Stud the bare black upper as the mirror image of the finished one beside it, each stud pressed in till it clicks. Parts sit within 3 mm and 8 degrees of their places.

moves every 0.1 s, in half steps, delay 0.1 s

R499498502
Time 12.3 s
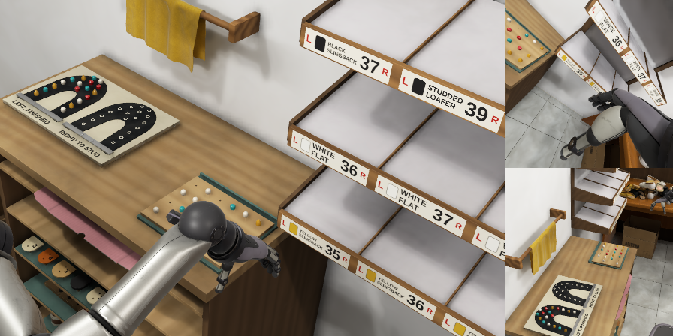C538 R516723458500600500581500559081t513490603i518589604m503590605r489590602e447707396

R499500502
Re497494497
Re495488497
R498500501e493480494
Re491476494
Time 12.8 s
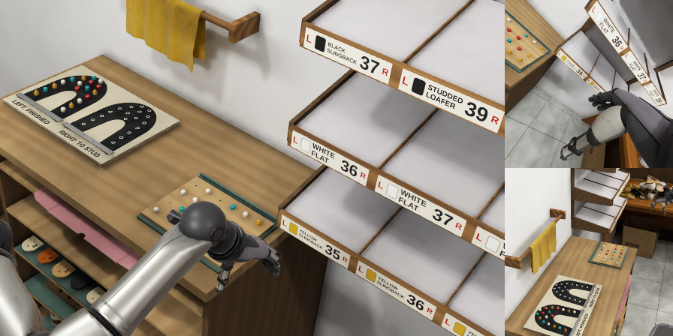C538 R516723458500600500581500559081t513490603i518589604m503590605r489590602e447705396

Re489472493
Re489468493
Re491466495
Re489462493
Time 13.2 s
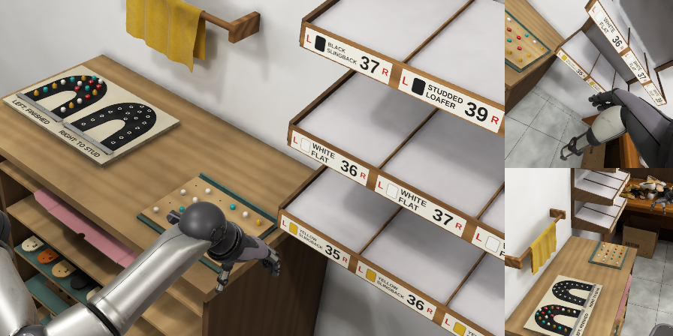C538 R516723458500600500581500559081t513490603i518589604m503590605r489590602e445700395

Re489458493
Re491458495
R499498502e493460496
Re495468497
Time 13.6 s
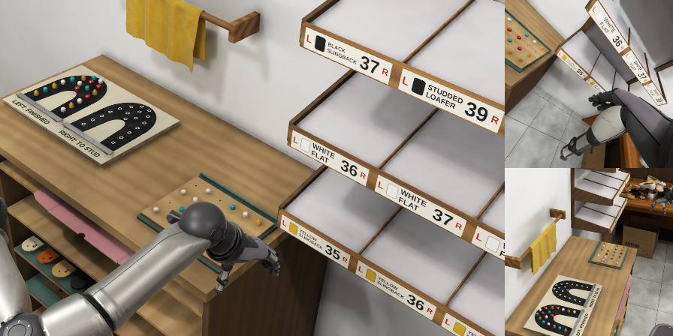C538 R516723458500600500581500559081t513490603i518589604m503590605r489590602e444693394

R498498501e495476497
R498498501
hold
hold
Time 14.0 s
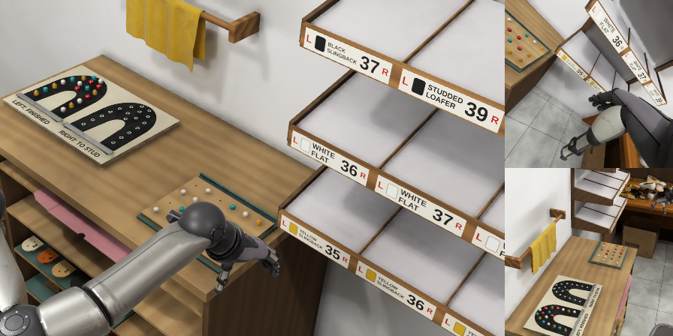C538 R516723458500600500581500559081t513490603i518589604m503590605r489590602e443690393

hold
B501502503
B504508512
B507517525
B511526539
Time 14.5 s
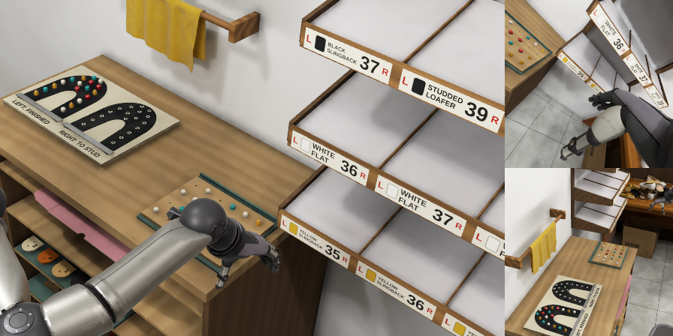C538 R516723465500600500579500562081t513490603i518589604m503590605r489590602e445690399

B514534551
B516541562
B518546570
B519550575
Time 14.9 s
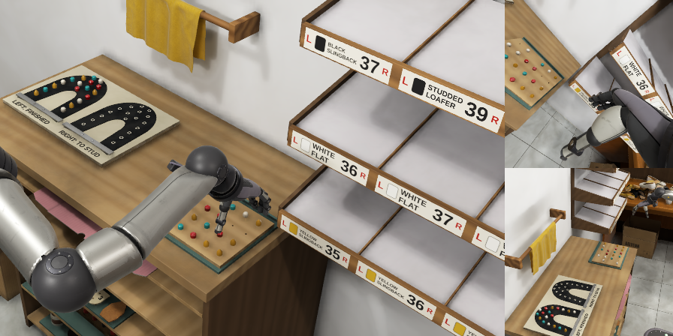C538 R510723508500600500567500574081t513490603i518589604m503590605r489590602e452690430

B520552578
B520552579
B519551577
B518548572
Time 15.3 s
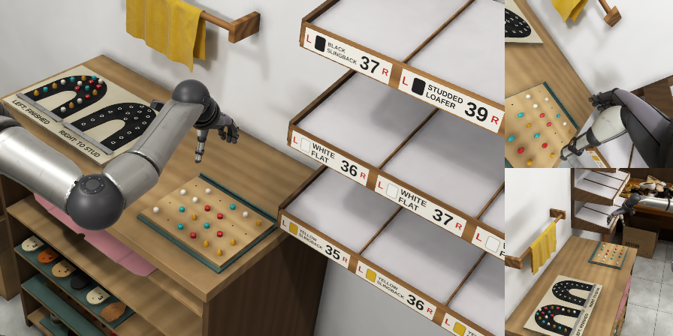C538 R492723562500600500548500587081t513490603i518589604m503590605r489590602e453690473

B516543564
B515536555
B512529544
B509520532
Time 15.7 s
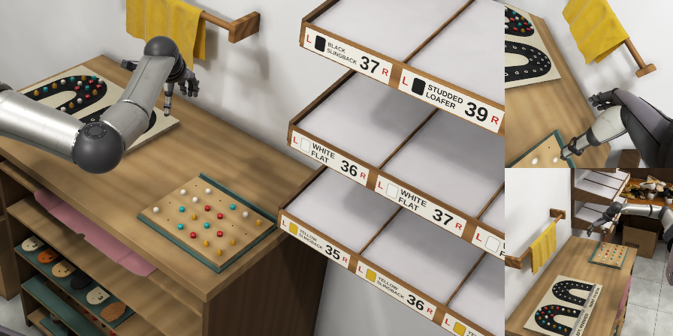C538 R471723597500600499533500594081t513490603i518589604m503590605r489590602e447690503

B505511518
hold
hold
hold
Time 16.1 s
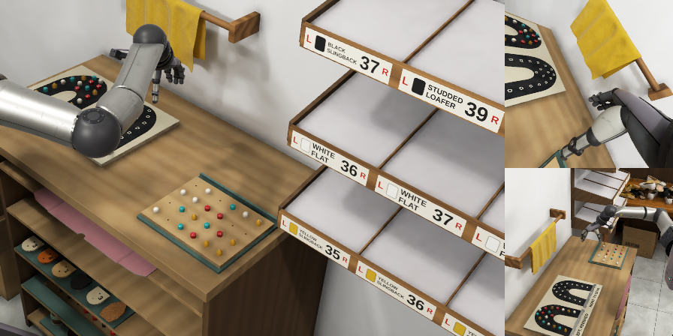C538 R466723603500600500530500595081t513490603i518589604m503590605r489590602e446690508

hold
hold
hold
hold
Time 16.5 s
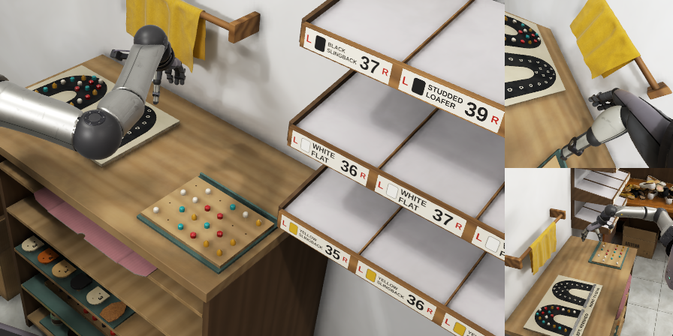C538 R466723603500600500530500595081t513490603i518589604m503590605r489590602e446690508

hold
hold
Rr500495501
Ri501500500m501500500r500472498
Ri502500500m502500500r501448478
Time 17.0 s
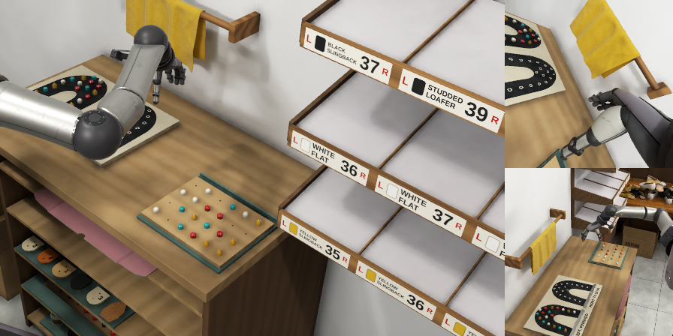C538 R466723603500600500530500595081t513490603i518589604m503590605r489587603e446690508

Rr502453460
Rr501474458
Rr501493477
Rr501499492
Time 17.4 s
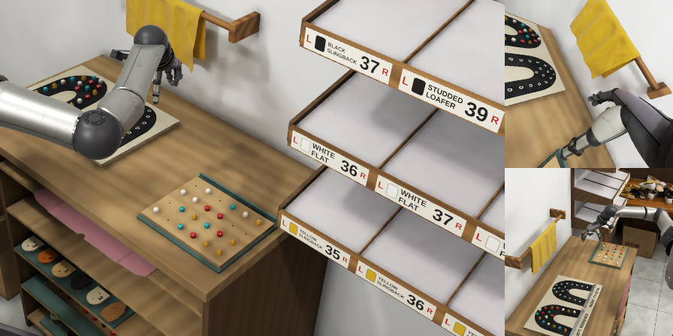C538 R466723603500600500530500595081t513490603i520589604m505590605r491534562e446690508

Rr500500496
R498500501r500501496
R495504505500502500500
R491512510498504501500
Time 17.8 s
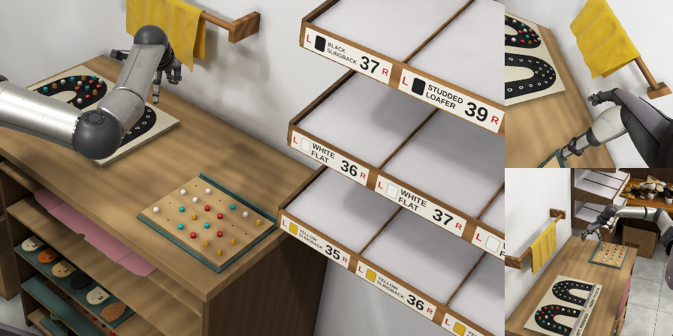C538 R466723603500600500530500595081t513489603i520589604m505590605r492534556e446690508

R485520517495508503500
R480530521493514502500e508496525
R476540527491518502500e508496531
R474548528492522500500e510492534
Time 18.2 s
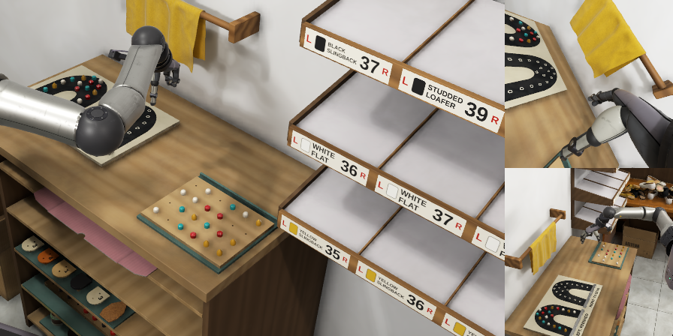C538 R464728606498600497536504593081t513489603i520589604m505590605r492534555e447689512

R476550529492526498500e512482539
R477552525493528496500
R483550518494532492500
R493546511497534489500e506480533
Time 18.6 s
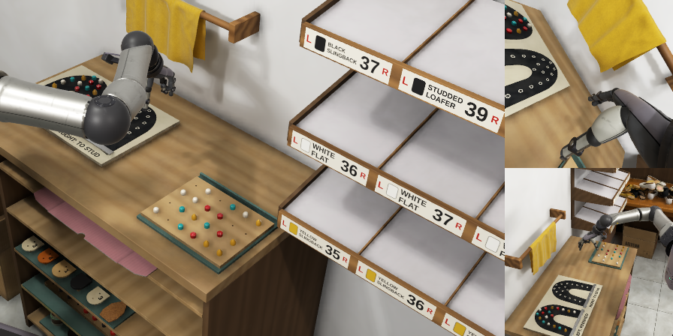C538 R460736610499600492550507586081t513489603i520589604m505590605r492534555e449686519

R504540501500534485500
R514534493503534482500
R523528485505532481500
R530518479507532481500
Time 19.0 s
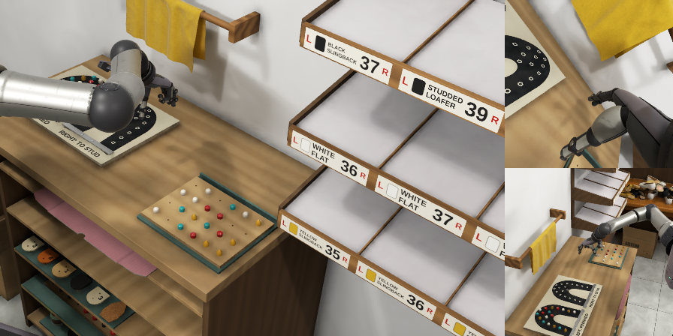C538 R462744610506599491567502574081t513489603i520589604m505590605r492534555e450684522

R536512474509528482500
R536506473509526484500e496512482
R532502473508520486500e496516478
R527498478507516488500e497516481
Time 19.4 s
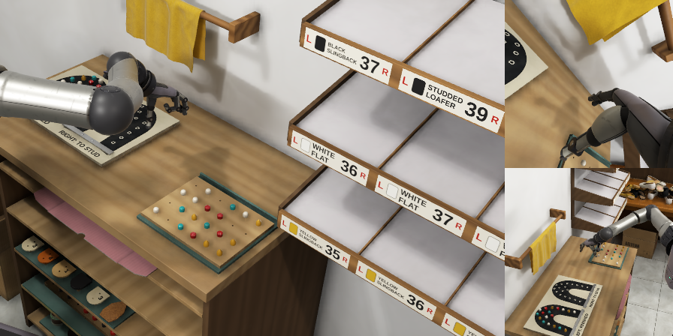C538 R468746606515599495578491562081t513489603i520589604m505590605r492534555e449686520

R519498484505510491500e500440508
R511498490503506495500e495364548
R508498494
hold
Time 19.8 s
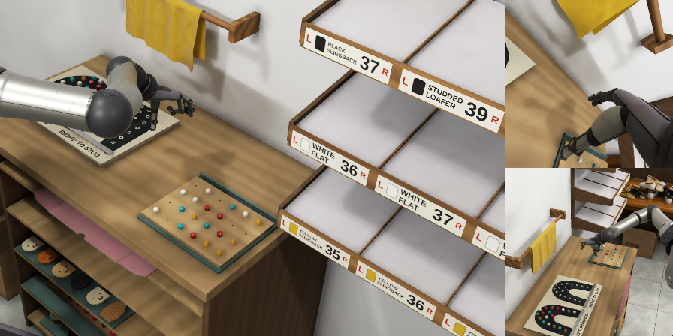C538 R467747608518598498579487560081t513489603i520589604m505590605r492534555e450680524

hold
R527488468499510498500
hold
hold
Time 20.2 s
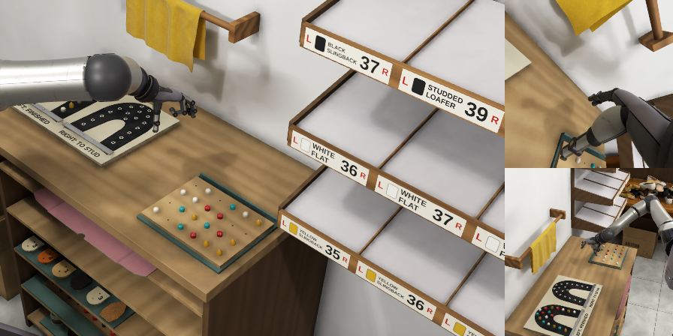C538 R472746603520598497582485556081t513489603i520589604m505590605r492534555e448669525

R501500502501500498500e499494504
R503500503507500496500e496482507
R510504501512502495500e493468519
R511508499516500496500e489452526
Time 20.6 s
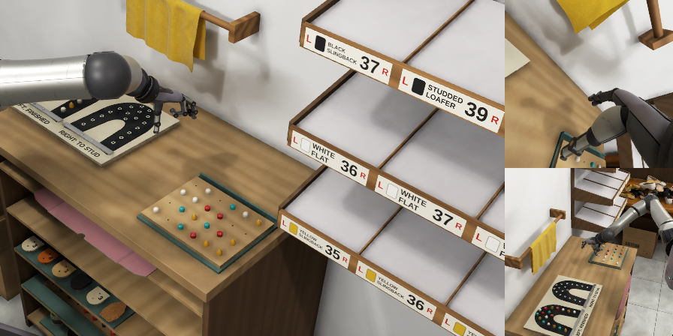C538 R473746604521598499581483555081t513489603i520589604m505590605r492534555e448667526

R513510497517498498500e484440537
R511512490518496503500e477432548
R509514482515496506500e470428556
R506514471511498513500e464430563
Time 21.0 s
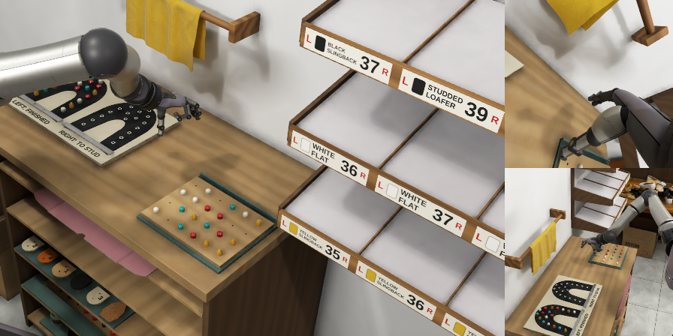C538 R475748603522597509581477554081t513489603i520589604m505590605r492534555e444656534

R505514458503500519500e459432568
R506510448498504522500e455438569
R506506439492508523500e453446568
R507500436486512521500e454456564
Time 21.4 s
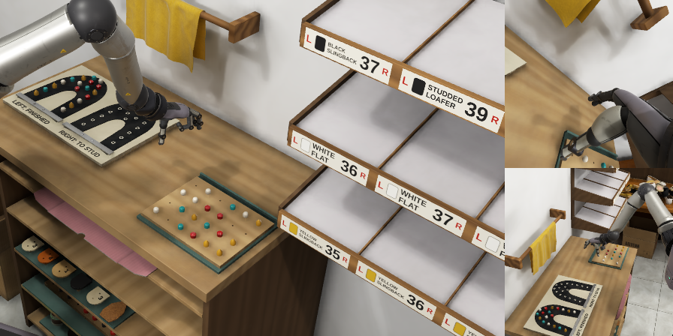C538 R476750596511599511583484554081t513489603i520589604m505590605r492534555e437645545

R508496440485516519500e456464556
R508492448486516515500e463474546
R506492462489512510500e472484534
R502492478493508504500e484490521
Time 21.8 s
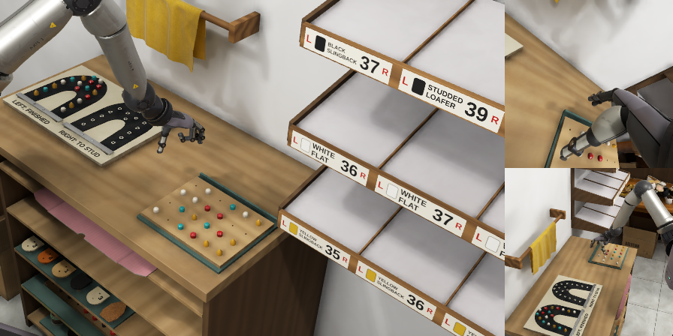C538 R477750585501600502588498548081t513489603i520589604m505590605r492534555e430640554

hold
R499498498
hold
hold
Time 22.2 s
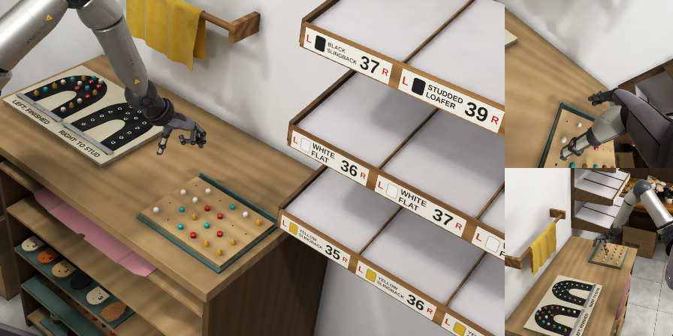C538 R478750583500600500589500546081t513489603i520589604m505590605r492534555e429639555

hold
hold
hold
R496496501
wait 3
R502508494500498500500t500503501i500495501m500497500
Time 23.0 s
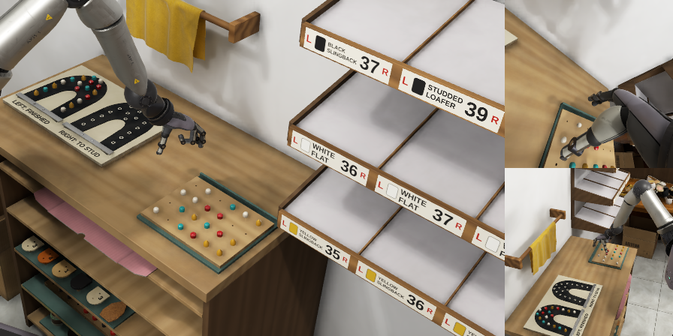C538 R478749584500600500589500545081t513489603i520589604m505590605r492534555e429639555

R506518487500496500500t500511501i500486501m500488500
R510530478500494500500t500512501i500486501m500488500
R513538475500494500500t500512500i500489500m500488500
R514548471500494500500t500510500i500489500m500488500
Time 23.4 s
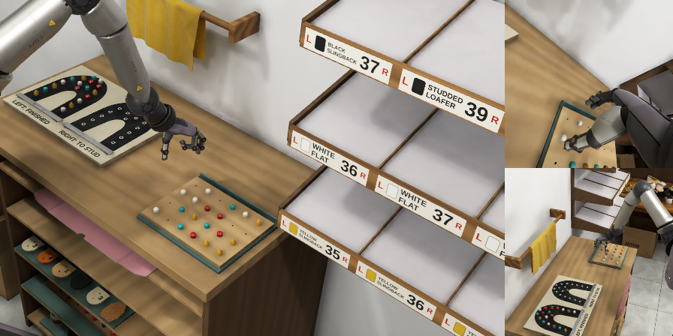C538 R479754581500600500588500548061t513502605i520574606m505577605r492534555e434642552

R514554471500494500500t500512500i500489500m500488500
R513554475501492498500t500513500i500489500m500488500
R510552480501492498500t500512500i500490500m500488500
R506544487t500510500i500494500m500495500
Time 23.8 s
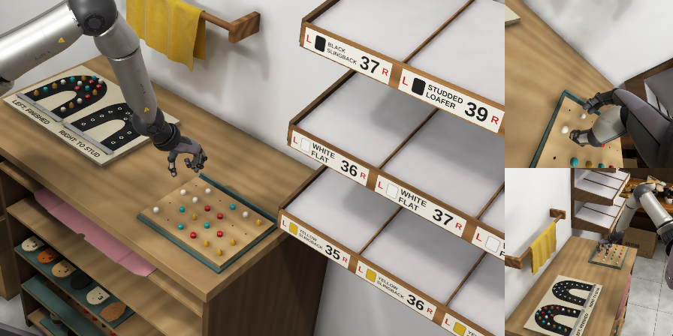C538 R482763576500600500586500552033t513516605i520561606m505562605r492534555e440651547

R502534492500496500500t500503500i500496500m500495500
R499524496t500503500m500497500
R498516499t501513497i499492498m500492498r500500499
R498510499t500502500i500499500m500499500r500499500
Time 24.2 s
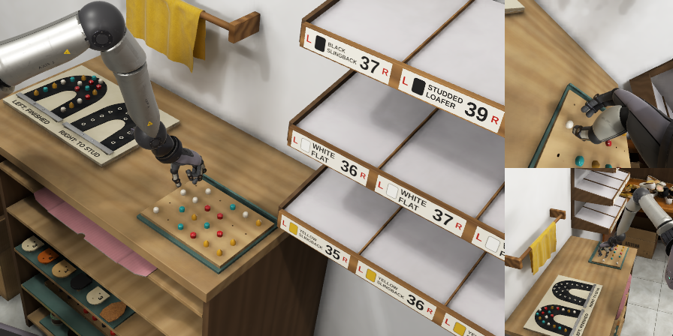C538 R482769575500600500585500553020t513523604i519555605m505556605r492534555e443655545

Rr500500501
Rr500500501
Rm500501500
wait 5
R490502499
R484510498
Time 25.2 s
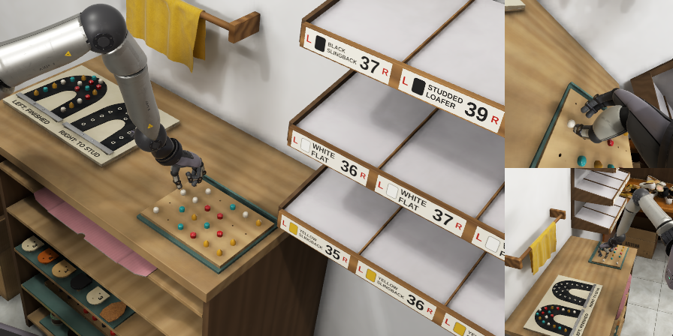C538 R482769575500600500585500553022t513522605i520556606m505557605r492534556e443656546

R484522498
R490532499
R498530499
R498522499
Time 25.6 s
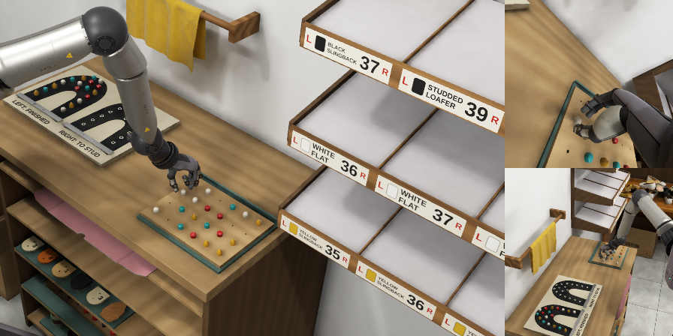C538 R480774575500600500585500553022t513522605i520556606m505557605r492534556e445660546

hold
R498502501
Ri500501500
hold
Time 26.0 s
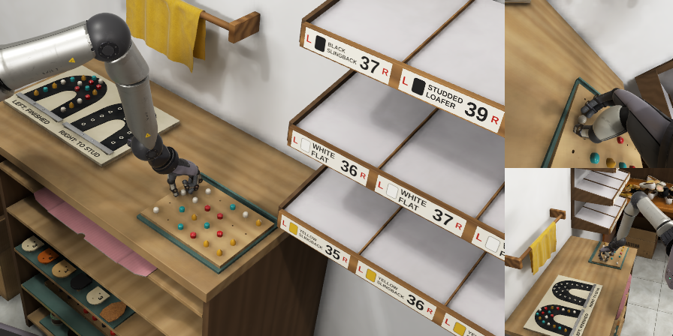C538 R480775575500600500585500553022t512522605i519556605m505557605r492534556e445661546

Ri501501500
Rt500505500i501496500m500496500
Ri500495500m500495500
Rt500506500i500494500m500495500
Rt500507500i500494500m500495500
Rt500507500i500494500m500495500
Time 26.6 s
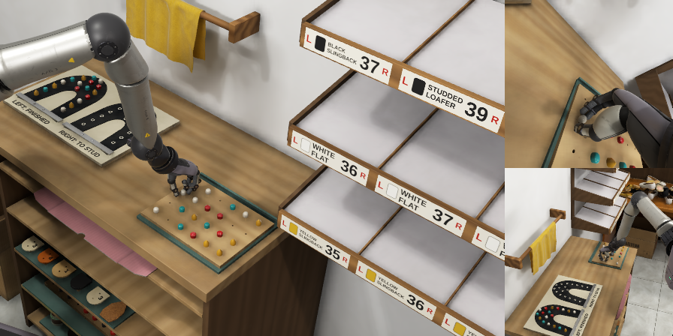C538 R480775575500600500585500553014t512525605i520551606m505552605r492534556e445661546

Rt501508499i500494500m500495500
Rt501509499m500500499
Rt501508498i499497499m500498499r500500499
Rt501513496i498495498m500495498r500500498
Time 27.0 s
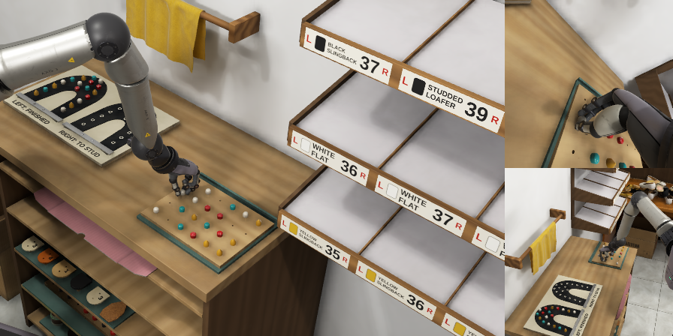C538 R480775575500600500585500553008t512528606i521547606m505550605r492534556e445661546

Rt502517493i498492496m500492496r500500497
hold
R500496500t502516494m499492496r500500498
R500488500r500500498
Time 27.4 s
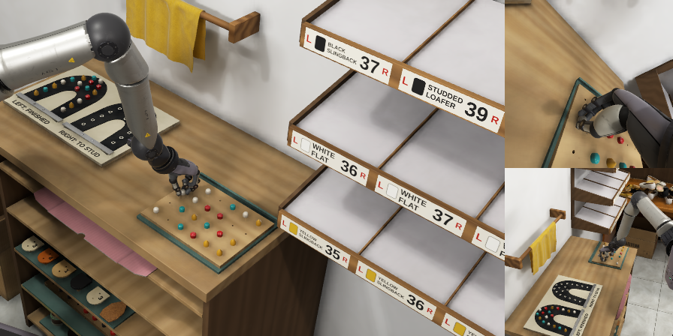C538 R480775575500600500585500553005t512530605i521546605m506549605r492534553e445661546

R500478500r500500498
R498470501
R493464511500498500500r500500498
R487464524500496500500
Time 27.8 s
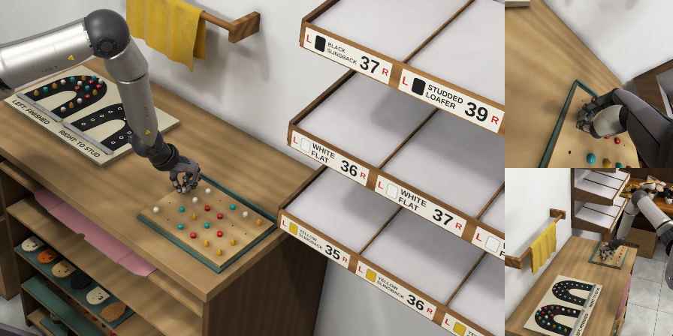C538 R480772575500600500585500553005t512530605i521546605m505549605r492534551e444657546

R478466550498492499500
R469472579498488499500r500501498
R456482610500484500500
R445490634500482500500
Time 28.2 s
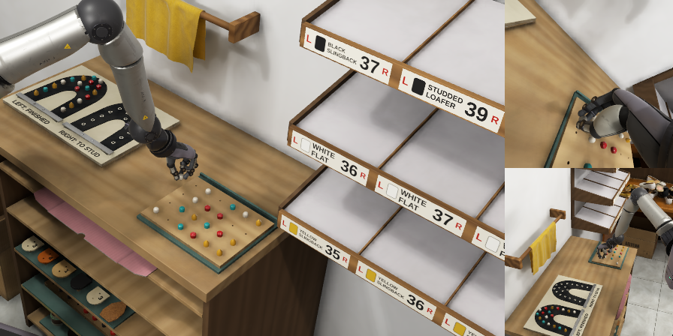C538 R477767584500600499582500558005t512530605i521546605m505549605r492534549e439653555

R440496647500480500500
R437498651500478500500r500501499
R437498651500478500500
R439498651502478499500
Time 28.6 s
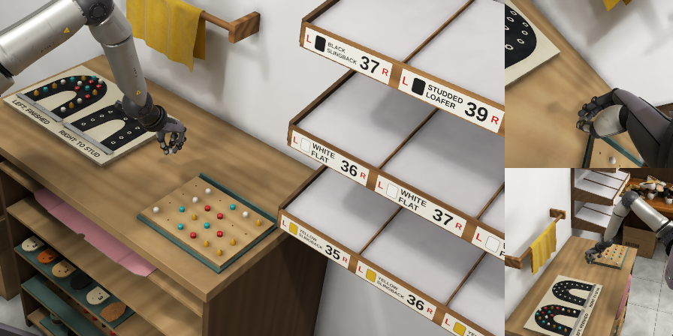C538 R467766609500600499574501567005t512530605i521546605m505549605r492535547e430654573

R439498651502478499500
R439498651502478501500
R439498651500478500500
R440498647500478500500
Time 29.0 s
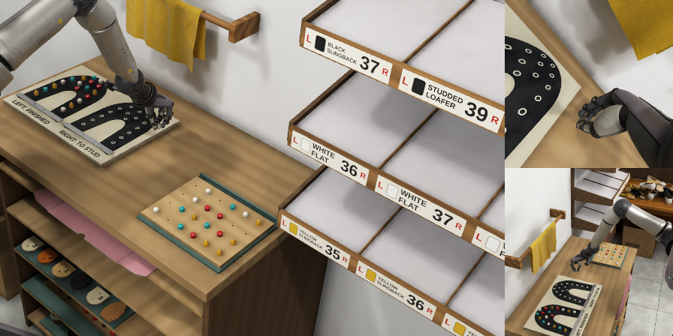C538 R456766636500600500565500576005t512530605i521546605m505549605r492536547e418660587

R443498634500480500500
R450498617502482501500
R461500591502486501500
R472504565502490499500
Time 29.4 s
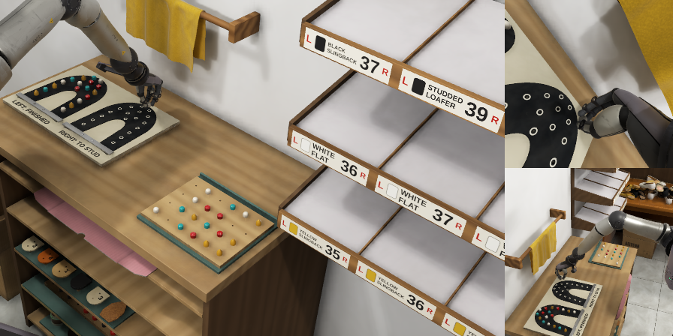C538 R447766659499600499555501583005t512530605i521546605m505549605r492536547e409669596

R483512539
R490518522
R495520509
R497516503
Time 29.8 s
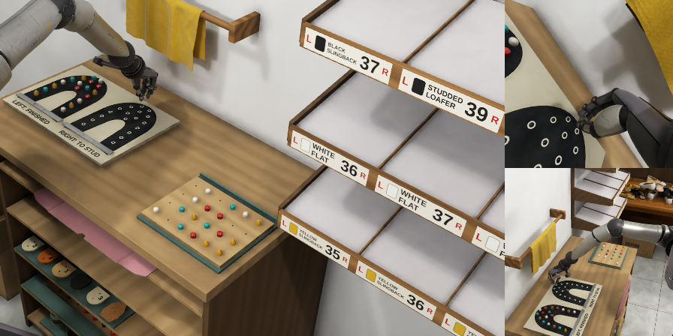C538 R444769667500600500552500585005t512530605i521546605m505549605r492536547e407675598

R498510499
hold
hold
R499498498
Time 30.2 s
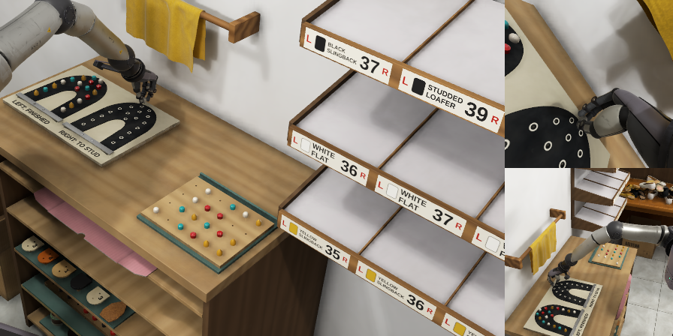C538 R444771667500600500552500585005t512530605i521546605m505549605r492536547e407676598

hold
hold
hold
hold
R499496498
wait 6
R489500501
R482502505
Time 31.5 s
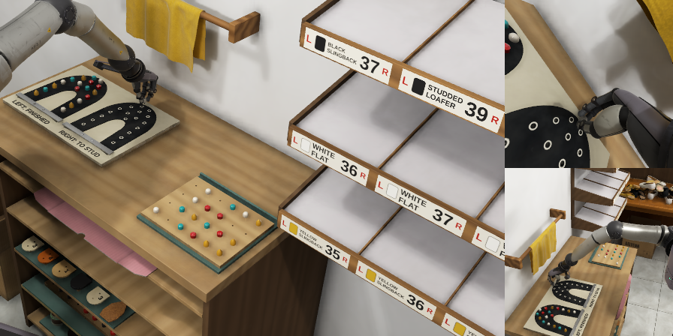C538 R444771667500600500552500585005t512530605i521546605m505549605r492536547e407676598

R482506505
R489506503
R496508501
R498510499
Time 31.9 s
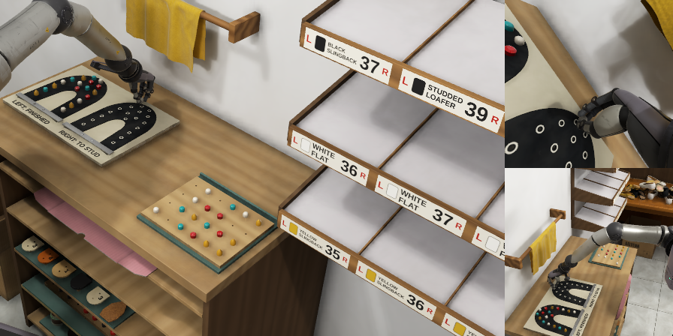C538 R442772668500600500552500585005t512530605i521546605m505549605r492536547e406677599

R498512499
R499512498
R499508498
hold
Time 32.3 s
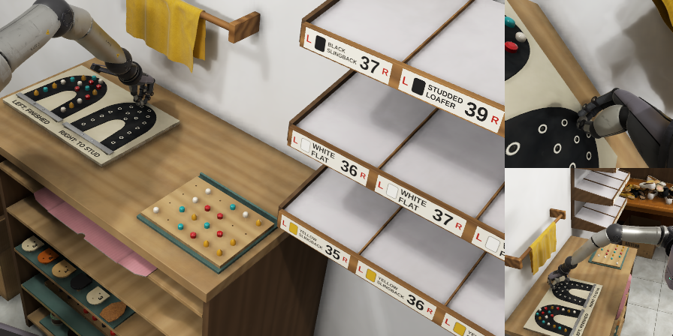C538 R442774668500600500552500585005t512530605i521546605m505549605r492536547e406679599

hold
hold
R498496499
R498488499
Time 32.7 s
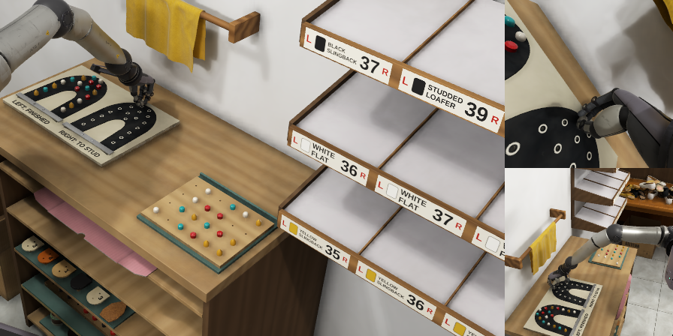C538 R442774668500600500552499585005t512530605i521546605m505549605r492536547e406679599

R498488499
R500490500
R498498499t503515495i497492497
R498504499
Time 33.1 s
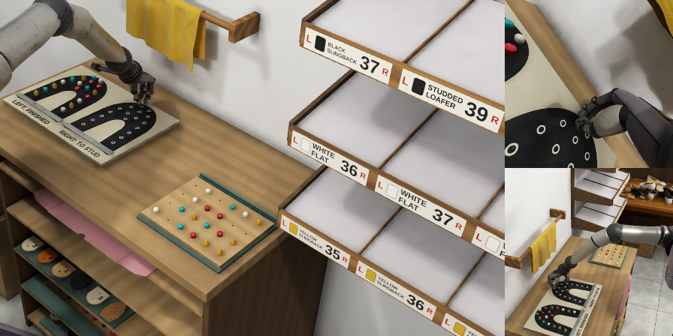C538 R442773668500600500552500585005t512530605i521546605m505549605r492536547e406678599

R498508499
R498510499
Rt502511497i499494498m500494498
hold
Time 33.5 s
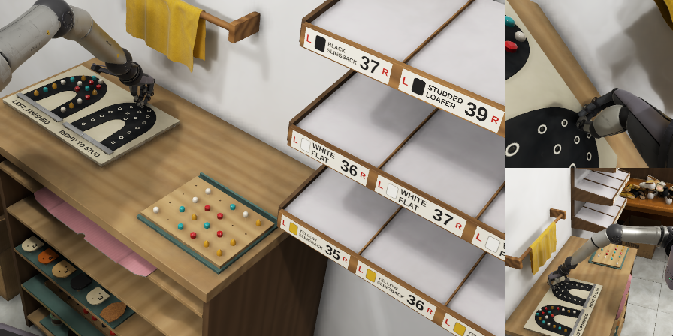C538 R442774668500600500552500585005t512530605i520546605m505549605r492536547e406680599

Rt502513496
Rt502515495i498493497m500493497
Rt502513496i498494498m500494497
Rt502510497i499495498m500495498
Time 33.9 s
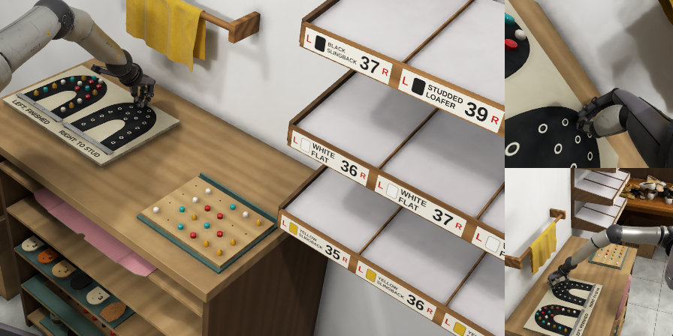C538 R442775668500600500552500585005t512529605i520545605m505549605r492536547e406680599

Rt501503499i500498499m500498499
Rt500499500i500501500m500501500
Rt500498500i500503500m500502500
Rt500497500i500504500m500504500
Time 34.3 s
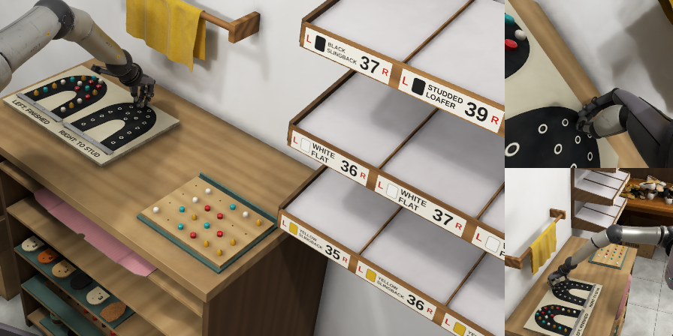C538 R442775668500600500552500585008t512527605i520547605m505550605r492536547e406680599

Rt500496500i500505500m500504500
hold
Rt501499499i500503500m500501500r500499504
R499496498t501501499i500502500
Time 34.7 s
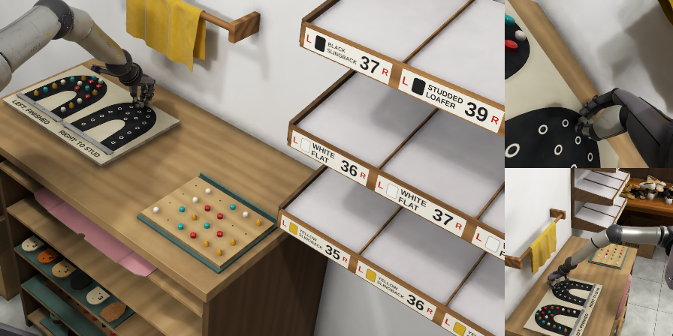C538 R442775668500600500552500585016t512524605i520552605m505554605r492536547e406680599

R499488498r500499505
R501480496t500501500r500499505
R501478496
R501480496
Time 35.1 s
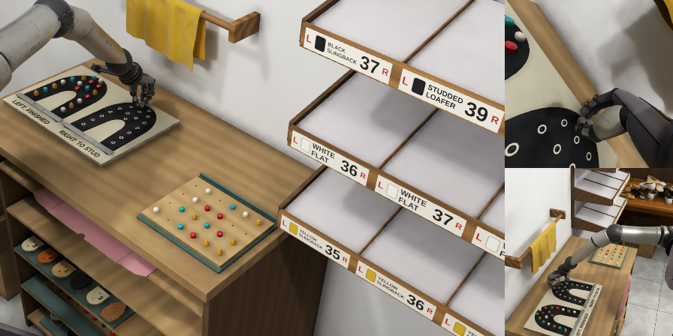C538 R442773668500600500552500585016t513525604i520553605m505554605r492534554e406678599

Rr500500501
hold
hold
hold
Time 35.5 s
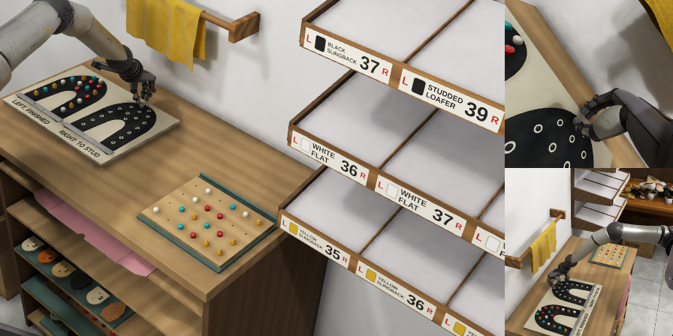C538 R443771667500600500552500585016t512525604i520553605m505554605r492534555e406677599

Rt500505500i500495500m501495500
R496498501
Rt500505500i500495500m500495500
Rt500505500i500494500m500495500
Rt500505500i500495500m500495500
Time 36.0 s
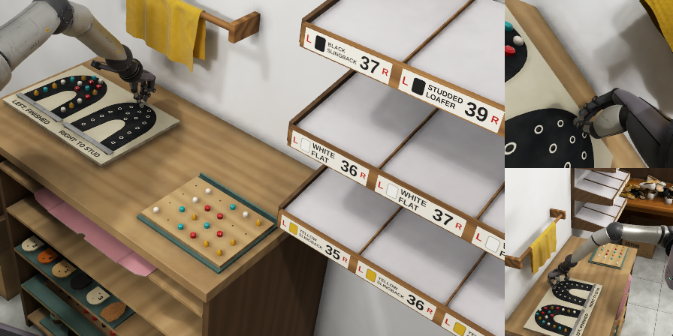C538 R442771668500600500552500585004t513531605i520547606m505548605r492534555e406677599

R499498498t500505500i500494500m500495500
Rt500502499i500498499m500499499
Rt500506498i499496499m500497499r500500499
R498500499t501510496i498494498m499495497r500500497
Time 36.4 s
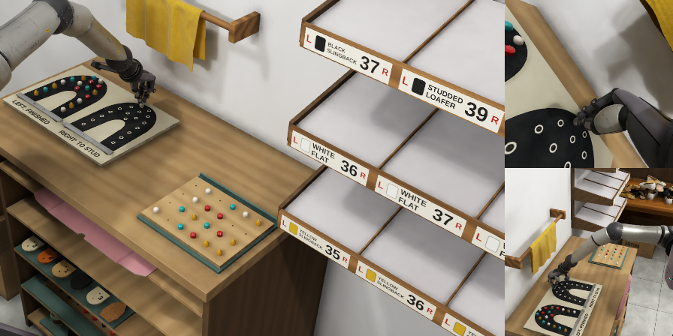C538 R442772667500600500552500585000t513535604i520543605m506544605r492534555e406677599

R498506499t501511496m499494498
R500516500t501503499i499498499m500498499
R500522500r500500498
R501528502
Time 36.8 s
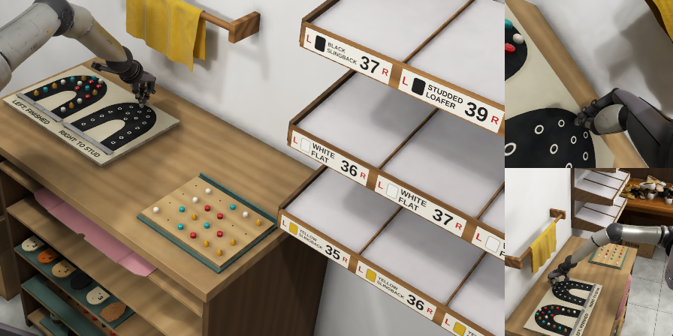C538 R443773668500600501552499585000t513535604i520542605m505542604r492534552e406679599

R501534504t501507498i499496499m500498500r500501498
R499536502
R498536499
R497536497
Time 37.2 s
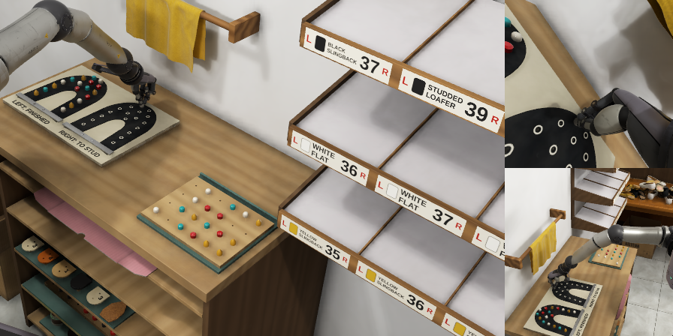C538 R443773668501600502552498585000t512533605i519540605m505540603r492535550e406681599

hold
hold
hold
R494506498t501507498i500500499m500502501r500500501
R495478495t501500499i501507501m500508502r500499502
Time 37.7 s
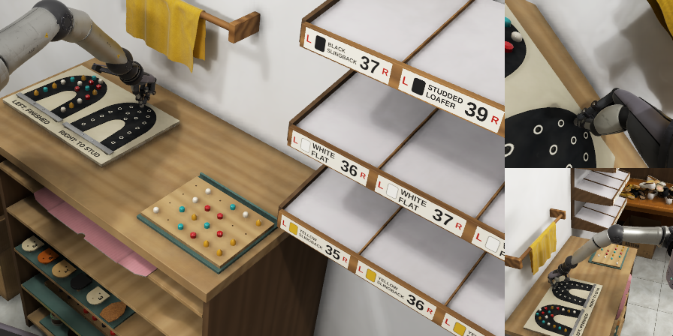C538 R443773668501600501552499585000t512534604i519541605m505541603r492535550e406680599

R500462484498502501500t500491500i501512501m501514502r500499504
R507452467500504500500t500487500i502515500m500514501r500499504
R517460436500508500500i501514500r500500503
R527476408500512500500i500507499r500500502
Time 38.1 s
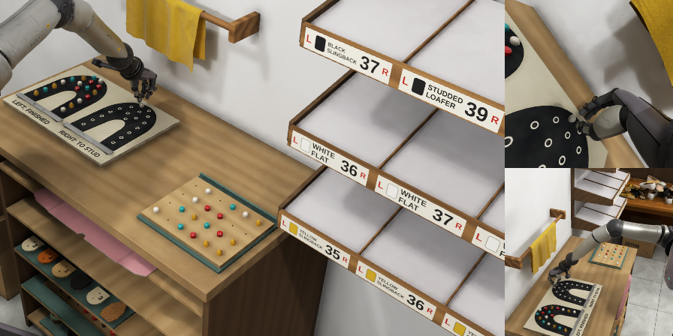C538 R444767663500600500554500584018t512524604i521554606m505555605r492534555e407670597

R540488382500518500500
R548496362500522500500
R551498350500524500500
R550498346498524499500
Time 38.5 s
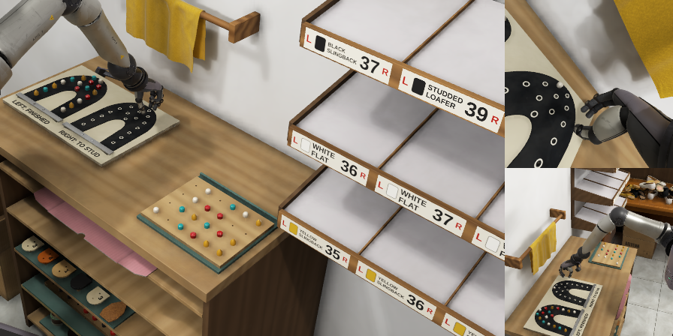C538 R453766641500600501564499577022t513522604i520556605m505556605r492534555e416659589

R550498346498524499500
R550498346498524501500
R552500346499524502500
R552500346500524500500
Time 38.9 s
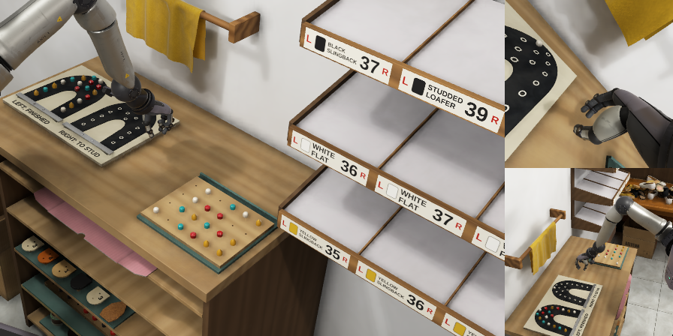C538 R462766614500600500574500567022t513522604i520556605m505556605r492534556e427653576

R551500348500522500500
R551500348500522500500
R551500348500524500500
R551500350498524499500
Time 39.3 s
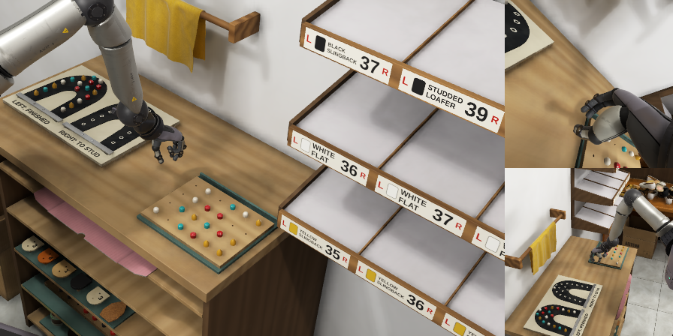C538 R472766587500600501583500556022t513522604i520556605m505556605r492534556e437651558

R547500364498522499500
R540500382498518499500
R529502408500514500500
R522506433500510500500
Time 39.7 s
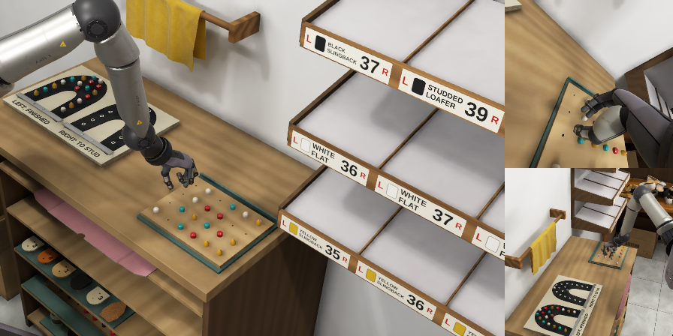C538 R479766565500600500589500546022t513522604i520556605m505556605r492534556e441651544

R513512458500508500500
R509518475
R503520488
R501518496
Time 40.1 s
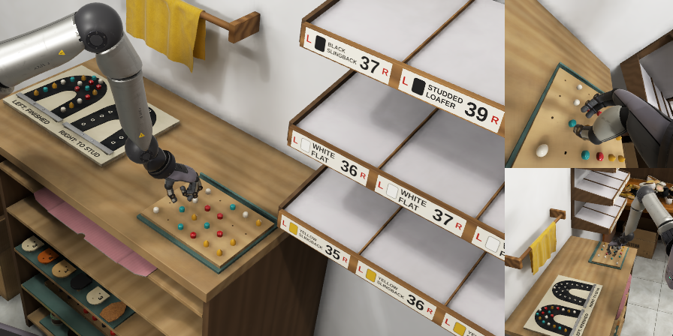C538 R481769559500600500590500543022t513522604i520556605m505556605r492534556e443654540

hold
hold
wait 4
R499500504
hold
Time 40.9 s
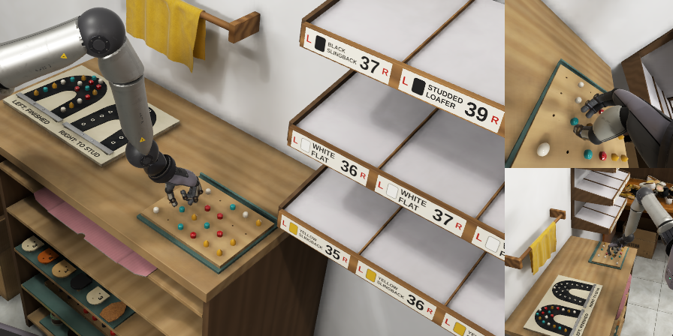C538 R481770559500600500590500543022t513522604i520556605m505556605r492534556e444655540

hold
hold
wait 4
R496514499
R496526499
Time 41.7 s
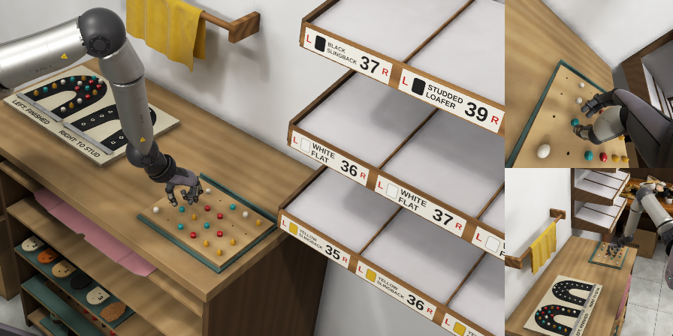C538 R481771560500600500590500543022t513522604i520556605m505556605r492534556e444656540

R496530499
R498522499
hold
hold
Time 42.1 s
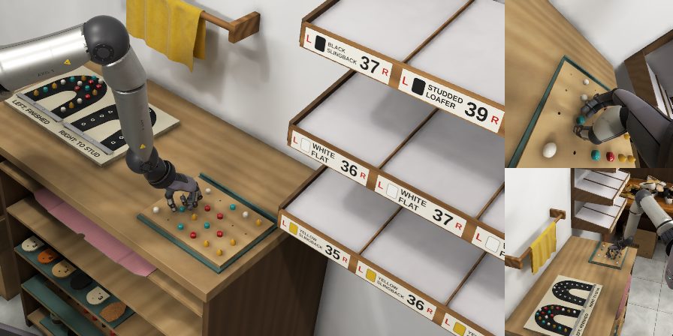C538 R481775559500600500590500543022t513522604i520556605m505556605r492534556e446660540

R498500501
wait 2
Rt500503500i500497500m500497500
Rt500504500i500496500m500496500
Ri500496500m500496500
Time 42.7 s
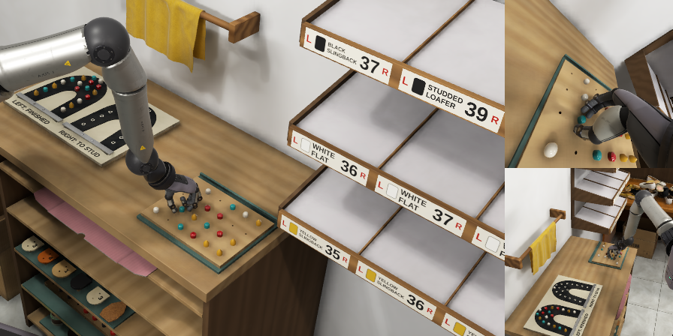C538 R481775560500600500590500543018t512523604i520554605m505554605r492534556e446660540

Rt500504500i500496500m500496500
Rt500504500i500496500m500496500
Ri500495500m500496500
Rt500504500i500495500m500495500
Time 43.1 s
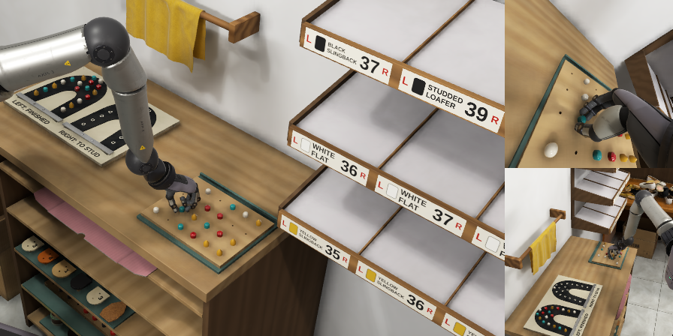C538 R481775560500600500590500543011t512526604i520550605m505549605r492534556e446660540

Rt500505500i500495500m500495500
Rt501500500i500494500m500499500
Rt501505499i499498499m500499499
Rt501510497i498497498m500496498r500500498
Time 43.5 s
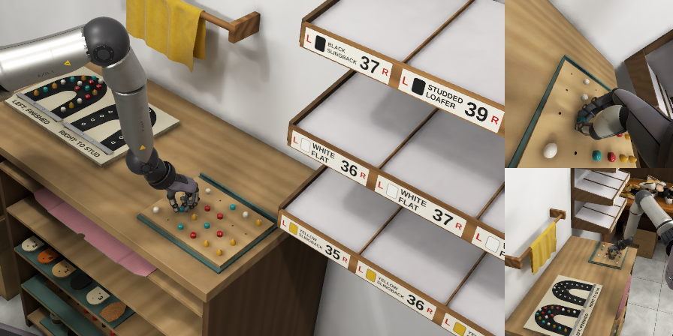C538 R481775560500600500590500543008t513527605i521546606m505547605r492534556e446660540

Rt501516495i498495497m500494497
Rr500500497
R498496499i499492497m499493497
R498488499r500500498
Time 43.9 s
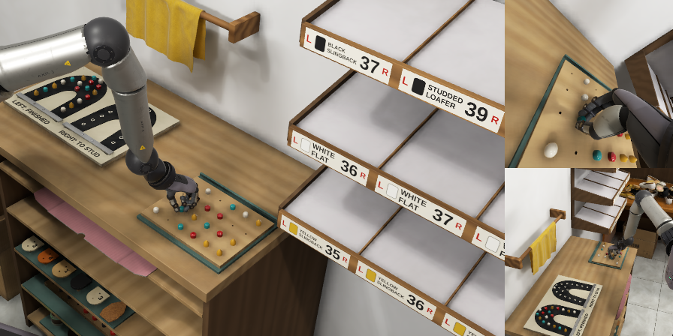C538 R481775560500600500590500543005t513529604i520547605m505547605r492534553e446660540

R498480499r500500498
R498472501
R495466511498498499500i498494498r500500498
R491464525498496499500
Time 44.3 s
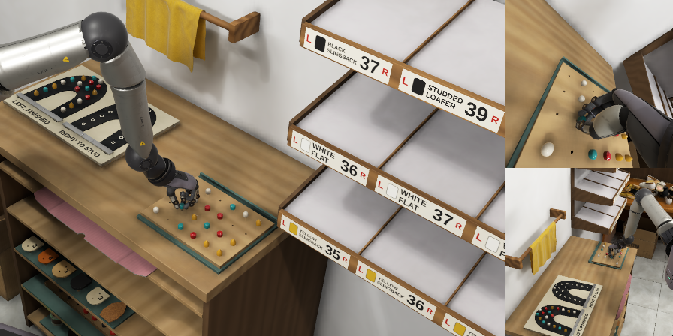C538 R481771560500600500590500543005t512529604i521546605m504547605r492534551e444656541

R484466554500492500500r500500498
R474472580500488500500
R464480610500484500500
R456486631500480500500i498493497r500501499
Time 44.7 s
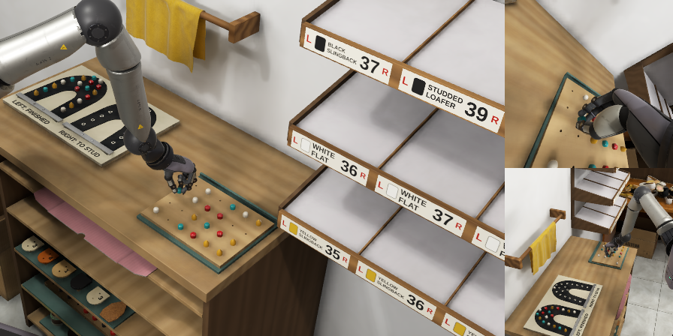C538 R478766572500600500587500549005t512529604i520546605m504547605r492534549e440651549

R451492642500478500500
R450496646500478500500
R450498646500478500500
R450500646500478500500r500501499
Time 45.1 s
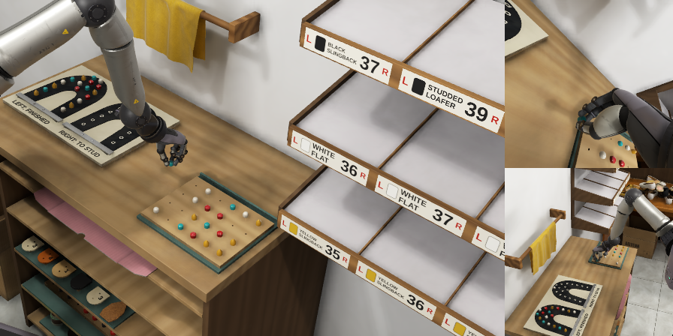C538 R469766597500600499580500560005t512529604i520546605m504547605r492535548e433652566

R452498647502478501500
R452498647502478501500
R452498647502478501500
R452498647500478500500
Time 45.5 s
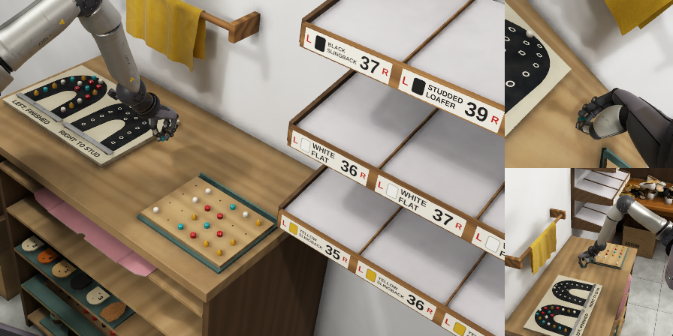C538 R461766623500600500572500570005t512529604i520546605m504547605r492536547e424656580

R450498646500478500500
R451498642501478498500
R456498631502478499500
R460498618502480499500
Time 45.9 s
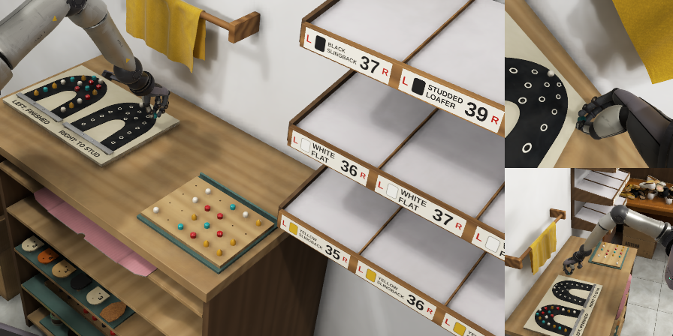C538 R453766648500600499562500579005t512529604i520546605m504547605r492536547e414663592

R469500591502486501500
R476504568500490500500
R485512541500494500500
R492518523
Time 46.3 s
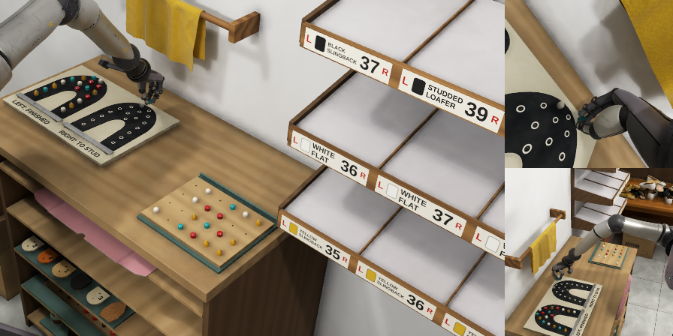C538 R449767662500600499556501583005t512529604i520546605m504547605r492536547e410671596

R496520507
R498516501
R498508499
hold
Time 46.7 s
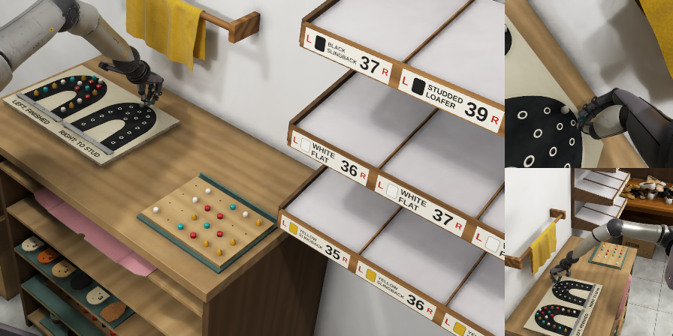C538 R448771663500600499555501583005t512529604i520546605m504547605r492536547e410675597

hold
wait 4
R497498497
hold
hold
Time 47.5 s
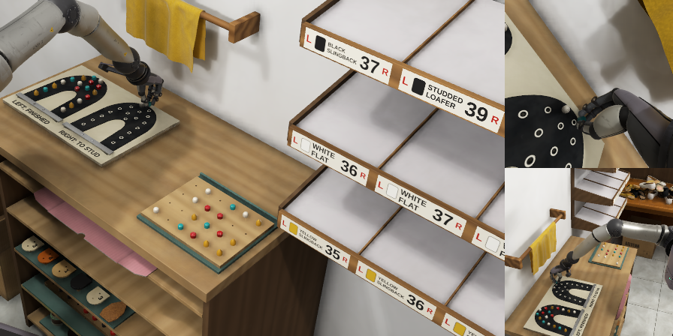C538 R448771663500600500555500583005t512529604i520546605m504547605r492536547e410675597

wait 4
R498502499
R500508500
R500512500t500514495m500493496
R498512499
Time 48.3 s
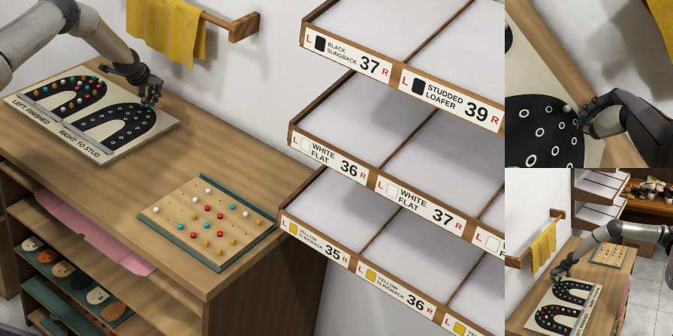C538 R449772663500600500555501583005t512529604i520546605m504547605r492536547e410676597

R498512499
R496512499
R498508499
hold
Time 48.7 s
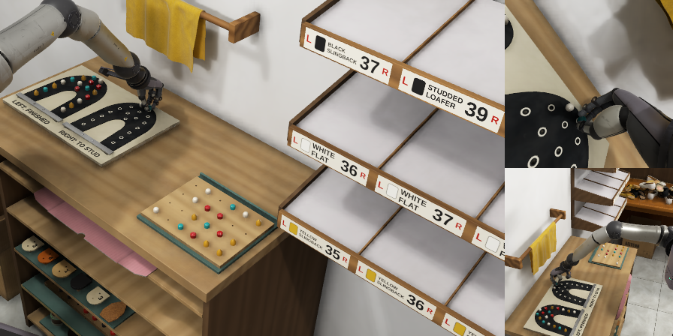C538 R448775663500600500555501583005t511529604i520546605m504547605r492536547e410678597

hold
hold
hold
Rt501507498i499497499m500496498
Rt500501500i500499500m500499500
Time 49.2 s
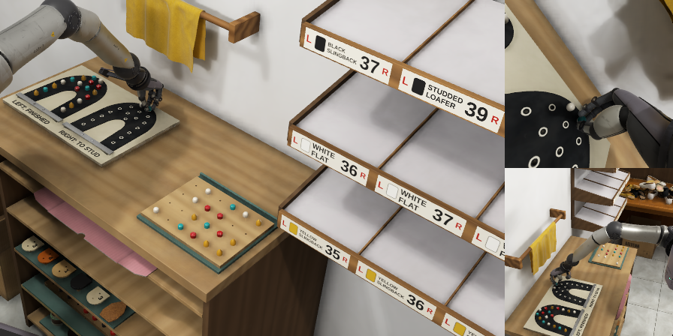C538 R448775663500600500555500583005t511529604i520546605m504547605r492536547e410678597

Rt500499500i500502500m500502500
Rt500498500i500503500m500503500
Rt500497500i500503500m500503500
hold
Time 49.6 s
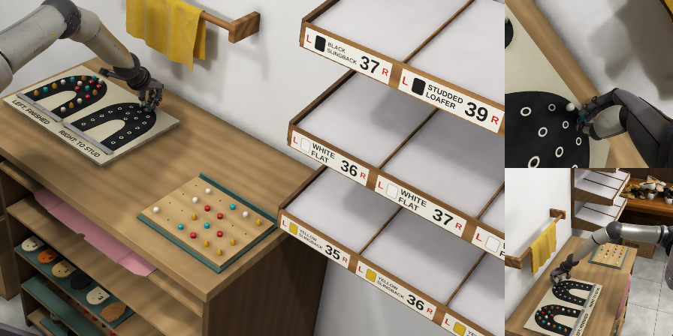C538 R448775663500600500555500583010t511527605i520548605m504549605r492536547e410678597

Rt500499500i500503500m500502500r500500501
Rt501501500i500503500r500499504
Rt501501500m501502500r500498505
Rm501501500r500498505
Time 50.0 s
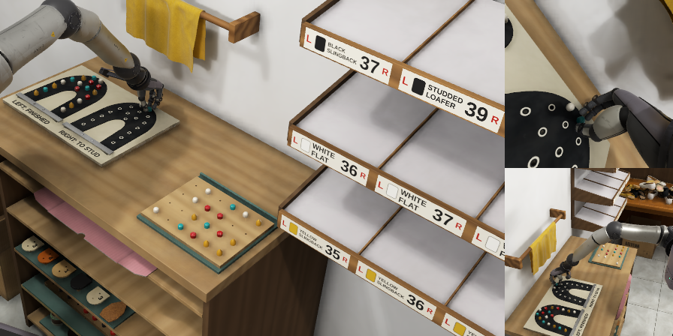C538 R449775663500600500555500583013t512526605i520551605m504552605r492535549e410678597

R496494499r500499504
R497486497r500500503
R497480497
R499480498
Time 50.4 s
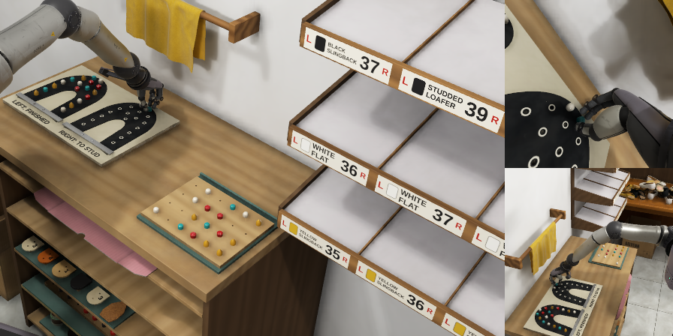C538 R448774663500600500555500583014t512526605i520552605m505552605r492534554e410677597

R498486499r500500501
hold
hold
hold
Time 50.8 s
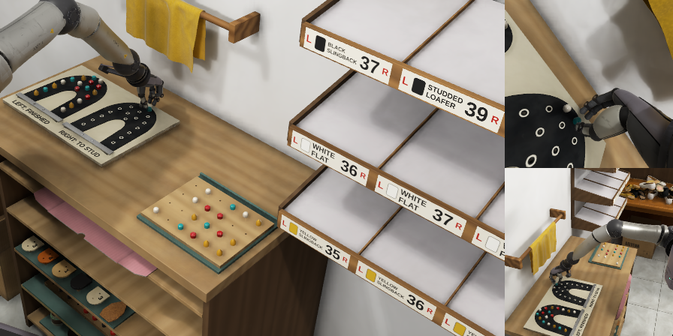C538 R448772663500600500555500583014t512526605i520552605m505552605r492534555e410676597

Rt501505500i499496500m500496500
Rt501506500i499495500m500495500
Ri500495500m500495500
Rt500505500i500494500m500495500
Rt500505500i500495500m500495500
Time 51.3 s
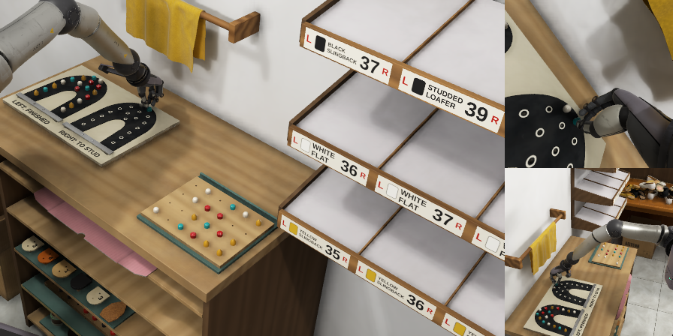C538 R448772663500600500555500583004t513531605i520547606m505548605r492534556e410676597

Rt500505500i500495500m500495500
Rt500505498i499497499m500498499
Rt501510497i499494498m500495498r500500498
R498500499t500508497i499495498m500496498
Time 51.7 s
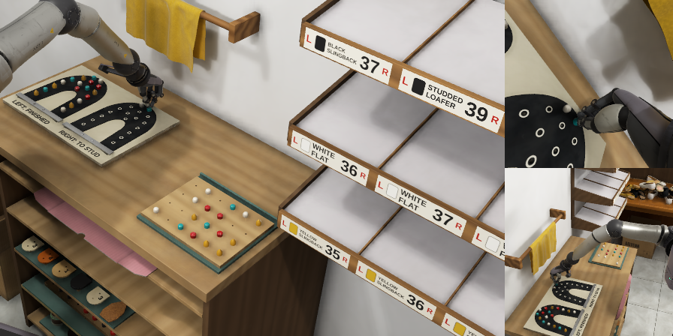C538 R448772663500600500555500583000t513536604i520543605m505543605r492534555e410676597

R498506499t500505499i499497499m500497499r500500497
R498512499t500504499
R500520500r500500498
R500526500t500504498i500498499r500501499
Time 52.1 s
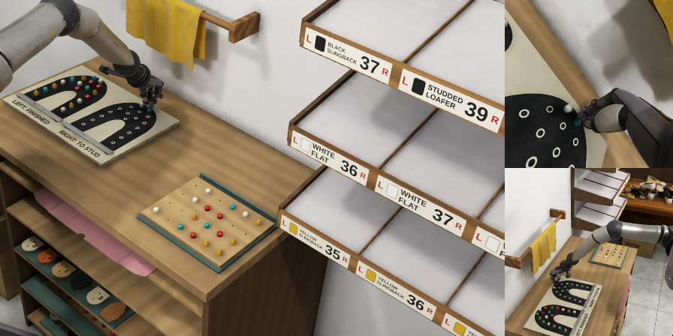C538 R449773663500600500555500583000t512535605i520542605m506542604r492534552e410677597

R502534501t501509497i499496499m499498499r500501499
R501540502
R500540500r500500499
R499538496
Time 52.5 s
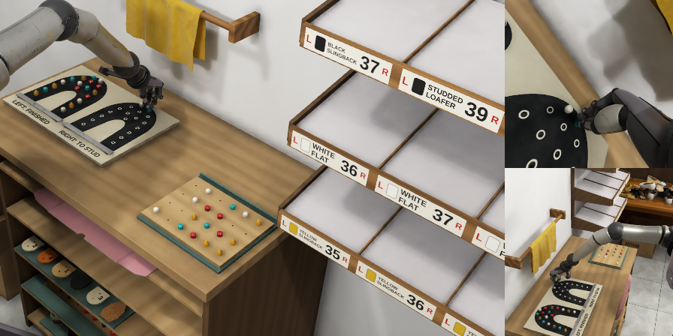C538 R448774664501600501555499583000t511533605i519540605m505540603r492535551e410680597

Rt502513496i500497499m500499501r500500499
hold
Rt502515495i499496498m500498500r500501498
hold
hold
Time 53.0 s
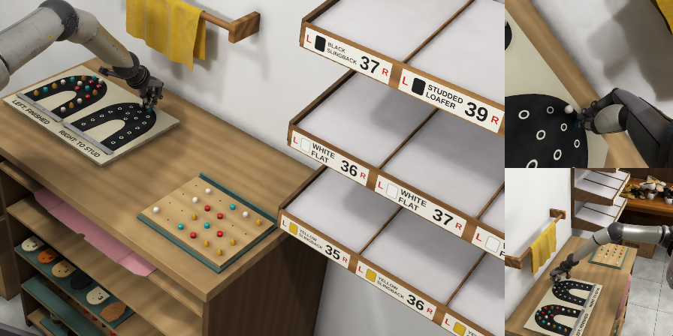C538 R448774664501600501555499583000t511533605i519539604m505540603r492535549e410680597

R498508493i499498499r500500498
R498478491t502509496i500502500m500502501r500500501
R505462483t501496499i501510501m501510502r500499504
R513450468500504500500t500487500i502515501m501515501
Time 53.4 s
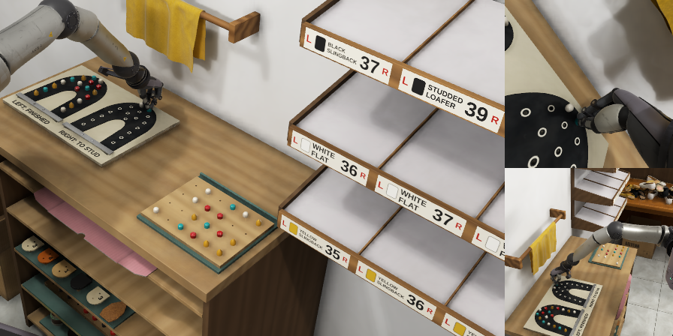C538 R448773663500600499555501583000t512536604i520542605m505542604r492535549e410675597

R523460438502510501500t500486500i500513500r500499505
R536474412501514498500t500490501m500508501r500499504
R551488387500518500500
R560494371500520500500
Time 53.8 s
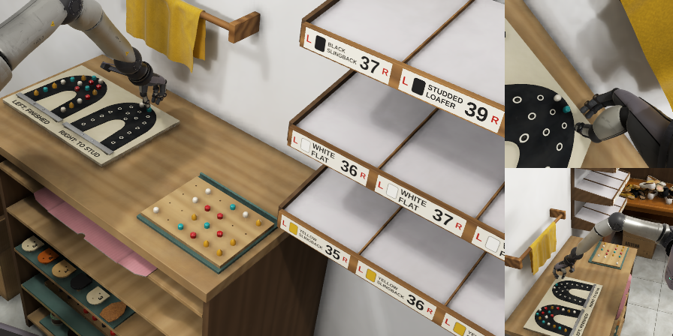C538 R454766652500600500560500580020t512523604i520555605m505556605r492534555e415665591

R562498361500522500500
R563498358500522500500
R563498358500522500500
R563498358500522500500
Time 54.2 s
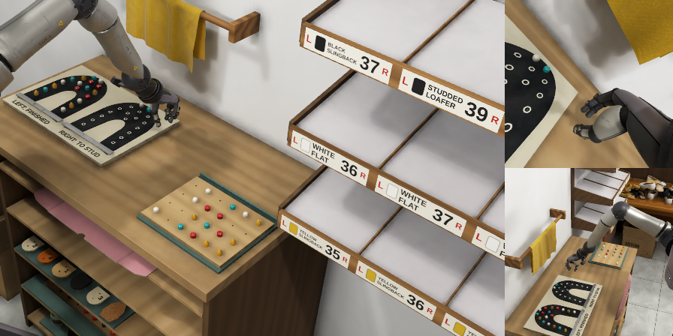C538 R465766628500600500570500571022t513522605i520556605m505557605r492534555e427658579

R563500358498522499500
R563500359498522499500
R563500359498522499500
R563500359500524500500
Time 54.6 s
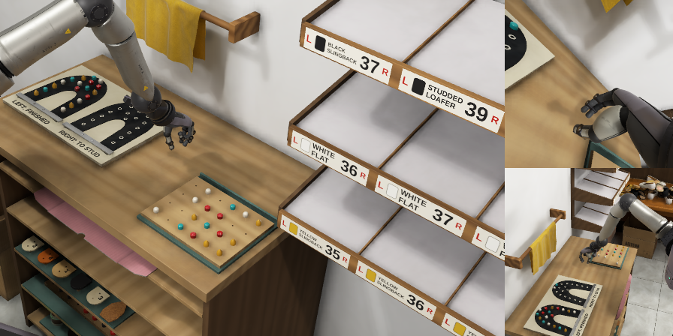C538 R477766603500600500579500561022t513522605i520556605m505557605r492534555e436655564

R563500358500524500500
R563500359500522500500
R558500371500520500500
R551500387500518500500
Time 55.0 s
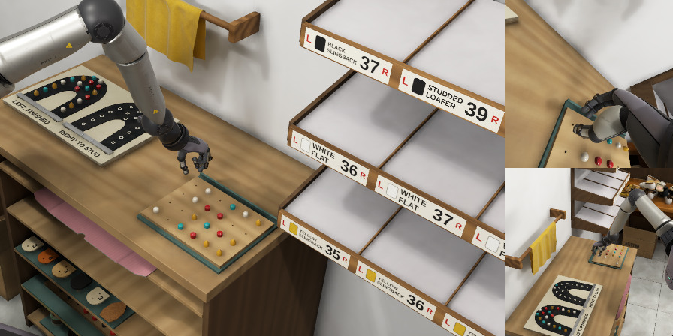C538 R488766579500600500587500550022t513522605i520556605m505557605r492534555e443655546

R538502413498514499500
R527506437498510499500
R517512461498506499500
R510518478500504500500
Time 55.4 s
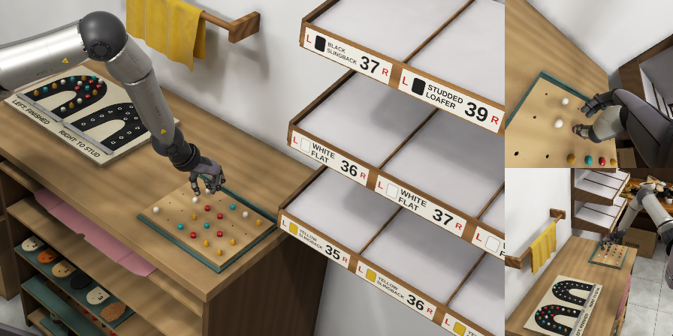C538 R495767564500600500590500543022t513522605i520556605m505557605r492534555e445657537

R505518489
R501516496
R498510499
hold
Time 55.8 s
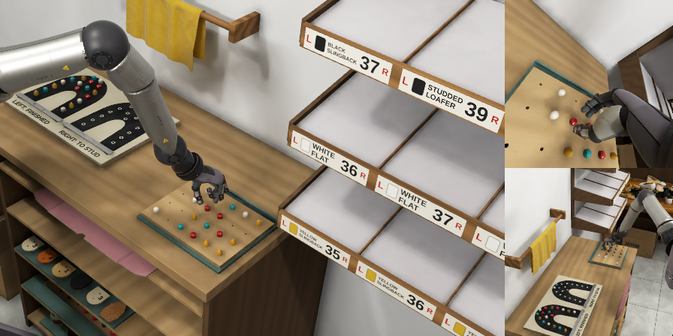C538 R496770561500600500591500542022t513522605i520556605m505557605r492534555e446660536

hold
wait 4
R499500504
hold
hold
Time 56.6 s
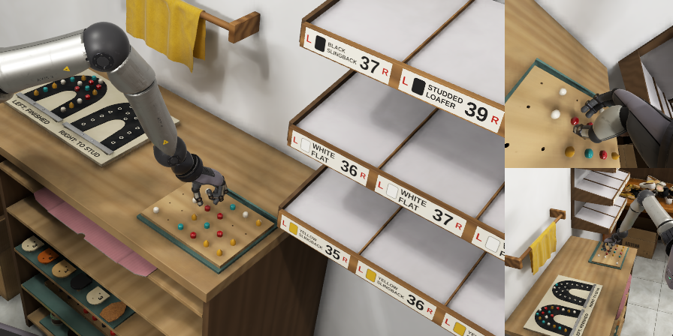C538 R496771562500600500591500542022t513522605i520556605m505557605r492534555e446660536

hold
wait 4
R496512499
R497526497
R497530497
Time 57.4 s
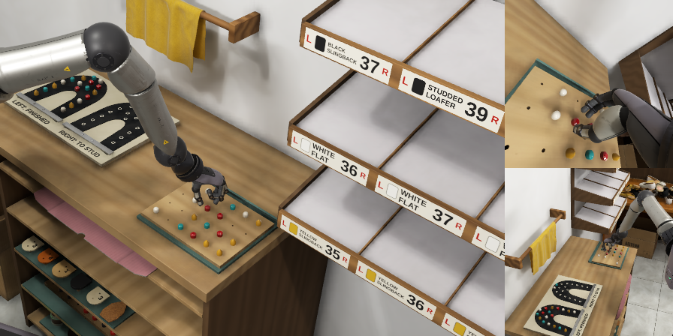C538 R496772562500600500591500542022t513522605i520556605m505557605r492534555e447662536

R500522500
hold
hold
hold
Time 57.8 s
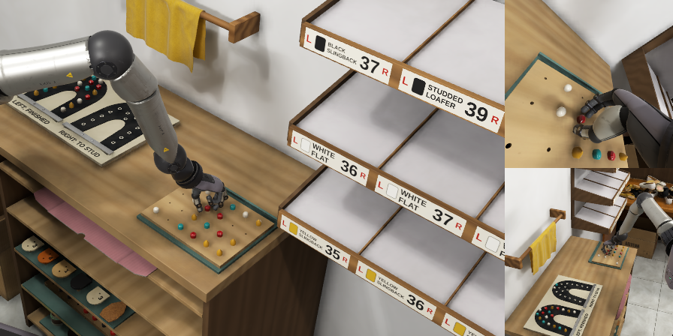C538 R496775562500600500591500542022t512522605i520556605m505557605r492534555e448664536

Rt500507500i500497501m500495500
hold
Rt500508499i500495500m500494500
Rt500509499i500493500m500494500
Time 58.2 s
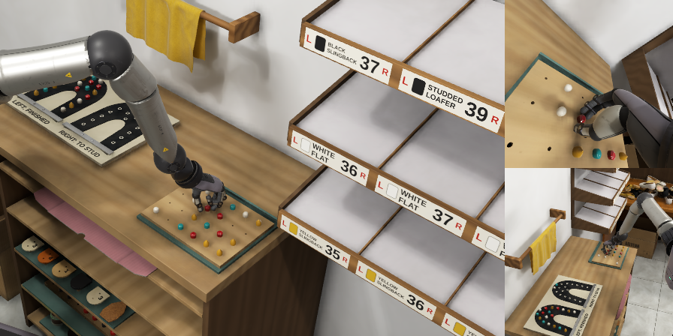C538 R496775562500600500591500542015t512525605i520553606m505552605r492534555e448664536

Ri500493499m500494499
Ri500494500m500494500
Rt501505498i499497499m500498499
Rt501510497i499496498m500497498r500500499
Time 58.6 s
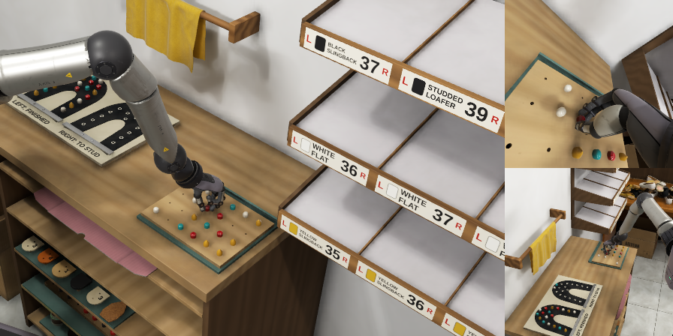C538 R496775562500600500591500542008t512528605i520548606m505548606r492534555e448664536

Rt502516494i498494497m499495496r500500497
Rt502517494i499493497m499494497
hold
R498496499i498492498r500500498
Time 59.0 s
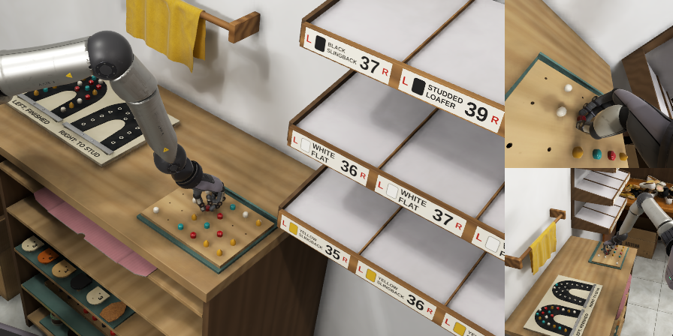C538 R496775562500600500591500542006t512530604i521548605m505547605r492534553e448665536

R498488501r500500498
R498478501
R497470503t502514495i498491496r500500498
R491464510
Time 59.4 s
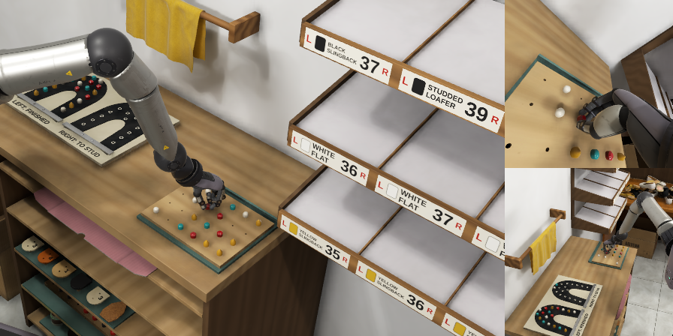C538 R496773562500600500591500542006t512530604i520549606m504548605r492534550e447662536

R486464521500496500500
R471466546500490500500r500501498e486470521
R458472572500484500500e484472537
R442480600500480500500e481476561
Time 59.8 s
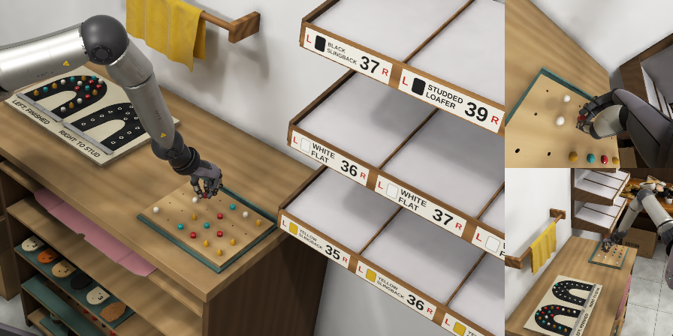C538 R492767568500600500589500546006t512530604i520549606m504548605r492534548e444656540

R431488618498476499500e479484577
R424494629500474500500r500501499e475490586
R421498632500472500500e470496587
R421498632500472500500
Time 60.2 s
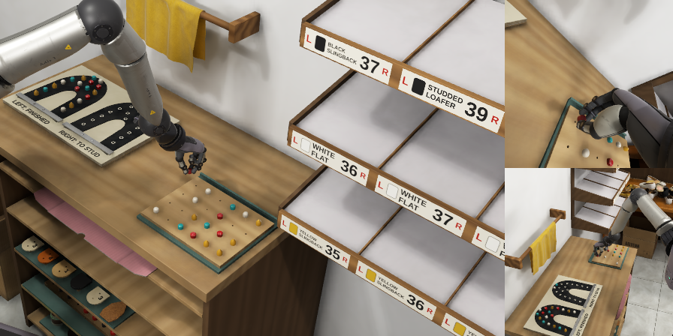C538 R480766590500600500581500559006t512530604i520549606m504548605r492535547e440654555

R421498632500472500500
R422498630500472500500
R422498630502472501500
R422498630502472501500
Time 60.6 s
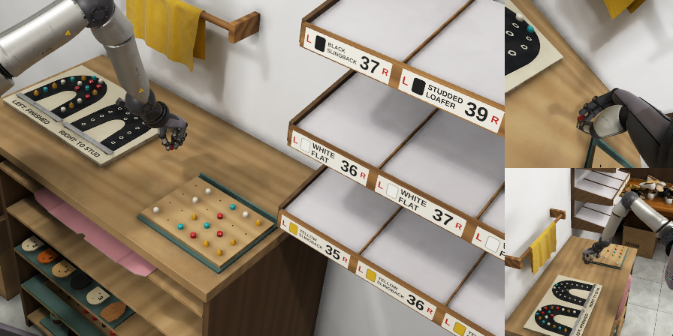C538 R467766613500600499570500572006t512530604i520549606m504548605r492536547e432655570

R422498630502474501500
R422498630500474500500
R422498630500472500500
R422498630500472500500
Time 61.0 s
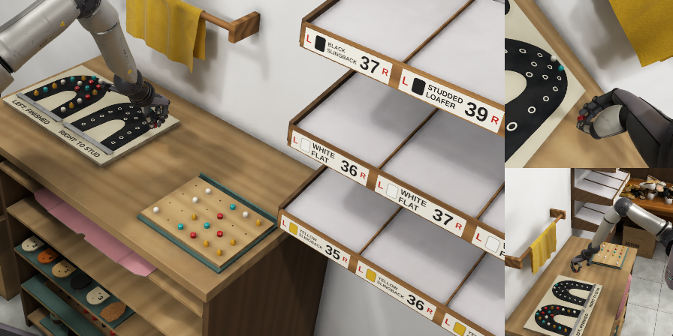C538 R453766636500600500557500582006t512530604i520549606m504548605r492536547e422658583

R422498628500472500500
R428498620500474500500
R437498605502478501500
R449500582502484501500
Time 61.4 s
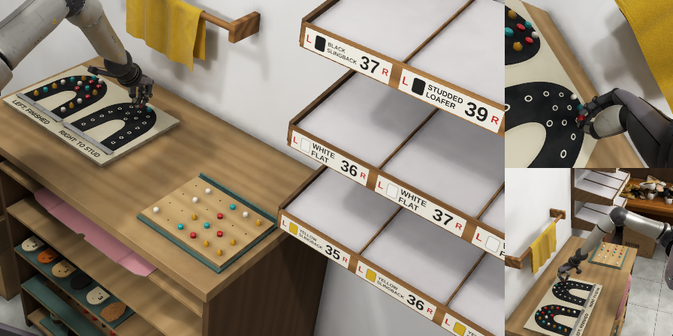C538 R441766657500600499544501590006t512530604i520549606m504548605r492536547e413664592

R461506560502488501500
R476512537500492500500
R486518521
R494518509501498498500
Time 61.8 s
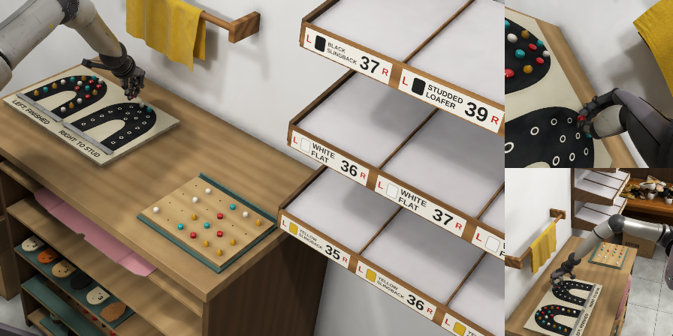C538 R436768666500600499538501592006t512530604i520549606m504548605r492536547e410670596

R496516501
R498510499
R499504498502500501500
hold
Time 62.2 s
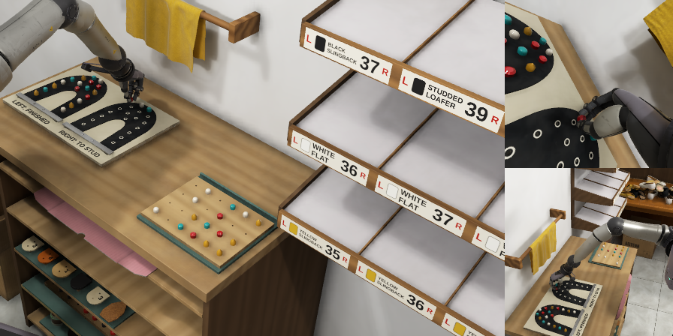C538 R435771666500600500538500593006t512530604i520549606m504548605r492536547e409672596

hold
hold
hold
R498498499
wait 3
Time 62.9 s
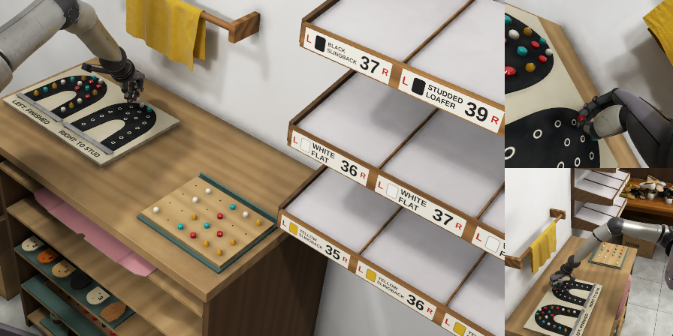C538 R435771666500600500538500592006t512530604i520549606m504548605r492536547e410672596

hold
hold
hold
R497496497
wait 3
R499504498i498490496r500501500
R499510496
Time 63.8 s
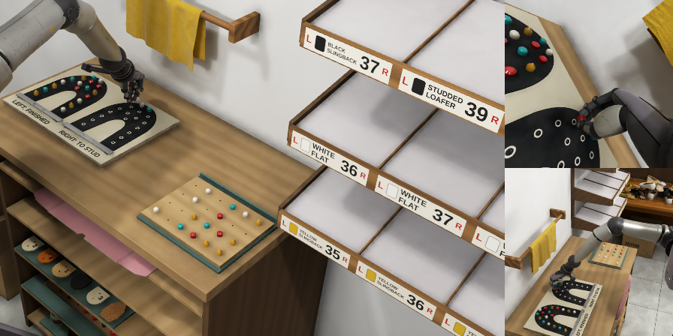C538 R435771666500600500538500592006t512530604i520549605m504548605r492536547e410672596

R497514495
R497514497
R498514499
R498512499
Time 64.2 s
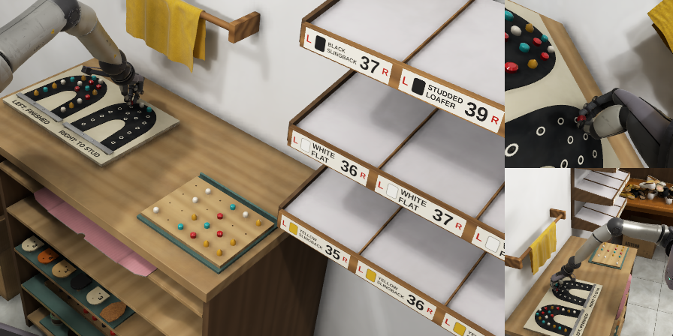C538 R435773665500600500538500592005t511530604i520549605m504548605r492536547e410674596

R499508498
hold
hold
R498496499
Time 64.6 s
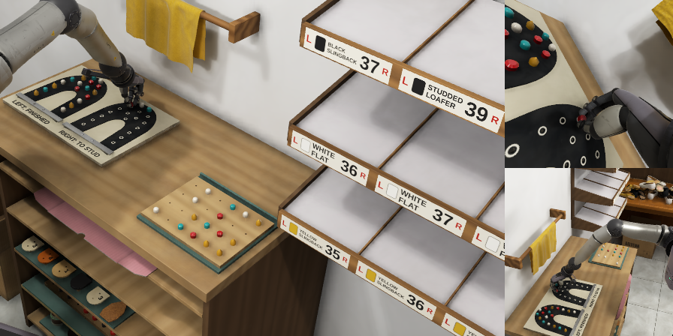C538 R435774665500600500538500592005t511530604i520549605m504548605r492536547e410675596

R498488499
R498488499
R498490501
R496498499
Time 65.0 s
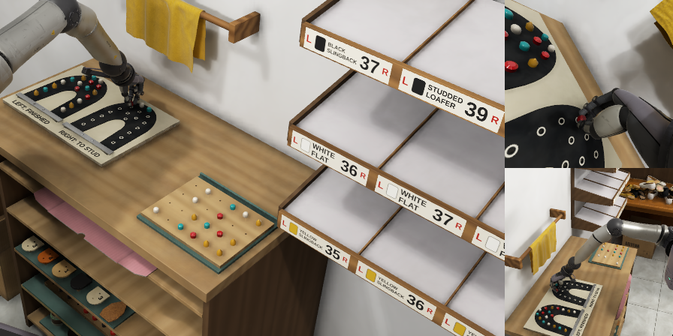C538 R435773666500600500538500592005t511530604i520549605m504548605r492536547e410674596

R498504499
R498508499
R498510499
hold
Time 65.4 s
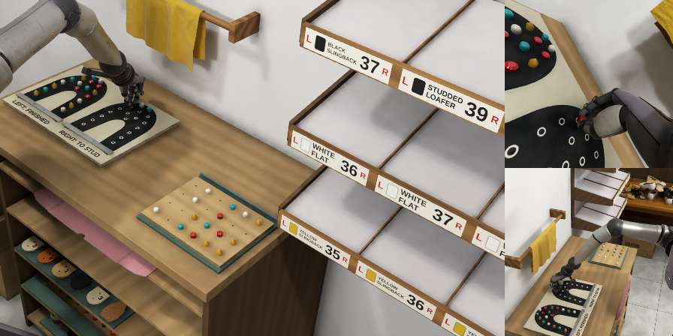C538 R435774666500600500538500592005t511530604i520549605m504548605r492536547e410675597

hold
hold
hold
Rt501507498i499495499m500497499
Rt500499500i500499500m500499500
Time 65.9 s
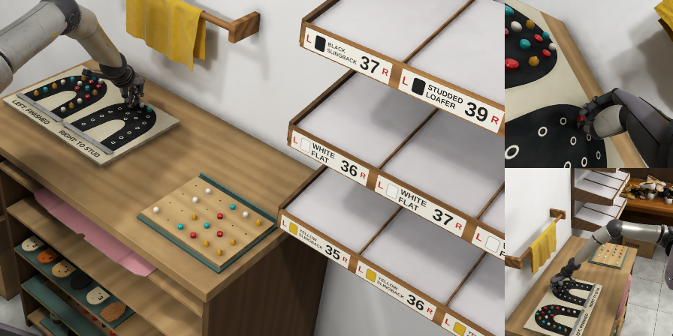C538 R435775666500600500538500592005t511530604i520549605m504548605r492536547e410676597

Rt500498500i500501500m500502500
Rt500498500i500503500m500503500
Rt500497500i500504500m500504500
Rm500503500
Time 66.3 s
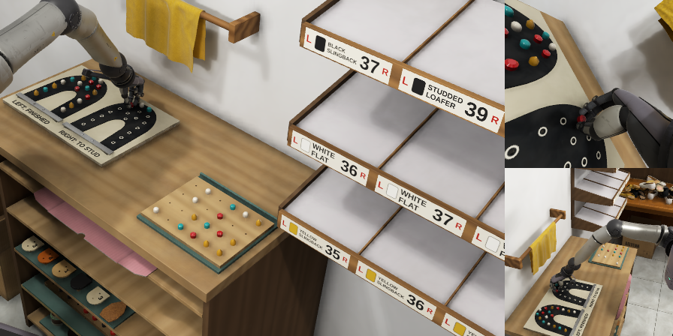C538 R435775666500600500538500592011t511528604i520551606m504550605r492536547e410676597

hold
Rt501499500m500501500r500499504
R498494499m501501500r500497505
R498486499t501500500r500498506
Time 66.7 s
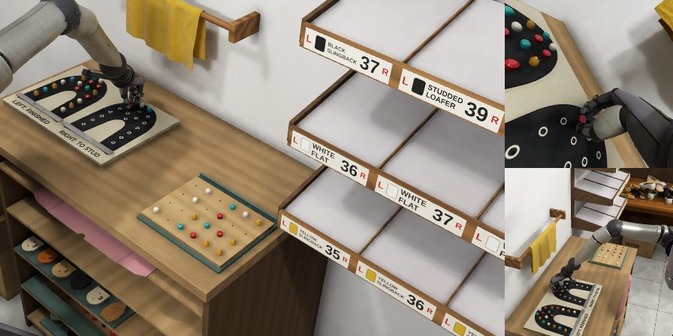C538 R435775666500600500538500592015t511525604i520554606m504553605r492536549e410676597

R498480499t501500500r500499504
R498480499r500500503
Rr500500502
hold
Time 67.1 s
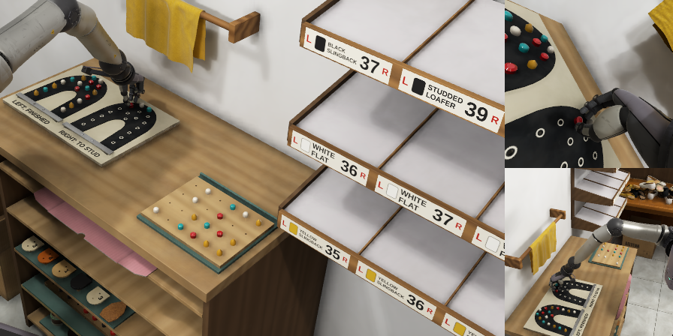C538 R435772666500600500538500592016t512525604i520554606m505553605r492534554e410673596

hold
Rt500504500i500494499m500496500
Rt500505500i500493499m500495500
Rt500505500m500495500
Rt500505500i500495500m500495500
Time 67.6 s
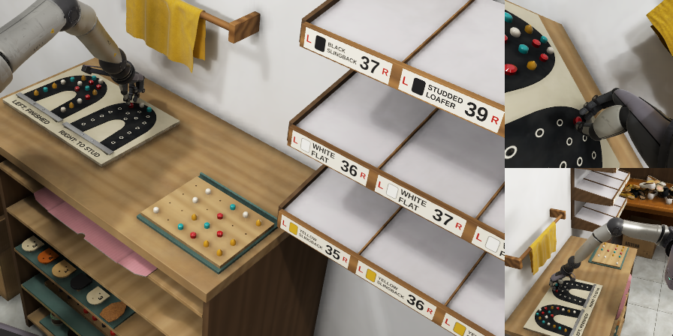C538 R435772666500600500538500592007t512529604i520548605m505549605r492534555e410673596

Rt500504500i500496500m500495500
Rt500505500i500496500m500495500
Rt500505500i500496500m500496500
Rt500503499i499498500m500498499
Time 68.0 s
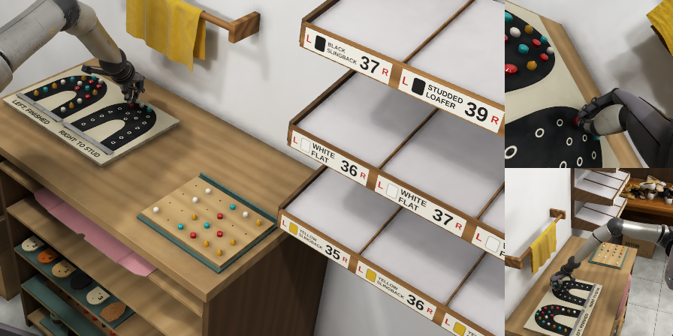C538 R435772666500600500538500592000t513534605i520544605m505544606r492534555e410673596

Rt501508497i498495499m500495498r500500498
R498504499t501512496i498494498m499494497
R498510499t500505499i500497499m500497499r500500497
R498518501
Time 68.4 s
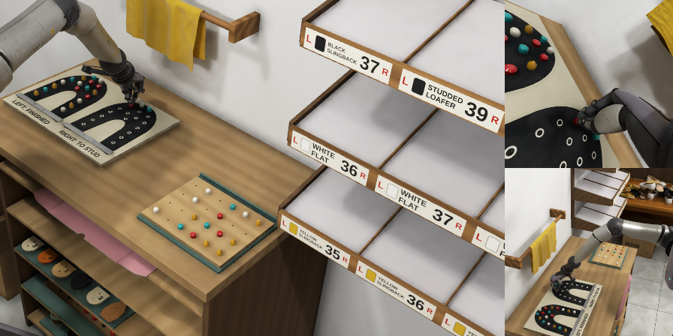C538 R435772666500600500538500592000t513536604i520542606m505542605r492534553e410674596

R499524502t500503499i500499499r500500498
R499530502t501506498i499499499r500501500
R501536502t501507498
R498538499t501510497i499497499m499498500r500500499
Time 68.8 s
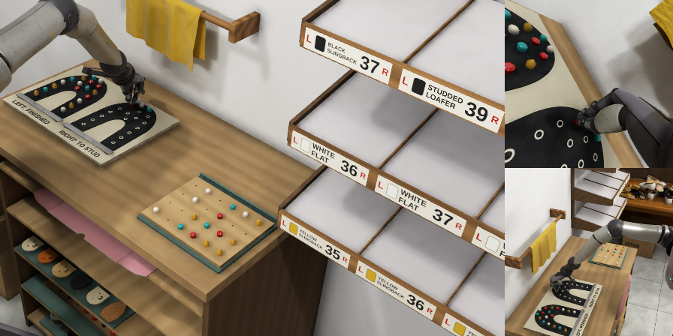C538 R436773666500600501538499592000t512534605i519540605m505540604r492534552e410677597

R497538495r500500499
hold
hold
hold
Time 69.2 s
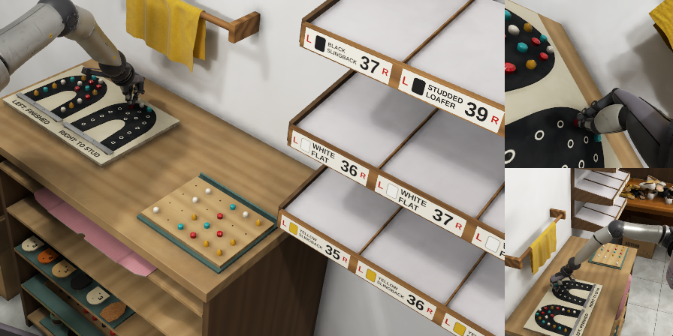C538 R435773667501600502538498592000t512534605i519540605m504539604r492535551e410677597

R497508495t502509497i499498499r500500499
R498482491t502504498i500502500m500503501r500500501
R505466483498502501500t501494499i502510501m501511501r500499503
R515454467500506500500t501488500i502516502m501515501r500499505
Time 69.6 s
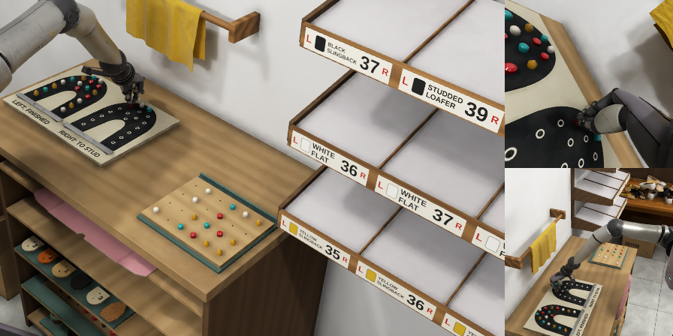C538 R436772666500600500538500592000t512534604i520542606m505543605r492534552e410673596

R530458442500512500500t500488501i501516501m501513501
R547472417500518500500i499509499
R564488393500522500500t500496500m500503500
R576496373500526500500
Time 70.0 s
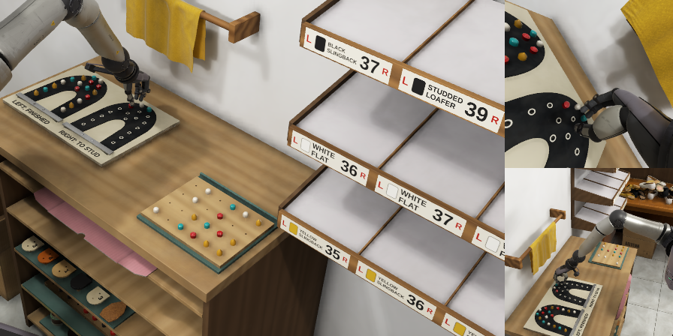C538 R443766653500600500547500588021t512523605i520556605m506556606r492534555e415663591

R581498362500528500500i500501500
R582498358500530500500
R582498358498530499500
R583498361498530499500
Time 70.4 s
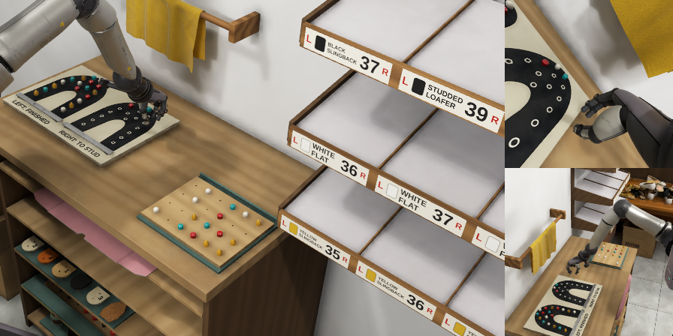C538 R458766629500600500561500579022t513522604i520557605m505557605r492534556e426657579

R583498361498530499500
R583500361500530500500
R584500359500530500500
R583500361500530500500
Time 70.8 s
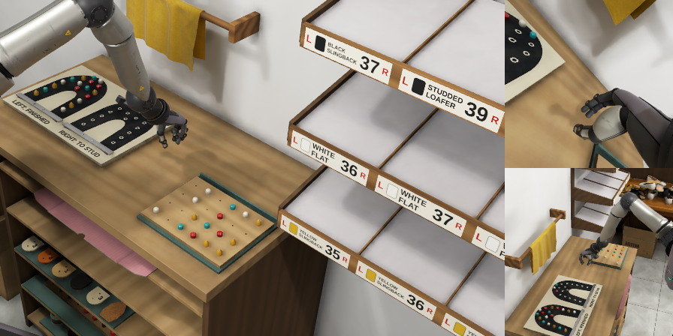C538 R473766605500600500575500567022t513522604i520557605m505557605r492534556e436655564

R583500361498530499500
R583500361498530499500
R583498361498530499500
R582498363500528500500
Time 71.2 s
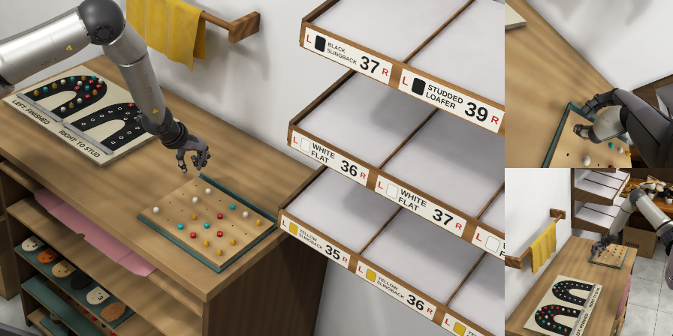C538 R488766580500600500585500552022t513522604i520557605m505557605r492534556e443655547

R575500375500526500500
R564500393500522500500
R549502418498518499500
R535506439499514498500
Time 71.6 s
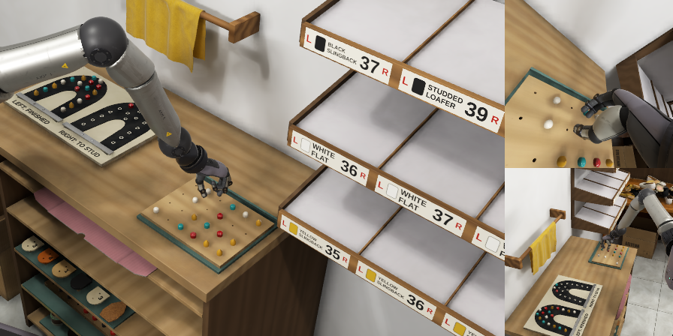C538 R500766560499600500592501540022t513522604i520557605m505557605r492534556e445658534

R522512463
R512518478500506500500
R505518491500502500500
R501518496
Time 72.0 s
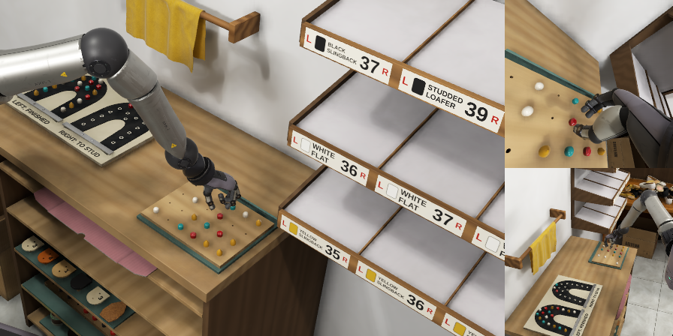C538 R503769555500600500594500535022t513522604i520557605m505557605r492534556e447662531

hold
R498504501
hold
hold
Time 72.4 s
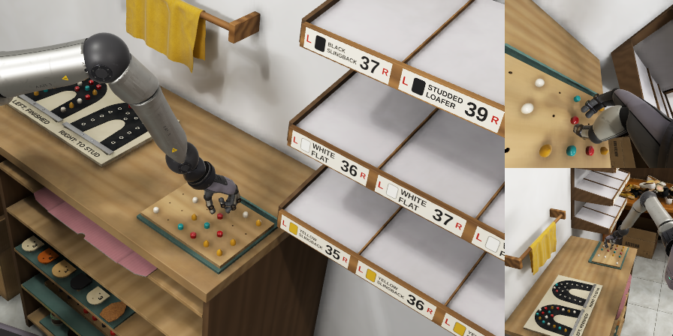C538 R504770555500600500593500536022t513522604i520557605m505557605r492534556e447663531

hold
hold
hold
R499498502
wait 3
R498498501
hold
hold
R499514502
R499528502
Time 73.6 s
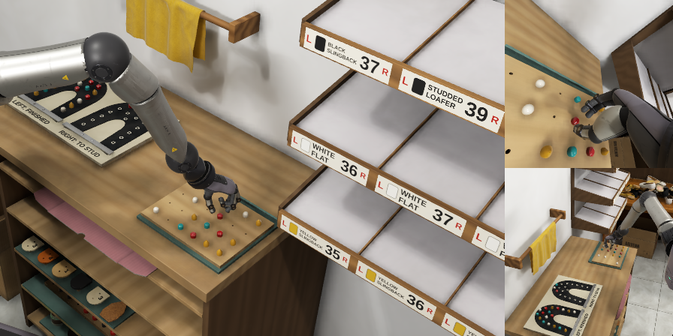C538 R504770555500600500593500536022t513522604i520557605m505557605r492534556e447663531

R500532500
R500522500
hold
hold
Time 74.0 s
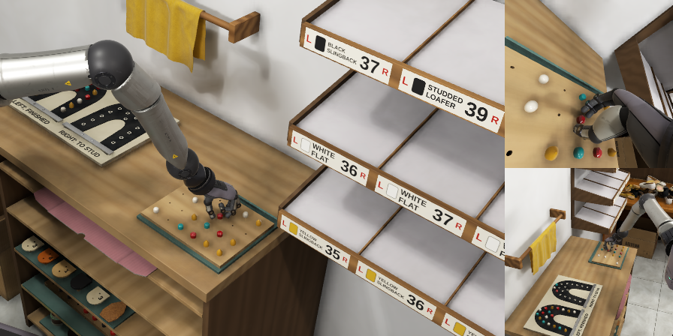C538 R504775555500600500593500536022t513522604i520557605m505556605r492534556e448667531

hold
Rt500504500i500496500m500496500
Rt500505500i500495500m500495500
Ri500495500m500495500
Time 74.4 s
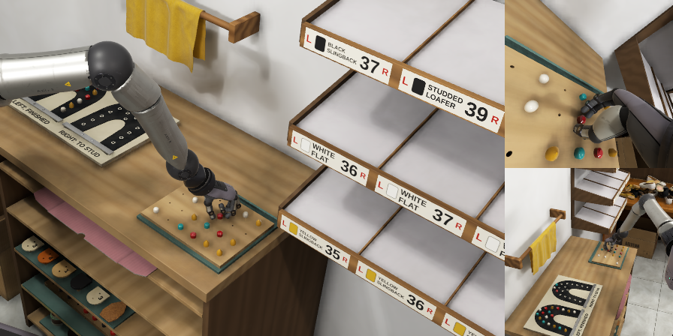C538 R504775555500600500593500536018t513523605i520554605m505554605r492534556e448667531

Rt500506500i500495500m500495500
R499502502t500506500i500495500m500495500
Rt500506500i500495500m500495500
Rt500507500i500494500m500499500
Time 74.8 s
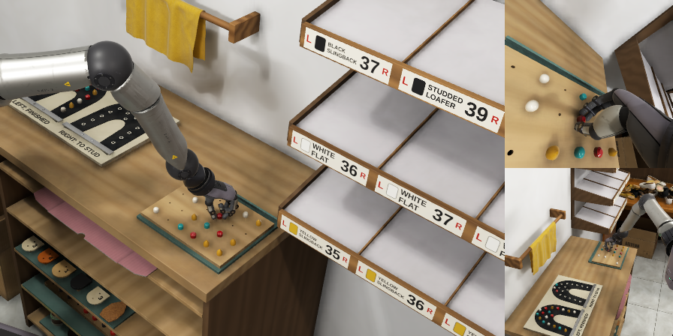C538 R504775555500600500593500536010t512527605i520549606m505549606r492534556e448667531

Rt500505498i500498499m500498499
Rt501511496i499497498m500496498r500500499
Rt502516494i498494497m499493496r500500497
Rt502517494i498493497m499492496
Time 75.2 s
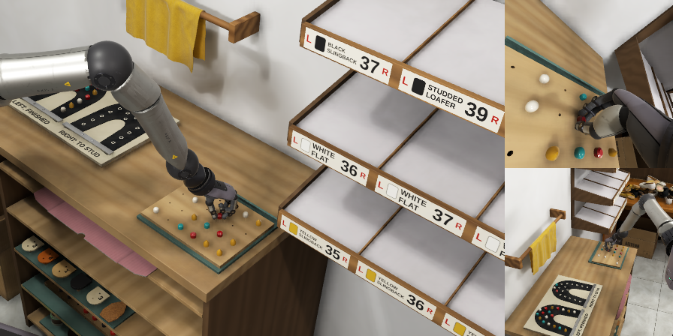C538 R504775555500600500593500536007t512529605i520548605m505548605r492534554e448667531

R498496499
R498490499m500493497r500500498
R499480502t501515495r500500498
R497470503
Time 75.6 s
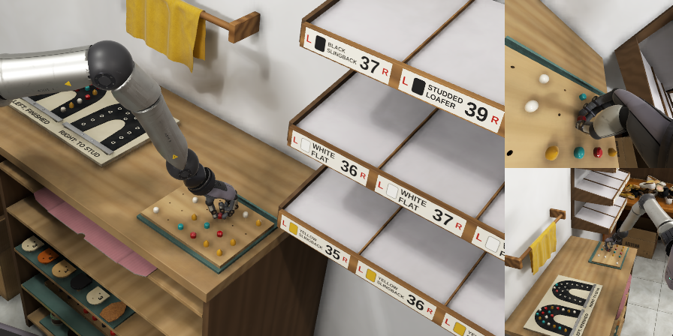C538 R504774555500600500593500536006t513529604i520548605m505548605r492534552e448666531

R493464511500498500500r500500498
R484462521500494500500
R473466547500486500500r500500498
R456472571500478500500
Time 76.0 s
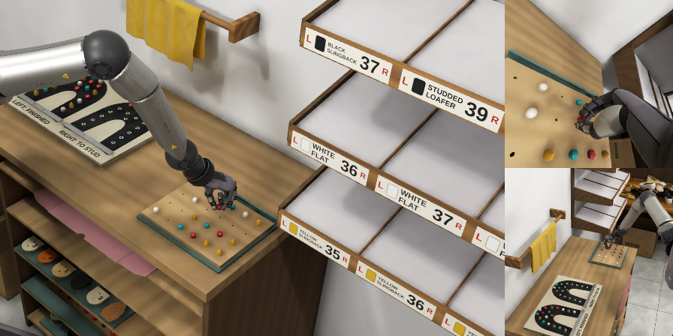C538 R502768559500600500592500539006t512529605i520548605m505548605r492534550e446661533

R440480600500470500500
R428486620500466500500r500501499
R422492630500462500500
R419496633500462500500
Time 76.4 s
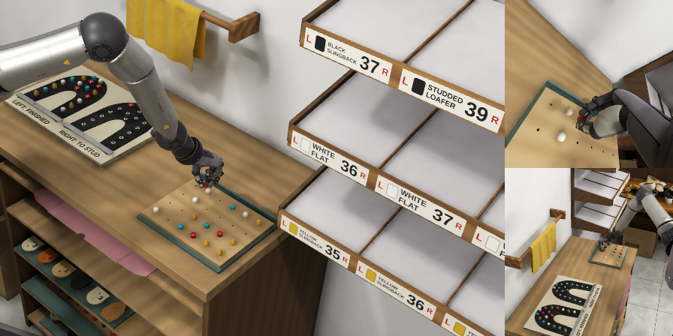C538 R491766578500600500583500556006t512529605i520548605m505548605r492534548e444656543

R419498633500460500500
R419498631500460500500r500501499
R421498632500460500500
R421498632502462501500
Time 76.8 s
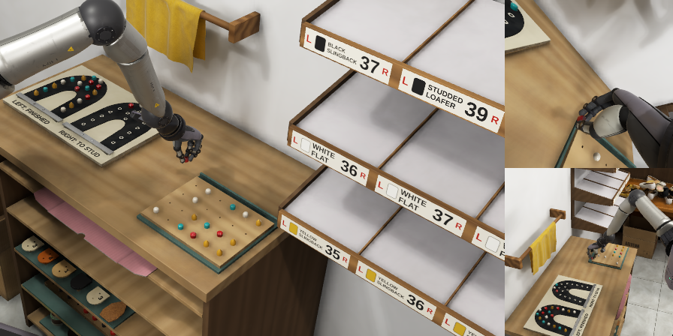C538 R477766601500600499567500574006t512529605i520548605m505548605r492535547e440656556

R421498632502462501500
R419498631502460501500
R419498631500460500500
R421498632500460500500
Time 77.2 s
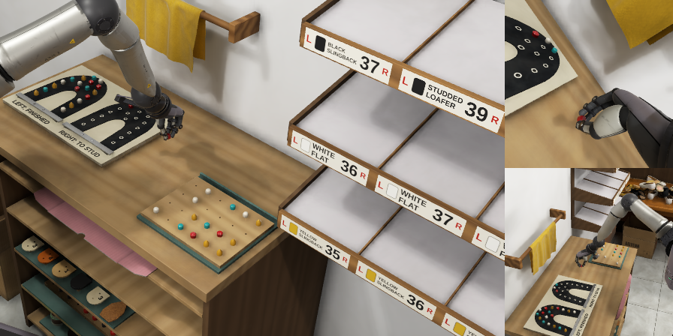C538 R463766624500600500548500588006t512529605i520548605m505548605r492536547e436659568

R421496632500462500500
R422496630502462501500
R427498619502464501500
R435498605502468501500
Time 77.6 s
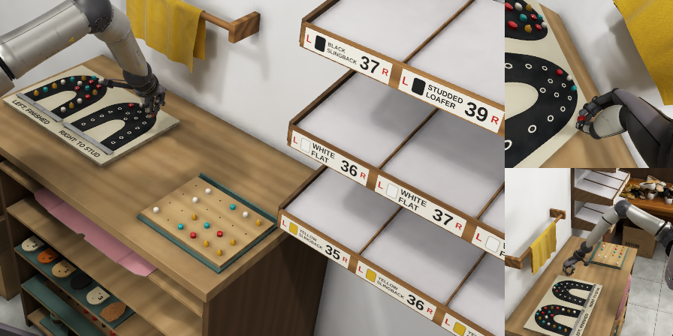C538 R450766647500600499527501596006t512529605i520548605m505548605r492536547e431665579

R449502582502476501500
R463506560502482501500
R476514537500488500500
R486518521
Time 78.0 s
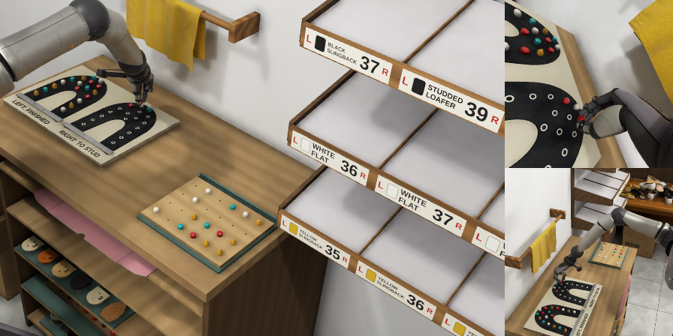C538 R443767659500600500514500599006t512529605i520548605m505548605r492536547e428672583

R492518508
R495516503
R498510499502500499500
hold
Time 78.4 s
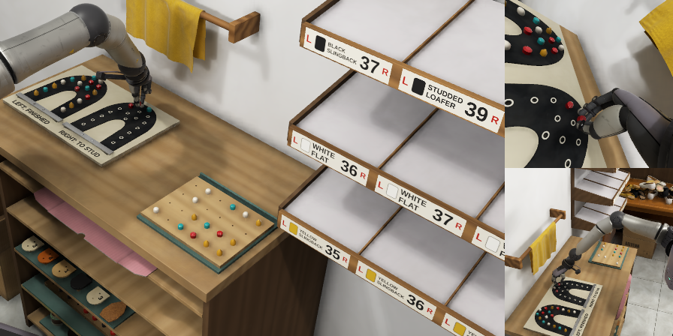C538 R442770661500600499513501599006t512529605i520548605m505548605r492536547e428676585

hold
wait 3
R497498497
hold
R497496497
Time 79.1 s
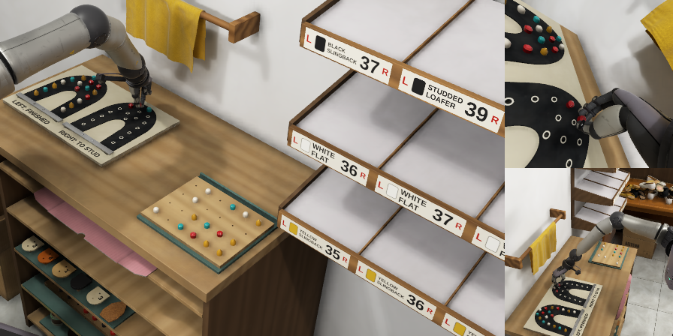C538 R442771660500600500513500599006t512529605i520548605m505548605r492536547e428676584

hold
hold
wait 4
R501506498
R501512498
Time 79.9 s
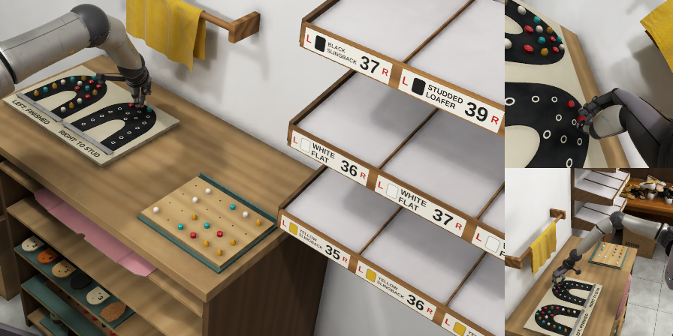C538 R442771660500600500513500599006t512529605i520548605m505548605r492536547e428676584

R501516498
R498514499
R498512499
R498512499
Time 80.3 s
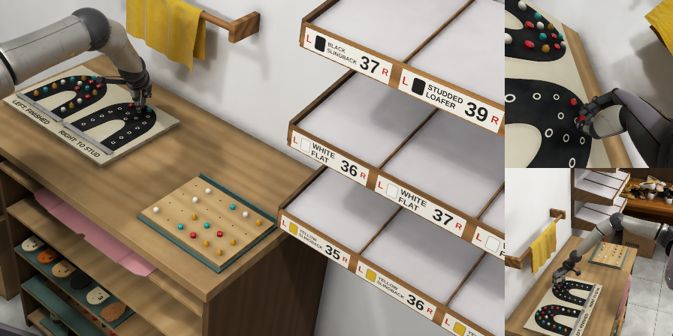C538 R442773660500600500513500599006t512529605i520548605m505548605r492536547e428678585

hold
hold
hold
hold
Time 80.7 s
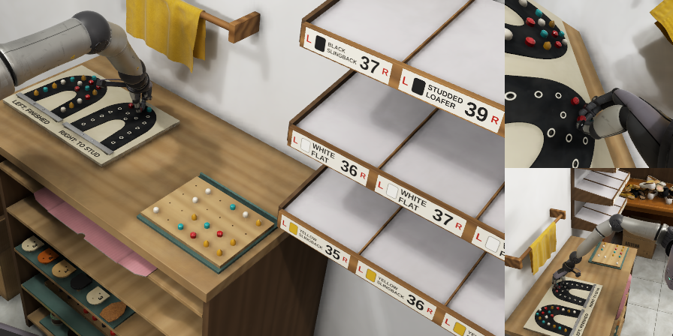C538 R442775660500600500513500599006t512529605i520548605m505548605r492536547e428679585

Rt501507498i499496499m500496498
Rt499500500i500499500m500499500
Rt500499500i500502500m500502500
Rt500498500i500503500m500503500
Rt500497500i500504500m500504500
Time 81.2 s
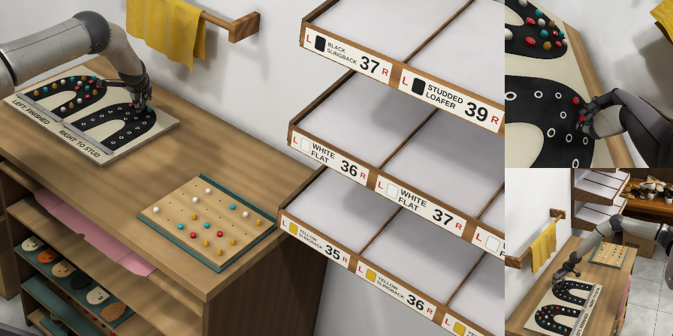C538 R442775660500600500513500599010t512527605i520549606m505550606r492536547e428679585

Rm500503500
Rr500499502
Rr500499504
R498494499r500498505
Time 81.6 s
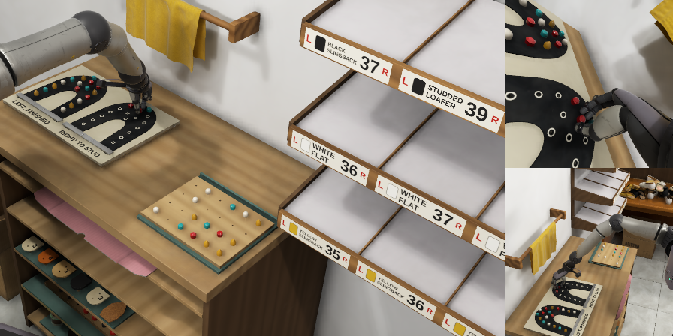C538 R442775660500600500513500599015t512525605i520553606m505553605r492535548e428679585

R498486499r500499505
R498480501t501500500r500500504
R496482501
R496486501r500500502
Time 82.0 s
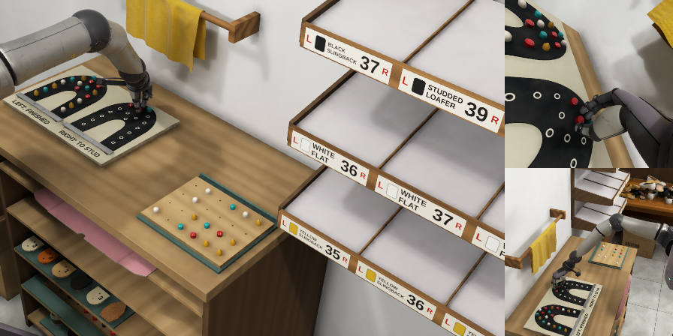C538 R442773661500600500513500599016t512525605i520553606m505553605r492534554e428677585

hold
R498496499
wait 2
Rt500507500i500494500m500495500
hold
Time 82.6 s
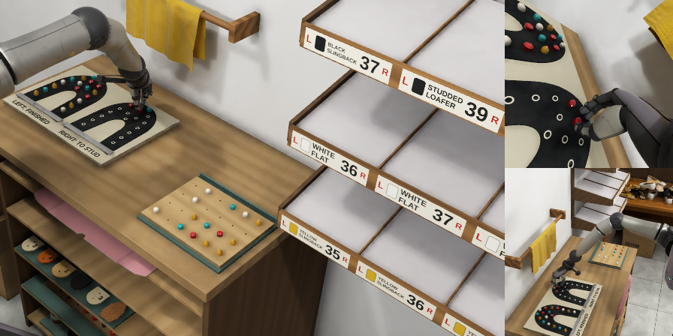C538 R442772661500600500513500599015t513525605i520553606m505553605r492534555e428677585

Rt500507500i500493500m500494500
Rt500506500i500493500m500494500
Rt500506500m500494500
Rt500504499i499497499m500498499
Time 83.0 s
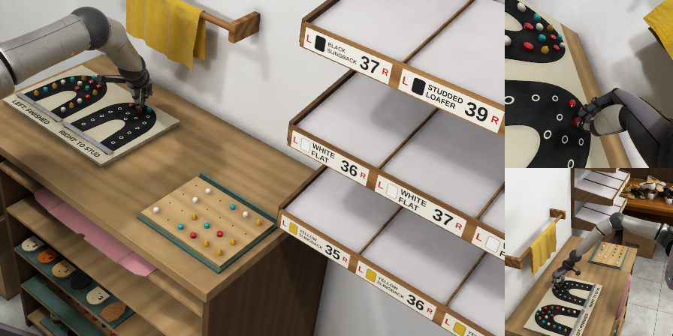C538 R442772661500600500513500599000t513533605i521545606m506545606r492534555e428677585

Rt500508497i499495498m500496498r500500499
Rt500509497i499495498m499496498r500500498
Rt500506498i499497499m500497499r500500497
hold
R498502499m500498499r500500498
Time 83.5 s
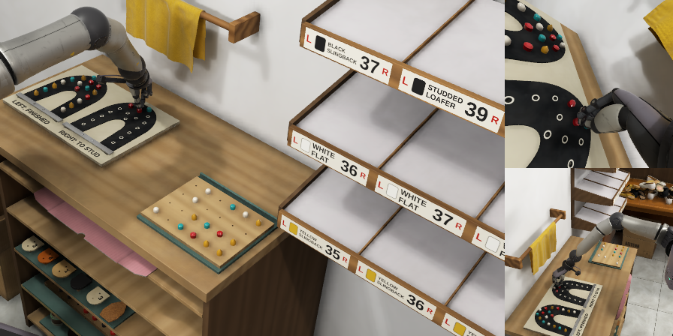C538 R442772661500600500513500599000t513536604i520542605m506543605r492534553e428677585

R498506499r500501498
R498514499
R500520500
R502528501t501507498i499495499m500497499
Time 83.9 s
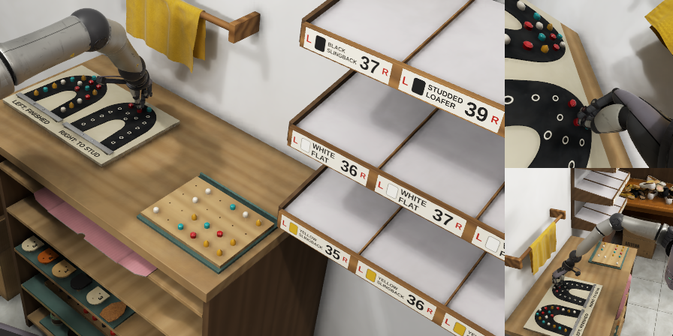C538 R442773661500600501513499599000t512536605i520542605m505542604r492535551e428679585

R503536503t501509497
R501540502
R501540498
R499538498
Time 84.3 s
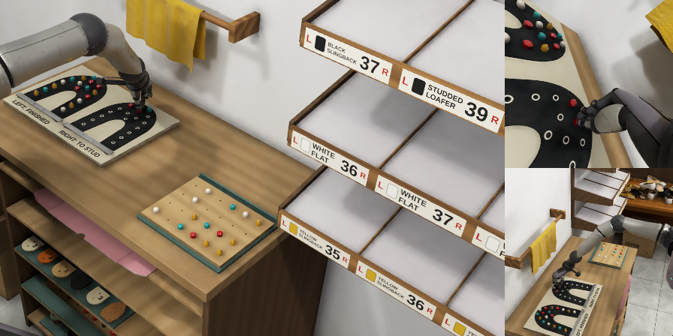C538 R442773661501600501514498599000t512535605i520541605m505541604r492535551e428681585

Rr500500499
hold
hold
R499510498t501508497i499498499m499500500
R500482494t500499499i501505500m500506501r500500502
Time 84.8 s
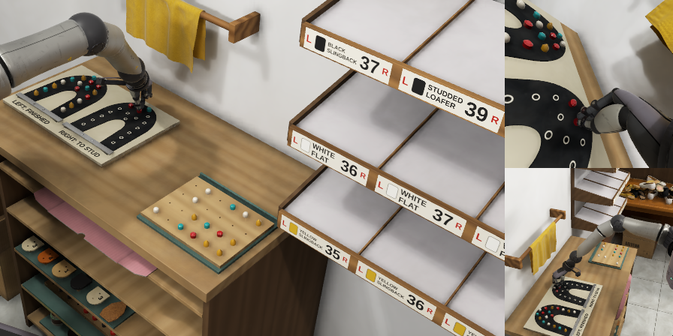C538 R442773661501600501514499599000t512535605i520541605m505541604r492535550e428680585

R504466485498504501500t500490500i500512501m501513502r500499505
R511454466500510500500t500486500i501515500m500514501
R521458437500520500500i500511500
R532472411500528500500
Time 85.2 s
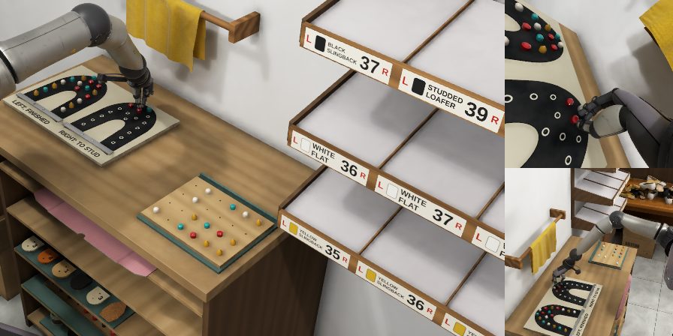C538 R444769658500600500517500599015t512526604i521553606m506554605r492534554e428670583

R544486390500536500500i499502500
R552496377500540500500
R556498370500544500500
R554498368500544500500
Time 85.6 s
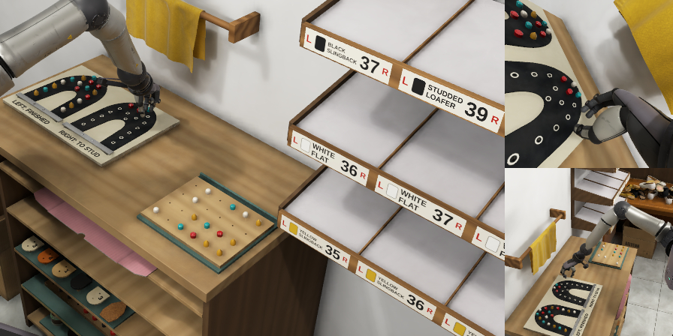C538 R452766639500600500537500593022t512522604i520556605m505556605r492534555e430660576

R554498368498544499500
R554500368498544499500
R554500368498544499500
R554500368500544500500
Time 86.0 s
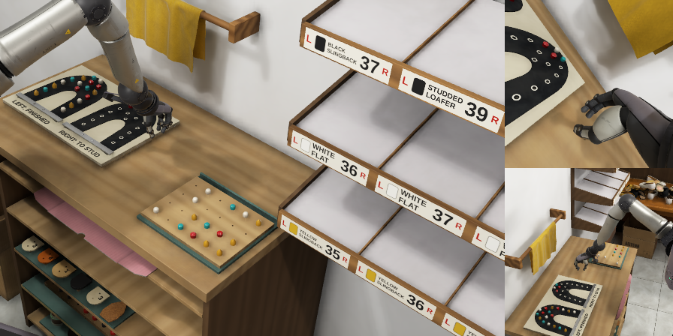C538 R462766616500600500560500580022t512522604i520556605m505556605r492534555e433654568

R554498369500544500500e529486437
R554498369498544499500
R554500369498544499500
R554500369498544499500
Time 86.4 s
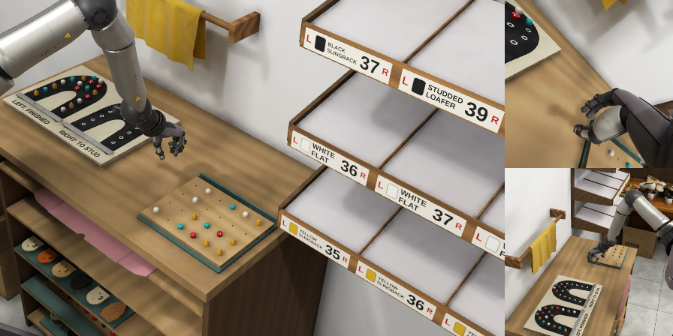C538 R472766593500600500579500561022t512522604i520556605m505556605r492534555e438652558

R554500369500544500500
R556498370500542500500
R552500377498540499500
R546500390498536499500
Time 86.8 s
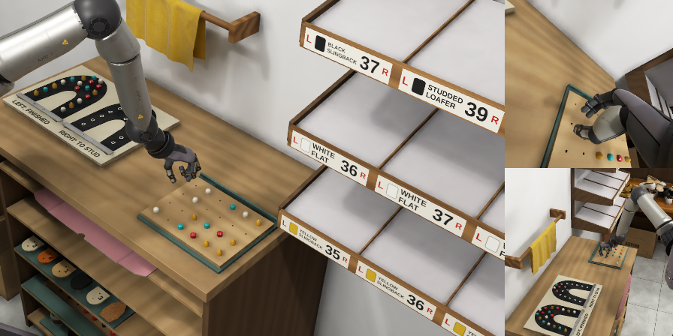C538 R481766570500600501592500538022t512522604i520556605m505556605r492534555e441652546

R536502412498530499500
R526506434500522500500
R517512459500514500500
R509518475498508499500
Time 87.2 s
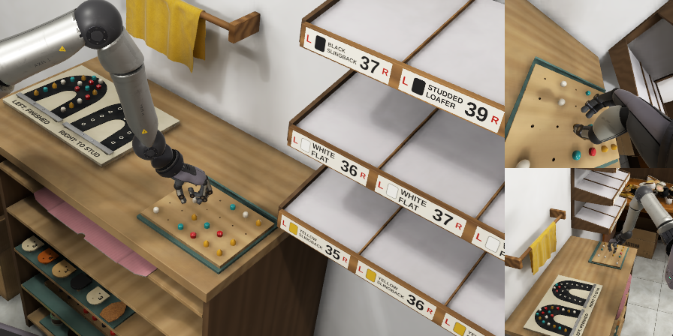C538 R488767555500600500598500522022t512522604i520556605m505556605r492534555e443653541

R503520490
R499516498
R499510502
hold
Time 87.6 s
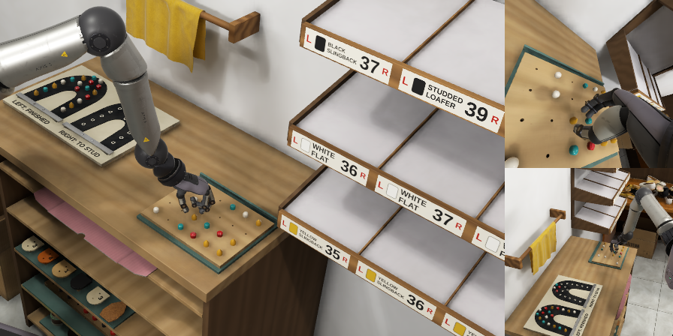C538 R489770553500600499598500520022t512522604i520556605m505556605r492534555e444656541

hold
hold
hold
hold
hold
R498498501
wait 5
R499514502
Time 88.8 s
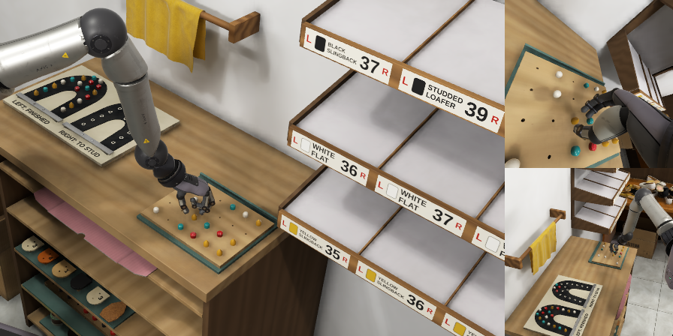C538 R489771553500600499598500520022t512522604i520556605m505556605r492534555e444656542

R499526504
R499530502
R499522502
hold
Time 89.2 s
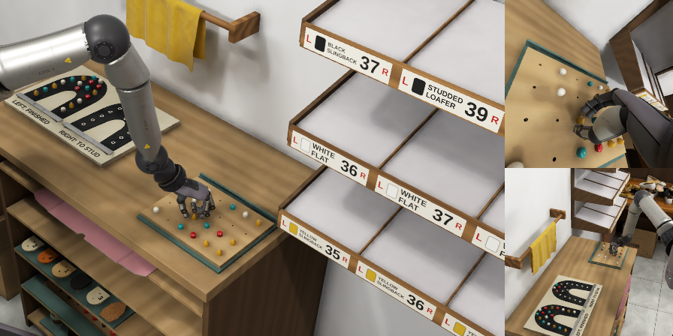C538 R489775553500600499598501520022t512522604i520556605m505556605r492534555e446660542

hold
hold
hold
Rt500505500i500495500m500496500
hold
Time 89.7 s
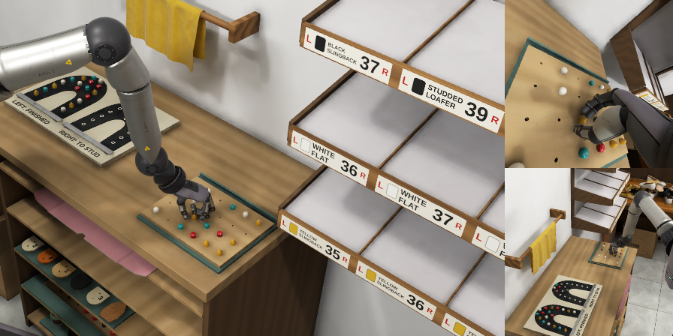C538 R489775553500600500598500520021t512523604i520556605m505556605r492534555e446661542

Ri500495500m500496500
R498502499500500500500t500504500i500494500m500495500
Rt500503500i500494500
Rt500503500i500494499m500495500
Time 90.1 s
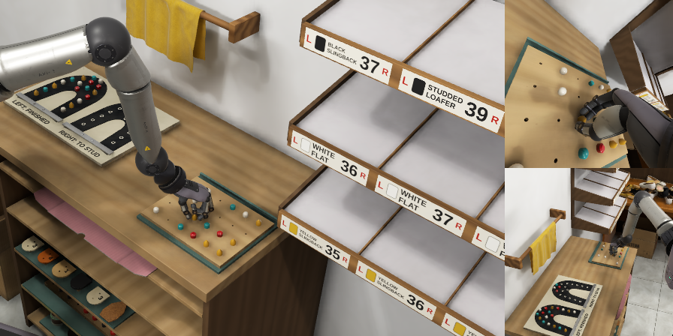C538 R489775553500600500598500520010t513528604i520551606m505550605r492534555e446661542

Rt500499500i500493499m500495500
Ri500493500m501500500
Rt500504499i500499499m500499499
Rt501511497i499498498m500498498r500500499
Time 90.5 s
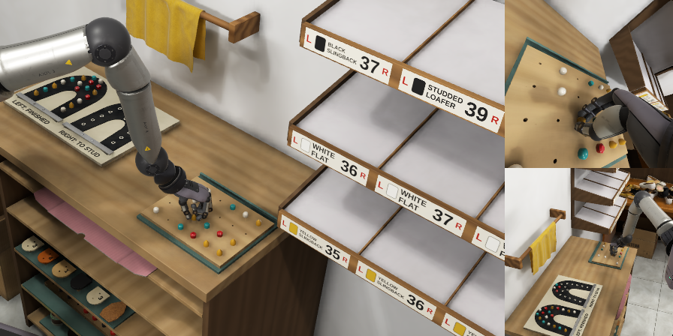C538 R489775553500600500598500519008t513526605i520546606m505548605r492534555e446661541

Rt502516495i498496497m499494497r500500497
Ri498494497
R498498499m500493497
R498492499t501512496r500500498
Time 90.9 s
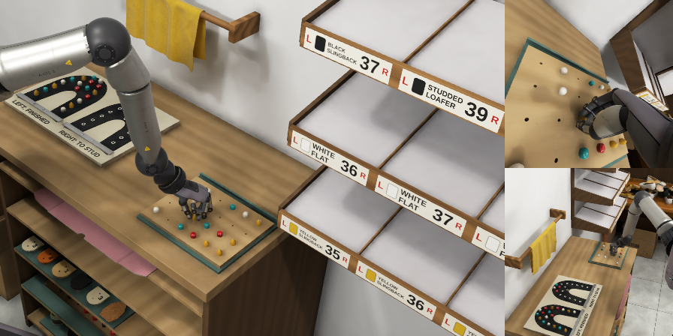C538 R489775553500600500598500520005t513530604i520547605m505548605r492534552e446661541

R498484499r500500498
R498474501r500500498
R496468507
R491464516500498500500r500500498
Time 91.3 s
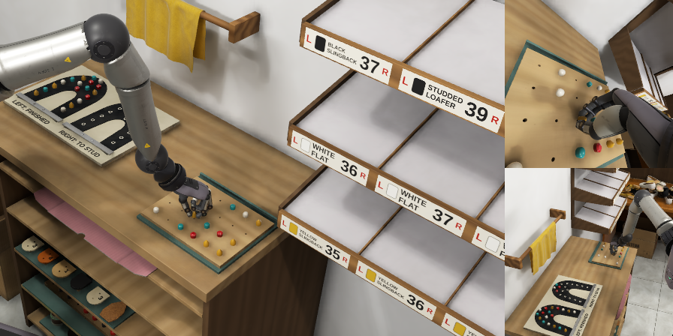C538 R489772553500600500598500520005t513530604i520547605m506548605r492534550e445658542

R484464537500496500500
R473468563500492500500
R462476593500488500500r500501499
R451484619500484500500
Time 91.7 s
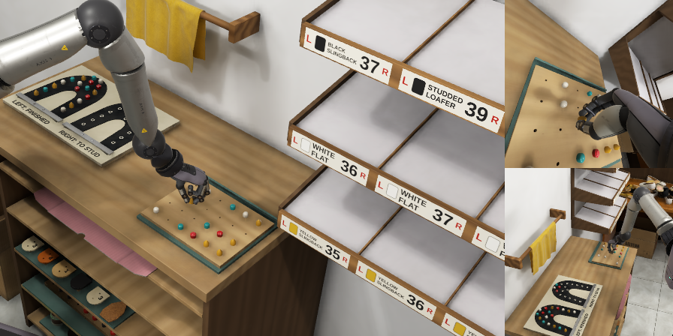C538 R485767563500600500597500523005t513530604i520547605m506548605r492534548e441652549

R445490636500482500500
R441496644500482500500i499494498r499501499
R440498645500482500500
R440498645500482500500
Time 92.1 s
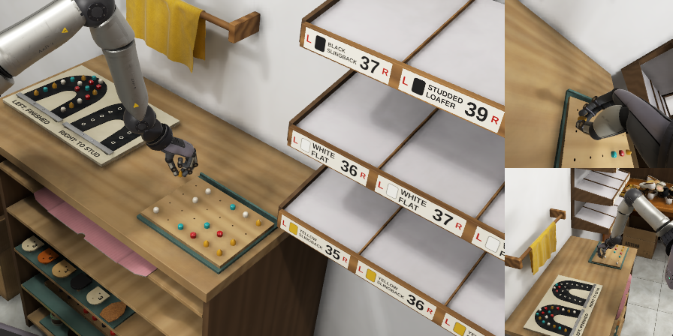C538 R476766587500600499594500534005t513530604i520547605m506548605r491535547e433652567

R440498645500482500500
R440498645502482501500
R440498645502482501500
R441498644502480501500
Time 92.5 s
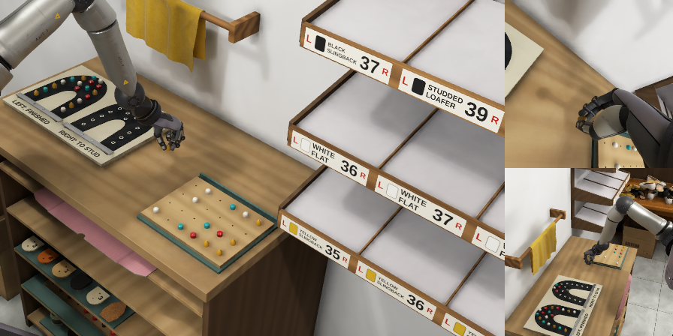C538 R466766613500600500590500544005t513530604i520547605m506548605r491536547e420655584

R441498644500480500500
R443498642501480498500
R445498636501482498500
R448498625500484500500
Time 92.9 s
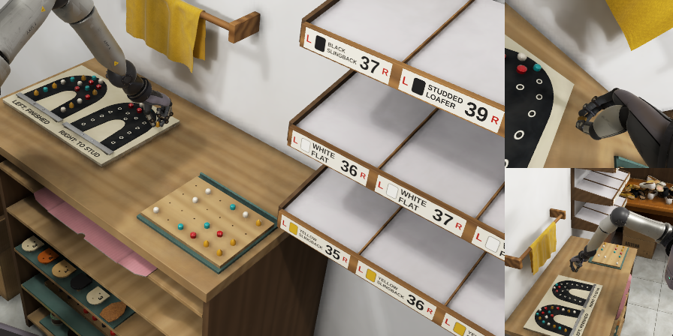C538 R456766637500600499584500554005t513530604i520547605m506548605r491536547e404662596

R455500604500488500500
R466502580502490501500
R477508554
R486514529502496499500
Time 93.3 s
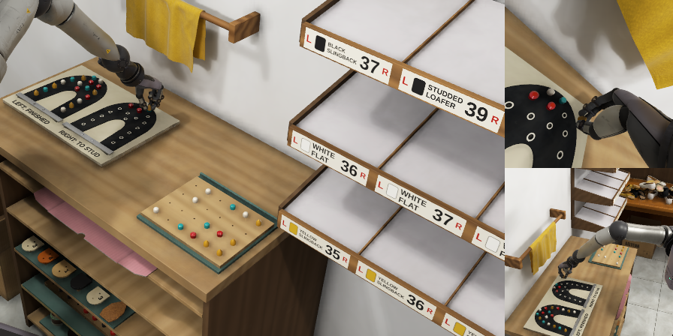C538 R449767653500600500580501559005t513530604i520547605m506548605r491536547e394671601

R492518514
R497520503
R498514501
R499508498500500500500
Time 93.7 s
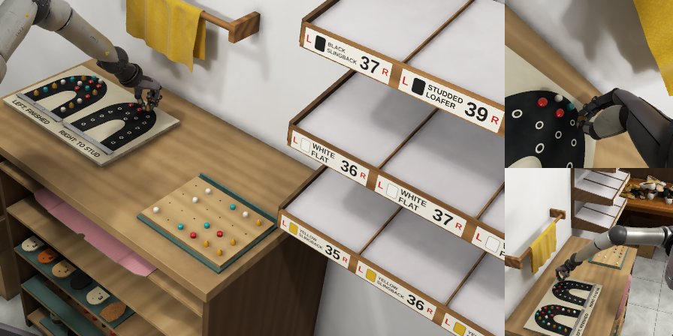C538 R448770655500600500580500560005t513530604i520547605m506548605r491536547e393675602

hold
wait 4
R499496498
hold
hold
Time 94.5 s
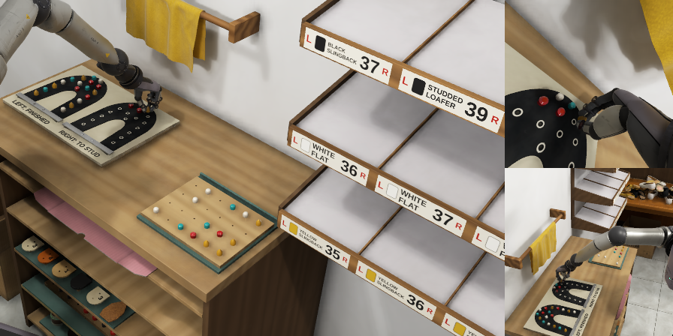C538 R449771655500600500580500560005t513530604i520547605m506548605r491536547e393675602

R499498498
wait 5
R498504499
R498510501
R498514501
R498512501
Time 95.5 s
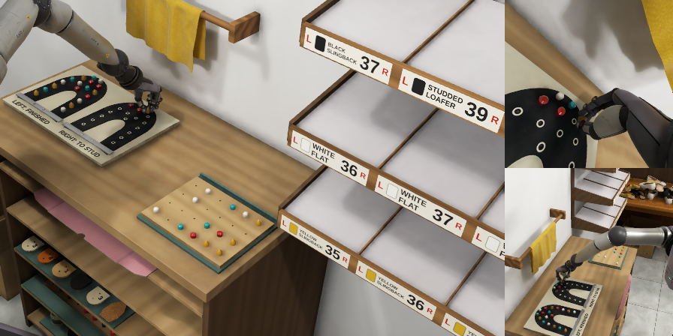C538 R449772655500600500580500560005t513530604i520547605m506548605r491536547e393676602

R498512499
R499512498
hold
hold
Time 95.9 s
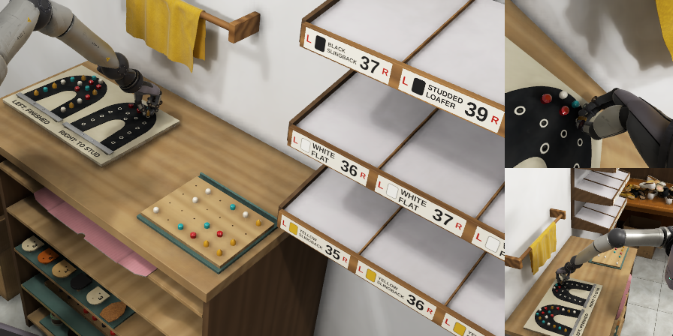C538 R448775655500600500580500560005t513530604i520547605m506548605r491536547e393678602

hold
hold
Rt500506498i499497499m499496498
Rt500499500i500499500m500499500
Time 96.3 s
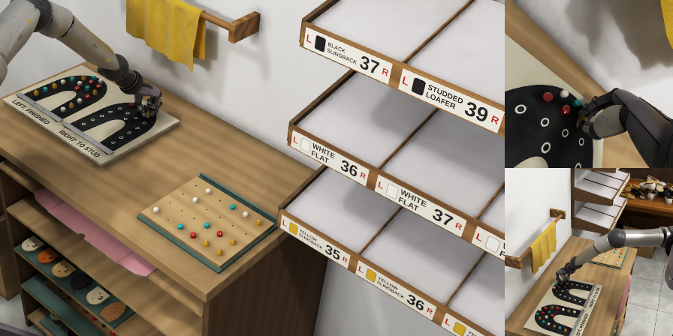C538 R448775655500600500580500560005t513530604i520547605m506548605r491536547e393678602

Rt500498500i500502500m500502500
Rt500498500i500503500m501503500
R498498499t500498500i500504500m500504500
Rt500498500
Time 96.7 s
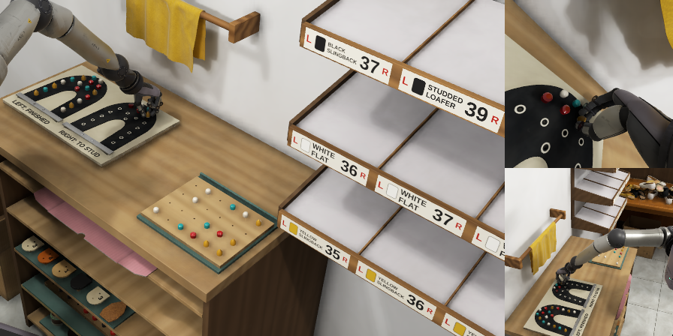C538 R449775655500600500580500560011t513527604i520550605m506551605r491536547e394678602

Rt500499500i500503500m500502500r500499502
Rm500502500r500499504
R498494499i500502500m500501500r501498505
R498484499r500499505
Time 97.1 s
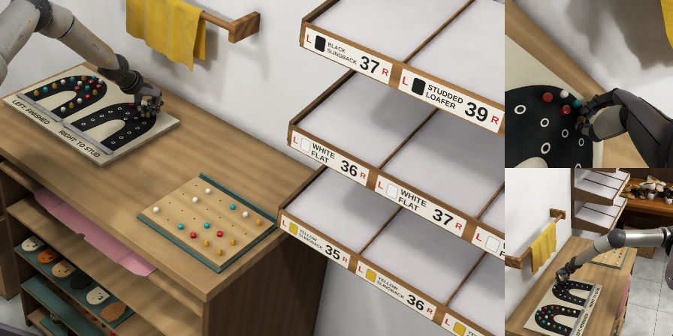C538 R448775655500600500580500560015t513526604i520553605m506553605r491534551e393678602

R498480499r500500504
R498482499r500500503
R499488498
hold
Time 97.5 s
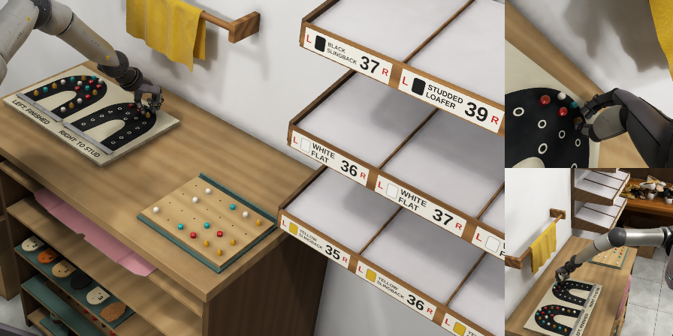C538 R449772655500600500580500560015t513526604i520553605m506553605r492534555e393676602

hold
hold
Rt500503500i500496500m500496500
Rt500504500i500495500m500495500
R498500499i500495500m500495500
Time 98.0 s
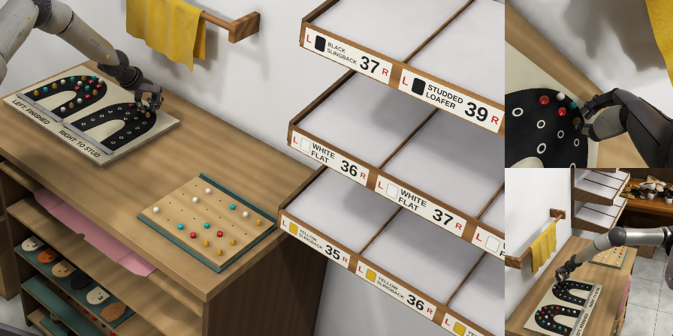C538 R449772655500600500580500560010t513528604i520551605m506550605r492533555e393676602

Rt500504500i500494500m500495500
Rt500504500i500495500m500495500
Ri499494500m500495500
Rt499504500m500496500
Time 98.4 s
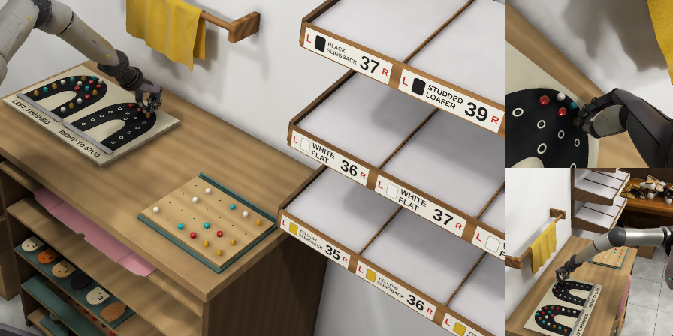C538 R449772655500600500580500560000t513532604i520545606m506545605r492533555e393676602

Rt499504500
Rt500504500
Rt500502499i500497499m499497499
Rt501506498i499494498m499495498r500501499
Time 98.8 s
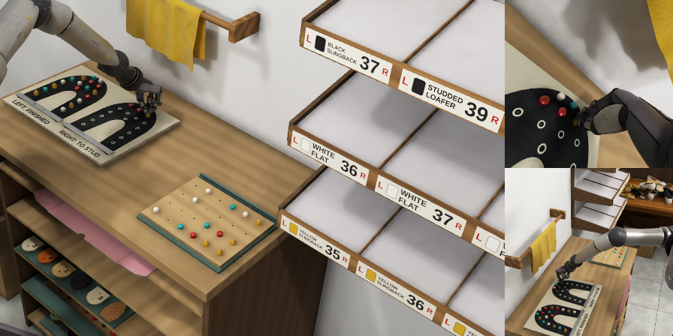C538 R449772655500600500580500560000t513534605i520542606m506543606r492533555e393676602

R498504499t500504498i499495498m499496498r500500497
R498510499t501506498i499497499
R500520500t501507498i499496499m500497499r500500498
R499526502t501506498r500500498
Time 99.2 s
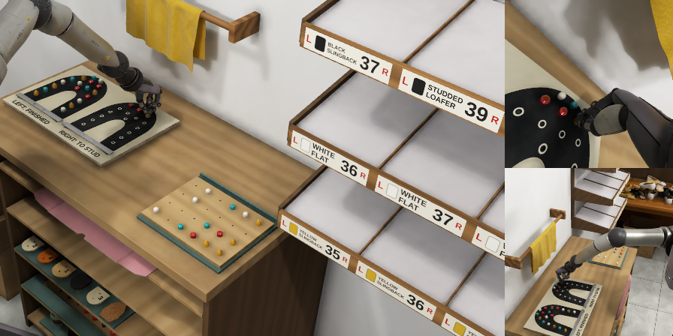C538 R449773655500600500580500560000t512534604i519538604m505540604r492534552e393677602

R503532503t501507498m500498499r500500498
R503540505r500500498
R501540502r500501498
R498536499r500501499
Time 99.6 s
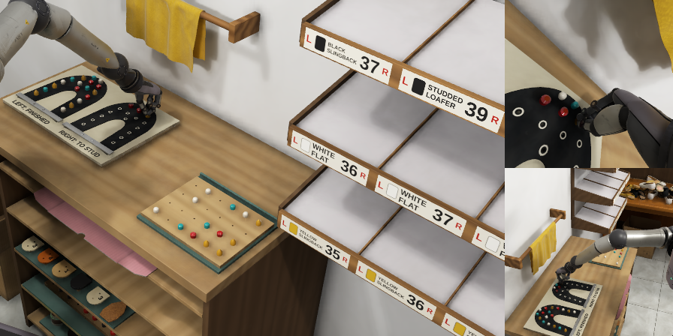C538 R449774656501600501580498560000t512532605i520538604m505537603r492534550e394680603

R499536498
hold
hold
hold
R499506498t501507498i499499500m500502502r500500501
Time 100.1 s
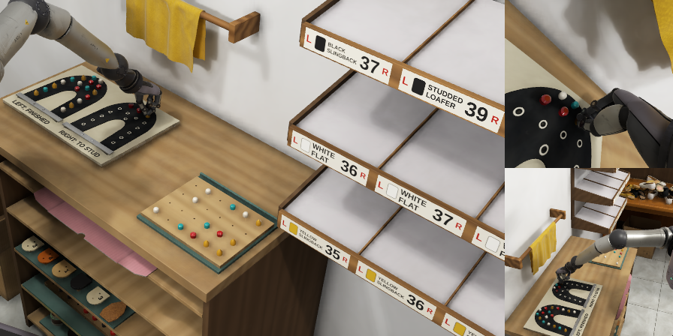C538 R449774656501600501580498560000t512532605i520539604m505537603r492535549e394680603

R499478496t501500499i501506501m501509502r500500503
R504462485498502501500t500492500i501513501m501516502r500499505
R513452468500504500500t500488500i501516500m501517501r500499505
R521460437500508500500i501516501m500511501
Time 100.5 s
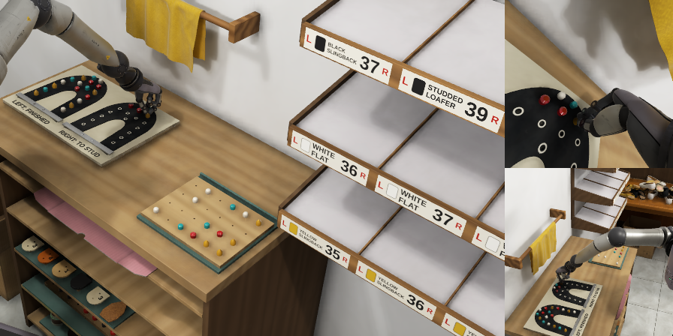C538 R449770654500600500580500560005t513530604i520546606m505549605r492534553e394672602

R530474411500512500500i500508499
R541488387500516500500t500498500i499503500
R546496374500518500500
R549498364500520500500
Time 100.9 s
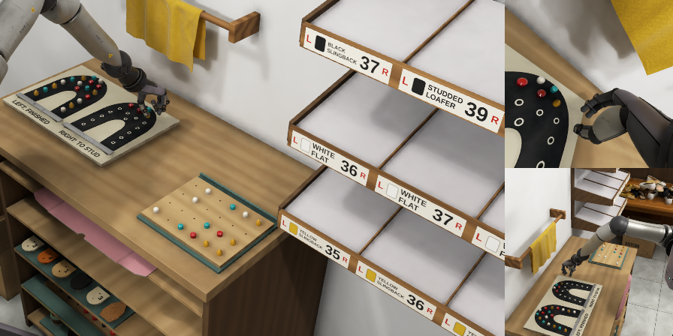C538 R455766639500600500585500553022t513522604i520557605m505556605r492534555e404661596

R550498362500520500500
R550498362500522500500e590466429
R550500362499522502500e585474423
R551500363499520502500e580480420
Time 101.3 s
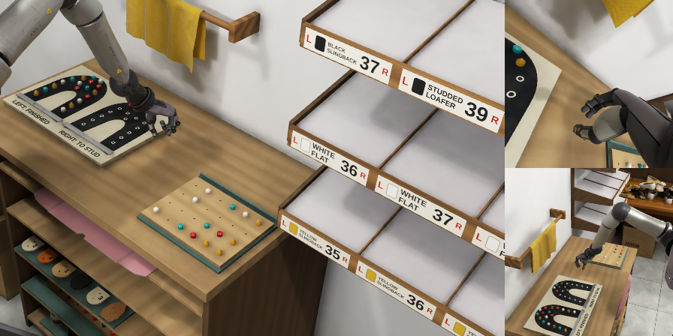C538 R465766615500600500591499542022t513522604i520557606m505556605r492534555e420655584

R551500363498520499500e572484416
R551498363498520499500e569490413
R550498362500522500500e562492409
R551498363500520500500e556494407
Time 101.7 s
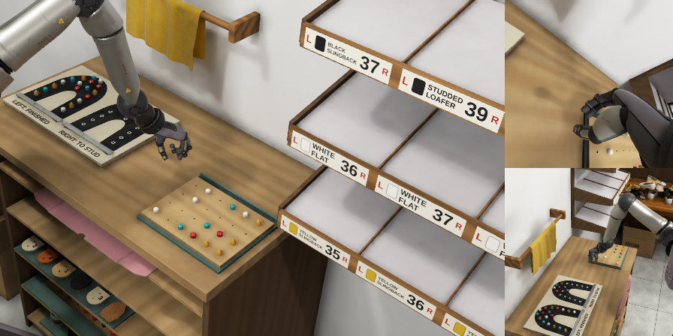C538 R474766591500600500595500531022t513522604i520557606m505556605r492534555e432652568

R551500363500520500500e548498405
R551500363498520499500e542502406
R551500363500522500500
R551498365500522500500
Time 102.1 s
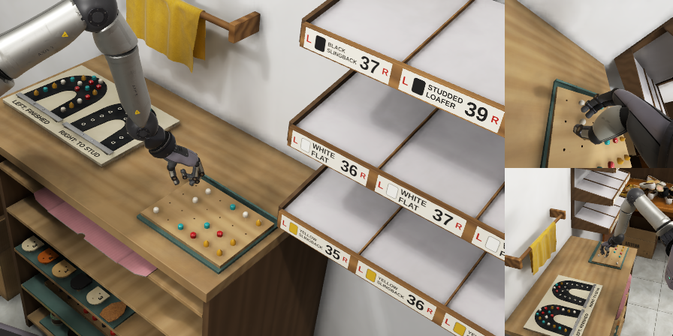C538 R484766567500600500598500519022t513522604i520557606m505556605r492534555e440652551

R550500367500520500500
R546500374498518499500
R543500387498516499500
R535502410498514499500
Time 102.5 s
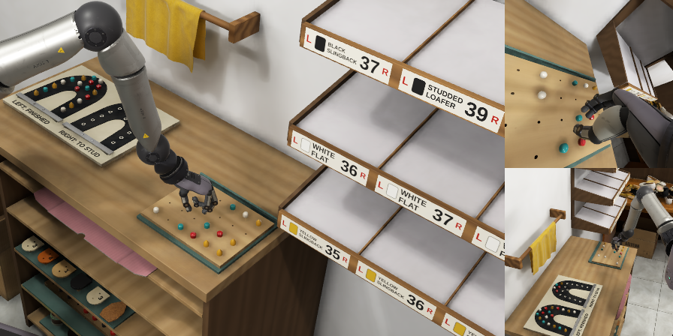C538 R493766544500600500600500507022t513522604i520557606m505556605r492534555e443653536

R524504434500512500500
R513512458
R508518477
R505520491499502498500
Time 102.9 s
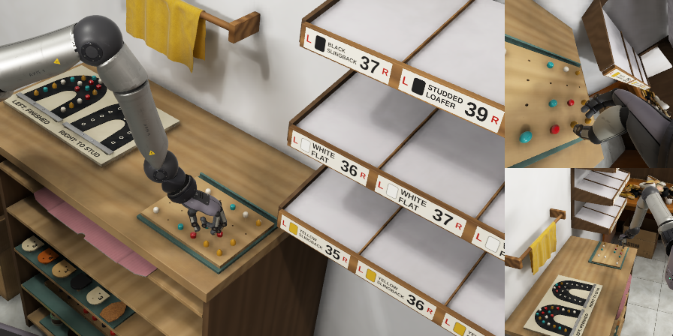C538 R497768532499600500600501501022t513522604i520557606m505556605r492534555e444656530

R501518498
hold
hold
hold
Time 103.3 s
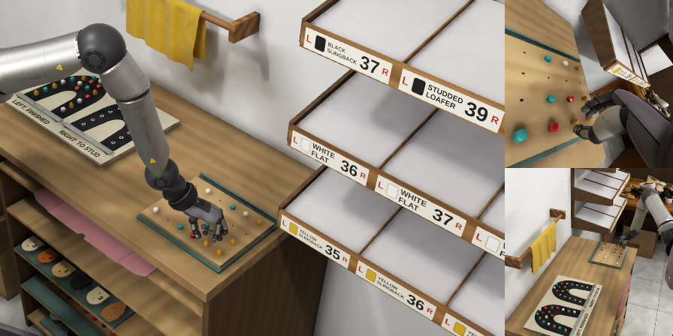C538 R497770532500600500600500500022t513522604i520557606m505556605r492534555e445658531

hold
hold
hold
R499500504
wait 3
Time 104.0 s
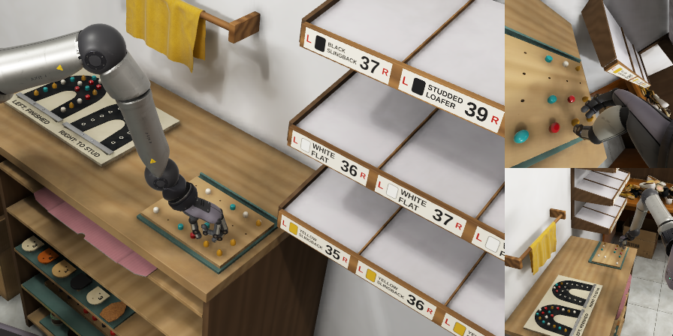C538 R498771532500600500600500500022t513522604i520557606m505556605r492534555e445659531

R498498499
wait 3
R496512499
R497526497
R497530497
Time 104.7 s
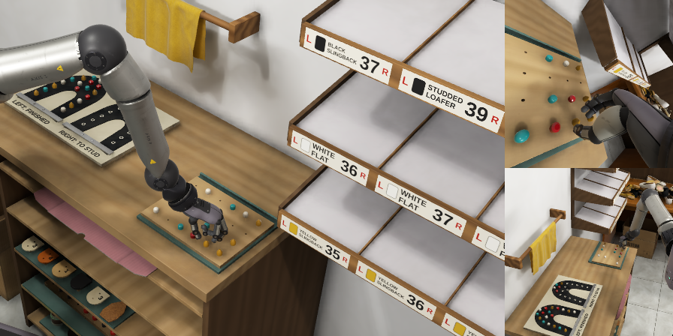C538 R497773532500600500600500500022t513522604i520557606m505556605r492534555e446660530

R500522500
hold
hold
Rm500501500
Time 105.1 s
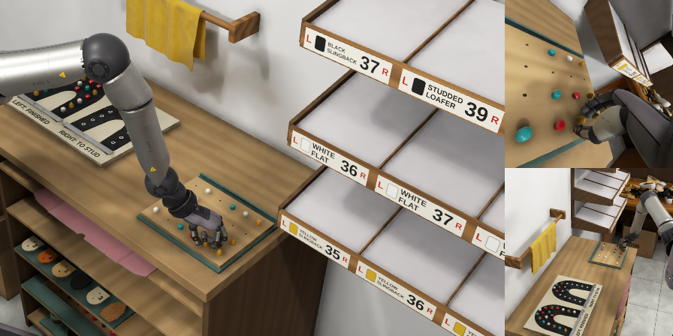C538 R497775532501600500600499500022t513522604i520556605m505557605r492534555e447663530

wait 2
Rt500505500i500495500m500495500
hold
Ri500494500m500495500
R496502501t500504500i500494500m500495500
Rt500504500i500493499m500495500
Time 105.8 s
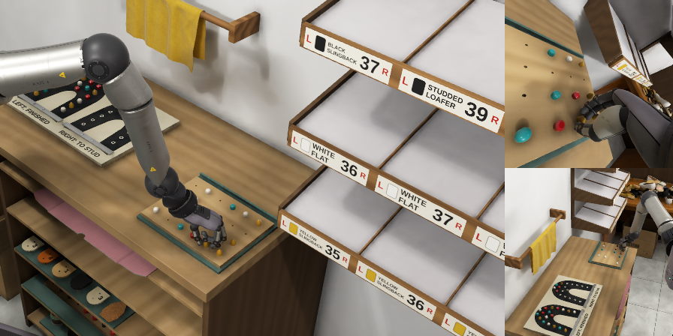C538 R498775532501600500600499500013t513526604i520553606m505551605r492534555e447663530

Ri500493499m500495500
Rt500498500i500493500m500495500
Rt500503499i500498499m500499499
Rt501510497i499497498m500498498r500500499
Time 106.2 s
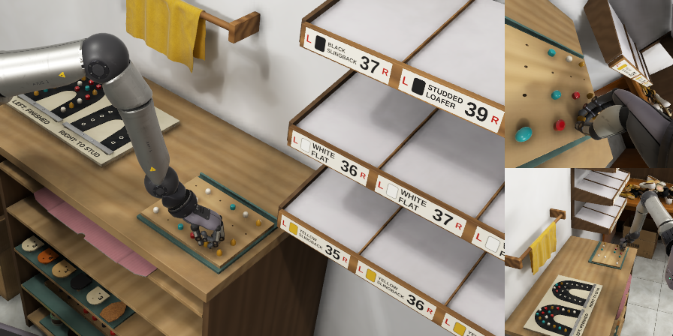C538 R498775531501600500600499500008t513526605i520547607m505546606r492534555e447663530

Rt501516495i498496497m500496497r500500497
R496498501t501515495i498494497m500495497
R496492499i498493497m499494497
R498484499r500500498
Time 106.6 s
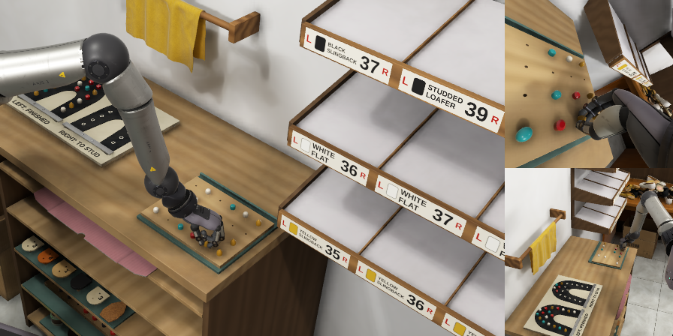C538 R497775532500600500600500500005t513530604i520548605m506547605r492534553e447662530

R498474499r500500498
R497468505500498500500r500500498
R491464516500496500500
R480464536500490500500r500500498
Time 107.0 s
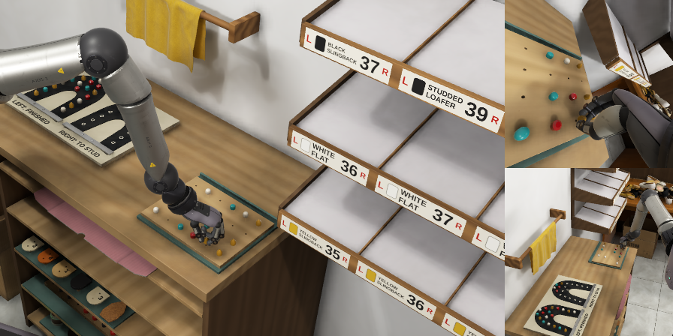C538 R497771532500600500600500500005t512530604i520548605m505547605r492534551e445658531

R467468562500484500500
R451476590500476500500
R438484614500470500500r500501498
R434492629500466500500
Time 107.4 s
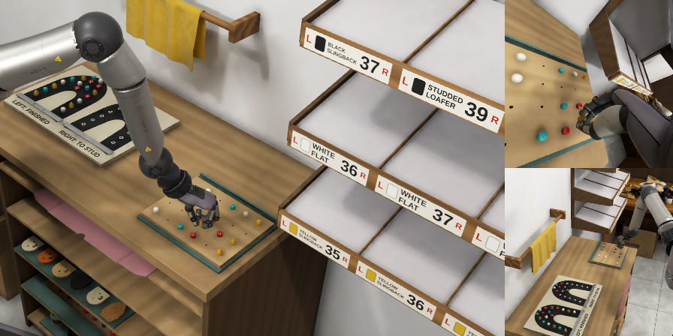C538 R491766543500600500599500511005t512530604i520548605m505547605r492534549e443652537

R434496638500464500500
R435498640500464500500
R437498642500462500500r500501499
R435498642500464500500
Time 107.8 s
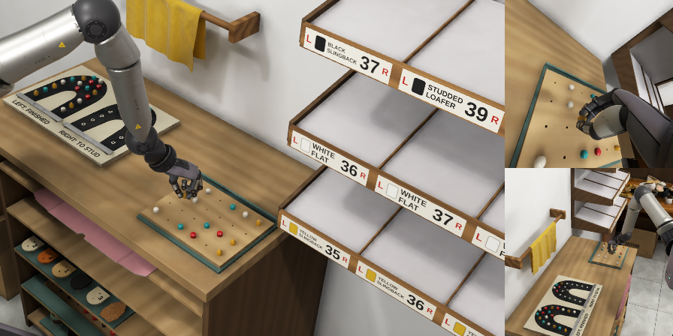C538 R480766567501600500595500532005t512530604i520548605m505547605r492535547e439651551

R430498638502464501500
R422498634502464501500
R415498630502462501500
R414498628500464500500
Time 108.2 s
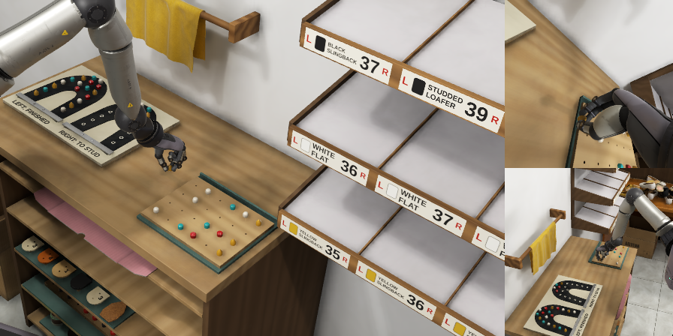C538 R468766591500600500586500552005t512530604i520548605m505547605r492536547e433651565

R418498629500464500500
R423498633500464500500
R426498635500464500500
R426498635500462500500
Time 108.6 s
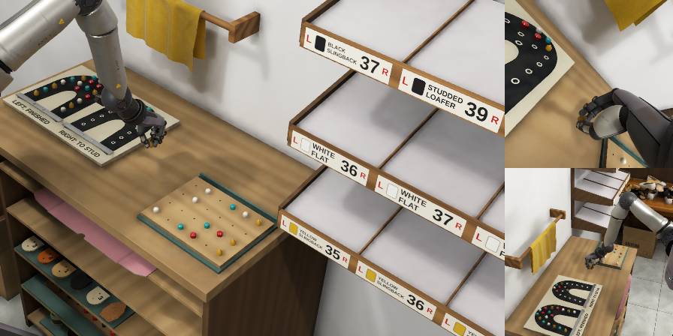C538 R454766614501600500572500569005t512530604i520548605m505547605r492536547e424652578

R426498635502462501500
R426498635502464501500
R426498635502464501500
R430498628500466500500
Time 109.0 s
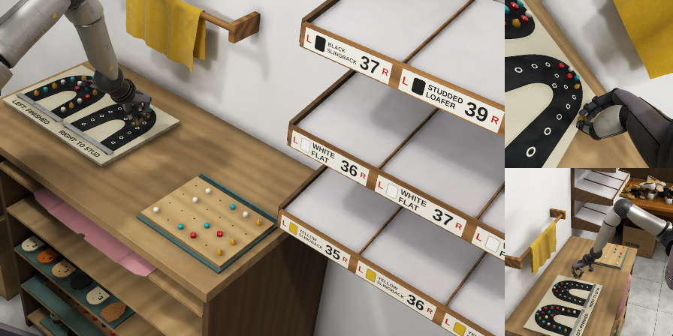C538 R441766638500600500555500583005t512530604i520548605m505547605r492536547e414657588

R435498617500468500500
R445500595500474500500
R457502573502480501500
R470508550502486501500
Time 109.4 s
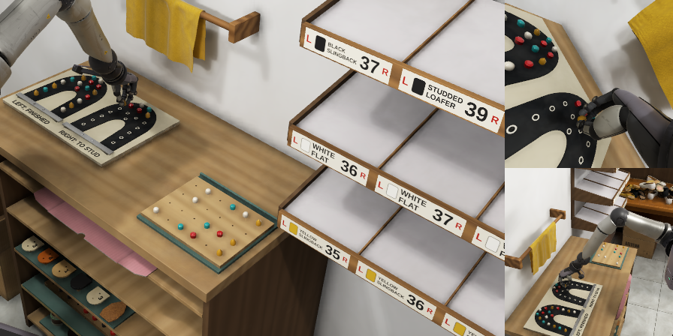C538 R431766658500600499539501592005t512530604i520548605m505547605r492536547e408663595

R484516529502492501500
R492520514
R497520505500498500500
R498512501
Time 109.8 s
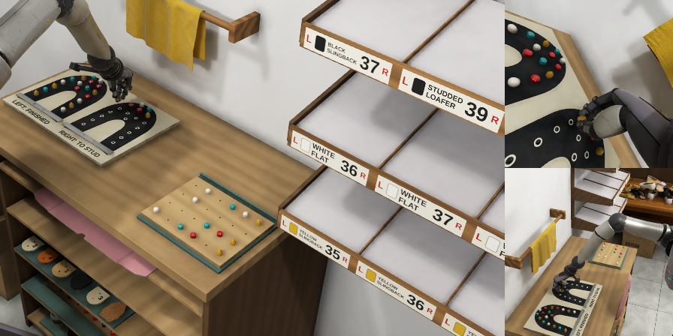C538 R428769663500600500534500594005t512530604i520548605m505547605r492536547e408668596

hold
R499500498
hold
hold
hold
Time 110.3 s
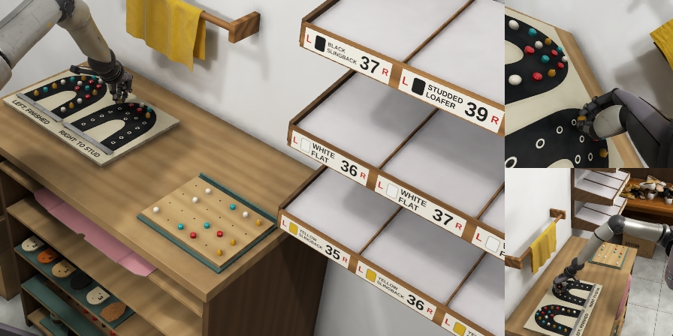C538 R428771663500600500534500594005t512530604i520548605m505547605r492536547e408669596

hold
R499496498
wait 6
R499506498
R497512497
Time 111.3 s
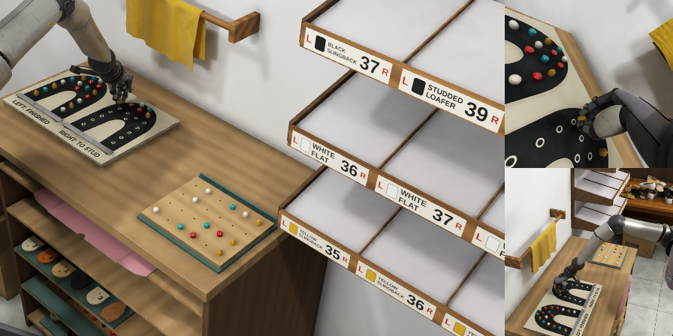C538 R428771663500600500534500594005t512530604i520548605m505547605r492536547e408669596

R497516497
R498514499
R498514499
R498512499
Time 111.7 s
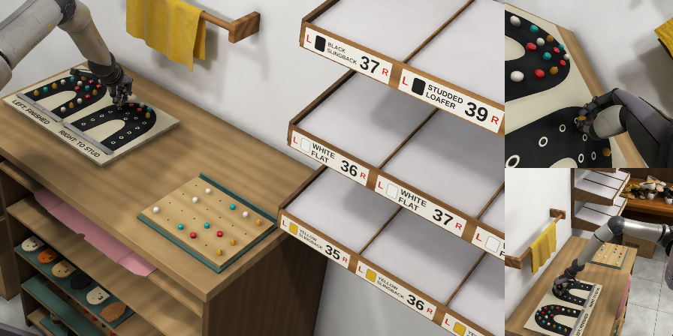C538 R428773663500600500534500594005t512530604i520548605m505547605r492536547e408671597

Rt501512496i499492497m500495498r500501500
hold
hold
hold
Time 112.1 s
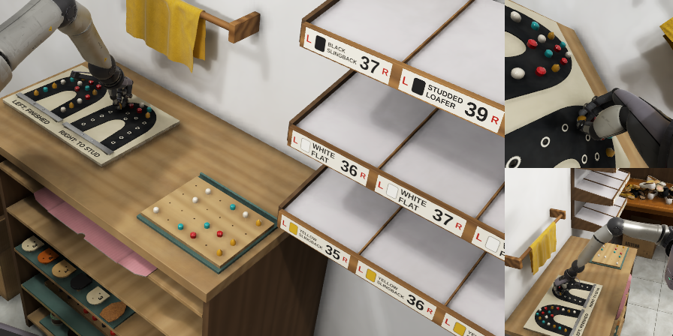C538 R428775663500600500534500594005t512530604i520548605m505547605r492536547e408672597

Rt501506498i499496499m500497499
Rt500499500i499500500m500499500
Rt500498500i500502500m500501500
Rt500498500i500503500m500503500
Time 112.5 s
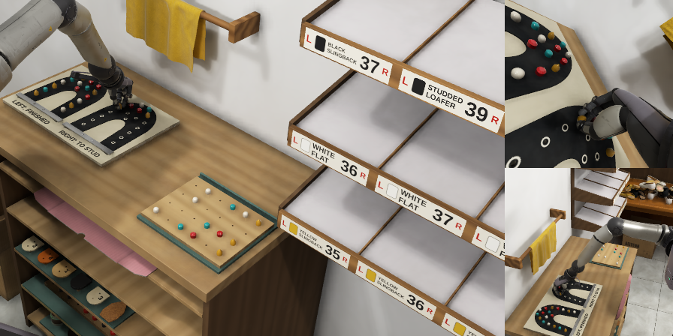C538 R428775663500600500534500594007t512528604i520549606m505547605r492537547e408672597

Rt500498500i500503500m500504500
Rt500498500
Rt500499500i500502500m500503500r500499501
Ri500502500r500498505
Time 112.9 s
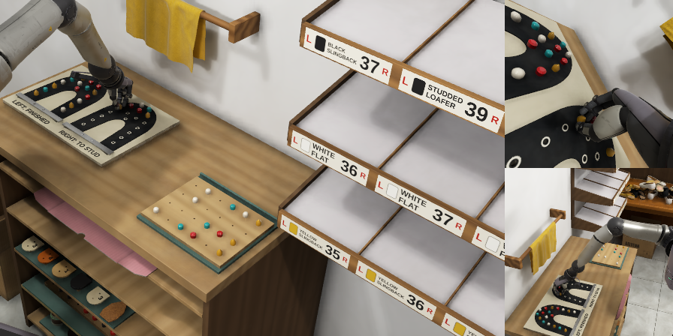C538 R428775663500600500534500594013t512526604i520552605m505551605r492537547e408672597

R498494499t501499500m500502500r500497505
R498486499r500498505
R498482499m501501500r500500504
R498482499r500500503
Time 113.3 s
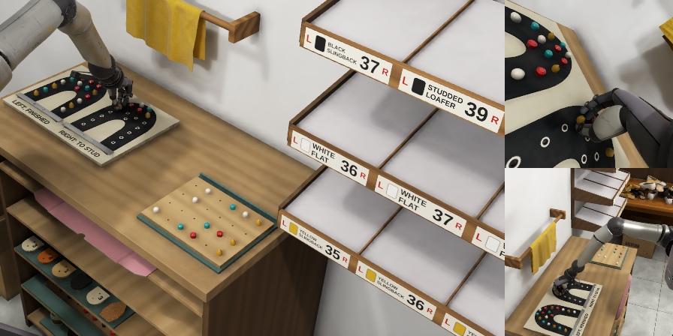C538 R428774663500600500534500594015t513525604i520553605m505553605r492533552e408671597

R498486499r500500502
R498492499
Rr500500501
hold
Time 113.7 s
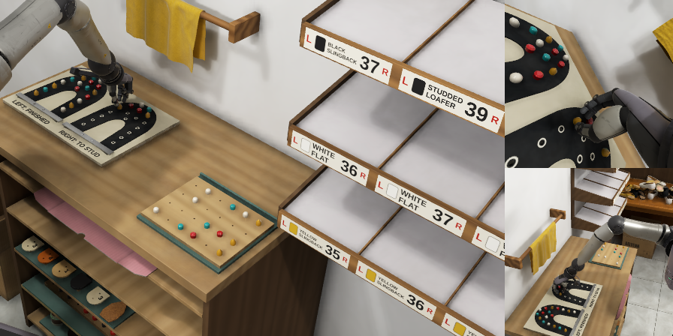C538 R428772663500600500534500594016t513525604i520554605m506554605r492534555e408670596

hold
Rt500503501i500494500m500495500
hold
R498500499t500504500i500494500m500495500
Rt500506500i500494500m500495500
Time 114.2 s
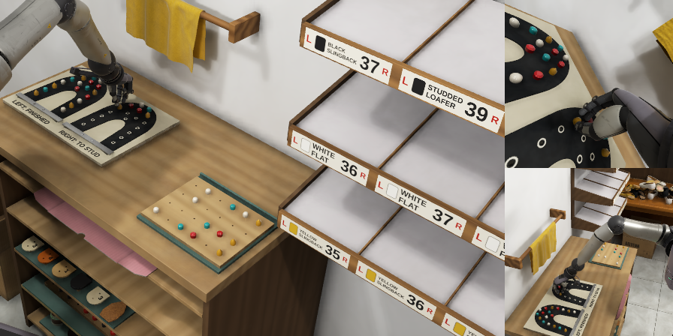C538 R428772663500600500534500594008t513528605i520548606m506549605r492534555e408670596

Rt500506500i500494500m500495500
Rm500495500
Rt500506500m500496500
Rt500505499i499496499m499497499
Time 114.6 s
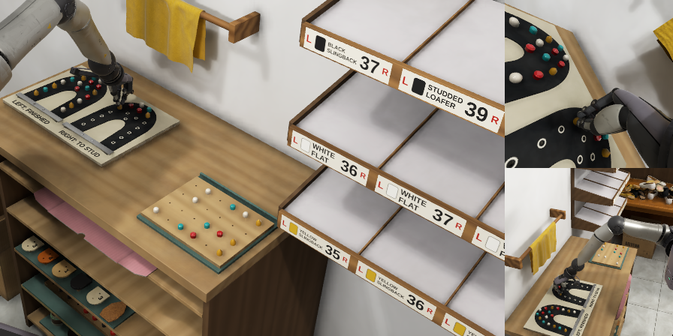C538 R428772663500600500534500594000t513534605i520543606m506543606r492534555e408670597

R498502499t500509497i498494498m499496498r500500498
R498508499
R498516499i499494498m500496498r500500497
R499524502t501506498i499496498m500497499
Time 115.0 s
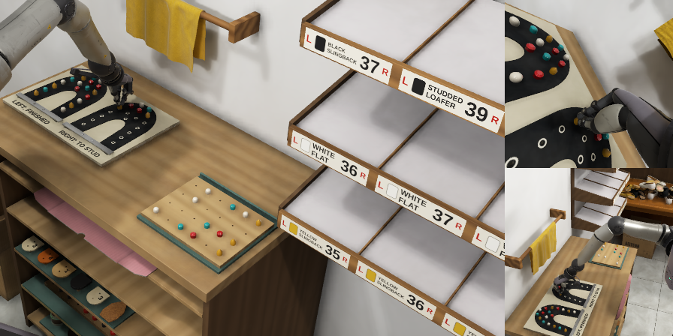C538 R428773663500600500534500594000t512535605i520541605m505541604r492534553e408671597

R501530504t501508497i499496498r500500498
R500536506r500500498
R501538504r500500498
R498538499r500501498
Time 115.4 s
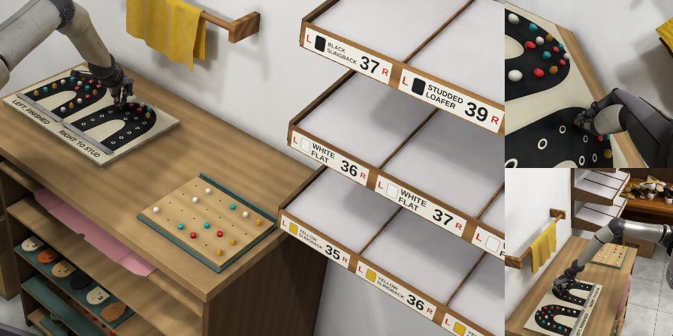C538 R428774663501600501534499594000t512532605i519537604m505538603r492534551e408673597

hold
hold
hold
R497508497t501506499
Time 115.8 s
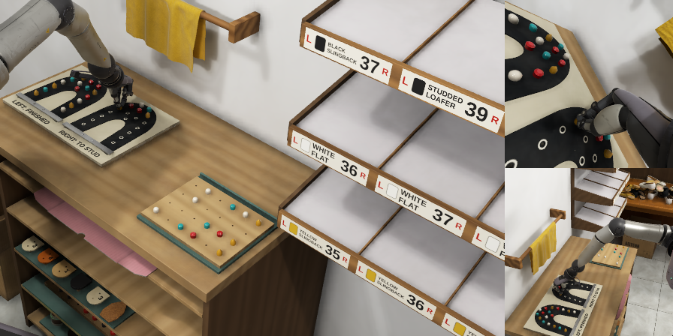C538 R428774663501600501534498594000t512532605i519537604m505538603r492535549e408673597

R497480495t500501500i500501500m500499500
R506464487498502501500t500498500i500501501m500501500
R517452474500506500500t500496500i500504502m500503500r500500501
R539458446500512500500t501489500i502517503m500514501r500499503
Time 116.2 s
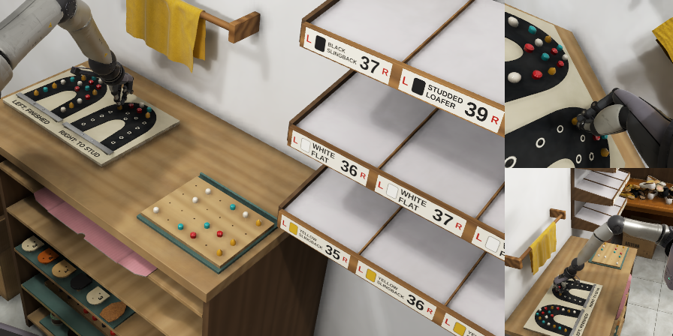C538 R429770662500600500535500594000t511530605i519539605m505540603r492535550e409667595

R558472424500518500500t501491499i501517501m500515501r500499504
R578486403500522500500t501494499i501515500m500512501r500499504
R592494388500526500500i500510499m500506501r500500503
R599498378500528500500i500504499
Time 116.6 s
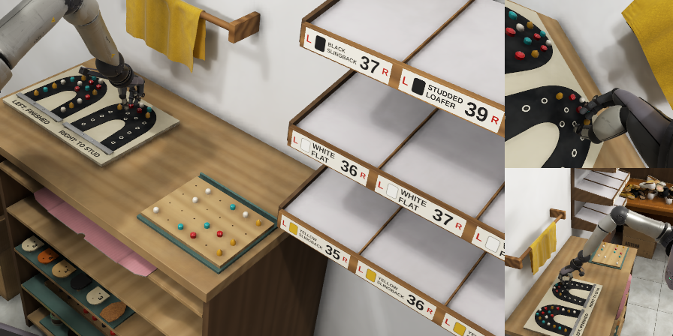C538 R442766647500600500546500589021t513522604i520556606m505555605r492533554e417660588

R601500372500530500500
R601500372500530500500m500501500
R600498374500530500500
R602498376500528500500
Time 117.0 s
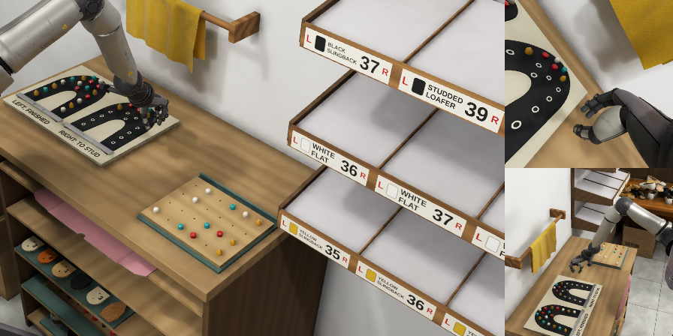C538 R460766625500600500561500579022t513522604i520557605m505556605r492534555e430657575

R602498376500528500500
R602500374498528499500
R602500374498530499500
R602498374499530498500
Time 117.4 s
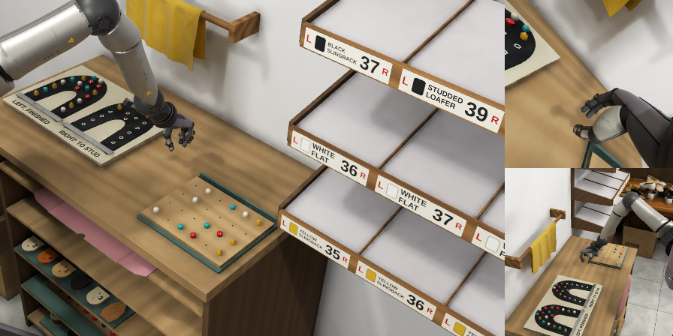C538 R478766603500600500574500567023t513522604i520557605m505557605r492534555e439657559

R602498374501530498500
R602500374500530500500
R601500378500528500500
R592500388498526499500
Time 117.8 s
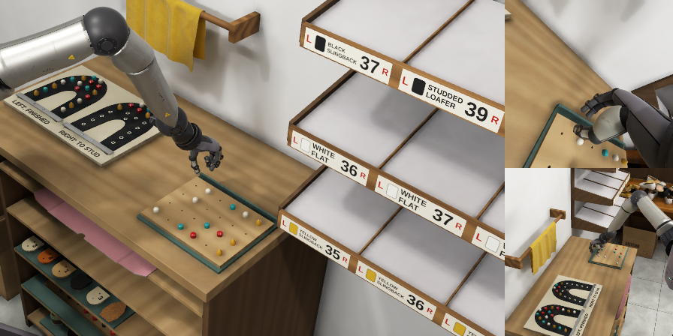C538 R497766581500600500585500553023t513521604i520557605m505557605r492534555e445660544

R578500403498522499500
R560502425498518499500
R544504445500514500500
R528510466
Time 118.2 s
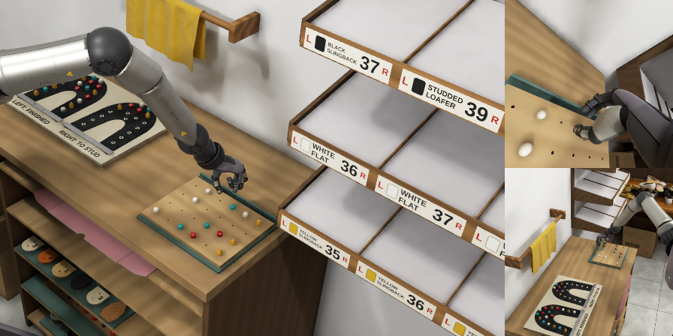C538 R509767566499600500590501543023t513521604i520557605m505557605r492534555e447664535

R515518481501506498500
R505520491
R501516498
R498510499
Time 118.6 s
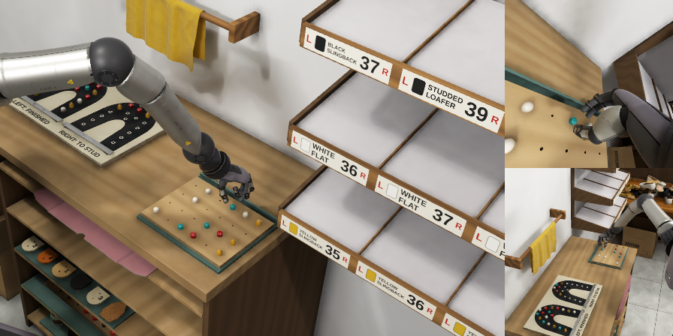C538 R511770564500600500591500540023t513521604i520557605m505557605r492534555e448667534

hold
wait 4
R498498501
R497498503
hold
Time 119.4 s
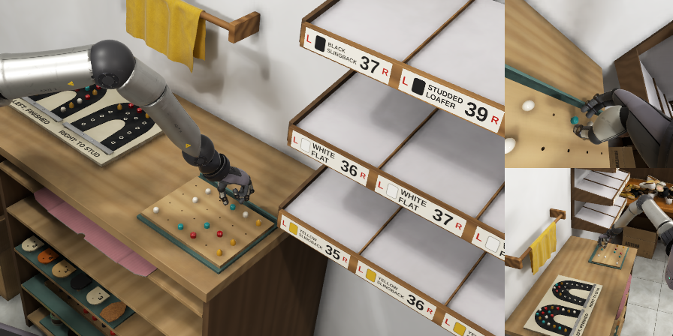C538 R511771564500600500591500540023t513521604i520557605m505557605r492534555e449668534

hold
hold
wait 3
R498512499
R499526502
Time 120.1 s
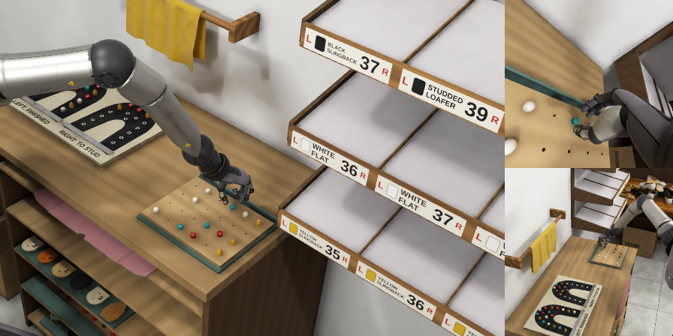C538 R511771564500600500591500540023t513521604i520557605m505557605r492534555e449668534

R500530500
R499522502
hold
hold
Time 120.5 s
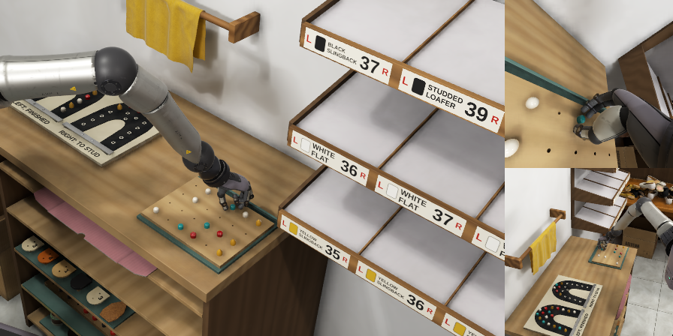C538 R511775564500600500591500540022t513521604i520556605m505556605r492534555e449672535

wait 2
R498500499t500504500i500495500m500496500
hold
Rt500504500i500495500m500495500
Rt500504500i500494500m500495500
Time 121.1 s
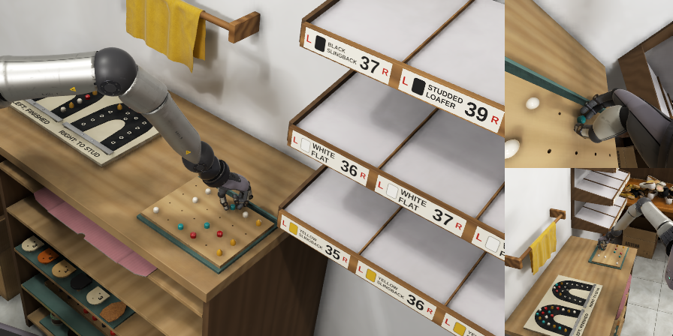C538 R511775564500600500591500540015t513525604i520553605m505553605r492534555e449672535

Ri500494500m500495500
Rt500504500i500494500m500495500
Rt500504500i500493499m500495500
Rt500499500i499493499m500499500
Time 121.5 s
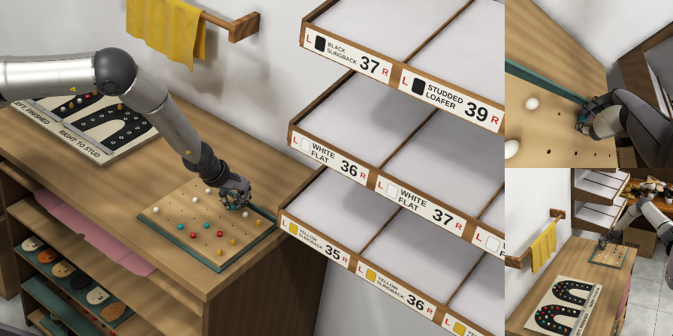C538 R511775564500600500591499540008t513527605i521548606m505548606r492534555e449672535

Rt500505498i499496498m500498498
Rt501511496i498496498m500496497r500500498
Rt502516495i498494497m500494497
Rm500495498r500500497
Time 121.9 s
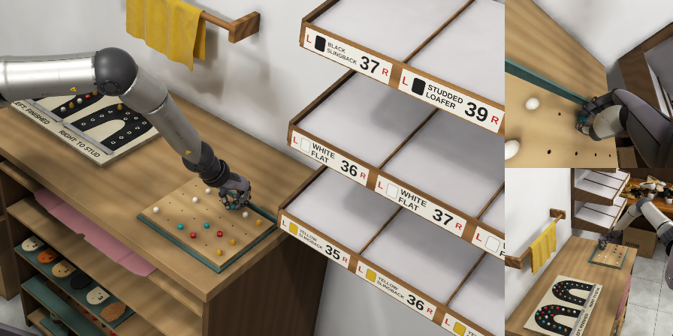C538 R511775564500600500591500540006t513529604i520547606m505547605r492534554e449672535

R498498499t502513496
R498492499i498492497m500494497r500500498
R498484499r500500498
R498474501
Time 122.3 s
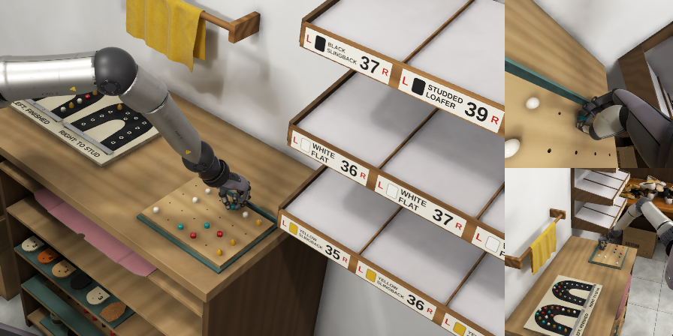C538 R511775564500600500591500540005t513529604i521547606m506547605r492534551e449671535

R495468505500498500500r500500498
R486464513500496500500
R473464530500490500500r500501498
R454468554500484500500
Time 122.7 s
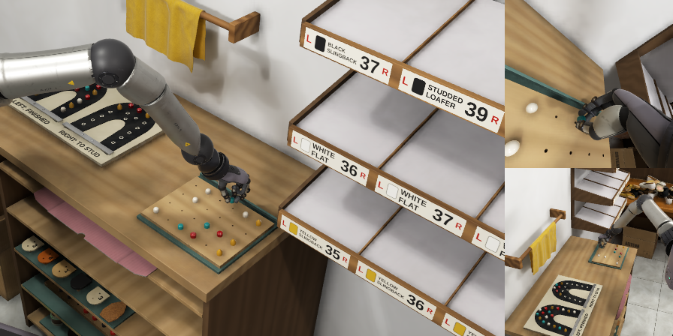C538 R509769566500600500591500543005t513529604i521547606m506547605r492534549e448666535

R436476578500478500500
R418484598498472499500
R408490612500468500500r500501499
R402494617500464500500
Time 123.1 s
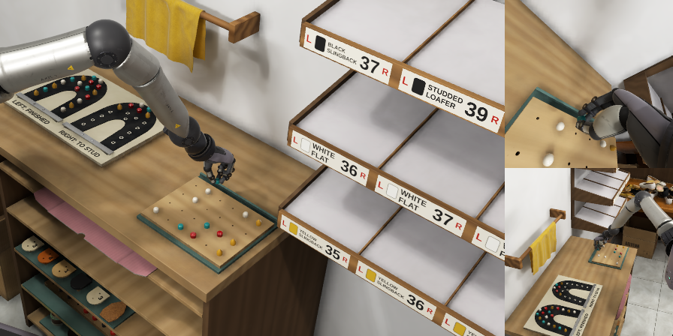C538 R497766582500600500583500556005t513529604i521547606m506547605r492535548e445660544

R402498619500464500500e484490558
R402498619500464500500e481494563
R402498619500466500500
R400498618500466500500
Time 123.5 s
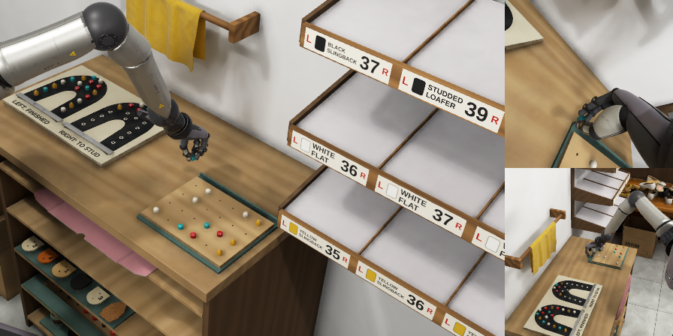C538 R480766602501600500569500572005t513529604i521547606m506547605r492536547e442658555

R400498616500466500500
R402498617501466502500
R402498617501464502500
R402498617502464501500
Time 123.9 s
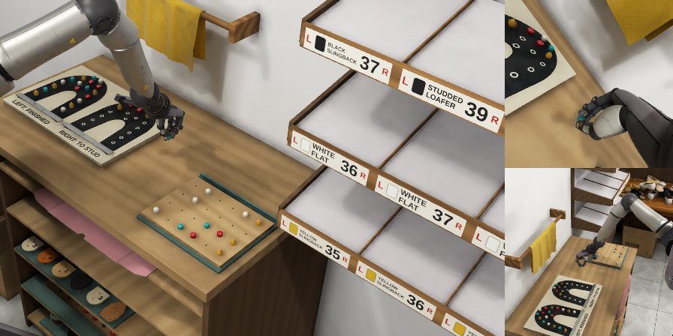C538 R463766623500600500553500585005t513529604i521547606m506547605r492536547e435658568

R400498616500464500500
R402498619500466500500
R405498613500468500500
R414498603500470500500
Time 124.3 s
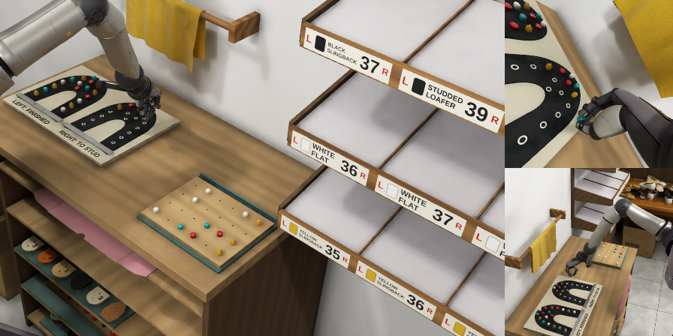C538 R446766644500600499534501594005t513529604i521547606m506547605r492536547e427661581

R428500584502474501500
R444504564502480501500
R462510542502486501500
R477516525
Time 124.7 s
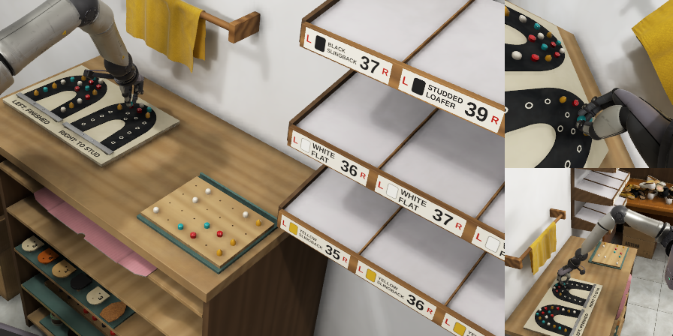C538 R436767656500600500521500598005t513529604i521547606m506547605r492536547e422666587

R489518511
R495518505
R498514501
hold
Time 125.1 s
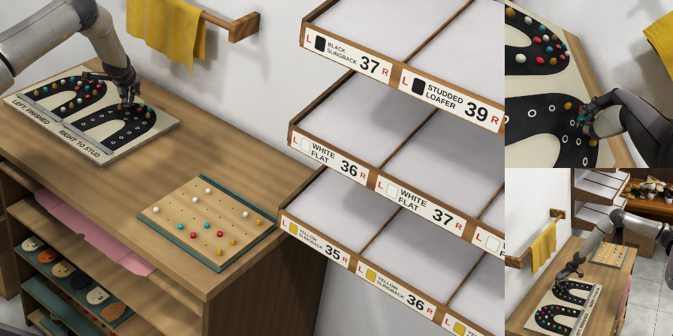C538 R434770658500600500519500598005t513529604i521547606m506547605r492536547e422669588

hold
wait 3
R497496497
hold
hold
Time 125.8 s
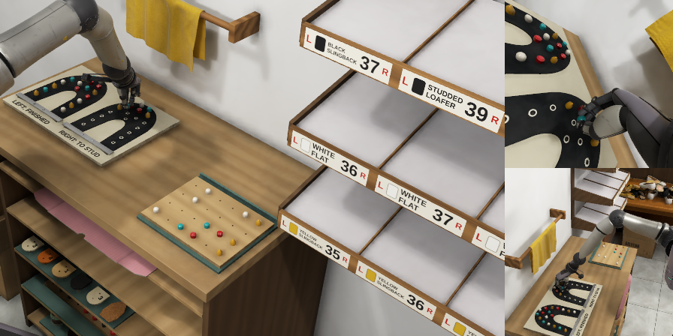C538 R434771658500600500520500598005t513529604i521547606m506547605r492536547e422670588

R499498498
hold
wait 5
R498504499
R498510499
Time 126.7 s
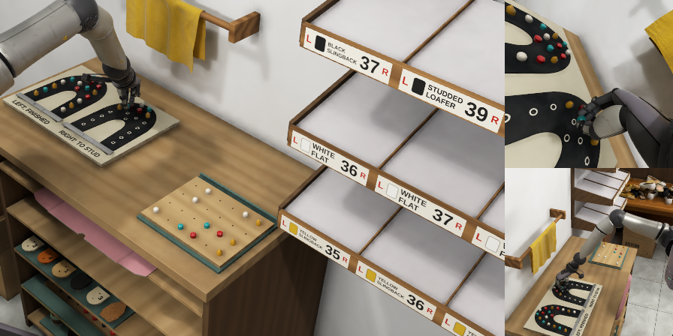C538 R434771658500600500520500598005t513529604i521547606m506547605r492536547e422670588

R498512499
R498512499t502513496i498493498m499493497
R496514499
R496514499
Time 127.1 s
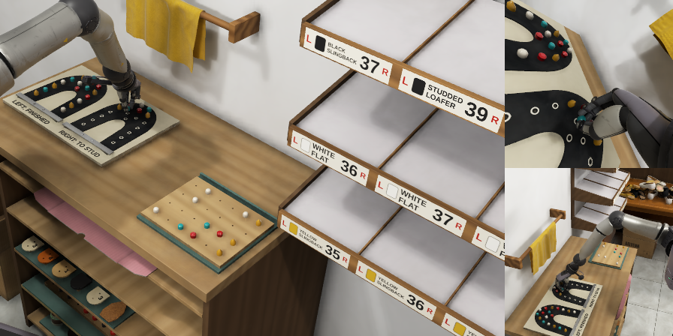C538 R434774658500600500520500598005t513530604i520547606m505547605r492536547e422672589

hold
hold
hold
Rt501509497i499494498m500496498
Rt500503499i500498499m500498499
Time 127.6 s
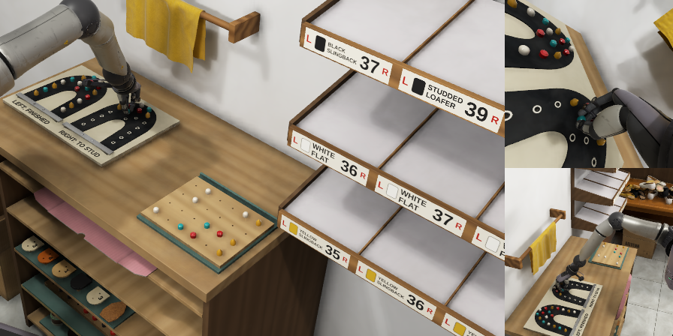C538 R434775658500600500520500598005t513529604i520547606m505547605r492536547e422673589

R498498499t500499500i500501500m500501500
Rt500498500i499503500m500502500
Rt500497500i500504500m500503500
Ri500503500m500503500
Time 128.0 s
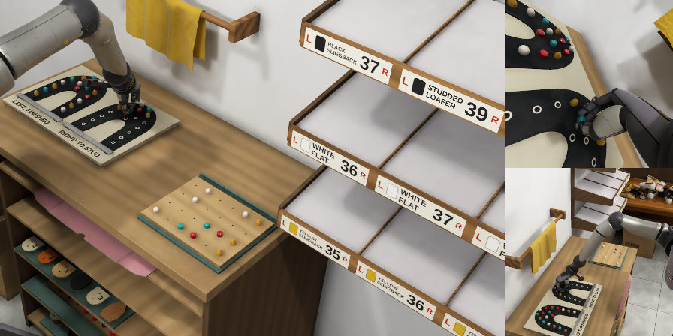C538 R434775658500600500520500598009t513527604i520549606m505548605r492536547e422673589

hold
Rt500501500i499503500m500502500r500499503
Rt500501500m500502500r500499504
R496490499i500501499r500499505
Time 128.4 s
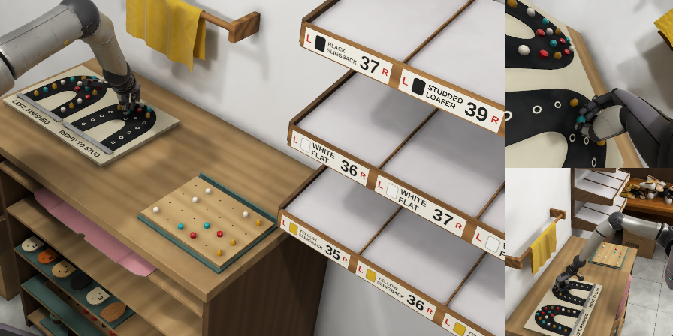C538 R434775658500600500520500598014t513526604i520552606m505551605r492535549e422673589

R496482499r500499505
R496478499r500499504
R498482499
hold
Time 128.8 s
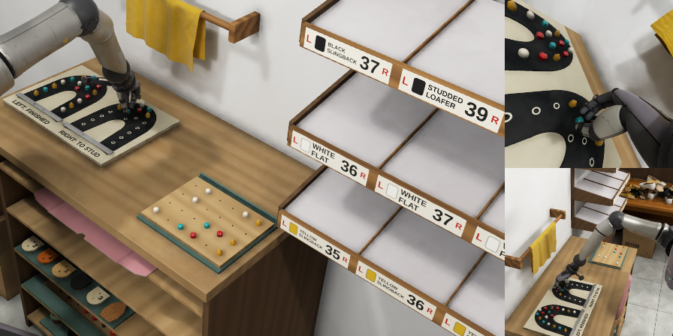C538 R434772658500600500520500598014t513526604i520553605m505553605r492534554e422671588

hold
hold
Rt500504500i500497500m500496500
Rt500505500i500496500m500495500
R496498499i500496500m500495500
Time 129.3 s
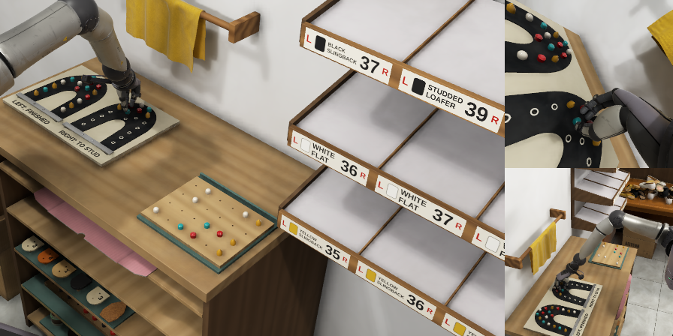C538 R434772658500600500520500598011t513528604i520551605m505551605r492534555e422670588

Rt500504500i500495500m500495500
Rt500504500i500495500m500495500
Rt500504500i499495500m500495500
Rt499504500i499495500
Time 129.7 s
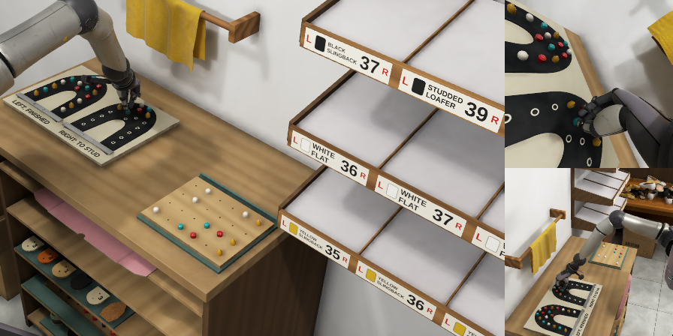C538 R434772658500600500520500598000t513533605i520546605m505545605r492534555e422670589

Rt500503499i499498499m500498499
R498500499t500508497i499496498m500496498r500500499
R498506499t501512496i499494498m500494497r500500497
R498514499t500504499i500498500m500498499
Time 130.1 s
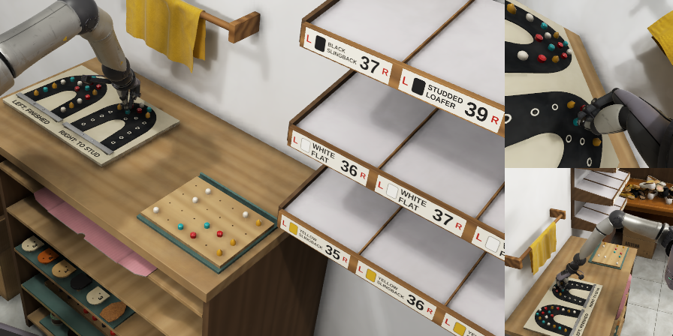C538 R434772658500600500520500598000t513536604i520543605m505542605r492534554e422671589

R500520500
R500524500m500499500r500501498
R501532502t500508497i499496498m500497499
R503540503t501511496i498494498m500496499r500501498
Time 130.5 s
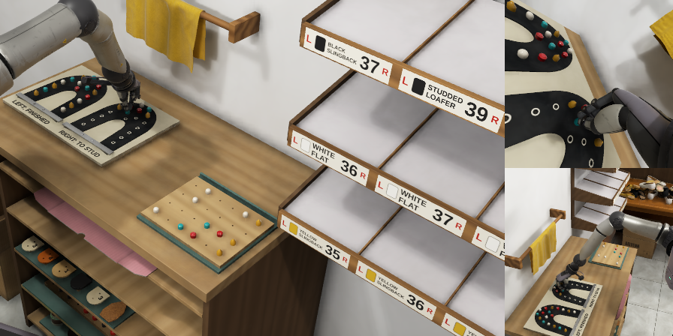C538 R434773658500600501520499598000t513536604i520543605m505541604r492534551e422673589

R502542501m499496498r500500498
R499542498r500500498
Rr500501498
Rt501511496m500496498
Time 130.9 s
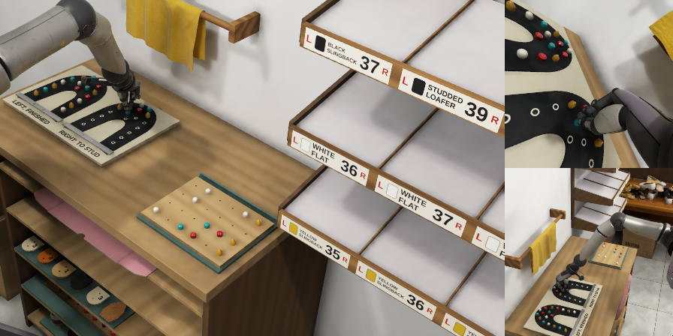C538 R434773658500600501520498598000t512536604i519542605m504540604r492535549e422674589

Rr500501499
Rr500501499
hold
R501536498i499496498
R499510498t501505498i500500499m500501500r500499501
R501482496t500494500i501509501m501510501r500499504
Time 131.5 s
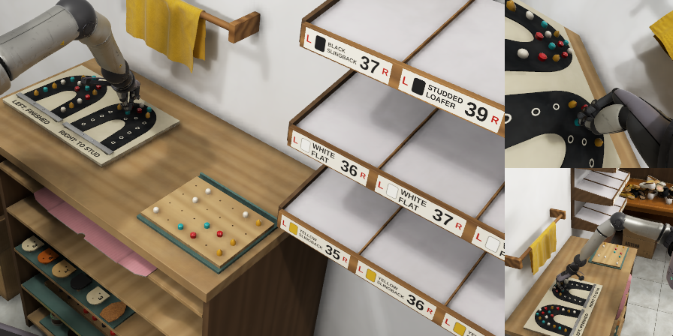C538 R434773658500600501520499598000t513537604i520542605m505541604r492536547e422673589

R508466486498502499500t500486500i501514500m501515501r500497506
R518452472500508500500t500486501m500514501r500498507
R533458445500514500500i500508500
R552474423500522500500
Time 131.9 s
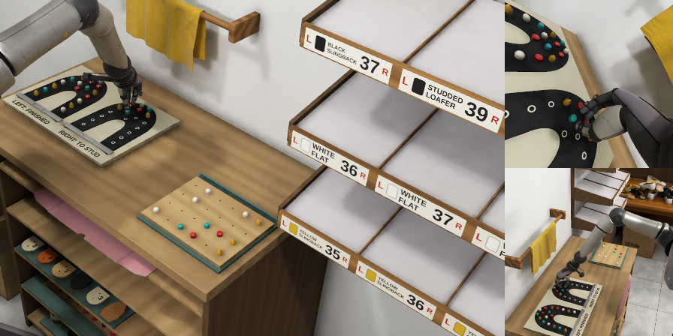C538 R437767654500600500523500597019t513524604i520556605m505555605r492533555e423665586

R575488398500528500500m500501500
R587496383500534500500
R595498370500538500500
R596498366500540500500
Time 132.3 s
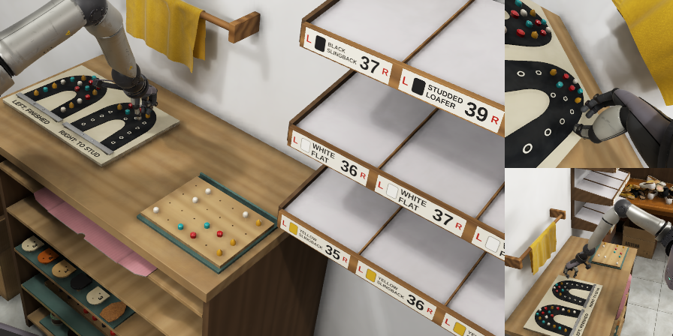C538 R452766635500600500541500591022t513522605i520557606m505556605r492534556e430659576

R596498366500540500500
R595500368498538499500
R595500368498538499500
R597500369498538499500
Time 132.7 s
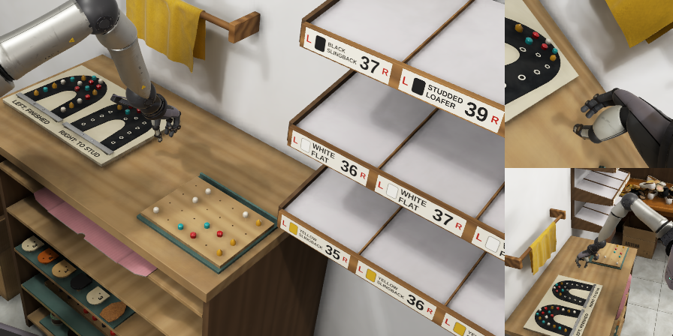C538 R469766612500600500561500579022t513522605i520557606m505556605r492534556e438657562

R597500369500538500500
R595500370500538500500
R586500382500534500500
R573500397499530498500
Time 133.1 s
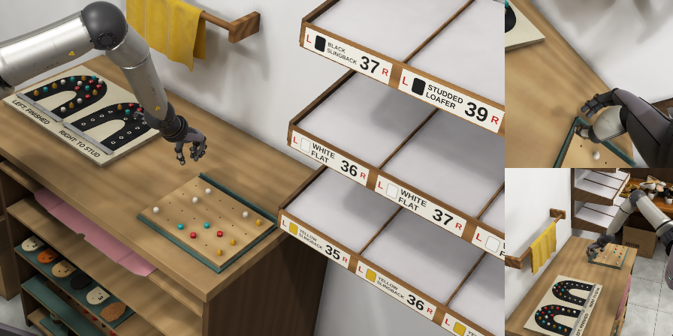C538 R486766589499600500578500563022t513522605i520557606m505556605r492534556e444657547

R556502422499524498500
R542506443498518499500
R526512466500512500500
R514518479
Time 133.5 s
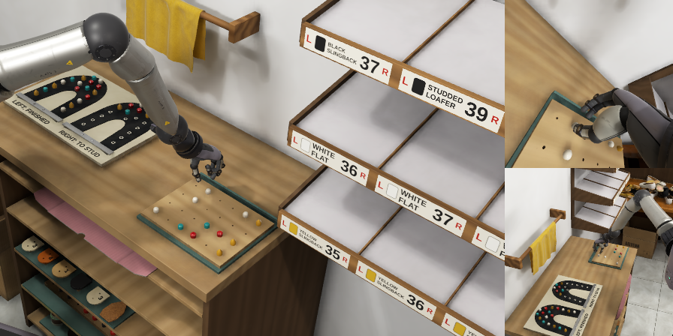C538 R495767578500600500585500553022t513522605i520557606m505556605r492534556e445659541

R505520489
R501516496
R499510502
hold
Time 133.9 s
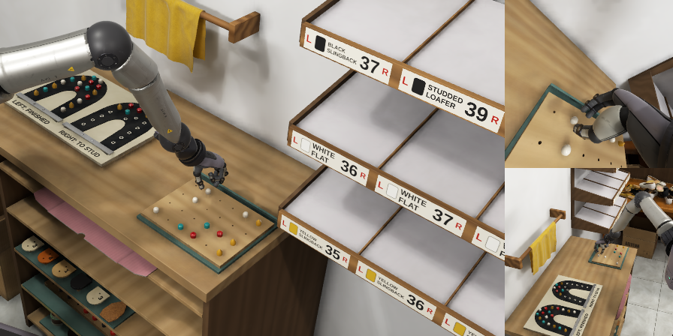C538 R496770576500600500585500552022t513522605i520557606m505556605r492534556e447662540

R498500501
hold
hold
hold
hold
R498498501
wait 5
R499514502
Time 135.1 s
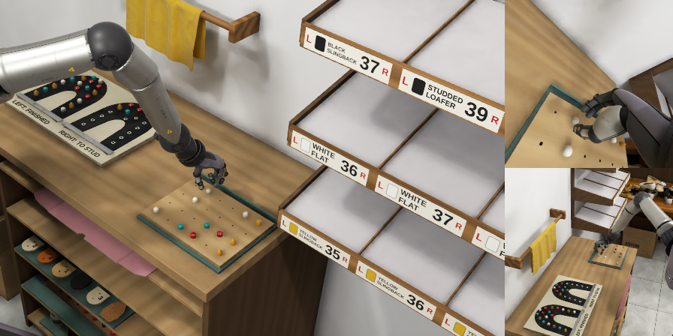C538 R495771577500600500585500552022t513522605i520557606m505556605r492534556e447662541

R499526504
R499530504
R499522502
hold
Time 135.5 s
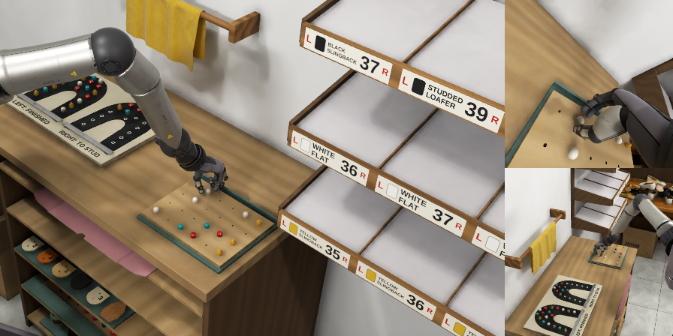C538 R496775577500600500585500552022t513522605i520557606m505556605r492534556e448666542

hold
hold
hold
Rt500505500i500494500m500495500
hold
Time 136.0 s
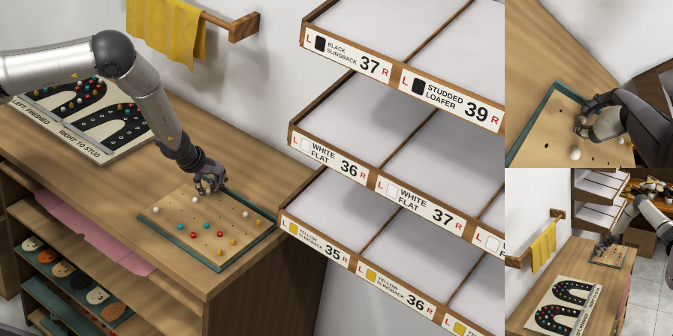C538 R496775577500600500585500552020t513523605i520556606m505555605r492534556e448667541

Rt500505500i500493500m500495500
Rt500505500i500493499m500495500
Rt500505500i500493499m500495500
Rt499500500i500493500m500495500
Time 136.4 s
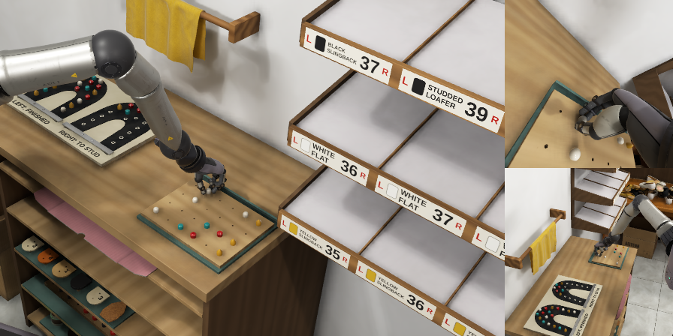C538 R496775577500600500585500552008t513528605i520548605m505550606r492534556e448667541

Rm500500499
Rt500507498i499498499m500497499
Rt501514496i498498498m500496498r500500498
Rt502518494i498496497m500493497
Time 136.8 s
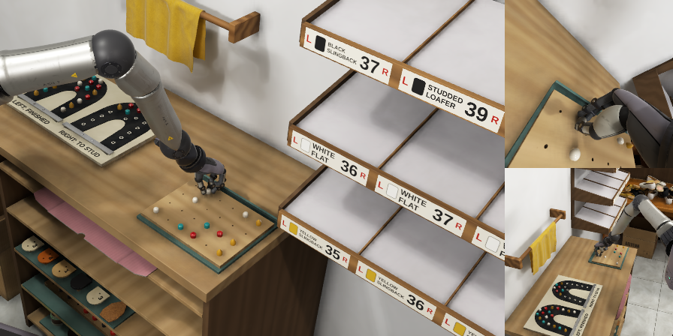C538 R496775577500600500585500552006t513529605i520546606m505549606r492534555e448667541

R497498497t501515494i498494497r500500497
R498494499t501515495i499493497m499491496
R498484499t501514495r500500498
R498474501t500510497i499495498m500493497r500500498
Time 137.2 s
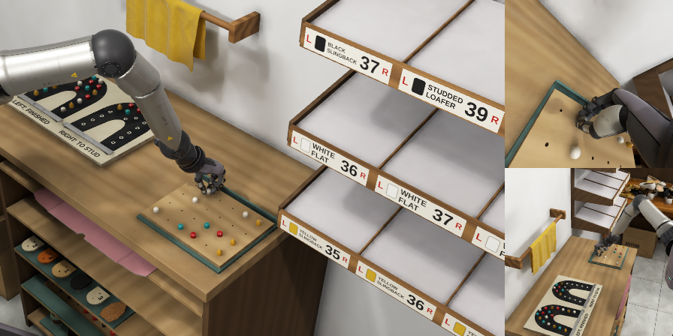C538 R496775577500600500585500552005t513530604i520546605m505549605r492534552e448666541

R495466505r500500498
R488464513498496499500i499496499r500500498
R477466533498492499500r500500498
R458470555500484500500
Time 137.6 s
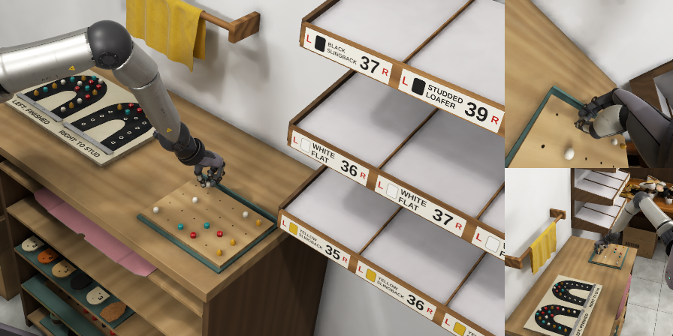C538 R494769579500600500584500554005t513530605i520546605m506549605r492534550e446661543

R441476581500476500500
R425482600500470500500r500501499
R415490614500466500500
R410494621500464500500
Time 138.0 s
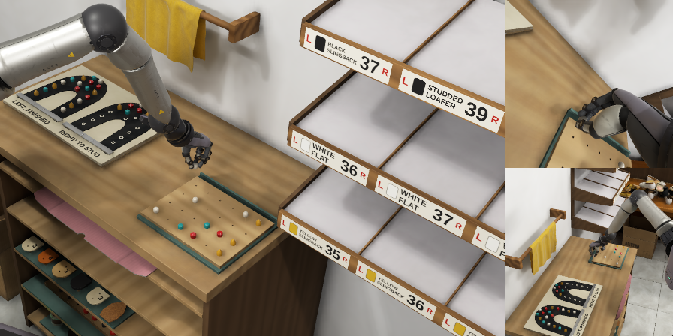C538 R483766595500600500574500567005t513530605i520546605m506549605r492534548e442657552

R410498621500464500500r500501499
R410498621500464500500
R410498621502466501500
R411498621502466501500
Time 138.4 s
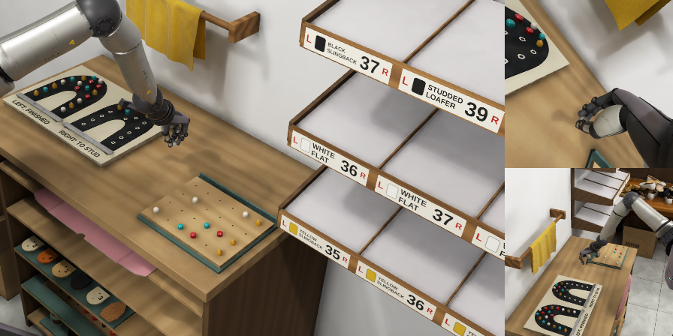C538 R467766616500600499558500581005t513530605i520546605m506549605r492535548e437657565

R410498621502464501500
R411498621500464500500
R413498615500466500500
R420498605500470500500
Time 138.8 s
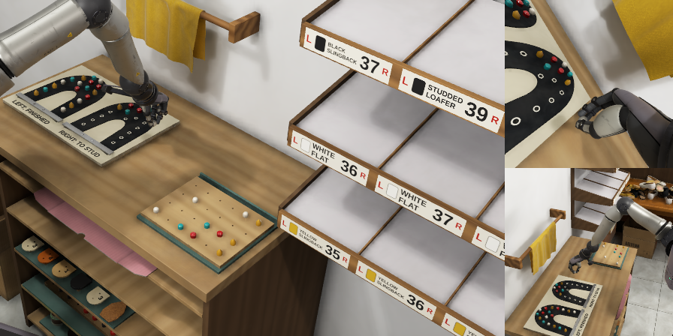C538 R452766638500600499540500592005t513530605i520546605m506549605r492535547e429660577

R433500588500474500500
R449504567502480501500
R465508544502486501500
R479516525502492501500
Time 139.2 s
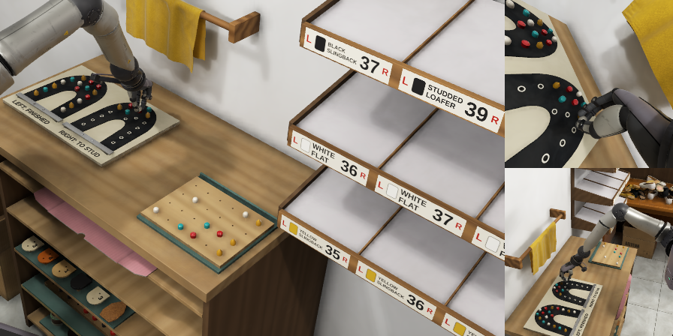C538 R442767651500600500527500596005t513530605i520546605m506549605r492535547e425664584

R488518513
R493518504500498500500
R498512501
hold
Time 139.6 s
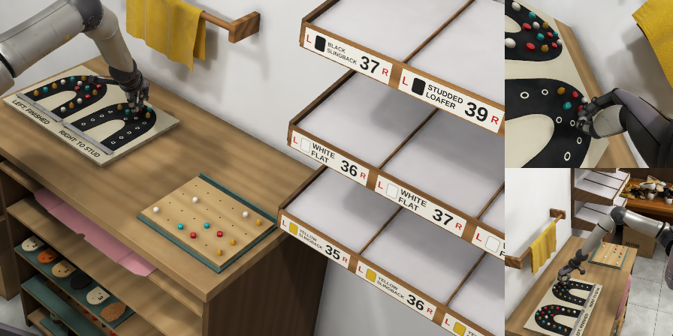C538 R441770653500600500525500597005t513530605i520546605m506549605r492535547e425668585

R499502498
hold
hold
R498498499
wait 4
R496504499
R496510499
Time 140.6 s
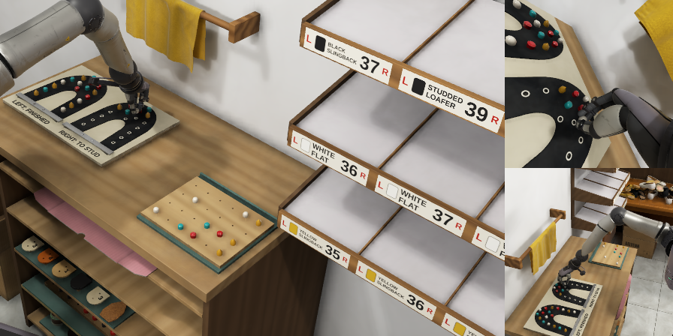C538 R441771653500600500525500597005t513530605i520546605m506549605r492535547e425668585

R496514499
R498512499
R498512499
R498512499
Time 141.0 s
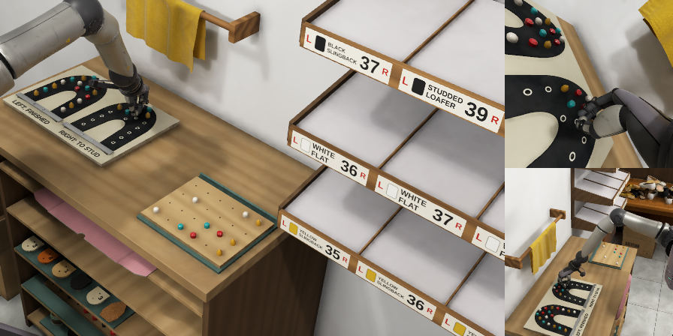C538 R441773653500600500525500597005t513530605i520546605m506549605r492535547e425671586

hold
hold
hold
R498498499
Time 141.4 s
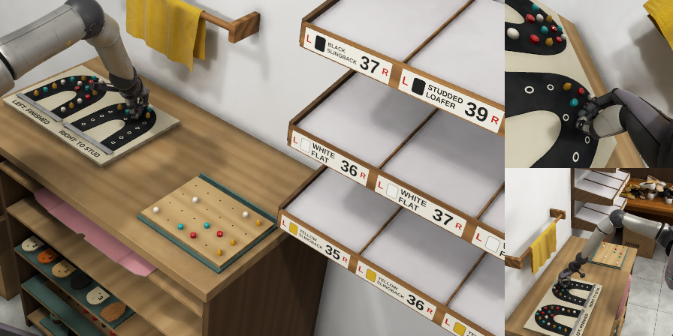C538 R441775653500600500525500597005t513529605i520546605m506549605r492535547e425672586

hold
Rt501508498i499498499m499495498r500501499
Rt500503499i500499499m500498499r500501500
Rt500499500i500501500m500501500r500499500
Rt500498500i500502500m500502500r500499501
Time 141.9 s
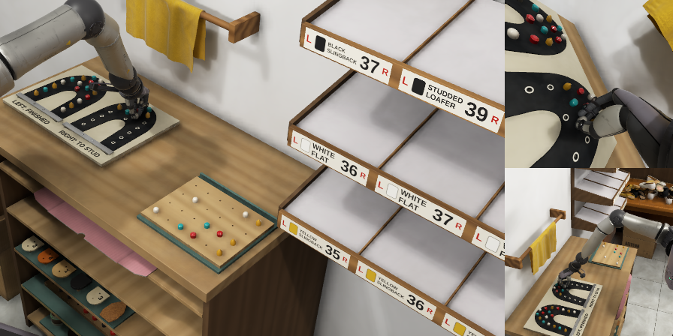C538 R441775653500600500525500597007t513529605i520546605m506549605r492536547e425672586

Rt500497500i500504500m500504500
Rt500497500i500504500m500504500
Rm500502500
Rt500499500i500504500r500499503
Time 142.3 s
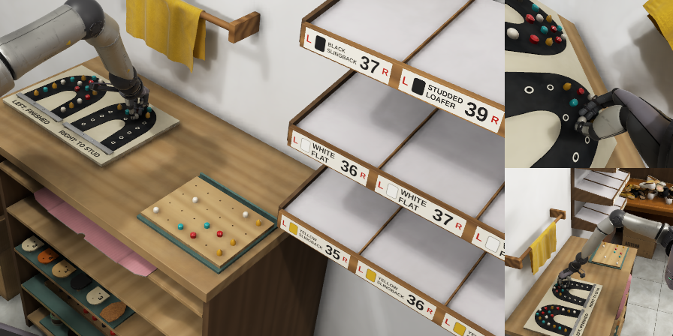C538 R441775653500600500525500597014t513525605i520550605m506553605r492535548e425672586

R498496499t500501500r500499505
R498488499
R500480500r500500504
R500478500t499500500r500500503
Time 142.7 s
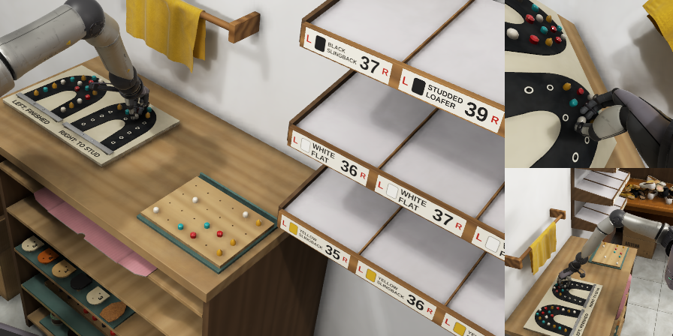C538 R441774653500600500525500597015t513525605i520553605m506553605r492534552e425671586

R498482499
hold
hold
hold
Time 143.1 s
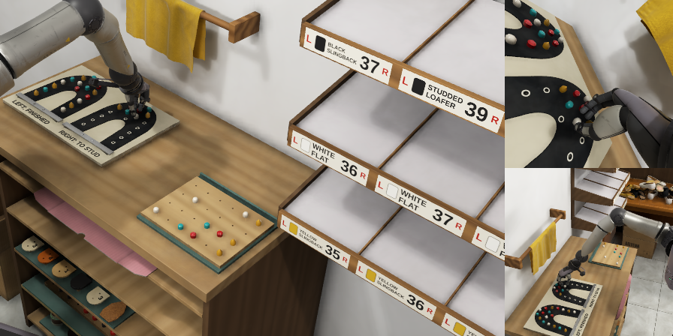C538 R441772653500600500525500597015t512526605i520553605m506553605r492534555e425669586

Rt500506500i499497501m500495500
Rt500507500i499496501
R499498498i500495500m500494500
Rt500506499i500493499m500494499
Rt500506500i500493500m500494500
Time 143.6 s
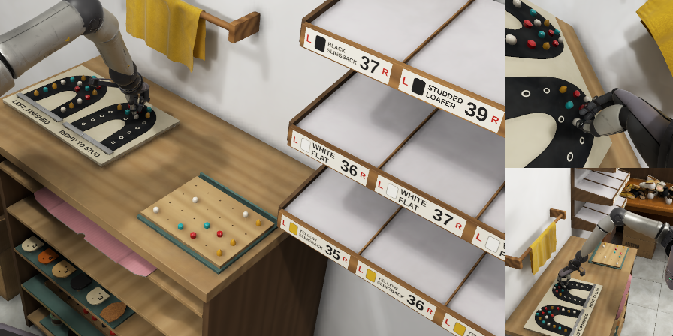C538 R441772653500600500525500597004t513532605i520549606m506548606r492534555e425669585

Ri500494500m500495500
Rt500503499i500498499m500498499
Rt500506498i499496499m499496499
R498498499t500504499m499497499r500500499
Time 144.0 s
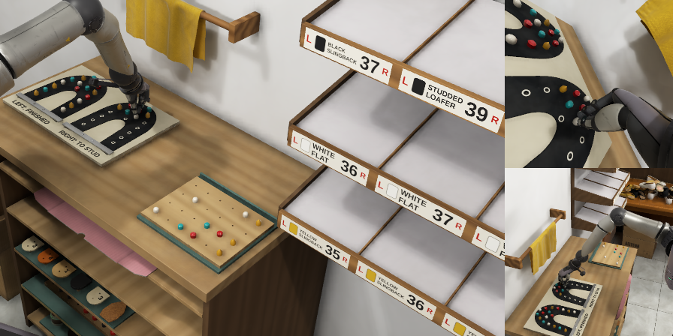C538 R441772653500600500525500597000t512535605i520543606m506544605r492534555e425669585

R498504499
R500512500t501503499i500499499m500498499
R500520500
R500524500r500500501
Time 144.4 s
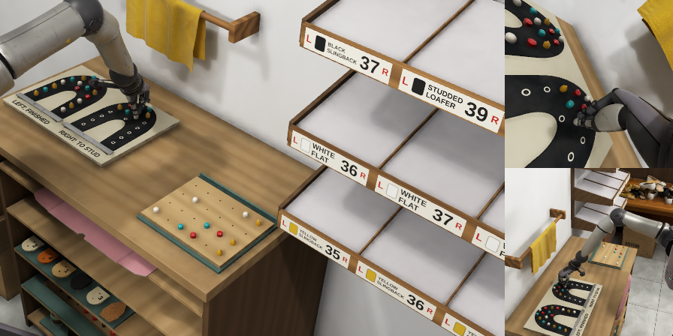C538 R441773653500600500525500597000t512534605i520541605m505542605r492534554e425670586

R500532500t501506498
R501538502t501515495i499496498m500495498r500500499
R498538499t501512497i499498499m500497499r500500497
R497536497
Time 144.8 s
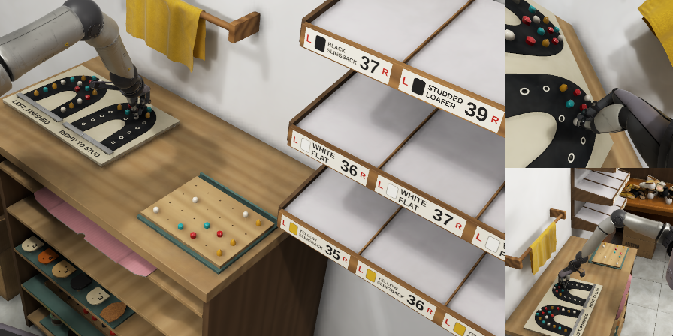C538 R441773653501600501526499597000t512533605i519539604m505541604r492534553e426673586

Rr500500498
hold
Rr500501498
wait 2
R495506497t501510497i500501500m500498499
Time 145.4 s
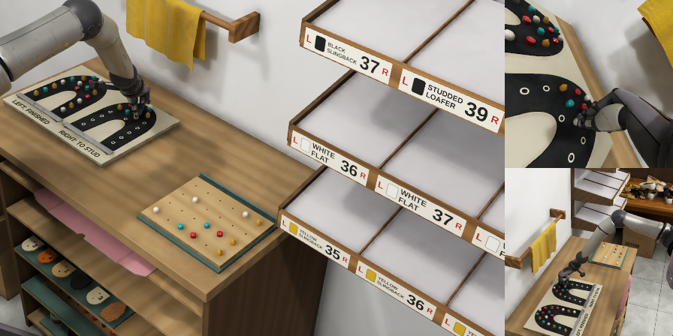C538 R441773653501600501526498597000t512534606i519539604m505541605r492535550e426672586

R495480495t501501498i502510502m500505500r500499502
R500464484498502501500t501491499i501514501m500512500r500499504
R507452467500508500500t501487499i501516501m500513500r500499505
R517462436500516500500t500488500i500514500m500510501
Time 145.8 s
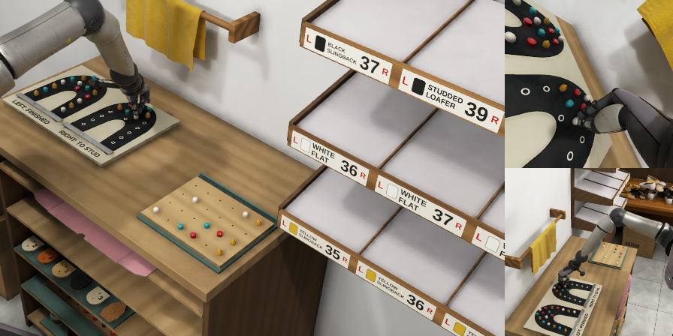C538 R442770652500600500526500597005t513531604i520548607m505549605r492534553e425666584

R529478408500524500500i500506499
R544492381500532500500m500502500e528456450
R551496363500538500500e536460437
R555498351500540500500
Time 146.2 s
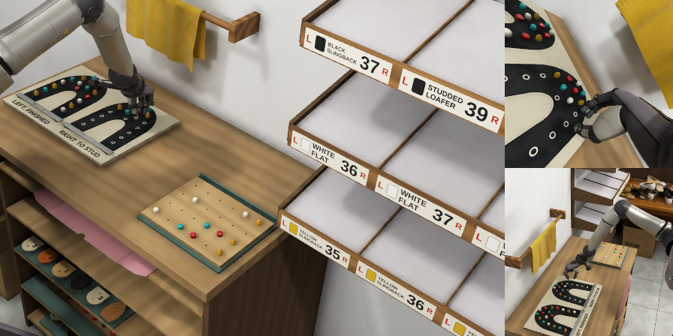C538 R448766636500600500540500592022t513522604i520556605m505556605r492534555e429657576

R554498347500542500500
R554500347498542499500
R554500347498542499500
R558500348498540499500
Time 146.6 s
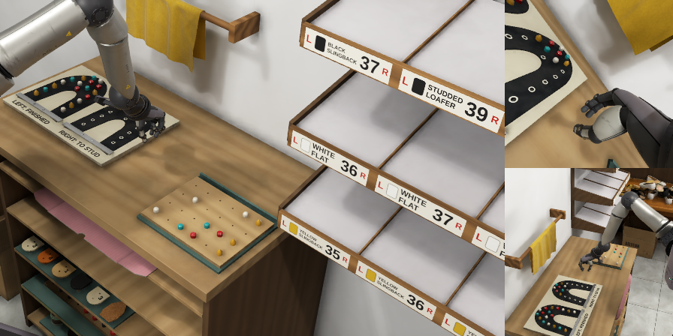C538 R458766609500600500562500579022t513522604i520556605m505557605r492534555e436653562

R561500351500540500500
R567500352500540500500
R570500355498542499500
R567500352498542499500
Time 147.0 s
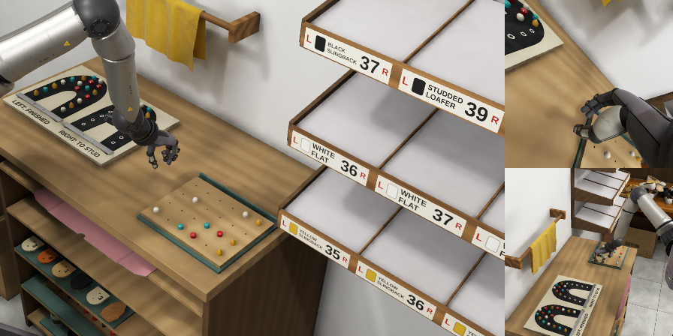C538 R469766583500600501579500561022t513522604i520556605m505557605r492534555e441652546

R561500351498542499500
R546500359500538500500e504498445
R534500374498532499500e500498475
R520502404498524499500e501500498
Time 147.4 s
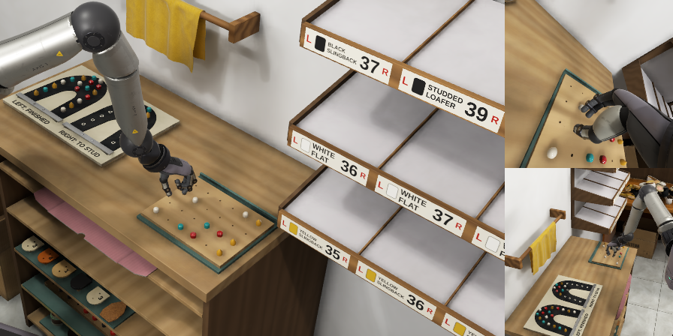C538 R479766557500600501591500540022t513522604i520556605m505557605r492534555e442651536

R512504431498518499500e502506507
R508512456498512499500e507514506
R503518474e510518501
R501520488500504500500e511520499
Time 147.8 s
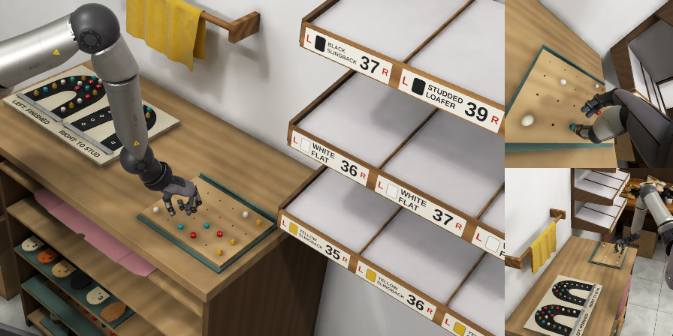C538 R482768545500600500595500531022t513522604i520556605m505557605r492534555e443653536

R499518498e509518498
hold
hold
hold
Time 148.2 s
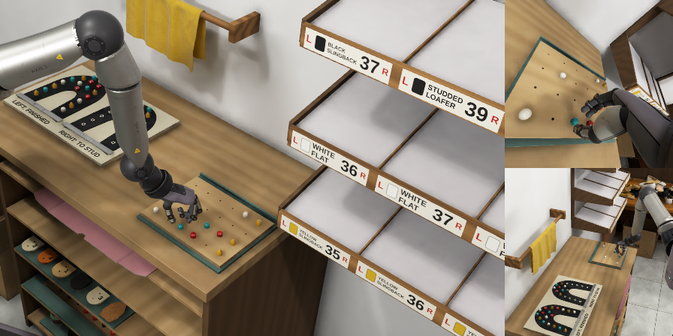C538 R482771544500600500596500530022t513522604i520556605m505557605r492534555e444655536

hold
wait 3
R498514499
R498528499
R498530499
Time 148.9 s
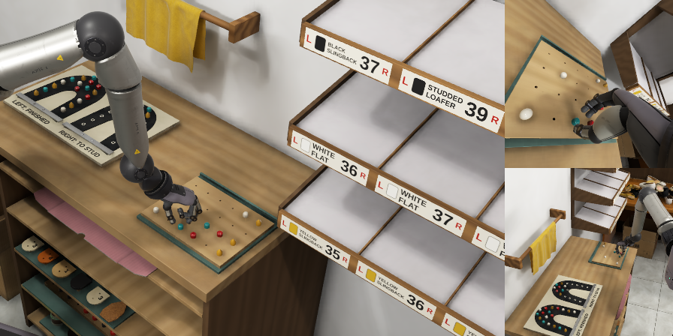C538 R482773544500600500596500529022t513522604i520556605m505557605r492534555e445657536

R499522502
R499510502
hold
hold
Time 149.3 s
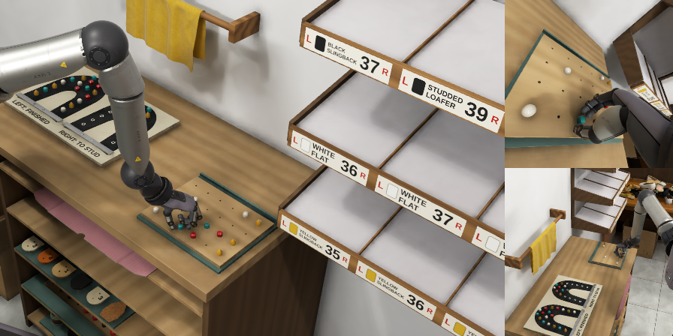C538 R482775544500600500596500530022t512522604i520556605m505557605r492534555e446659535

hold
Rt500505500i500496500m500496500
hold
Rt500506500i500495500m500495500
Rt500506500i500495500m500495500
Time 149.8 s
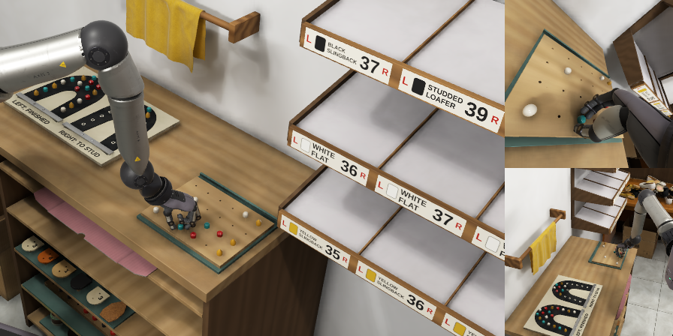C538 R482775544500600500596500530016t512524605i520553605m505553605r492534555e446659535

Rt500506499i500495500m500495500
Rt500507499i500495500m500495500
Rt500507499i500495500m500495500
Rt500502500i500499500m500499500
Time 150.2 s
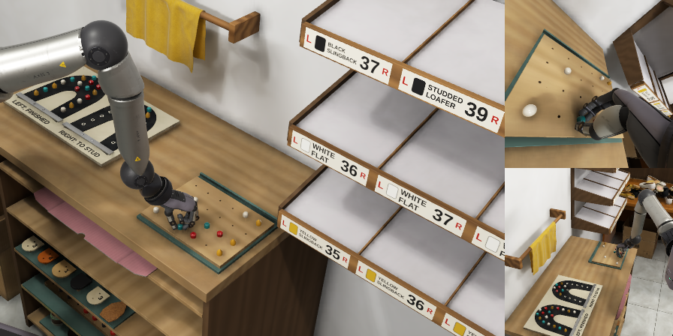C538 R482775544500600500596500530008t512527605i520547606m506547606r492534555e446659535

Rt501507498i499498499m500498499
Rt501512496i499496498m499496498r500500498
Rt502516494i498493497m499494496
Rr500500497
R498498499i498492497m500493497
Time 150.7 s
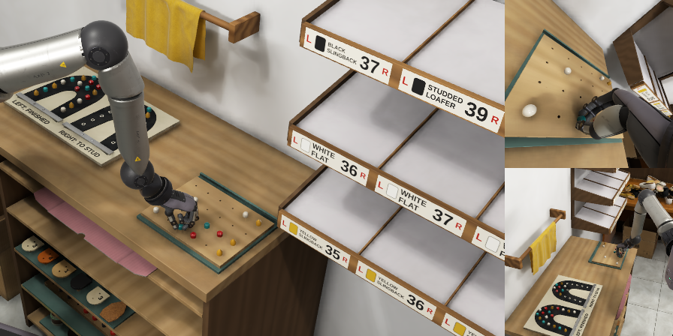C538 R482775544500600500596500530005t512529604i520547605m505547605r492534554e446659535

R498494499i499492497r500500498
R498484499r500500498
R498476501
R497468505r500500498
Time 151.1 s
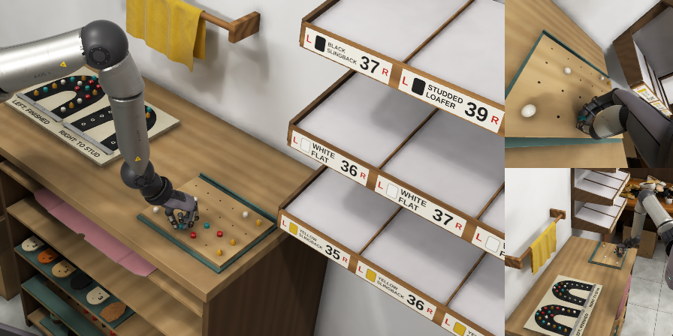C538 R482774544500600500596500529005t512530604i520547605m505547605r492534551e445657536

R496464515500498500500
R493464540500496500500r500500498
R488468567498494499500
R477476600498492499500
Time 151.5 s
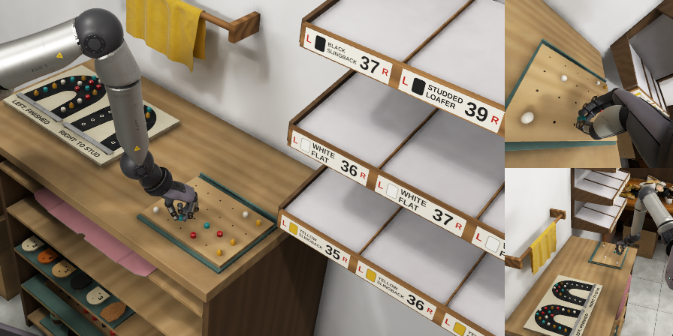C538 R481768548500600500595500531005t512530604i521547605m505547605r492534549e442652540

R466482626500488500500r500501499
R452490640500486500500
R443494644500486500500
R437498642500486500500
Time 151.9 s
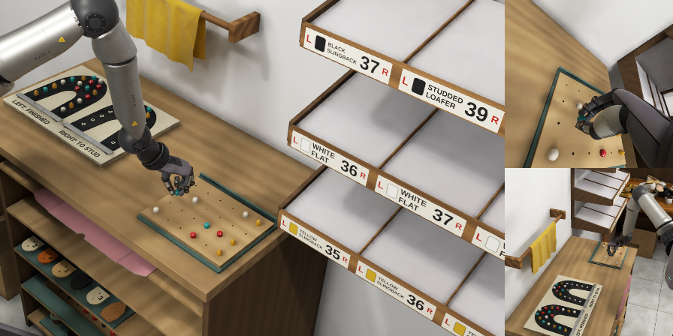C538 R476766569500600500593500537005t512530604i521547605m505547605r492535548e437650557

R437498642500488500500r500501499
R441498642502488501500
R445498643502488501500
R447498643502486501500
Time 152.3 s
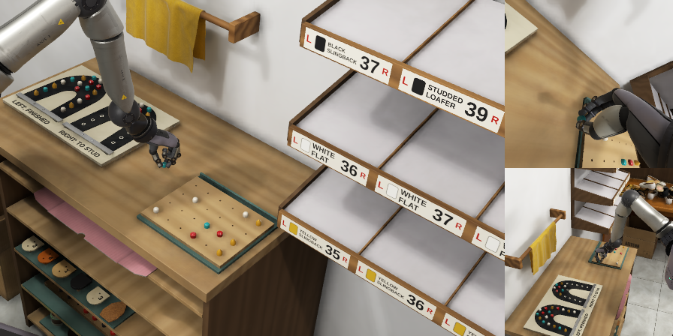C538 R465766594500600500590500544005t512530604i521547605m505547605r492536547e426651575

R448498646500486500500
R448498646500486500500
R450498646501486498500
R452498638501488498500
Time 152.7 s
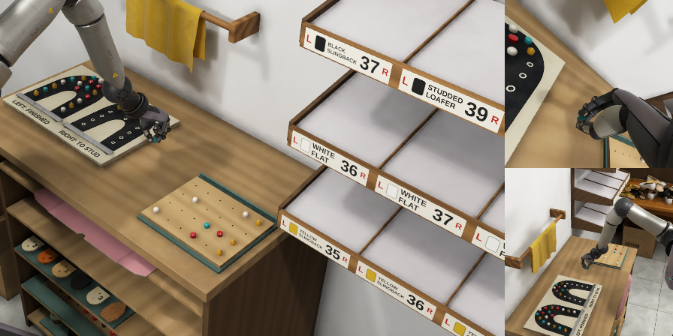C538 R457766620500600499586501551005t512530604i521547605m505547605r492536547e410655590

R456498625500488500500
R462500604502490501500
R470504581502492501500
R481508555
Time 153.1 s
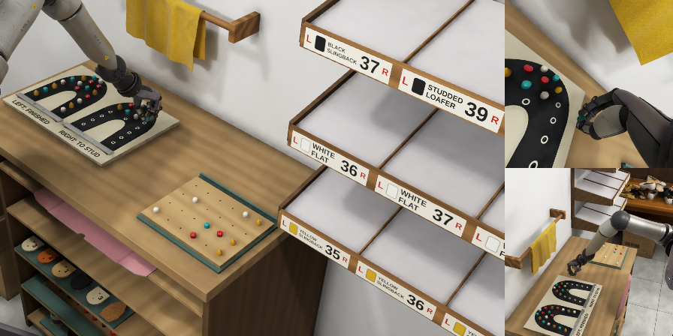C538 R449766641500600500582501557005t512530604i521547605m505547605r492536547e398663598

R487516532
R494518515501498498500
R497520503
R498512499
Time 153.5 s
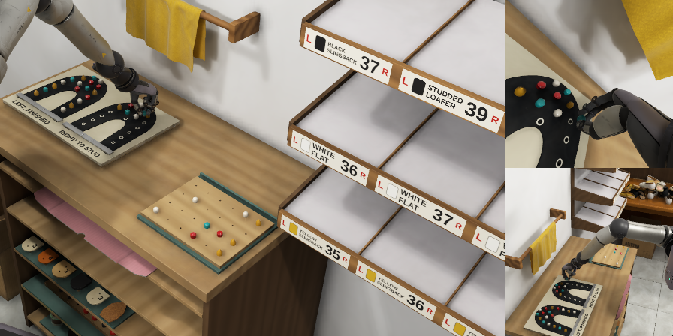C538 R447769647500600500581500558005t512530604i521547605m505547605r492536547e395668600

hold
R498500499
hold
hold
hold
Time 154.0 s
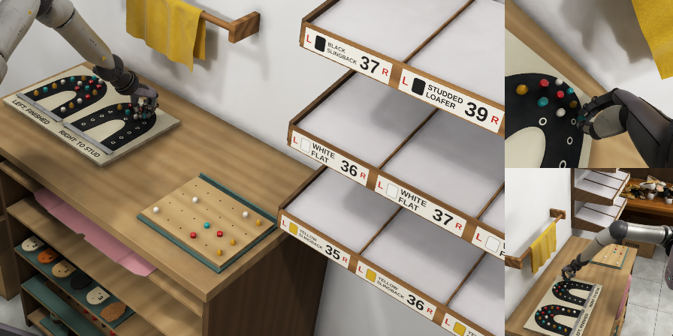C538 R447771647500600500581500559005t512530604i521547605m505547605r492536547e395669600

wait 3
Rt502513496i497491497m499492496
R499498498
hold
hold
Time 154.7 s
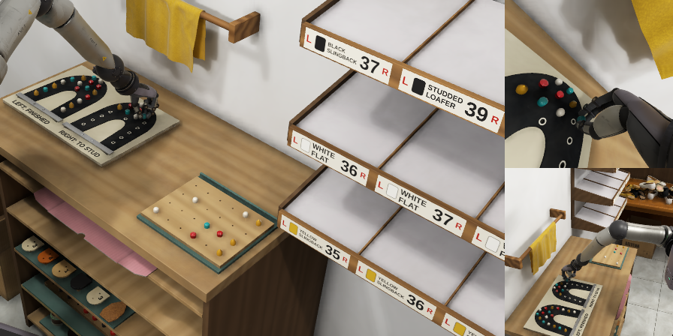C538 R447771647500600500581500559005t512529604i519547606m504546605r492536547e395669600

hold
hold
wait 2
R498504501t501514495m500494497
R498510501
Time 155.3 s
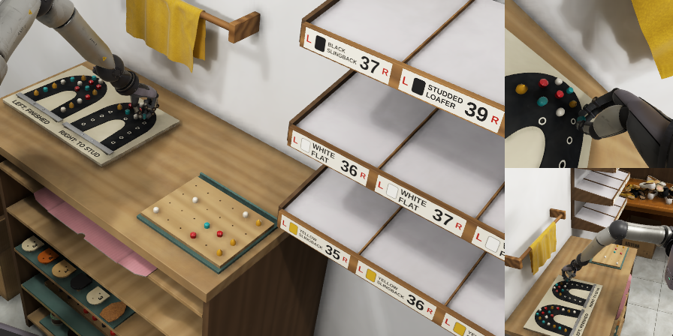C538 R447771647500600500581500559005t512529604i519547606m504546605r492536547e395669600

R498514501
R498514499
R498512499
R498512499
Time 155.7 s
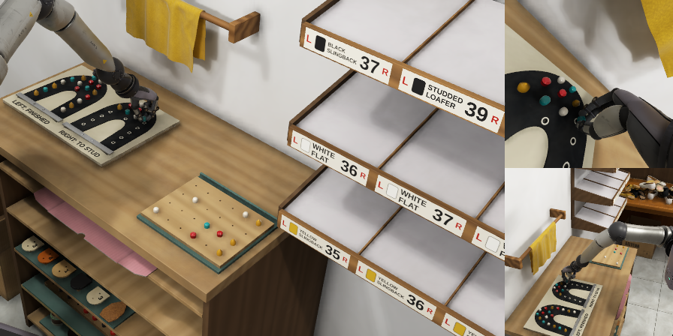C538 R447774647500600500581500559005t512529604i519547606m504546605r492536547e396671601

hold
hold
hold
hold
Rt500507498i500496498m500497498
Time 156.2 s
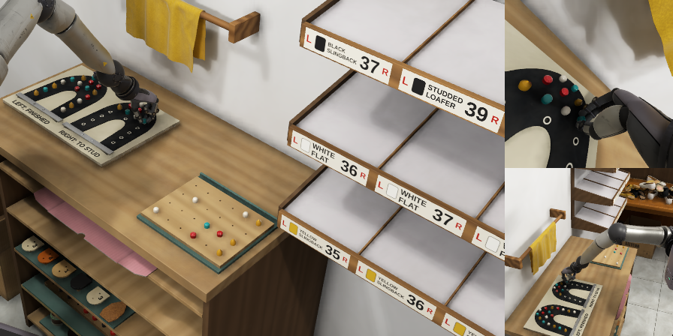C538 R447775647500600500581500559005t512529604i519547606m504546605r492536547e396672601

Rt500499500i500499500m500499500
Rt500499500i500502500m500502500
Rt500498500i499503500m500503500
Rt500497500i499504500m500504500
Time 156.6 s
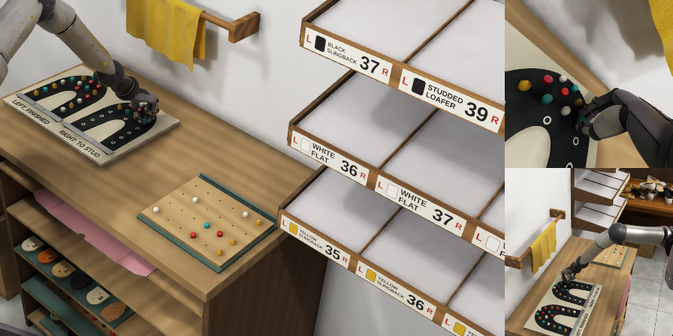C538 R447775647500600500581500559009t512527605i519549606m504548605r492536547e396672601

hold
Rt500499500i500503500m500503500r500499502
Rt501501500r500499504
R498494499i501501500m501502500r500499505
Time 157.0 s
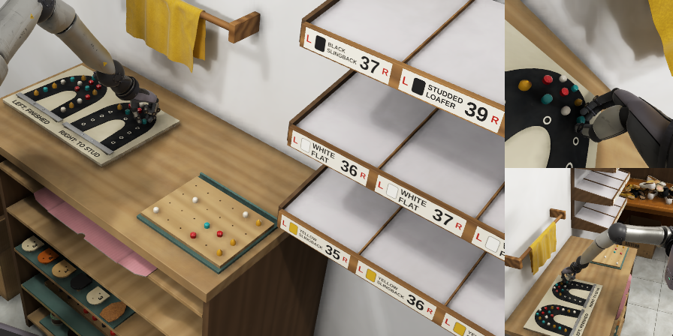C538 R447775647500600500581500559015t512525605i519553606m504552605r492535549e396672601

R498486499r500499505
R498480499r500499504
R496480499r500500503
Rr500500502
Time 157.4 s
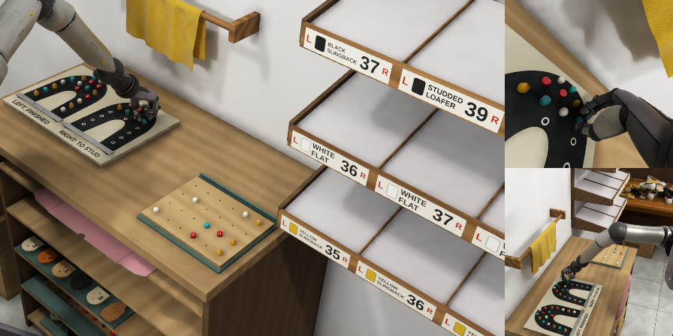C538 R447772647500600500581500559015t513526605i520553606m505553605r492534554e395670601

hold
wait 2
Rt500506500i500494500m500495500
hold
Rt500506500i500493500m500495500
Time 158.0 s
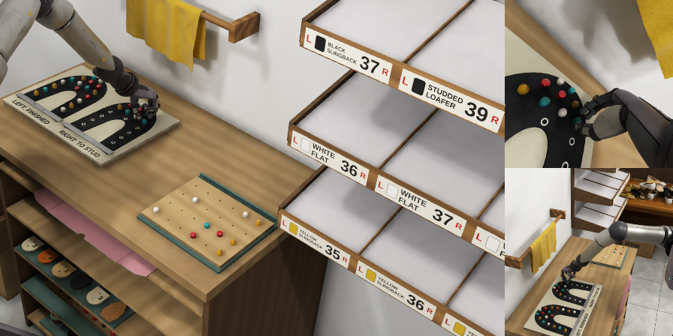C538 R447772647500600500581500559010t513528605i520550606m505550605r492534555e395670601

Rt500505500i500493500m500495500
Rt500505500m500495500
R500498500t500505500i500496499m500495500
Rt500505498i499496498m500498499
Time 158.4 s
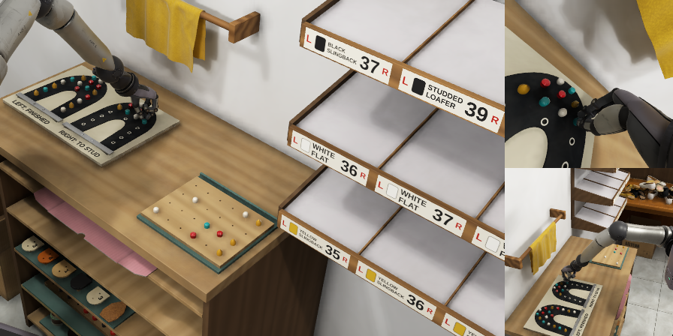C538 R447772647500600500581500559000t513534605i520543606m505544605r492534555e395670601

Rt501509497i499495498m499496498r500500498
R499502498t501507498i499496499
R499508498t500505498i499497499m500498499r500500497
R498516499t500504499i499497499
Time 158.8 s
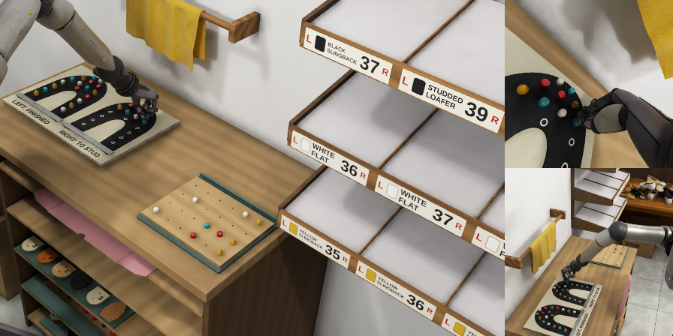C538 R447772647500600500581500559000t513536605i520542606m505543605r492534553e395670601

R499522502t500503499i499498499m500499500r500501498
R499528502t501507498i499497499m500498500
R501536502t502509497i499497499m500499500
R501538502t502510497i500497499r500500499
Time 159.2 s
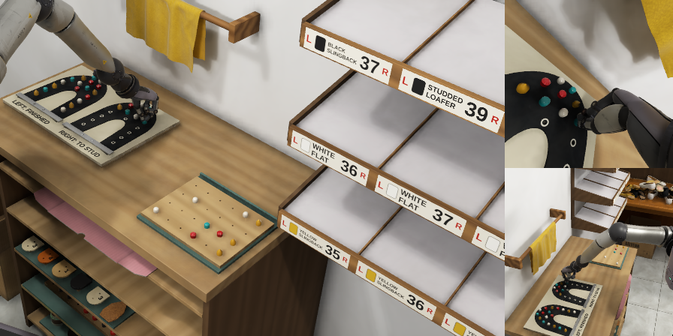C538 R448773648501600501581499559000t511534605i519539605m505540603r492535551e396673601

R498538499t502512496i499496498m500499500
Rt502513495r500500498
R499536498t502514495
hold
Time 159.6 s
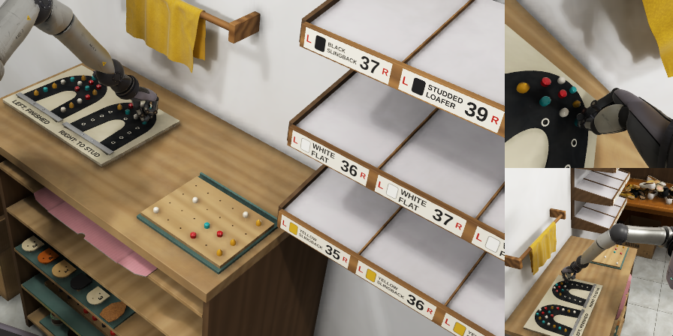C538 R448774648501600501581498559000t511533605i519539604m505540603r492535550e396673601

Ri499496498m500498500r500501498
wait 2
R497506497t502512496i499498500m500500501
R497478495t502503498i500505501m500507502r500499503
R504462485498502501500t501491499i501513501m500513502r500498507
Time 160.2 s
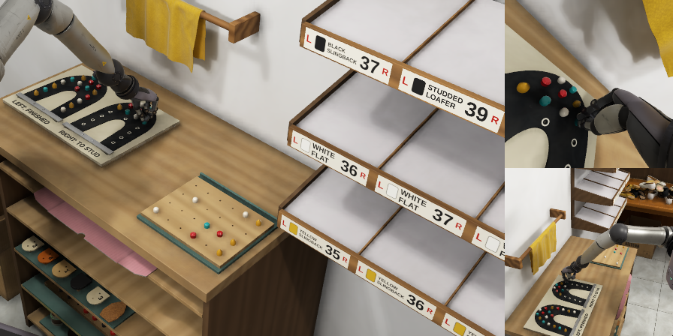C538 R447774647501600500581499559000t512535604i520540605m505541603r492536548e395672601

R511452468500504500500t501486500i501516501m500514501
R519460437502506501500t500488501i500513500m500510501r500499505
R530474411502508501500
R540488389500512500500
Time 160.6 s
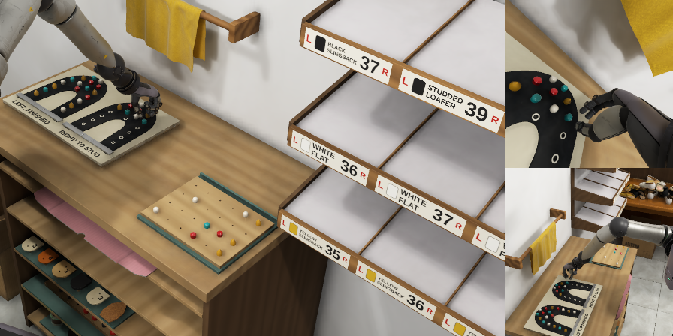C538 R450767641500600500582500557019t513524604i520555605m505555605r492534555e401661597

R546496376500514500500t500499500
R546498367500514500500
R547498365500514500500
R548500366500514500500
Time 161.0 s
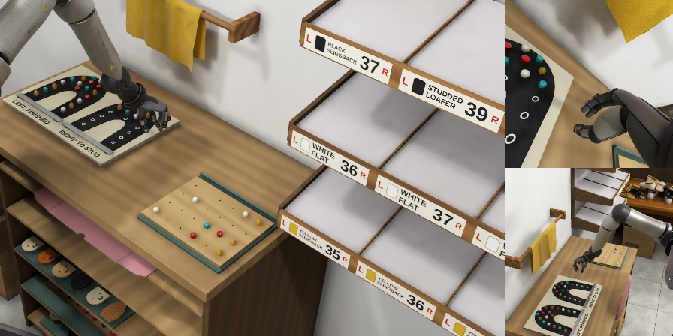C538 R458766619500600500587500550022t513522604i520557605m505556605r492533555e416654586

R548500366500514500500
R548500366500514500500
R548498366499514502500
R548498366498514499500
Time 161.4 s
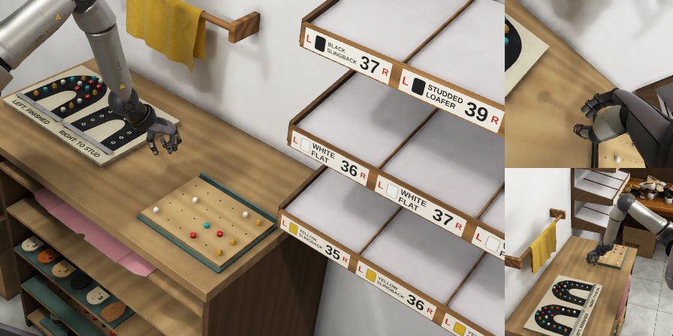C538 R467766596500600501591499543022t513522604i520557605m505556605r492533555e429651571

R550500367498514499500
R548500366498514499500
R550500368500514500500
R548500366500514500500
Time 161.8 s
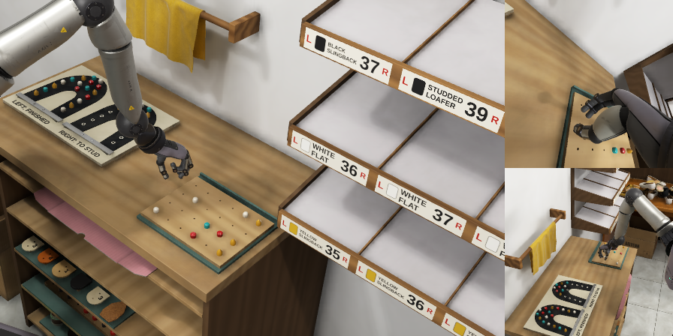C538 R476766573500600500594500535022t513522604i520557605m505556605r492533555e438651554

R548500368500514500500
R546500376500512500500
R540500389500510500500
R532502411498508499500
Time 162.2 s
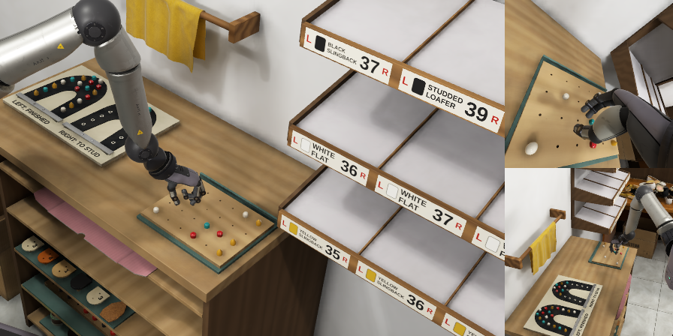C538 R485766550500600500596500527022t513522604i520557605m505556605r492533555e442652537

R524506434498508499500e509514467
R515512459e509518488
R508518477e510520492
R503520490
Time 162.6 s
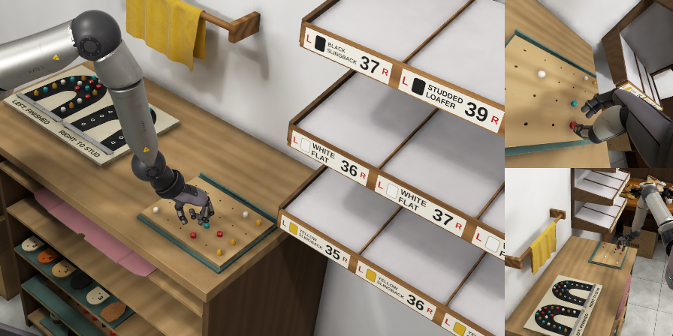C538 R489768539500600500597500523022t513522604i520557605m505556605r492533555e444654533

R501516496
R498510499
hold
hold
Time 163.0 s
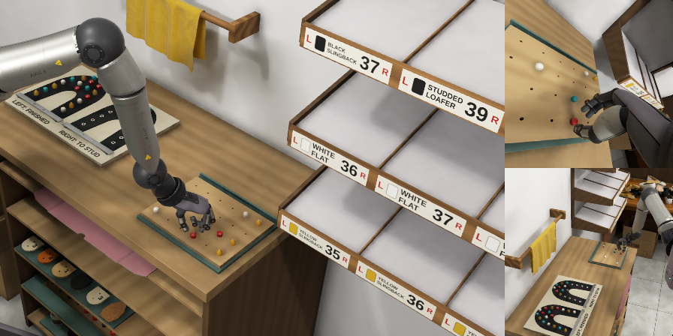C538 R490771538500600500597500523022t513522604i520557605m505556605r492533555e445657532

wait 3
R499498502
R499500504
hold
hold
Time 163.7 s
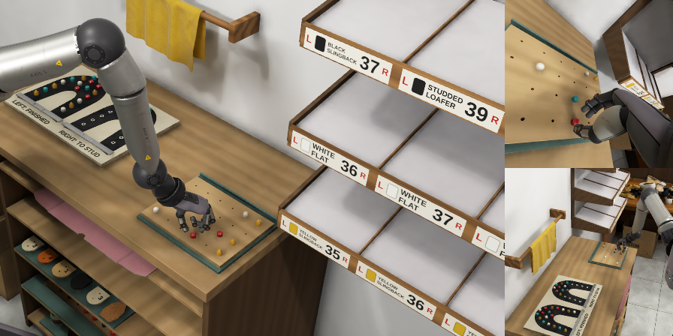C538 R490771538500600500597500523022t513522604i520557605m505556605r492533555e445657532

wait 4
R498512499
R498524499
R498528499
R500520500
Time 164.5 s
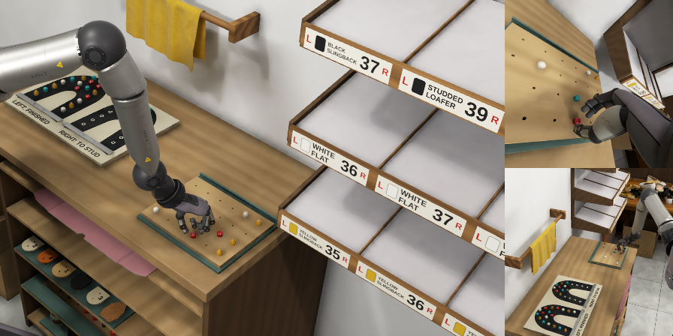C538 R490773538500600500597500523022t513522604i520557605m505556605r492533555e446660532

R498510499
hold
hold
hold
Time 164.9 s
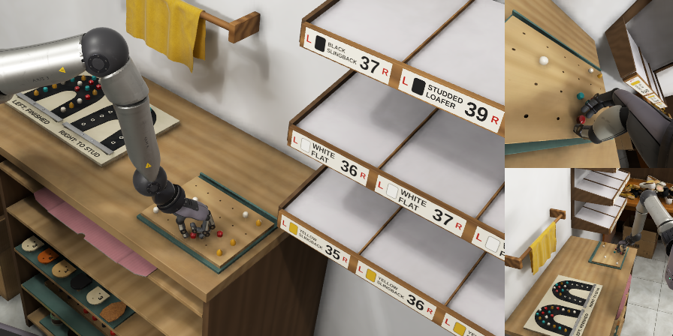C538 R490775538500600500597500523021t513522604i520557605m505556605r492533555e446661532

Rt500505500i500496500m500495500
hold
Ri500496500m500495500
Rt500505500i500496500m501500500
Rt500505500i500496500m500501500
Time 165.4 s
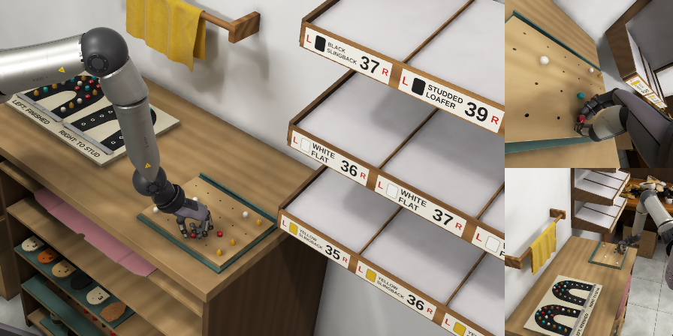C538 R490775538500600500597500523014t513525605i520553605m505551605r492533555e446661532

Rt500506500i500495500
Rt500507499i500495500
Rt500503499i500499500
Rt501508498i499498499m500497499r500500499
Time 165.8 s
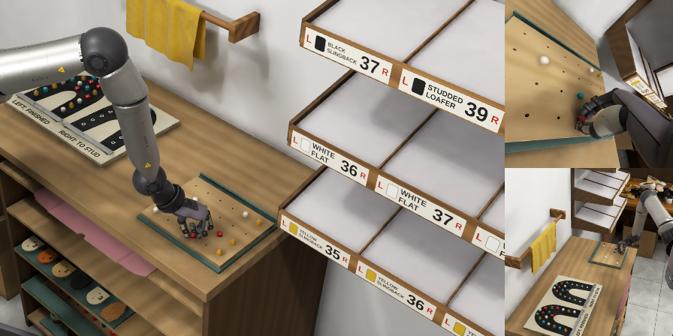C538 R490775538500600500597500523010t513528605i521549606m505553605r492533555e446661532

Rt501513496i498495498m500494498r500500498
Rt502516494i498493497m500493497r500500497
hold
R500498500i499491497r500500498
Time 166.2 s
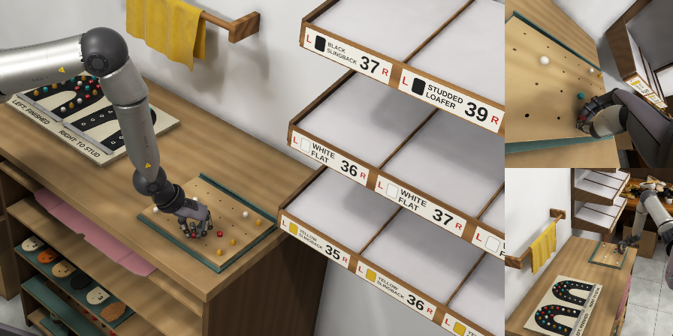C538 R490775538500600500597500523007t512530604i520549605m505549604r492534553e446661532

R500492500t502514495r500500498
R499484502r500500498
R499474502r500500498
R496468507
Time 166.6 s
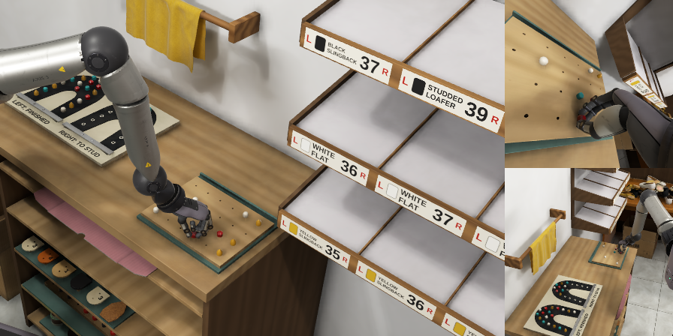C538 R490774538500600500597500523006t512531604i521549605m505549604r492534551e446659532

R490464516500496500500r500500498
R482464537500488500500
R469468562500478500500
R462476593500468500500t504513496r500501499
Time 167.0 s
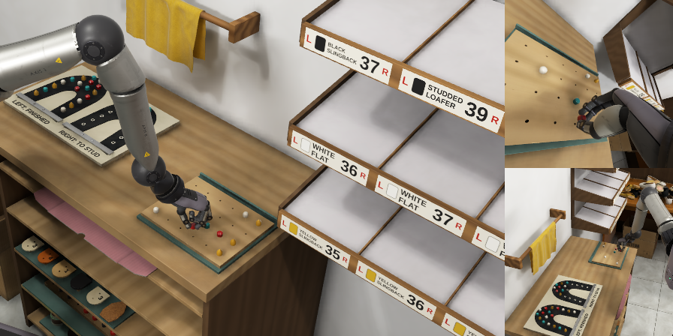C538 R488768542500600500596500527006t512531604i521549605m505549604r492534549e443653535

R460484624500460500500
R459492644500456500500
R451496652500452500500
R440498654502452501500i497491496r499501499
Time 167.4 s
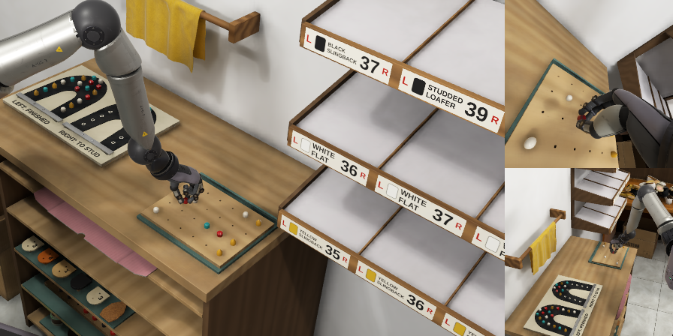C538 R481766563500600499587500549006t513531604i521549606m505549604r492535548e441651544

R430498653502450501500
R419498646502450501500
R411498640500450500500
R406498634500452500500
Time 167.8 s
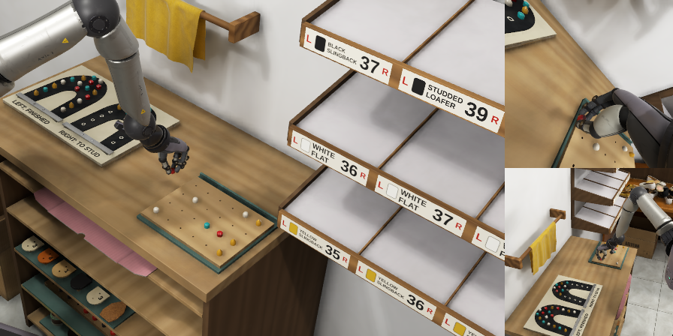C538 R469766589500600500569500573006t513531604i520549605m505549604r491535547e438651557

R407498630500452500500
R411498631502452501500
R418498635502450501500
R423498639502450501500
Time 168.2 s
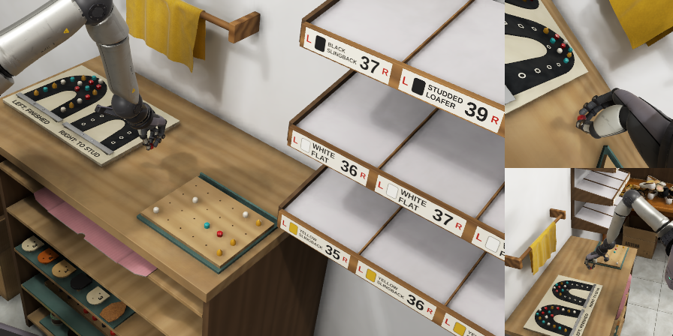C538 R454766612500600499545500589006t513531604i520549605m505549604r491535547e432653569

R427498642500450500500
R433498635500454500500
R438496622502458501500
R451498599502466501500
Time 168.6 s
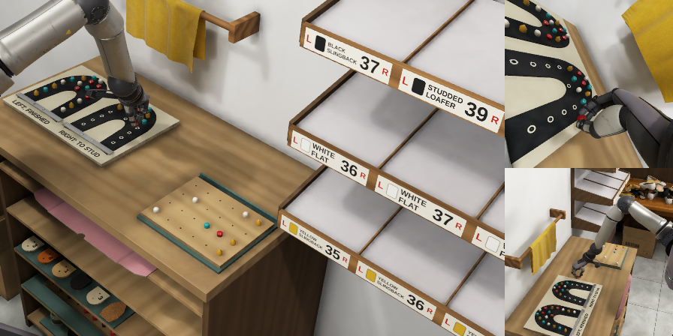C538 R441766637500600499517501599006t513531604i520549605m505549604r491535547e430660576

R463502575502474501500
R474510549502482501500
R484516529
R490520514500496500500
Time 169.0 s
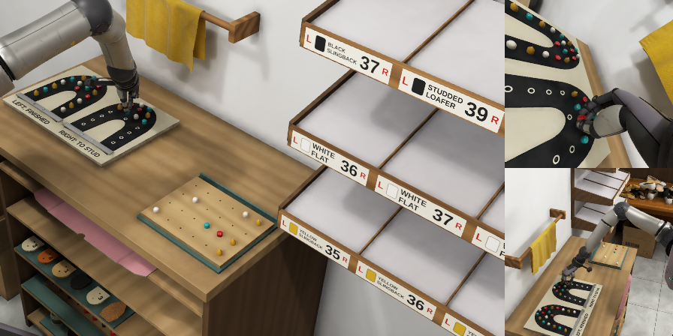C538 R435767650500600500502500600006t513531604i520549605m505549604r491535547e432667578

R495518505
R498514501
R498506499
R498502499502500501500
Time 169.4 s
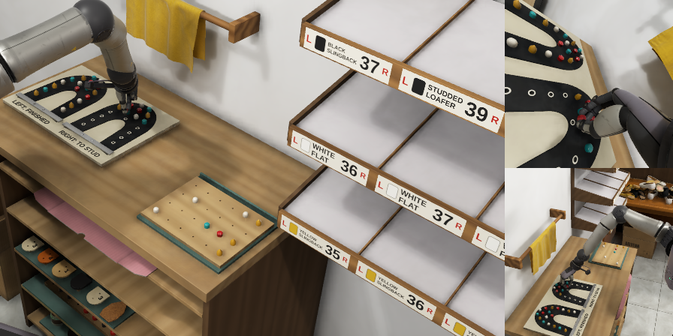C538 R434770651500600499501501600006t513531604i520549605m505549604r491535547e432670580

hold
hold
hold
hold
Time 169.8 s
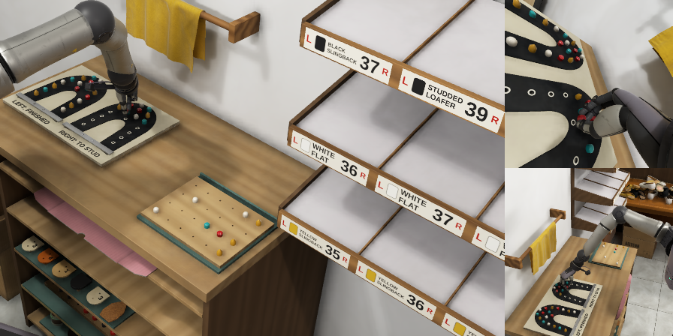C538 R434771651500600500501500600006t513531604i520549605m505549604r491535547e432671579

hold
R497498497
hold
hold
R499496498
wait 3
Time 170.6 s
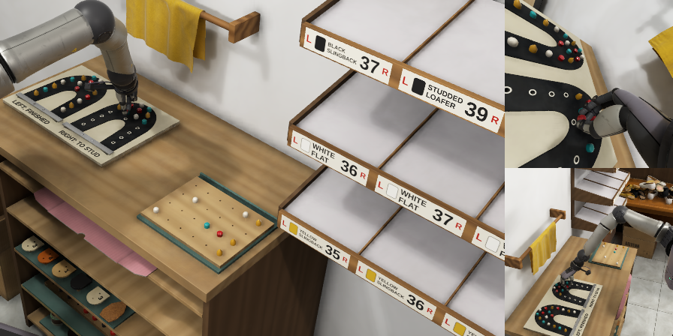C538 R434771651500600500501500600006t513531604i520549605m505549604r491535547e432670579

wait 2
R499506498
R499512498
R499516496
R499514498
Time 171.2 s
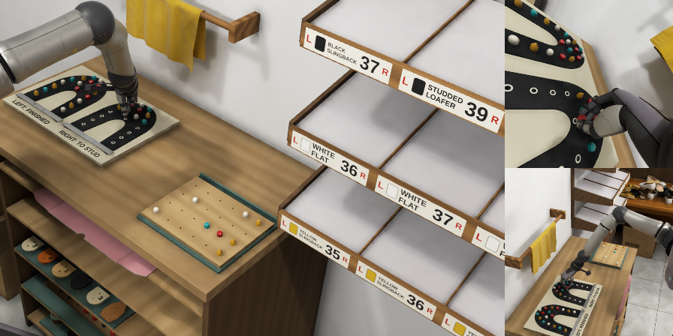C538 R434772650500600500500500600006t513531604i520549605m505549604r491535547e432672579

R498512499
R498512499
hold
hold
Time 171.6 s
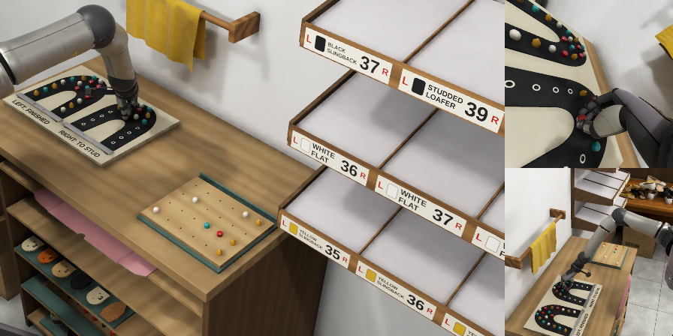C538 R434775650500600500500500600006t513531604i520549605m505549604r491535547e432674580

hold
Rt502510497i498492497m500497499r500501500
Rt501503499i499497499m500499500r500501500
Rt500499500i500501500m500501500r500499500
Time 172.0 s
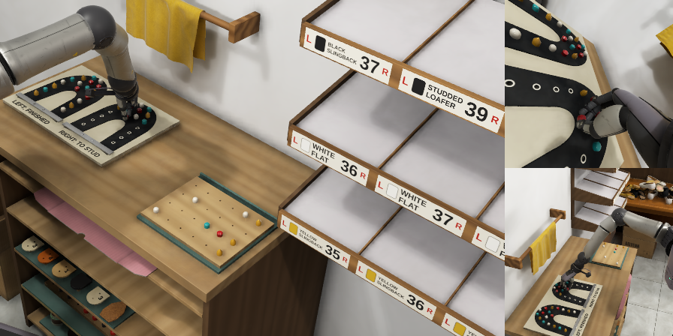C538 R434775650500600500500500600007t513530605i520550605m505549604r491536547e432674580

Rt500498500i500502500m500502500r500499500
Rt500497500i500503500m500504500
Ri500503500
Rm500502500
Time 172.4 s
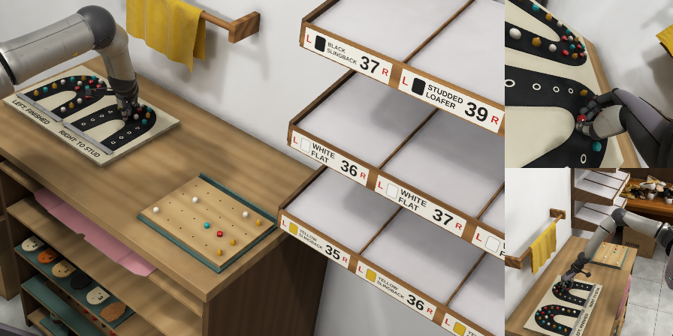C538 R434775650500600500501500600013t513527605i520553605m505553604r491535547e432674580

Rt500498500i500501500m500499500r500499503
Rm500500501r500499504
R496490501r500500505
R496482501m500501501r501499505
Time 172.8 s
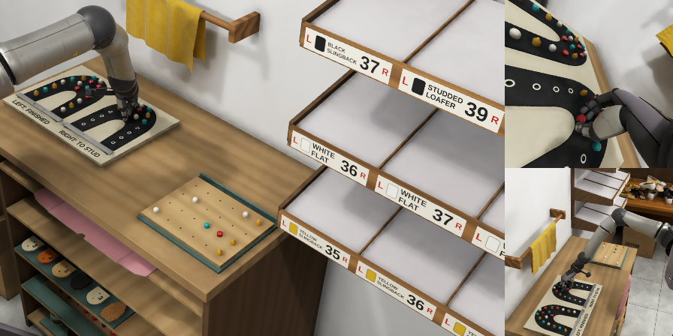C538 R434775650500600500501500600016t512525605i520554605m505553605r491534551e432673580

R495480503
R498484501r500500503
hold
Rr500500501
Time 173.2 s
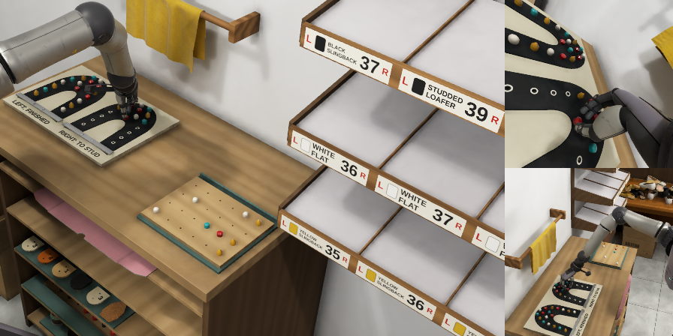C538 R434772651500600500501500600016t512525605i520554605m505554605r492534555e432671580

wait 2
Rt500506500i500495500m500495500
R496498499
Ri500494500m500494500
Rt500505500i500494500m500494500
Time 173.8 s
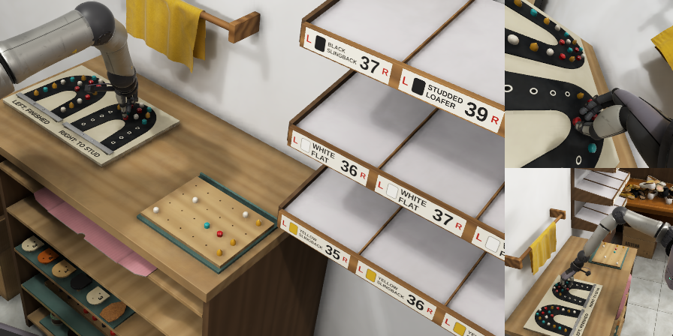C538 R434772651500600500501500600007t513530605i520550606m505549605r492534555e432671580

Rt500505500i500494500m500494500
Rt500505500i500494500m500495500
Rt500503499i499497499m500498499
Rt501508497i499495498m500496498r500500499
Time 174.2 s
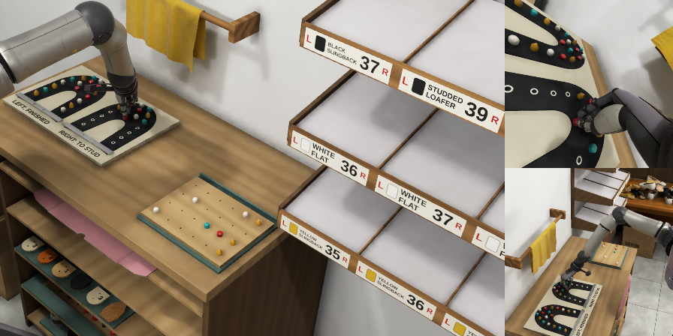C538 R434772651500600500501500600000t513534605i520543606m505543606r492534555e432671580

Rt501512496i498494498m499494497r500500497
Rt500505499i499497499m500497499
R498502499
R498508499m500498499r500500498
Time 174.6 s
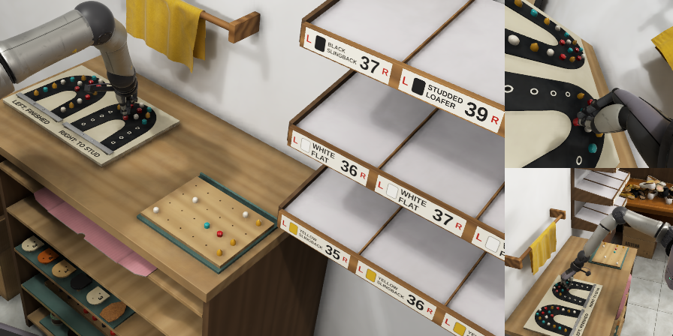C538 R434772651500600500501500600000t512536605i520542605m505542605r492534553e432671580

R500514500r500501498
R500520500r500501499
R502528501t501508497i499496499m500497499
R504536501498500499500
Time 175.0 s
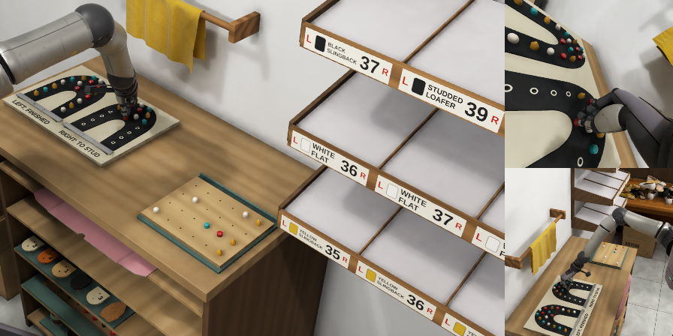C538 R434773651500600501501499600000t512535605i520542605m505541604r492535551e432673580

R504538501r500500499
R501538498
hold
hold
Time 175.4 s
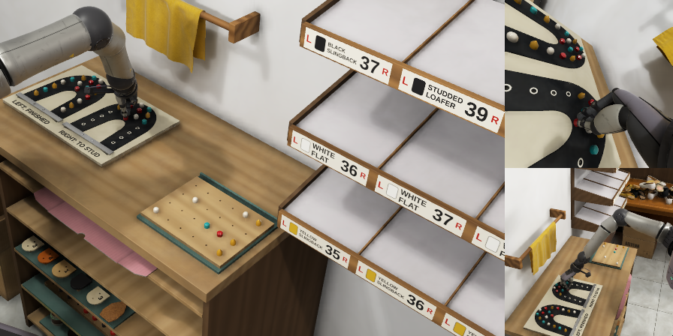C538 R434773651500600501501499600000t512534605i519540605m505540604r492535550e432674580

R501538496
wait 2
R499508496t501508497i500499499m499500500
R500482492t501500499i501506501m500507501r500500502
R507466483498504501500t500491500i502515502m501513502r500499504
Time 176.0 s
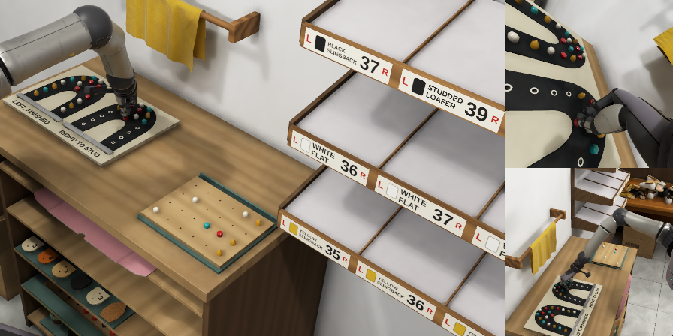C538 R434773651500600500500500600000t512535604i520542605m505542604r492534551e432673580

R517454467500510500500t500487500i500514500m500514501r500499505
R530460442502518501500
R547472417500528500500
R566486393500536500500m500502500
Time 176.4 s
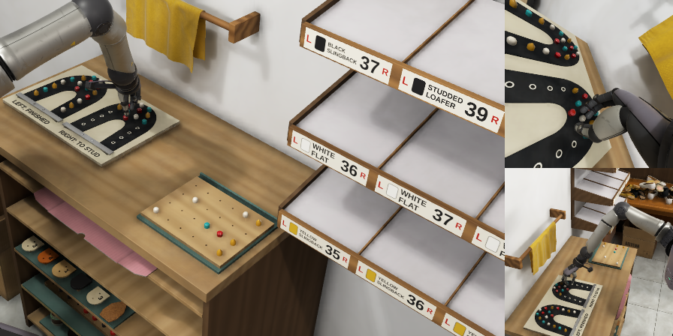C538 R439767643500600500510500600020t512523604i520556605m505556605r492533555e432663576

R579494376500544500500i500501500
R584498365500546500500
R585500359500548500500
R585500359498548499500
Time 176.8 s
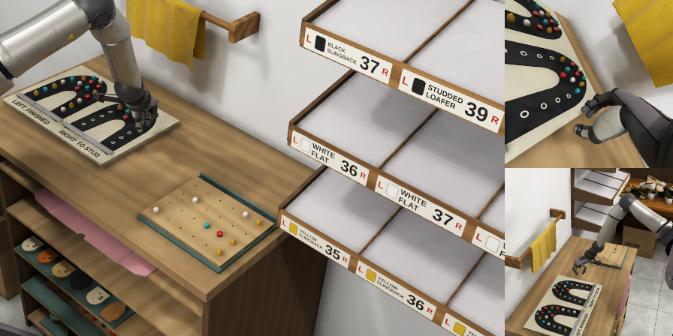C538 R454766620499600501536500593022t513522604i520557605m505557605r492533555e435656567

R587500360498548499500
R587498362498548499500
R587500360498548499500
R585500359498548499500
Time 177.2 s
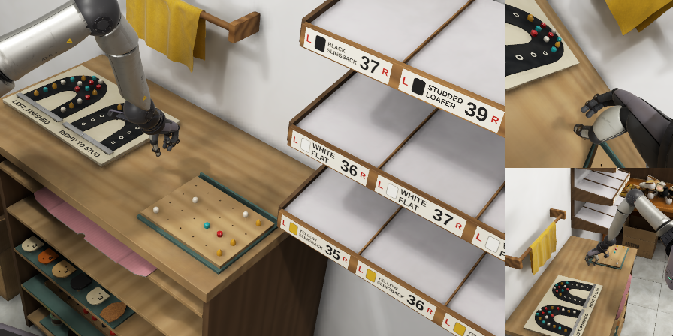C538 R469766596500600500561500579022t513522604i520557605m505557605r492533555e440653554

R585500359498548499500
R587500362501548498500
R587500362501548498500
R587500362498548499500
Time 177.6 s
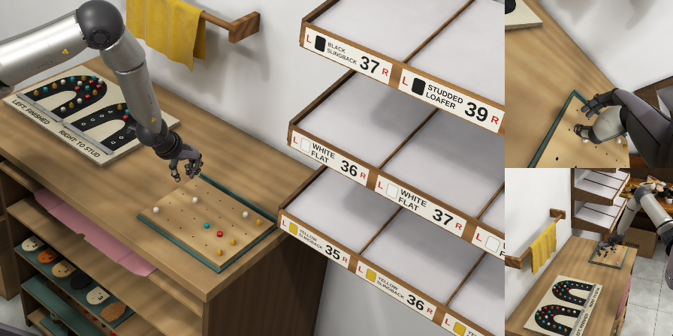C538 R485766571500600501581500558022t513522604i520557605m505557605r492533555e443654541

R584498363498548499500
R577498376498544499500
R566500393498538499500
R551502418498528499500
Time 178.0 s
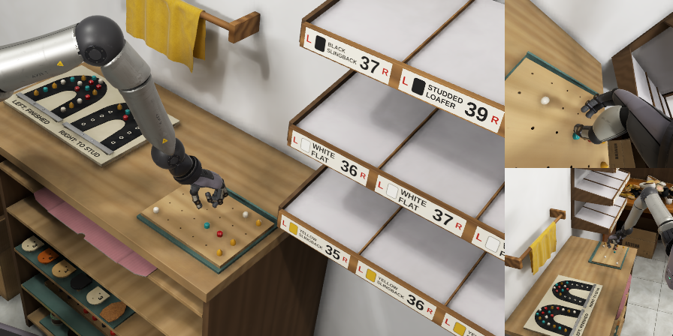C538 R499766549499600500594500534022t513522604i520557605m505557605r492533555e444656531

R539506440499520498500
R522512463501512498500
R512516478501508498500
R505518491500504500500
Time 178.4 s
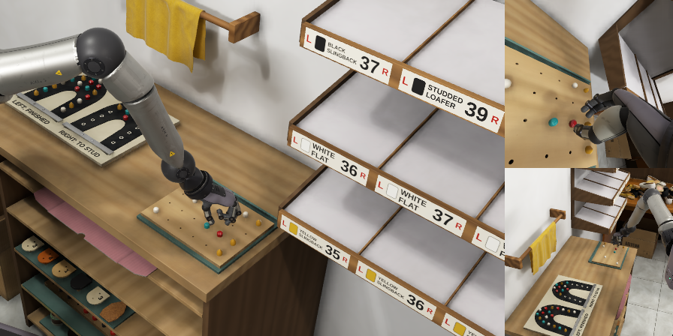C538 R504768540500600500597500525022t513522604i520557605m505557605r492533555e446660527

R501516498
R499512502
hold
hold
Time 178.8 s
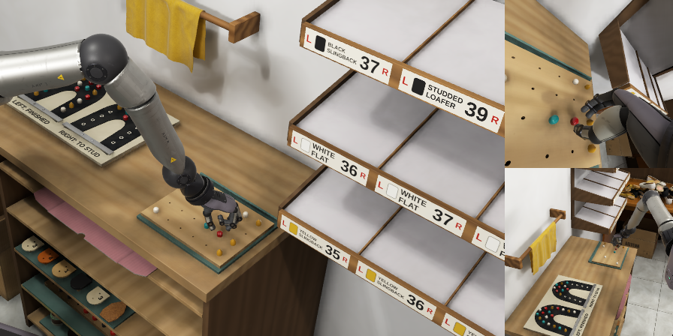C538 R505771540500600500597500524022t513522604i520557605m505557605r492533555e446662527

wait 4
R499498504
hold
hold
hold
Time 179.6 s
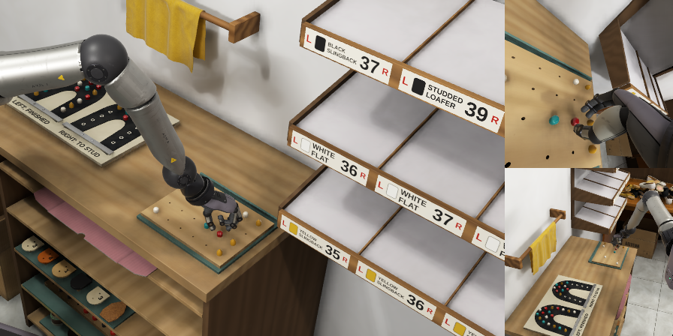C538 R505771540500600500597500524022t513522604i520557605m505557605r492533555e447662528

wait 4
R498512499
R496526499
R496530499
R498522499
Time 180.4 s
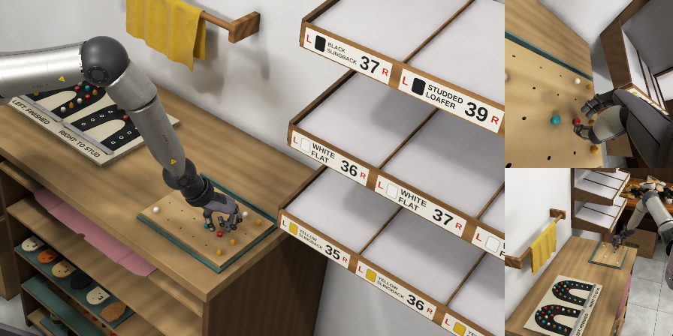C538 R504773540500600500597500524022t513522604i520557605m505557605r492533555e447665528

hold
hold
hold
hold
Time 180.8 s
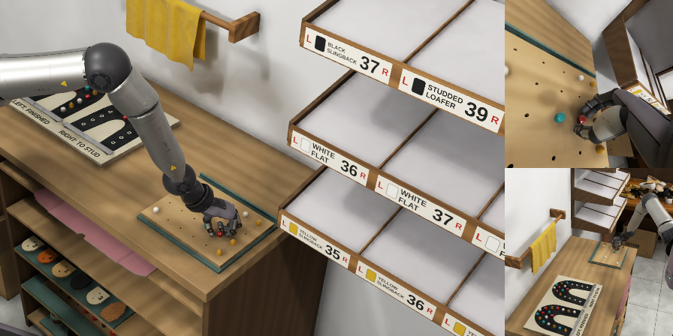C538 R505775540500600500597500524022t513522604i520557605m505556605r492533555e448666528

hold
R498502499
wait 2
Rt500503500i500496500m500496500
Rt500504500i500495500
Rm500495500
Rt500503500i500494500m500495500
Rt500503500i500494499m500495500
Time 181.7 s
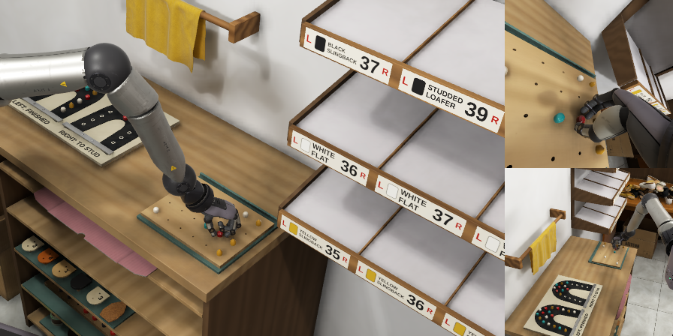C538 R505775540500600500597500524014t513526604i520554606m505552605r492533555e448666527

Rt500503500i500493499m500495500
Rt500501500i500494499m500495500
Ri499500500m500499500
Rt500506498i499499499m500498498r500500499
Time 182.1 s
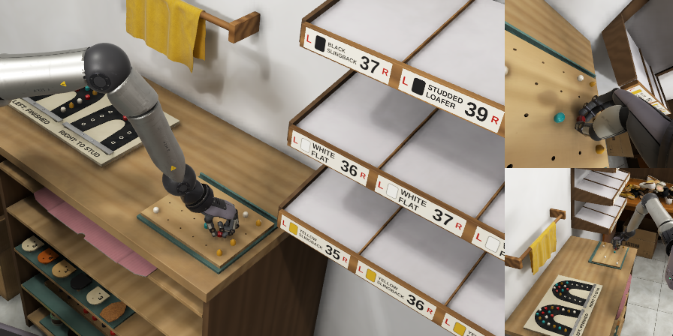C538 R505775540500600500597500524009t513527604i521548605m505547605r492533555e448666527

Rt501512496i499497498m500497497r500500498
Rt501514495i499494498m500495497r500500497
R498496501
R498488501m499494498r500500498
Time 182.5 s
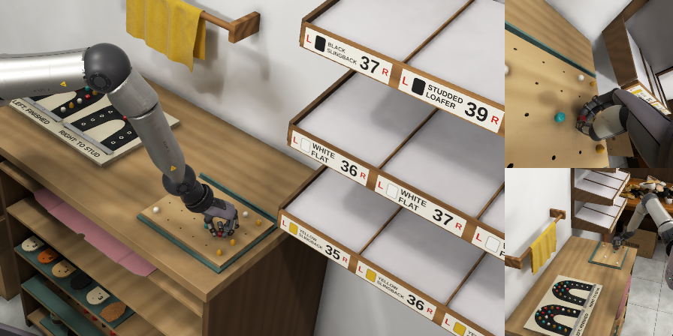C538 R505775540500600500597500524007t513529603i520549605m506548604r492534553e448666527

R498480501t501511497r500500498
R497472503i498493498r500500498
R491466510500496500500
R484462521500492500500r500500498
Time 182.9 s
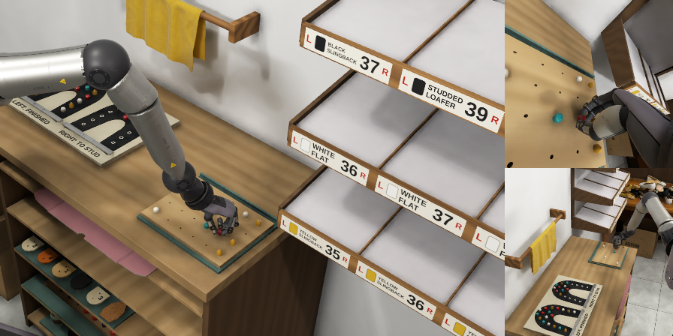C538 R504772540500600500597500524006t513529604i520549605m505547605r492534551e447663528

R468466543500484500500
R450470569500476500500
R430480599500466500500i499493497r500501498
R416486620500460500500
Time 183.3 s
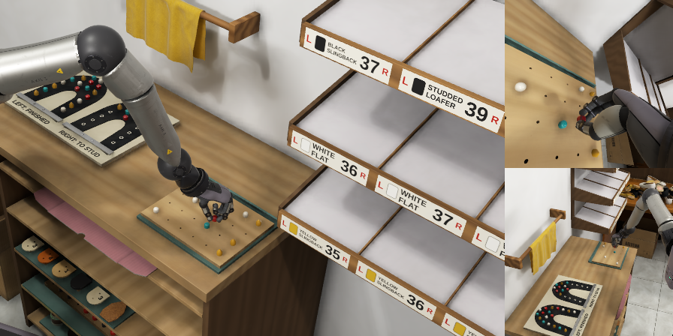C538 R499767549500600500594500534006t513529604i520549605m505547605r492534549e444656532

R406494632500456500500
R403498636500454500500
R403498638500452500500i499494498r500501499
R403498636500452500500
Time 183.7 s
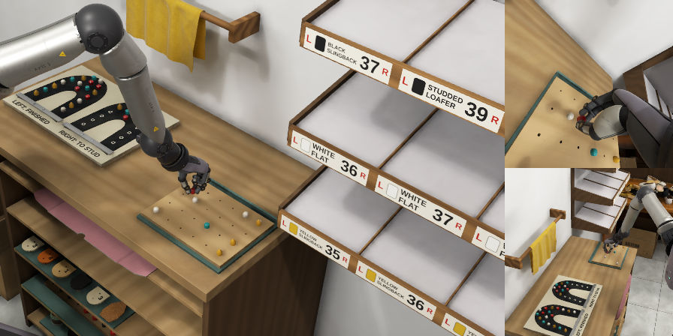C538 R483766571500600500582500558006t513529604i520549605m505547605r492535548e442653545

R403498636500452500500
R403498636502452501500
R403498636502452501500
R403498636502452501500
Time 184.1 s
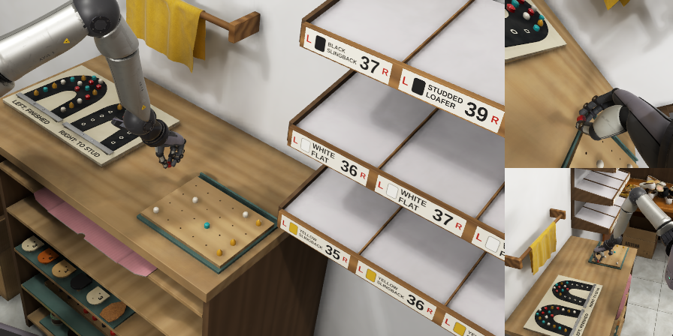C538 R466766595500600500562500579006t513529604i520549605m505547605r492535547e438652558

R403498636500452500500
R403498636500452500500
R403498636500452500500
R404498634502454501500
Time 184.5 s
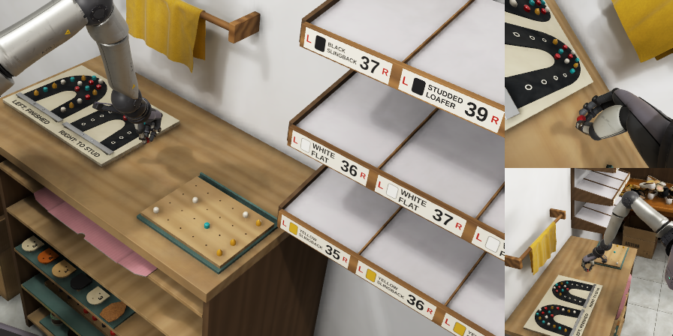C538 R450766619501600499536500593006t513529604i520549605m505547605r492535547e431654571

R404498634502454501500
R406498632501454502500
R414498620500458500500
R426498604500464500500
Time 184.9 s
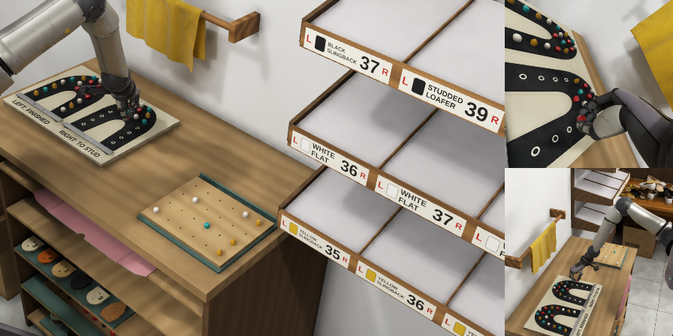C538 R433766642500600500509500600006t513529604i520549605m505547605r492535547e427661580

R441500579500472500500
R458504557502480501500
R474512534502486501500
R485518519
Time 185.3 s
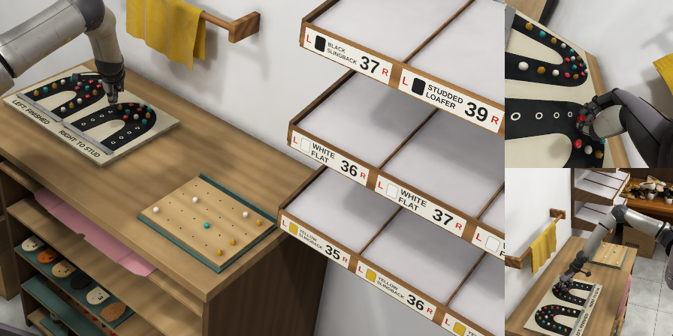C538 R424767656500600499492501600006t513529604i520549605m505547605r492535547e427668584

R492520508
R495518503t500511496m500495498r499501500
hold
hold
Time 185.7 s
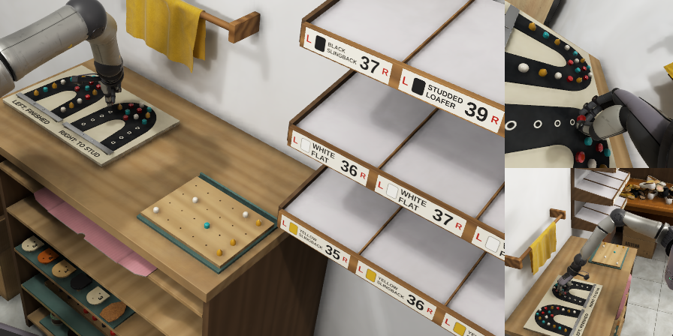C538 R422770658500600500490500600006t512529604i520549605m505547605r491536547e427672585

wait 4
R499498498
R499496498
hold
hold
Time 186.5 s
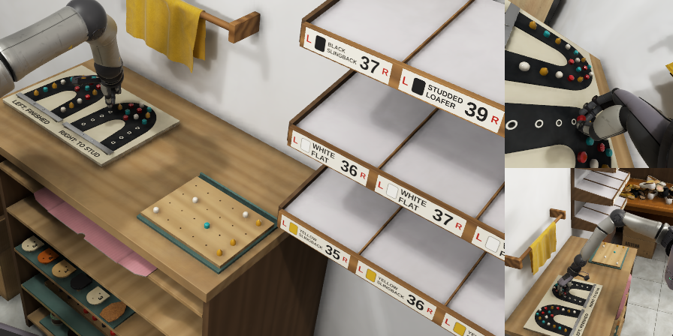C538 R422771658500600500490500600006t512529604i520549605m505547605r491536547e427672585

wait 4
R496506499
R496512499
R496516499
R498514499
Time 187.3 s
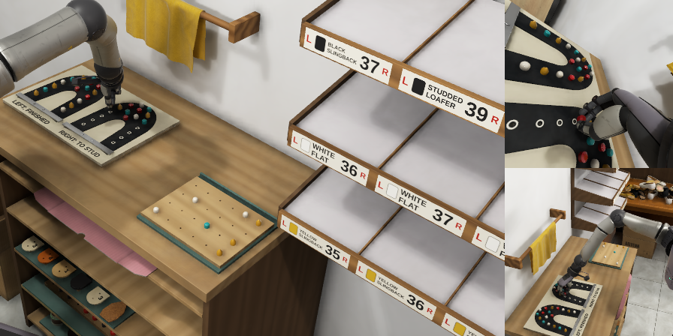C538 R422772658500600500490500600006t512529604i520549605m505547605r491536547e427673585

R499514498
R499512498
R498508499
hold
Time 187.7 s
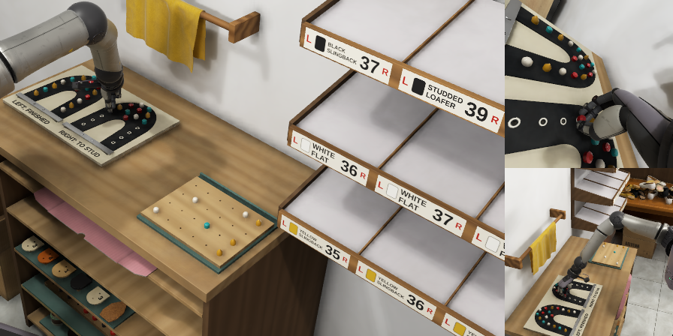C538 R422774658500600500490500600006t512529604i520549605m505547605r491536547e427675585

hold
hold
hold
Rt500505499i499496499m500497499
Rt501500500i500499500m500499500
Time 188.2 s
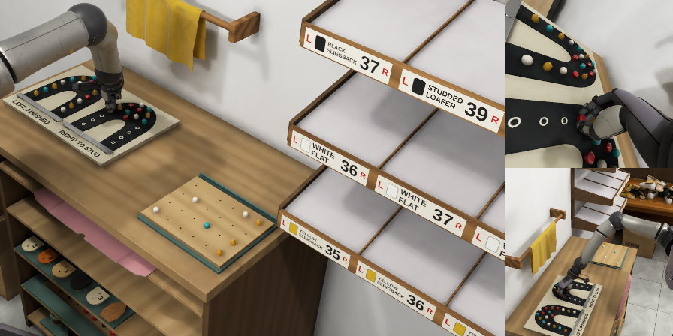C538 R422775658500600500490500600006t512529604i520549605m505547605r491536547e427675586

Rt500499500i500501500m500502500
Rt500498500i500503500m500503500
Rt500497500i500504500m500504500
hold
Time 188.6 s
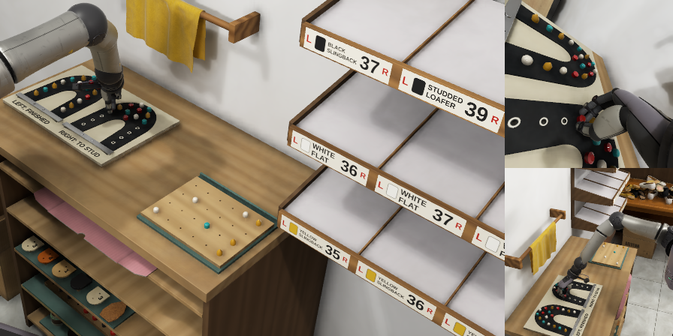C538 R422775658500600500490500600011t512527604i520551605m505550605r491536547e427675586

Rt500499500m500504500r500499502
Ri500501500r500498505
R498492499r501498505
R496484499t500499500r501499505
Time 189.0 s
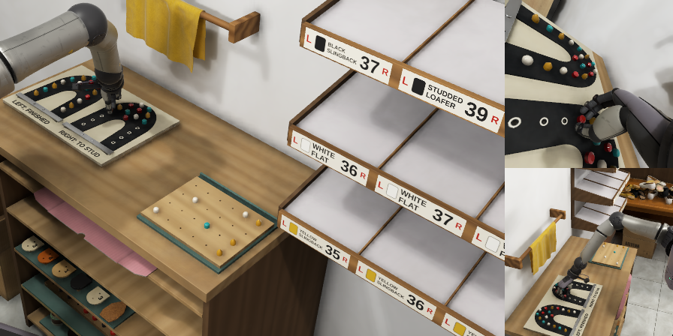C538 R422775658500600500490500600016t512525604i520554605m505554605r491535550e427675586

R496480499r500499504
R496482501
Rr500500502
R498494499
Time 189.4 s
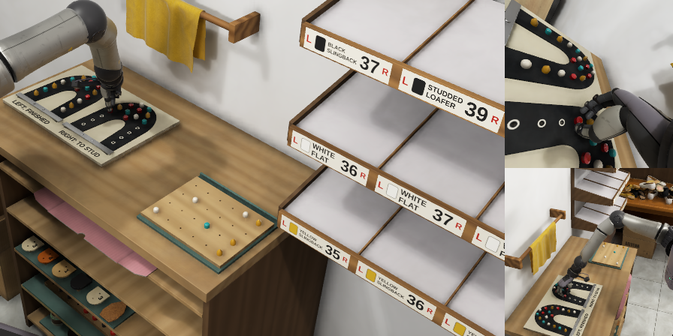C538 R422772658500600500490500600017t512524604i520554605m505554605r491533555e427673585

hold
hold
Rt500504500i500494500m500495500
hold
Ri500494500m500495500
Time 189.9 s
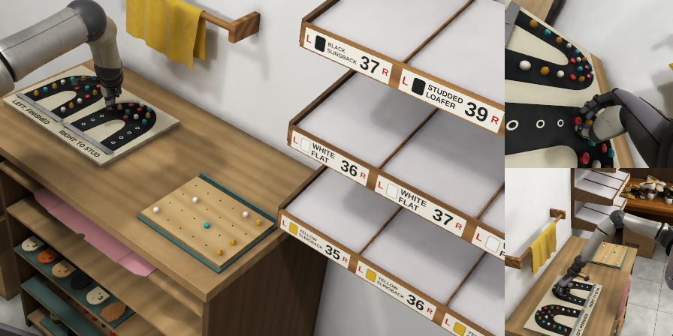C538 R422772658500600500490500600013t512526604i520551606m505552606r492534555e427673585

Rt500504501i500494500m500494500
Ri500494500m500495500
Rt500504500i499495499m500494499
Rt500507499
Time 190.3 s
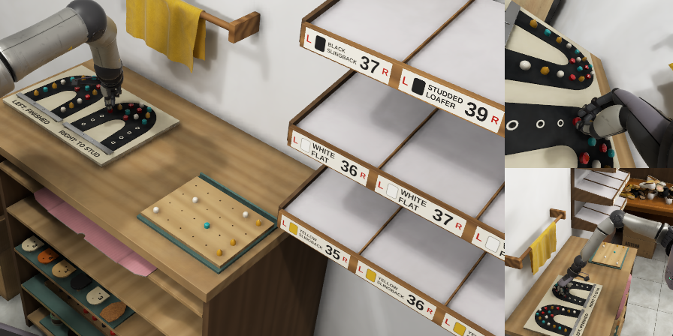C538 R422772658500600500490500600002t512530605i521544606m505545606r492534555e427673585

Rt500504499i499497499m500499499
Rt501507498i499497499m500499499r500500499
Rt501510496i499494498m500496498r500500497
Rt501507498i499496499m500497499
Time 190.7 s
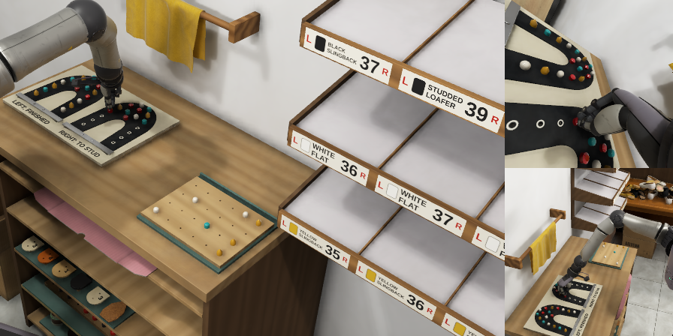C538 R422772658500600500490500600000t512535604i520541605m505543604r492534554e427673585

Rt501502499i500498499m500499500
R496502499r500500498
R498508499t501503499m500499500
R498516499t501504499r500501498
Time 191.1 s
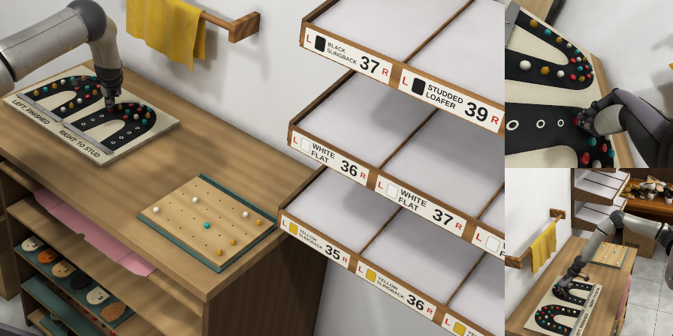C538 R422773658500600500490500600000t512534604i520539604m505542605r492534551e427673585

R499520502r500501499
R500526500t501506498m500499500
R501534502t502511496i499498499m500498499
R502536501t502510497i499497499m500499500r500500498
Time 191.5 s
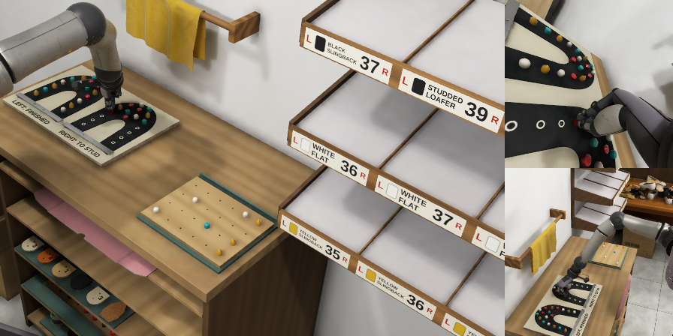C538 R422774659500600501490499600000t512533604i519538604m505540603r492535550e427676586

R501536498t501508498i500499500m500500501r500500499
R499536496
hold
hold
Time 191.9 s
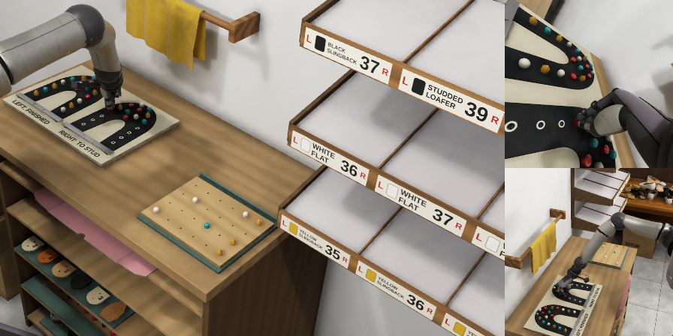C538 R422774659500600501491499600000t512533604i520539604m505540603r492535549e427676586

hold
R499508496t501506498i499500500m500501501r500500501
R500480494t501499499i501506501m500507502r500499503
R507464483498504501500t501491500i501513501m500514502r500499505
R518454470500510500500t501488500i500512500m500515501r500499505
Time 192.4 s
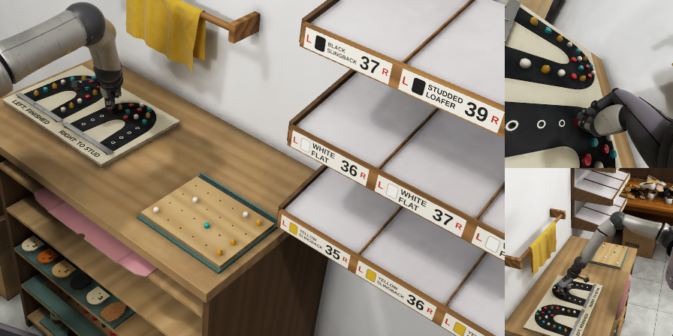C538 R422773658500600499490501600000t512533604i520541605m505544604r492534551e427672585

R534460443500520500500t500490501i500514500
R552472423500528500500i500509499
R570486401500536500500i500505500
R583494386500542500500
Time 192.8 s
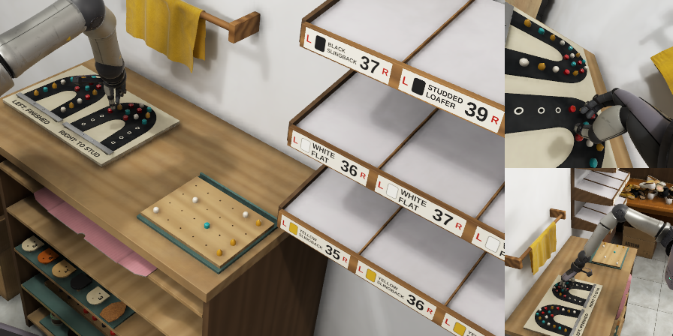C538 R429766648500600500503500600021t512522605i520556605m505557605r492534555e427661580

R588498374500546500500
R590498373500548500500
R590498373498548499500
R590498373498548499500
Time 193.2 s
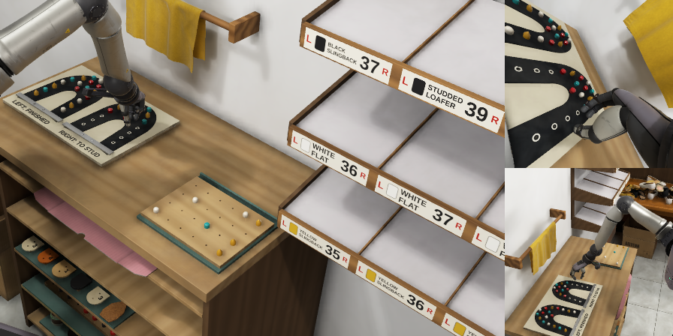C538 R445766627499600501530500595023t512522605i520557605m505557605r492534555e431655572

R590500373498548499500
R590500373500548500500
R590500373498546499500
R590500373498546499500
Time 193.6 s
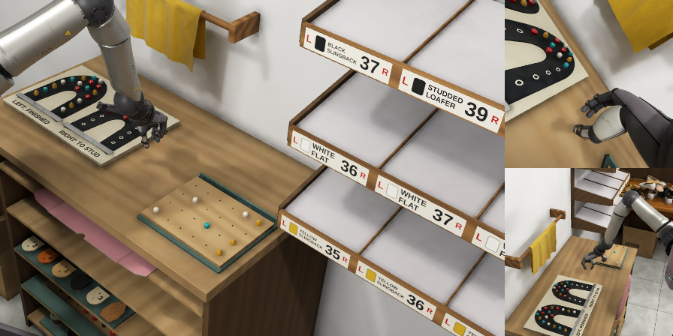C538 R461766605499600500556500583023t512522605i520557605m505557605r492534555e437653561

R590500375499546498500
R589500377501546498500
R583498386501544498500
R571500399498538499500
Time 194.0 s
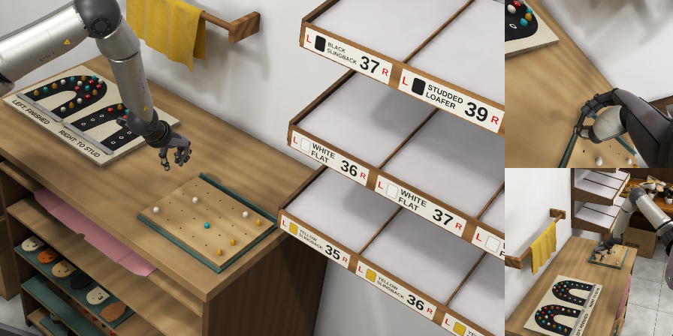C538 R477766583500600501577500564023t512522605i520557605m505557605r492534555e441653549

R554502421498530499500
R540506443498522499500
R524512465500514500500
R514518479500508500500
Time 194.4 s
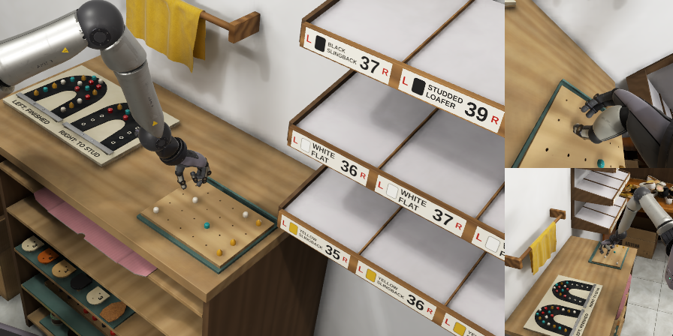C538 R487767569500600500587500550023t512522605i520557605m505557605r492534555e443655544

R505520491
R502516499
R498510499
hold
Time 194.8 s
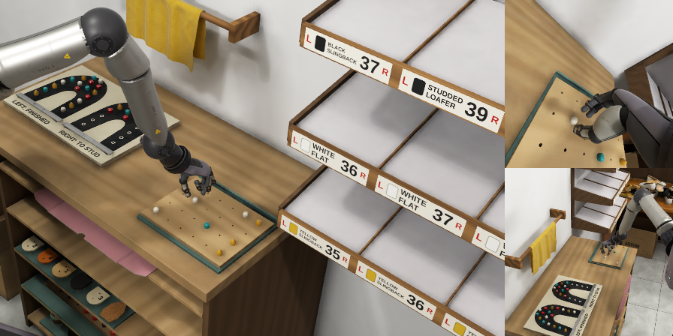C538 R488770568500600500588500548023t512522605i520557605m505557605r492534555e444657543

hold
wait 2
R499498502
R499500504
hold
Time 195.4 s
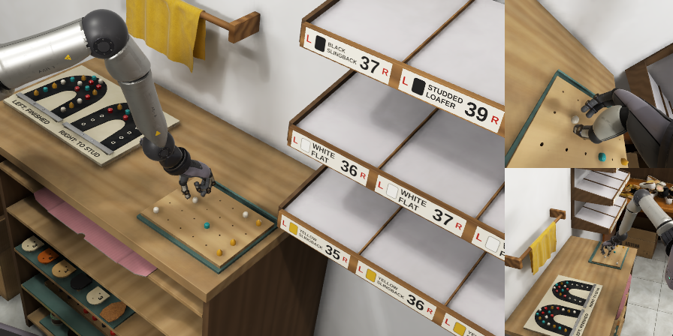C538 R488770568500600500588500548023t512522605i520557605m505557605r492534555e444658543

hold
hold
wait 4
R498512501
R498524501
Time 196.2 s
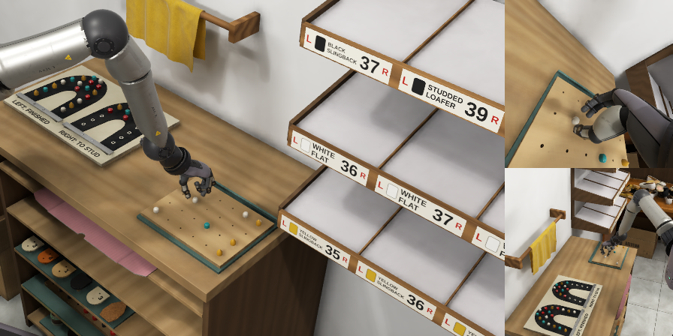C538 R488771568500600500588500548023t512522605i520557605m505557605r492534555e445658544

R499528502
R500522500
hold
hold
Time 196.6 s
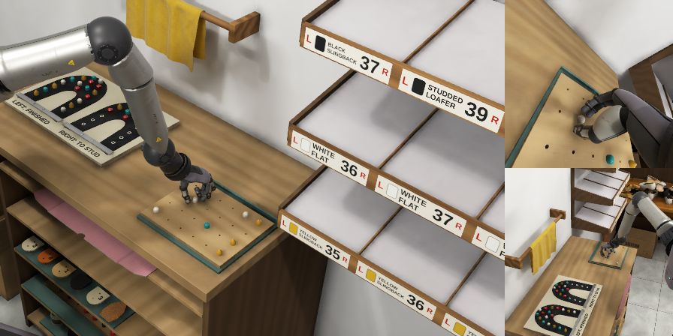C538 R488775568500600500588500548023t512522605i520557605m505557605r492534555e446662544

hold
hold
Rt500506500i500495500m500496500
hold
Rt500506500i500495500m500496501
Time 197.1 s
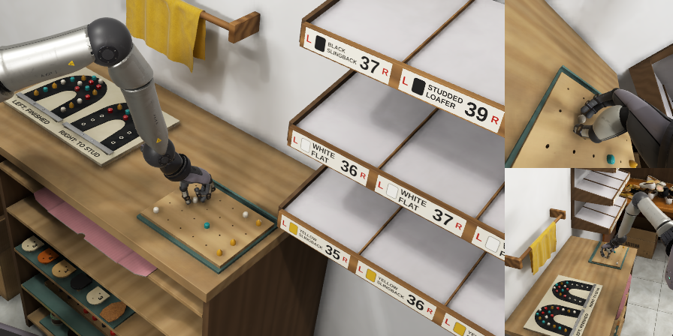C538 R488775568500600500588500548016t512525605i520553605m505554605r492534555e446662544

Rt500506500i500495500m500496501
Rt500506500i500495500m500495500
Rt500506500i500494500m500494500
Rt500501499i500499499m500494499
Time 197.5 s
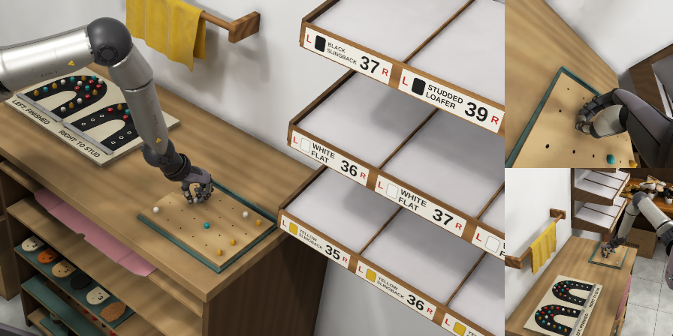C538 R488775568500600500588500548008t512529606i520549606m505549606r492534555e446662544

Rt501505498i499497499m500499499
Rt501511497i499495498m500498498r500500499
Rt502516495i498493498m500496498r500500497
Rt502518494i498491497m500494497
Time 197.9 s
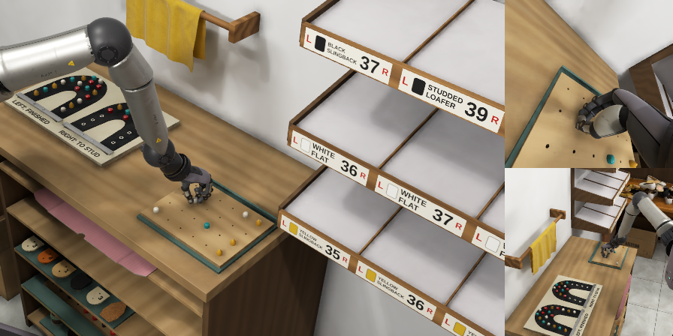C538 R488775568500600500588500548006t512530605i520549606m505549605r492534554e446662544

Rm500493497
R498498501r500500498
R498492501r500500498
R498484501
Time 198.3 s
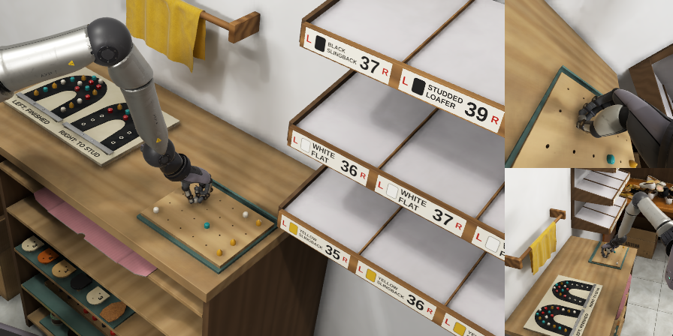C538 R488775568500600500588500548005t512531605i520549606m505548605r492534551e446662544

R499474502r500500498
R495468505
R491464512498498499500
R477466531498494499500r500501498
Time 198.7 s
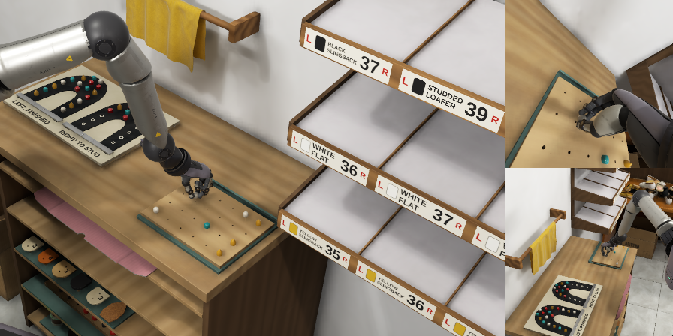C538 R488770569500600500588500548005t512531605i520549606m505548605r492534550e444657545

R464468559500488500500
R443476588500480500500
R428484613500474500500
R417492631500472500500r500501499
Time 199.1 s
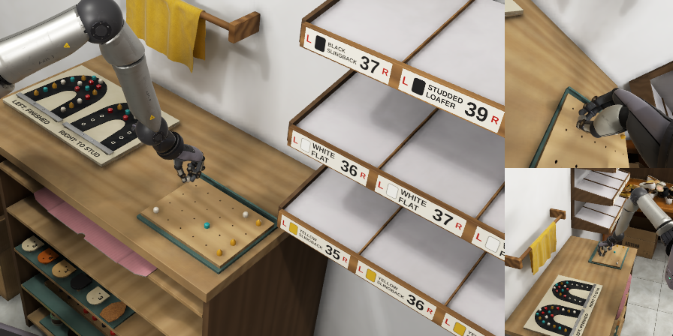C538 R480766582500600500582500557005t512531605i520549606m505548605r492535548e440653554

R413496638500470500500
R411498640500470500500
R411498640500468500500
R411498640502470501500
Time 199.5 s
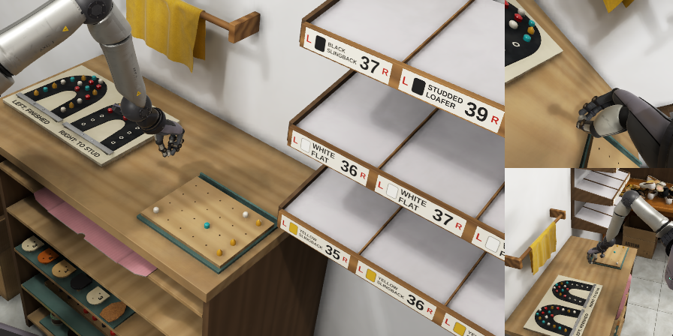C538 R465766606500600499571500571005t512531605i520549606m505548605r492536547e431653570

R411498640502470501500
R415500630502472501500
R425500617500474500500
R439500595500478500500
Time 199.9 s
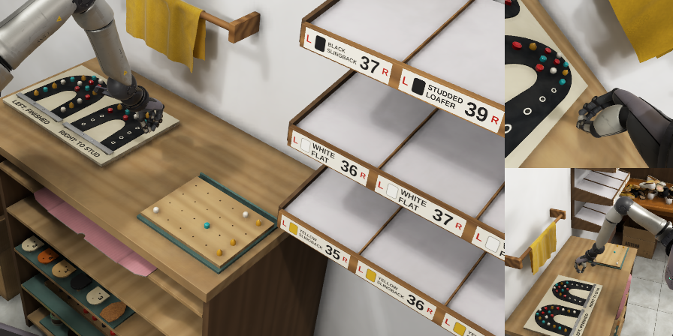C538 R450766630500600500558500582005t512531605i520549606m505548605r492536547e421655583

R454502572500484500500
R468508549502488501500
R480516528
R490520514t504516495r500501500
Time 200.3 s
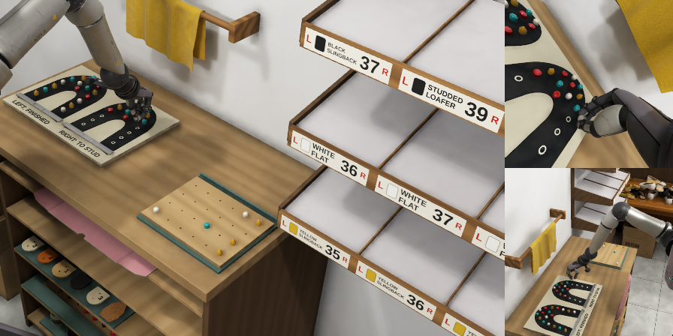C538 R444768640500600500551500586005t512531605i520549606m505548605r492536547e417659588

R495520503
R498514501
hold
hold
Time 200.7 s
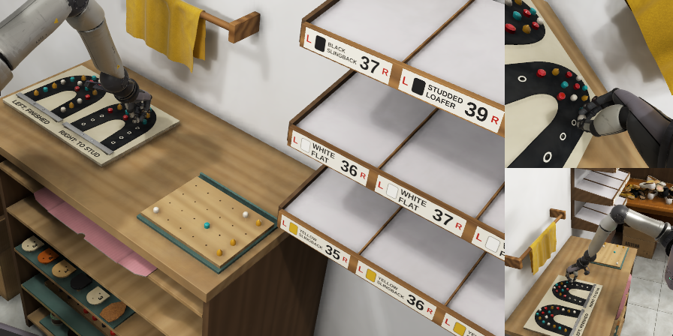C538 R443771641500600500550500586005t513531605i520549606m505548605r492537547e417661589

hold
hold
hold
R499496498
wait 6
R497504497t502515494i498490496
R497510495
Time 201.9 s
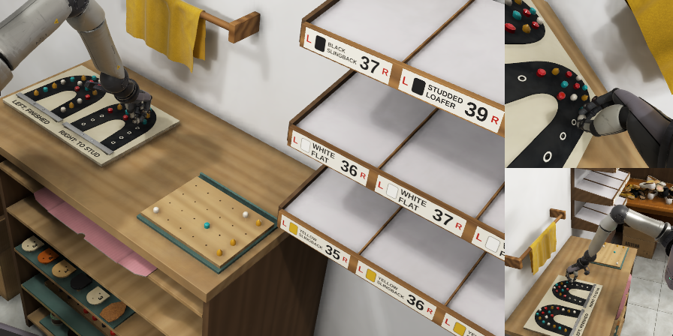C538 R444771641500600500550500586005t513531605i520549606m505548605r492537547e417661589

R497514495
R499514498
R498514499
R498512499
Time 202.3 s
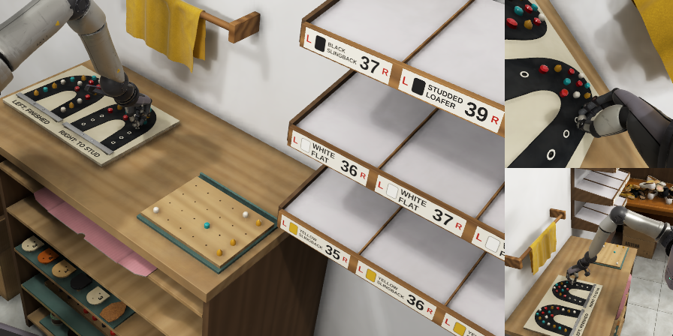C538 R444774640500600500550500586005t512531605i520548606m505548605r492537547e418664589

R498508499
hold
hold
hold
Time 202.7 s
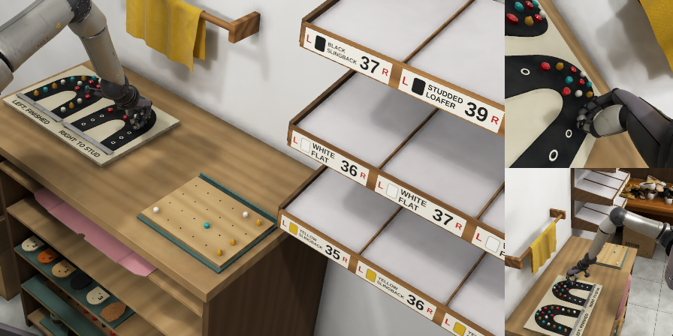C538 R444775640500600500550500586005t512531605i520549606m505548605r492537547e418665590

Rt502512496i498493498m499495498
Rt501504499i499498499m500498499
Rt500499500i500501500m500501500
Rt500498500i500502500m501502500
Rt500497500i500503500m500503500
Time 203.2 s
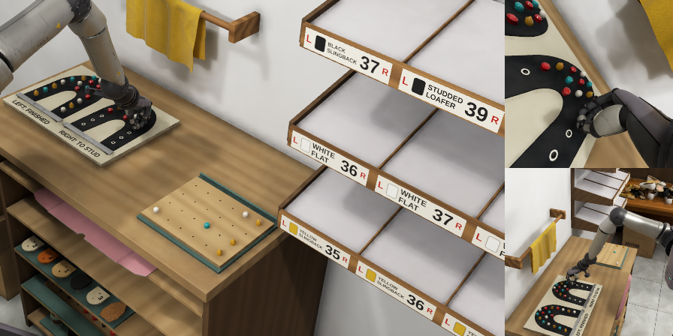C538 R444775640500600500550500586008t512529605i520550606m505549605r492537547e418665590

Rt500496500i500504500m500504500
hold
Ri500501500m500501500r500499503
R498496499r500499504
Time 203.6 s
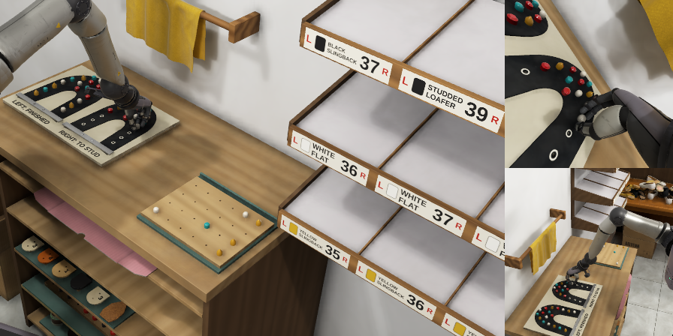C538 R444775640500600500550500586016t512525605i521554606m505553605r492536547e418665590

R498488501t501500500r500499504
R498480501r500499504
R497478503r500499504
R498482501i500499500r500499504
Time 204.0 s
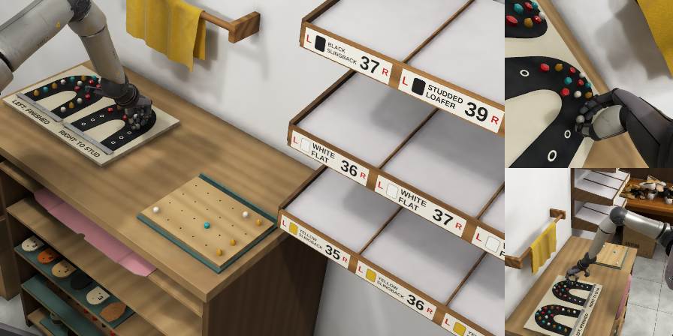C538 R444773640499600500550500586016t513525605i520554606m505553605r492535552e417663589

R498488501
hold
hold
hold
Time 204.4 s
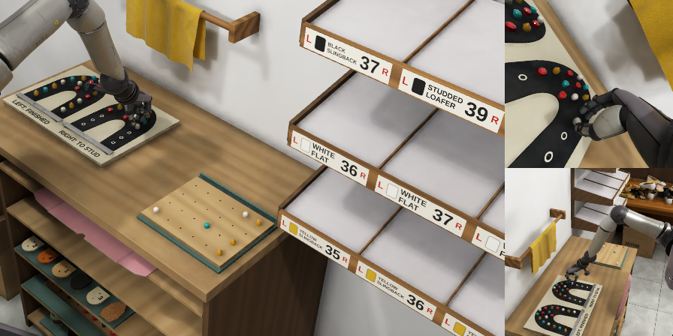C538 R443771641500600500550500586015t513525605i520553606m505553605r492534556e417662589

Rt500507500i499493500m500495500
hold
R498500499t500507499i500492499m500495500
Rt500507499i500493499m500494500
Rt500506500m500495500
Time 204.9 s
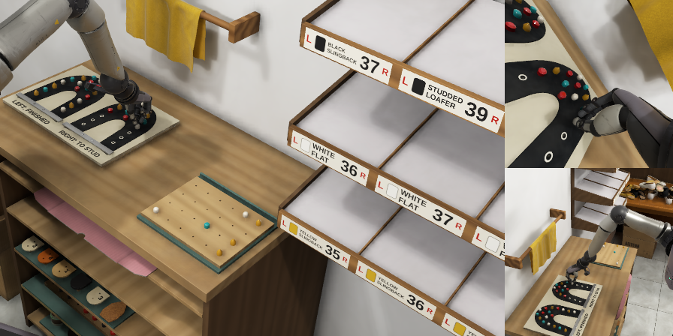C538 R444772641500600500550500586000t513533605i520544606m505547606r492534556e417662589

Rt500502500i500499500m500498500
R498502499t500505498i499496499m500497498r500500499
R498508499t501509497i499495499m500495498r500500497
R498516499t501512495i498493497m499493497
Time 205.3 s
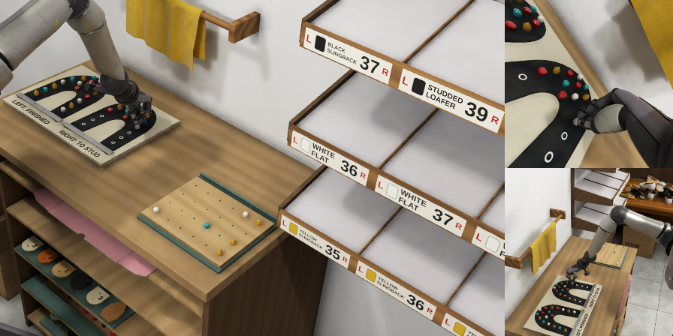C538 R444772641500600500550500586000t513536604i520542606m506543605r492534554e417663589

R499522502t500504499i499497499m499498500
R499530502t501507497i499496498m500497499r500500498
R501536504498500499500r500500498
R501538502
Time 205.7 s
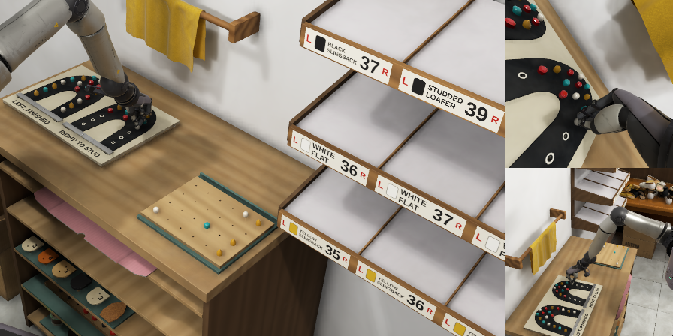C538 R444773641500600501550499586000t513534605i520540605m505540603r492534552e418665590

R498538499i499497499r500501498
R497538497
hold
hold
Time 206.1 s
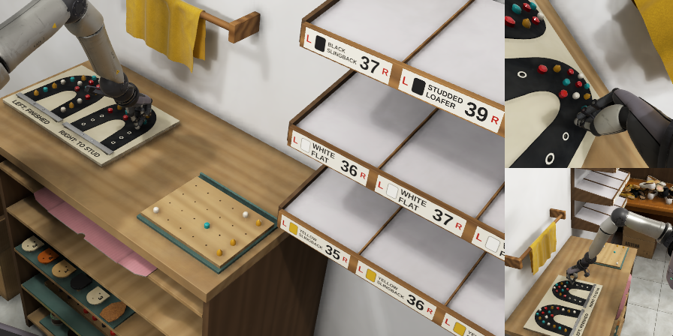C538 R444773641501600501551499586000t513534604i520540605m505539603r492535550e417665590

hold
R496506499t501507498i499499499m500502501r500500501
R495478495t500500499i501505501m501508502r500499503
R500462484498502501500t500490500i500513501m501514502r500499504
R505452466500506500500t500487501i501515501m501514502r500499504
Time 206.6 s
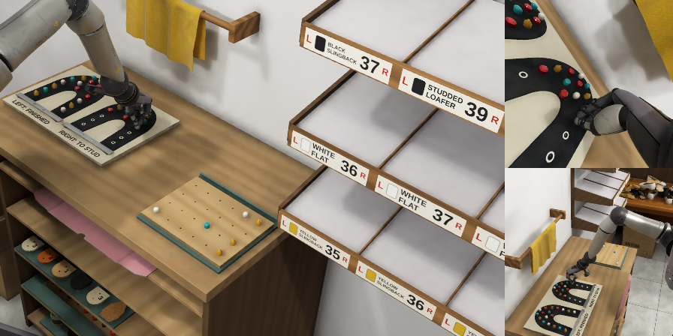C538 R444771640500600499551501586000t513533604i521545606m506547604r492534552e417661589

R513460435500512500500i500511500m499510501r500500503
R521474406502518501500i499506499r500500502
R531488378500524500500
R536496358500528500500i499501500
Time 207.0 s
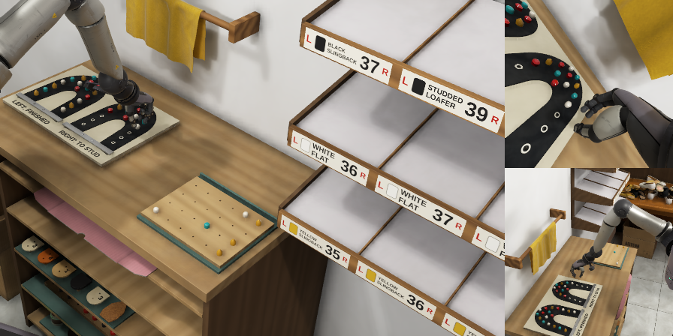C538 R448766626500600500559500581021t513523605i520556605m505557605r492534555e420654583

R539498347500530500500
R540500343500532500500
R541500341500532500500
R540500343498532499500
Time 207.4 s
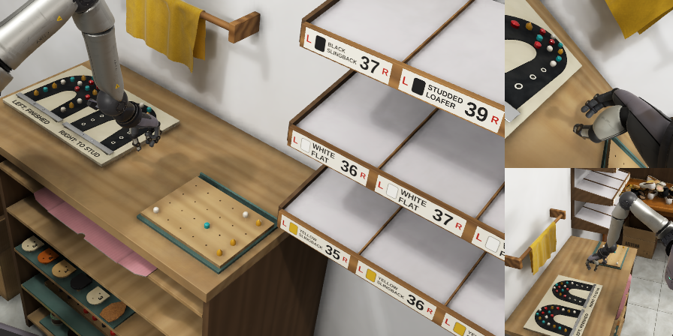C538 R455766599500600500573500569022t513522605i520557605m505557605r492534555e429650571

R538500343498532499500
R537500346500532500500
R534500358500528500500
R531500378500524500500
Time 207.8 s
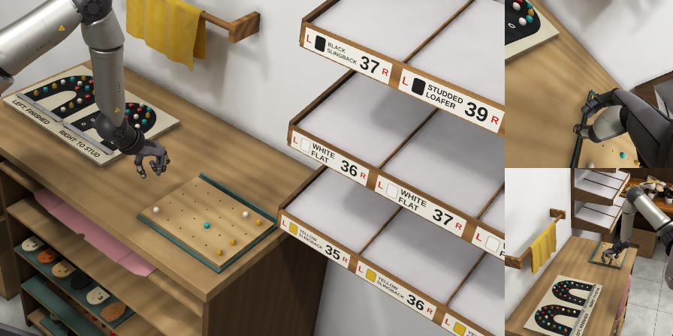C538 R462766572500600501584500554022t513522605i520557605m505557605r492534555e436649556

R524502405498520499500
R516506432498514499500
R509512457498510499500
R506518477
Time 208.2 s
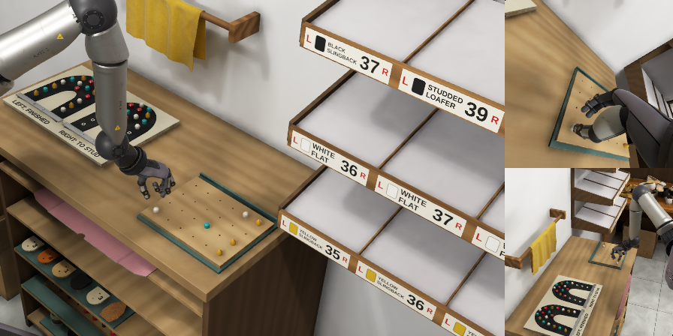C538 R466767558500600500589500546022t513522605i520557605m505557605r492534555e439650549

R503520488
R501518496
hold
R498504501
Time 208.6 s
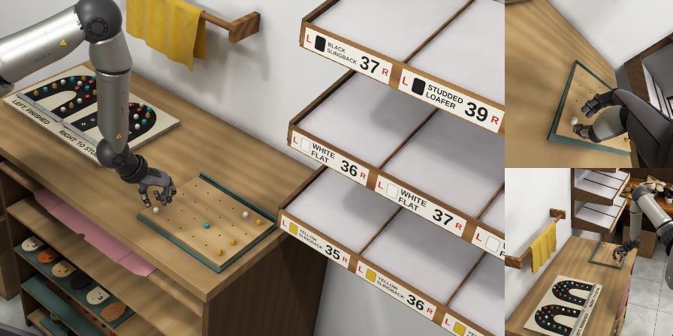C538 R466770557500600500589500545022t513522605i520557605m505557605r492534555e441653548

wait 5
R499500502
R499500504
hold
hold
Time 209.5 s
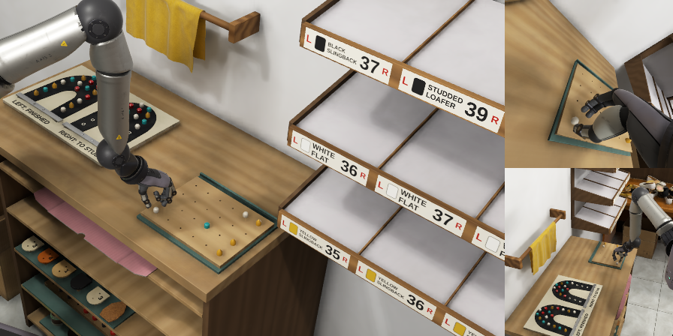C538 R466771557500600500589500545022t513522605i520557605m505557605r492534555e441653548

hold
R498498499
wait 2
R498512501
R498526501
R498530501
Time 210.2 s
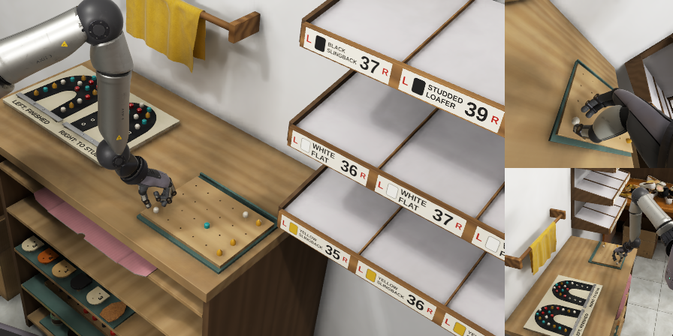C538 R466772557500600500589500545022t513522605i520557605m505557605r492534555e442655548

R498522499
R498512499
hold
hold
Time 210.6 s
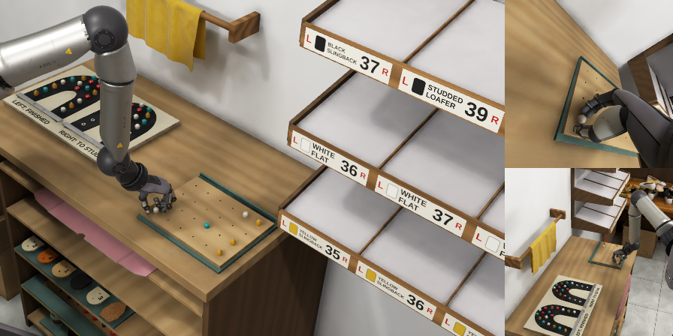C538 R466775557500600500589500545022t513522605i520557605m505557605r492534555e444658548

hold
Rt500506500i500495500m500495500
hold
Ri500494500m500495500
Rt500507500i500494500m500495500
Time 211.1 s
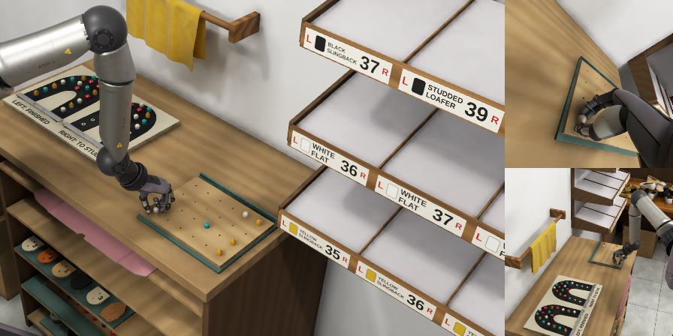C538 R466775557500600500589500545014t513525605i520552606m505552605r492534555e444658548

Rt500507499i500494500m500495500
Rt500508499i500494500m500495500
Rt500504499i500498499m500499499
Rt501509497i499496498m500497498r500500499
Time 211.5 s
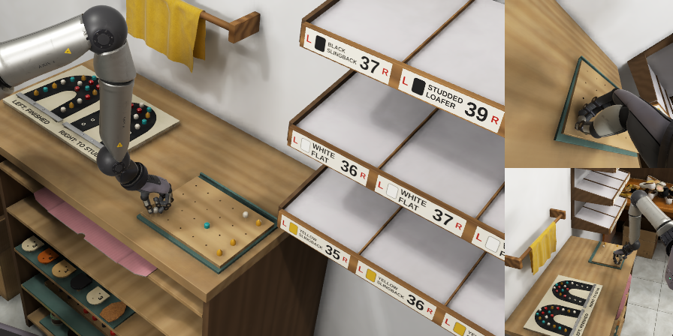C538 R466775557500600500589500545008t512528605i520548606m505549606r492534555e444658548

Rt501515495i499494497m500495497r500500497
Rt502518494i498492497m500493497
R500498500t502516494
R500492500r500500498
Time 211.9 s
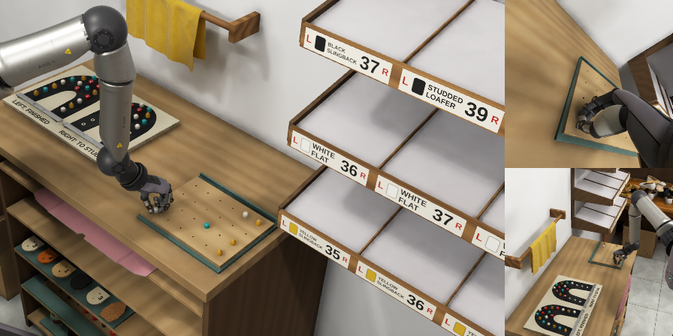C538 R466775557500600500589500545006t513530605i520548605m506548605r492534553e444658548

R499484502r500500498
R498474501r500500498
R496468507
R492464514500498500500r500500498
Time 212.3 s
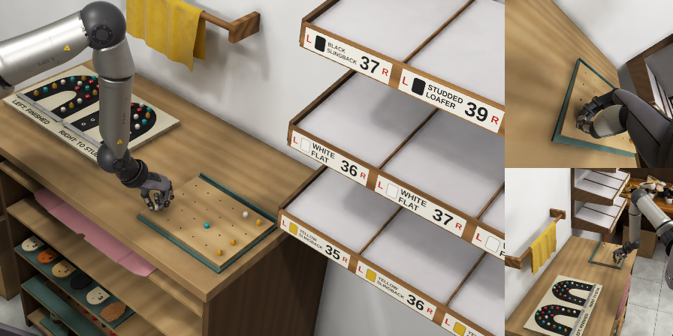C538 R466772557500600500589500545006t513530605i520548606m506549605r492534550e442655549

R486466538500496500500
R477470564500492500500
R461476593500486500500t502515495r500501498
R444484615500482500500
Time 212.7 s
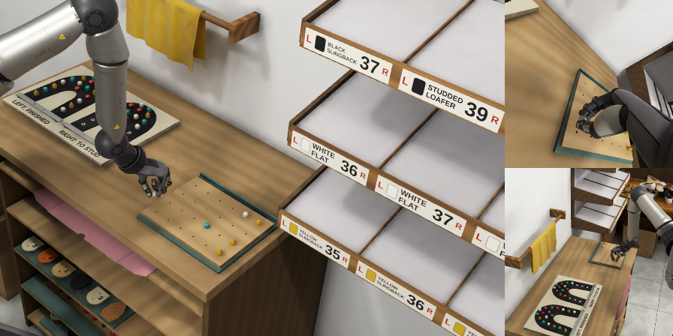C538 R463767567500600500588500548006t513530605i520548606m506549605r492534549e437650555

R430492628500480500500
R422496630500480500500
R420498630500480500500r499501499
R422498630500480500500
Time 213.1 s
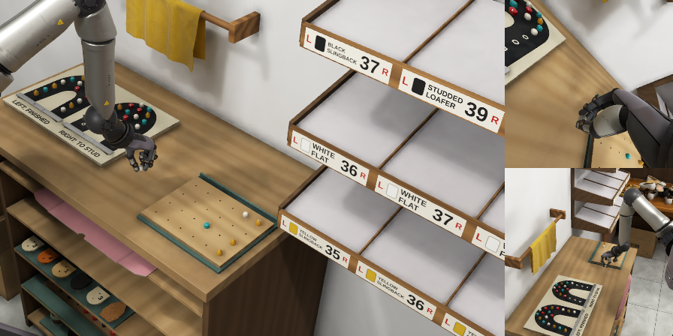C538 R451766589500600499581500559006t513530605i520548606m506549605r492535547e428648570

R425500631502480501500
R427500632500480500500
R429498632500478500500
R429498634500478500500
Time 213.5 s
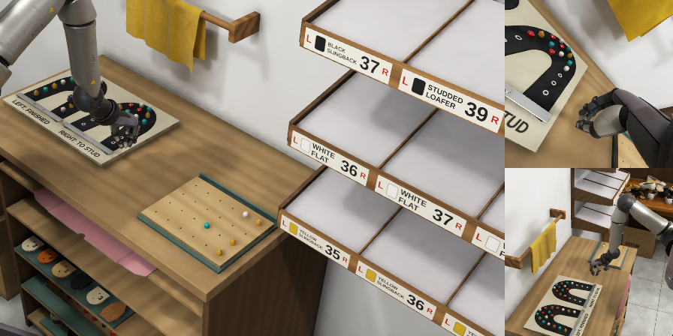C538 R438766612500600499573500568006t513530605i520548606m506549605r491536547e414650584

R429498634502480501500
R429498634502480501500
R433498627502480501500
R438498616500482500500
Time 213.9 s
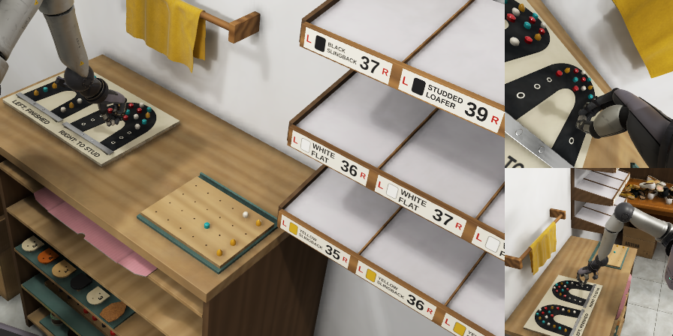C538 R426766636500600500564500577006t513530605i520548606m506549605r491536547e399653593

R447500598500484500500
R457502575500488500500
R470510550502492501500
R484516529
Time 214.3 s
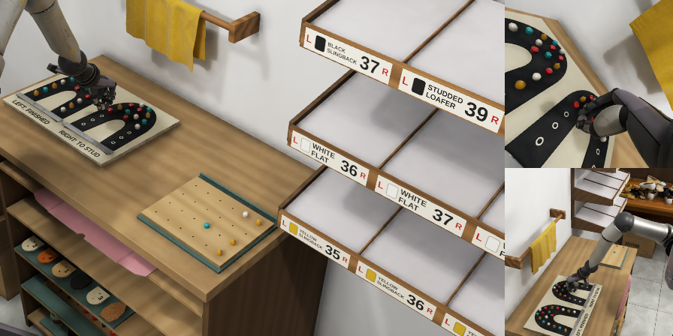C538 R418767650500600499558501581006t513530605i520548606m506549605r491536547e390658598

R493520512
R497518503
R498514501
hold
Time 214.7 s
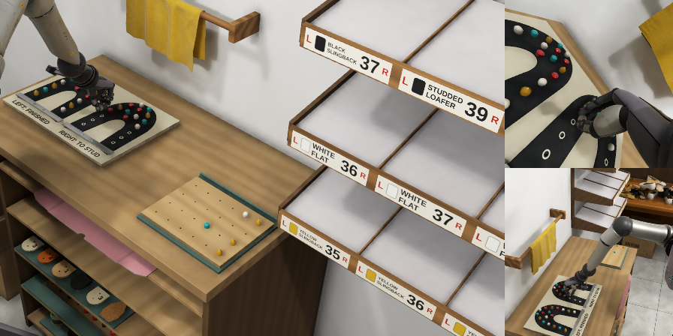C538 R417770652500600500558500582006t513530605i520548606m506549605r491536547e389662599

hold
R501498498
hold
hold
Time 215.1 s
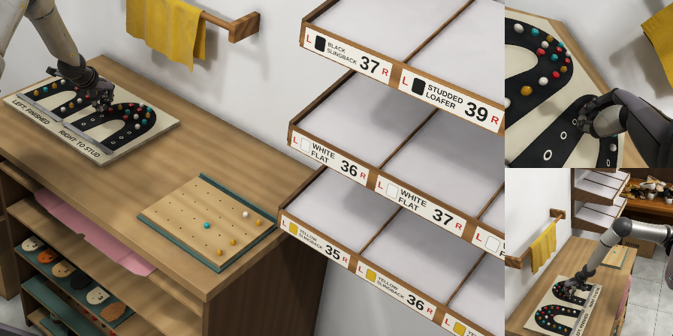C538 R417771652500600500558500582006t513530605i520548606m506549605r491536547e390662600

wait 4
Rt502514495m499492496
R499498498
hold
hold
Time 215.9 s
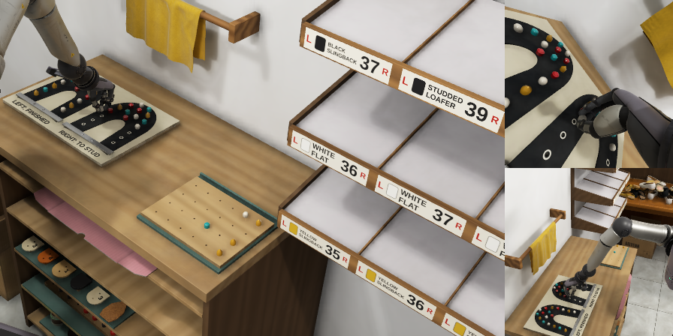C538 R417771652500600500558500582006t513530605i520548606m505548605r491536547e390662600

hold
R499504498
R498510499
R498514499
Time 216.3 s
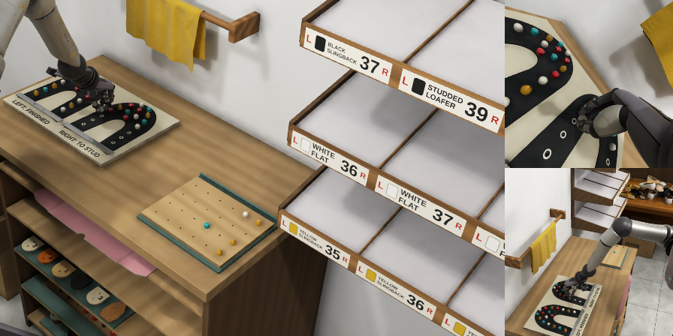C538 R417772652500600500558500582006t513530605i520548606m505548605r491536547e390663600

R498512499
R498512499
R499512498
R499510498
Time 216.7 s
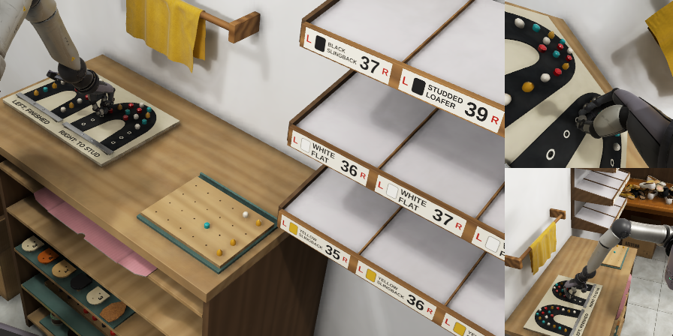C538 R417774652500600500558500582006t513530605i520548606m505548605r491536547e390665600

hold
R498500499
Rt501514495i498491496m500494497
hold
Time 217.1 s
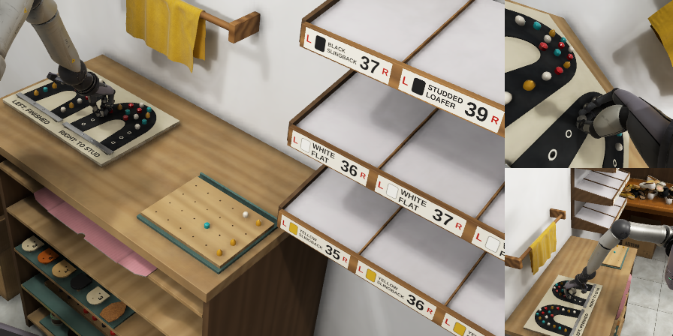C538 R417775652500600500558500582005t513530605i520548606m505548605r491536547e390665600

Rt501511497i499493498m500495498
Rt500504499i500498499m500498499
Rt500499500i500501500m500501500
Rt500498500i500502500m500502500
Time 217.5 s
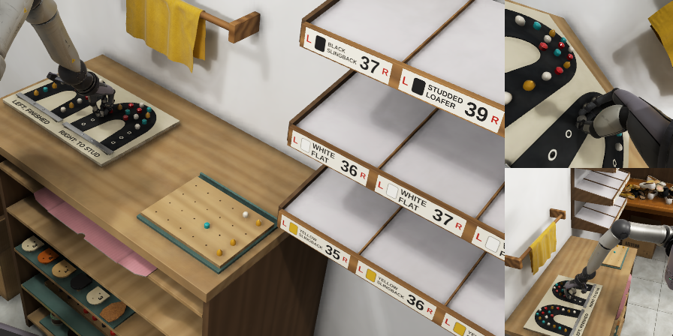C538 R417775652500600500558500582008t513529605i520549605m505549605r491536547e390665601

Rt500497500i500503500m500503500
Rt500497500i500504500m500503500
Rm500503500
Rm500501500r500499503
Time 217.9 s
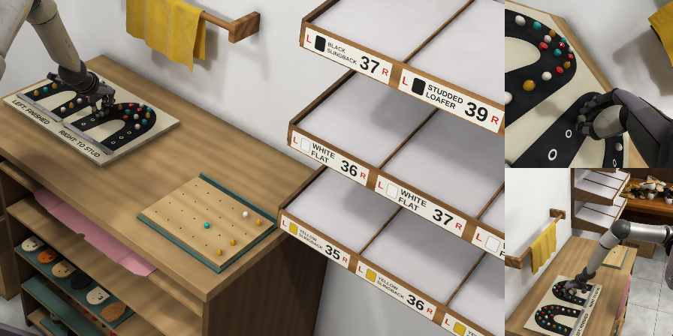C538 R417775652500600500558500582015t512526605i520553606m505552605r491536547e390665600

Rm500501500r500499504
R500488500r500499504
R500480500i500499500r501499505
R500476500r501499504
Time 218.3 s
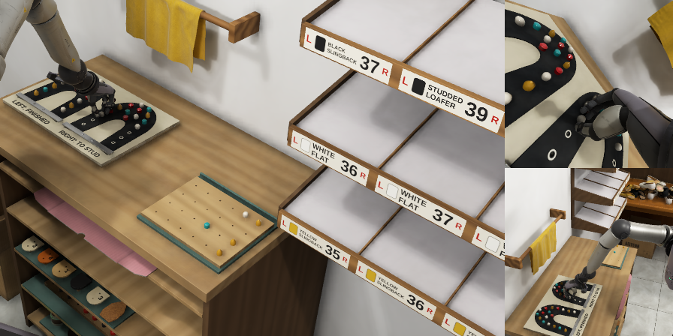C538 R417774652499600500558500582016t513525605i520554606m505553605r491534551e390664600

R498482499r500499504
hold
hold
hold
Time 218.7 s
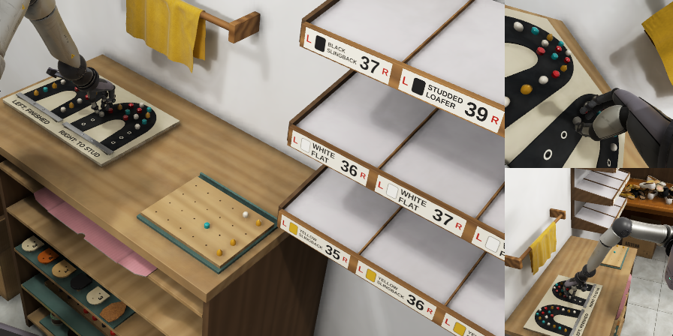C538 R417772652500600500558500582015t513525605i520553606m505553605r491533555e390663600

Rt500506500i500495500m500496500
Rt500507500i500494500m500495500
Rt500507499i500494499
Rt500507499i500493499m500495500
Rt500506500i500494500m500495500
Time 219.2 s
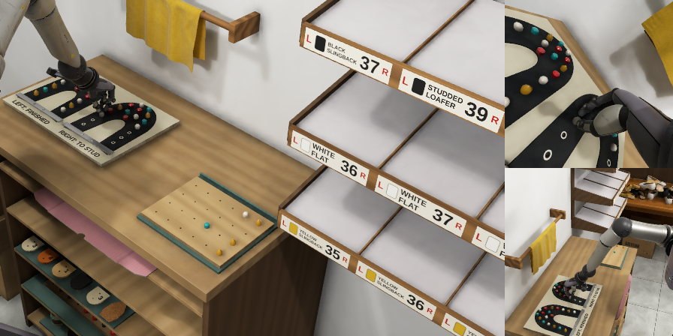C538 R417772652500600500558500582002t513533604i520546605m505548605r491533555e390663600

R498498499t500504500m500495500
R498500499t500501500i499499500m500499500
R498506499t500506498i499496499m500497499r500500499
R500514500t501509497i499495498m500496498r500501498
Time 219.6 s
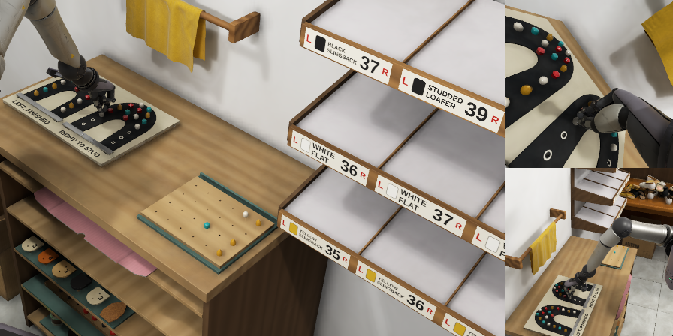C538 R417772652500600500558500582000t512535605i520542605m505544605r491533555e390663600

R500520500t501505498i500498499m500497499r500500497
R500524500t501504499r500500498
R499532502498500499500t501508497i498496498m500497499r500500498
R501538504t501509497
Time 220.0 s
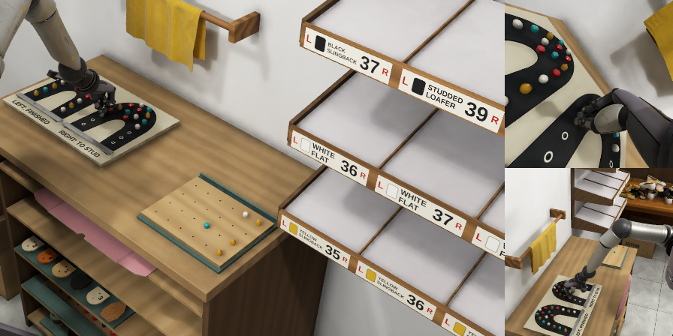C538 R418773653500600501558499582000t512535605i520541605m505542604r491534552e390665601

R500538500i499497499r500501498
R499536498
R497536497
hold
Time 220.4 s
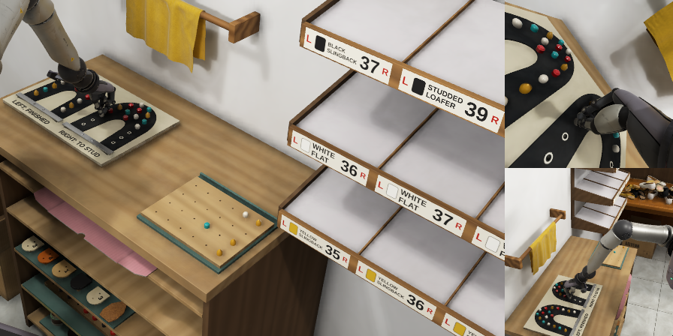C538 R418773653501600501558499582000t512534605i520540605m505541603r491535550e390666601

hold
R497506497m500499500
R497478495t501505498i500502500m500503501r500500501
R506462485498502501500t501494500i501509501m500509502r500499503
R518452472500504500500t500487500i501515501m500513501r500499504
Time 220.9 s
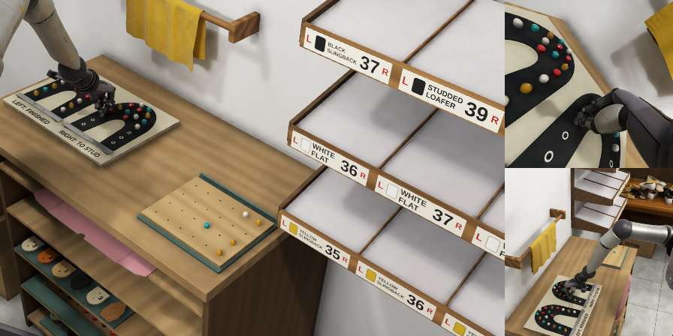C538 R418772653500600499558500582000t512536604i520543605m505544604r491535551e389662600

R538462444500510500500t500486500i501513500r500499504
R556478424500516500500t500491500i499508500m500507500
R575492404500522500500
R587498391500526500500i499501500
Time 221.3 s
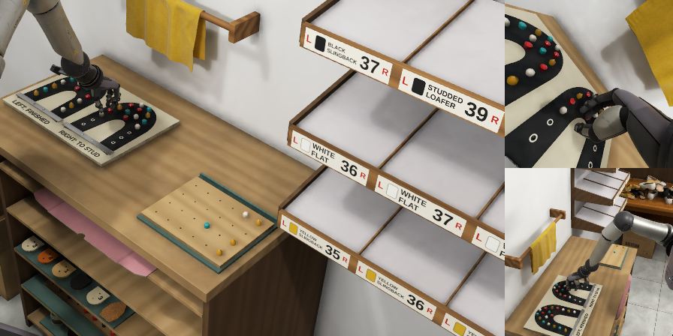C538 R425766643500600500563500578021t513523604i520556606m505556605r491533555e397655595

R592498380500528500500
R593498378500528500500
R593498376500528500500
R595500378500528500500
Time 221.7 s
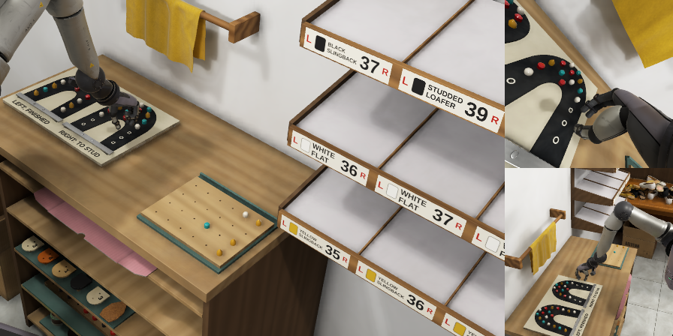C538 R441766623500600500575500566022t513522604i520556606m505557605r491533555e413651586

R595500378500528500500
R594500380500528500500
R593498378498528499500
R593498378499528498500
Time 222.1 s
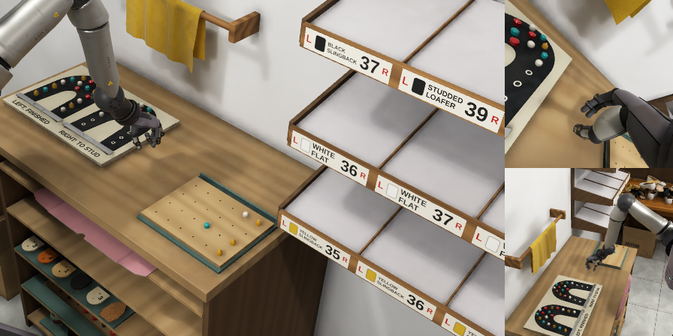C538 R458766602499600500585500553022t513522604i520557606m505557605r491533555e427651573

R593498378499528498500
R594500380501526498500
R594500380500526500500
R595500378500528500500
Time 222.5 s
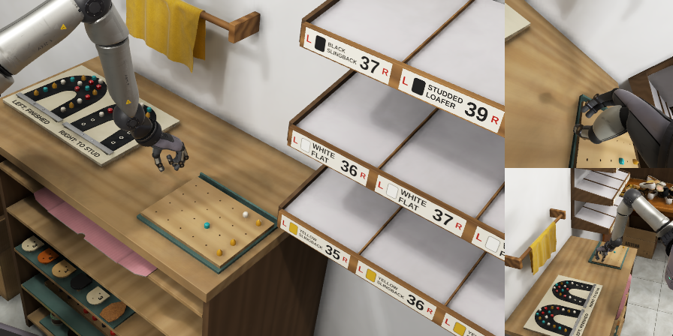C538 R475766580500600500592500538022t513522604i520557606m505557605r491533555e437651559

R595498378500528500500
R595498378498528499500
R594498380498528499500
R592500382498528499500
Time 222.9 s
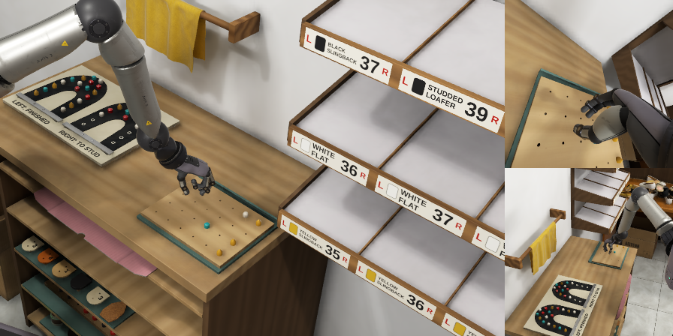C538 R492766559500600500598500522022t513522604i520557606m505557605r491533555e443654544

R585500390500526500500
R576500402501522498500
R560502425501518498500
R544504444499512498500
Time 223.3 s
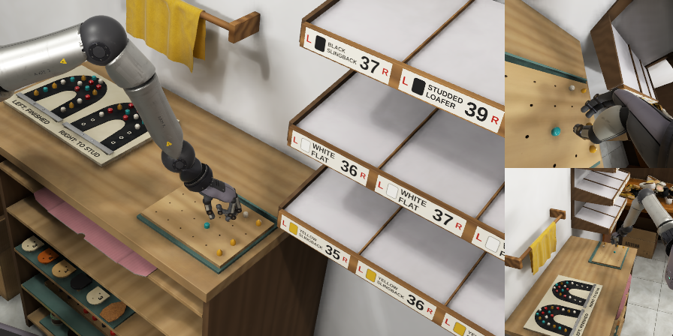C538 R507766540499600500600500507022t513522604i520557606m505557605r491533555e446659533

R526510466498508499500
R513516481
R504520493
R501518498
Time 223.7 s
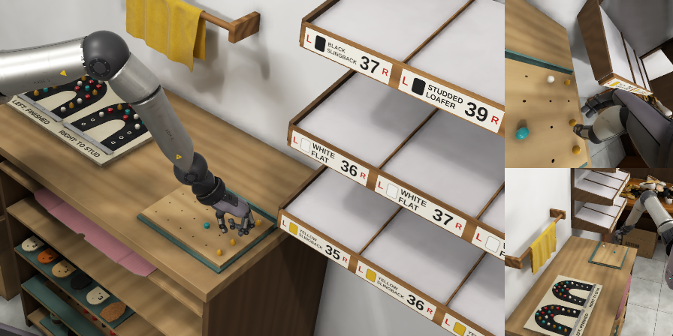C538 R512768534500600500600500503022t513522604i520557606m505557605r491533555e447663531

hold
hold
hold
hold
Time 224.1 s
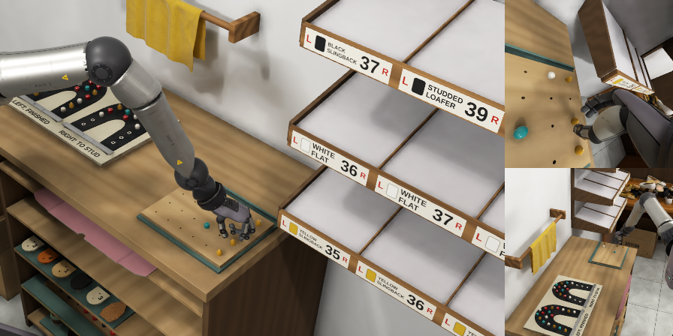C538 R512770534500600500600500503022t513522604i520557606m505557605r491533555e448665531

hold
R499498502
R499498504
hold
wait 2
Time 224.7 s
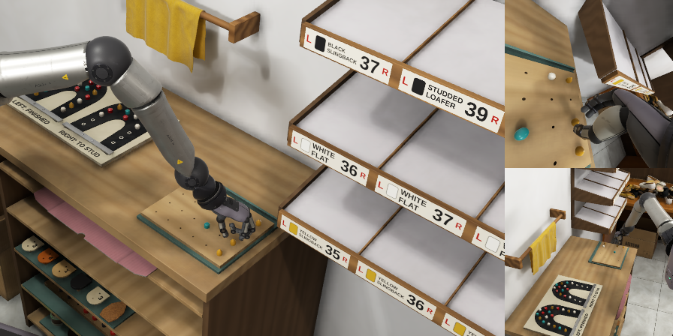C538 R512770534500600500600500503022t513522604i520557606m505557605r491533555e448665531

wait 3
R498514499
R499528498500502500500
R499532498
R498522499
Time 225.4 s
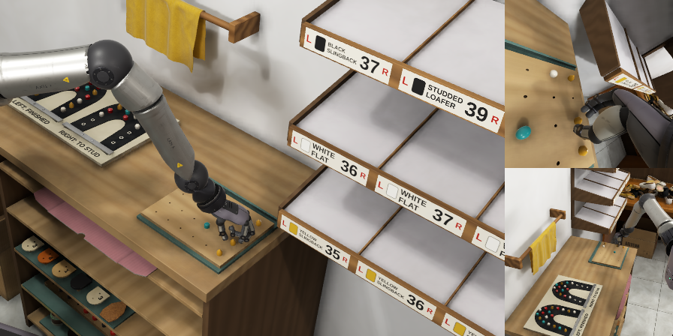C538 R512774534500600500600500502022t513522604i520557606m505557605r491533555e449668531

hold
hold
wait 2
Rt500505500i500495500m500495500
hold
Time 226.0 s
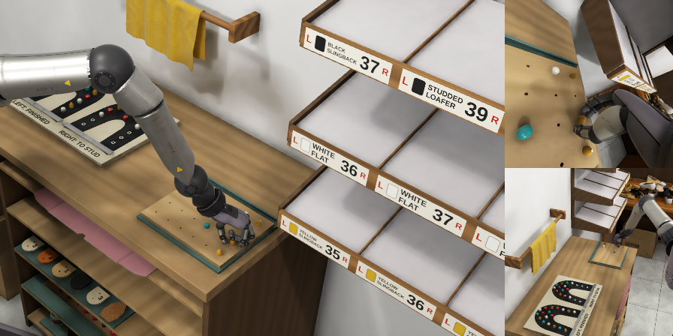C538 R512775534500600500600500502022t513522604i520557605m505557605r491533555e449669531

Rt500505500i500494500m500495500
Rt500504500i500493500m500495500
Rt500504500i500493499m500495500
Rt500504500i500492499m500495500
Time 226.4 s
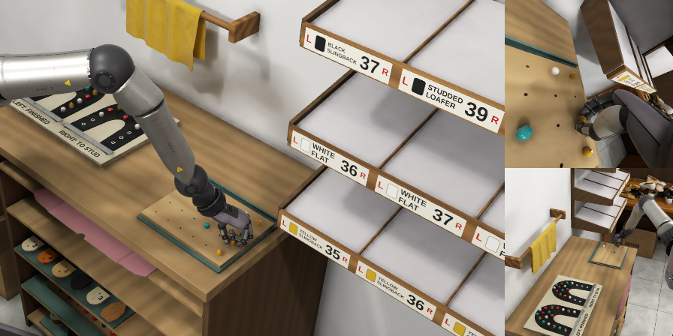C538 R512775534500600500600500502010t513528605i520551606m505550605r491533555e449669531

Rt500499500i500493500
Rt500504499i499498499m500498499
Rt501510497i499497498m500497498r500501498
Rt502517494i498495497m500495497r500500497
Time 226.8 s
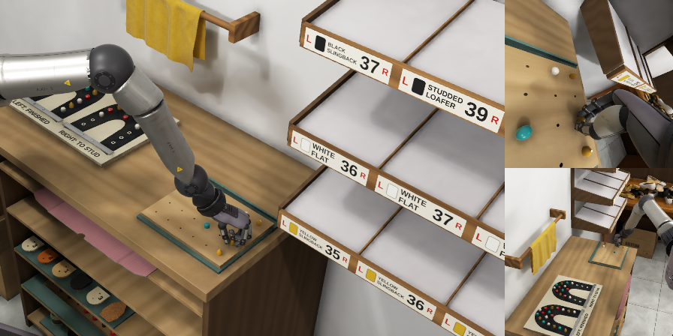C538 R512775534500600500600500502007t513527605i520547606m505547605r491534555e449669531

R496500499
R496492499i498492497m499493497r500500498
R498484499r500500498
R499474502r500500498
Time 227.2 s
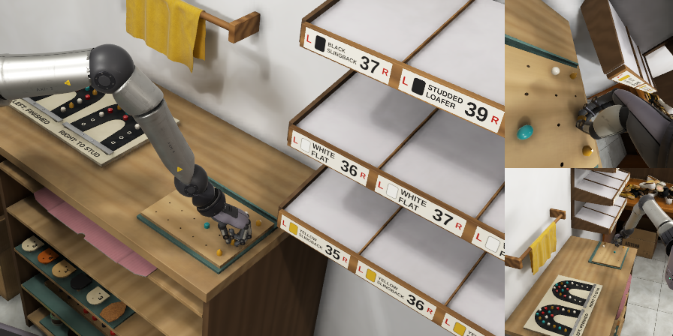C538 R512775534500600500600500502005t513530604i520548606m505548605r491534552e448668531

R494468507500498500500r500500498
R488462515500496500500
R475464531500492500500t501513496r500501498
R458468555500486500500
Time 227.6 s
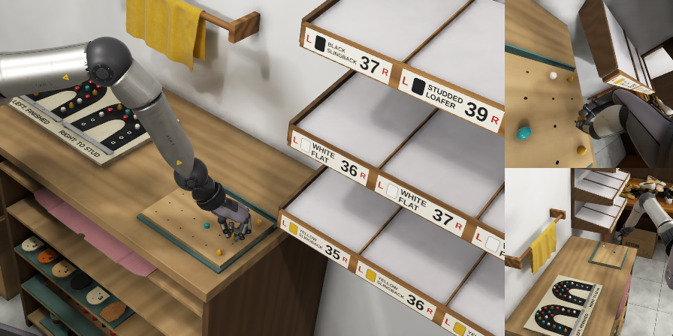C538 R511769535500600500600500503005t513530604i520548606m505547605r491534550e447662532

R440476583500478500500
R422484605500472500500r500501498
R412490619500468500500
R406496626500466500500
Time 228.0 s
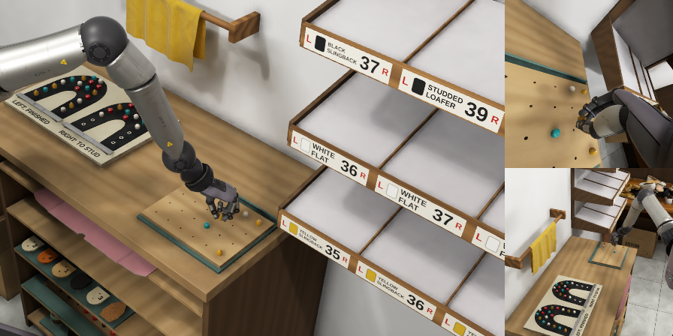C538 R501766550500600500599500516005t513530604i520548606m505547605r491535548e444655541

R406498628500466500500
R406498628500466500500e476484568
R406498628500466500500
R406498628500466500500
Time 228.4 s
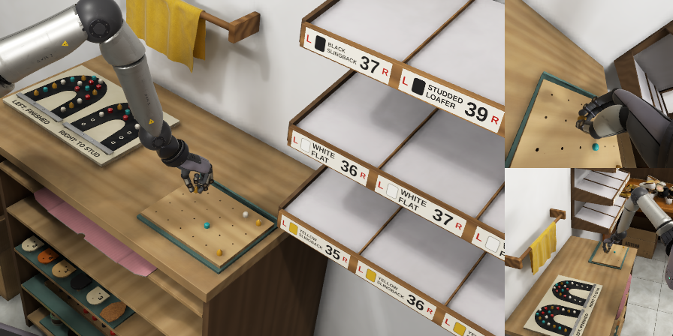C538 R485766572500600500593500536005t513530604i520548606m505547605r491536547e439652554

R404498627502466501500
R406498628502466501500
R406498628502466501500
R406498628500466500500
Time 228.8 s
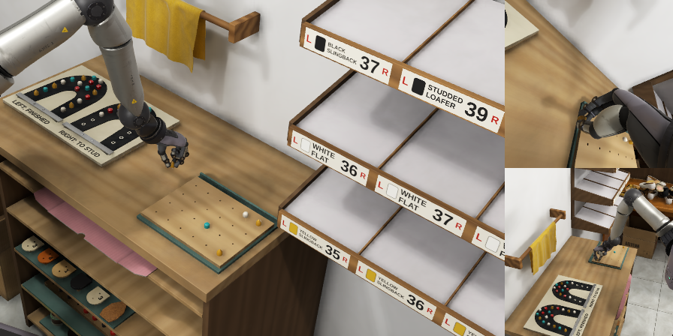C538 R468766594500600500584500554005t513530604i520548606m505547605r491536547e432651568

R406498628500466500500
R406498628500466500500t500513495r500501500
R410498621499468502500
R417498608500470500500
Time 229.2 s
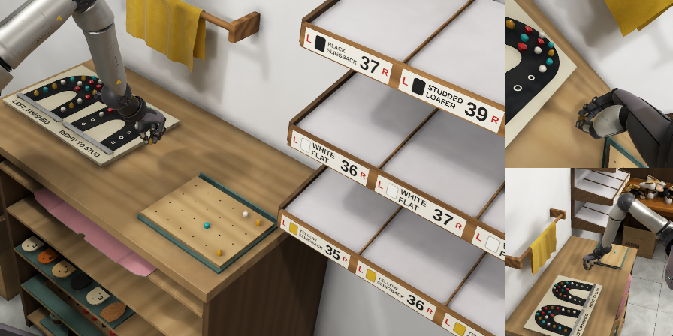C538 R452766617501600500571500570005t513530604i520548606m505547605r491536547e420652581

R432500590502476501500
R449504567502480501500
R465510546502488501500
R478516527500492500500
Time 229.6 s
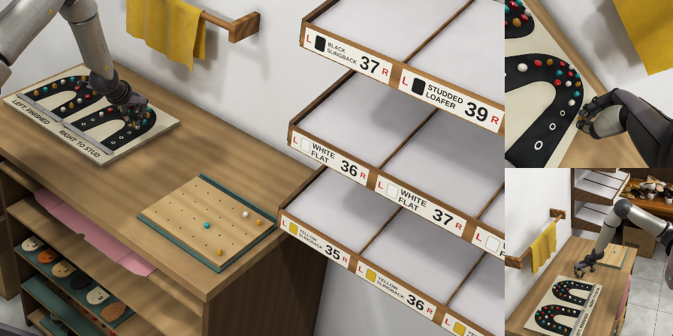C538 R441766632500600500560500580005t513530604i520548606m505547605r491536547e414655588

R488520513
R495518505
R496514499
hold
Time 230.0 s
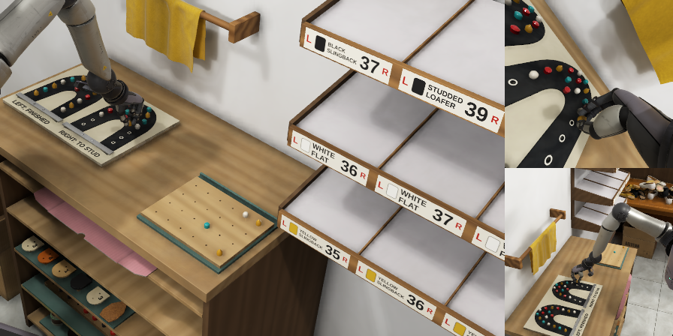C538 R439770635500600500558500581005t513530604i520548606m505547605r491536547e413658590

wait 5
R499498498
hold
hold
hold
hold
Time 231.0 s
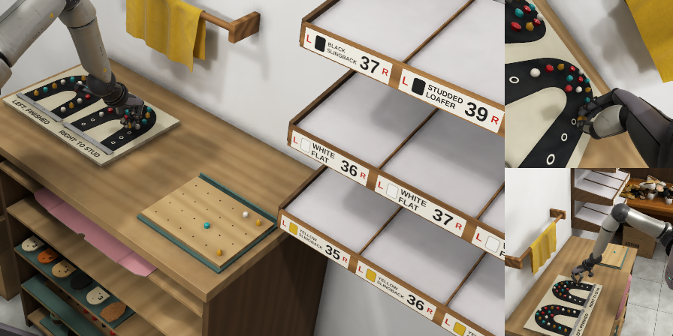C538 R439771634500600500558500581005t513530604i520548606m505547605r491536547e414658590

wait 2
R498504499
R498510499
R498514499
R498514499
R498514499
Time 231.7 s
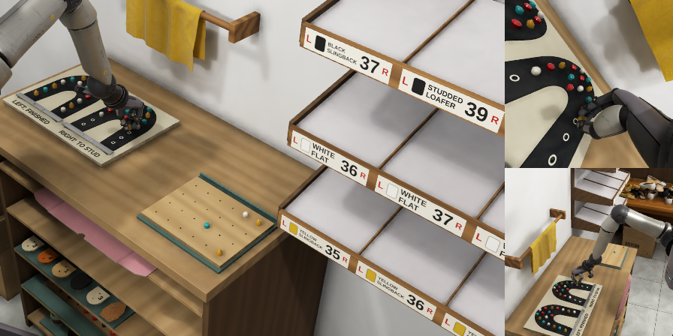C538 R439773635500600500558500581005t513530604i520548606m505547605r491536547e414660590

R498514499
hold
hold
hold
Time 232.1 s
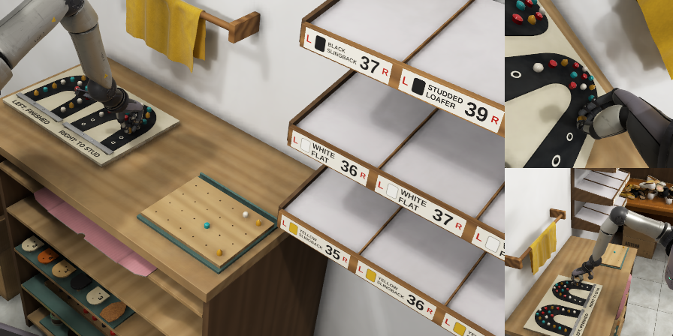C538 R439775635500600500558500581005t512530604i520547606m505547605r491536547e414662591

Rt500510497i499493498m500496498
Rt500503499i500498499m500498499
Rt500499500i500501500m500501500
Rt500498500i499503500m500502500
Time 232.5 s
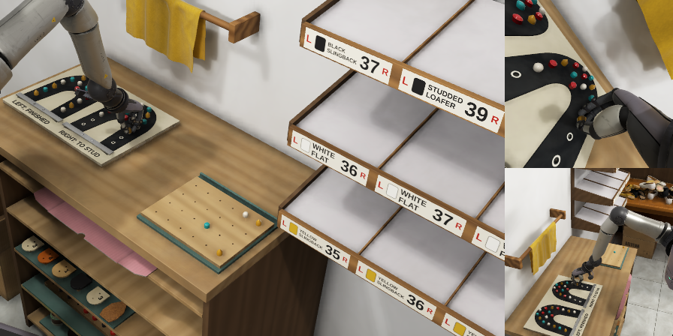C538 R439775635500600500558500581007t512528604i520548606m505547605r491536547e414662591

Rt500497500i500504500m500504500
Ri500503500
Ri500502500
Rt501500500i500502500m500502500r500499504
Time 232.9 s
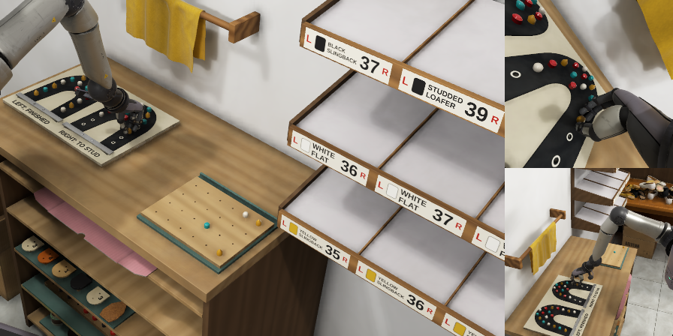C538 R439775635500600500558500581013t512526604i520552606m505551605r491536547e414662591

Rr500498505
R496490499r500498506
R498482501r500499504
R498480501r500499503
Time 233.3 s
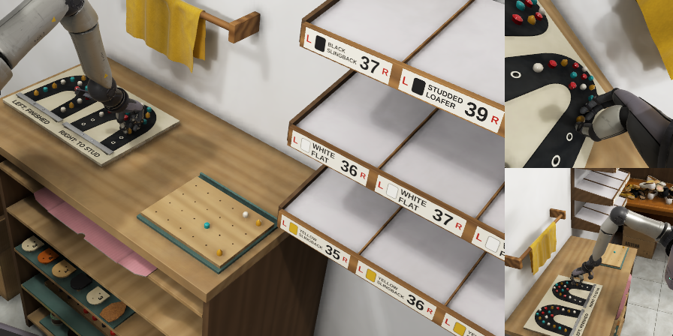C538 R439774635500600500558500581014t513526604i520553606m505552605r491534553e414661591

R498484501
R498490499
Rr500500501
hold
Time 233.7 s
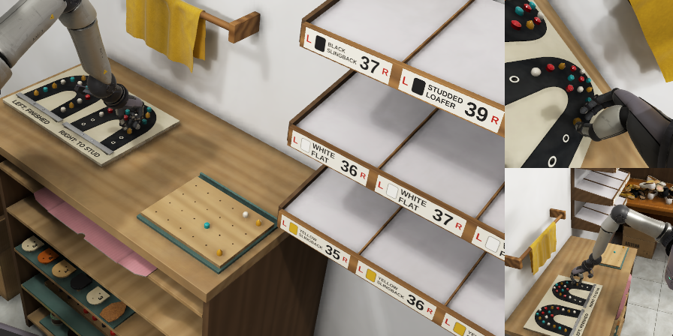C538 R439772635500600500558500581014t513526604i520553606m505552605r491534555e414659590

hold
Rt500505500i500494500m501495500
R498500499
Ri500493500m500495500
Rt500505500i500493500m500495500
Ri500494499m500495500
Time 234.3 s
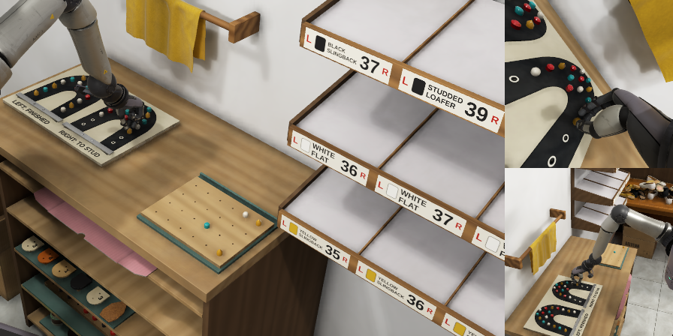C538 R439772635500600500558500581004t513531604i520547606m505547605r491534555e414659590

Rt499504500m500495500
Rt500502499i499497499m500499499
Rt500505498i499497499m500498498r500500499
R498502499t501510496i498495498m499496497r500500497
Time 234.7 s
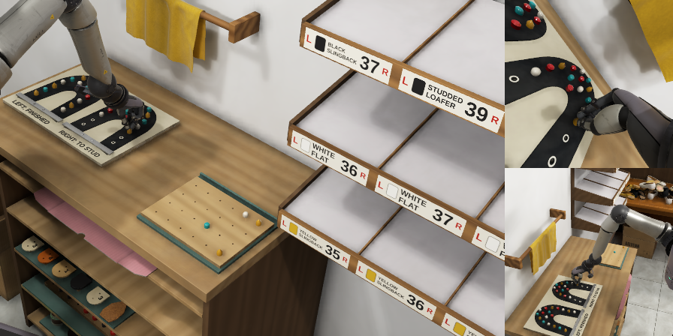C538 R439772635500600500558500581000t513534604i520542605m505543605r491534555e414659590

R498510499t501507498i499496499m499497499
R498518499t500503499i499497499m500499500
R500524500t501504499i499496499m500499500r500500498
R501530502t500506499m500499500
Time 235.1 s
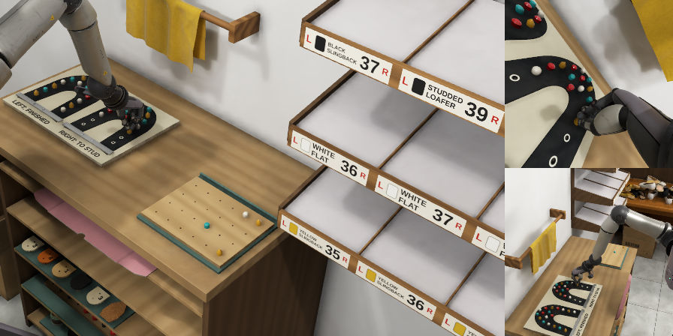C538 R439773635501600500558500581000t513535604i519539605m505541604r491534552e414661591

R503536505t501506498r500501498
R501540502
R499538502
R498538499
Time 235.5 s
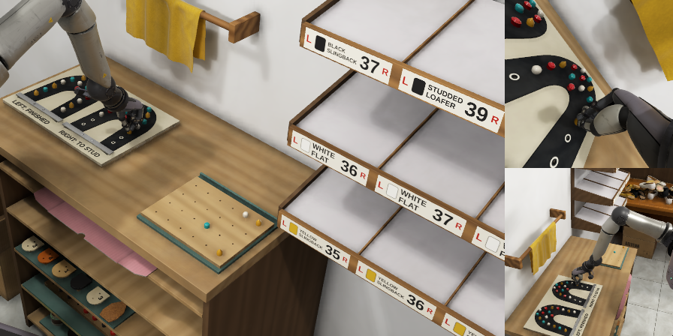C538 R439774635501600501558498581000t513533604i519538604m505540603r491535550e415662591

R504506507499500502500
hold
R506508508500500500500
hold
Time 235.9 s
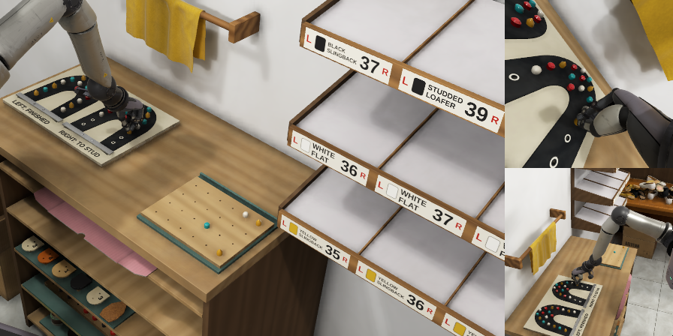C538 R439773635500600501558499581000t513532604i519538604m505539603r491535550e415661590

hold
R503508505
R501506504
R501504504
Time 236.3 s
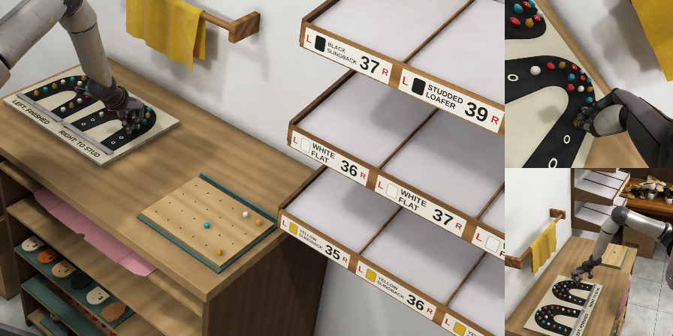C538 R439773635501600501558499581000t513532604i519538604m505540603r491535550e414661591

R501504502
R499502502t500508498
hold
R499500502
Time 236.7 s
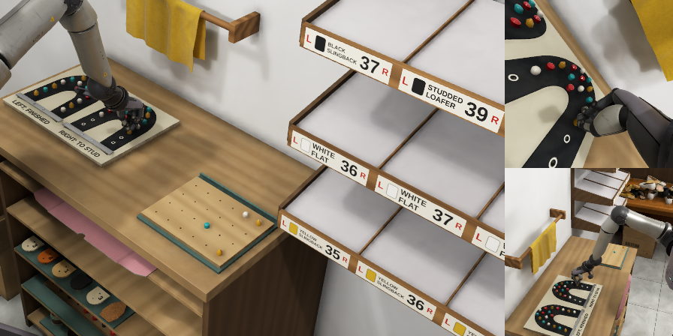C538 R439773635501600501558499581000t512533604i519539604m505541604r491535550e414661590

R498498499
Rt500506498i500500499
R498494501t500505498i500501500
R499488504t500499499i501506501m500505500r500500502
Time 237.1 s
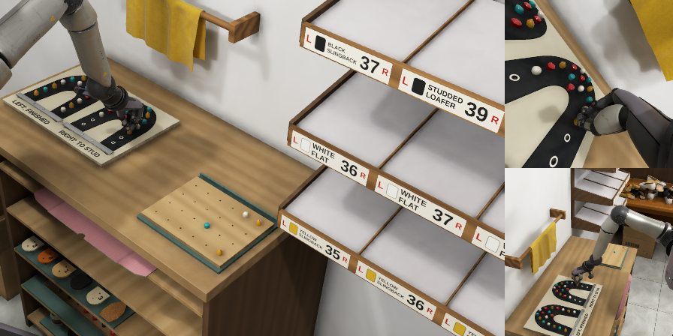C538 R439773635501600501558499581000t512534604i520540604m505541604r491535550e414660590

R501478498500502500500t500491500i502513502m501512501r500499504
R508468486500504500500t500487501i501516501m501514501r500499505
R518466463500510500500t500489501i500512500m500511501
R536470437500516500500
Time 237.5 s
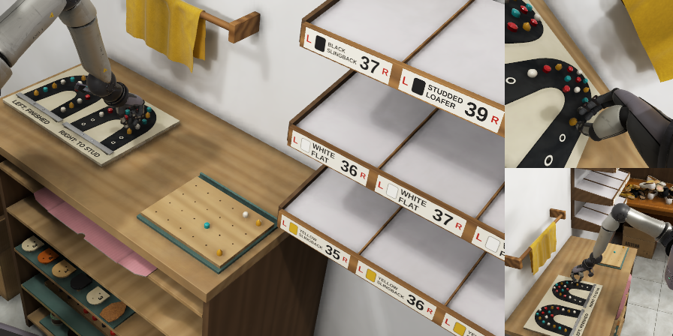C538 R441768633501600501560499580018t512524605i521555606m506555605r491534555e414656588

R551480410500524500500
R566490387500530500500
R574496373500534500500
R581500367500536500500
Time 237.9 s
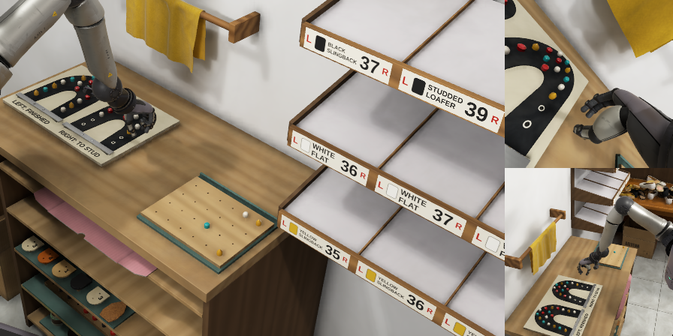C538 R451766615501600501572499569023t512522605i520557605m505557605r491534556e422652580

R586500366498536499500
R590500367498536499500
R588498366498536501500
R582498363500536500500
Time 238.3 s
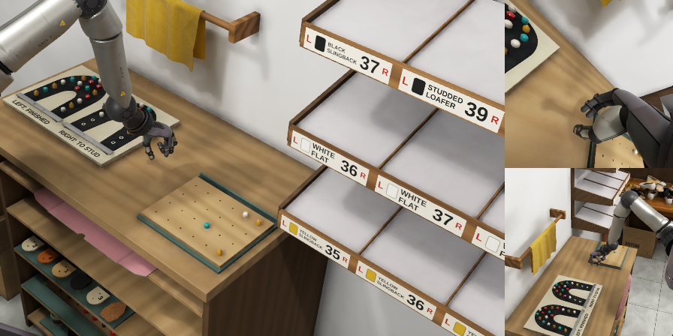C538 R467766592501600500586499551023t512522605i520557605m505557605r491534556e433651566

R577498359500536500500
R570500355500536500500
R568500357498536499500
R571500360498538499500
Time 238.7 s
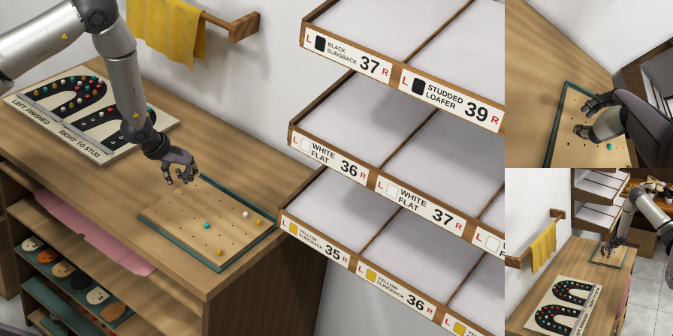C538 R480766567500600501595500532023t512522605i520557605m505557605r491534556e440651551

R577498361498538499500
R581498362500538500500
R577500367500534500500
R568500379498532499500
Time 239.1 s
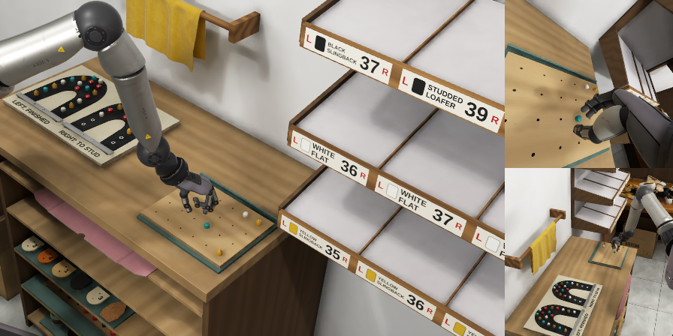C538 R494766543500600501600500510023t512522605i520557605m505557605r491534556e443654538

R558500400498526499500
R544502423498520499500
R531506446500514500500
R517514467500510500500
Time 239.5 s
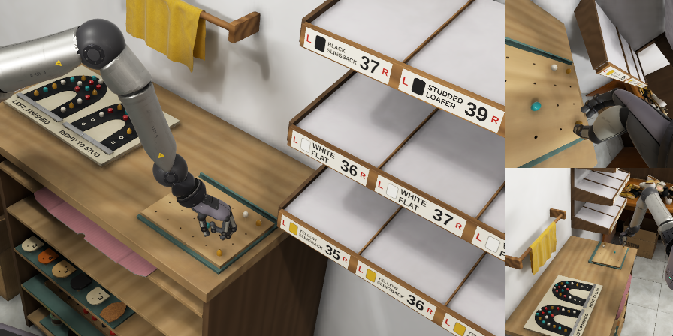C538 R503767527500600500600500496023t512522605i520557605m505557605r491534556e445657530

R509518484
R502520492
R501514498
hold
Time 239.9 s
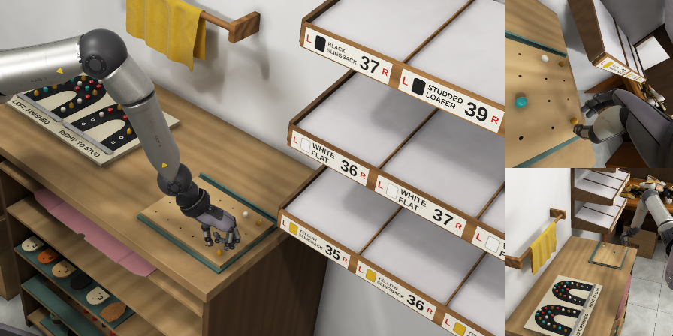C538 R505770525500600500600500494023t512522605i520557605m505557605r491534556e446661529

hold
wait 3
R499500502
R499500504
hold
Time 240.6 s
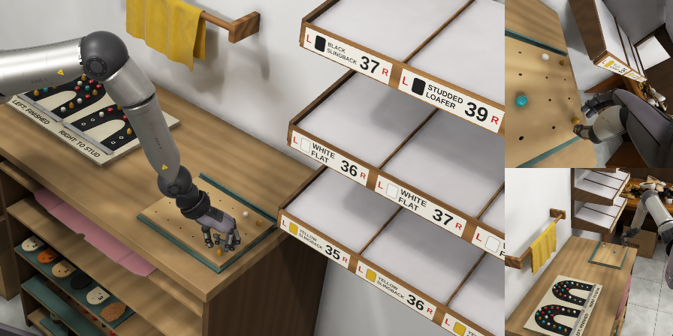C538 R505771525500600500600500494023t512522605i520557605m505557605r491534556e446661529

hold
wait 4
R500512500
R501524498
R501528498
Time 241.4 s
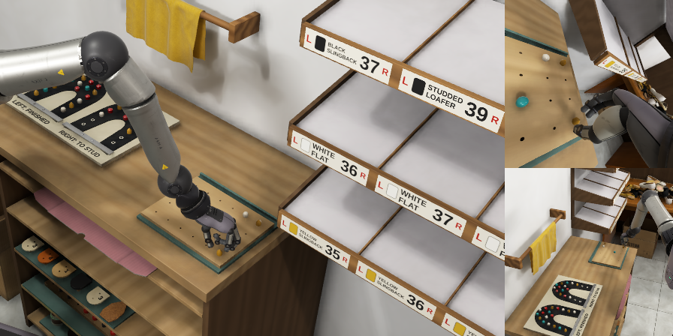C538 R505772525500600500600500494023t512522605i520557605m505557605r491534556e447663529

R500522500
hold
hold
hold
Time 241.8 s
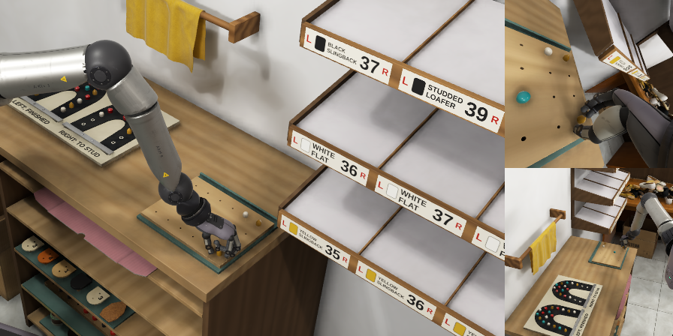C538 R505775525500600500600500494022t512522605i520557605m505557605r491534556e448666529

Rt501500500
Ri499500500
Rt501505500i500496500m500496500
Ri500495500m500495500
Rt500505500i500495500
Rt500505500i500494500m500495500
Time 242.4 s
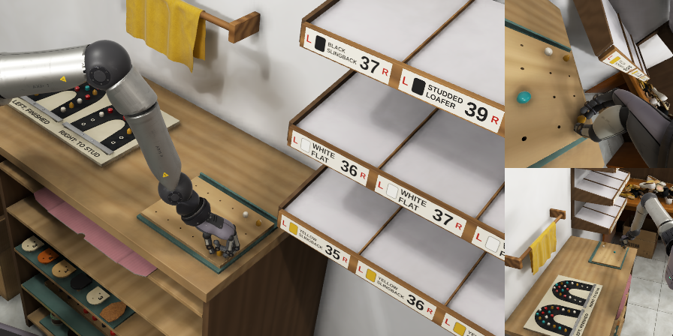C538 R505775525500600500600500494015t513525605i520552605m505552605r491534556e448666529

Rt500506500i500495500m500495500
Rt500506500i500494500m500495500
R500502500t500507500i500494500m500495500
Rt500505499i500498499m500499499
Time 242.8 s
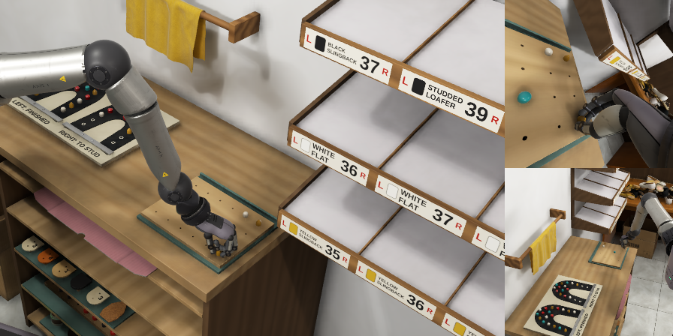C538 R505775525500600500600500494008t513527606i521547606m505548606r491534556e448665529

Rt501509497i499497498m500498498r500500499
Rt501514494i498495497m500495497r500500498
Rt502518493i498493497m500493497r500500497
R500496500t501516494
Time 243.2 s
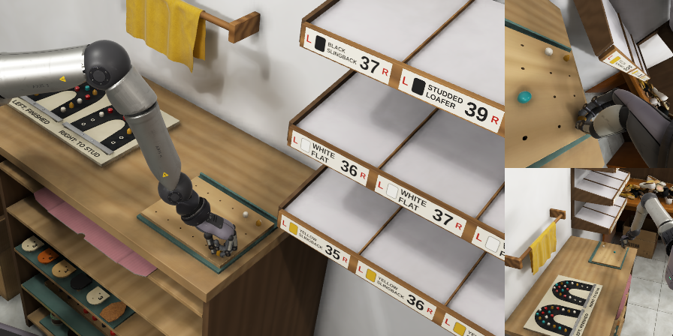C538 R505775525500600500600500494005t513530604i520547605m505548605r491534554e448666529

R500488500r500500498
R500478500r500500498
R497470503r500500498
R491464510498496499500
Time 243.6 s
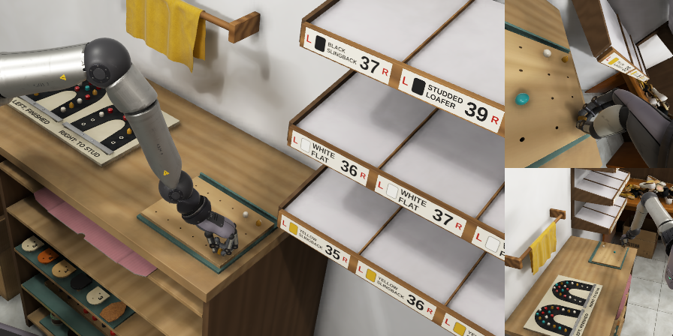C538 R505773525500600500600500494005t512530604i520547605m505548605r491534551e447663529

R482462522498492499500t502514495r500501498
R465466544500482500500
R449472567500470500500
R429482595500458500500r500501498
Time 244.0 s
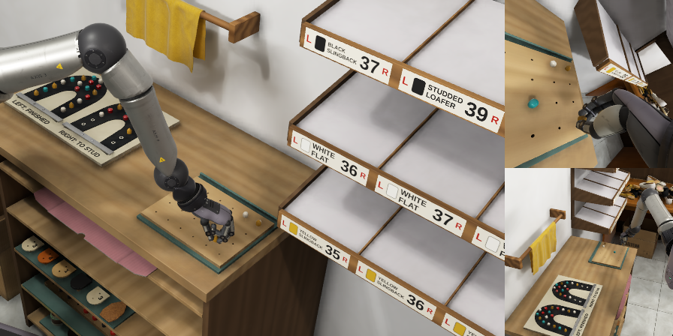C538 R500767532500600500600500503005t513530604i520547605m505548605r491535549e445656531

R415488614500450500500
R412494627500446500500
R419498633500444500500
R433500640500442500500
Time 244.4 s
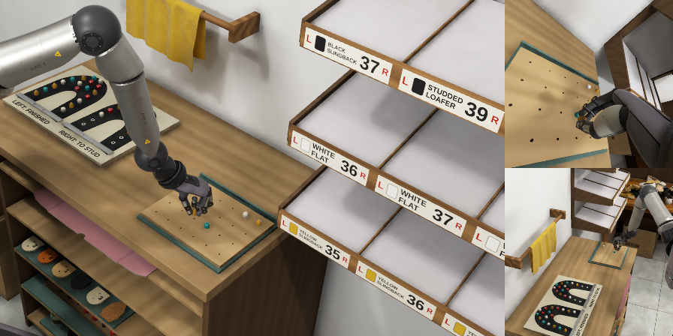C538 R486766552501600499594500534005t513530604i520547605m505548605r491535548e442652538

R443500644502442501500
R442498648502444501500
R434498652502444501500
R422498651500444500500
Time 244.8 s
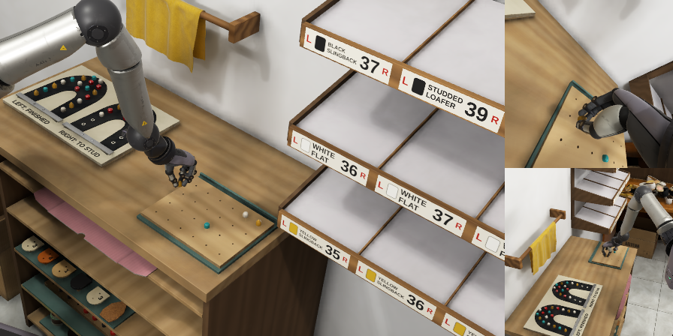C538 R476766578501600500577500564005t513530604i520547605m505548605r491535548e441652547

R410498650500444500500
R398498642500444500500
R387500635501444502500
R379500625501442502500
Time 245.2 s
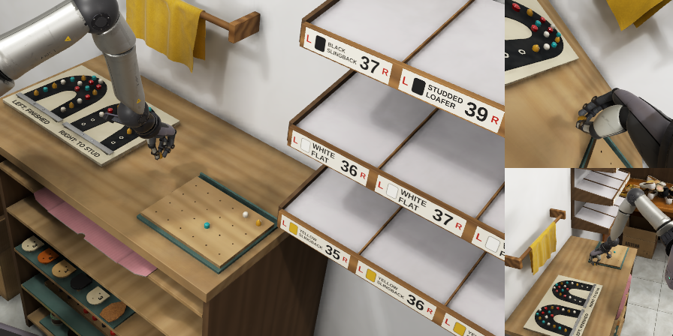C538 R459766603501600499552500586005t513530604i520547605m505548605r491535548e437653560

R374498615502442501500m499492496r500501499
R371498602500444500500
R369498593500444500500
R376498593500444500500
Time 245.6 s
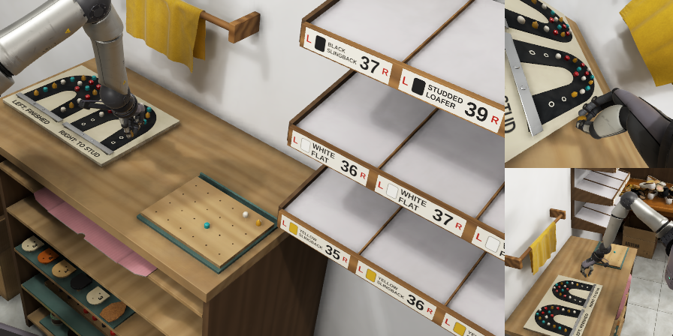C538 R437766622501600499520501598005t513530604i520547605m505547605r491536547e431654572

R387498598502444501500
R405498601502448501500
R421500595500456500500
R440502575500466500500
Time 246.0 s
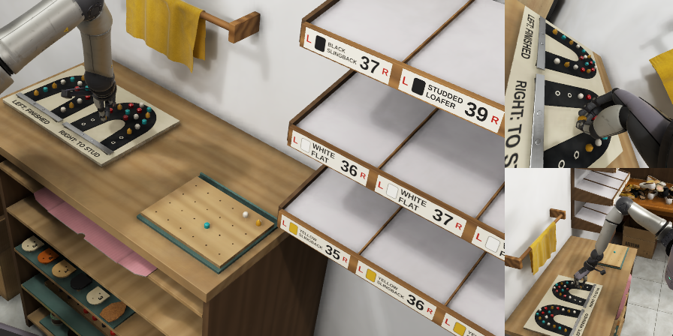C538 R419767639501600499488501599005t513530604i520547605m505547605r491536547e427659579

R456506556500474500500
R472512534502484501500
R483518518
R492520508
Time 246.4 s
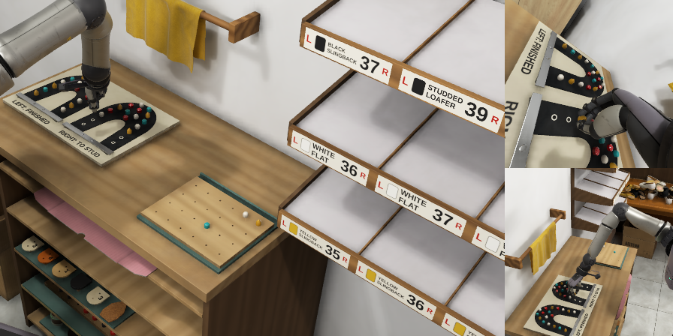C538 R413769647501600499476501597005t513530604i520547605m505547605r491536547e428665582

R495518503500498500500
hold
hold
hold
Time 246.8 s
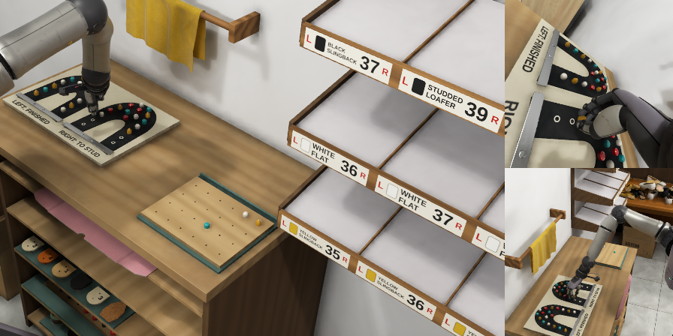C538 R413771648501600499475501597005t513530604i520547605m505547605r491536547e428667582

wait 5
R497498497
hold
hold
hold
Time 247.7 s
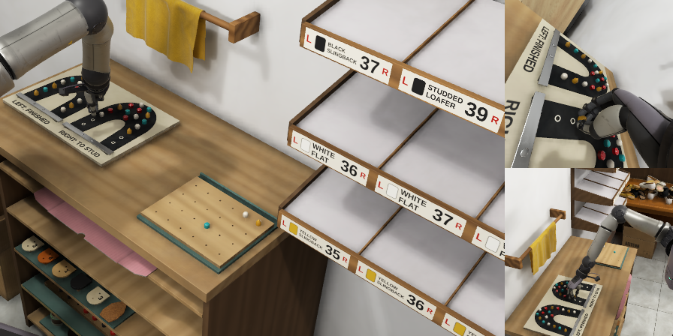C538 R413771647501600499475501597005t513530604i520547605m505547605r491536547e428667582

R495500497
R492502492
R492504492
R493506494
R496508499
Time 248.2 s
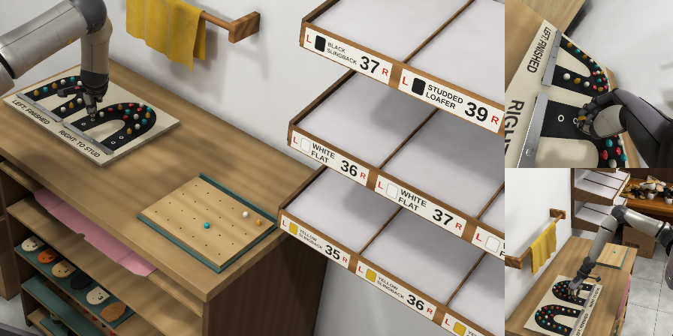C538 R412772646501600499475501597005t513530604i520547605m505547605r491536547e427667583

R496512499
R498512499
R498512499
R498508499
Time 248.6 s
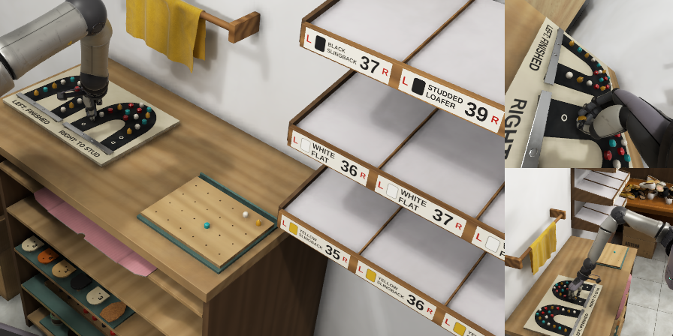C538 R412774646501600499475501597004t513530604i520547605m505547605r491536547e427669584

hold
hold
hold
R498496499
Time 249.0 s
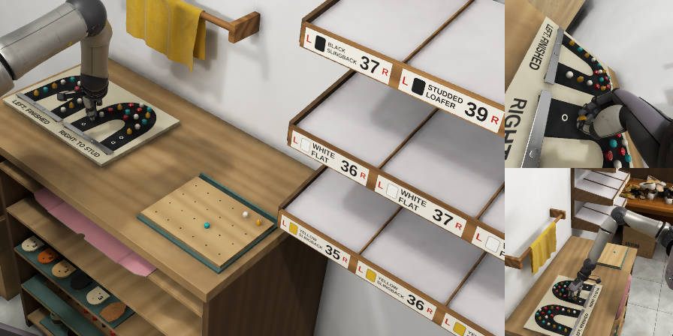C538 R412774646501600500475500597004t513530604i520547605m505547605r491536547e427669584

R498488499
R499488498
hold
R499498496
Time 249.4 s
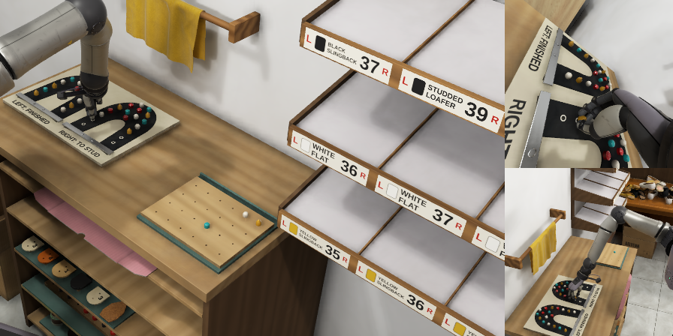C538 R412773646501600499475501597004t513530604i520547605m505547605r491536547e427668583

R499506498
R499510498
R498510499
hold
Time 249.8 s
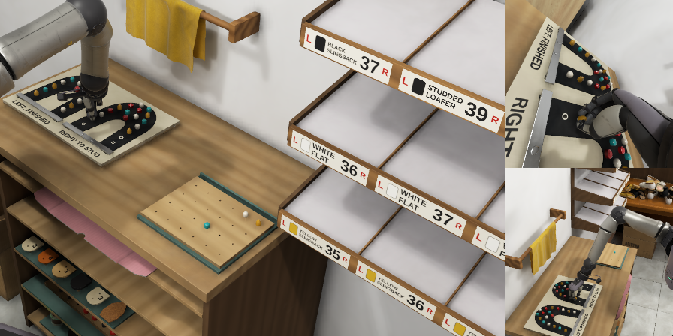C538 R412774646501600499475501597004t513530604i520547605m505547605r491536547e427669583

hold
hold
R498496499
R498488499
R498488501
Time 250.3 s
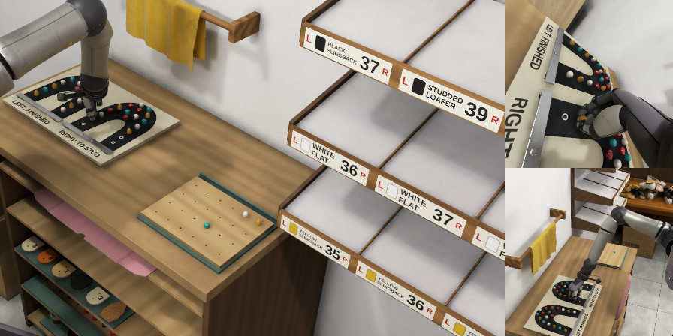C538 R412774646501600499475501597004t513530604i520547605m505547605r491536547e427668583

R495490505
R495500503
R497506503
R498510499
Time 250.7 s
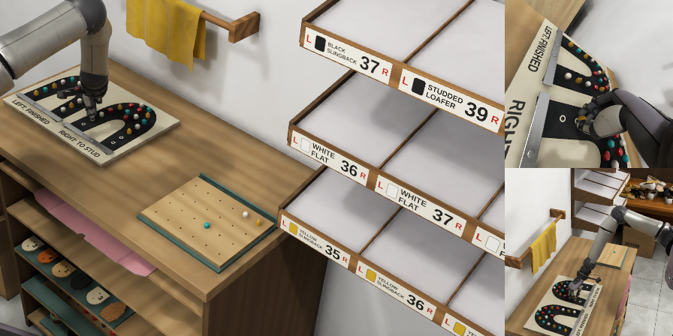C538 R412773647501600499475501597004t513530604i520547605m505547605r491536547e427668584

R498508499
R498506499
hold
hold
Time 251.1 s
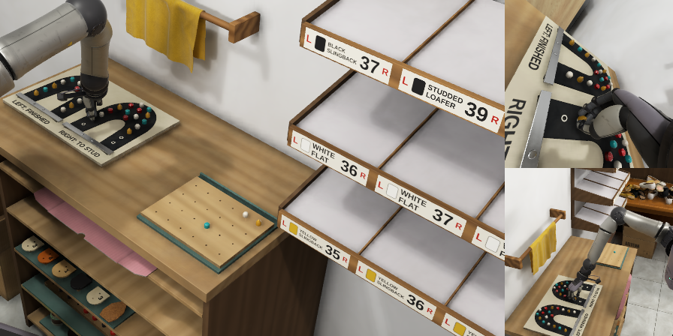C538 R412775647501600499475501597004t513530604i520547605m505547605r491536547e427669584

hold
hold
Rt501510497i498494498m500494497
Rt500503499i499498499m500498499
Rt500499500i500501500m500501500
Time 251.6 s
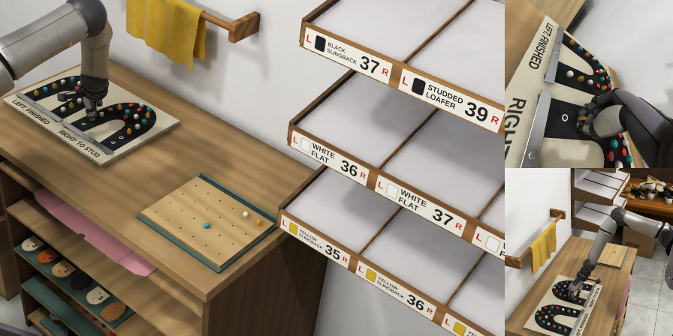C538 R412775647501600499475501597005t513530605i520547605m505547605r491536547e427670584

Rt500498500i501502500m500502500
Rt500497500i500504500m500504500
Ri500503500
hold
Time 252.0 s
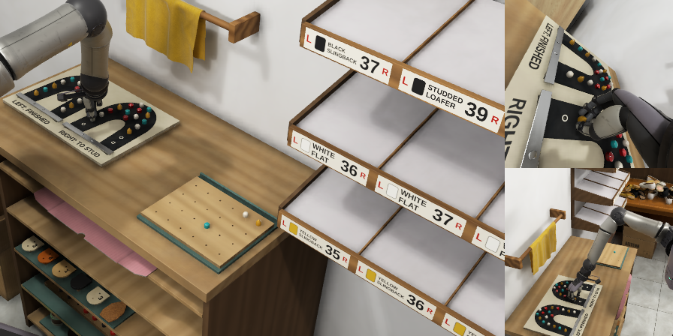C538 R412775647501600499475501597011t512526605i520550605m505550605r491536547e427670584

Ri500502500r500499504
R498496499m500501500r500497505
R499490498m501501500r500498505
R499482498r500499505
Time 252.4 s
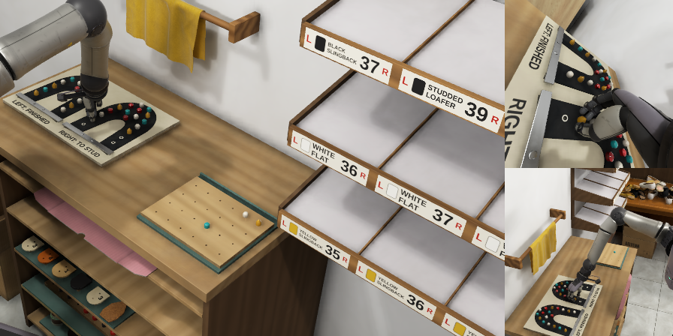C538 R412775647501600499475501597014t512525605i520552605m505552605r491534551e427669584

R499480498
R498484499
Rr500500501
hold
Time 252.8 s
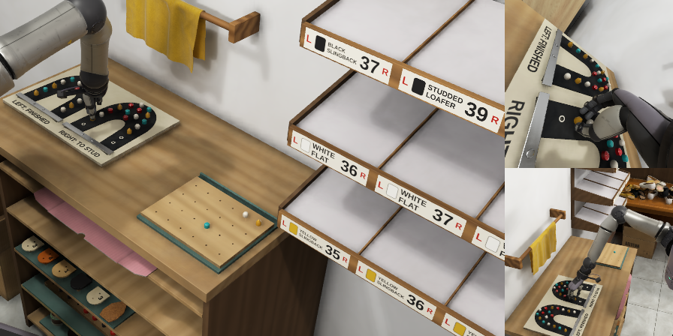C538 R412772647501600500475501597014t512525605i520552605m505553605r491534555e427667583

hold
Rt500505500i500496500m500496500r500500501
R496498499t500506500
Rt500506500i500495500m500495500
Rt500506500i500495500m500495500
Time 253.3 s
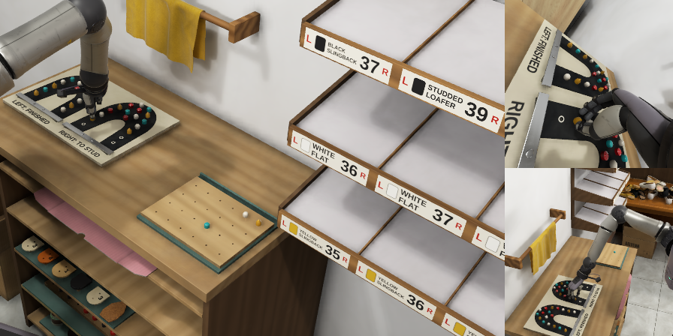C538 R412772647501600499475501597007t512530605i520549605m506549605r491534556e427667583

Rt500505500i500495500m500495500
Rt500505500i499495500m500495500
Rt500503499i499498500m500499500
Rt501508497i499496498m499497498r500500498
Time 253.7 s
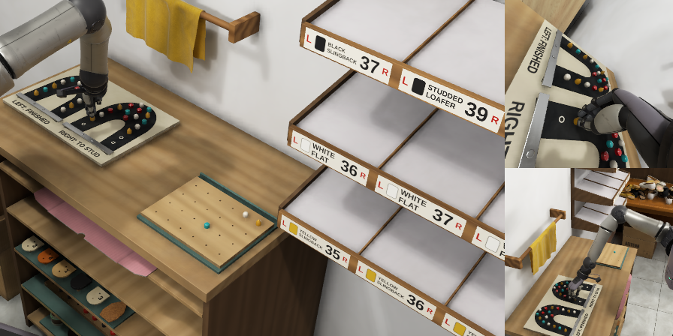C538 R412772647501600499475501597000t512535605i520544606m506544605r491534556e427667583

Rt501510496i499495498m499495498
Rt501506498i500497499m500497499r500500497
R498500499t501506498m500497499
R498506499i499497499r500500498
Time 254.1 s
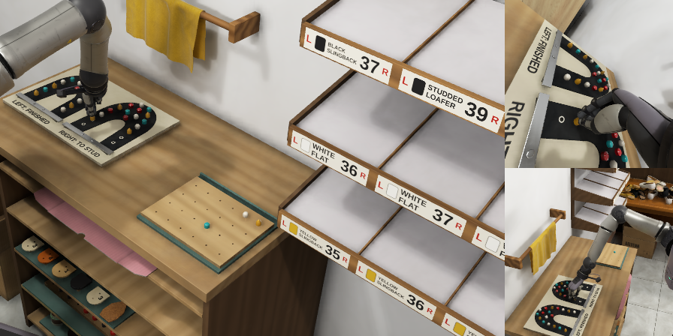C538 R412772647501600499475501597000t513537604i520543605m505543605r491534553e427667583

R498514499t500505499m500498499r500500498
R498520499
R498526499t501507498m500498499r500501498
R499534502t501508497i499497499
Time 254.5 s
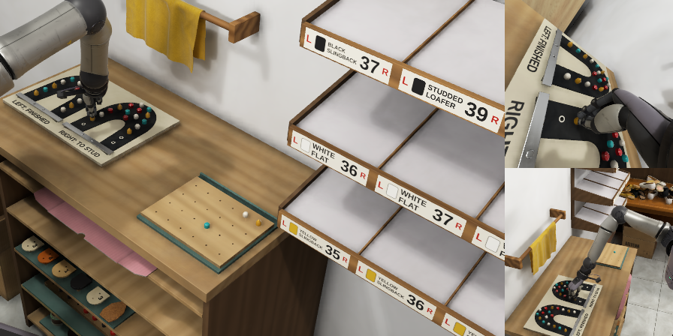C538 R412773647501600500475500597000t513536605i520542605m505542604r491534551e427668584

R499538504r500501498
R498538501498500501500
R496536499
Rr500500501
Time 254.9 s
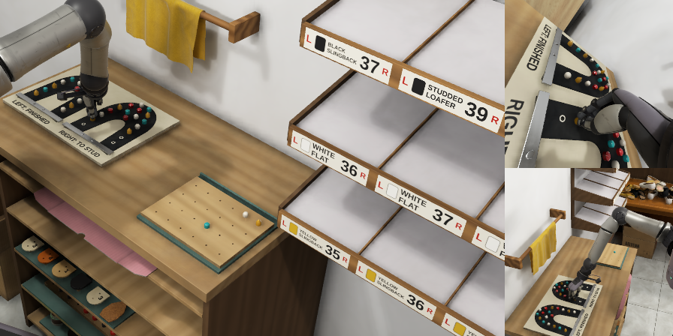C538 R412774647501600501476499597000t513535605i520542605m505540603r491535549e428670584

hold
hold
R497506497t500505499i500499500
R497480495t500501500i500501500r500500499
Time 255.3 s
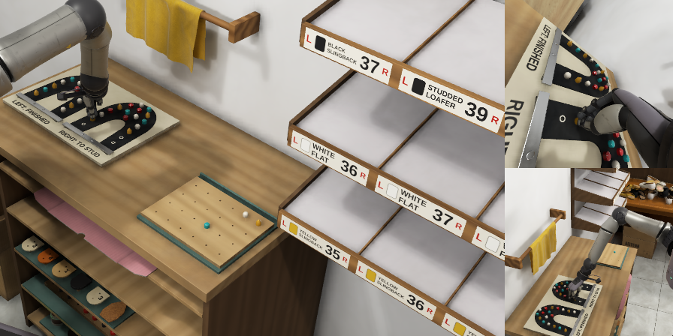C538 R412774647501600501476499597000t513535605i520542605m505541603r491535550e428670583

R504464486498504501500t500498500i500501500m500501500
R516454473500512500500t500496500i500503500m500502499
R537462448500522500500t500490500i500512500m500511500r500499502
R557476426501530498500t499489500i500513500m500513501r500499504
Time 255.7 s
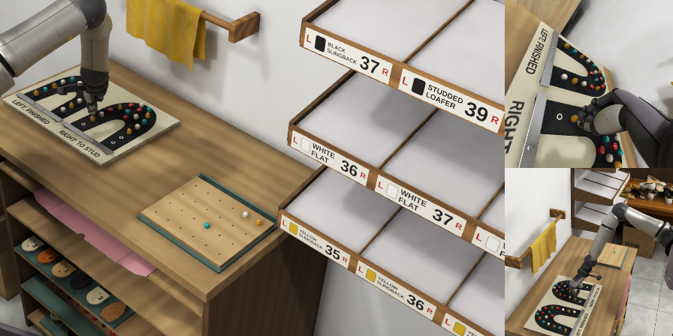C538 R415768643500600500481500598001t513531605i520545605m505545603r491535549e427661581

R576490409500540500500i500511500m500511502r500499505
R587496399500544500500m500506501
R597498402500548500500t500498500m500503501r500500503
R604498408498548499500
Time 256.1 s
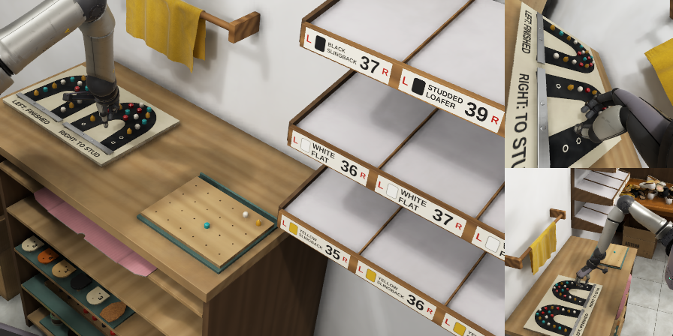C538 R430766627500600500506500600021t512523605i520556605m505556605r491534554e431655573

R611500412498550499500
R613500410498548499500
R613500404501548498500e537498431
R609498397501548498500e534498428
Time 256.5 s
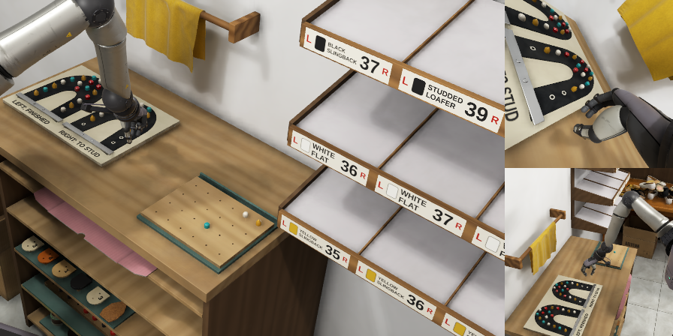C538 R450766611500600500535500594021t512522605i520556605m505557605r491534556e436653562

R602498389501548498500e530496427
R596498383498548499500e523496430
R587500376498548499500
R579500374498550499500
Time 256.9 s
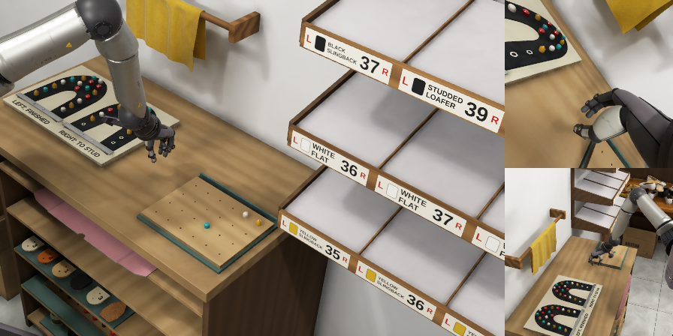C538 R467766591500600500560500580021t512522605i520556605m505557605r491534556e441653549

R570500372500550500500
R563498372501548498500
R567498375499548498500
R573498383498548499500
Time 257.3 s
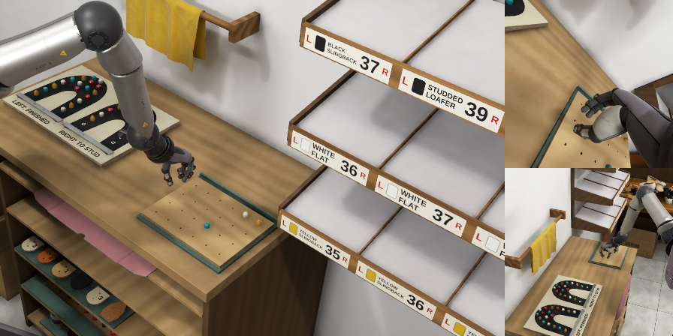C538 R480766568500600500581500559021t512522605i520556605m505557605r491534556e443652539

R578498395498546499500
R574500408500540500500
R561502425498532499500
R546504446499524498500
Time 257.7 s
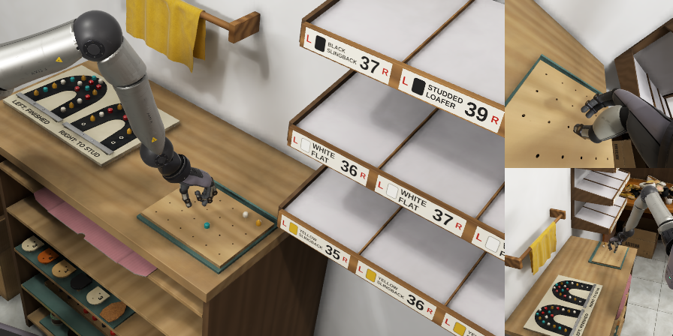C538 R493766551500600500593500537021t512522605i520556605m505557605r491534556e444654532

R528512466499516498500
R515518481
R505520491500504500500
R501516498
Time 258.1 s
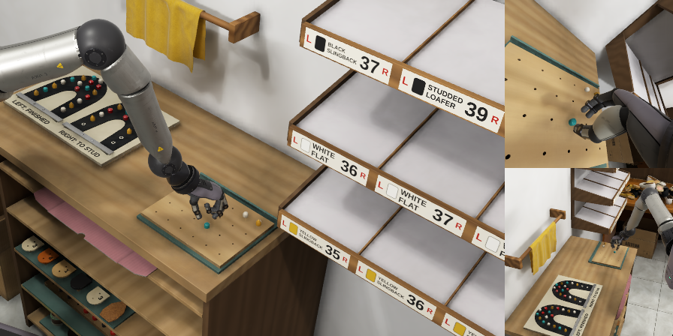C538 R497769546500600500595500530021t512522605i520556605m505557605r491534556e445658531

R498510501
hold
hold
hold
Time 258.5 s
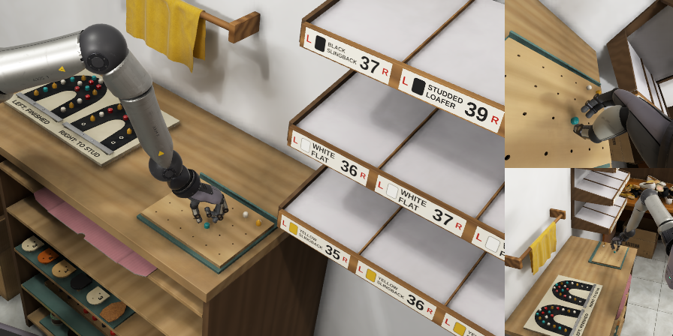C538 R497771547500600500596500529021t512522605i520556605m505557605r491534556e446659531

hold
hold
R499498502
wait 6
R498512501
R498526501
R499530502
R499524502
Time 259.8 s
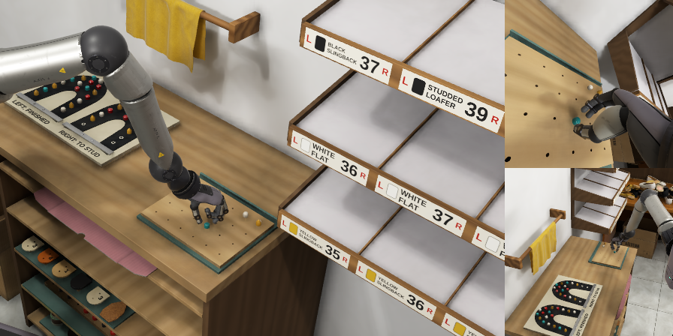C538 R497773547500600500596500529021t512522605i520556605m505557605r491534556e447662532

hold
hold
hold
hold
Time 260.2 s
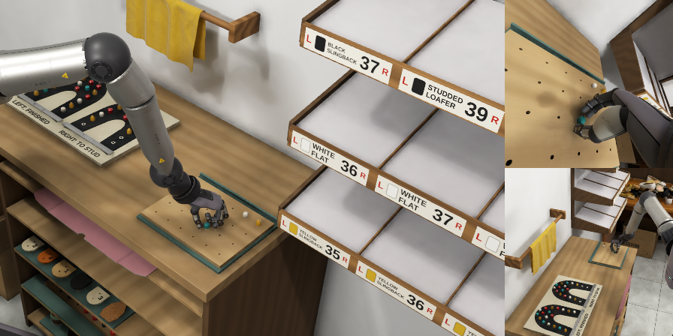C538 R497775547500600500596500529021t512523605i520556605m505557605r491534556e447663532

Rt501506500i500496500m500495500
hold
Ri500496500m500495500
R498502499t500506500i500496500m500495500
Rt500506500i500496500m500495500
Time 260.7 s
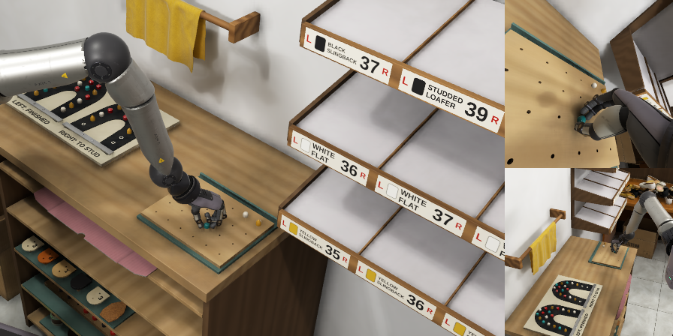C538 R497775547500600500596500529012t513526605i520552605m505551605r491534556e447663532

Rt500507499i500496500m500495500
Rt500505499i500495500m500499500
Rt500503499i500495500
Rt500508498i499499499m500497498
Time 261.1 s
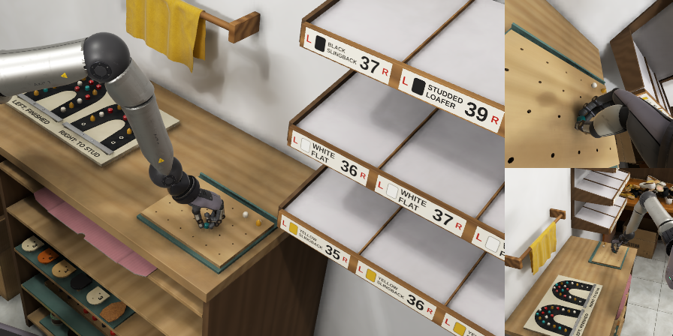C538 R497775547500600500596500529008t513528605i520548606m505549606r491534556e447663531

Rt501513496i499497498m500494497r500500498
Rt501519493i499495497m500492496
Ri499494498r500500497
R499498502t501517494
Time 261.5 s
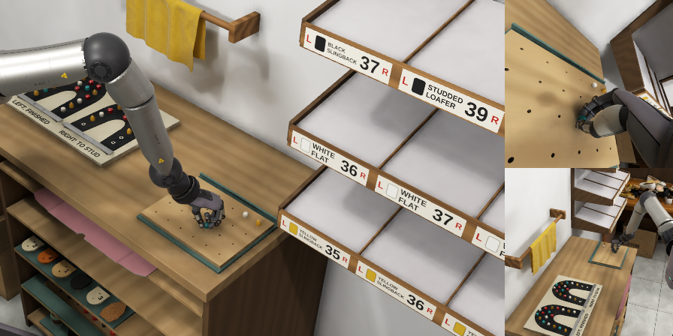C538 R497775547500600500596500529005t513530605i520548605m506548605r491534553e447663531

R499492502r500500498
R499484502i498493497r500500498
R499474502
R495468505r500500498
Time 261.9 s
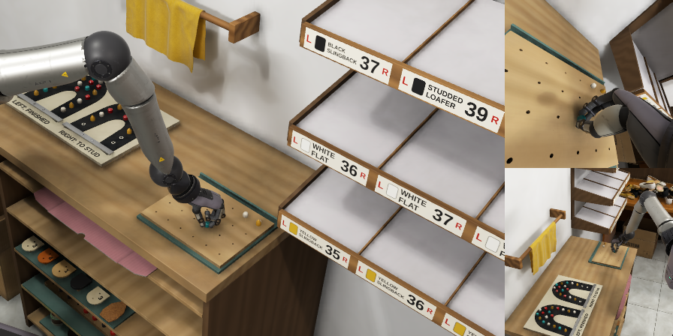C538 R497773547500600500596500529005t513530605i520548605m506548605r491534551e447661532

R488464513500496500500
R475466531500492500500t501515495r500501498
R458468555500488500500
R439474579500482500500
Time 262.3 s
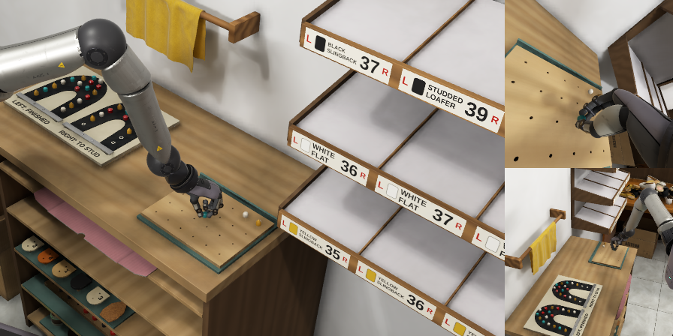C538 R493768551500600500594500533005t513530605i520548605m506548605r491535549e444656535

R424482598500478500500r500501498
R418488611500476500500
R423494618500474500500
R430496622500474500500
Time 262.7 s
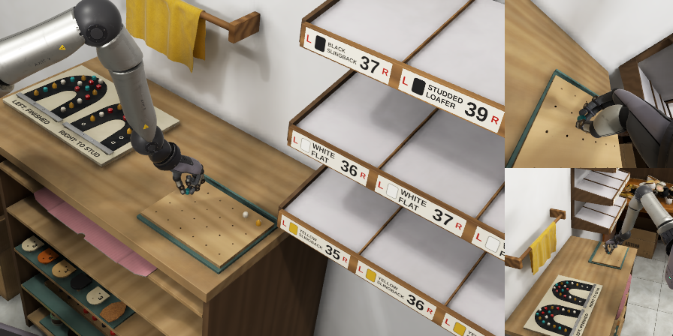C538 R481765569501600500589500546005t513530605i520548605m506548605r491536547e441651547

R433500625500474500500
R429498626500474500500
R421500626500474500500
R411498621500474500500
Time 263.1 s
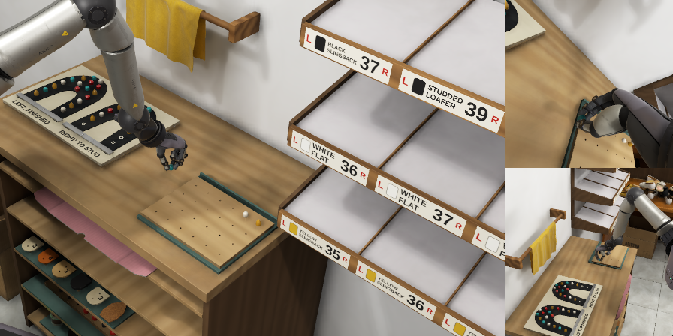C538 R469765591501600499581500559005t513530605i520548605m506548605r491536547e435651563

R404500617500474500500
R400498610500474500500
R394498602499474502500
R396498592501474502500
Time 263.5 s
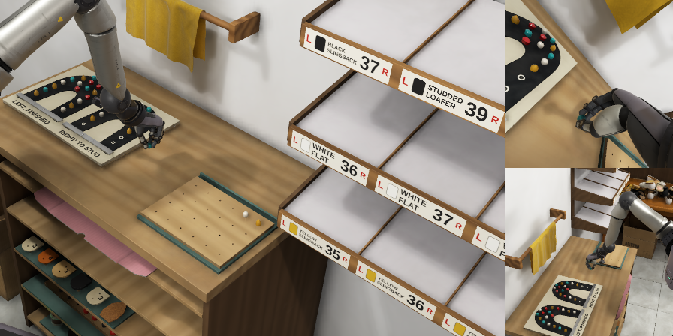C538 R452766611501600499570500571005t513530605i520548605m506548605r491536547e424651577

R403500584502476501500
R423500572502480501500
R441504559500484500500
R461510543500490500500
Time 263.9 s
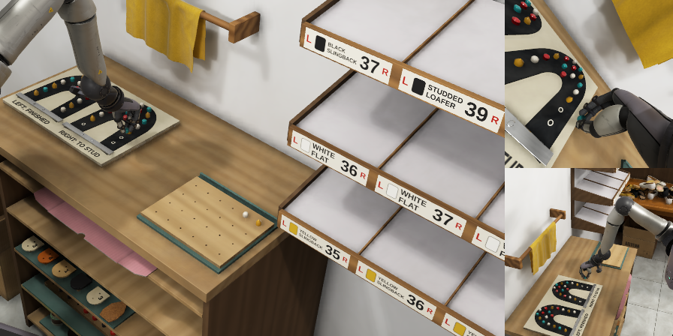C538 R437766625500600499561500579005t513530605i520548605m506548605r491536547e414651586

R477516525500494500500
R488520513
R495518505500498500500
R498514501
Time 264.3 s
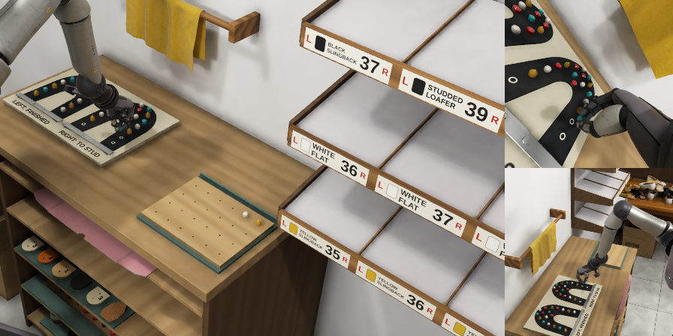C538 R434769628500600499559500581005t513530605i520548605m506548605r491536547e412655589

Rt502516495
hold
hold
hold
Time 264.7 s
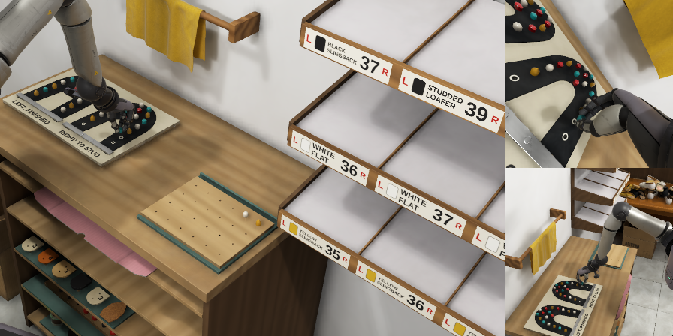C538 R434770628500600499558500581005t513530605i520548605m506548605r491536547e413656589

hold
hold
R499498498
hold
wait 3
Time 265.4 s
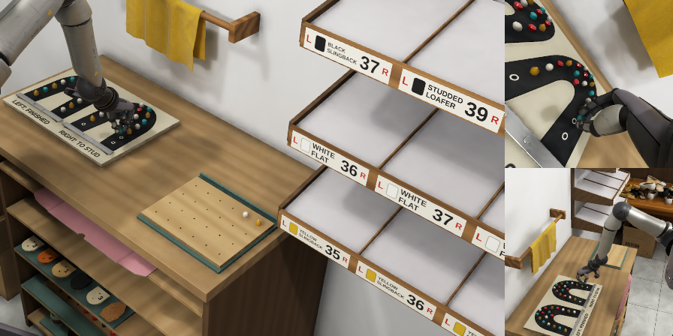C538 R434770628500600499558500581005t513530605i520548605m506548605r491536547e413656589

hold
R501506498
R502512499
R502516499
R500514500
R498514499
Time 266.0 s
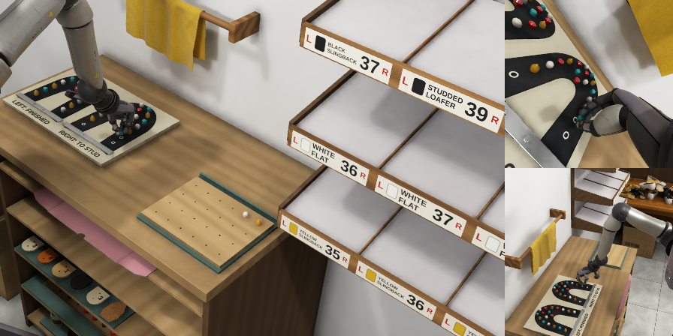C538 R435773628500600499558500581005t513530605i520548605m506548605r491536547e414658589

R496514499
hold
hold
hold
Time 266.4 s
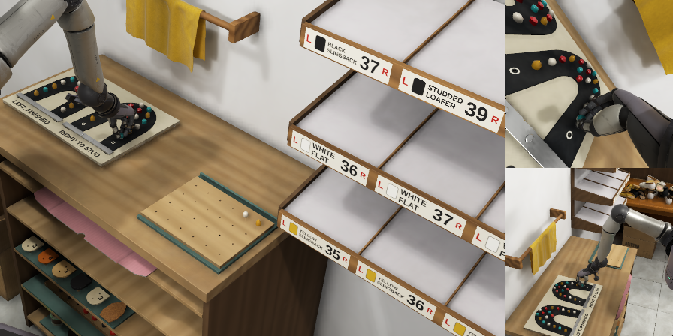C538 R435775628500600499558500581005t514531605i520549605m506548605r491536547e414660590

hold
Rt500508498i499496499m499496499
Rt499500500i500499500m500499500
Rt500498500i500501500m500502500
Rt500497500i500503500m501503500
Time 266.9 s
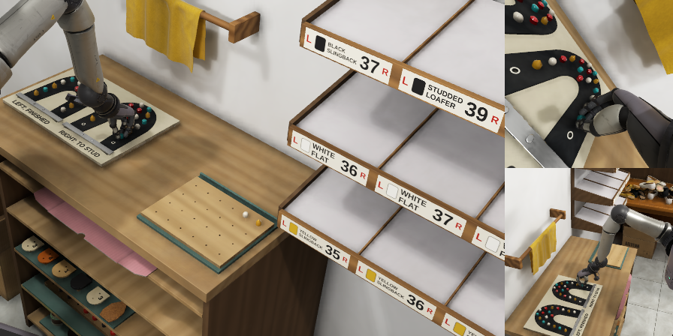C538 R435775628500600499558500581007t514529606i520550605m506549606r491536547e414660590

Rt500497499i500504499m500504499
Rt500497500
Rt500497500i500502500m500502500
Rt500498500i500499501r500499504
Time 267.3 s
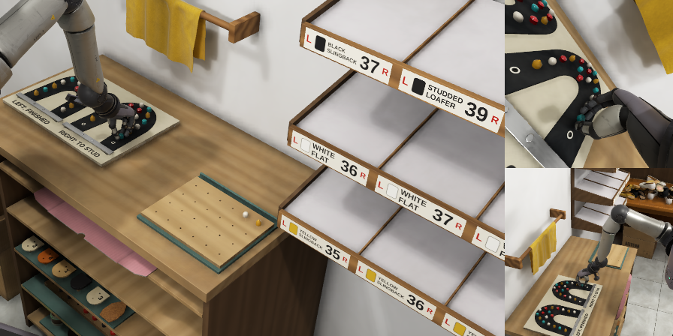C538 R435775628500600499558500581014t514526605i520553605m506553605r491536547e414660590

R498494501t499500499r500498505
R498486501i500499500m499500500r500498506
R497480503r500499505
R498482501
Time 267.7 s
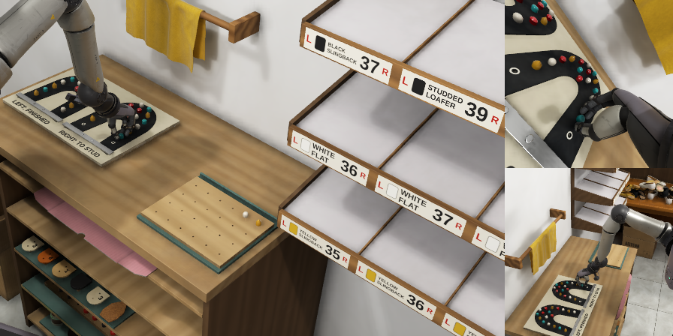C538 R435774628500600499558500581015t513526604i520552605m506553605r491534553e414658590

R498486501
hold
hold
hold
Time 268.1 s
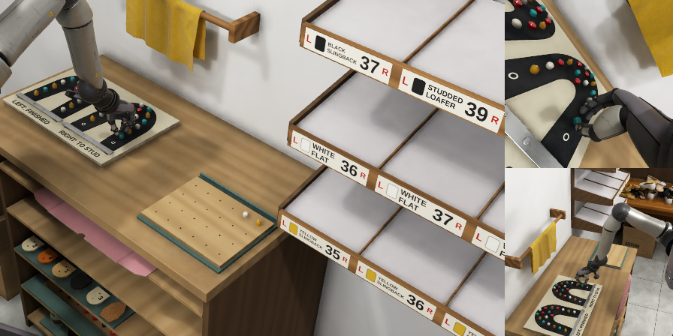C538 R435772628500600499558500581015t513526604i520553605m505553605r491534555e413657589

Rt500503500i500496500m500495500
Rt500504500i500495500
R500500500t500504500i500495500m500495500
Rt500504500i500495500m500494500
Rt500504500i500495500m500495500
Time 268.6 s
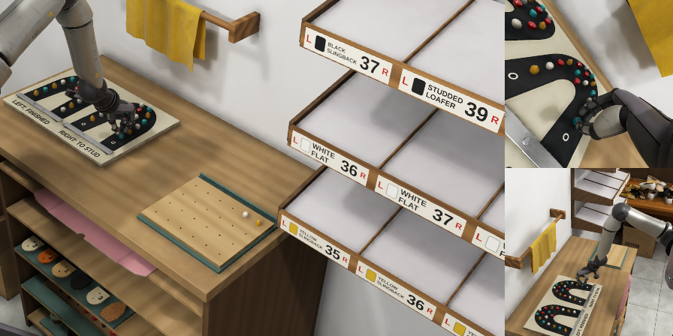C538 R435772629500600499558500581006t513529604i520548605m505548606r491534555e413657589

Rt500504500i499495500m500494500
Rt500504500i499496500
Rt500504500
Rt500502499i500498499m500498499
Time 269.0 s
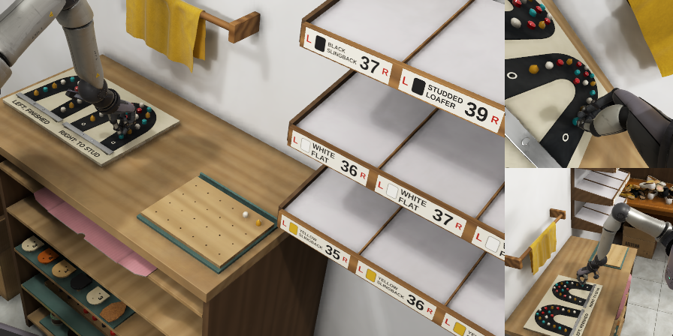C538 R435772629500600499558500581000t513534605i520543606m505542606r491534555e414657589

R498506499t500506498i499496499m500497498r500500499
R498512499r500500497
R498520501t500504499m500498499
R499522502
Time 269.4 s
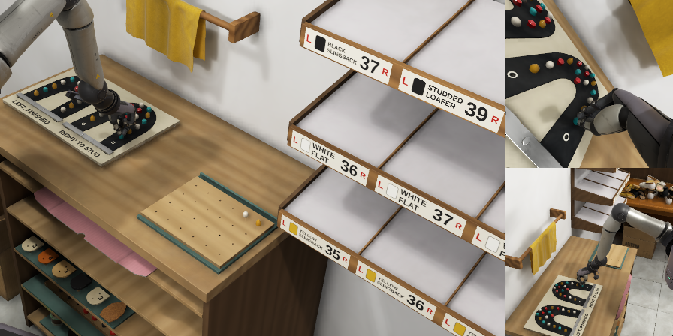C538 R435773629501600499558500581000t513534604i520542605m505540604r491534553e414658590

R499528502t501507497i499496498m500497499r500501499
R501534502r500501499
R500534500t501509497m500498500r500501499
R497532497t501511497i499497499r500501498
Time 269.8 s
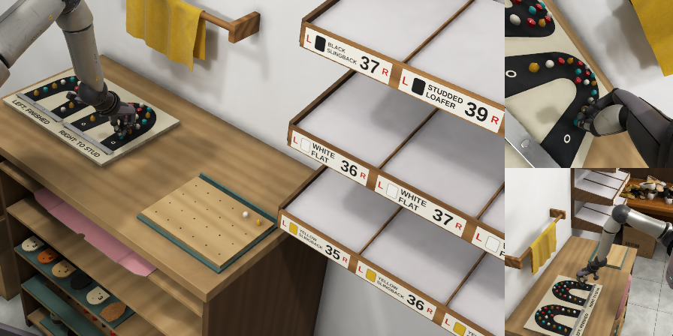C538 R435774629501600500558499581000t512532604i519540604m505538602r491534551e414660590

Rt501512497i499496499m500498501
Rt501513496m500497500r500501498
R497532497
Ri499495498r500501498
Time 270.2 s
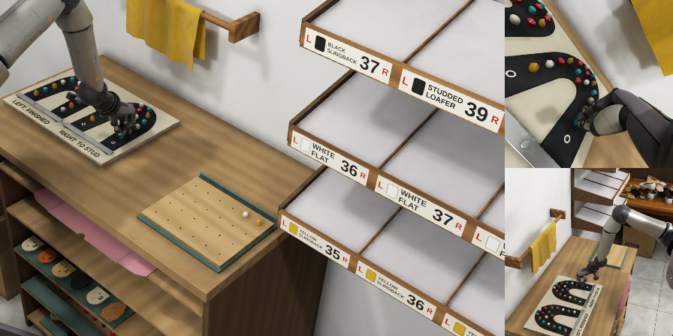C538 R435774629501600500558499581000t513533605i519540605m505537603r491536549e414660590

hold
R497528497i499496498
R497504497t501507498i500501500m500502501r500499501
R497478495t500497499i500509501m500512502r500499504
R507462488499502502500t500489500i500515500m501518502r500498507
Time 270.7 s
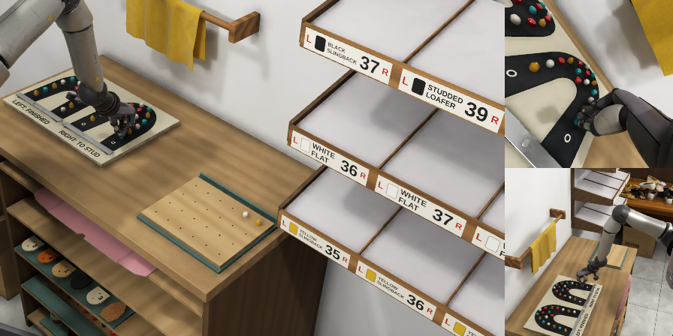C538 R435774629501600499558500581000t513534604i520541605m506539603r491536548e414658590

R523452477502506501500t499488501i500515501m501516502
R545462456500510500500i500510500m499509501
R568476440500514500500r500500502
R592490421500518500500t500498500m499501500
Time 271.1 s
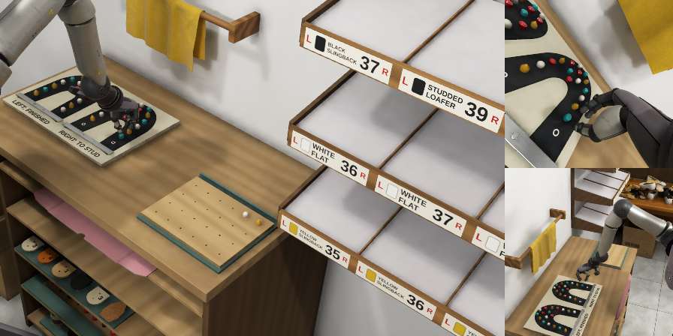C538 R440767624500600499561500579020t513523605i520556606m506556606r491534555e418652584

R605496410500522500500
R611498402501524498500
R614498400501524498500
R614498400501524498500
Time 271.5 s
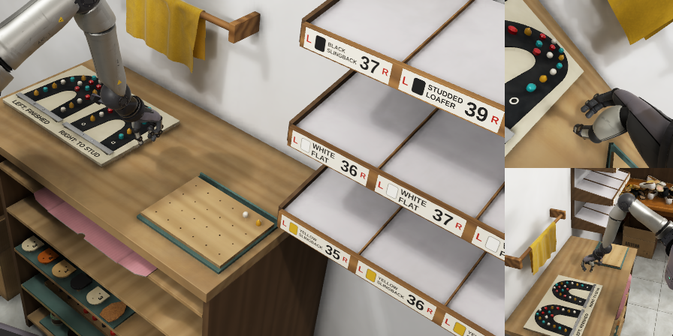C538 R459766609500600500571500570022t513522605i520557605m505556606r491534556e431652571

R613500402500524500500
R616500401500524500500
R616498401500524500500
R616498401498524499500
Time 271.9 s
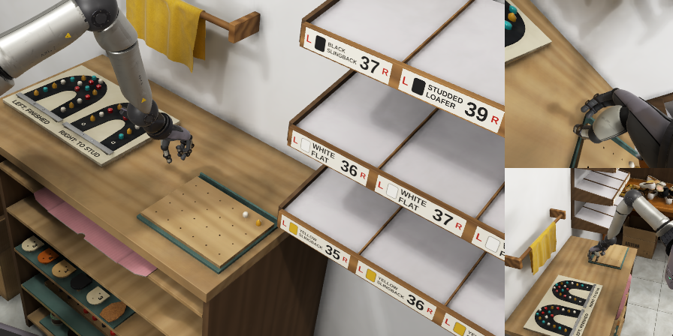C538 R479766591500600500580500560022t513522605i520557605m505556606r491534556e440655555

R613498402498524499500
R613498402499524498500
R613498402501524498500
R605498408501522498500
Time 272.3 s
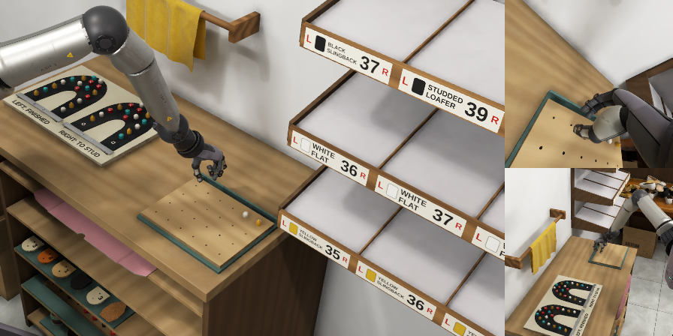C538 R499766574500600500588500547022t513522605i520557605m505556606r491534556e446660542

R592500419500520500500
R572502439498516499500
R554504454499512498500
R533510471
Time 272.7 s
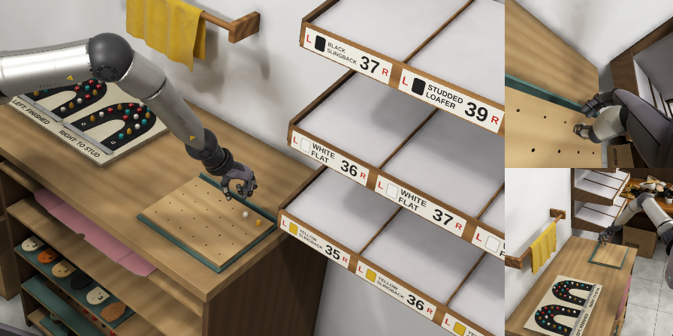C538 R515766561500600500593501537022t513522605i520557605m505556606r491534556e448667533

R517518484501504498500
R506520493
R501516498
R500510500
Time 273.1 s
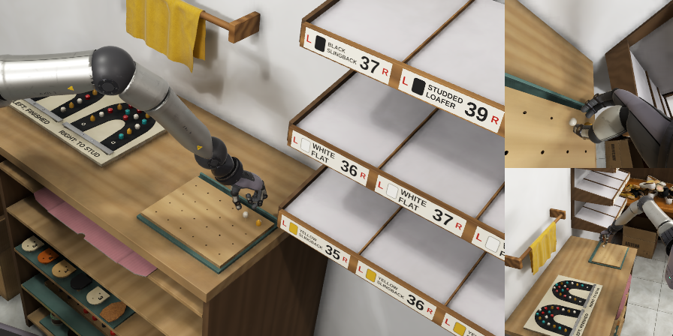C538 R519769558500600500594500535022t513522605i520557605m505556606r491534556e449671532

hold
hold
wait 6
R496498501
hold
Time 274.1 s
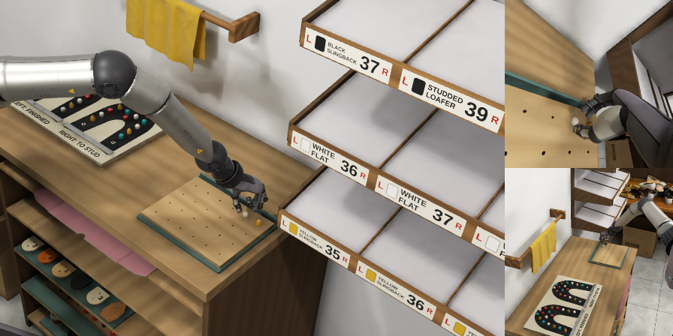C538 R519771558501600500594500535022t513522605i520557605m505556606r491534556e449672532

hold
R498496501
hold
hold
R498514501
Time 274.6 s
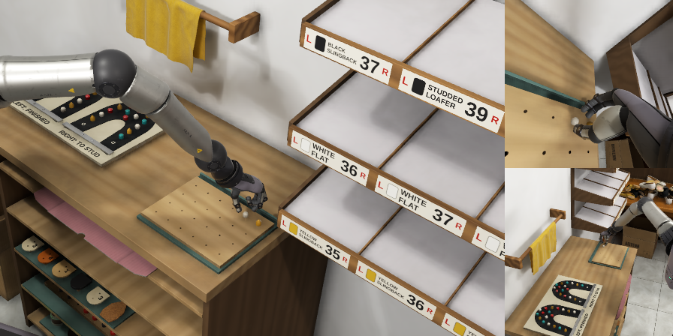C538 R519770558501600500594500535022t513522605i520557605m505556606r491534556e449672532

R498526501
R498530499
R498520501
R498510501
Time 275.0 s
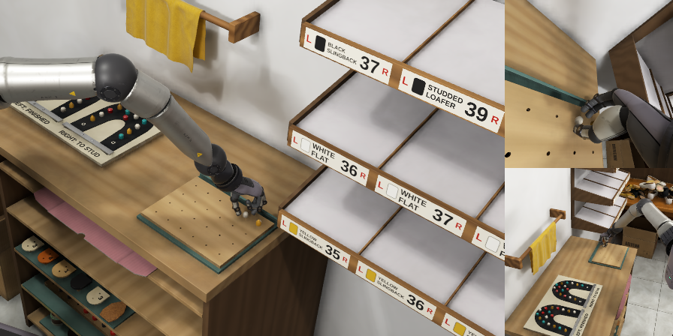C538 R519775558500600500594500535022t513522605i520557605m505556606r491534556e450676533

hold
R498500499
hold
hold
Rt500506500i500495500m500495500
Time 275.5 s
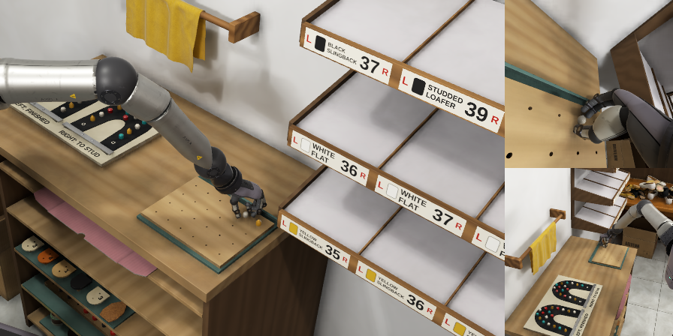C538 R519775558500600500594500535022t512522605i520557605m505556605r491534556e450676533

hold
Rt500506500i500495500m500494500
Rt500507500i500495500m500494500
Ri500495500m500494500
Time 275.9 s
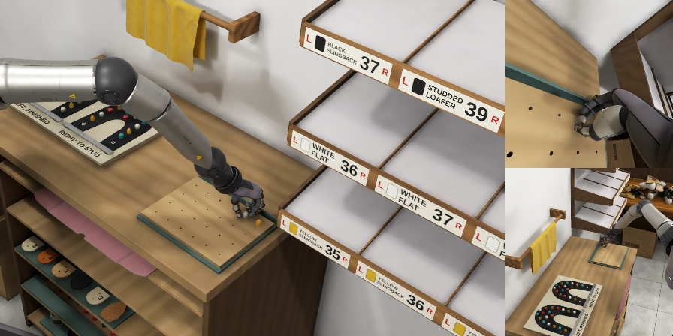C538 R519775558500600500594500535012t512526605i520551605m505550606r491534556e450676533

Rt500507500i500495500m500494500
Rt500503499i500494500m500499499
Rt500507498i499498499m500497498
Rt501513496i499497498m500495497r500500499
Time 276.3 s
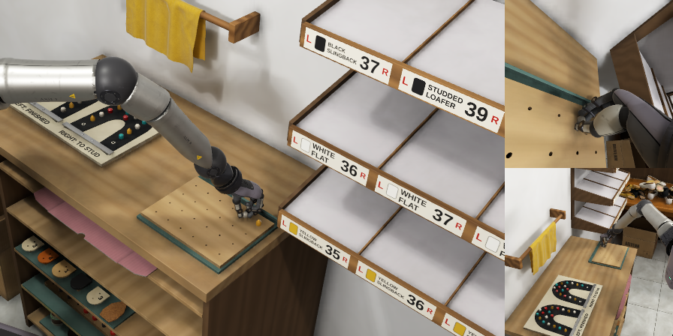C538 R519775558500600500594500535008t512527606i521547606m505548606r491534556e450676533

Rt502518494i498495497m499493497r500500497
R498498499t502519493i498493497m499492496
R498492501t502518494
R498484501r500500498
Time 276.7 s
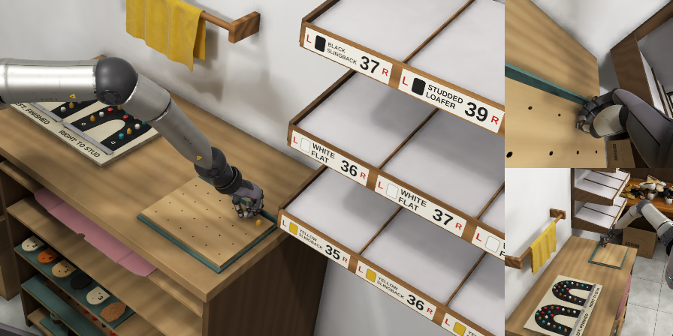C538 R519775558500600500594500535005t513530605i520548605m505547605r491534553e450676533

R498474501t501516494r500500498
R493468504500498500500
R485464510500496500500r500500498
R467464524500488500500
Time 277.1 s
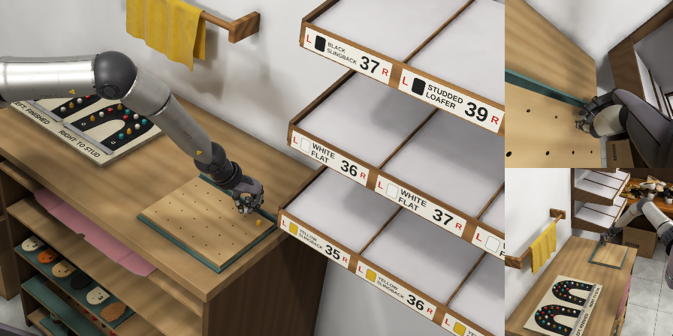C538 R518770559500600500593500536005t512530605i520548605m505547605r491534551e449671533

R443468541500480500500r500501498
R417474563500470500500
R394482579500464500500r500501498
R379490590499458502500
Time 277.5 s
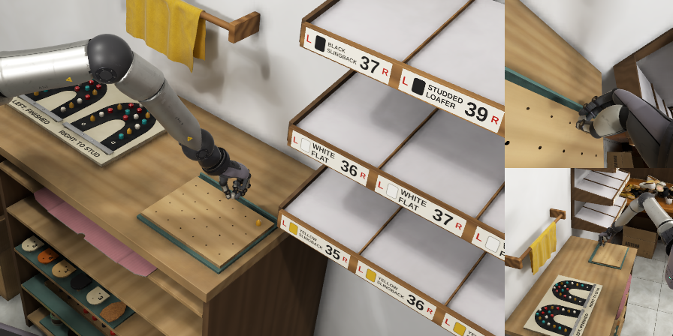C538 R506766568501600500587499549005t512530605i520548605m505547605r491535549e447662534

R371494594499454502500
R371496596500454500500
R371498596500454500500
R371500596500454500500
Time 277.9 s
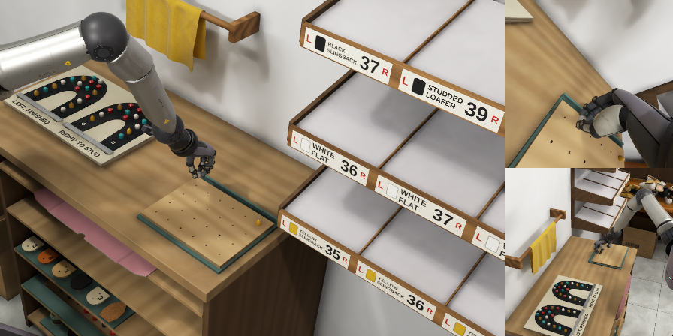C538 R484765584501600499570500571005t512530605i520548605m505547605r491536548e444656542

R371500596499454502500e485488550
R372498598499454502500
R377498602502454501500
R380498607502454501500
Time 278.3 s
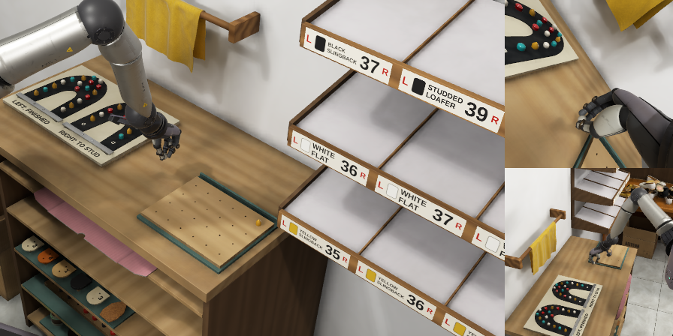C538 R462766601501600499548500588005t512530605i520548605m505547605r491536548e440654553

R380500607500454500500
R375500603499454502500
R368500597499454502500
R364498590501454502500
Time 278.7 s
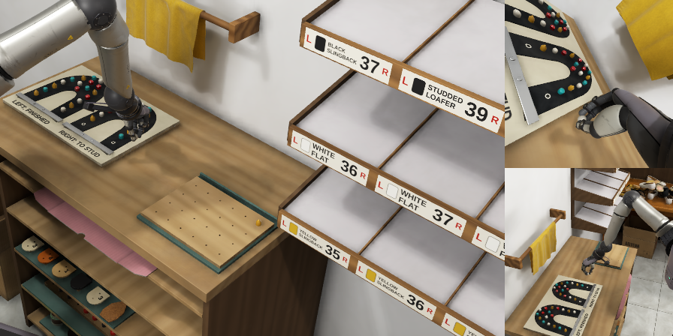C538 R440766620501600499522501598005t512530605i520548605m505547605r491536548e434654567

R362498583502454501500
R370498577500456500500
R383498572500460500500
R407500562500468500500
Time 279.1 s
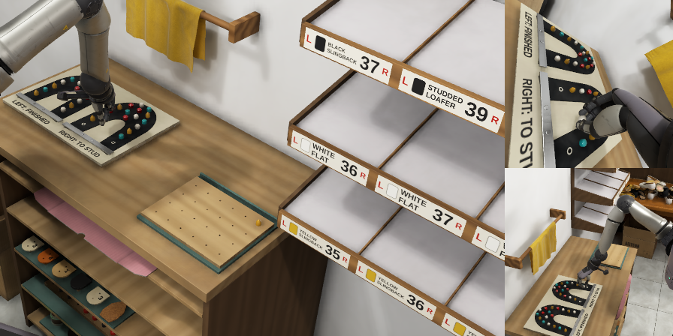C538 R418766634501600499496501600005t512530605i520548605m505547605r491536548e425655579

R429506549502476501500
R454510533502484501500
R472516519500490500500
R485520508500494500500
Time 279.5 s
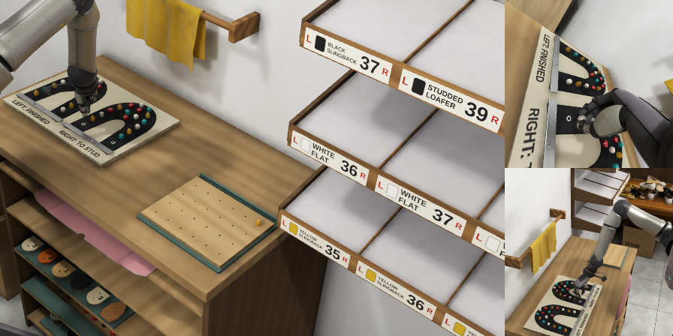C538 R408768641501600499484501599005t512530605i520548605m505547605r491536548e421658584

R493520504
R498514501
Rt500515495i498491497m500492497r500501499
hold
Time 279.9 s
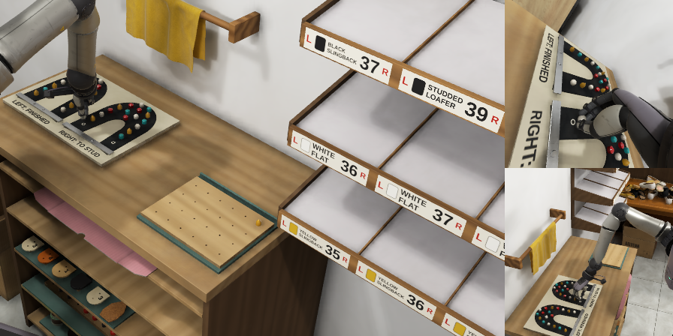C538 R407771642501600499482501598005t512530605i520548605m505547605r491536548e422661586

hold
hold
hold
hold
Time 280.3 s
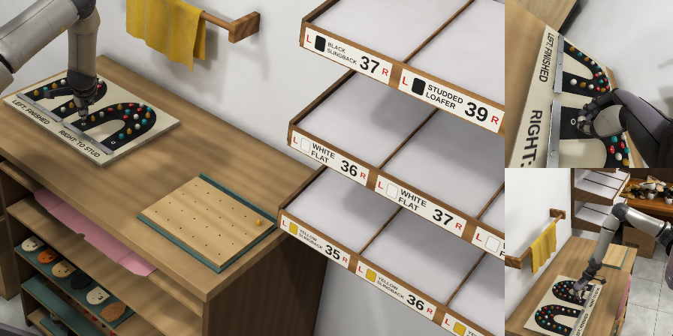C538 R407771642501600500482501598005t511529605i520547605m505547606r491536547e422661585

hold
R499500498
hold
Rt502516495i499493497
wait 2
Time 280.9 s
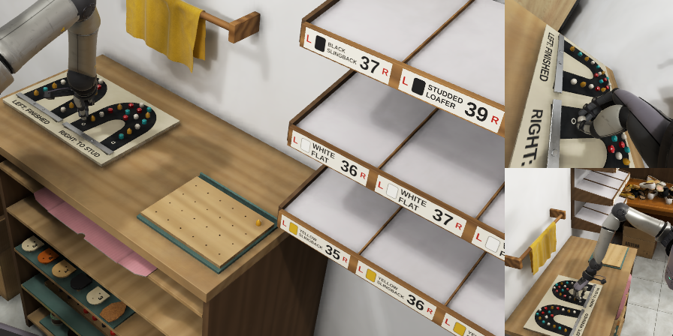C538 R408771641501600500483501598005t511529605i520547605m505547606r491536547e422661585

hold
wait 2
R494502498
R494508500t503516494
R494512500
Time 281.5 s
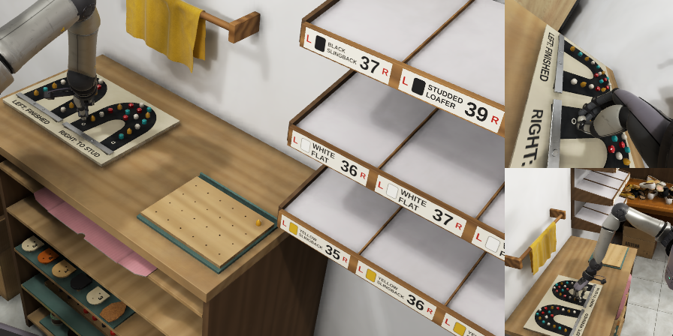C538 R407772641501600500482501598005t511530605i520547605m505547606r491536547e421662586

R496514501
R496514499
R499512498
R498508499
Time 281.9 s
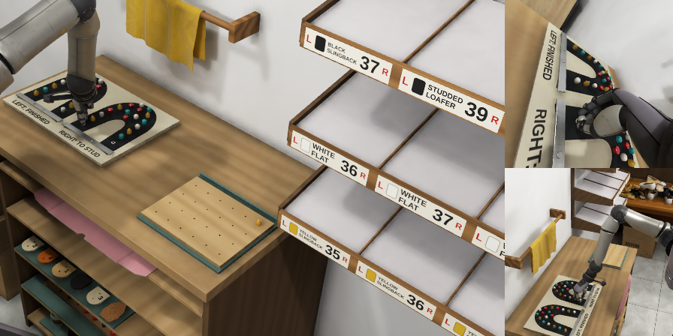C538 R407774641500600500482500598005t512530605i521547605m505547606r491536547e421664587

hold
hold
hold
R499496498
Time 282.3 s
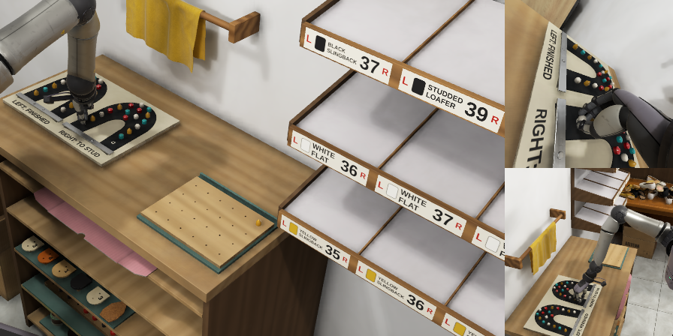C538 R407774641501600500483500598005t512530605i520547605m505547606r491536547e421664587

R498486499
R498484499
R500490500
R500500500
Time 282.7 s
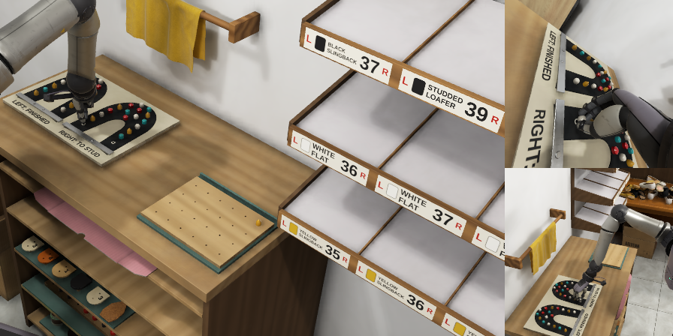C538 R407773641501600500482500598005t512530605i521547605m505547606r491536547e421663586

R500506500t503515495i498492497m500491495
R498510499
R498510499
hold
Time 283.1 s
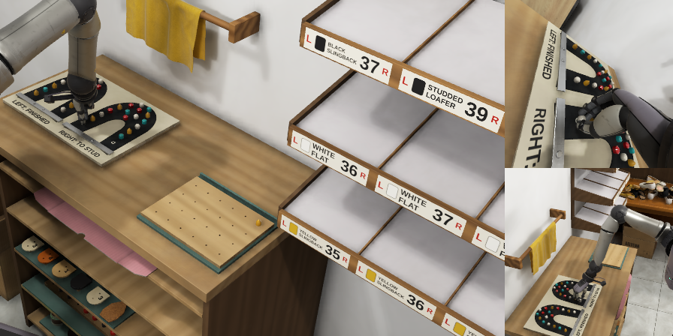C538 R407774642501600500483501598005t513529605i521547605m506547605r491536547e422664587

hold
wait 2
Rt501508498i499496499m499496499
Rt501500500i500499500m500499500
Rt500499500i500501500m500501500
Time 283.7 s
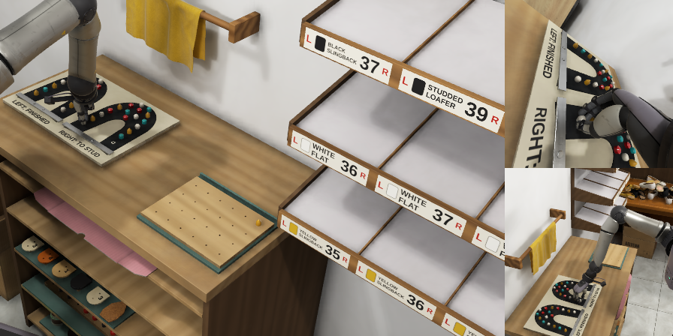C538 R407775642501600500483500598006t512529605i521547605m506547606r491536547e422664587

Rt500498500i500503500m500503500
Rt500497499i500504499m500504499
Rt500497500i500504500m500504500
Rt500498500m500504500r500499501
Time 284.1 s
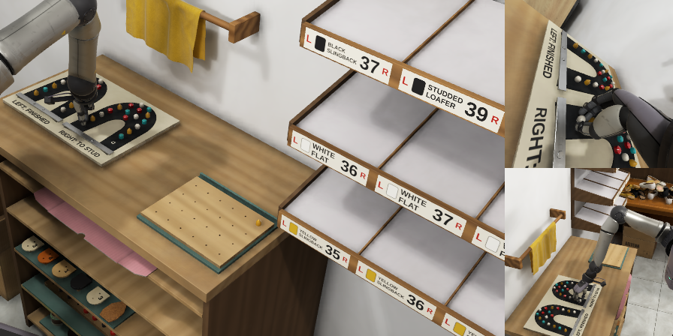C538 R407775642501600500482501598012t513526605i521551605m506551605r491536547e422665587

Ri499501500m500502500r500499504
R498494499t500501500r500499504
R496484499t500501499i499500500r500499505
R496478499r500499504
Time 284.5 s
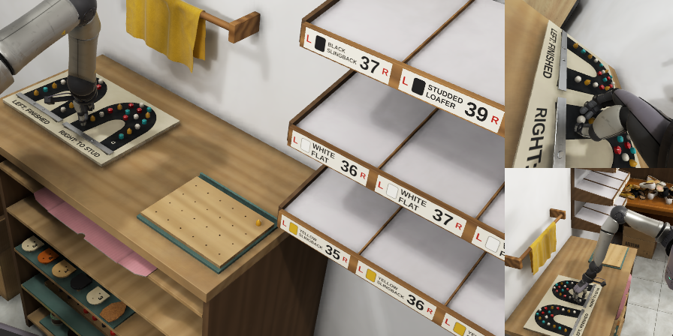C538 R407774642501600500482501598016t513525605i520552605m506553606r491535550e422664587

R496478499m499500500r500499504
R496486499
Rt500501500
hold
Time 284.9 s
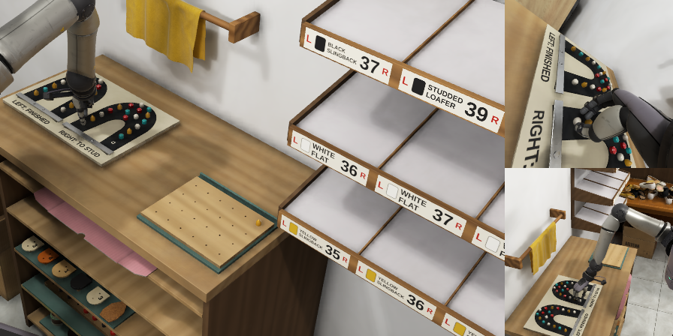C538 R407772641501600500483500598015t513525604i520552605m505553606r491534555e421662586

hold
Rt500504500i500495500m500494500
hold
Rt500504500i500495500m500494500
Rt500504500i500495500m500494499
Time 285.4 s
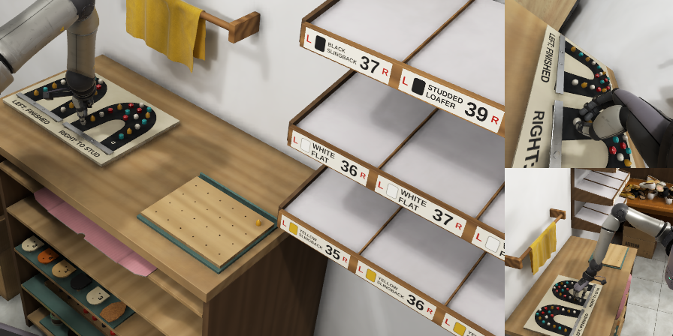C538 R407771641501600500482501598007t513529604i520548605m505548606r491534555e421661586

Rt500504500i500495500m500494500
Rt500504500i500495500
Rt500504500m500498500
Rt500504500
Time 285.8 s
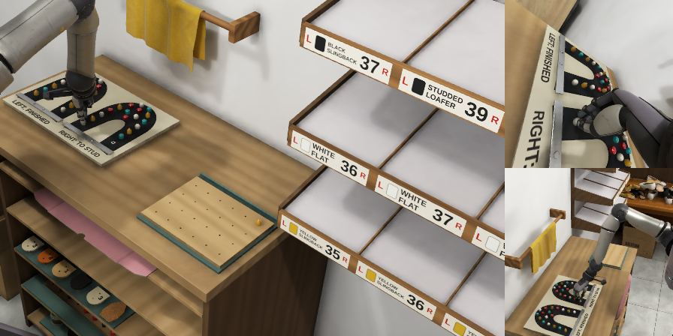C538 R407771641501600500482501598000t513533604i520543606m505542606r491534555e421661586

R498502499t500503499i499497499m500498499
R498510499t501508497i499495498m500496498r500500498
R500518500t500506498i499496499
R500522500t500504499i499498499m500498499r500500498
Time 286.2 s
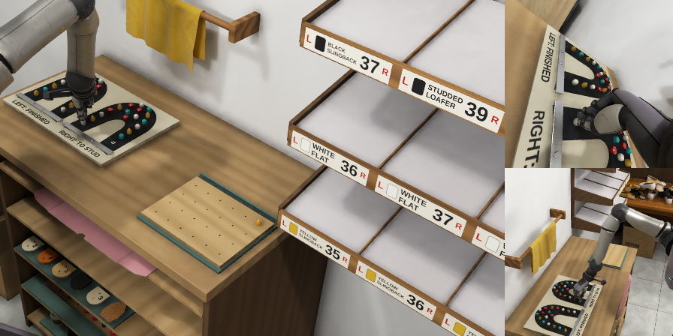C538 R407772642501600500483500598000t513535604i520541605m505541605r491534554e421663586

R500526500t500505498i499497499m500499499r500500498
R499530502t500507498m500499500r500500498
R500532500i499495498m500498500
R499532498r500501498
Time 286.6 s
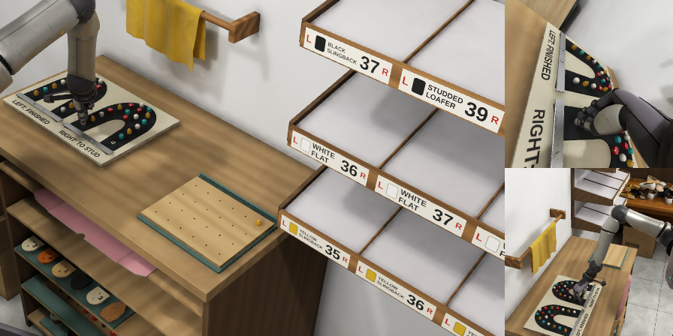C538 R407773642501600501483499598000t513534604i520541605m505539603r491534552e422664587

hold
hold
R497502495i499497499
R498476493t500503498i500502500m500503501r500499501
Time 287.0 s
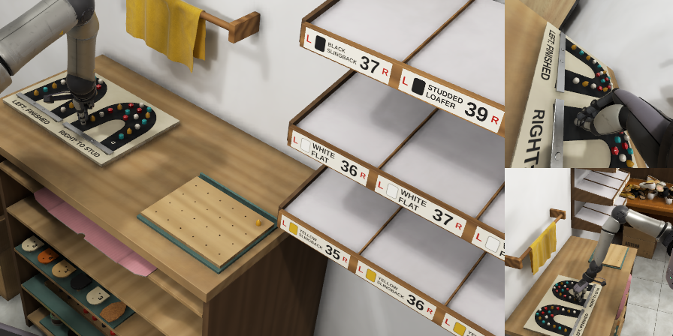C538 R407773642501600501483500598000t513535604i520541605m505539603r491535550e421664587

R507460488498504501500t500494500i500509501m501511502r500499504
R524452480500510500500t500488500i500515500m500516501r500499505
R549466457500518500500t499488501m500514501
R572482441500524500500
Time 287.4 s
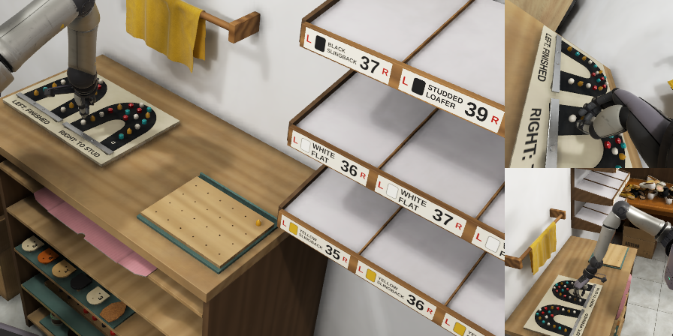C538 R411767638501600499487501599015t513526604i520553605m505553605r491534555e423657583

R596494428500532500500
R612498422500536500500
R622498417500540500500
R626498416500540500500
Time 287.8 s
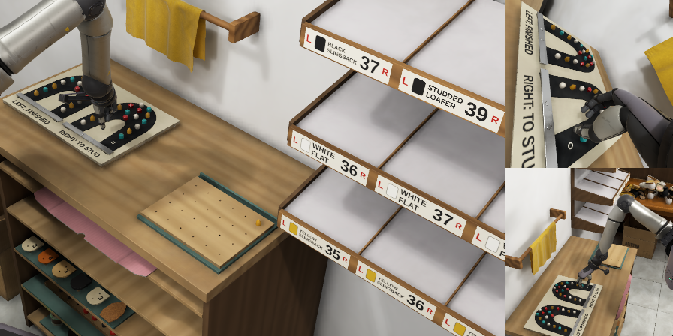C538 R429766626500600500508500600021t512522605i520556605m505556605r491534555e431655572

R623498413500540500500
R620500408500540500500
R615500403501540498500
R612500400499542498500
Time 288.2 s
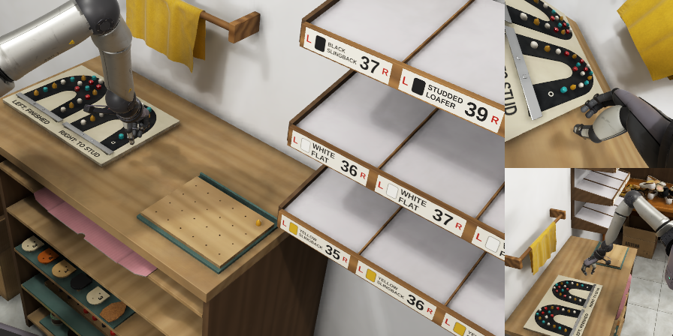C538 R451766610500600500532500595022t512522605i520556605m505556605r491534555e440655557

R611498402499542498500
R615498405498540499500
R618498408500540500500
R620500408500540500500
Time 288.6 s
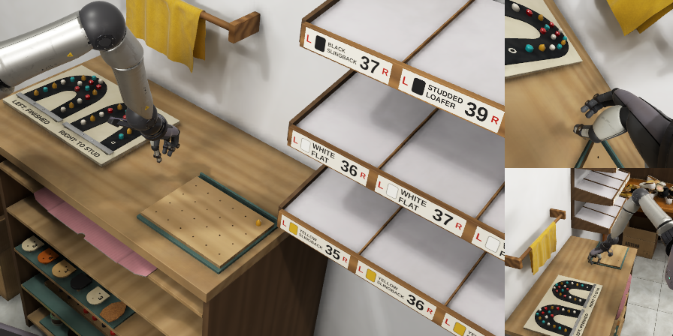C538 R472766593500600500554500584022t512522605i520556605m505556605r491534555e444656543

R620500408500540500500
R619498410499540498500
R619498410499540498500
R619498410499542498500
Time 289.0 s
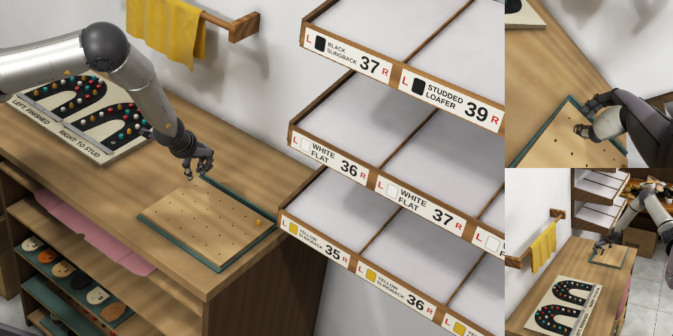C538 R493766577500600500573500569022t512522605i520556605m505556605r491534555e446660532

R620498408500542500500
R619498410500540500500
R610498416500536500500
R596498427499532498500
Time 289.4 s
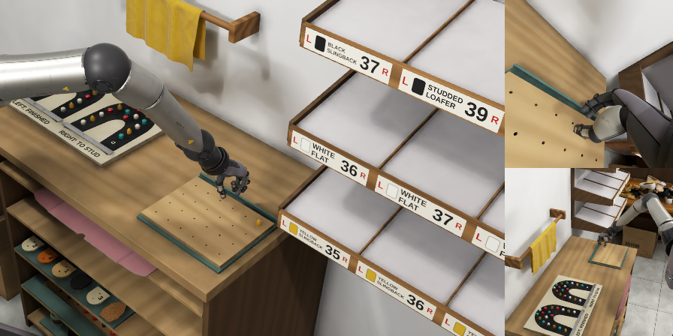C538 R514766561499600500587501549022t512522605i520556605m505556605r491534555e448668526

R576500442499526498500
R555504457499520498500
R534512474501514498500
R519518484
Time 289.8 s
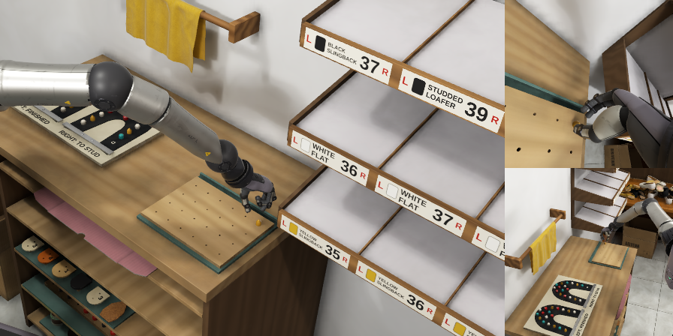C538 R525767552500600500593500537022t512522605i520556605m505556605r491534555e449676525

R508518492
R501516496
hold
hold
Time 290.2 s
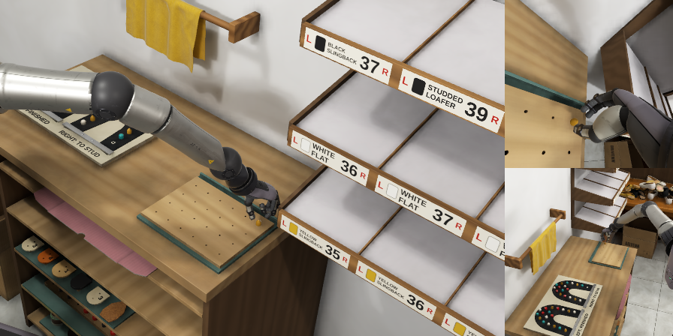C538 R526770551500600500593500536022t512522605i520556605m505556605r491534555e450679525

hold
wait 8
R498512501
R498524501
R498528499
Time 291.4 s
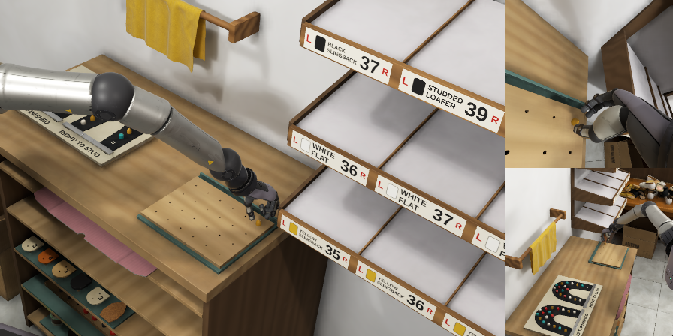C538 R526772552500600500593500536022t512522605i520556605m505556605r491534555e450681525

R499520498
R498510499
hold
hold
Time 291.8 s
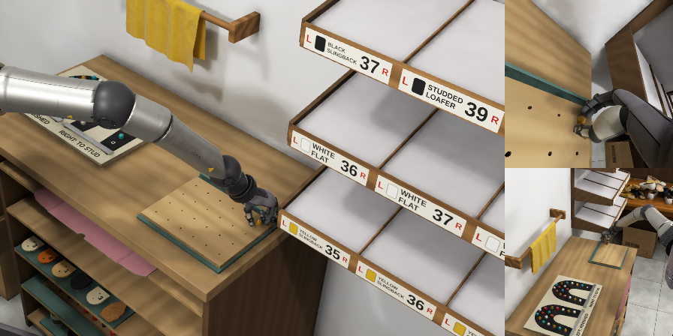C538 R527775552500600500593500536022t512522605i520556605m505556605r491534555e450684525

hold
Rt501500500
Rt501506500i500496500m500495500
Rt500507500i500495500
Ri500495500m500494500
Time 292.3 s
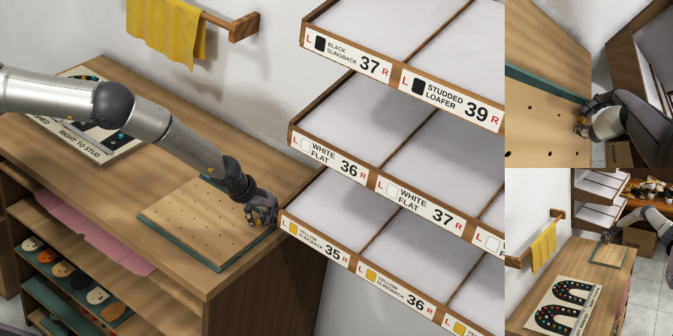C538 R526775552500600500593500536016t512524605i520553605m505553606r491534555e450684525

Rt500507499i500495500m500494500
Rt500507499i500495500m500494500
Rt500507500i500495500m500494500
Rt500501500i499494500m500499500
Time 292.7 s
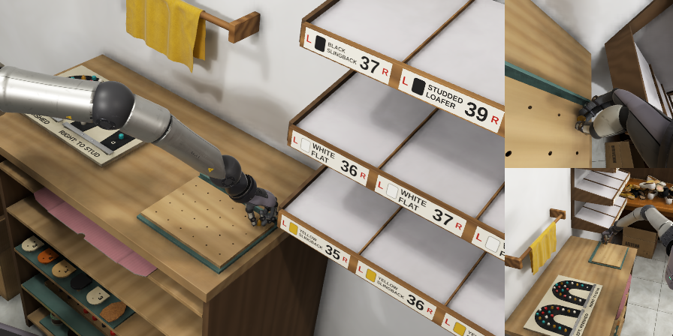C538 R527775552500600500593500536007t512528605i521548606m505548606r491534555e450684525

Rt501507498i499498499m500497498
Rt501512495i498496498m499495497r500500498
Rt502518493i498495497m499493496
Rt502516494i499494497r500500498
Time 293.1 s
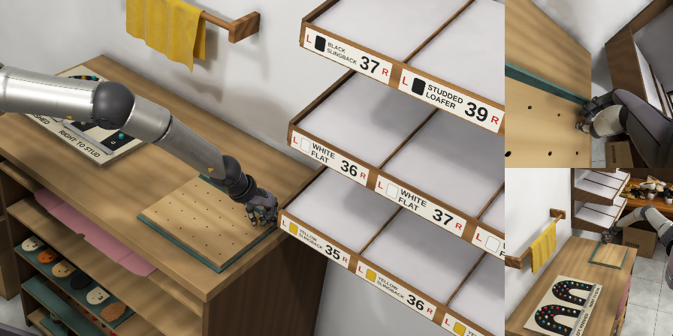C538 R526775552500600500593500536005t512530605i520548606m505547605r491534554e450684525

R496494501i499492497m500492497r500500498
R496488501r500500498
R495478503t501514495r500500498
R495470503
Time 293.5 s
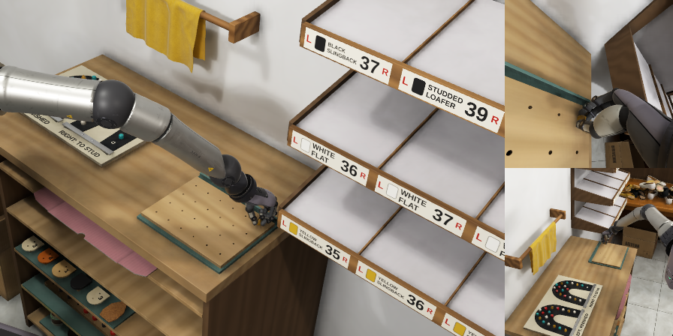C538 R526774552500600500593500536004t513531604i521548605m505547606r491534551e450683525

R487464509r500500498
R477462517498496499500
R454466531498492499500
R431470548500488500500r500501498
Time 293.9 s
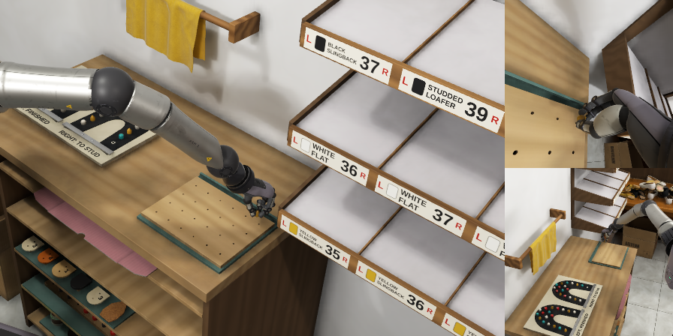C538 R523768554501600500592500538004t513530604i521548605m505547606r491534550e449675526

R406476566500484500500
R388482578499482502500
R378490585499480502500
R377496589499478502500r500501499
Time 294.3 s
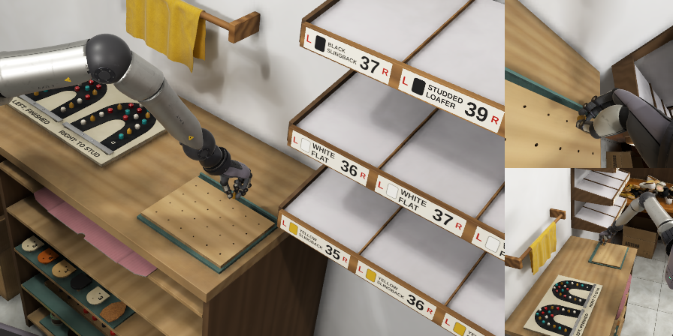C538 R506765567501600500588500547004t513530604i521548605m505547606r491535548e446661536

R377498589500478500500
R377500589500478500500
R377500589500480500500
R377500589499480502500
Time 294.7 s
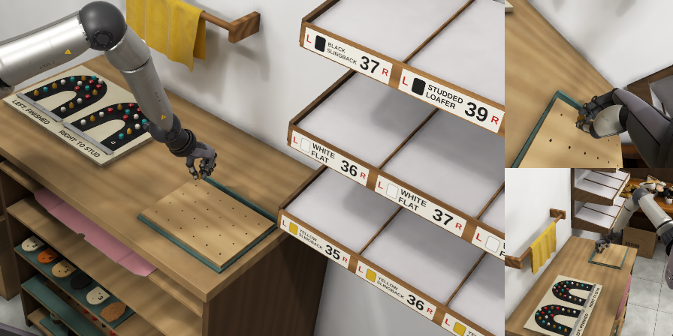C538 R485765582501600499581499558004t513530604i521548605m505547606r491536547e441654550

R377498587499478502500
R377498587500478500500
R377498587502478501500
R377500589502478501500
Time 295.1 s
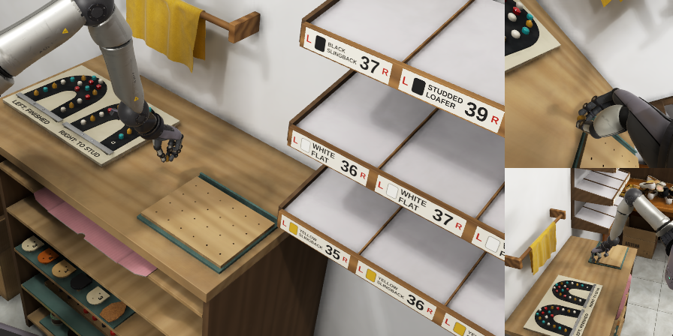C538 R463765598501600499573500568004t513530604i521548605m505547606r491536547e433650566

R378500591499478502500
R382500591500478500500
R390498584500480500500
R400498572500482500500
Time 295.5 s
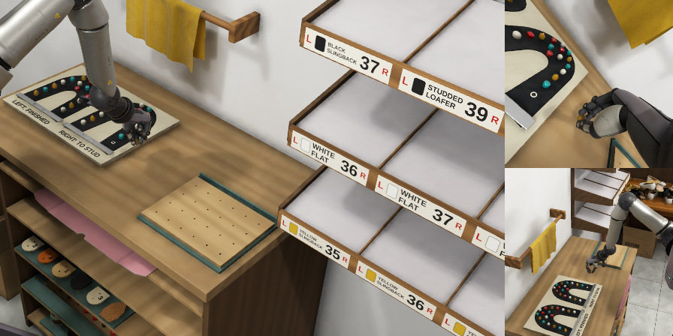C538 R443766614501600499564500577004t513530604i521548605m505547606r491536547e420650580

R417502554500486500500
R438508539500490500500
R461514523
R478518513501496502500
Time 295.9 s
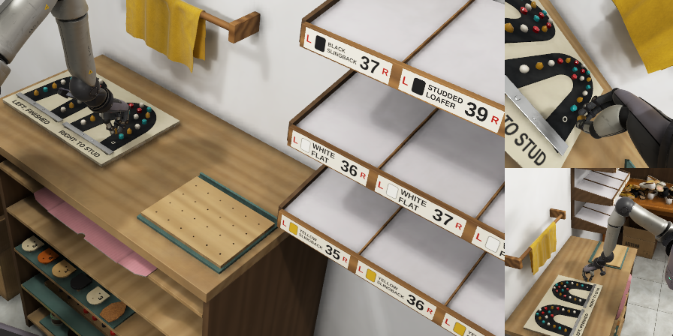C538 R431767622501600499558500581004t513530604i521548605m505547606r491536547e412651587

R490518506
R496518501500500500500
hold
hold
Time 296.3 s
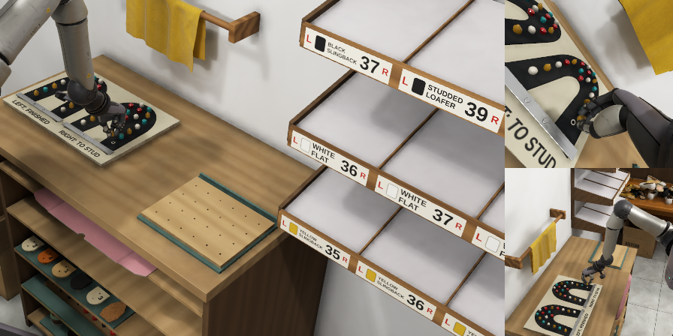C538 R430770622500600499558500582004t513530604i521548605m505547606r491536547e412654588

R498500499
hold
hold
hold
Rt500514495i498491497m500492496
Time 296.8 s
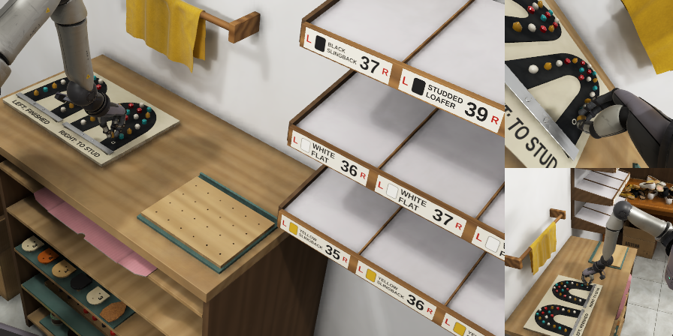C538 R430770622500600499558500581004t513530604i521548605m505547606r491536547e412654589

hold
hold
hold
hold
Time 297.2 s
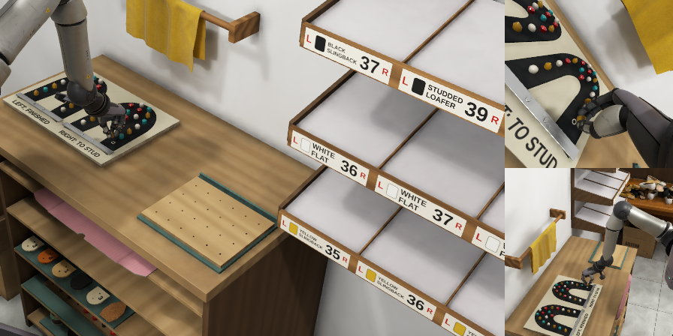C538 R430770622500600499558500581004t512530604i521547605m506547606r491536547e412654589

hold
R501506498
R502512499
R502516499
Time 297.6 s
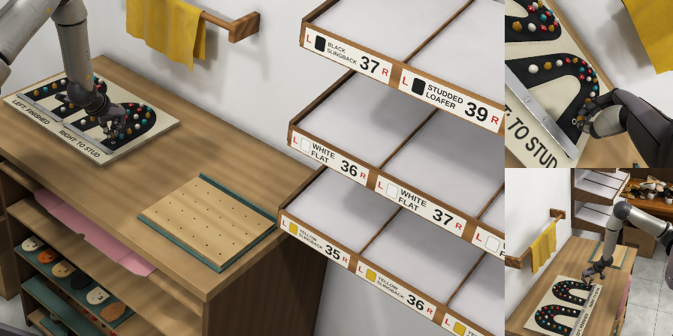C538 R430771622500600499558500581004t512530604i521547605m506547606r491536547e412655589

R500514500
R499514498
R498512499
R498508499
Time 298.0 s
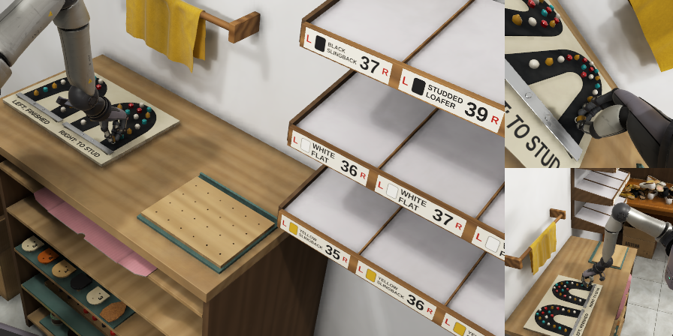C538 R431774622501600499558500581004t512530604i521547605m506547606r491536547e413658590

R498504499
Rt502514495
hold
hold
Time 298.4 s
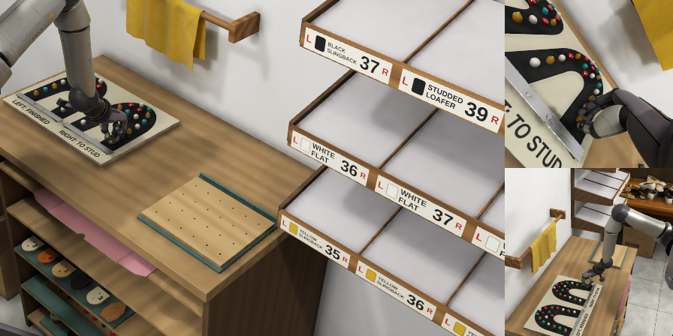C538 R431775622501600499558500581004t512530605i521547605m506547606r491536547e413658590

Rt501507498i498496499m499496498
Rt499500500i500499500m500500501
Rt500499500i500501500m500502500
Rt500498500i500503500m500503500
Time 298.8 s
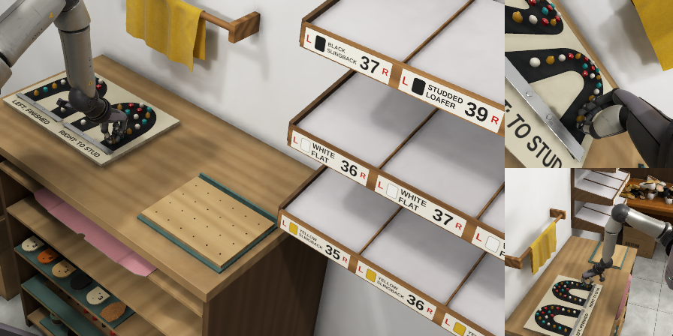C538 R431775622501600499558500581007t512528605i521548606m506548607r491536547e413658590

Rt500497499i500504499m500504499
Rt500496500i500504500m500504500
Rt500498500i500503500m500504500r500500501
Rr500499504
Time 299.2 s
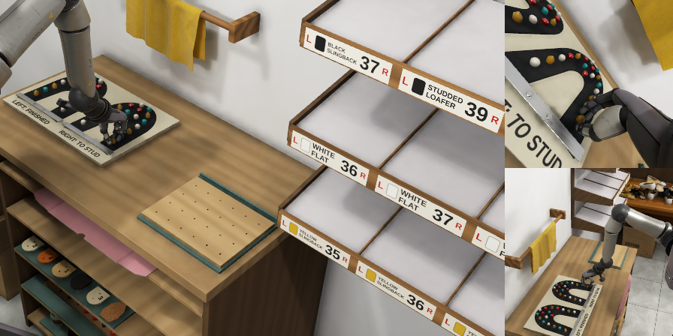C538 R431775622500600499558500581015t512525605i521553606m506552606r491536547e413658590

R498494499t501501500i499500500m500501499
R498486501m499500499r500499505
R498480501r500499504
R496482501r500499504
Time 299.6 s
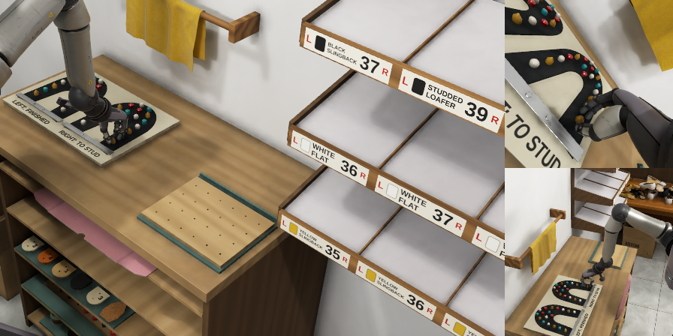C538 R431773622500600499558500581015t513526605i520553606m505553605r491534553e413657589

R496488501
hold
hold
R498498499
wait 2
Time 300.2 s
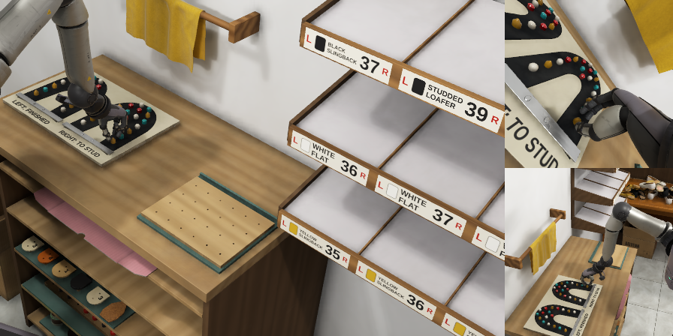C538 R430772622501600499558500581015t513526605i520553606m505553605r491534555e412655589

Rt500505500i500494500m500496500
hold
Rt500505500i500494500m500495500
Rt500505500i500493500m500495500
Rt500505500m500495500
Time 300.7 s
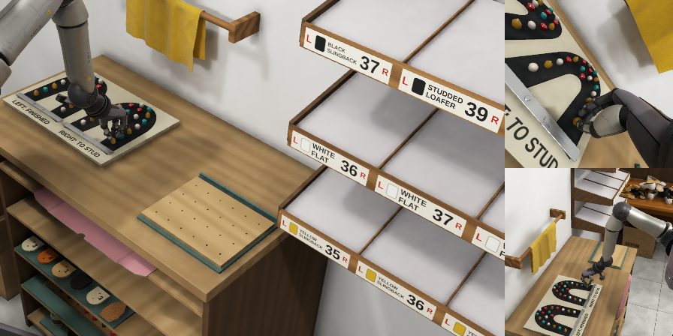C538 R430772622501600499558500581003t513531605i520546606m505548605r491534555e412655589

Rt500505500m500495500
Rt500502500m500499500
Rt500506498i499496499m500498499
R498504499t501510496i498494498m500496498r500500498
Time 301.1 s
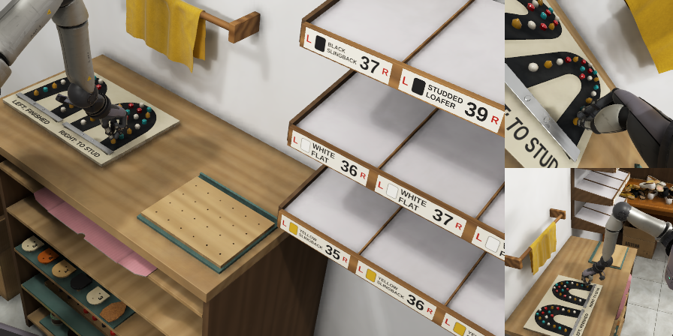C538 R430772622500600499558500581000t513535605i521542606m505544605r491534555e412655589

R500510500t501512495i498494497m500495497
R499516502t501504499i499496499m500499500r500500497
R499522502t501505499m500498500
R501528504t501506498i498495498r500500498
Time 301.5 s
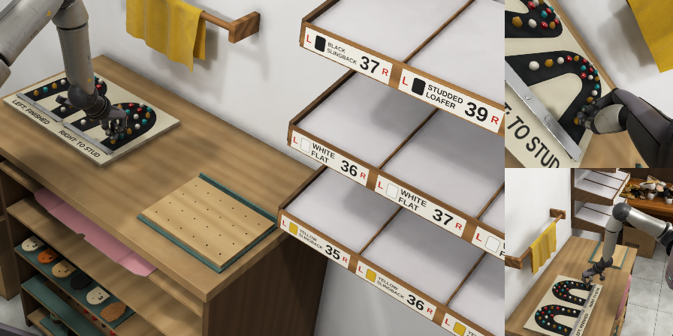C538 R430773622501600500558500581000t513536604i520540605m505542604r491534552e413657590

R503532505m500499500r500501498
R503536505
R499534502e514526504
R500534500e514526504
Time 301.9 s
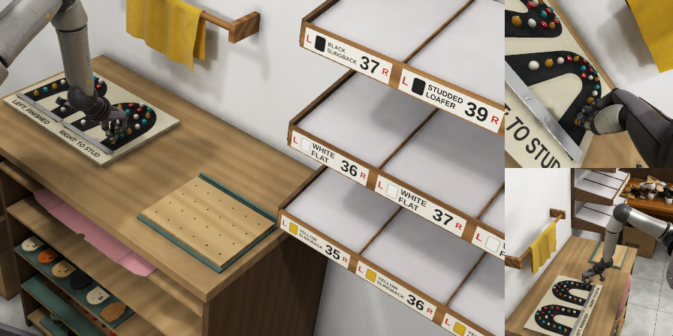C538 R430773623502600501558498581000t512535604i520539604m505541603r491535550e413658590

Re512524503
hold
hold
hold
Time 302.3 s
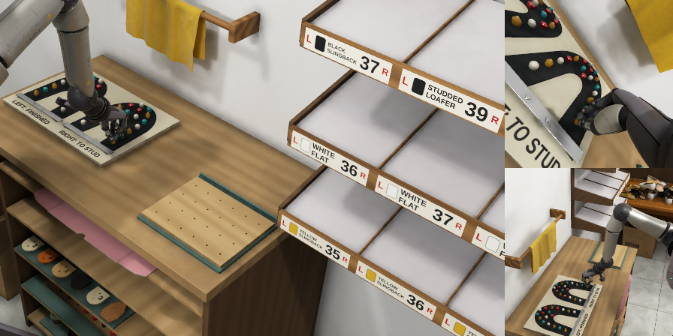C538 R430774623502600501558498581000t512535604i520539604m505541603r491535550e414658589

hold
R498506499t501505498i499500500m500503501
R498480499t501495500i502509502m501511502r500500502
R498460499498498501500t501482501i501521502m501521502r500499504
R498440499t500478501i501522501m500522502r500499504
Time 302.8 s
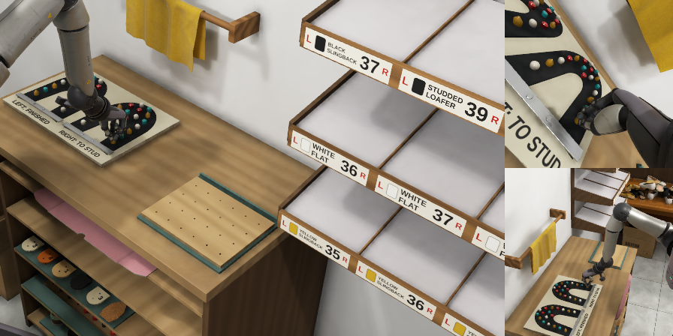C538 R430772623500600499558500582000t513533604i520544606m505547604r491535551e413655588

R493422486500496500500t500483500i500518499r500499503
R492410477500496500500i499509499m500506500
R490414466500496500500
R489428456500496500500
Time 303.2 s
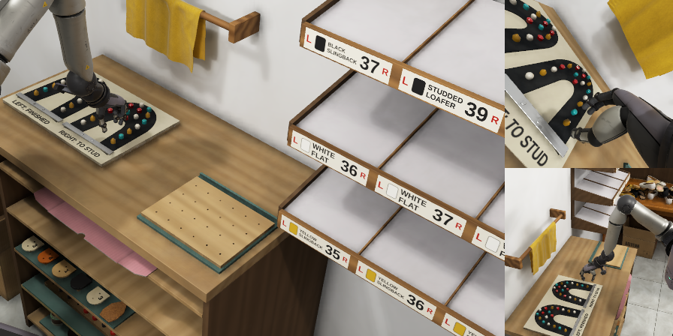C538 R430759620500600500556500583038t513514605i520565606m505565606r491533555e411642581

R486446443500496500500
R484462436
R486478443500498500500
R489488458
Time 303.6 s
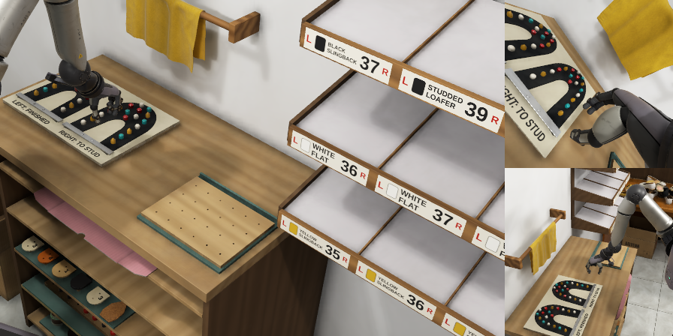C538 R428750611500600500555500584039t513513604i520565606m506565606r491533555e411634572

R492496475
hold
hold
hold
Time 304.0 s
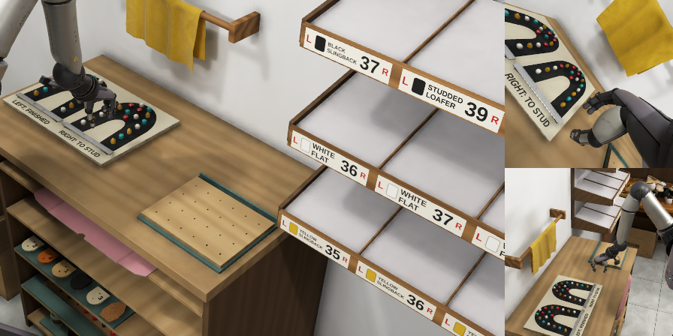C538 R427749606500600500554500584039t513513604i520565606m506565606r491533555e412633570

hold
hold
hold
hold
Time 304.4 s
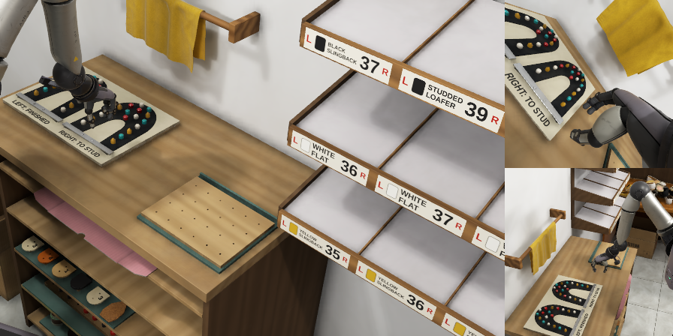C538 R427749606500600500554500584039t513513604i520565606m506565606r491533555e412633570

hold
hold
hold
hold
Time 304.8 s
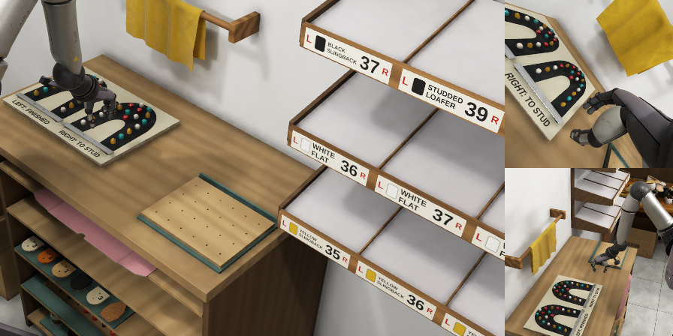C538 R427749606500600500554500584039t513513604i520565606m506565606r491533555e412633570

done
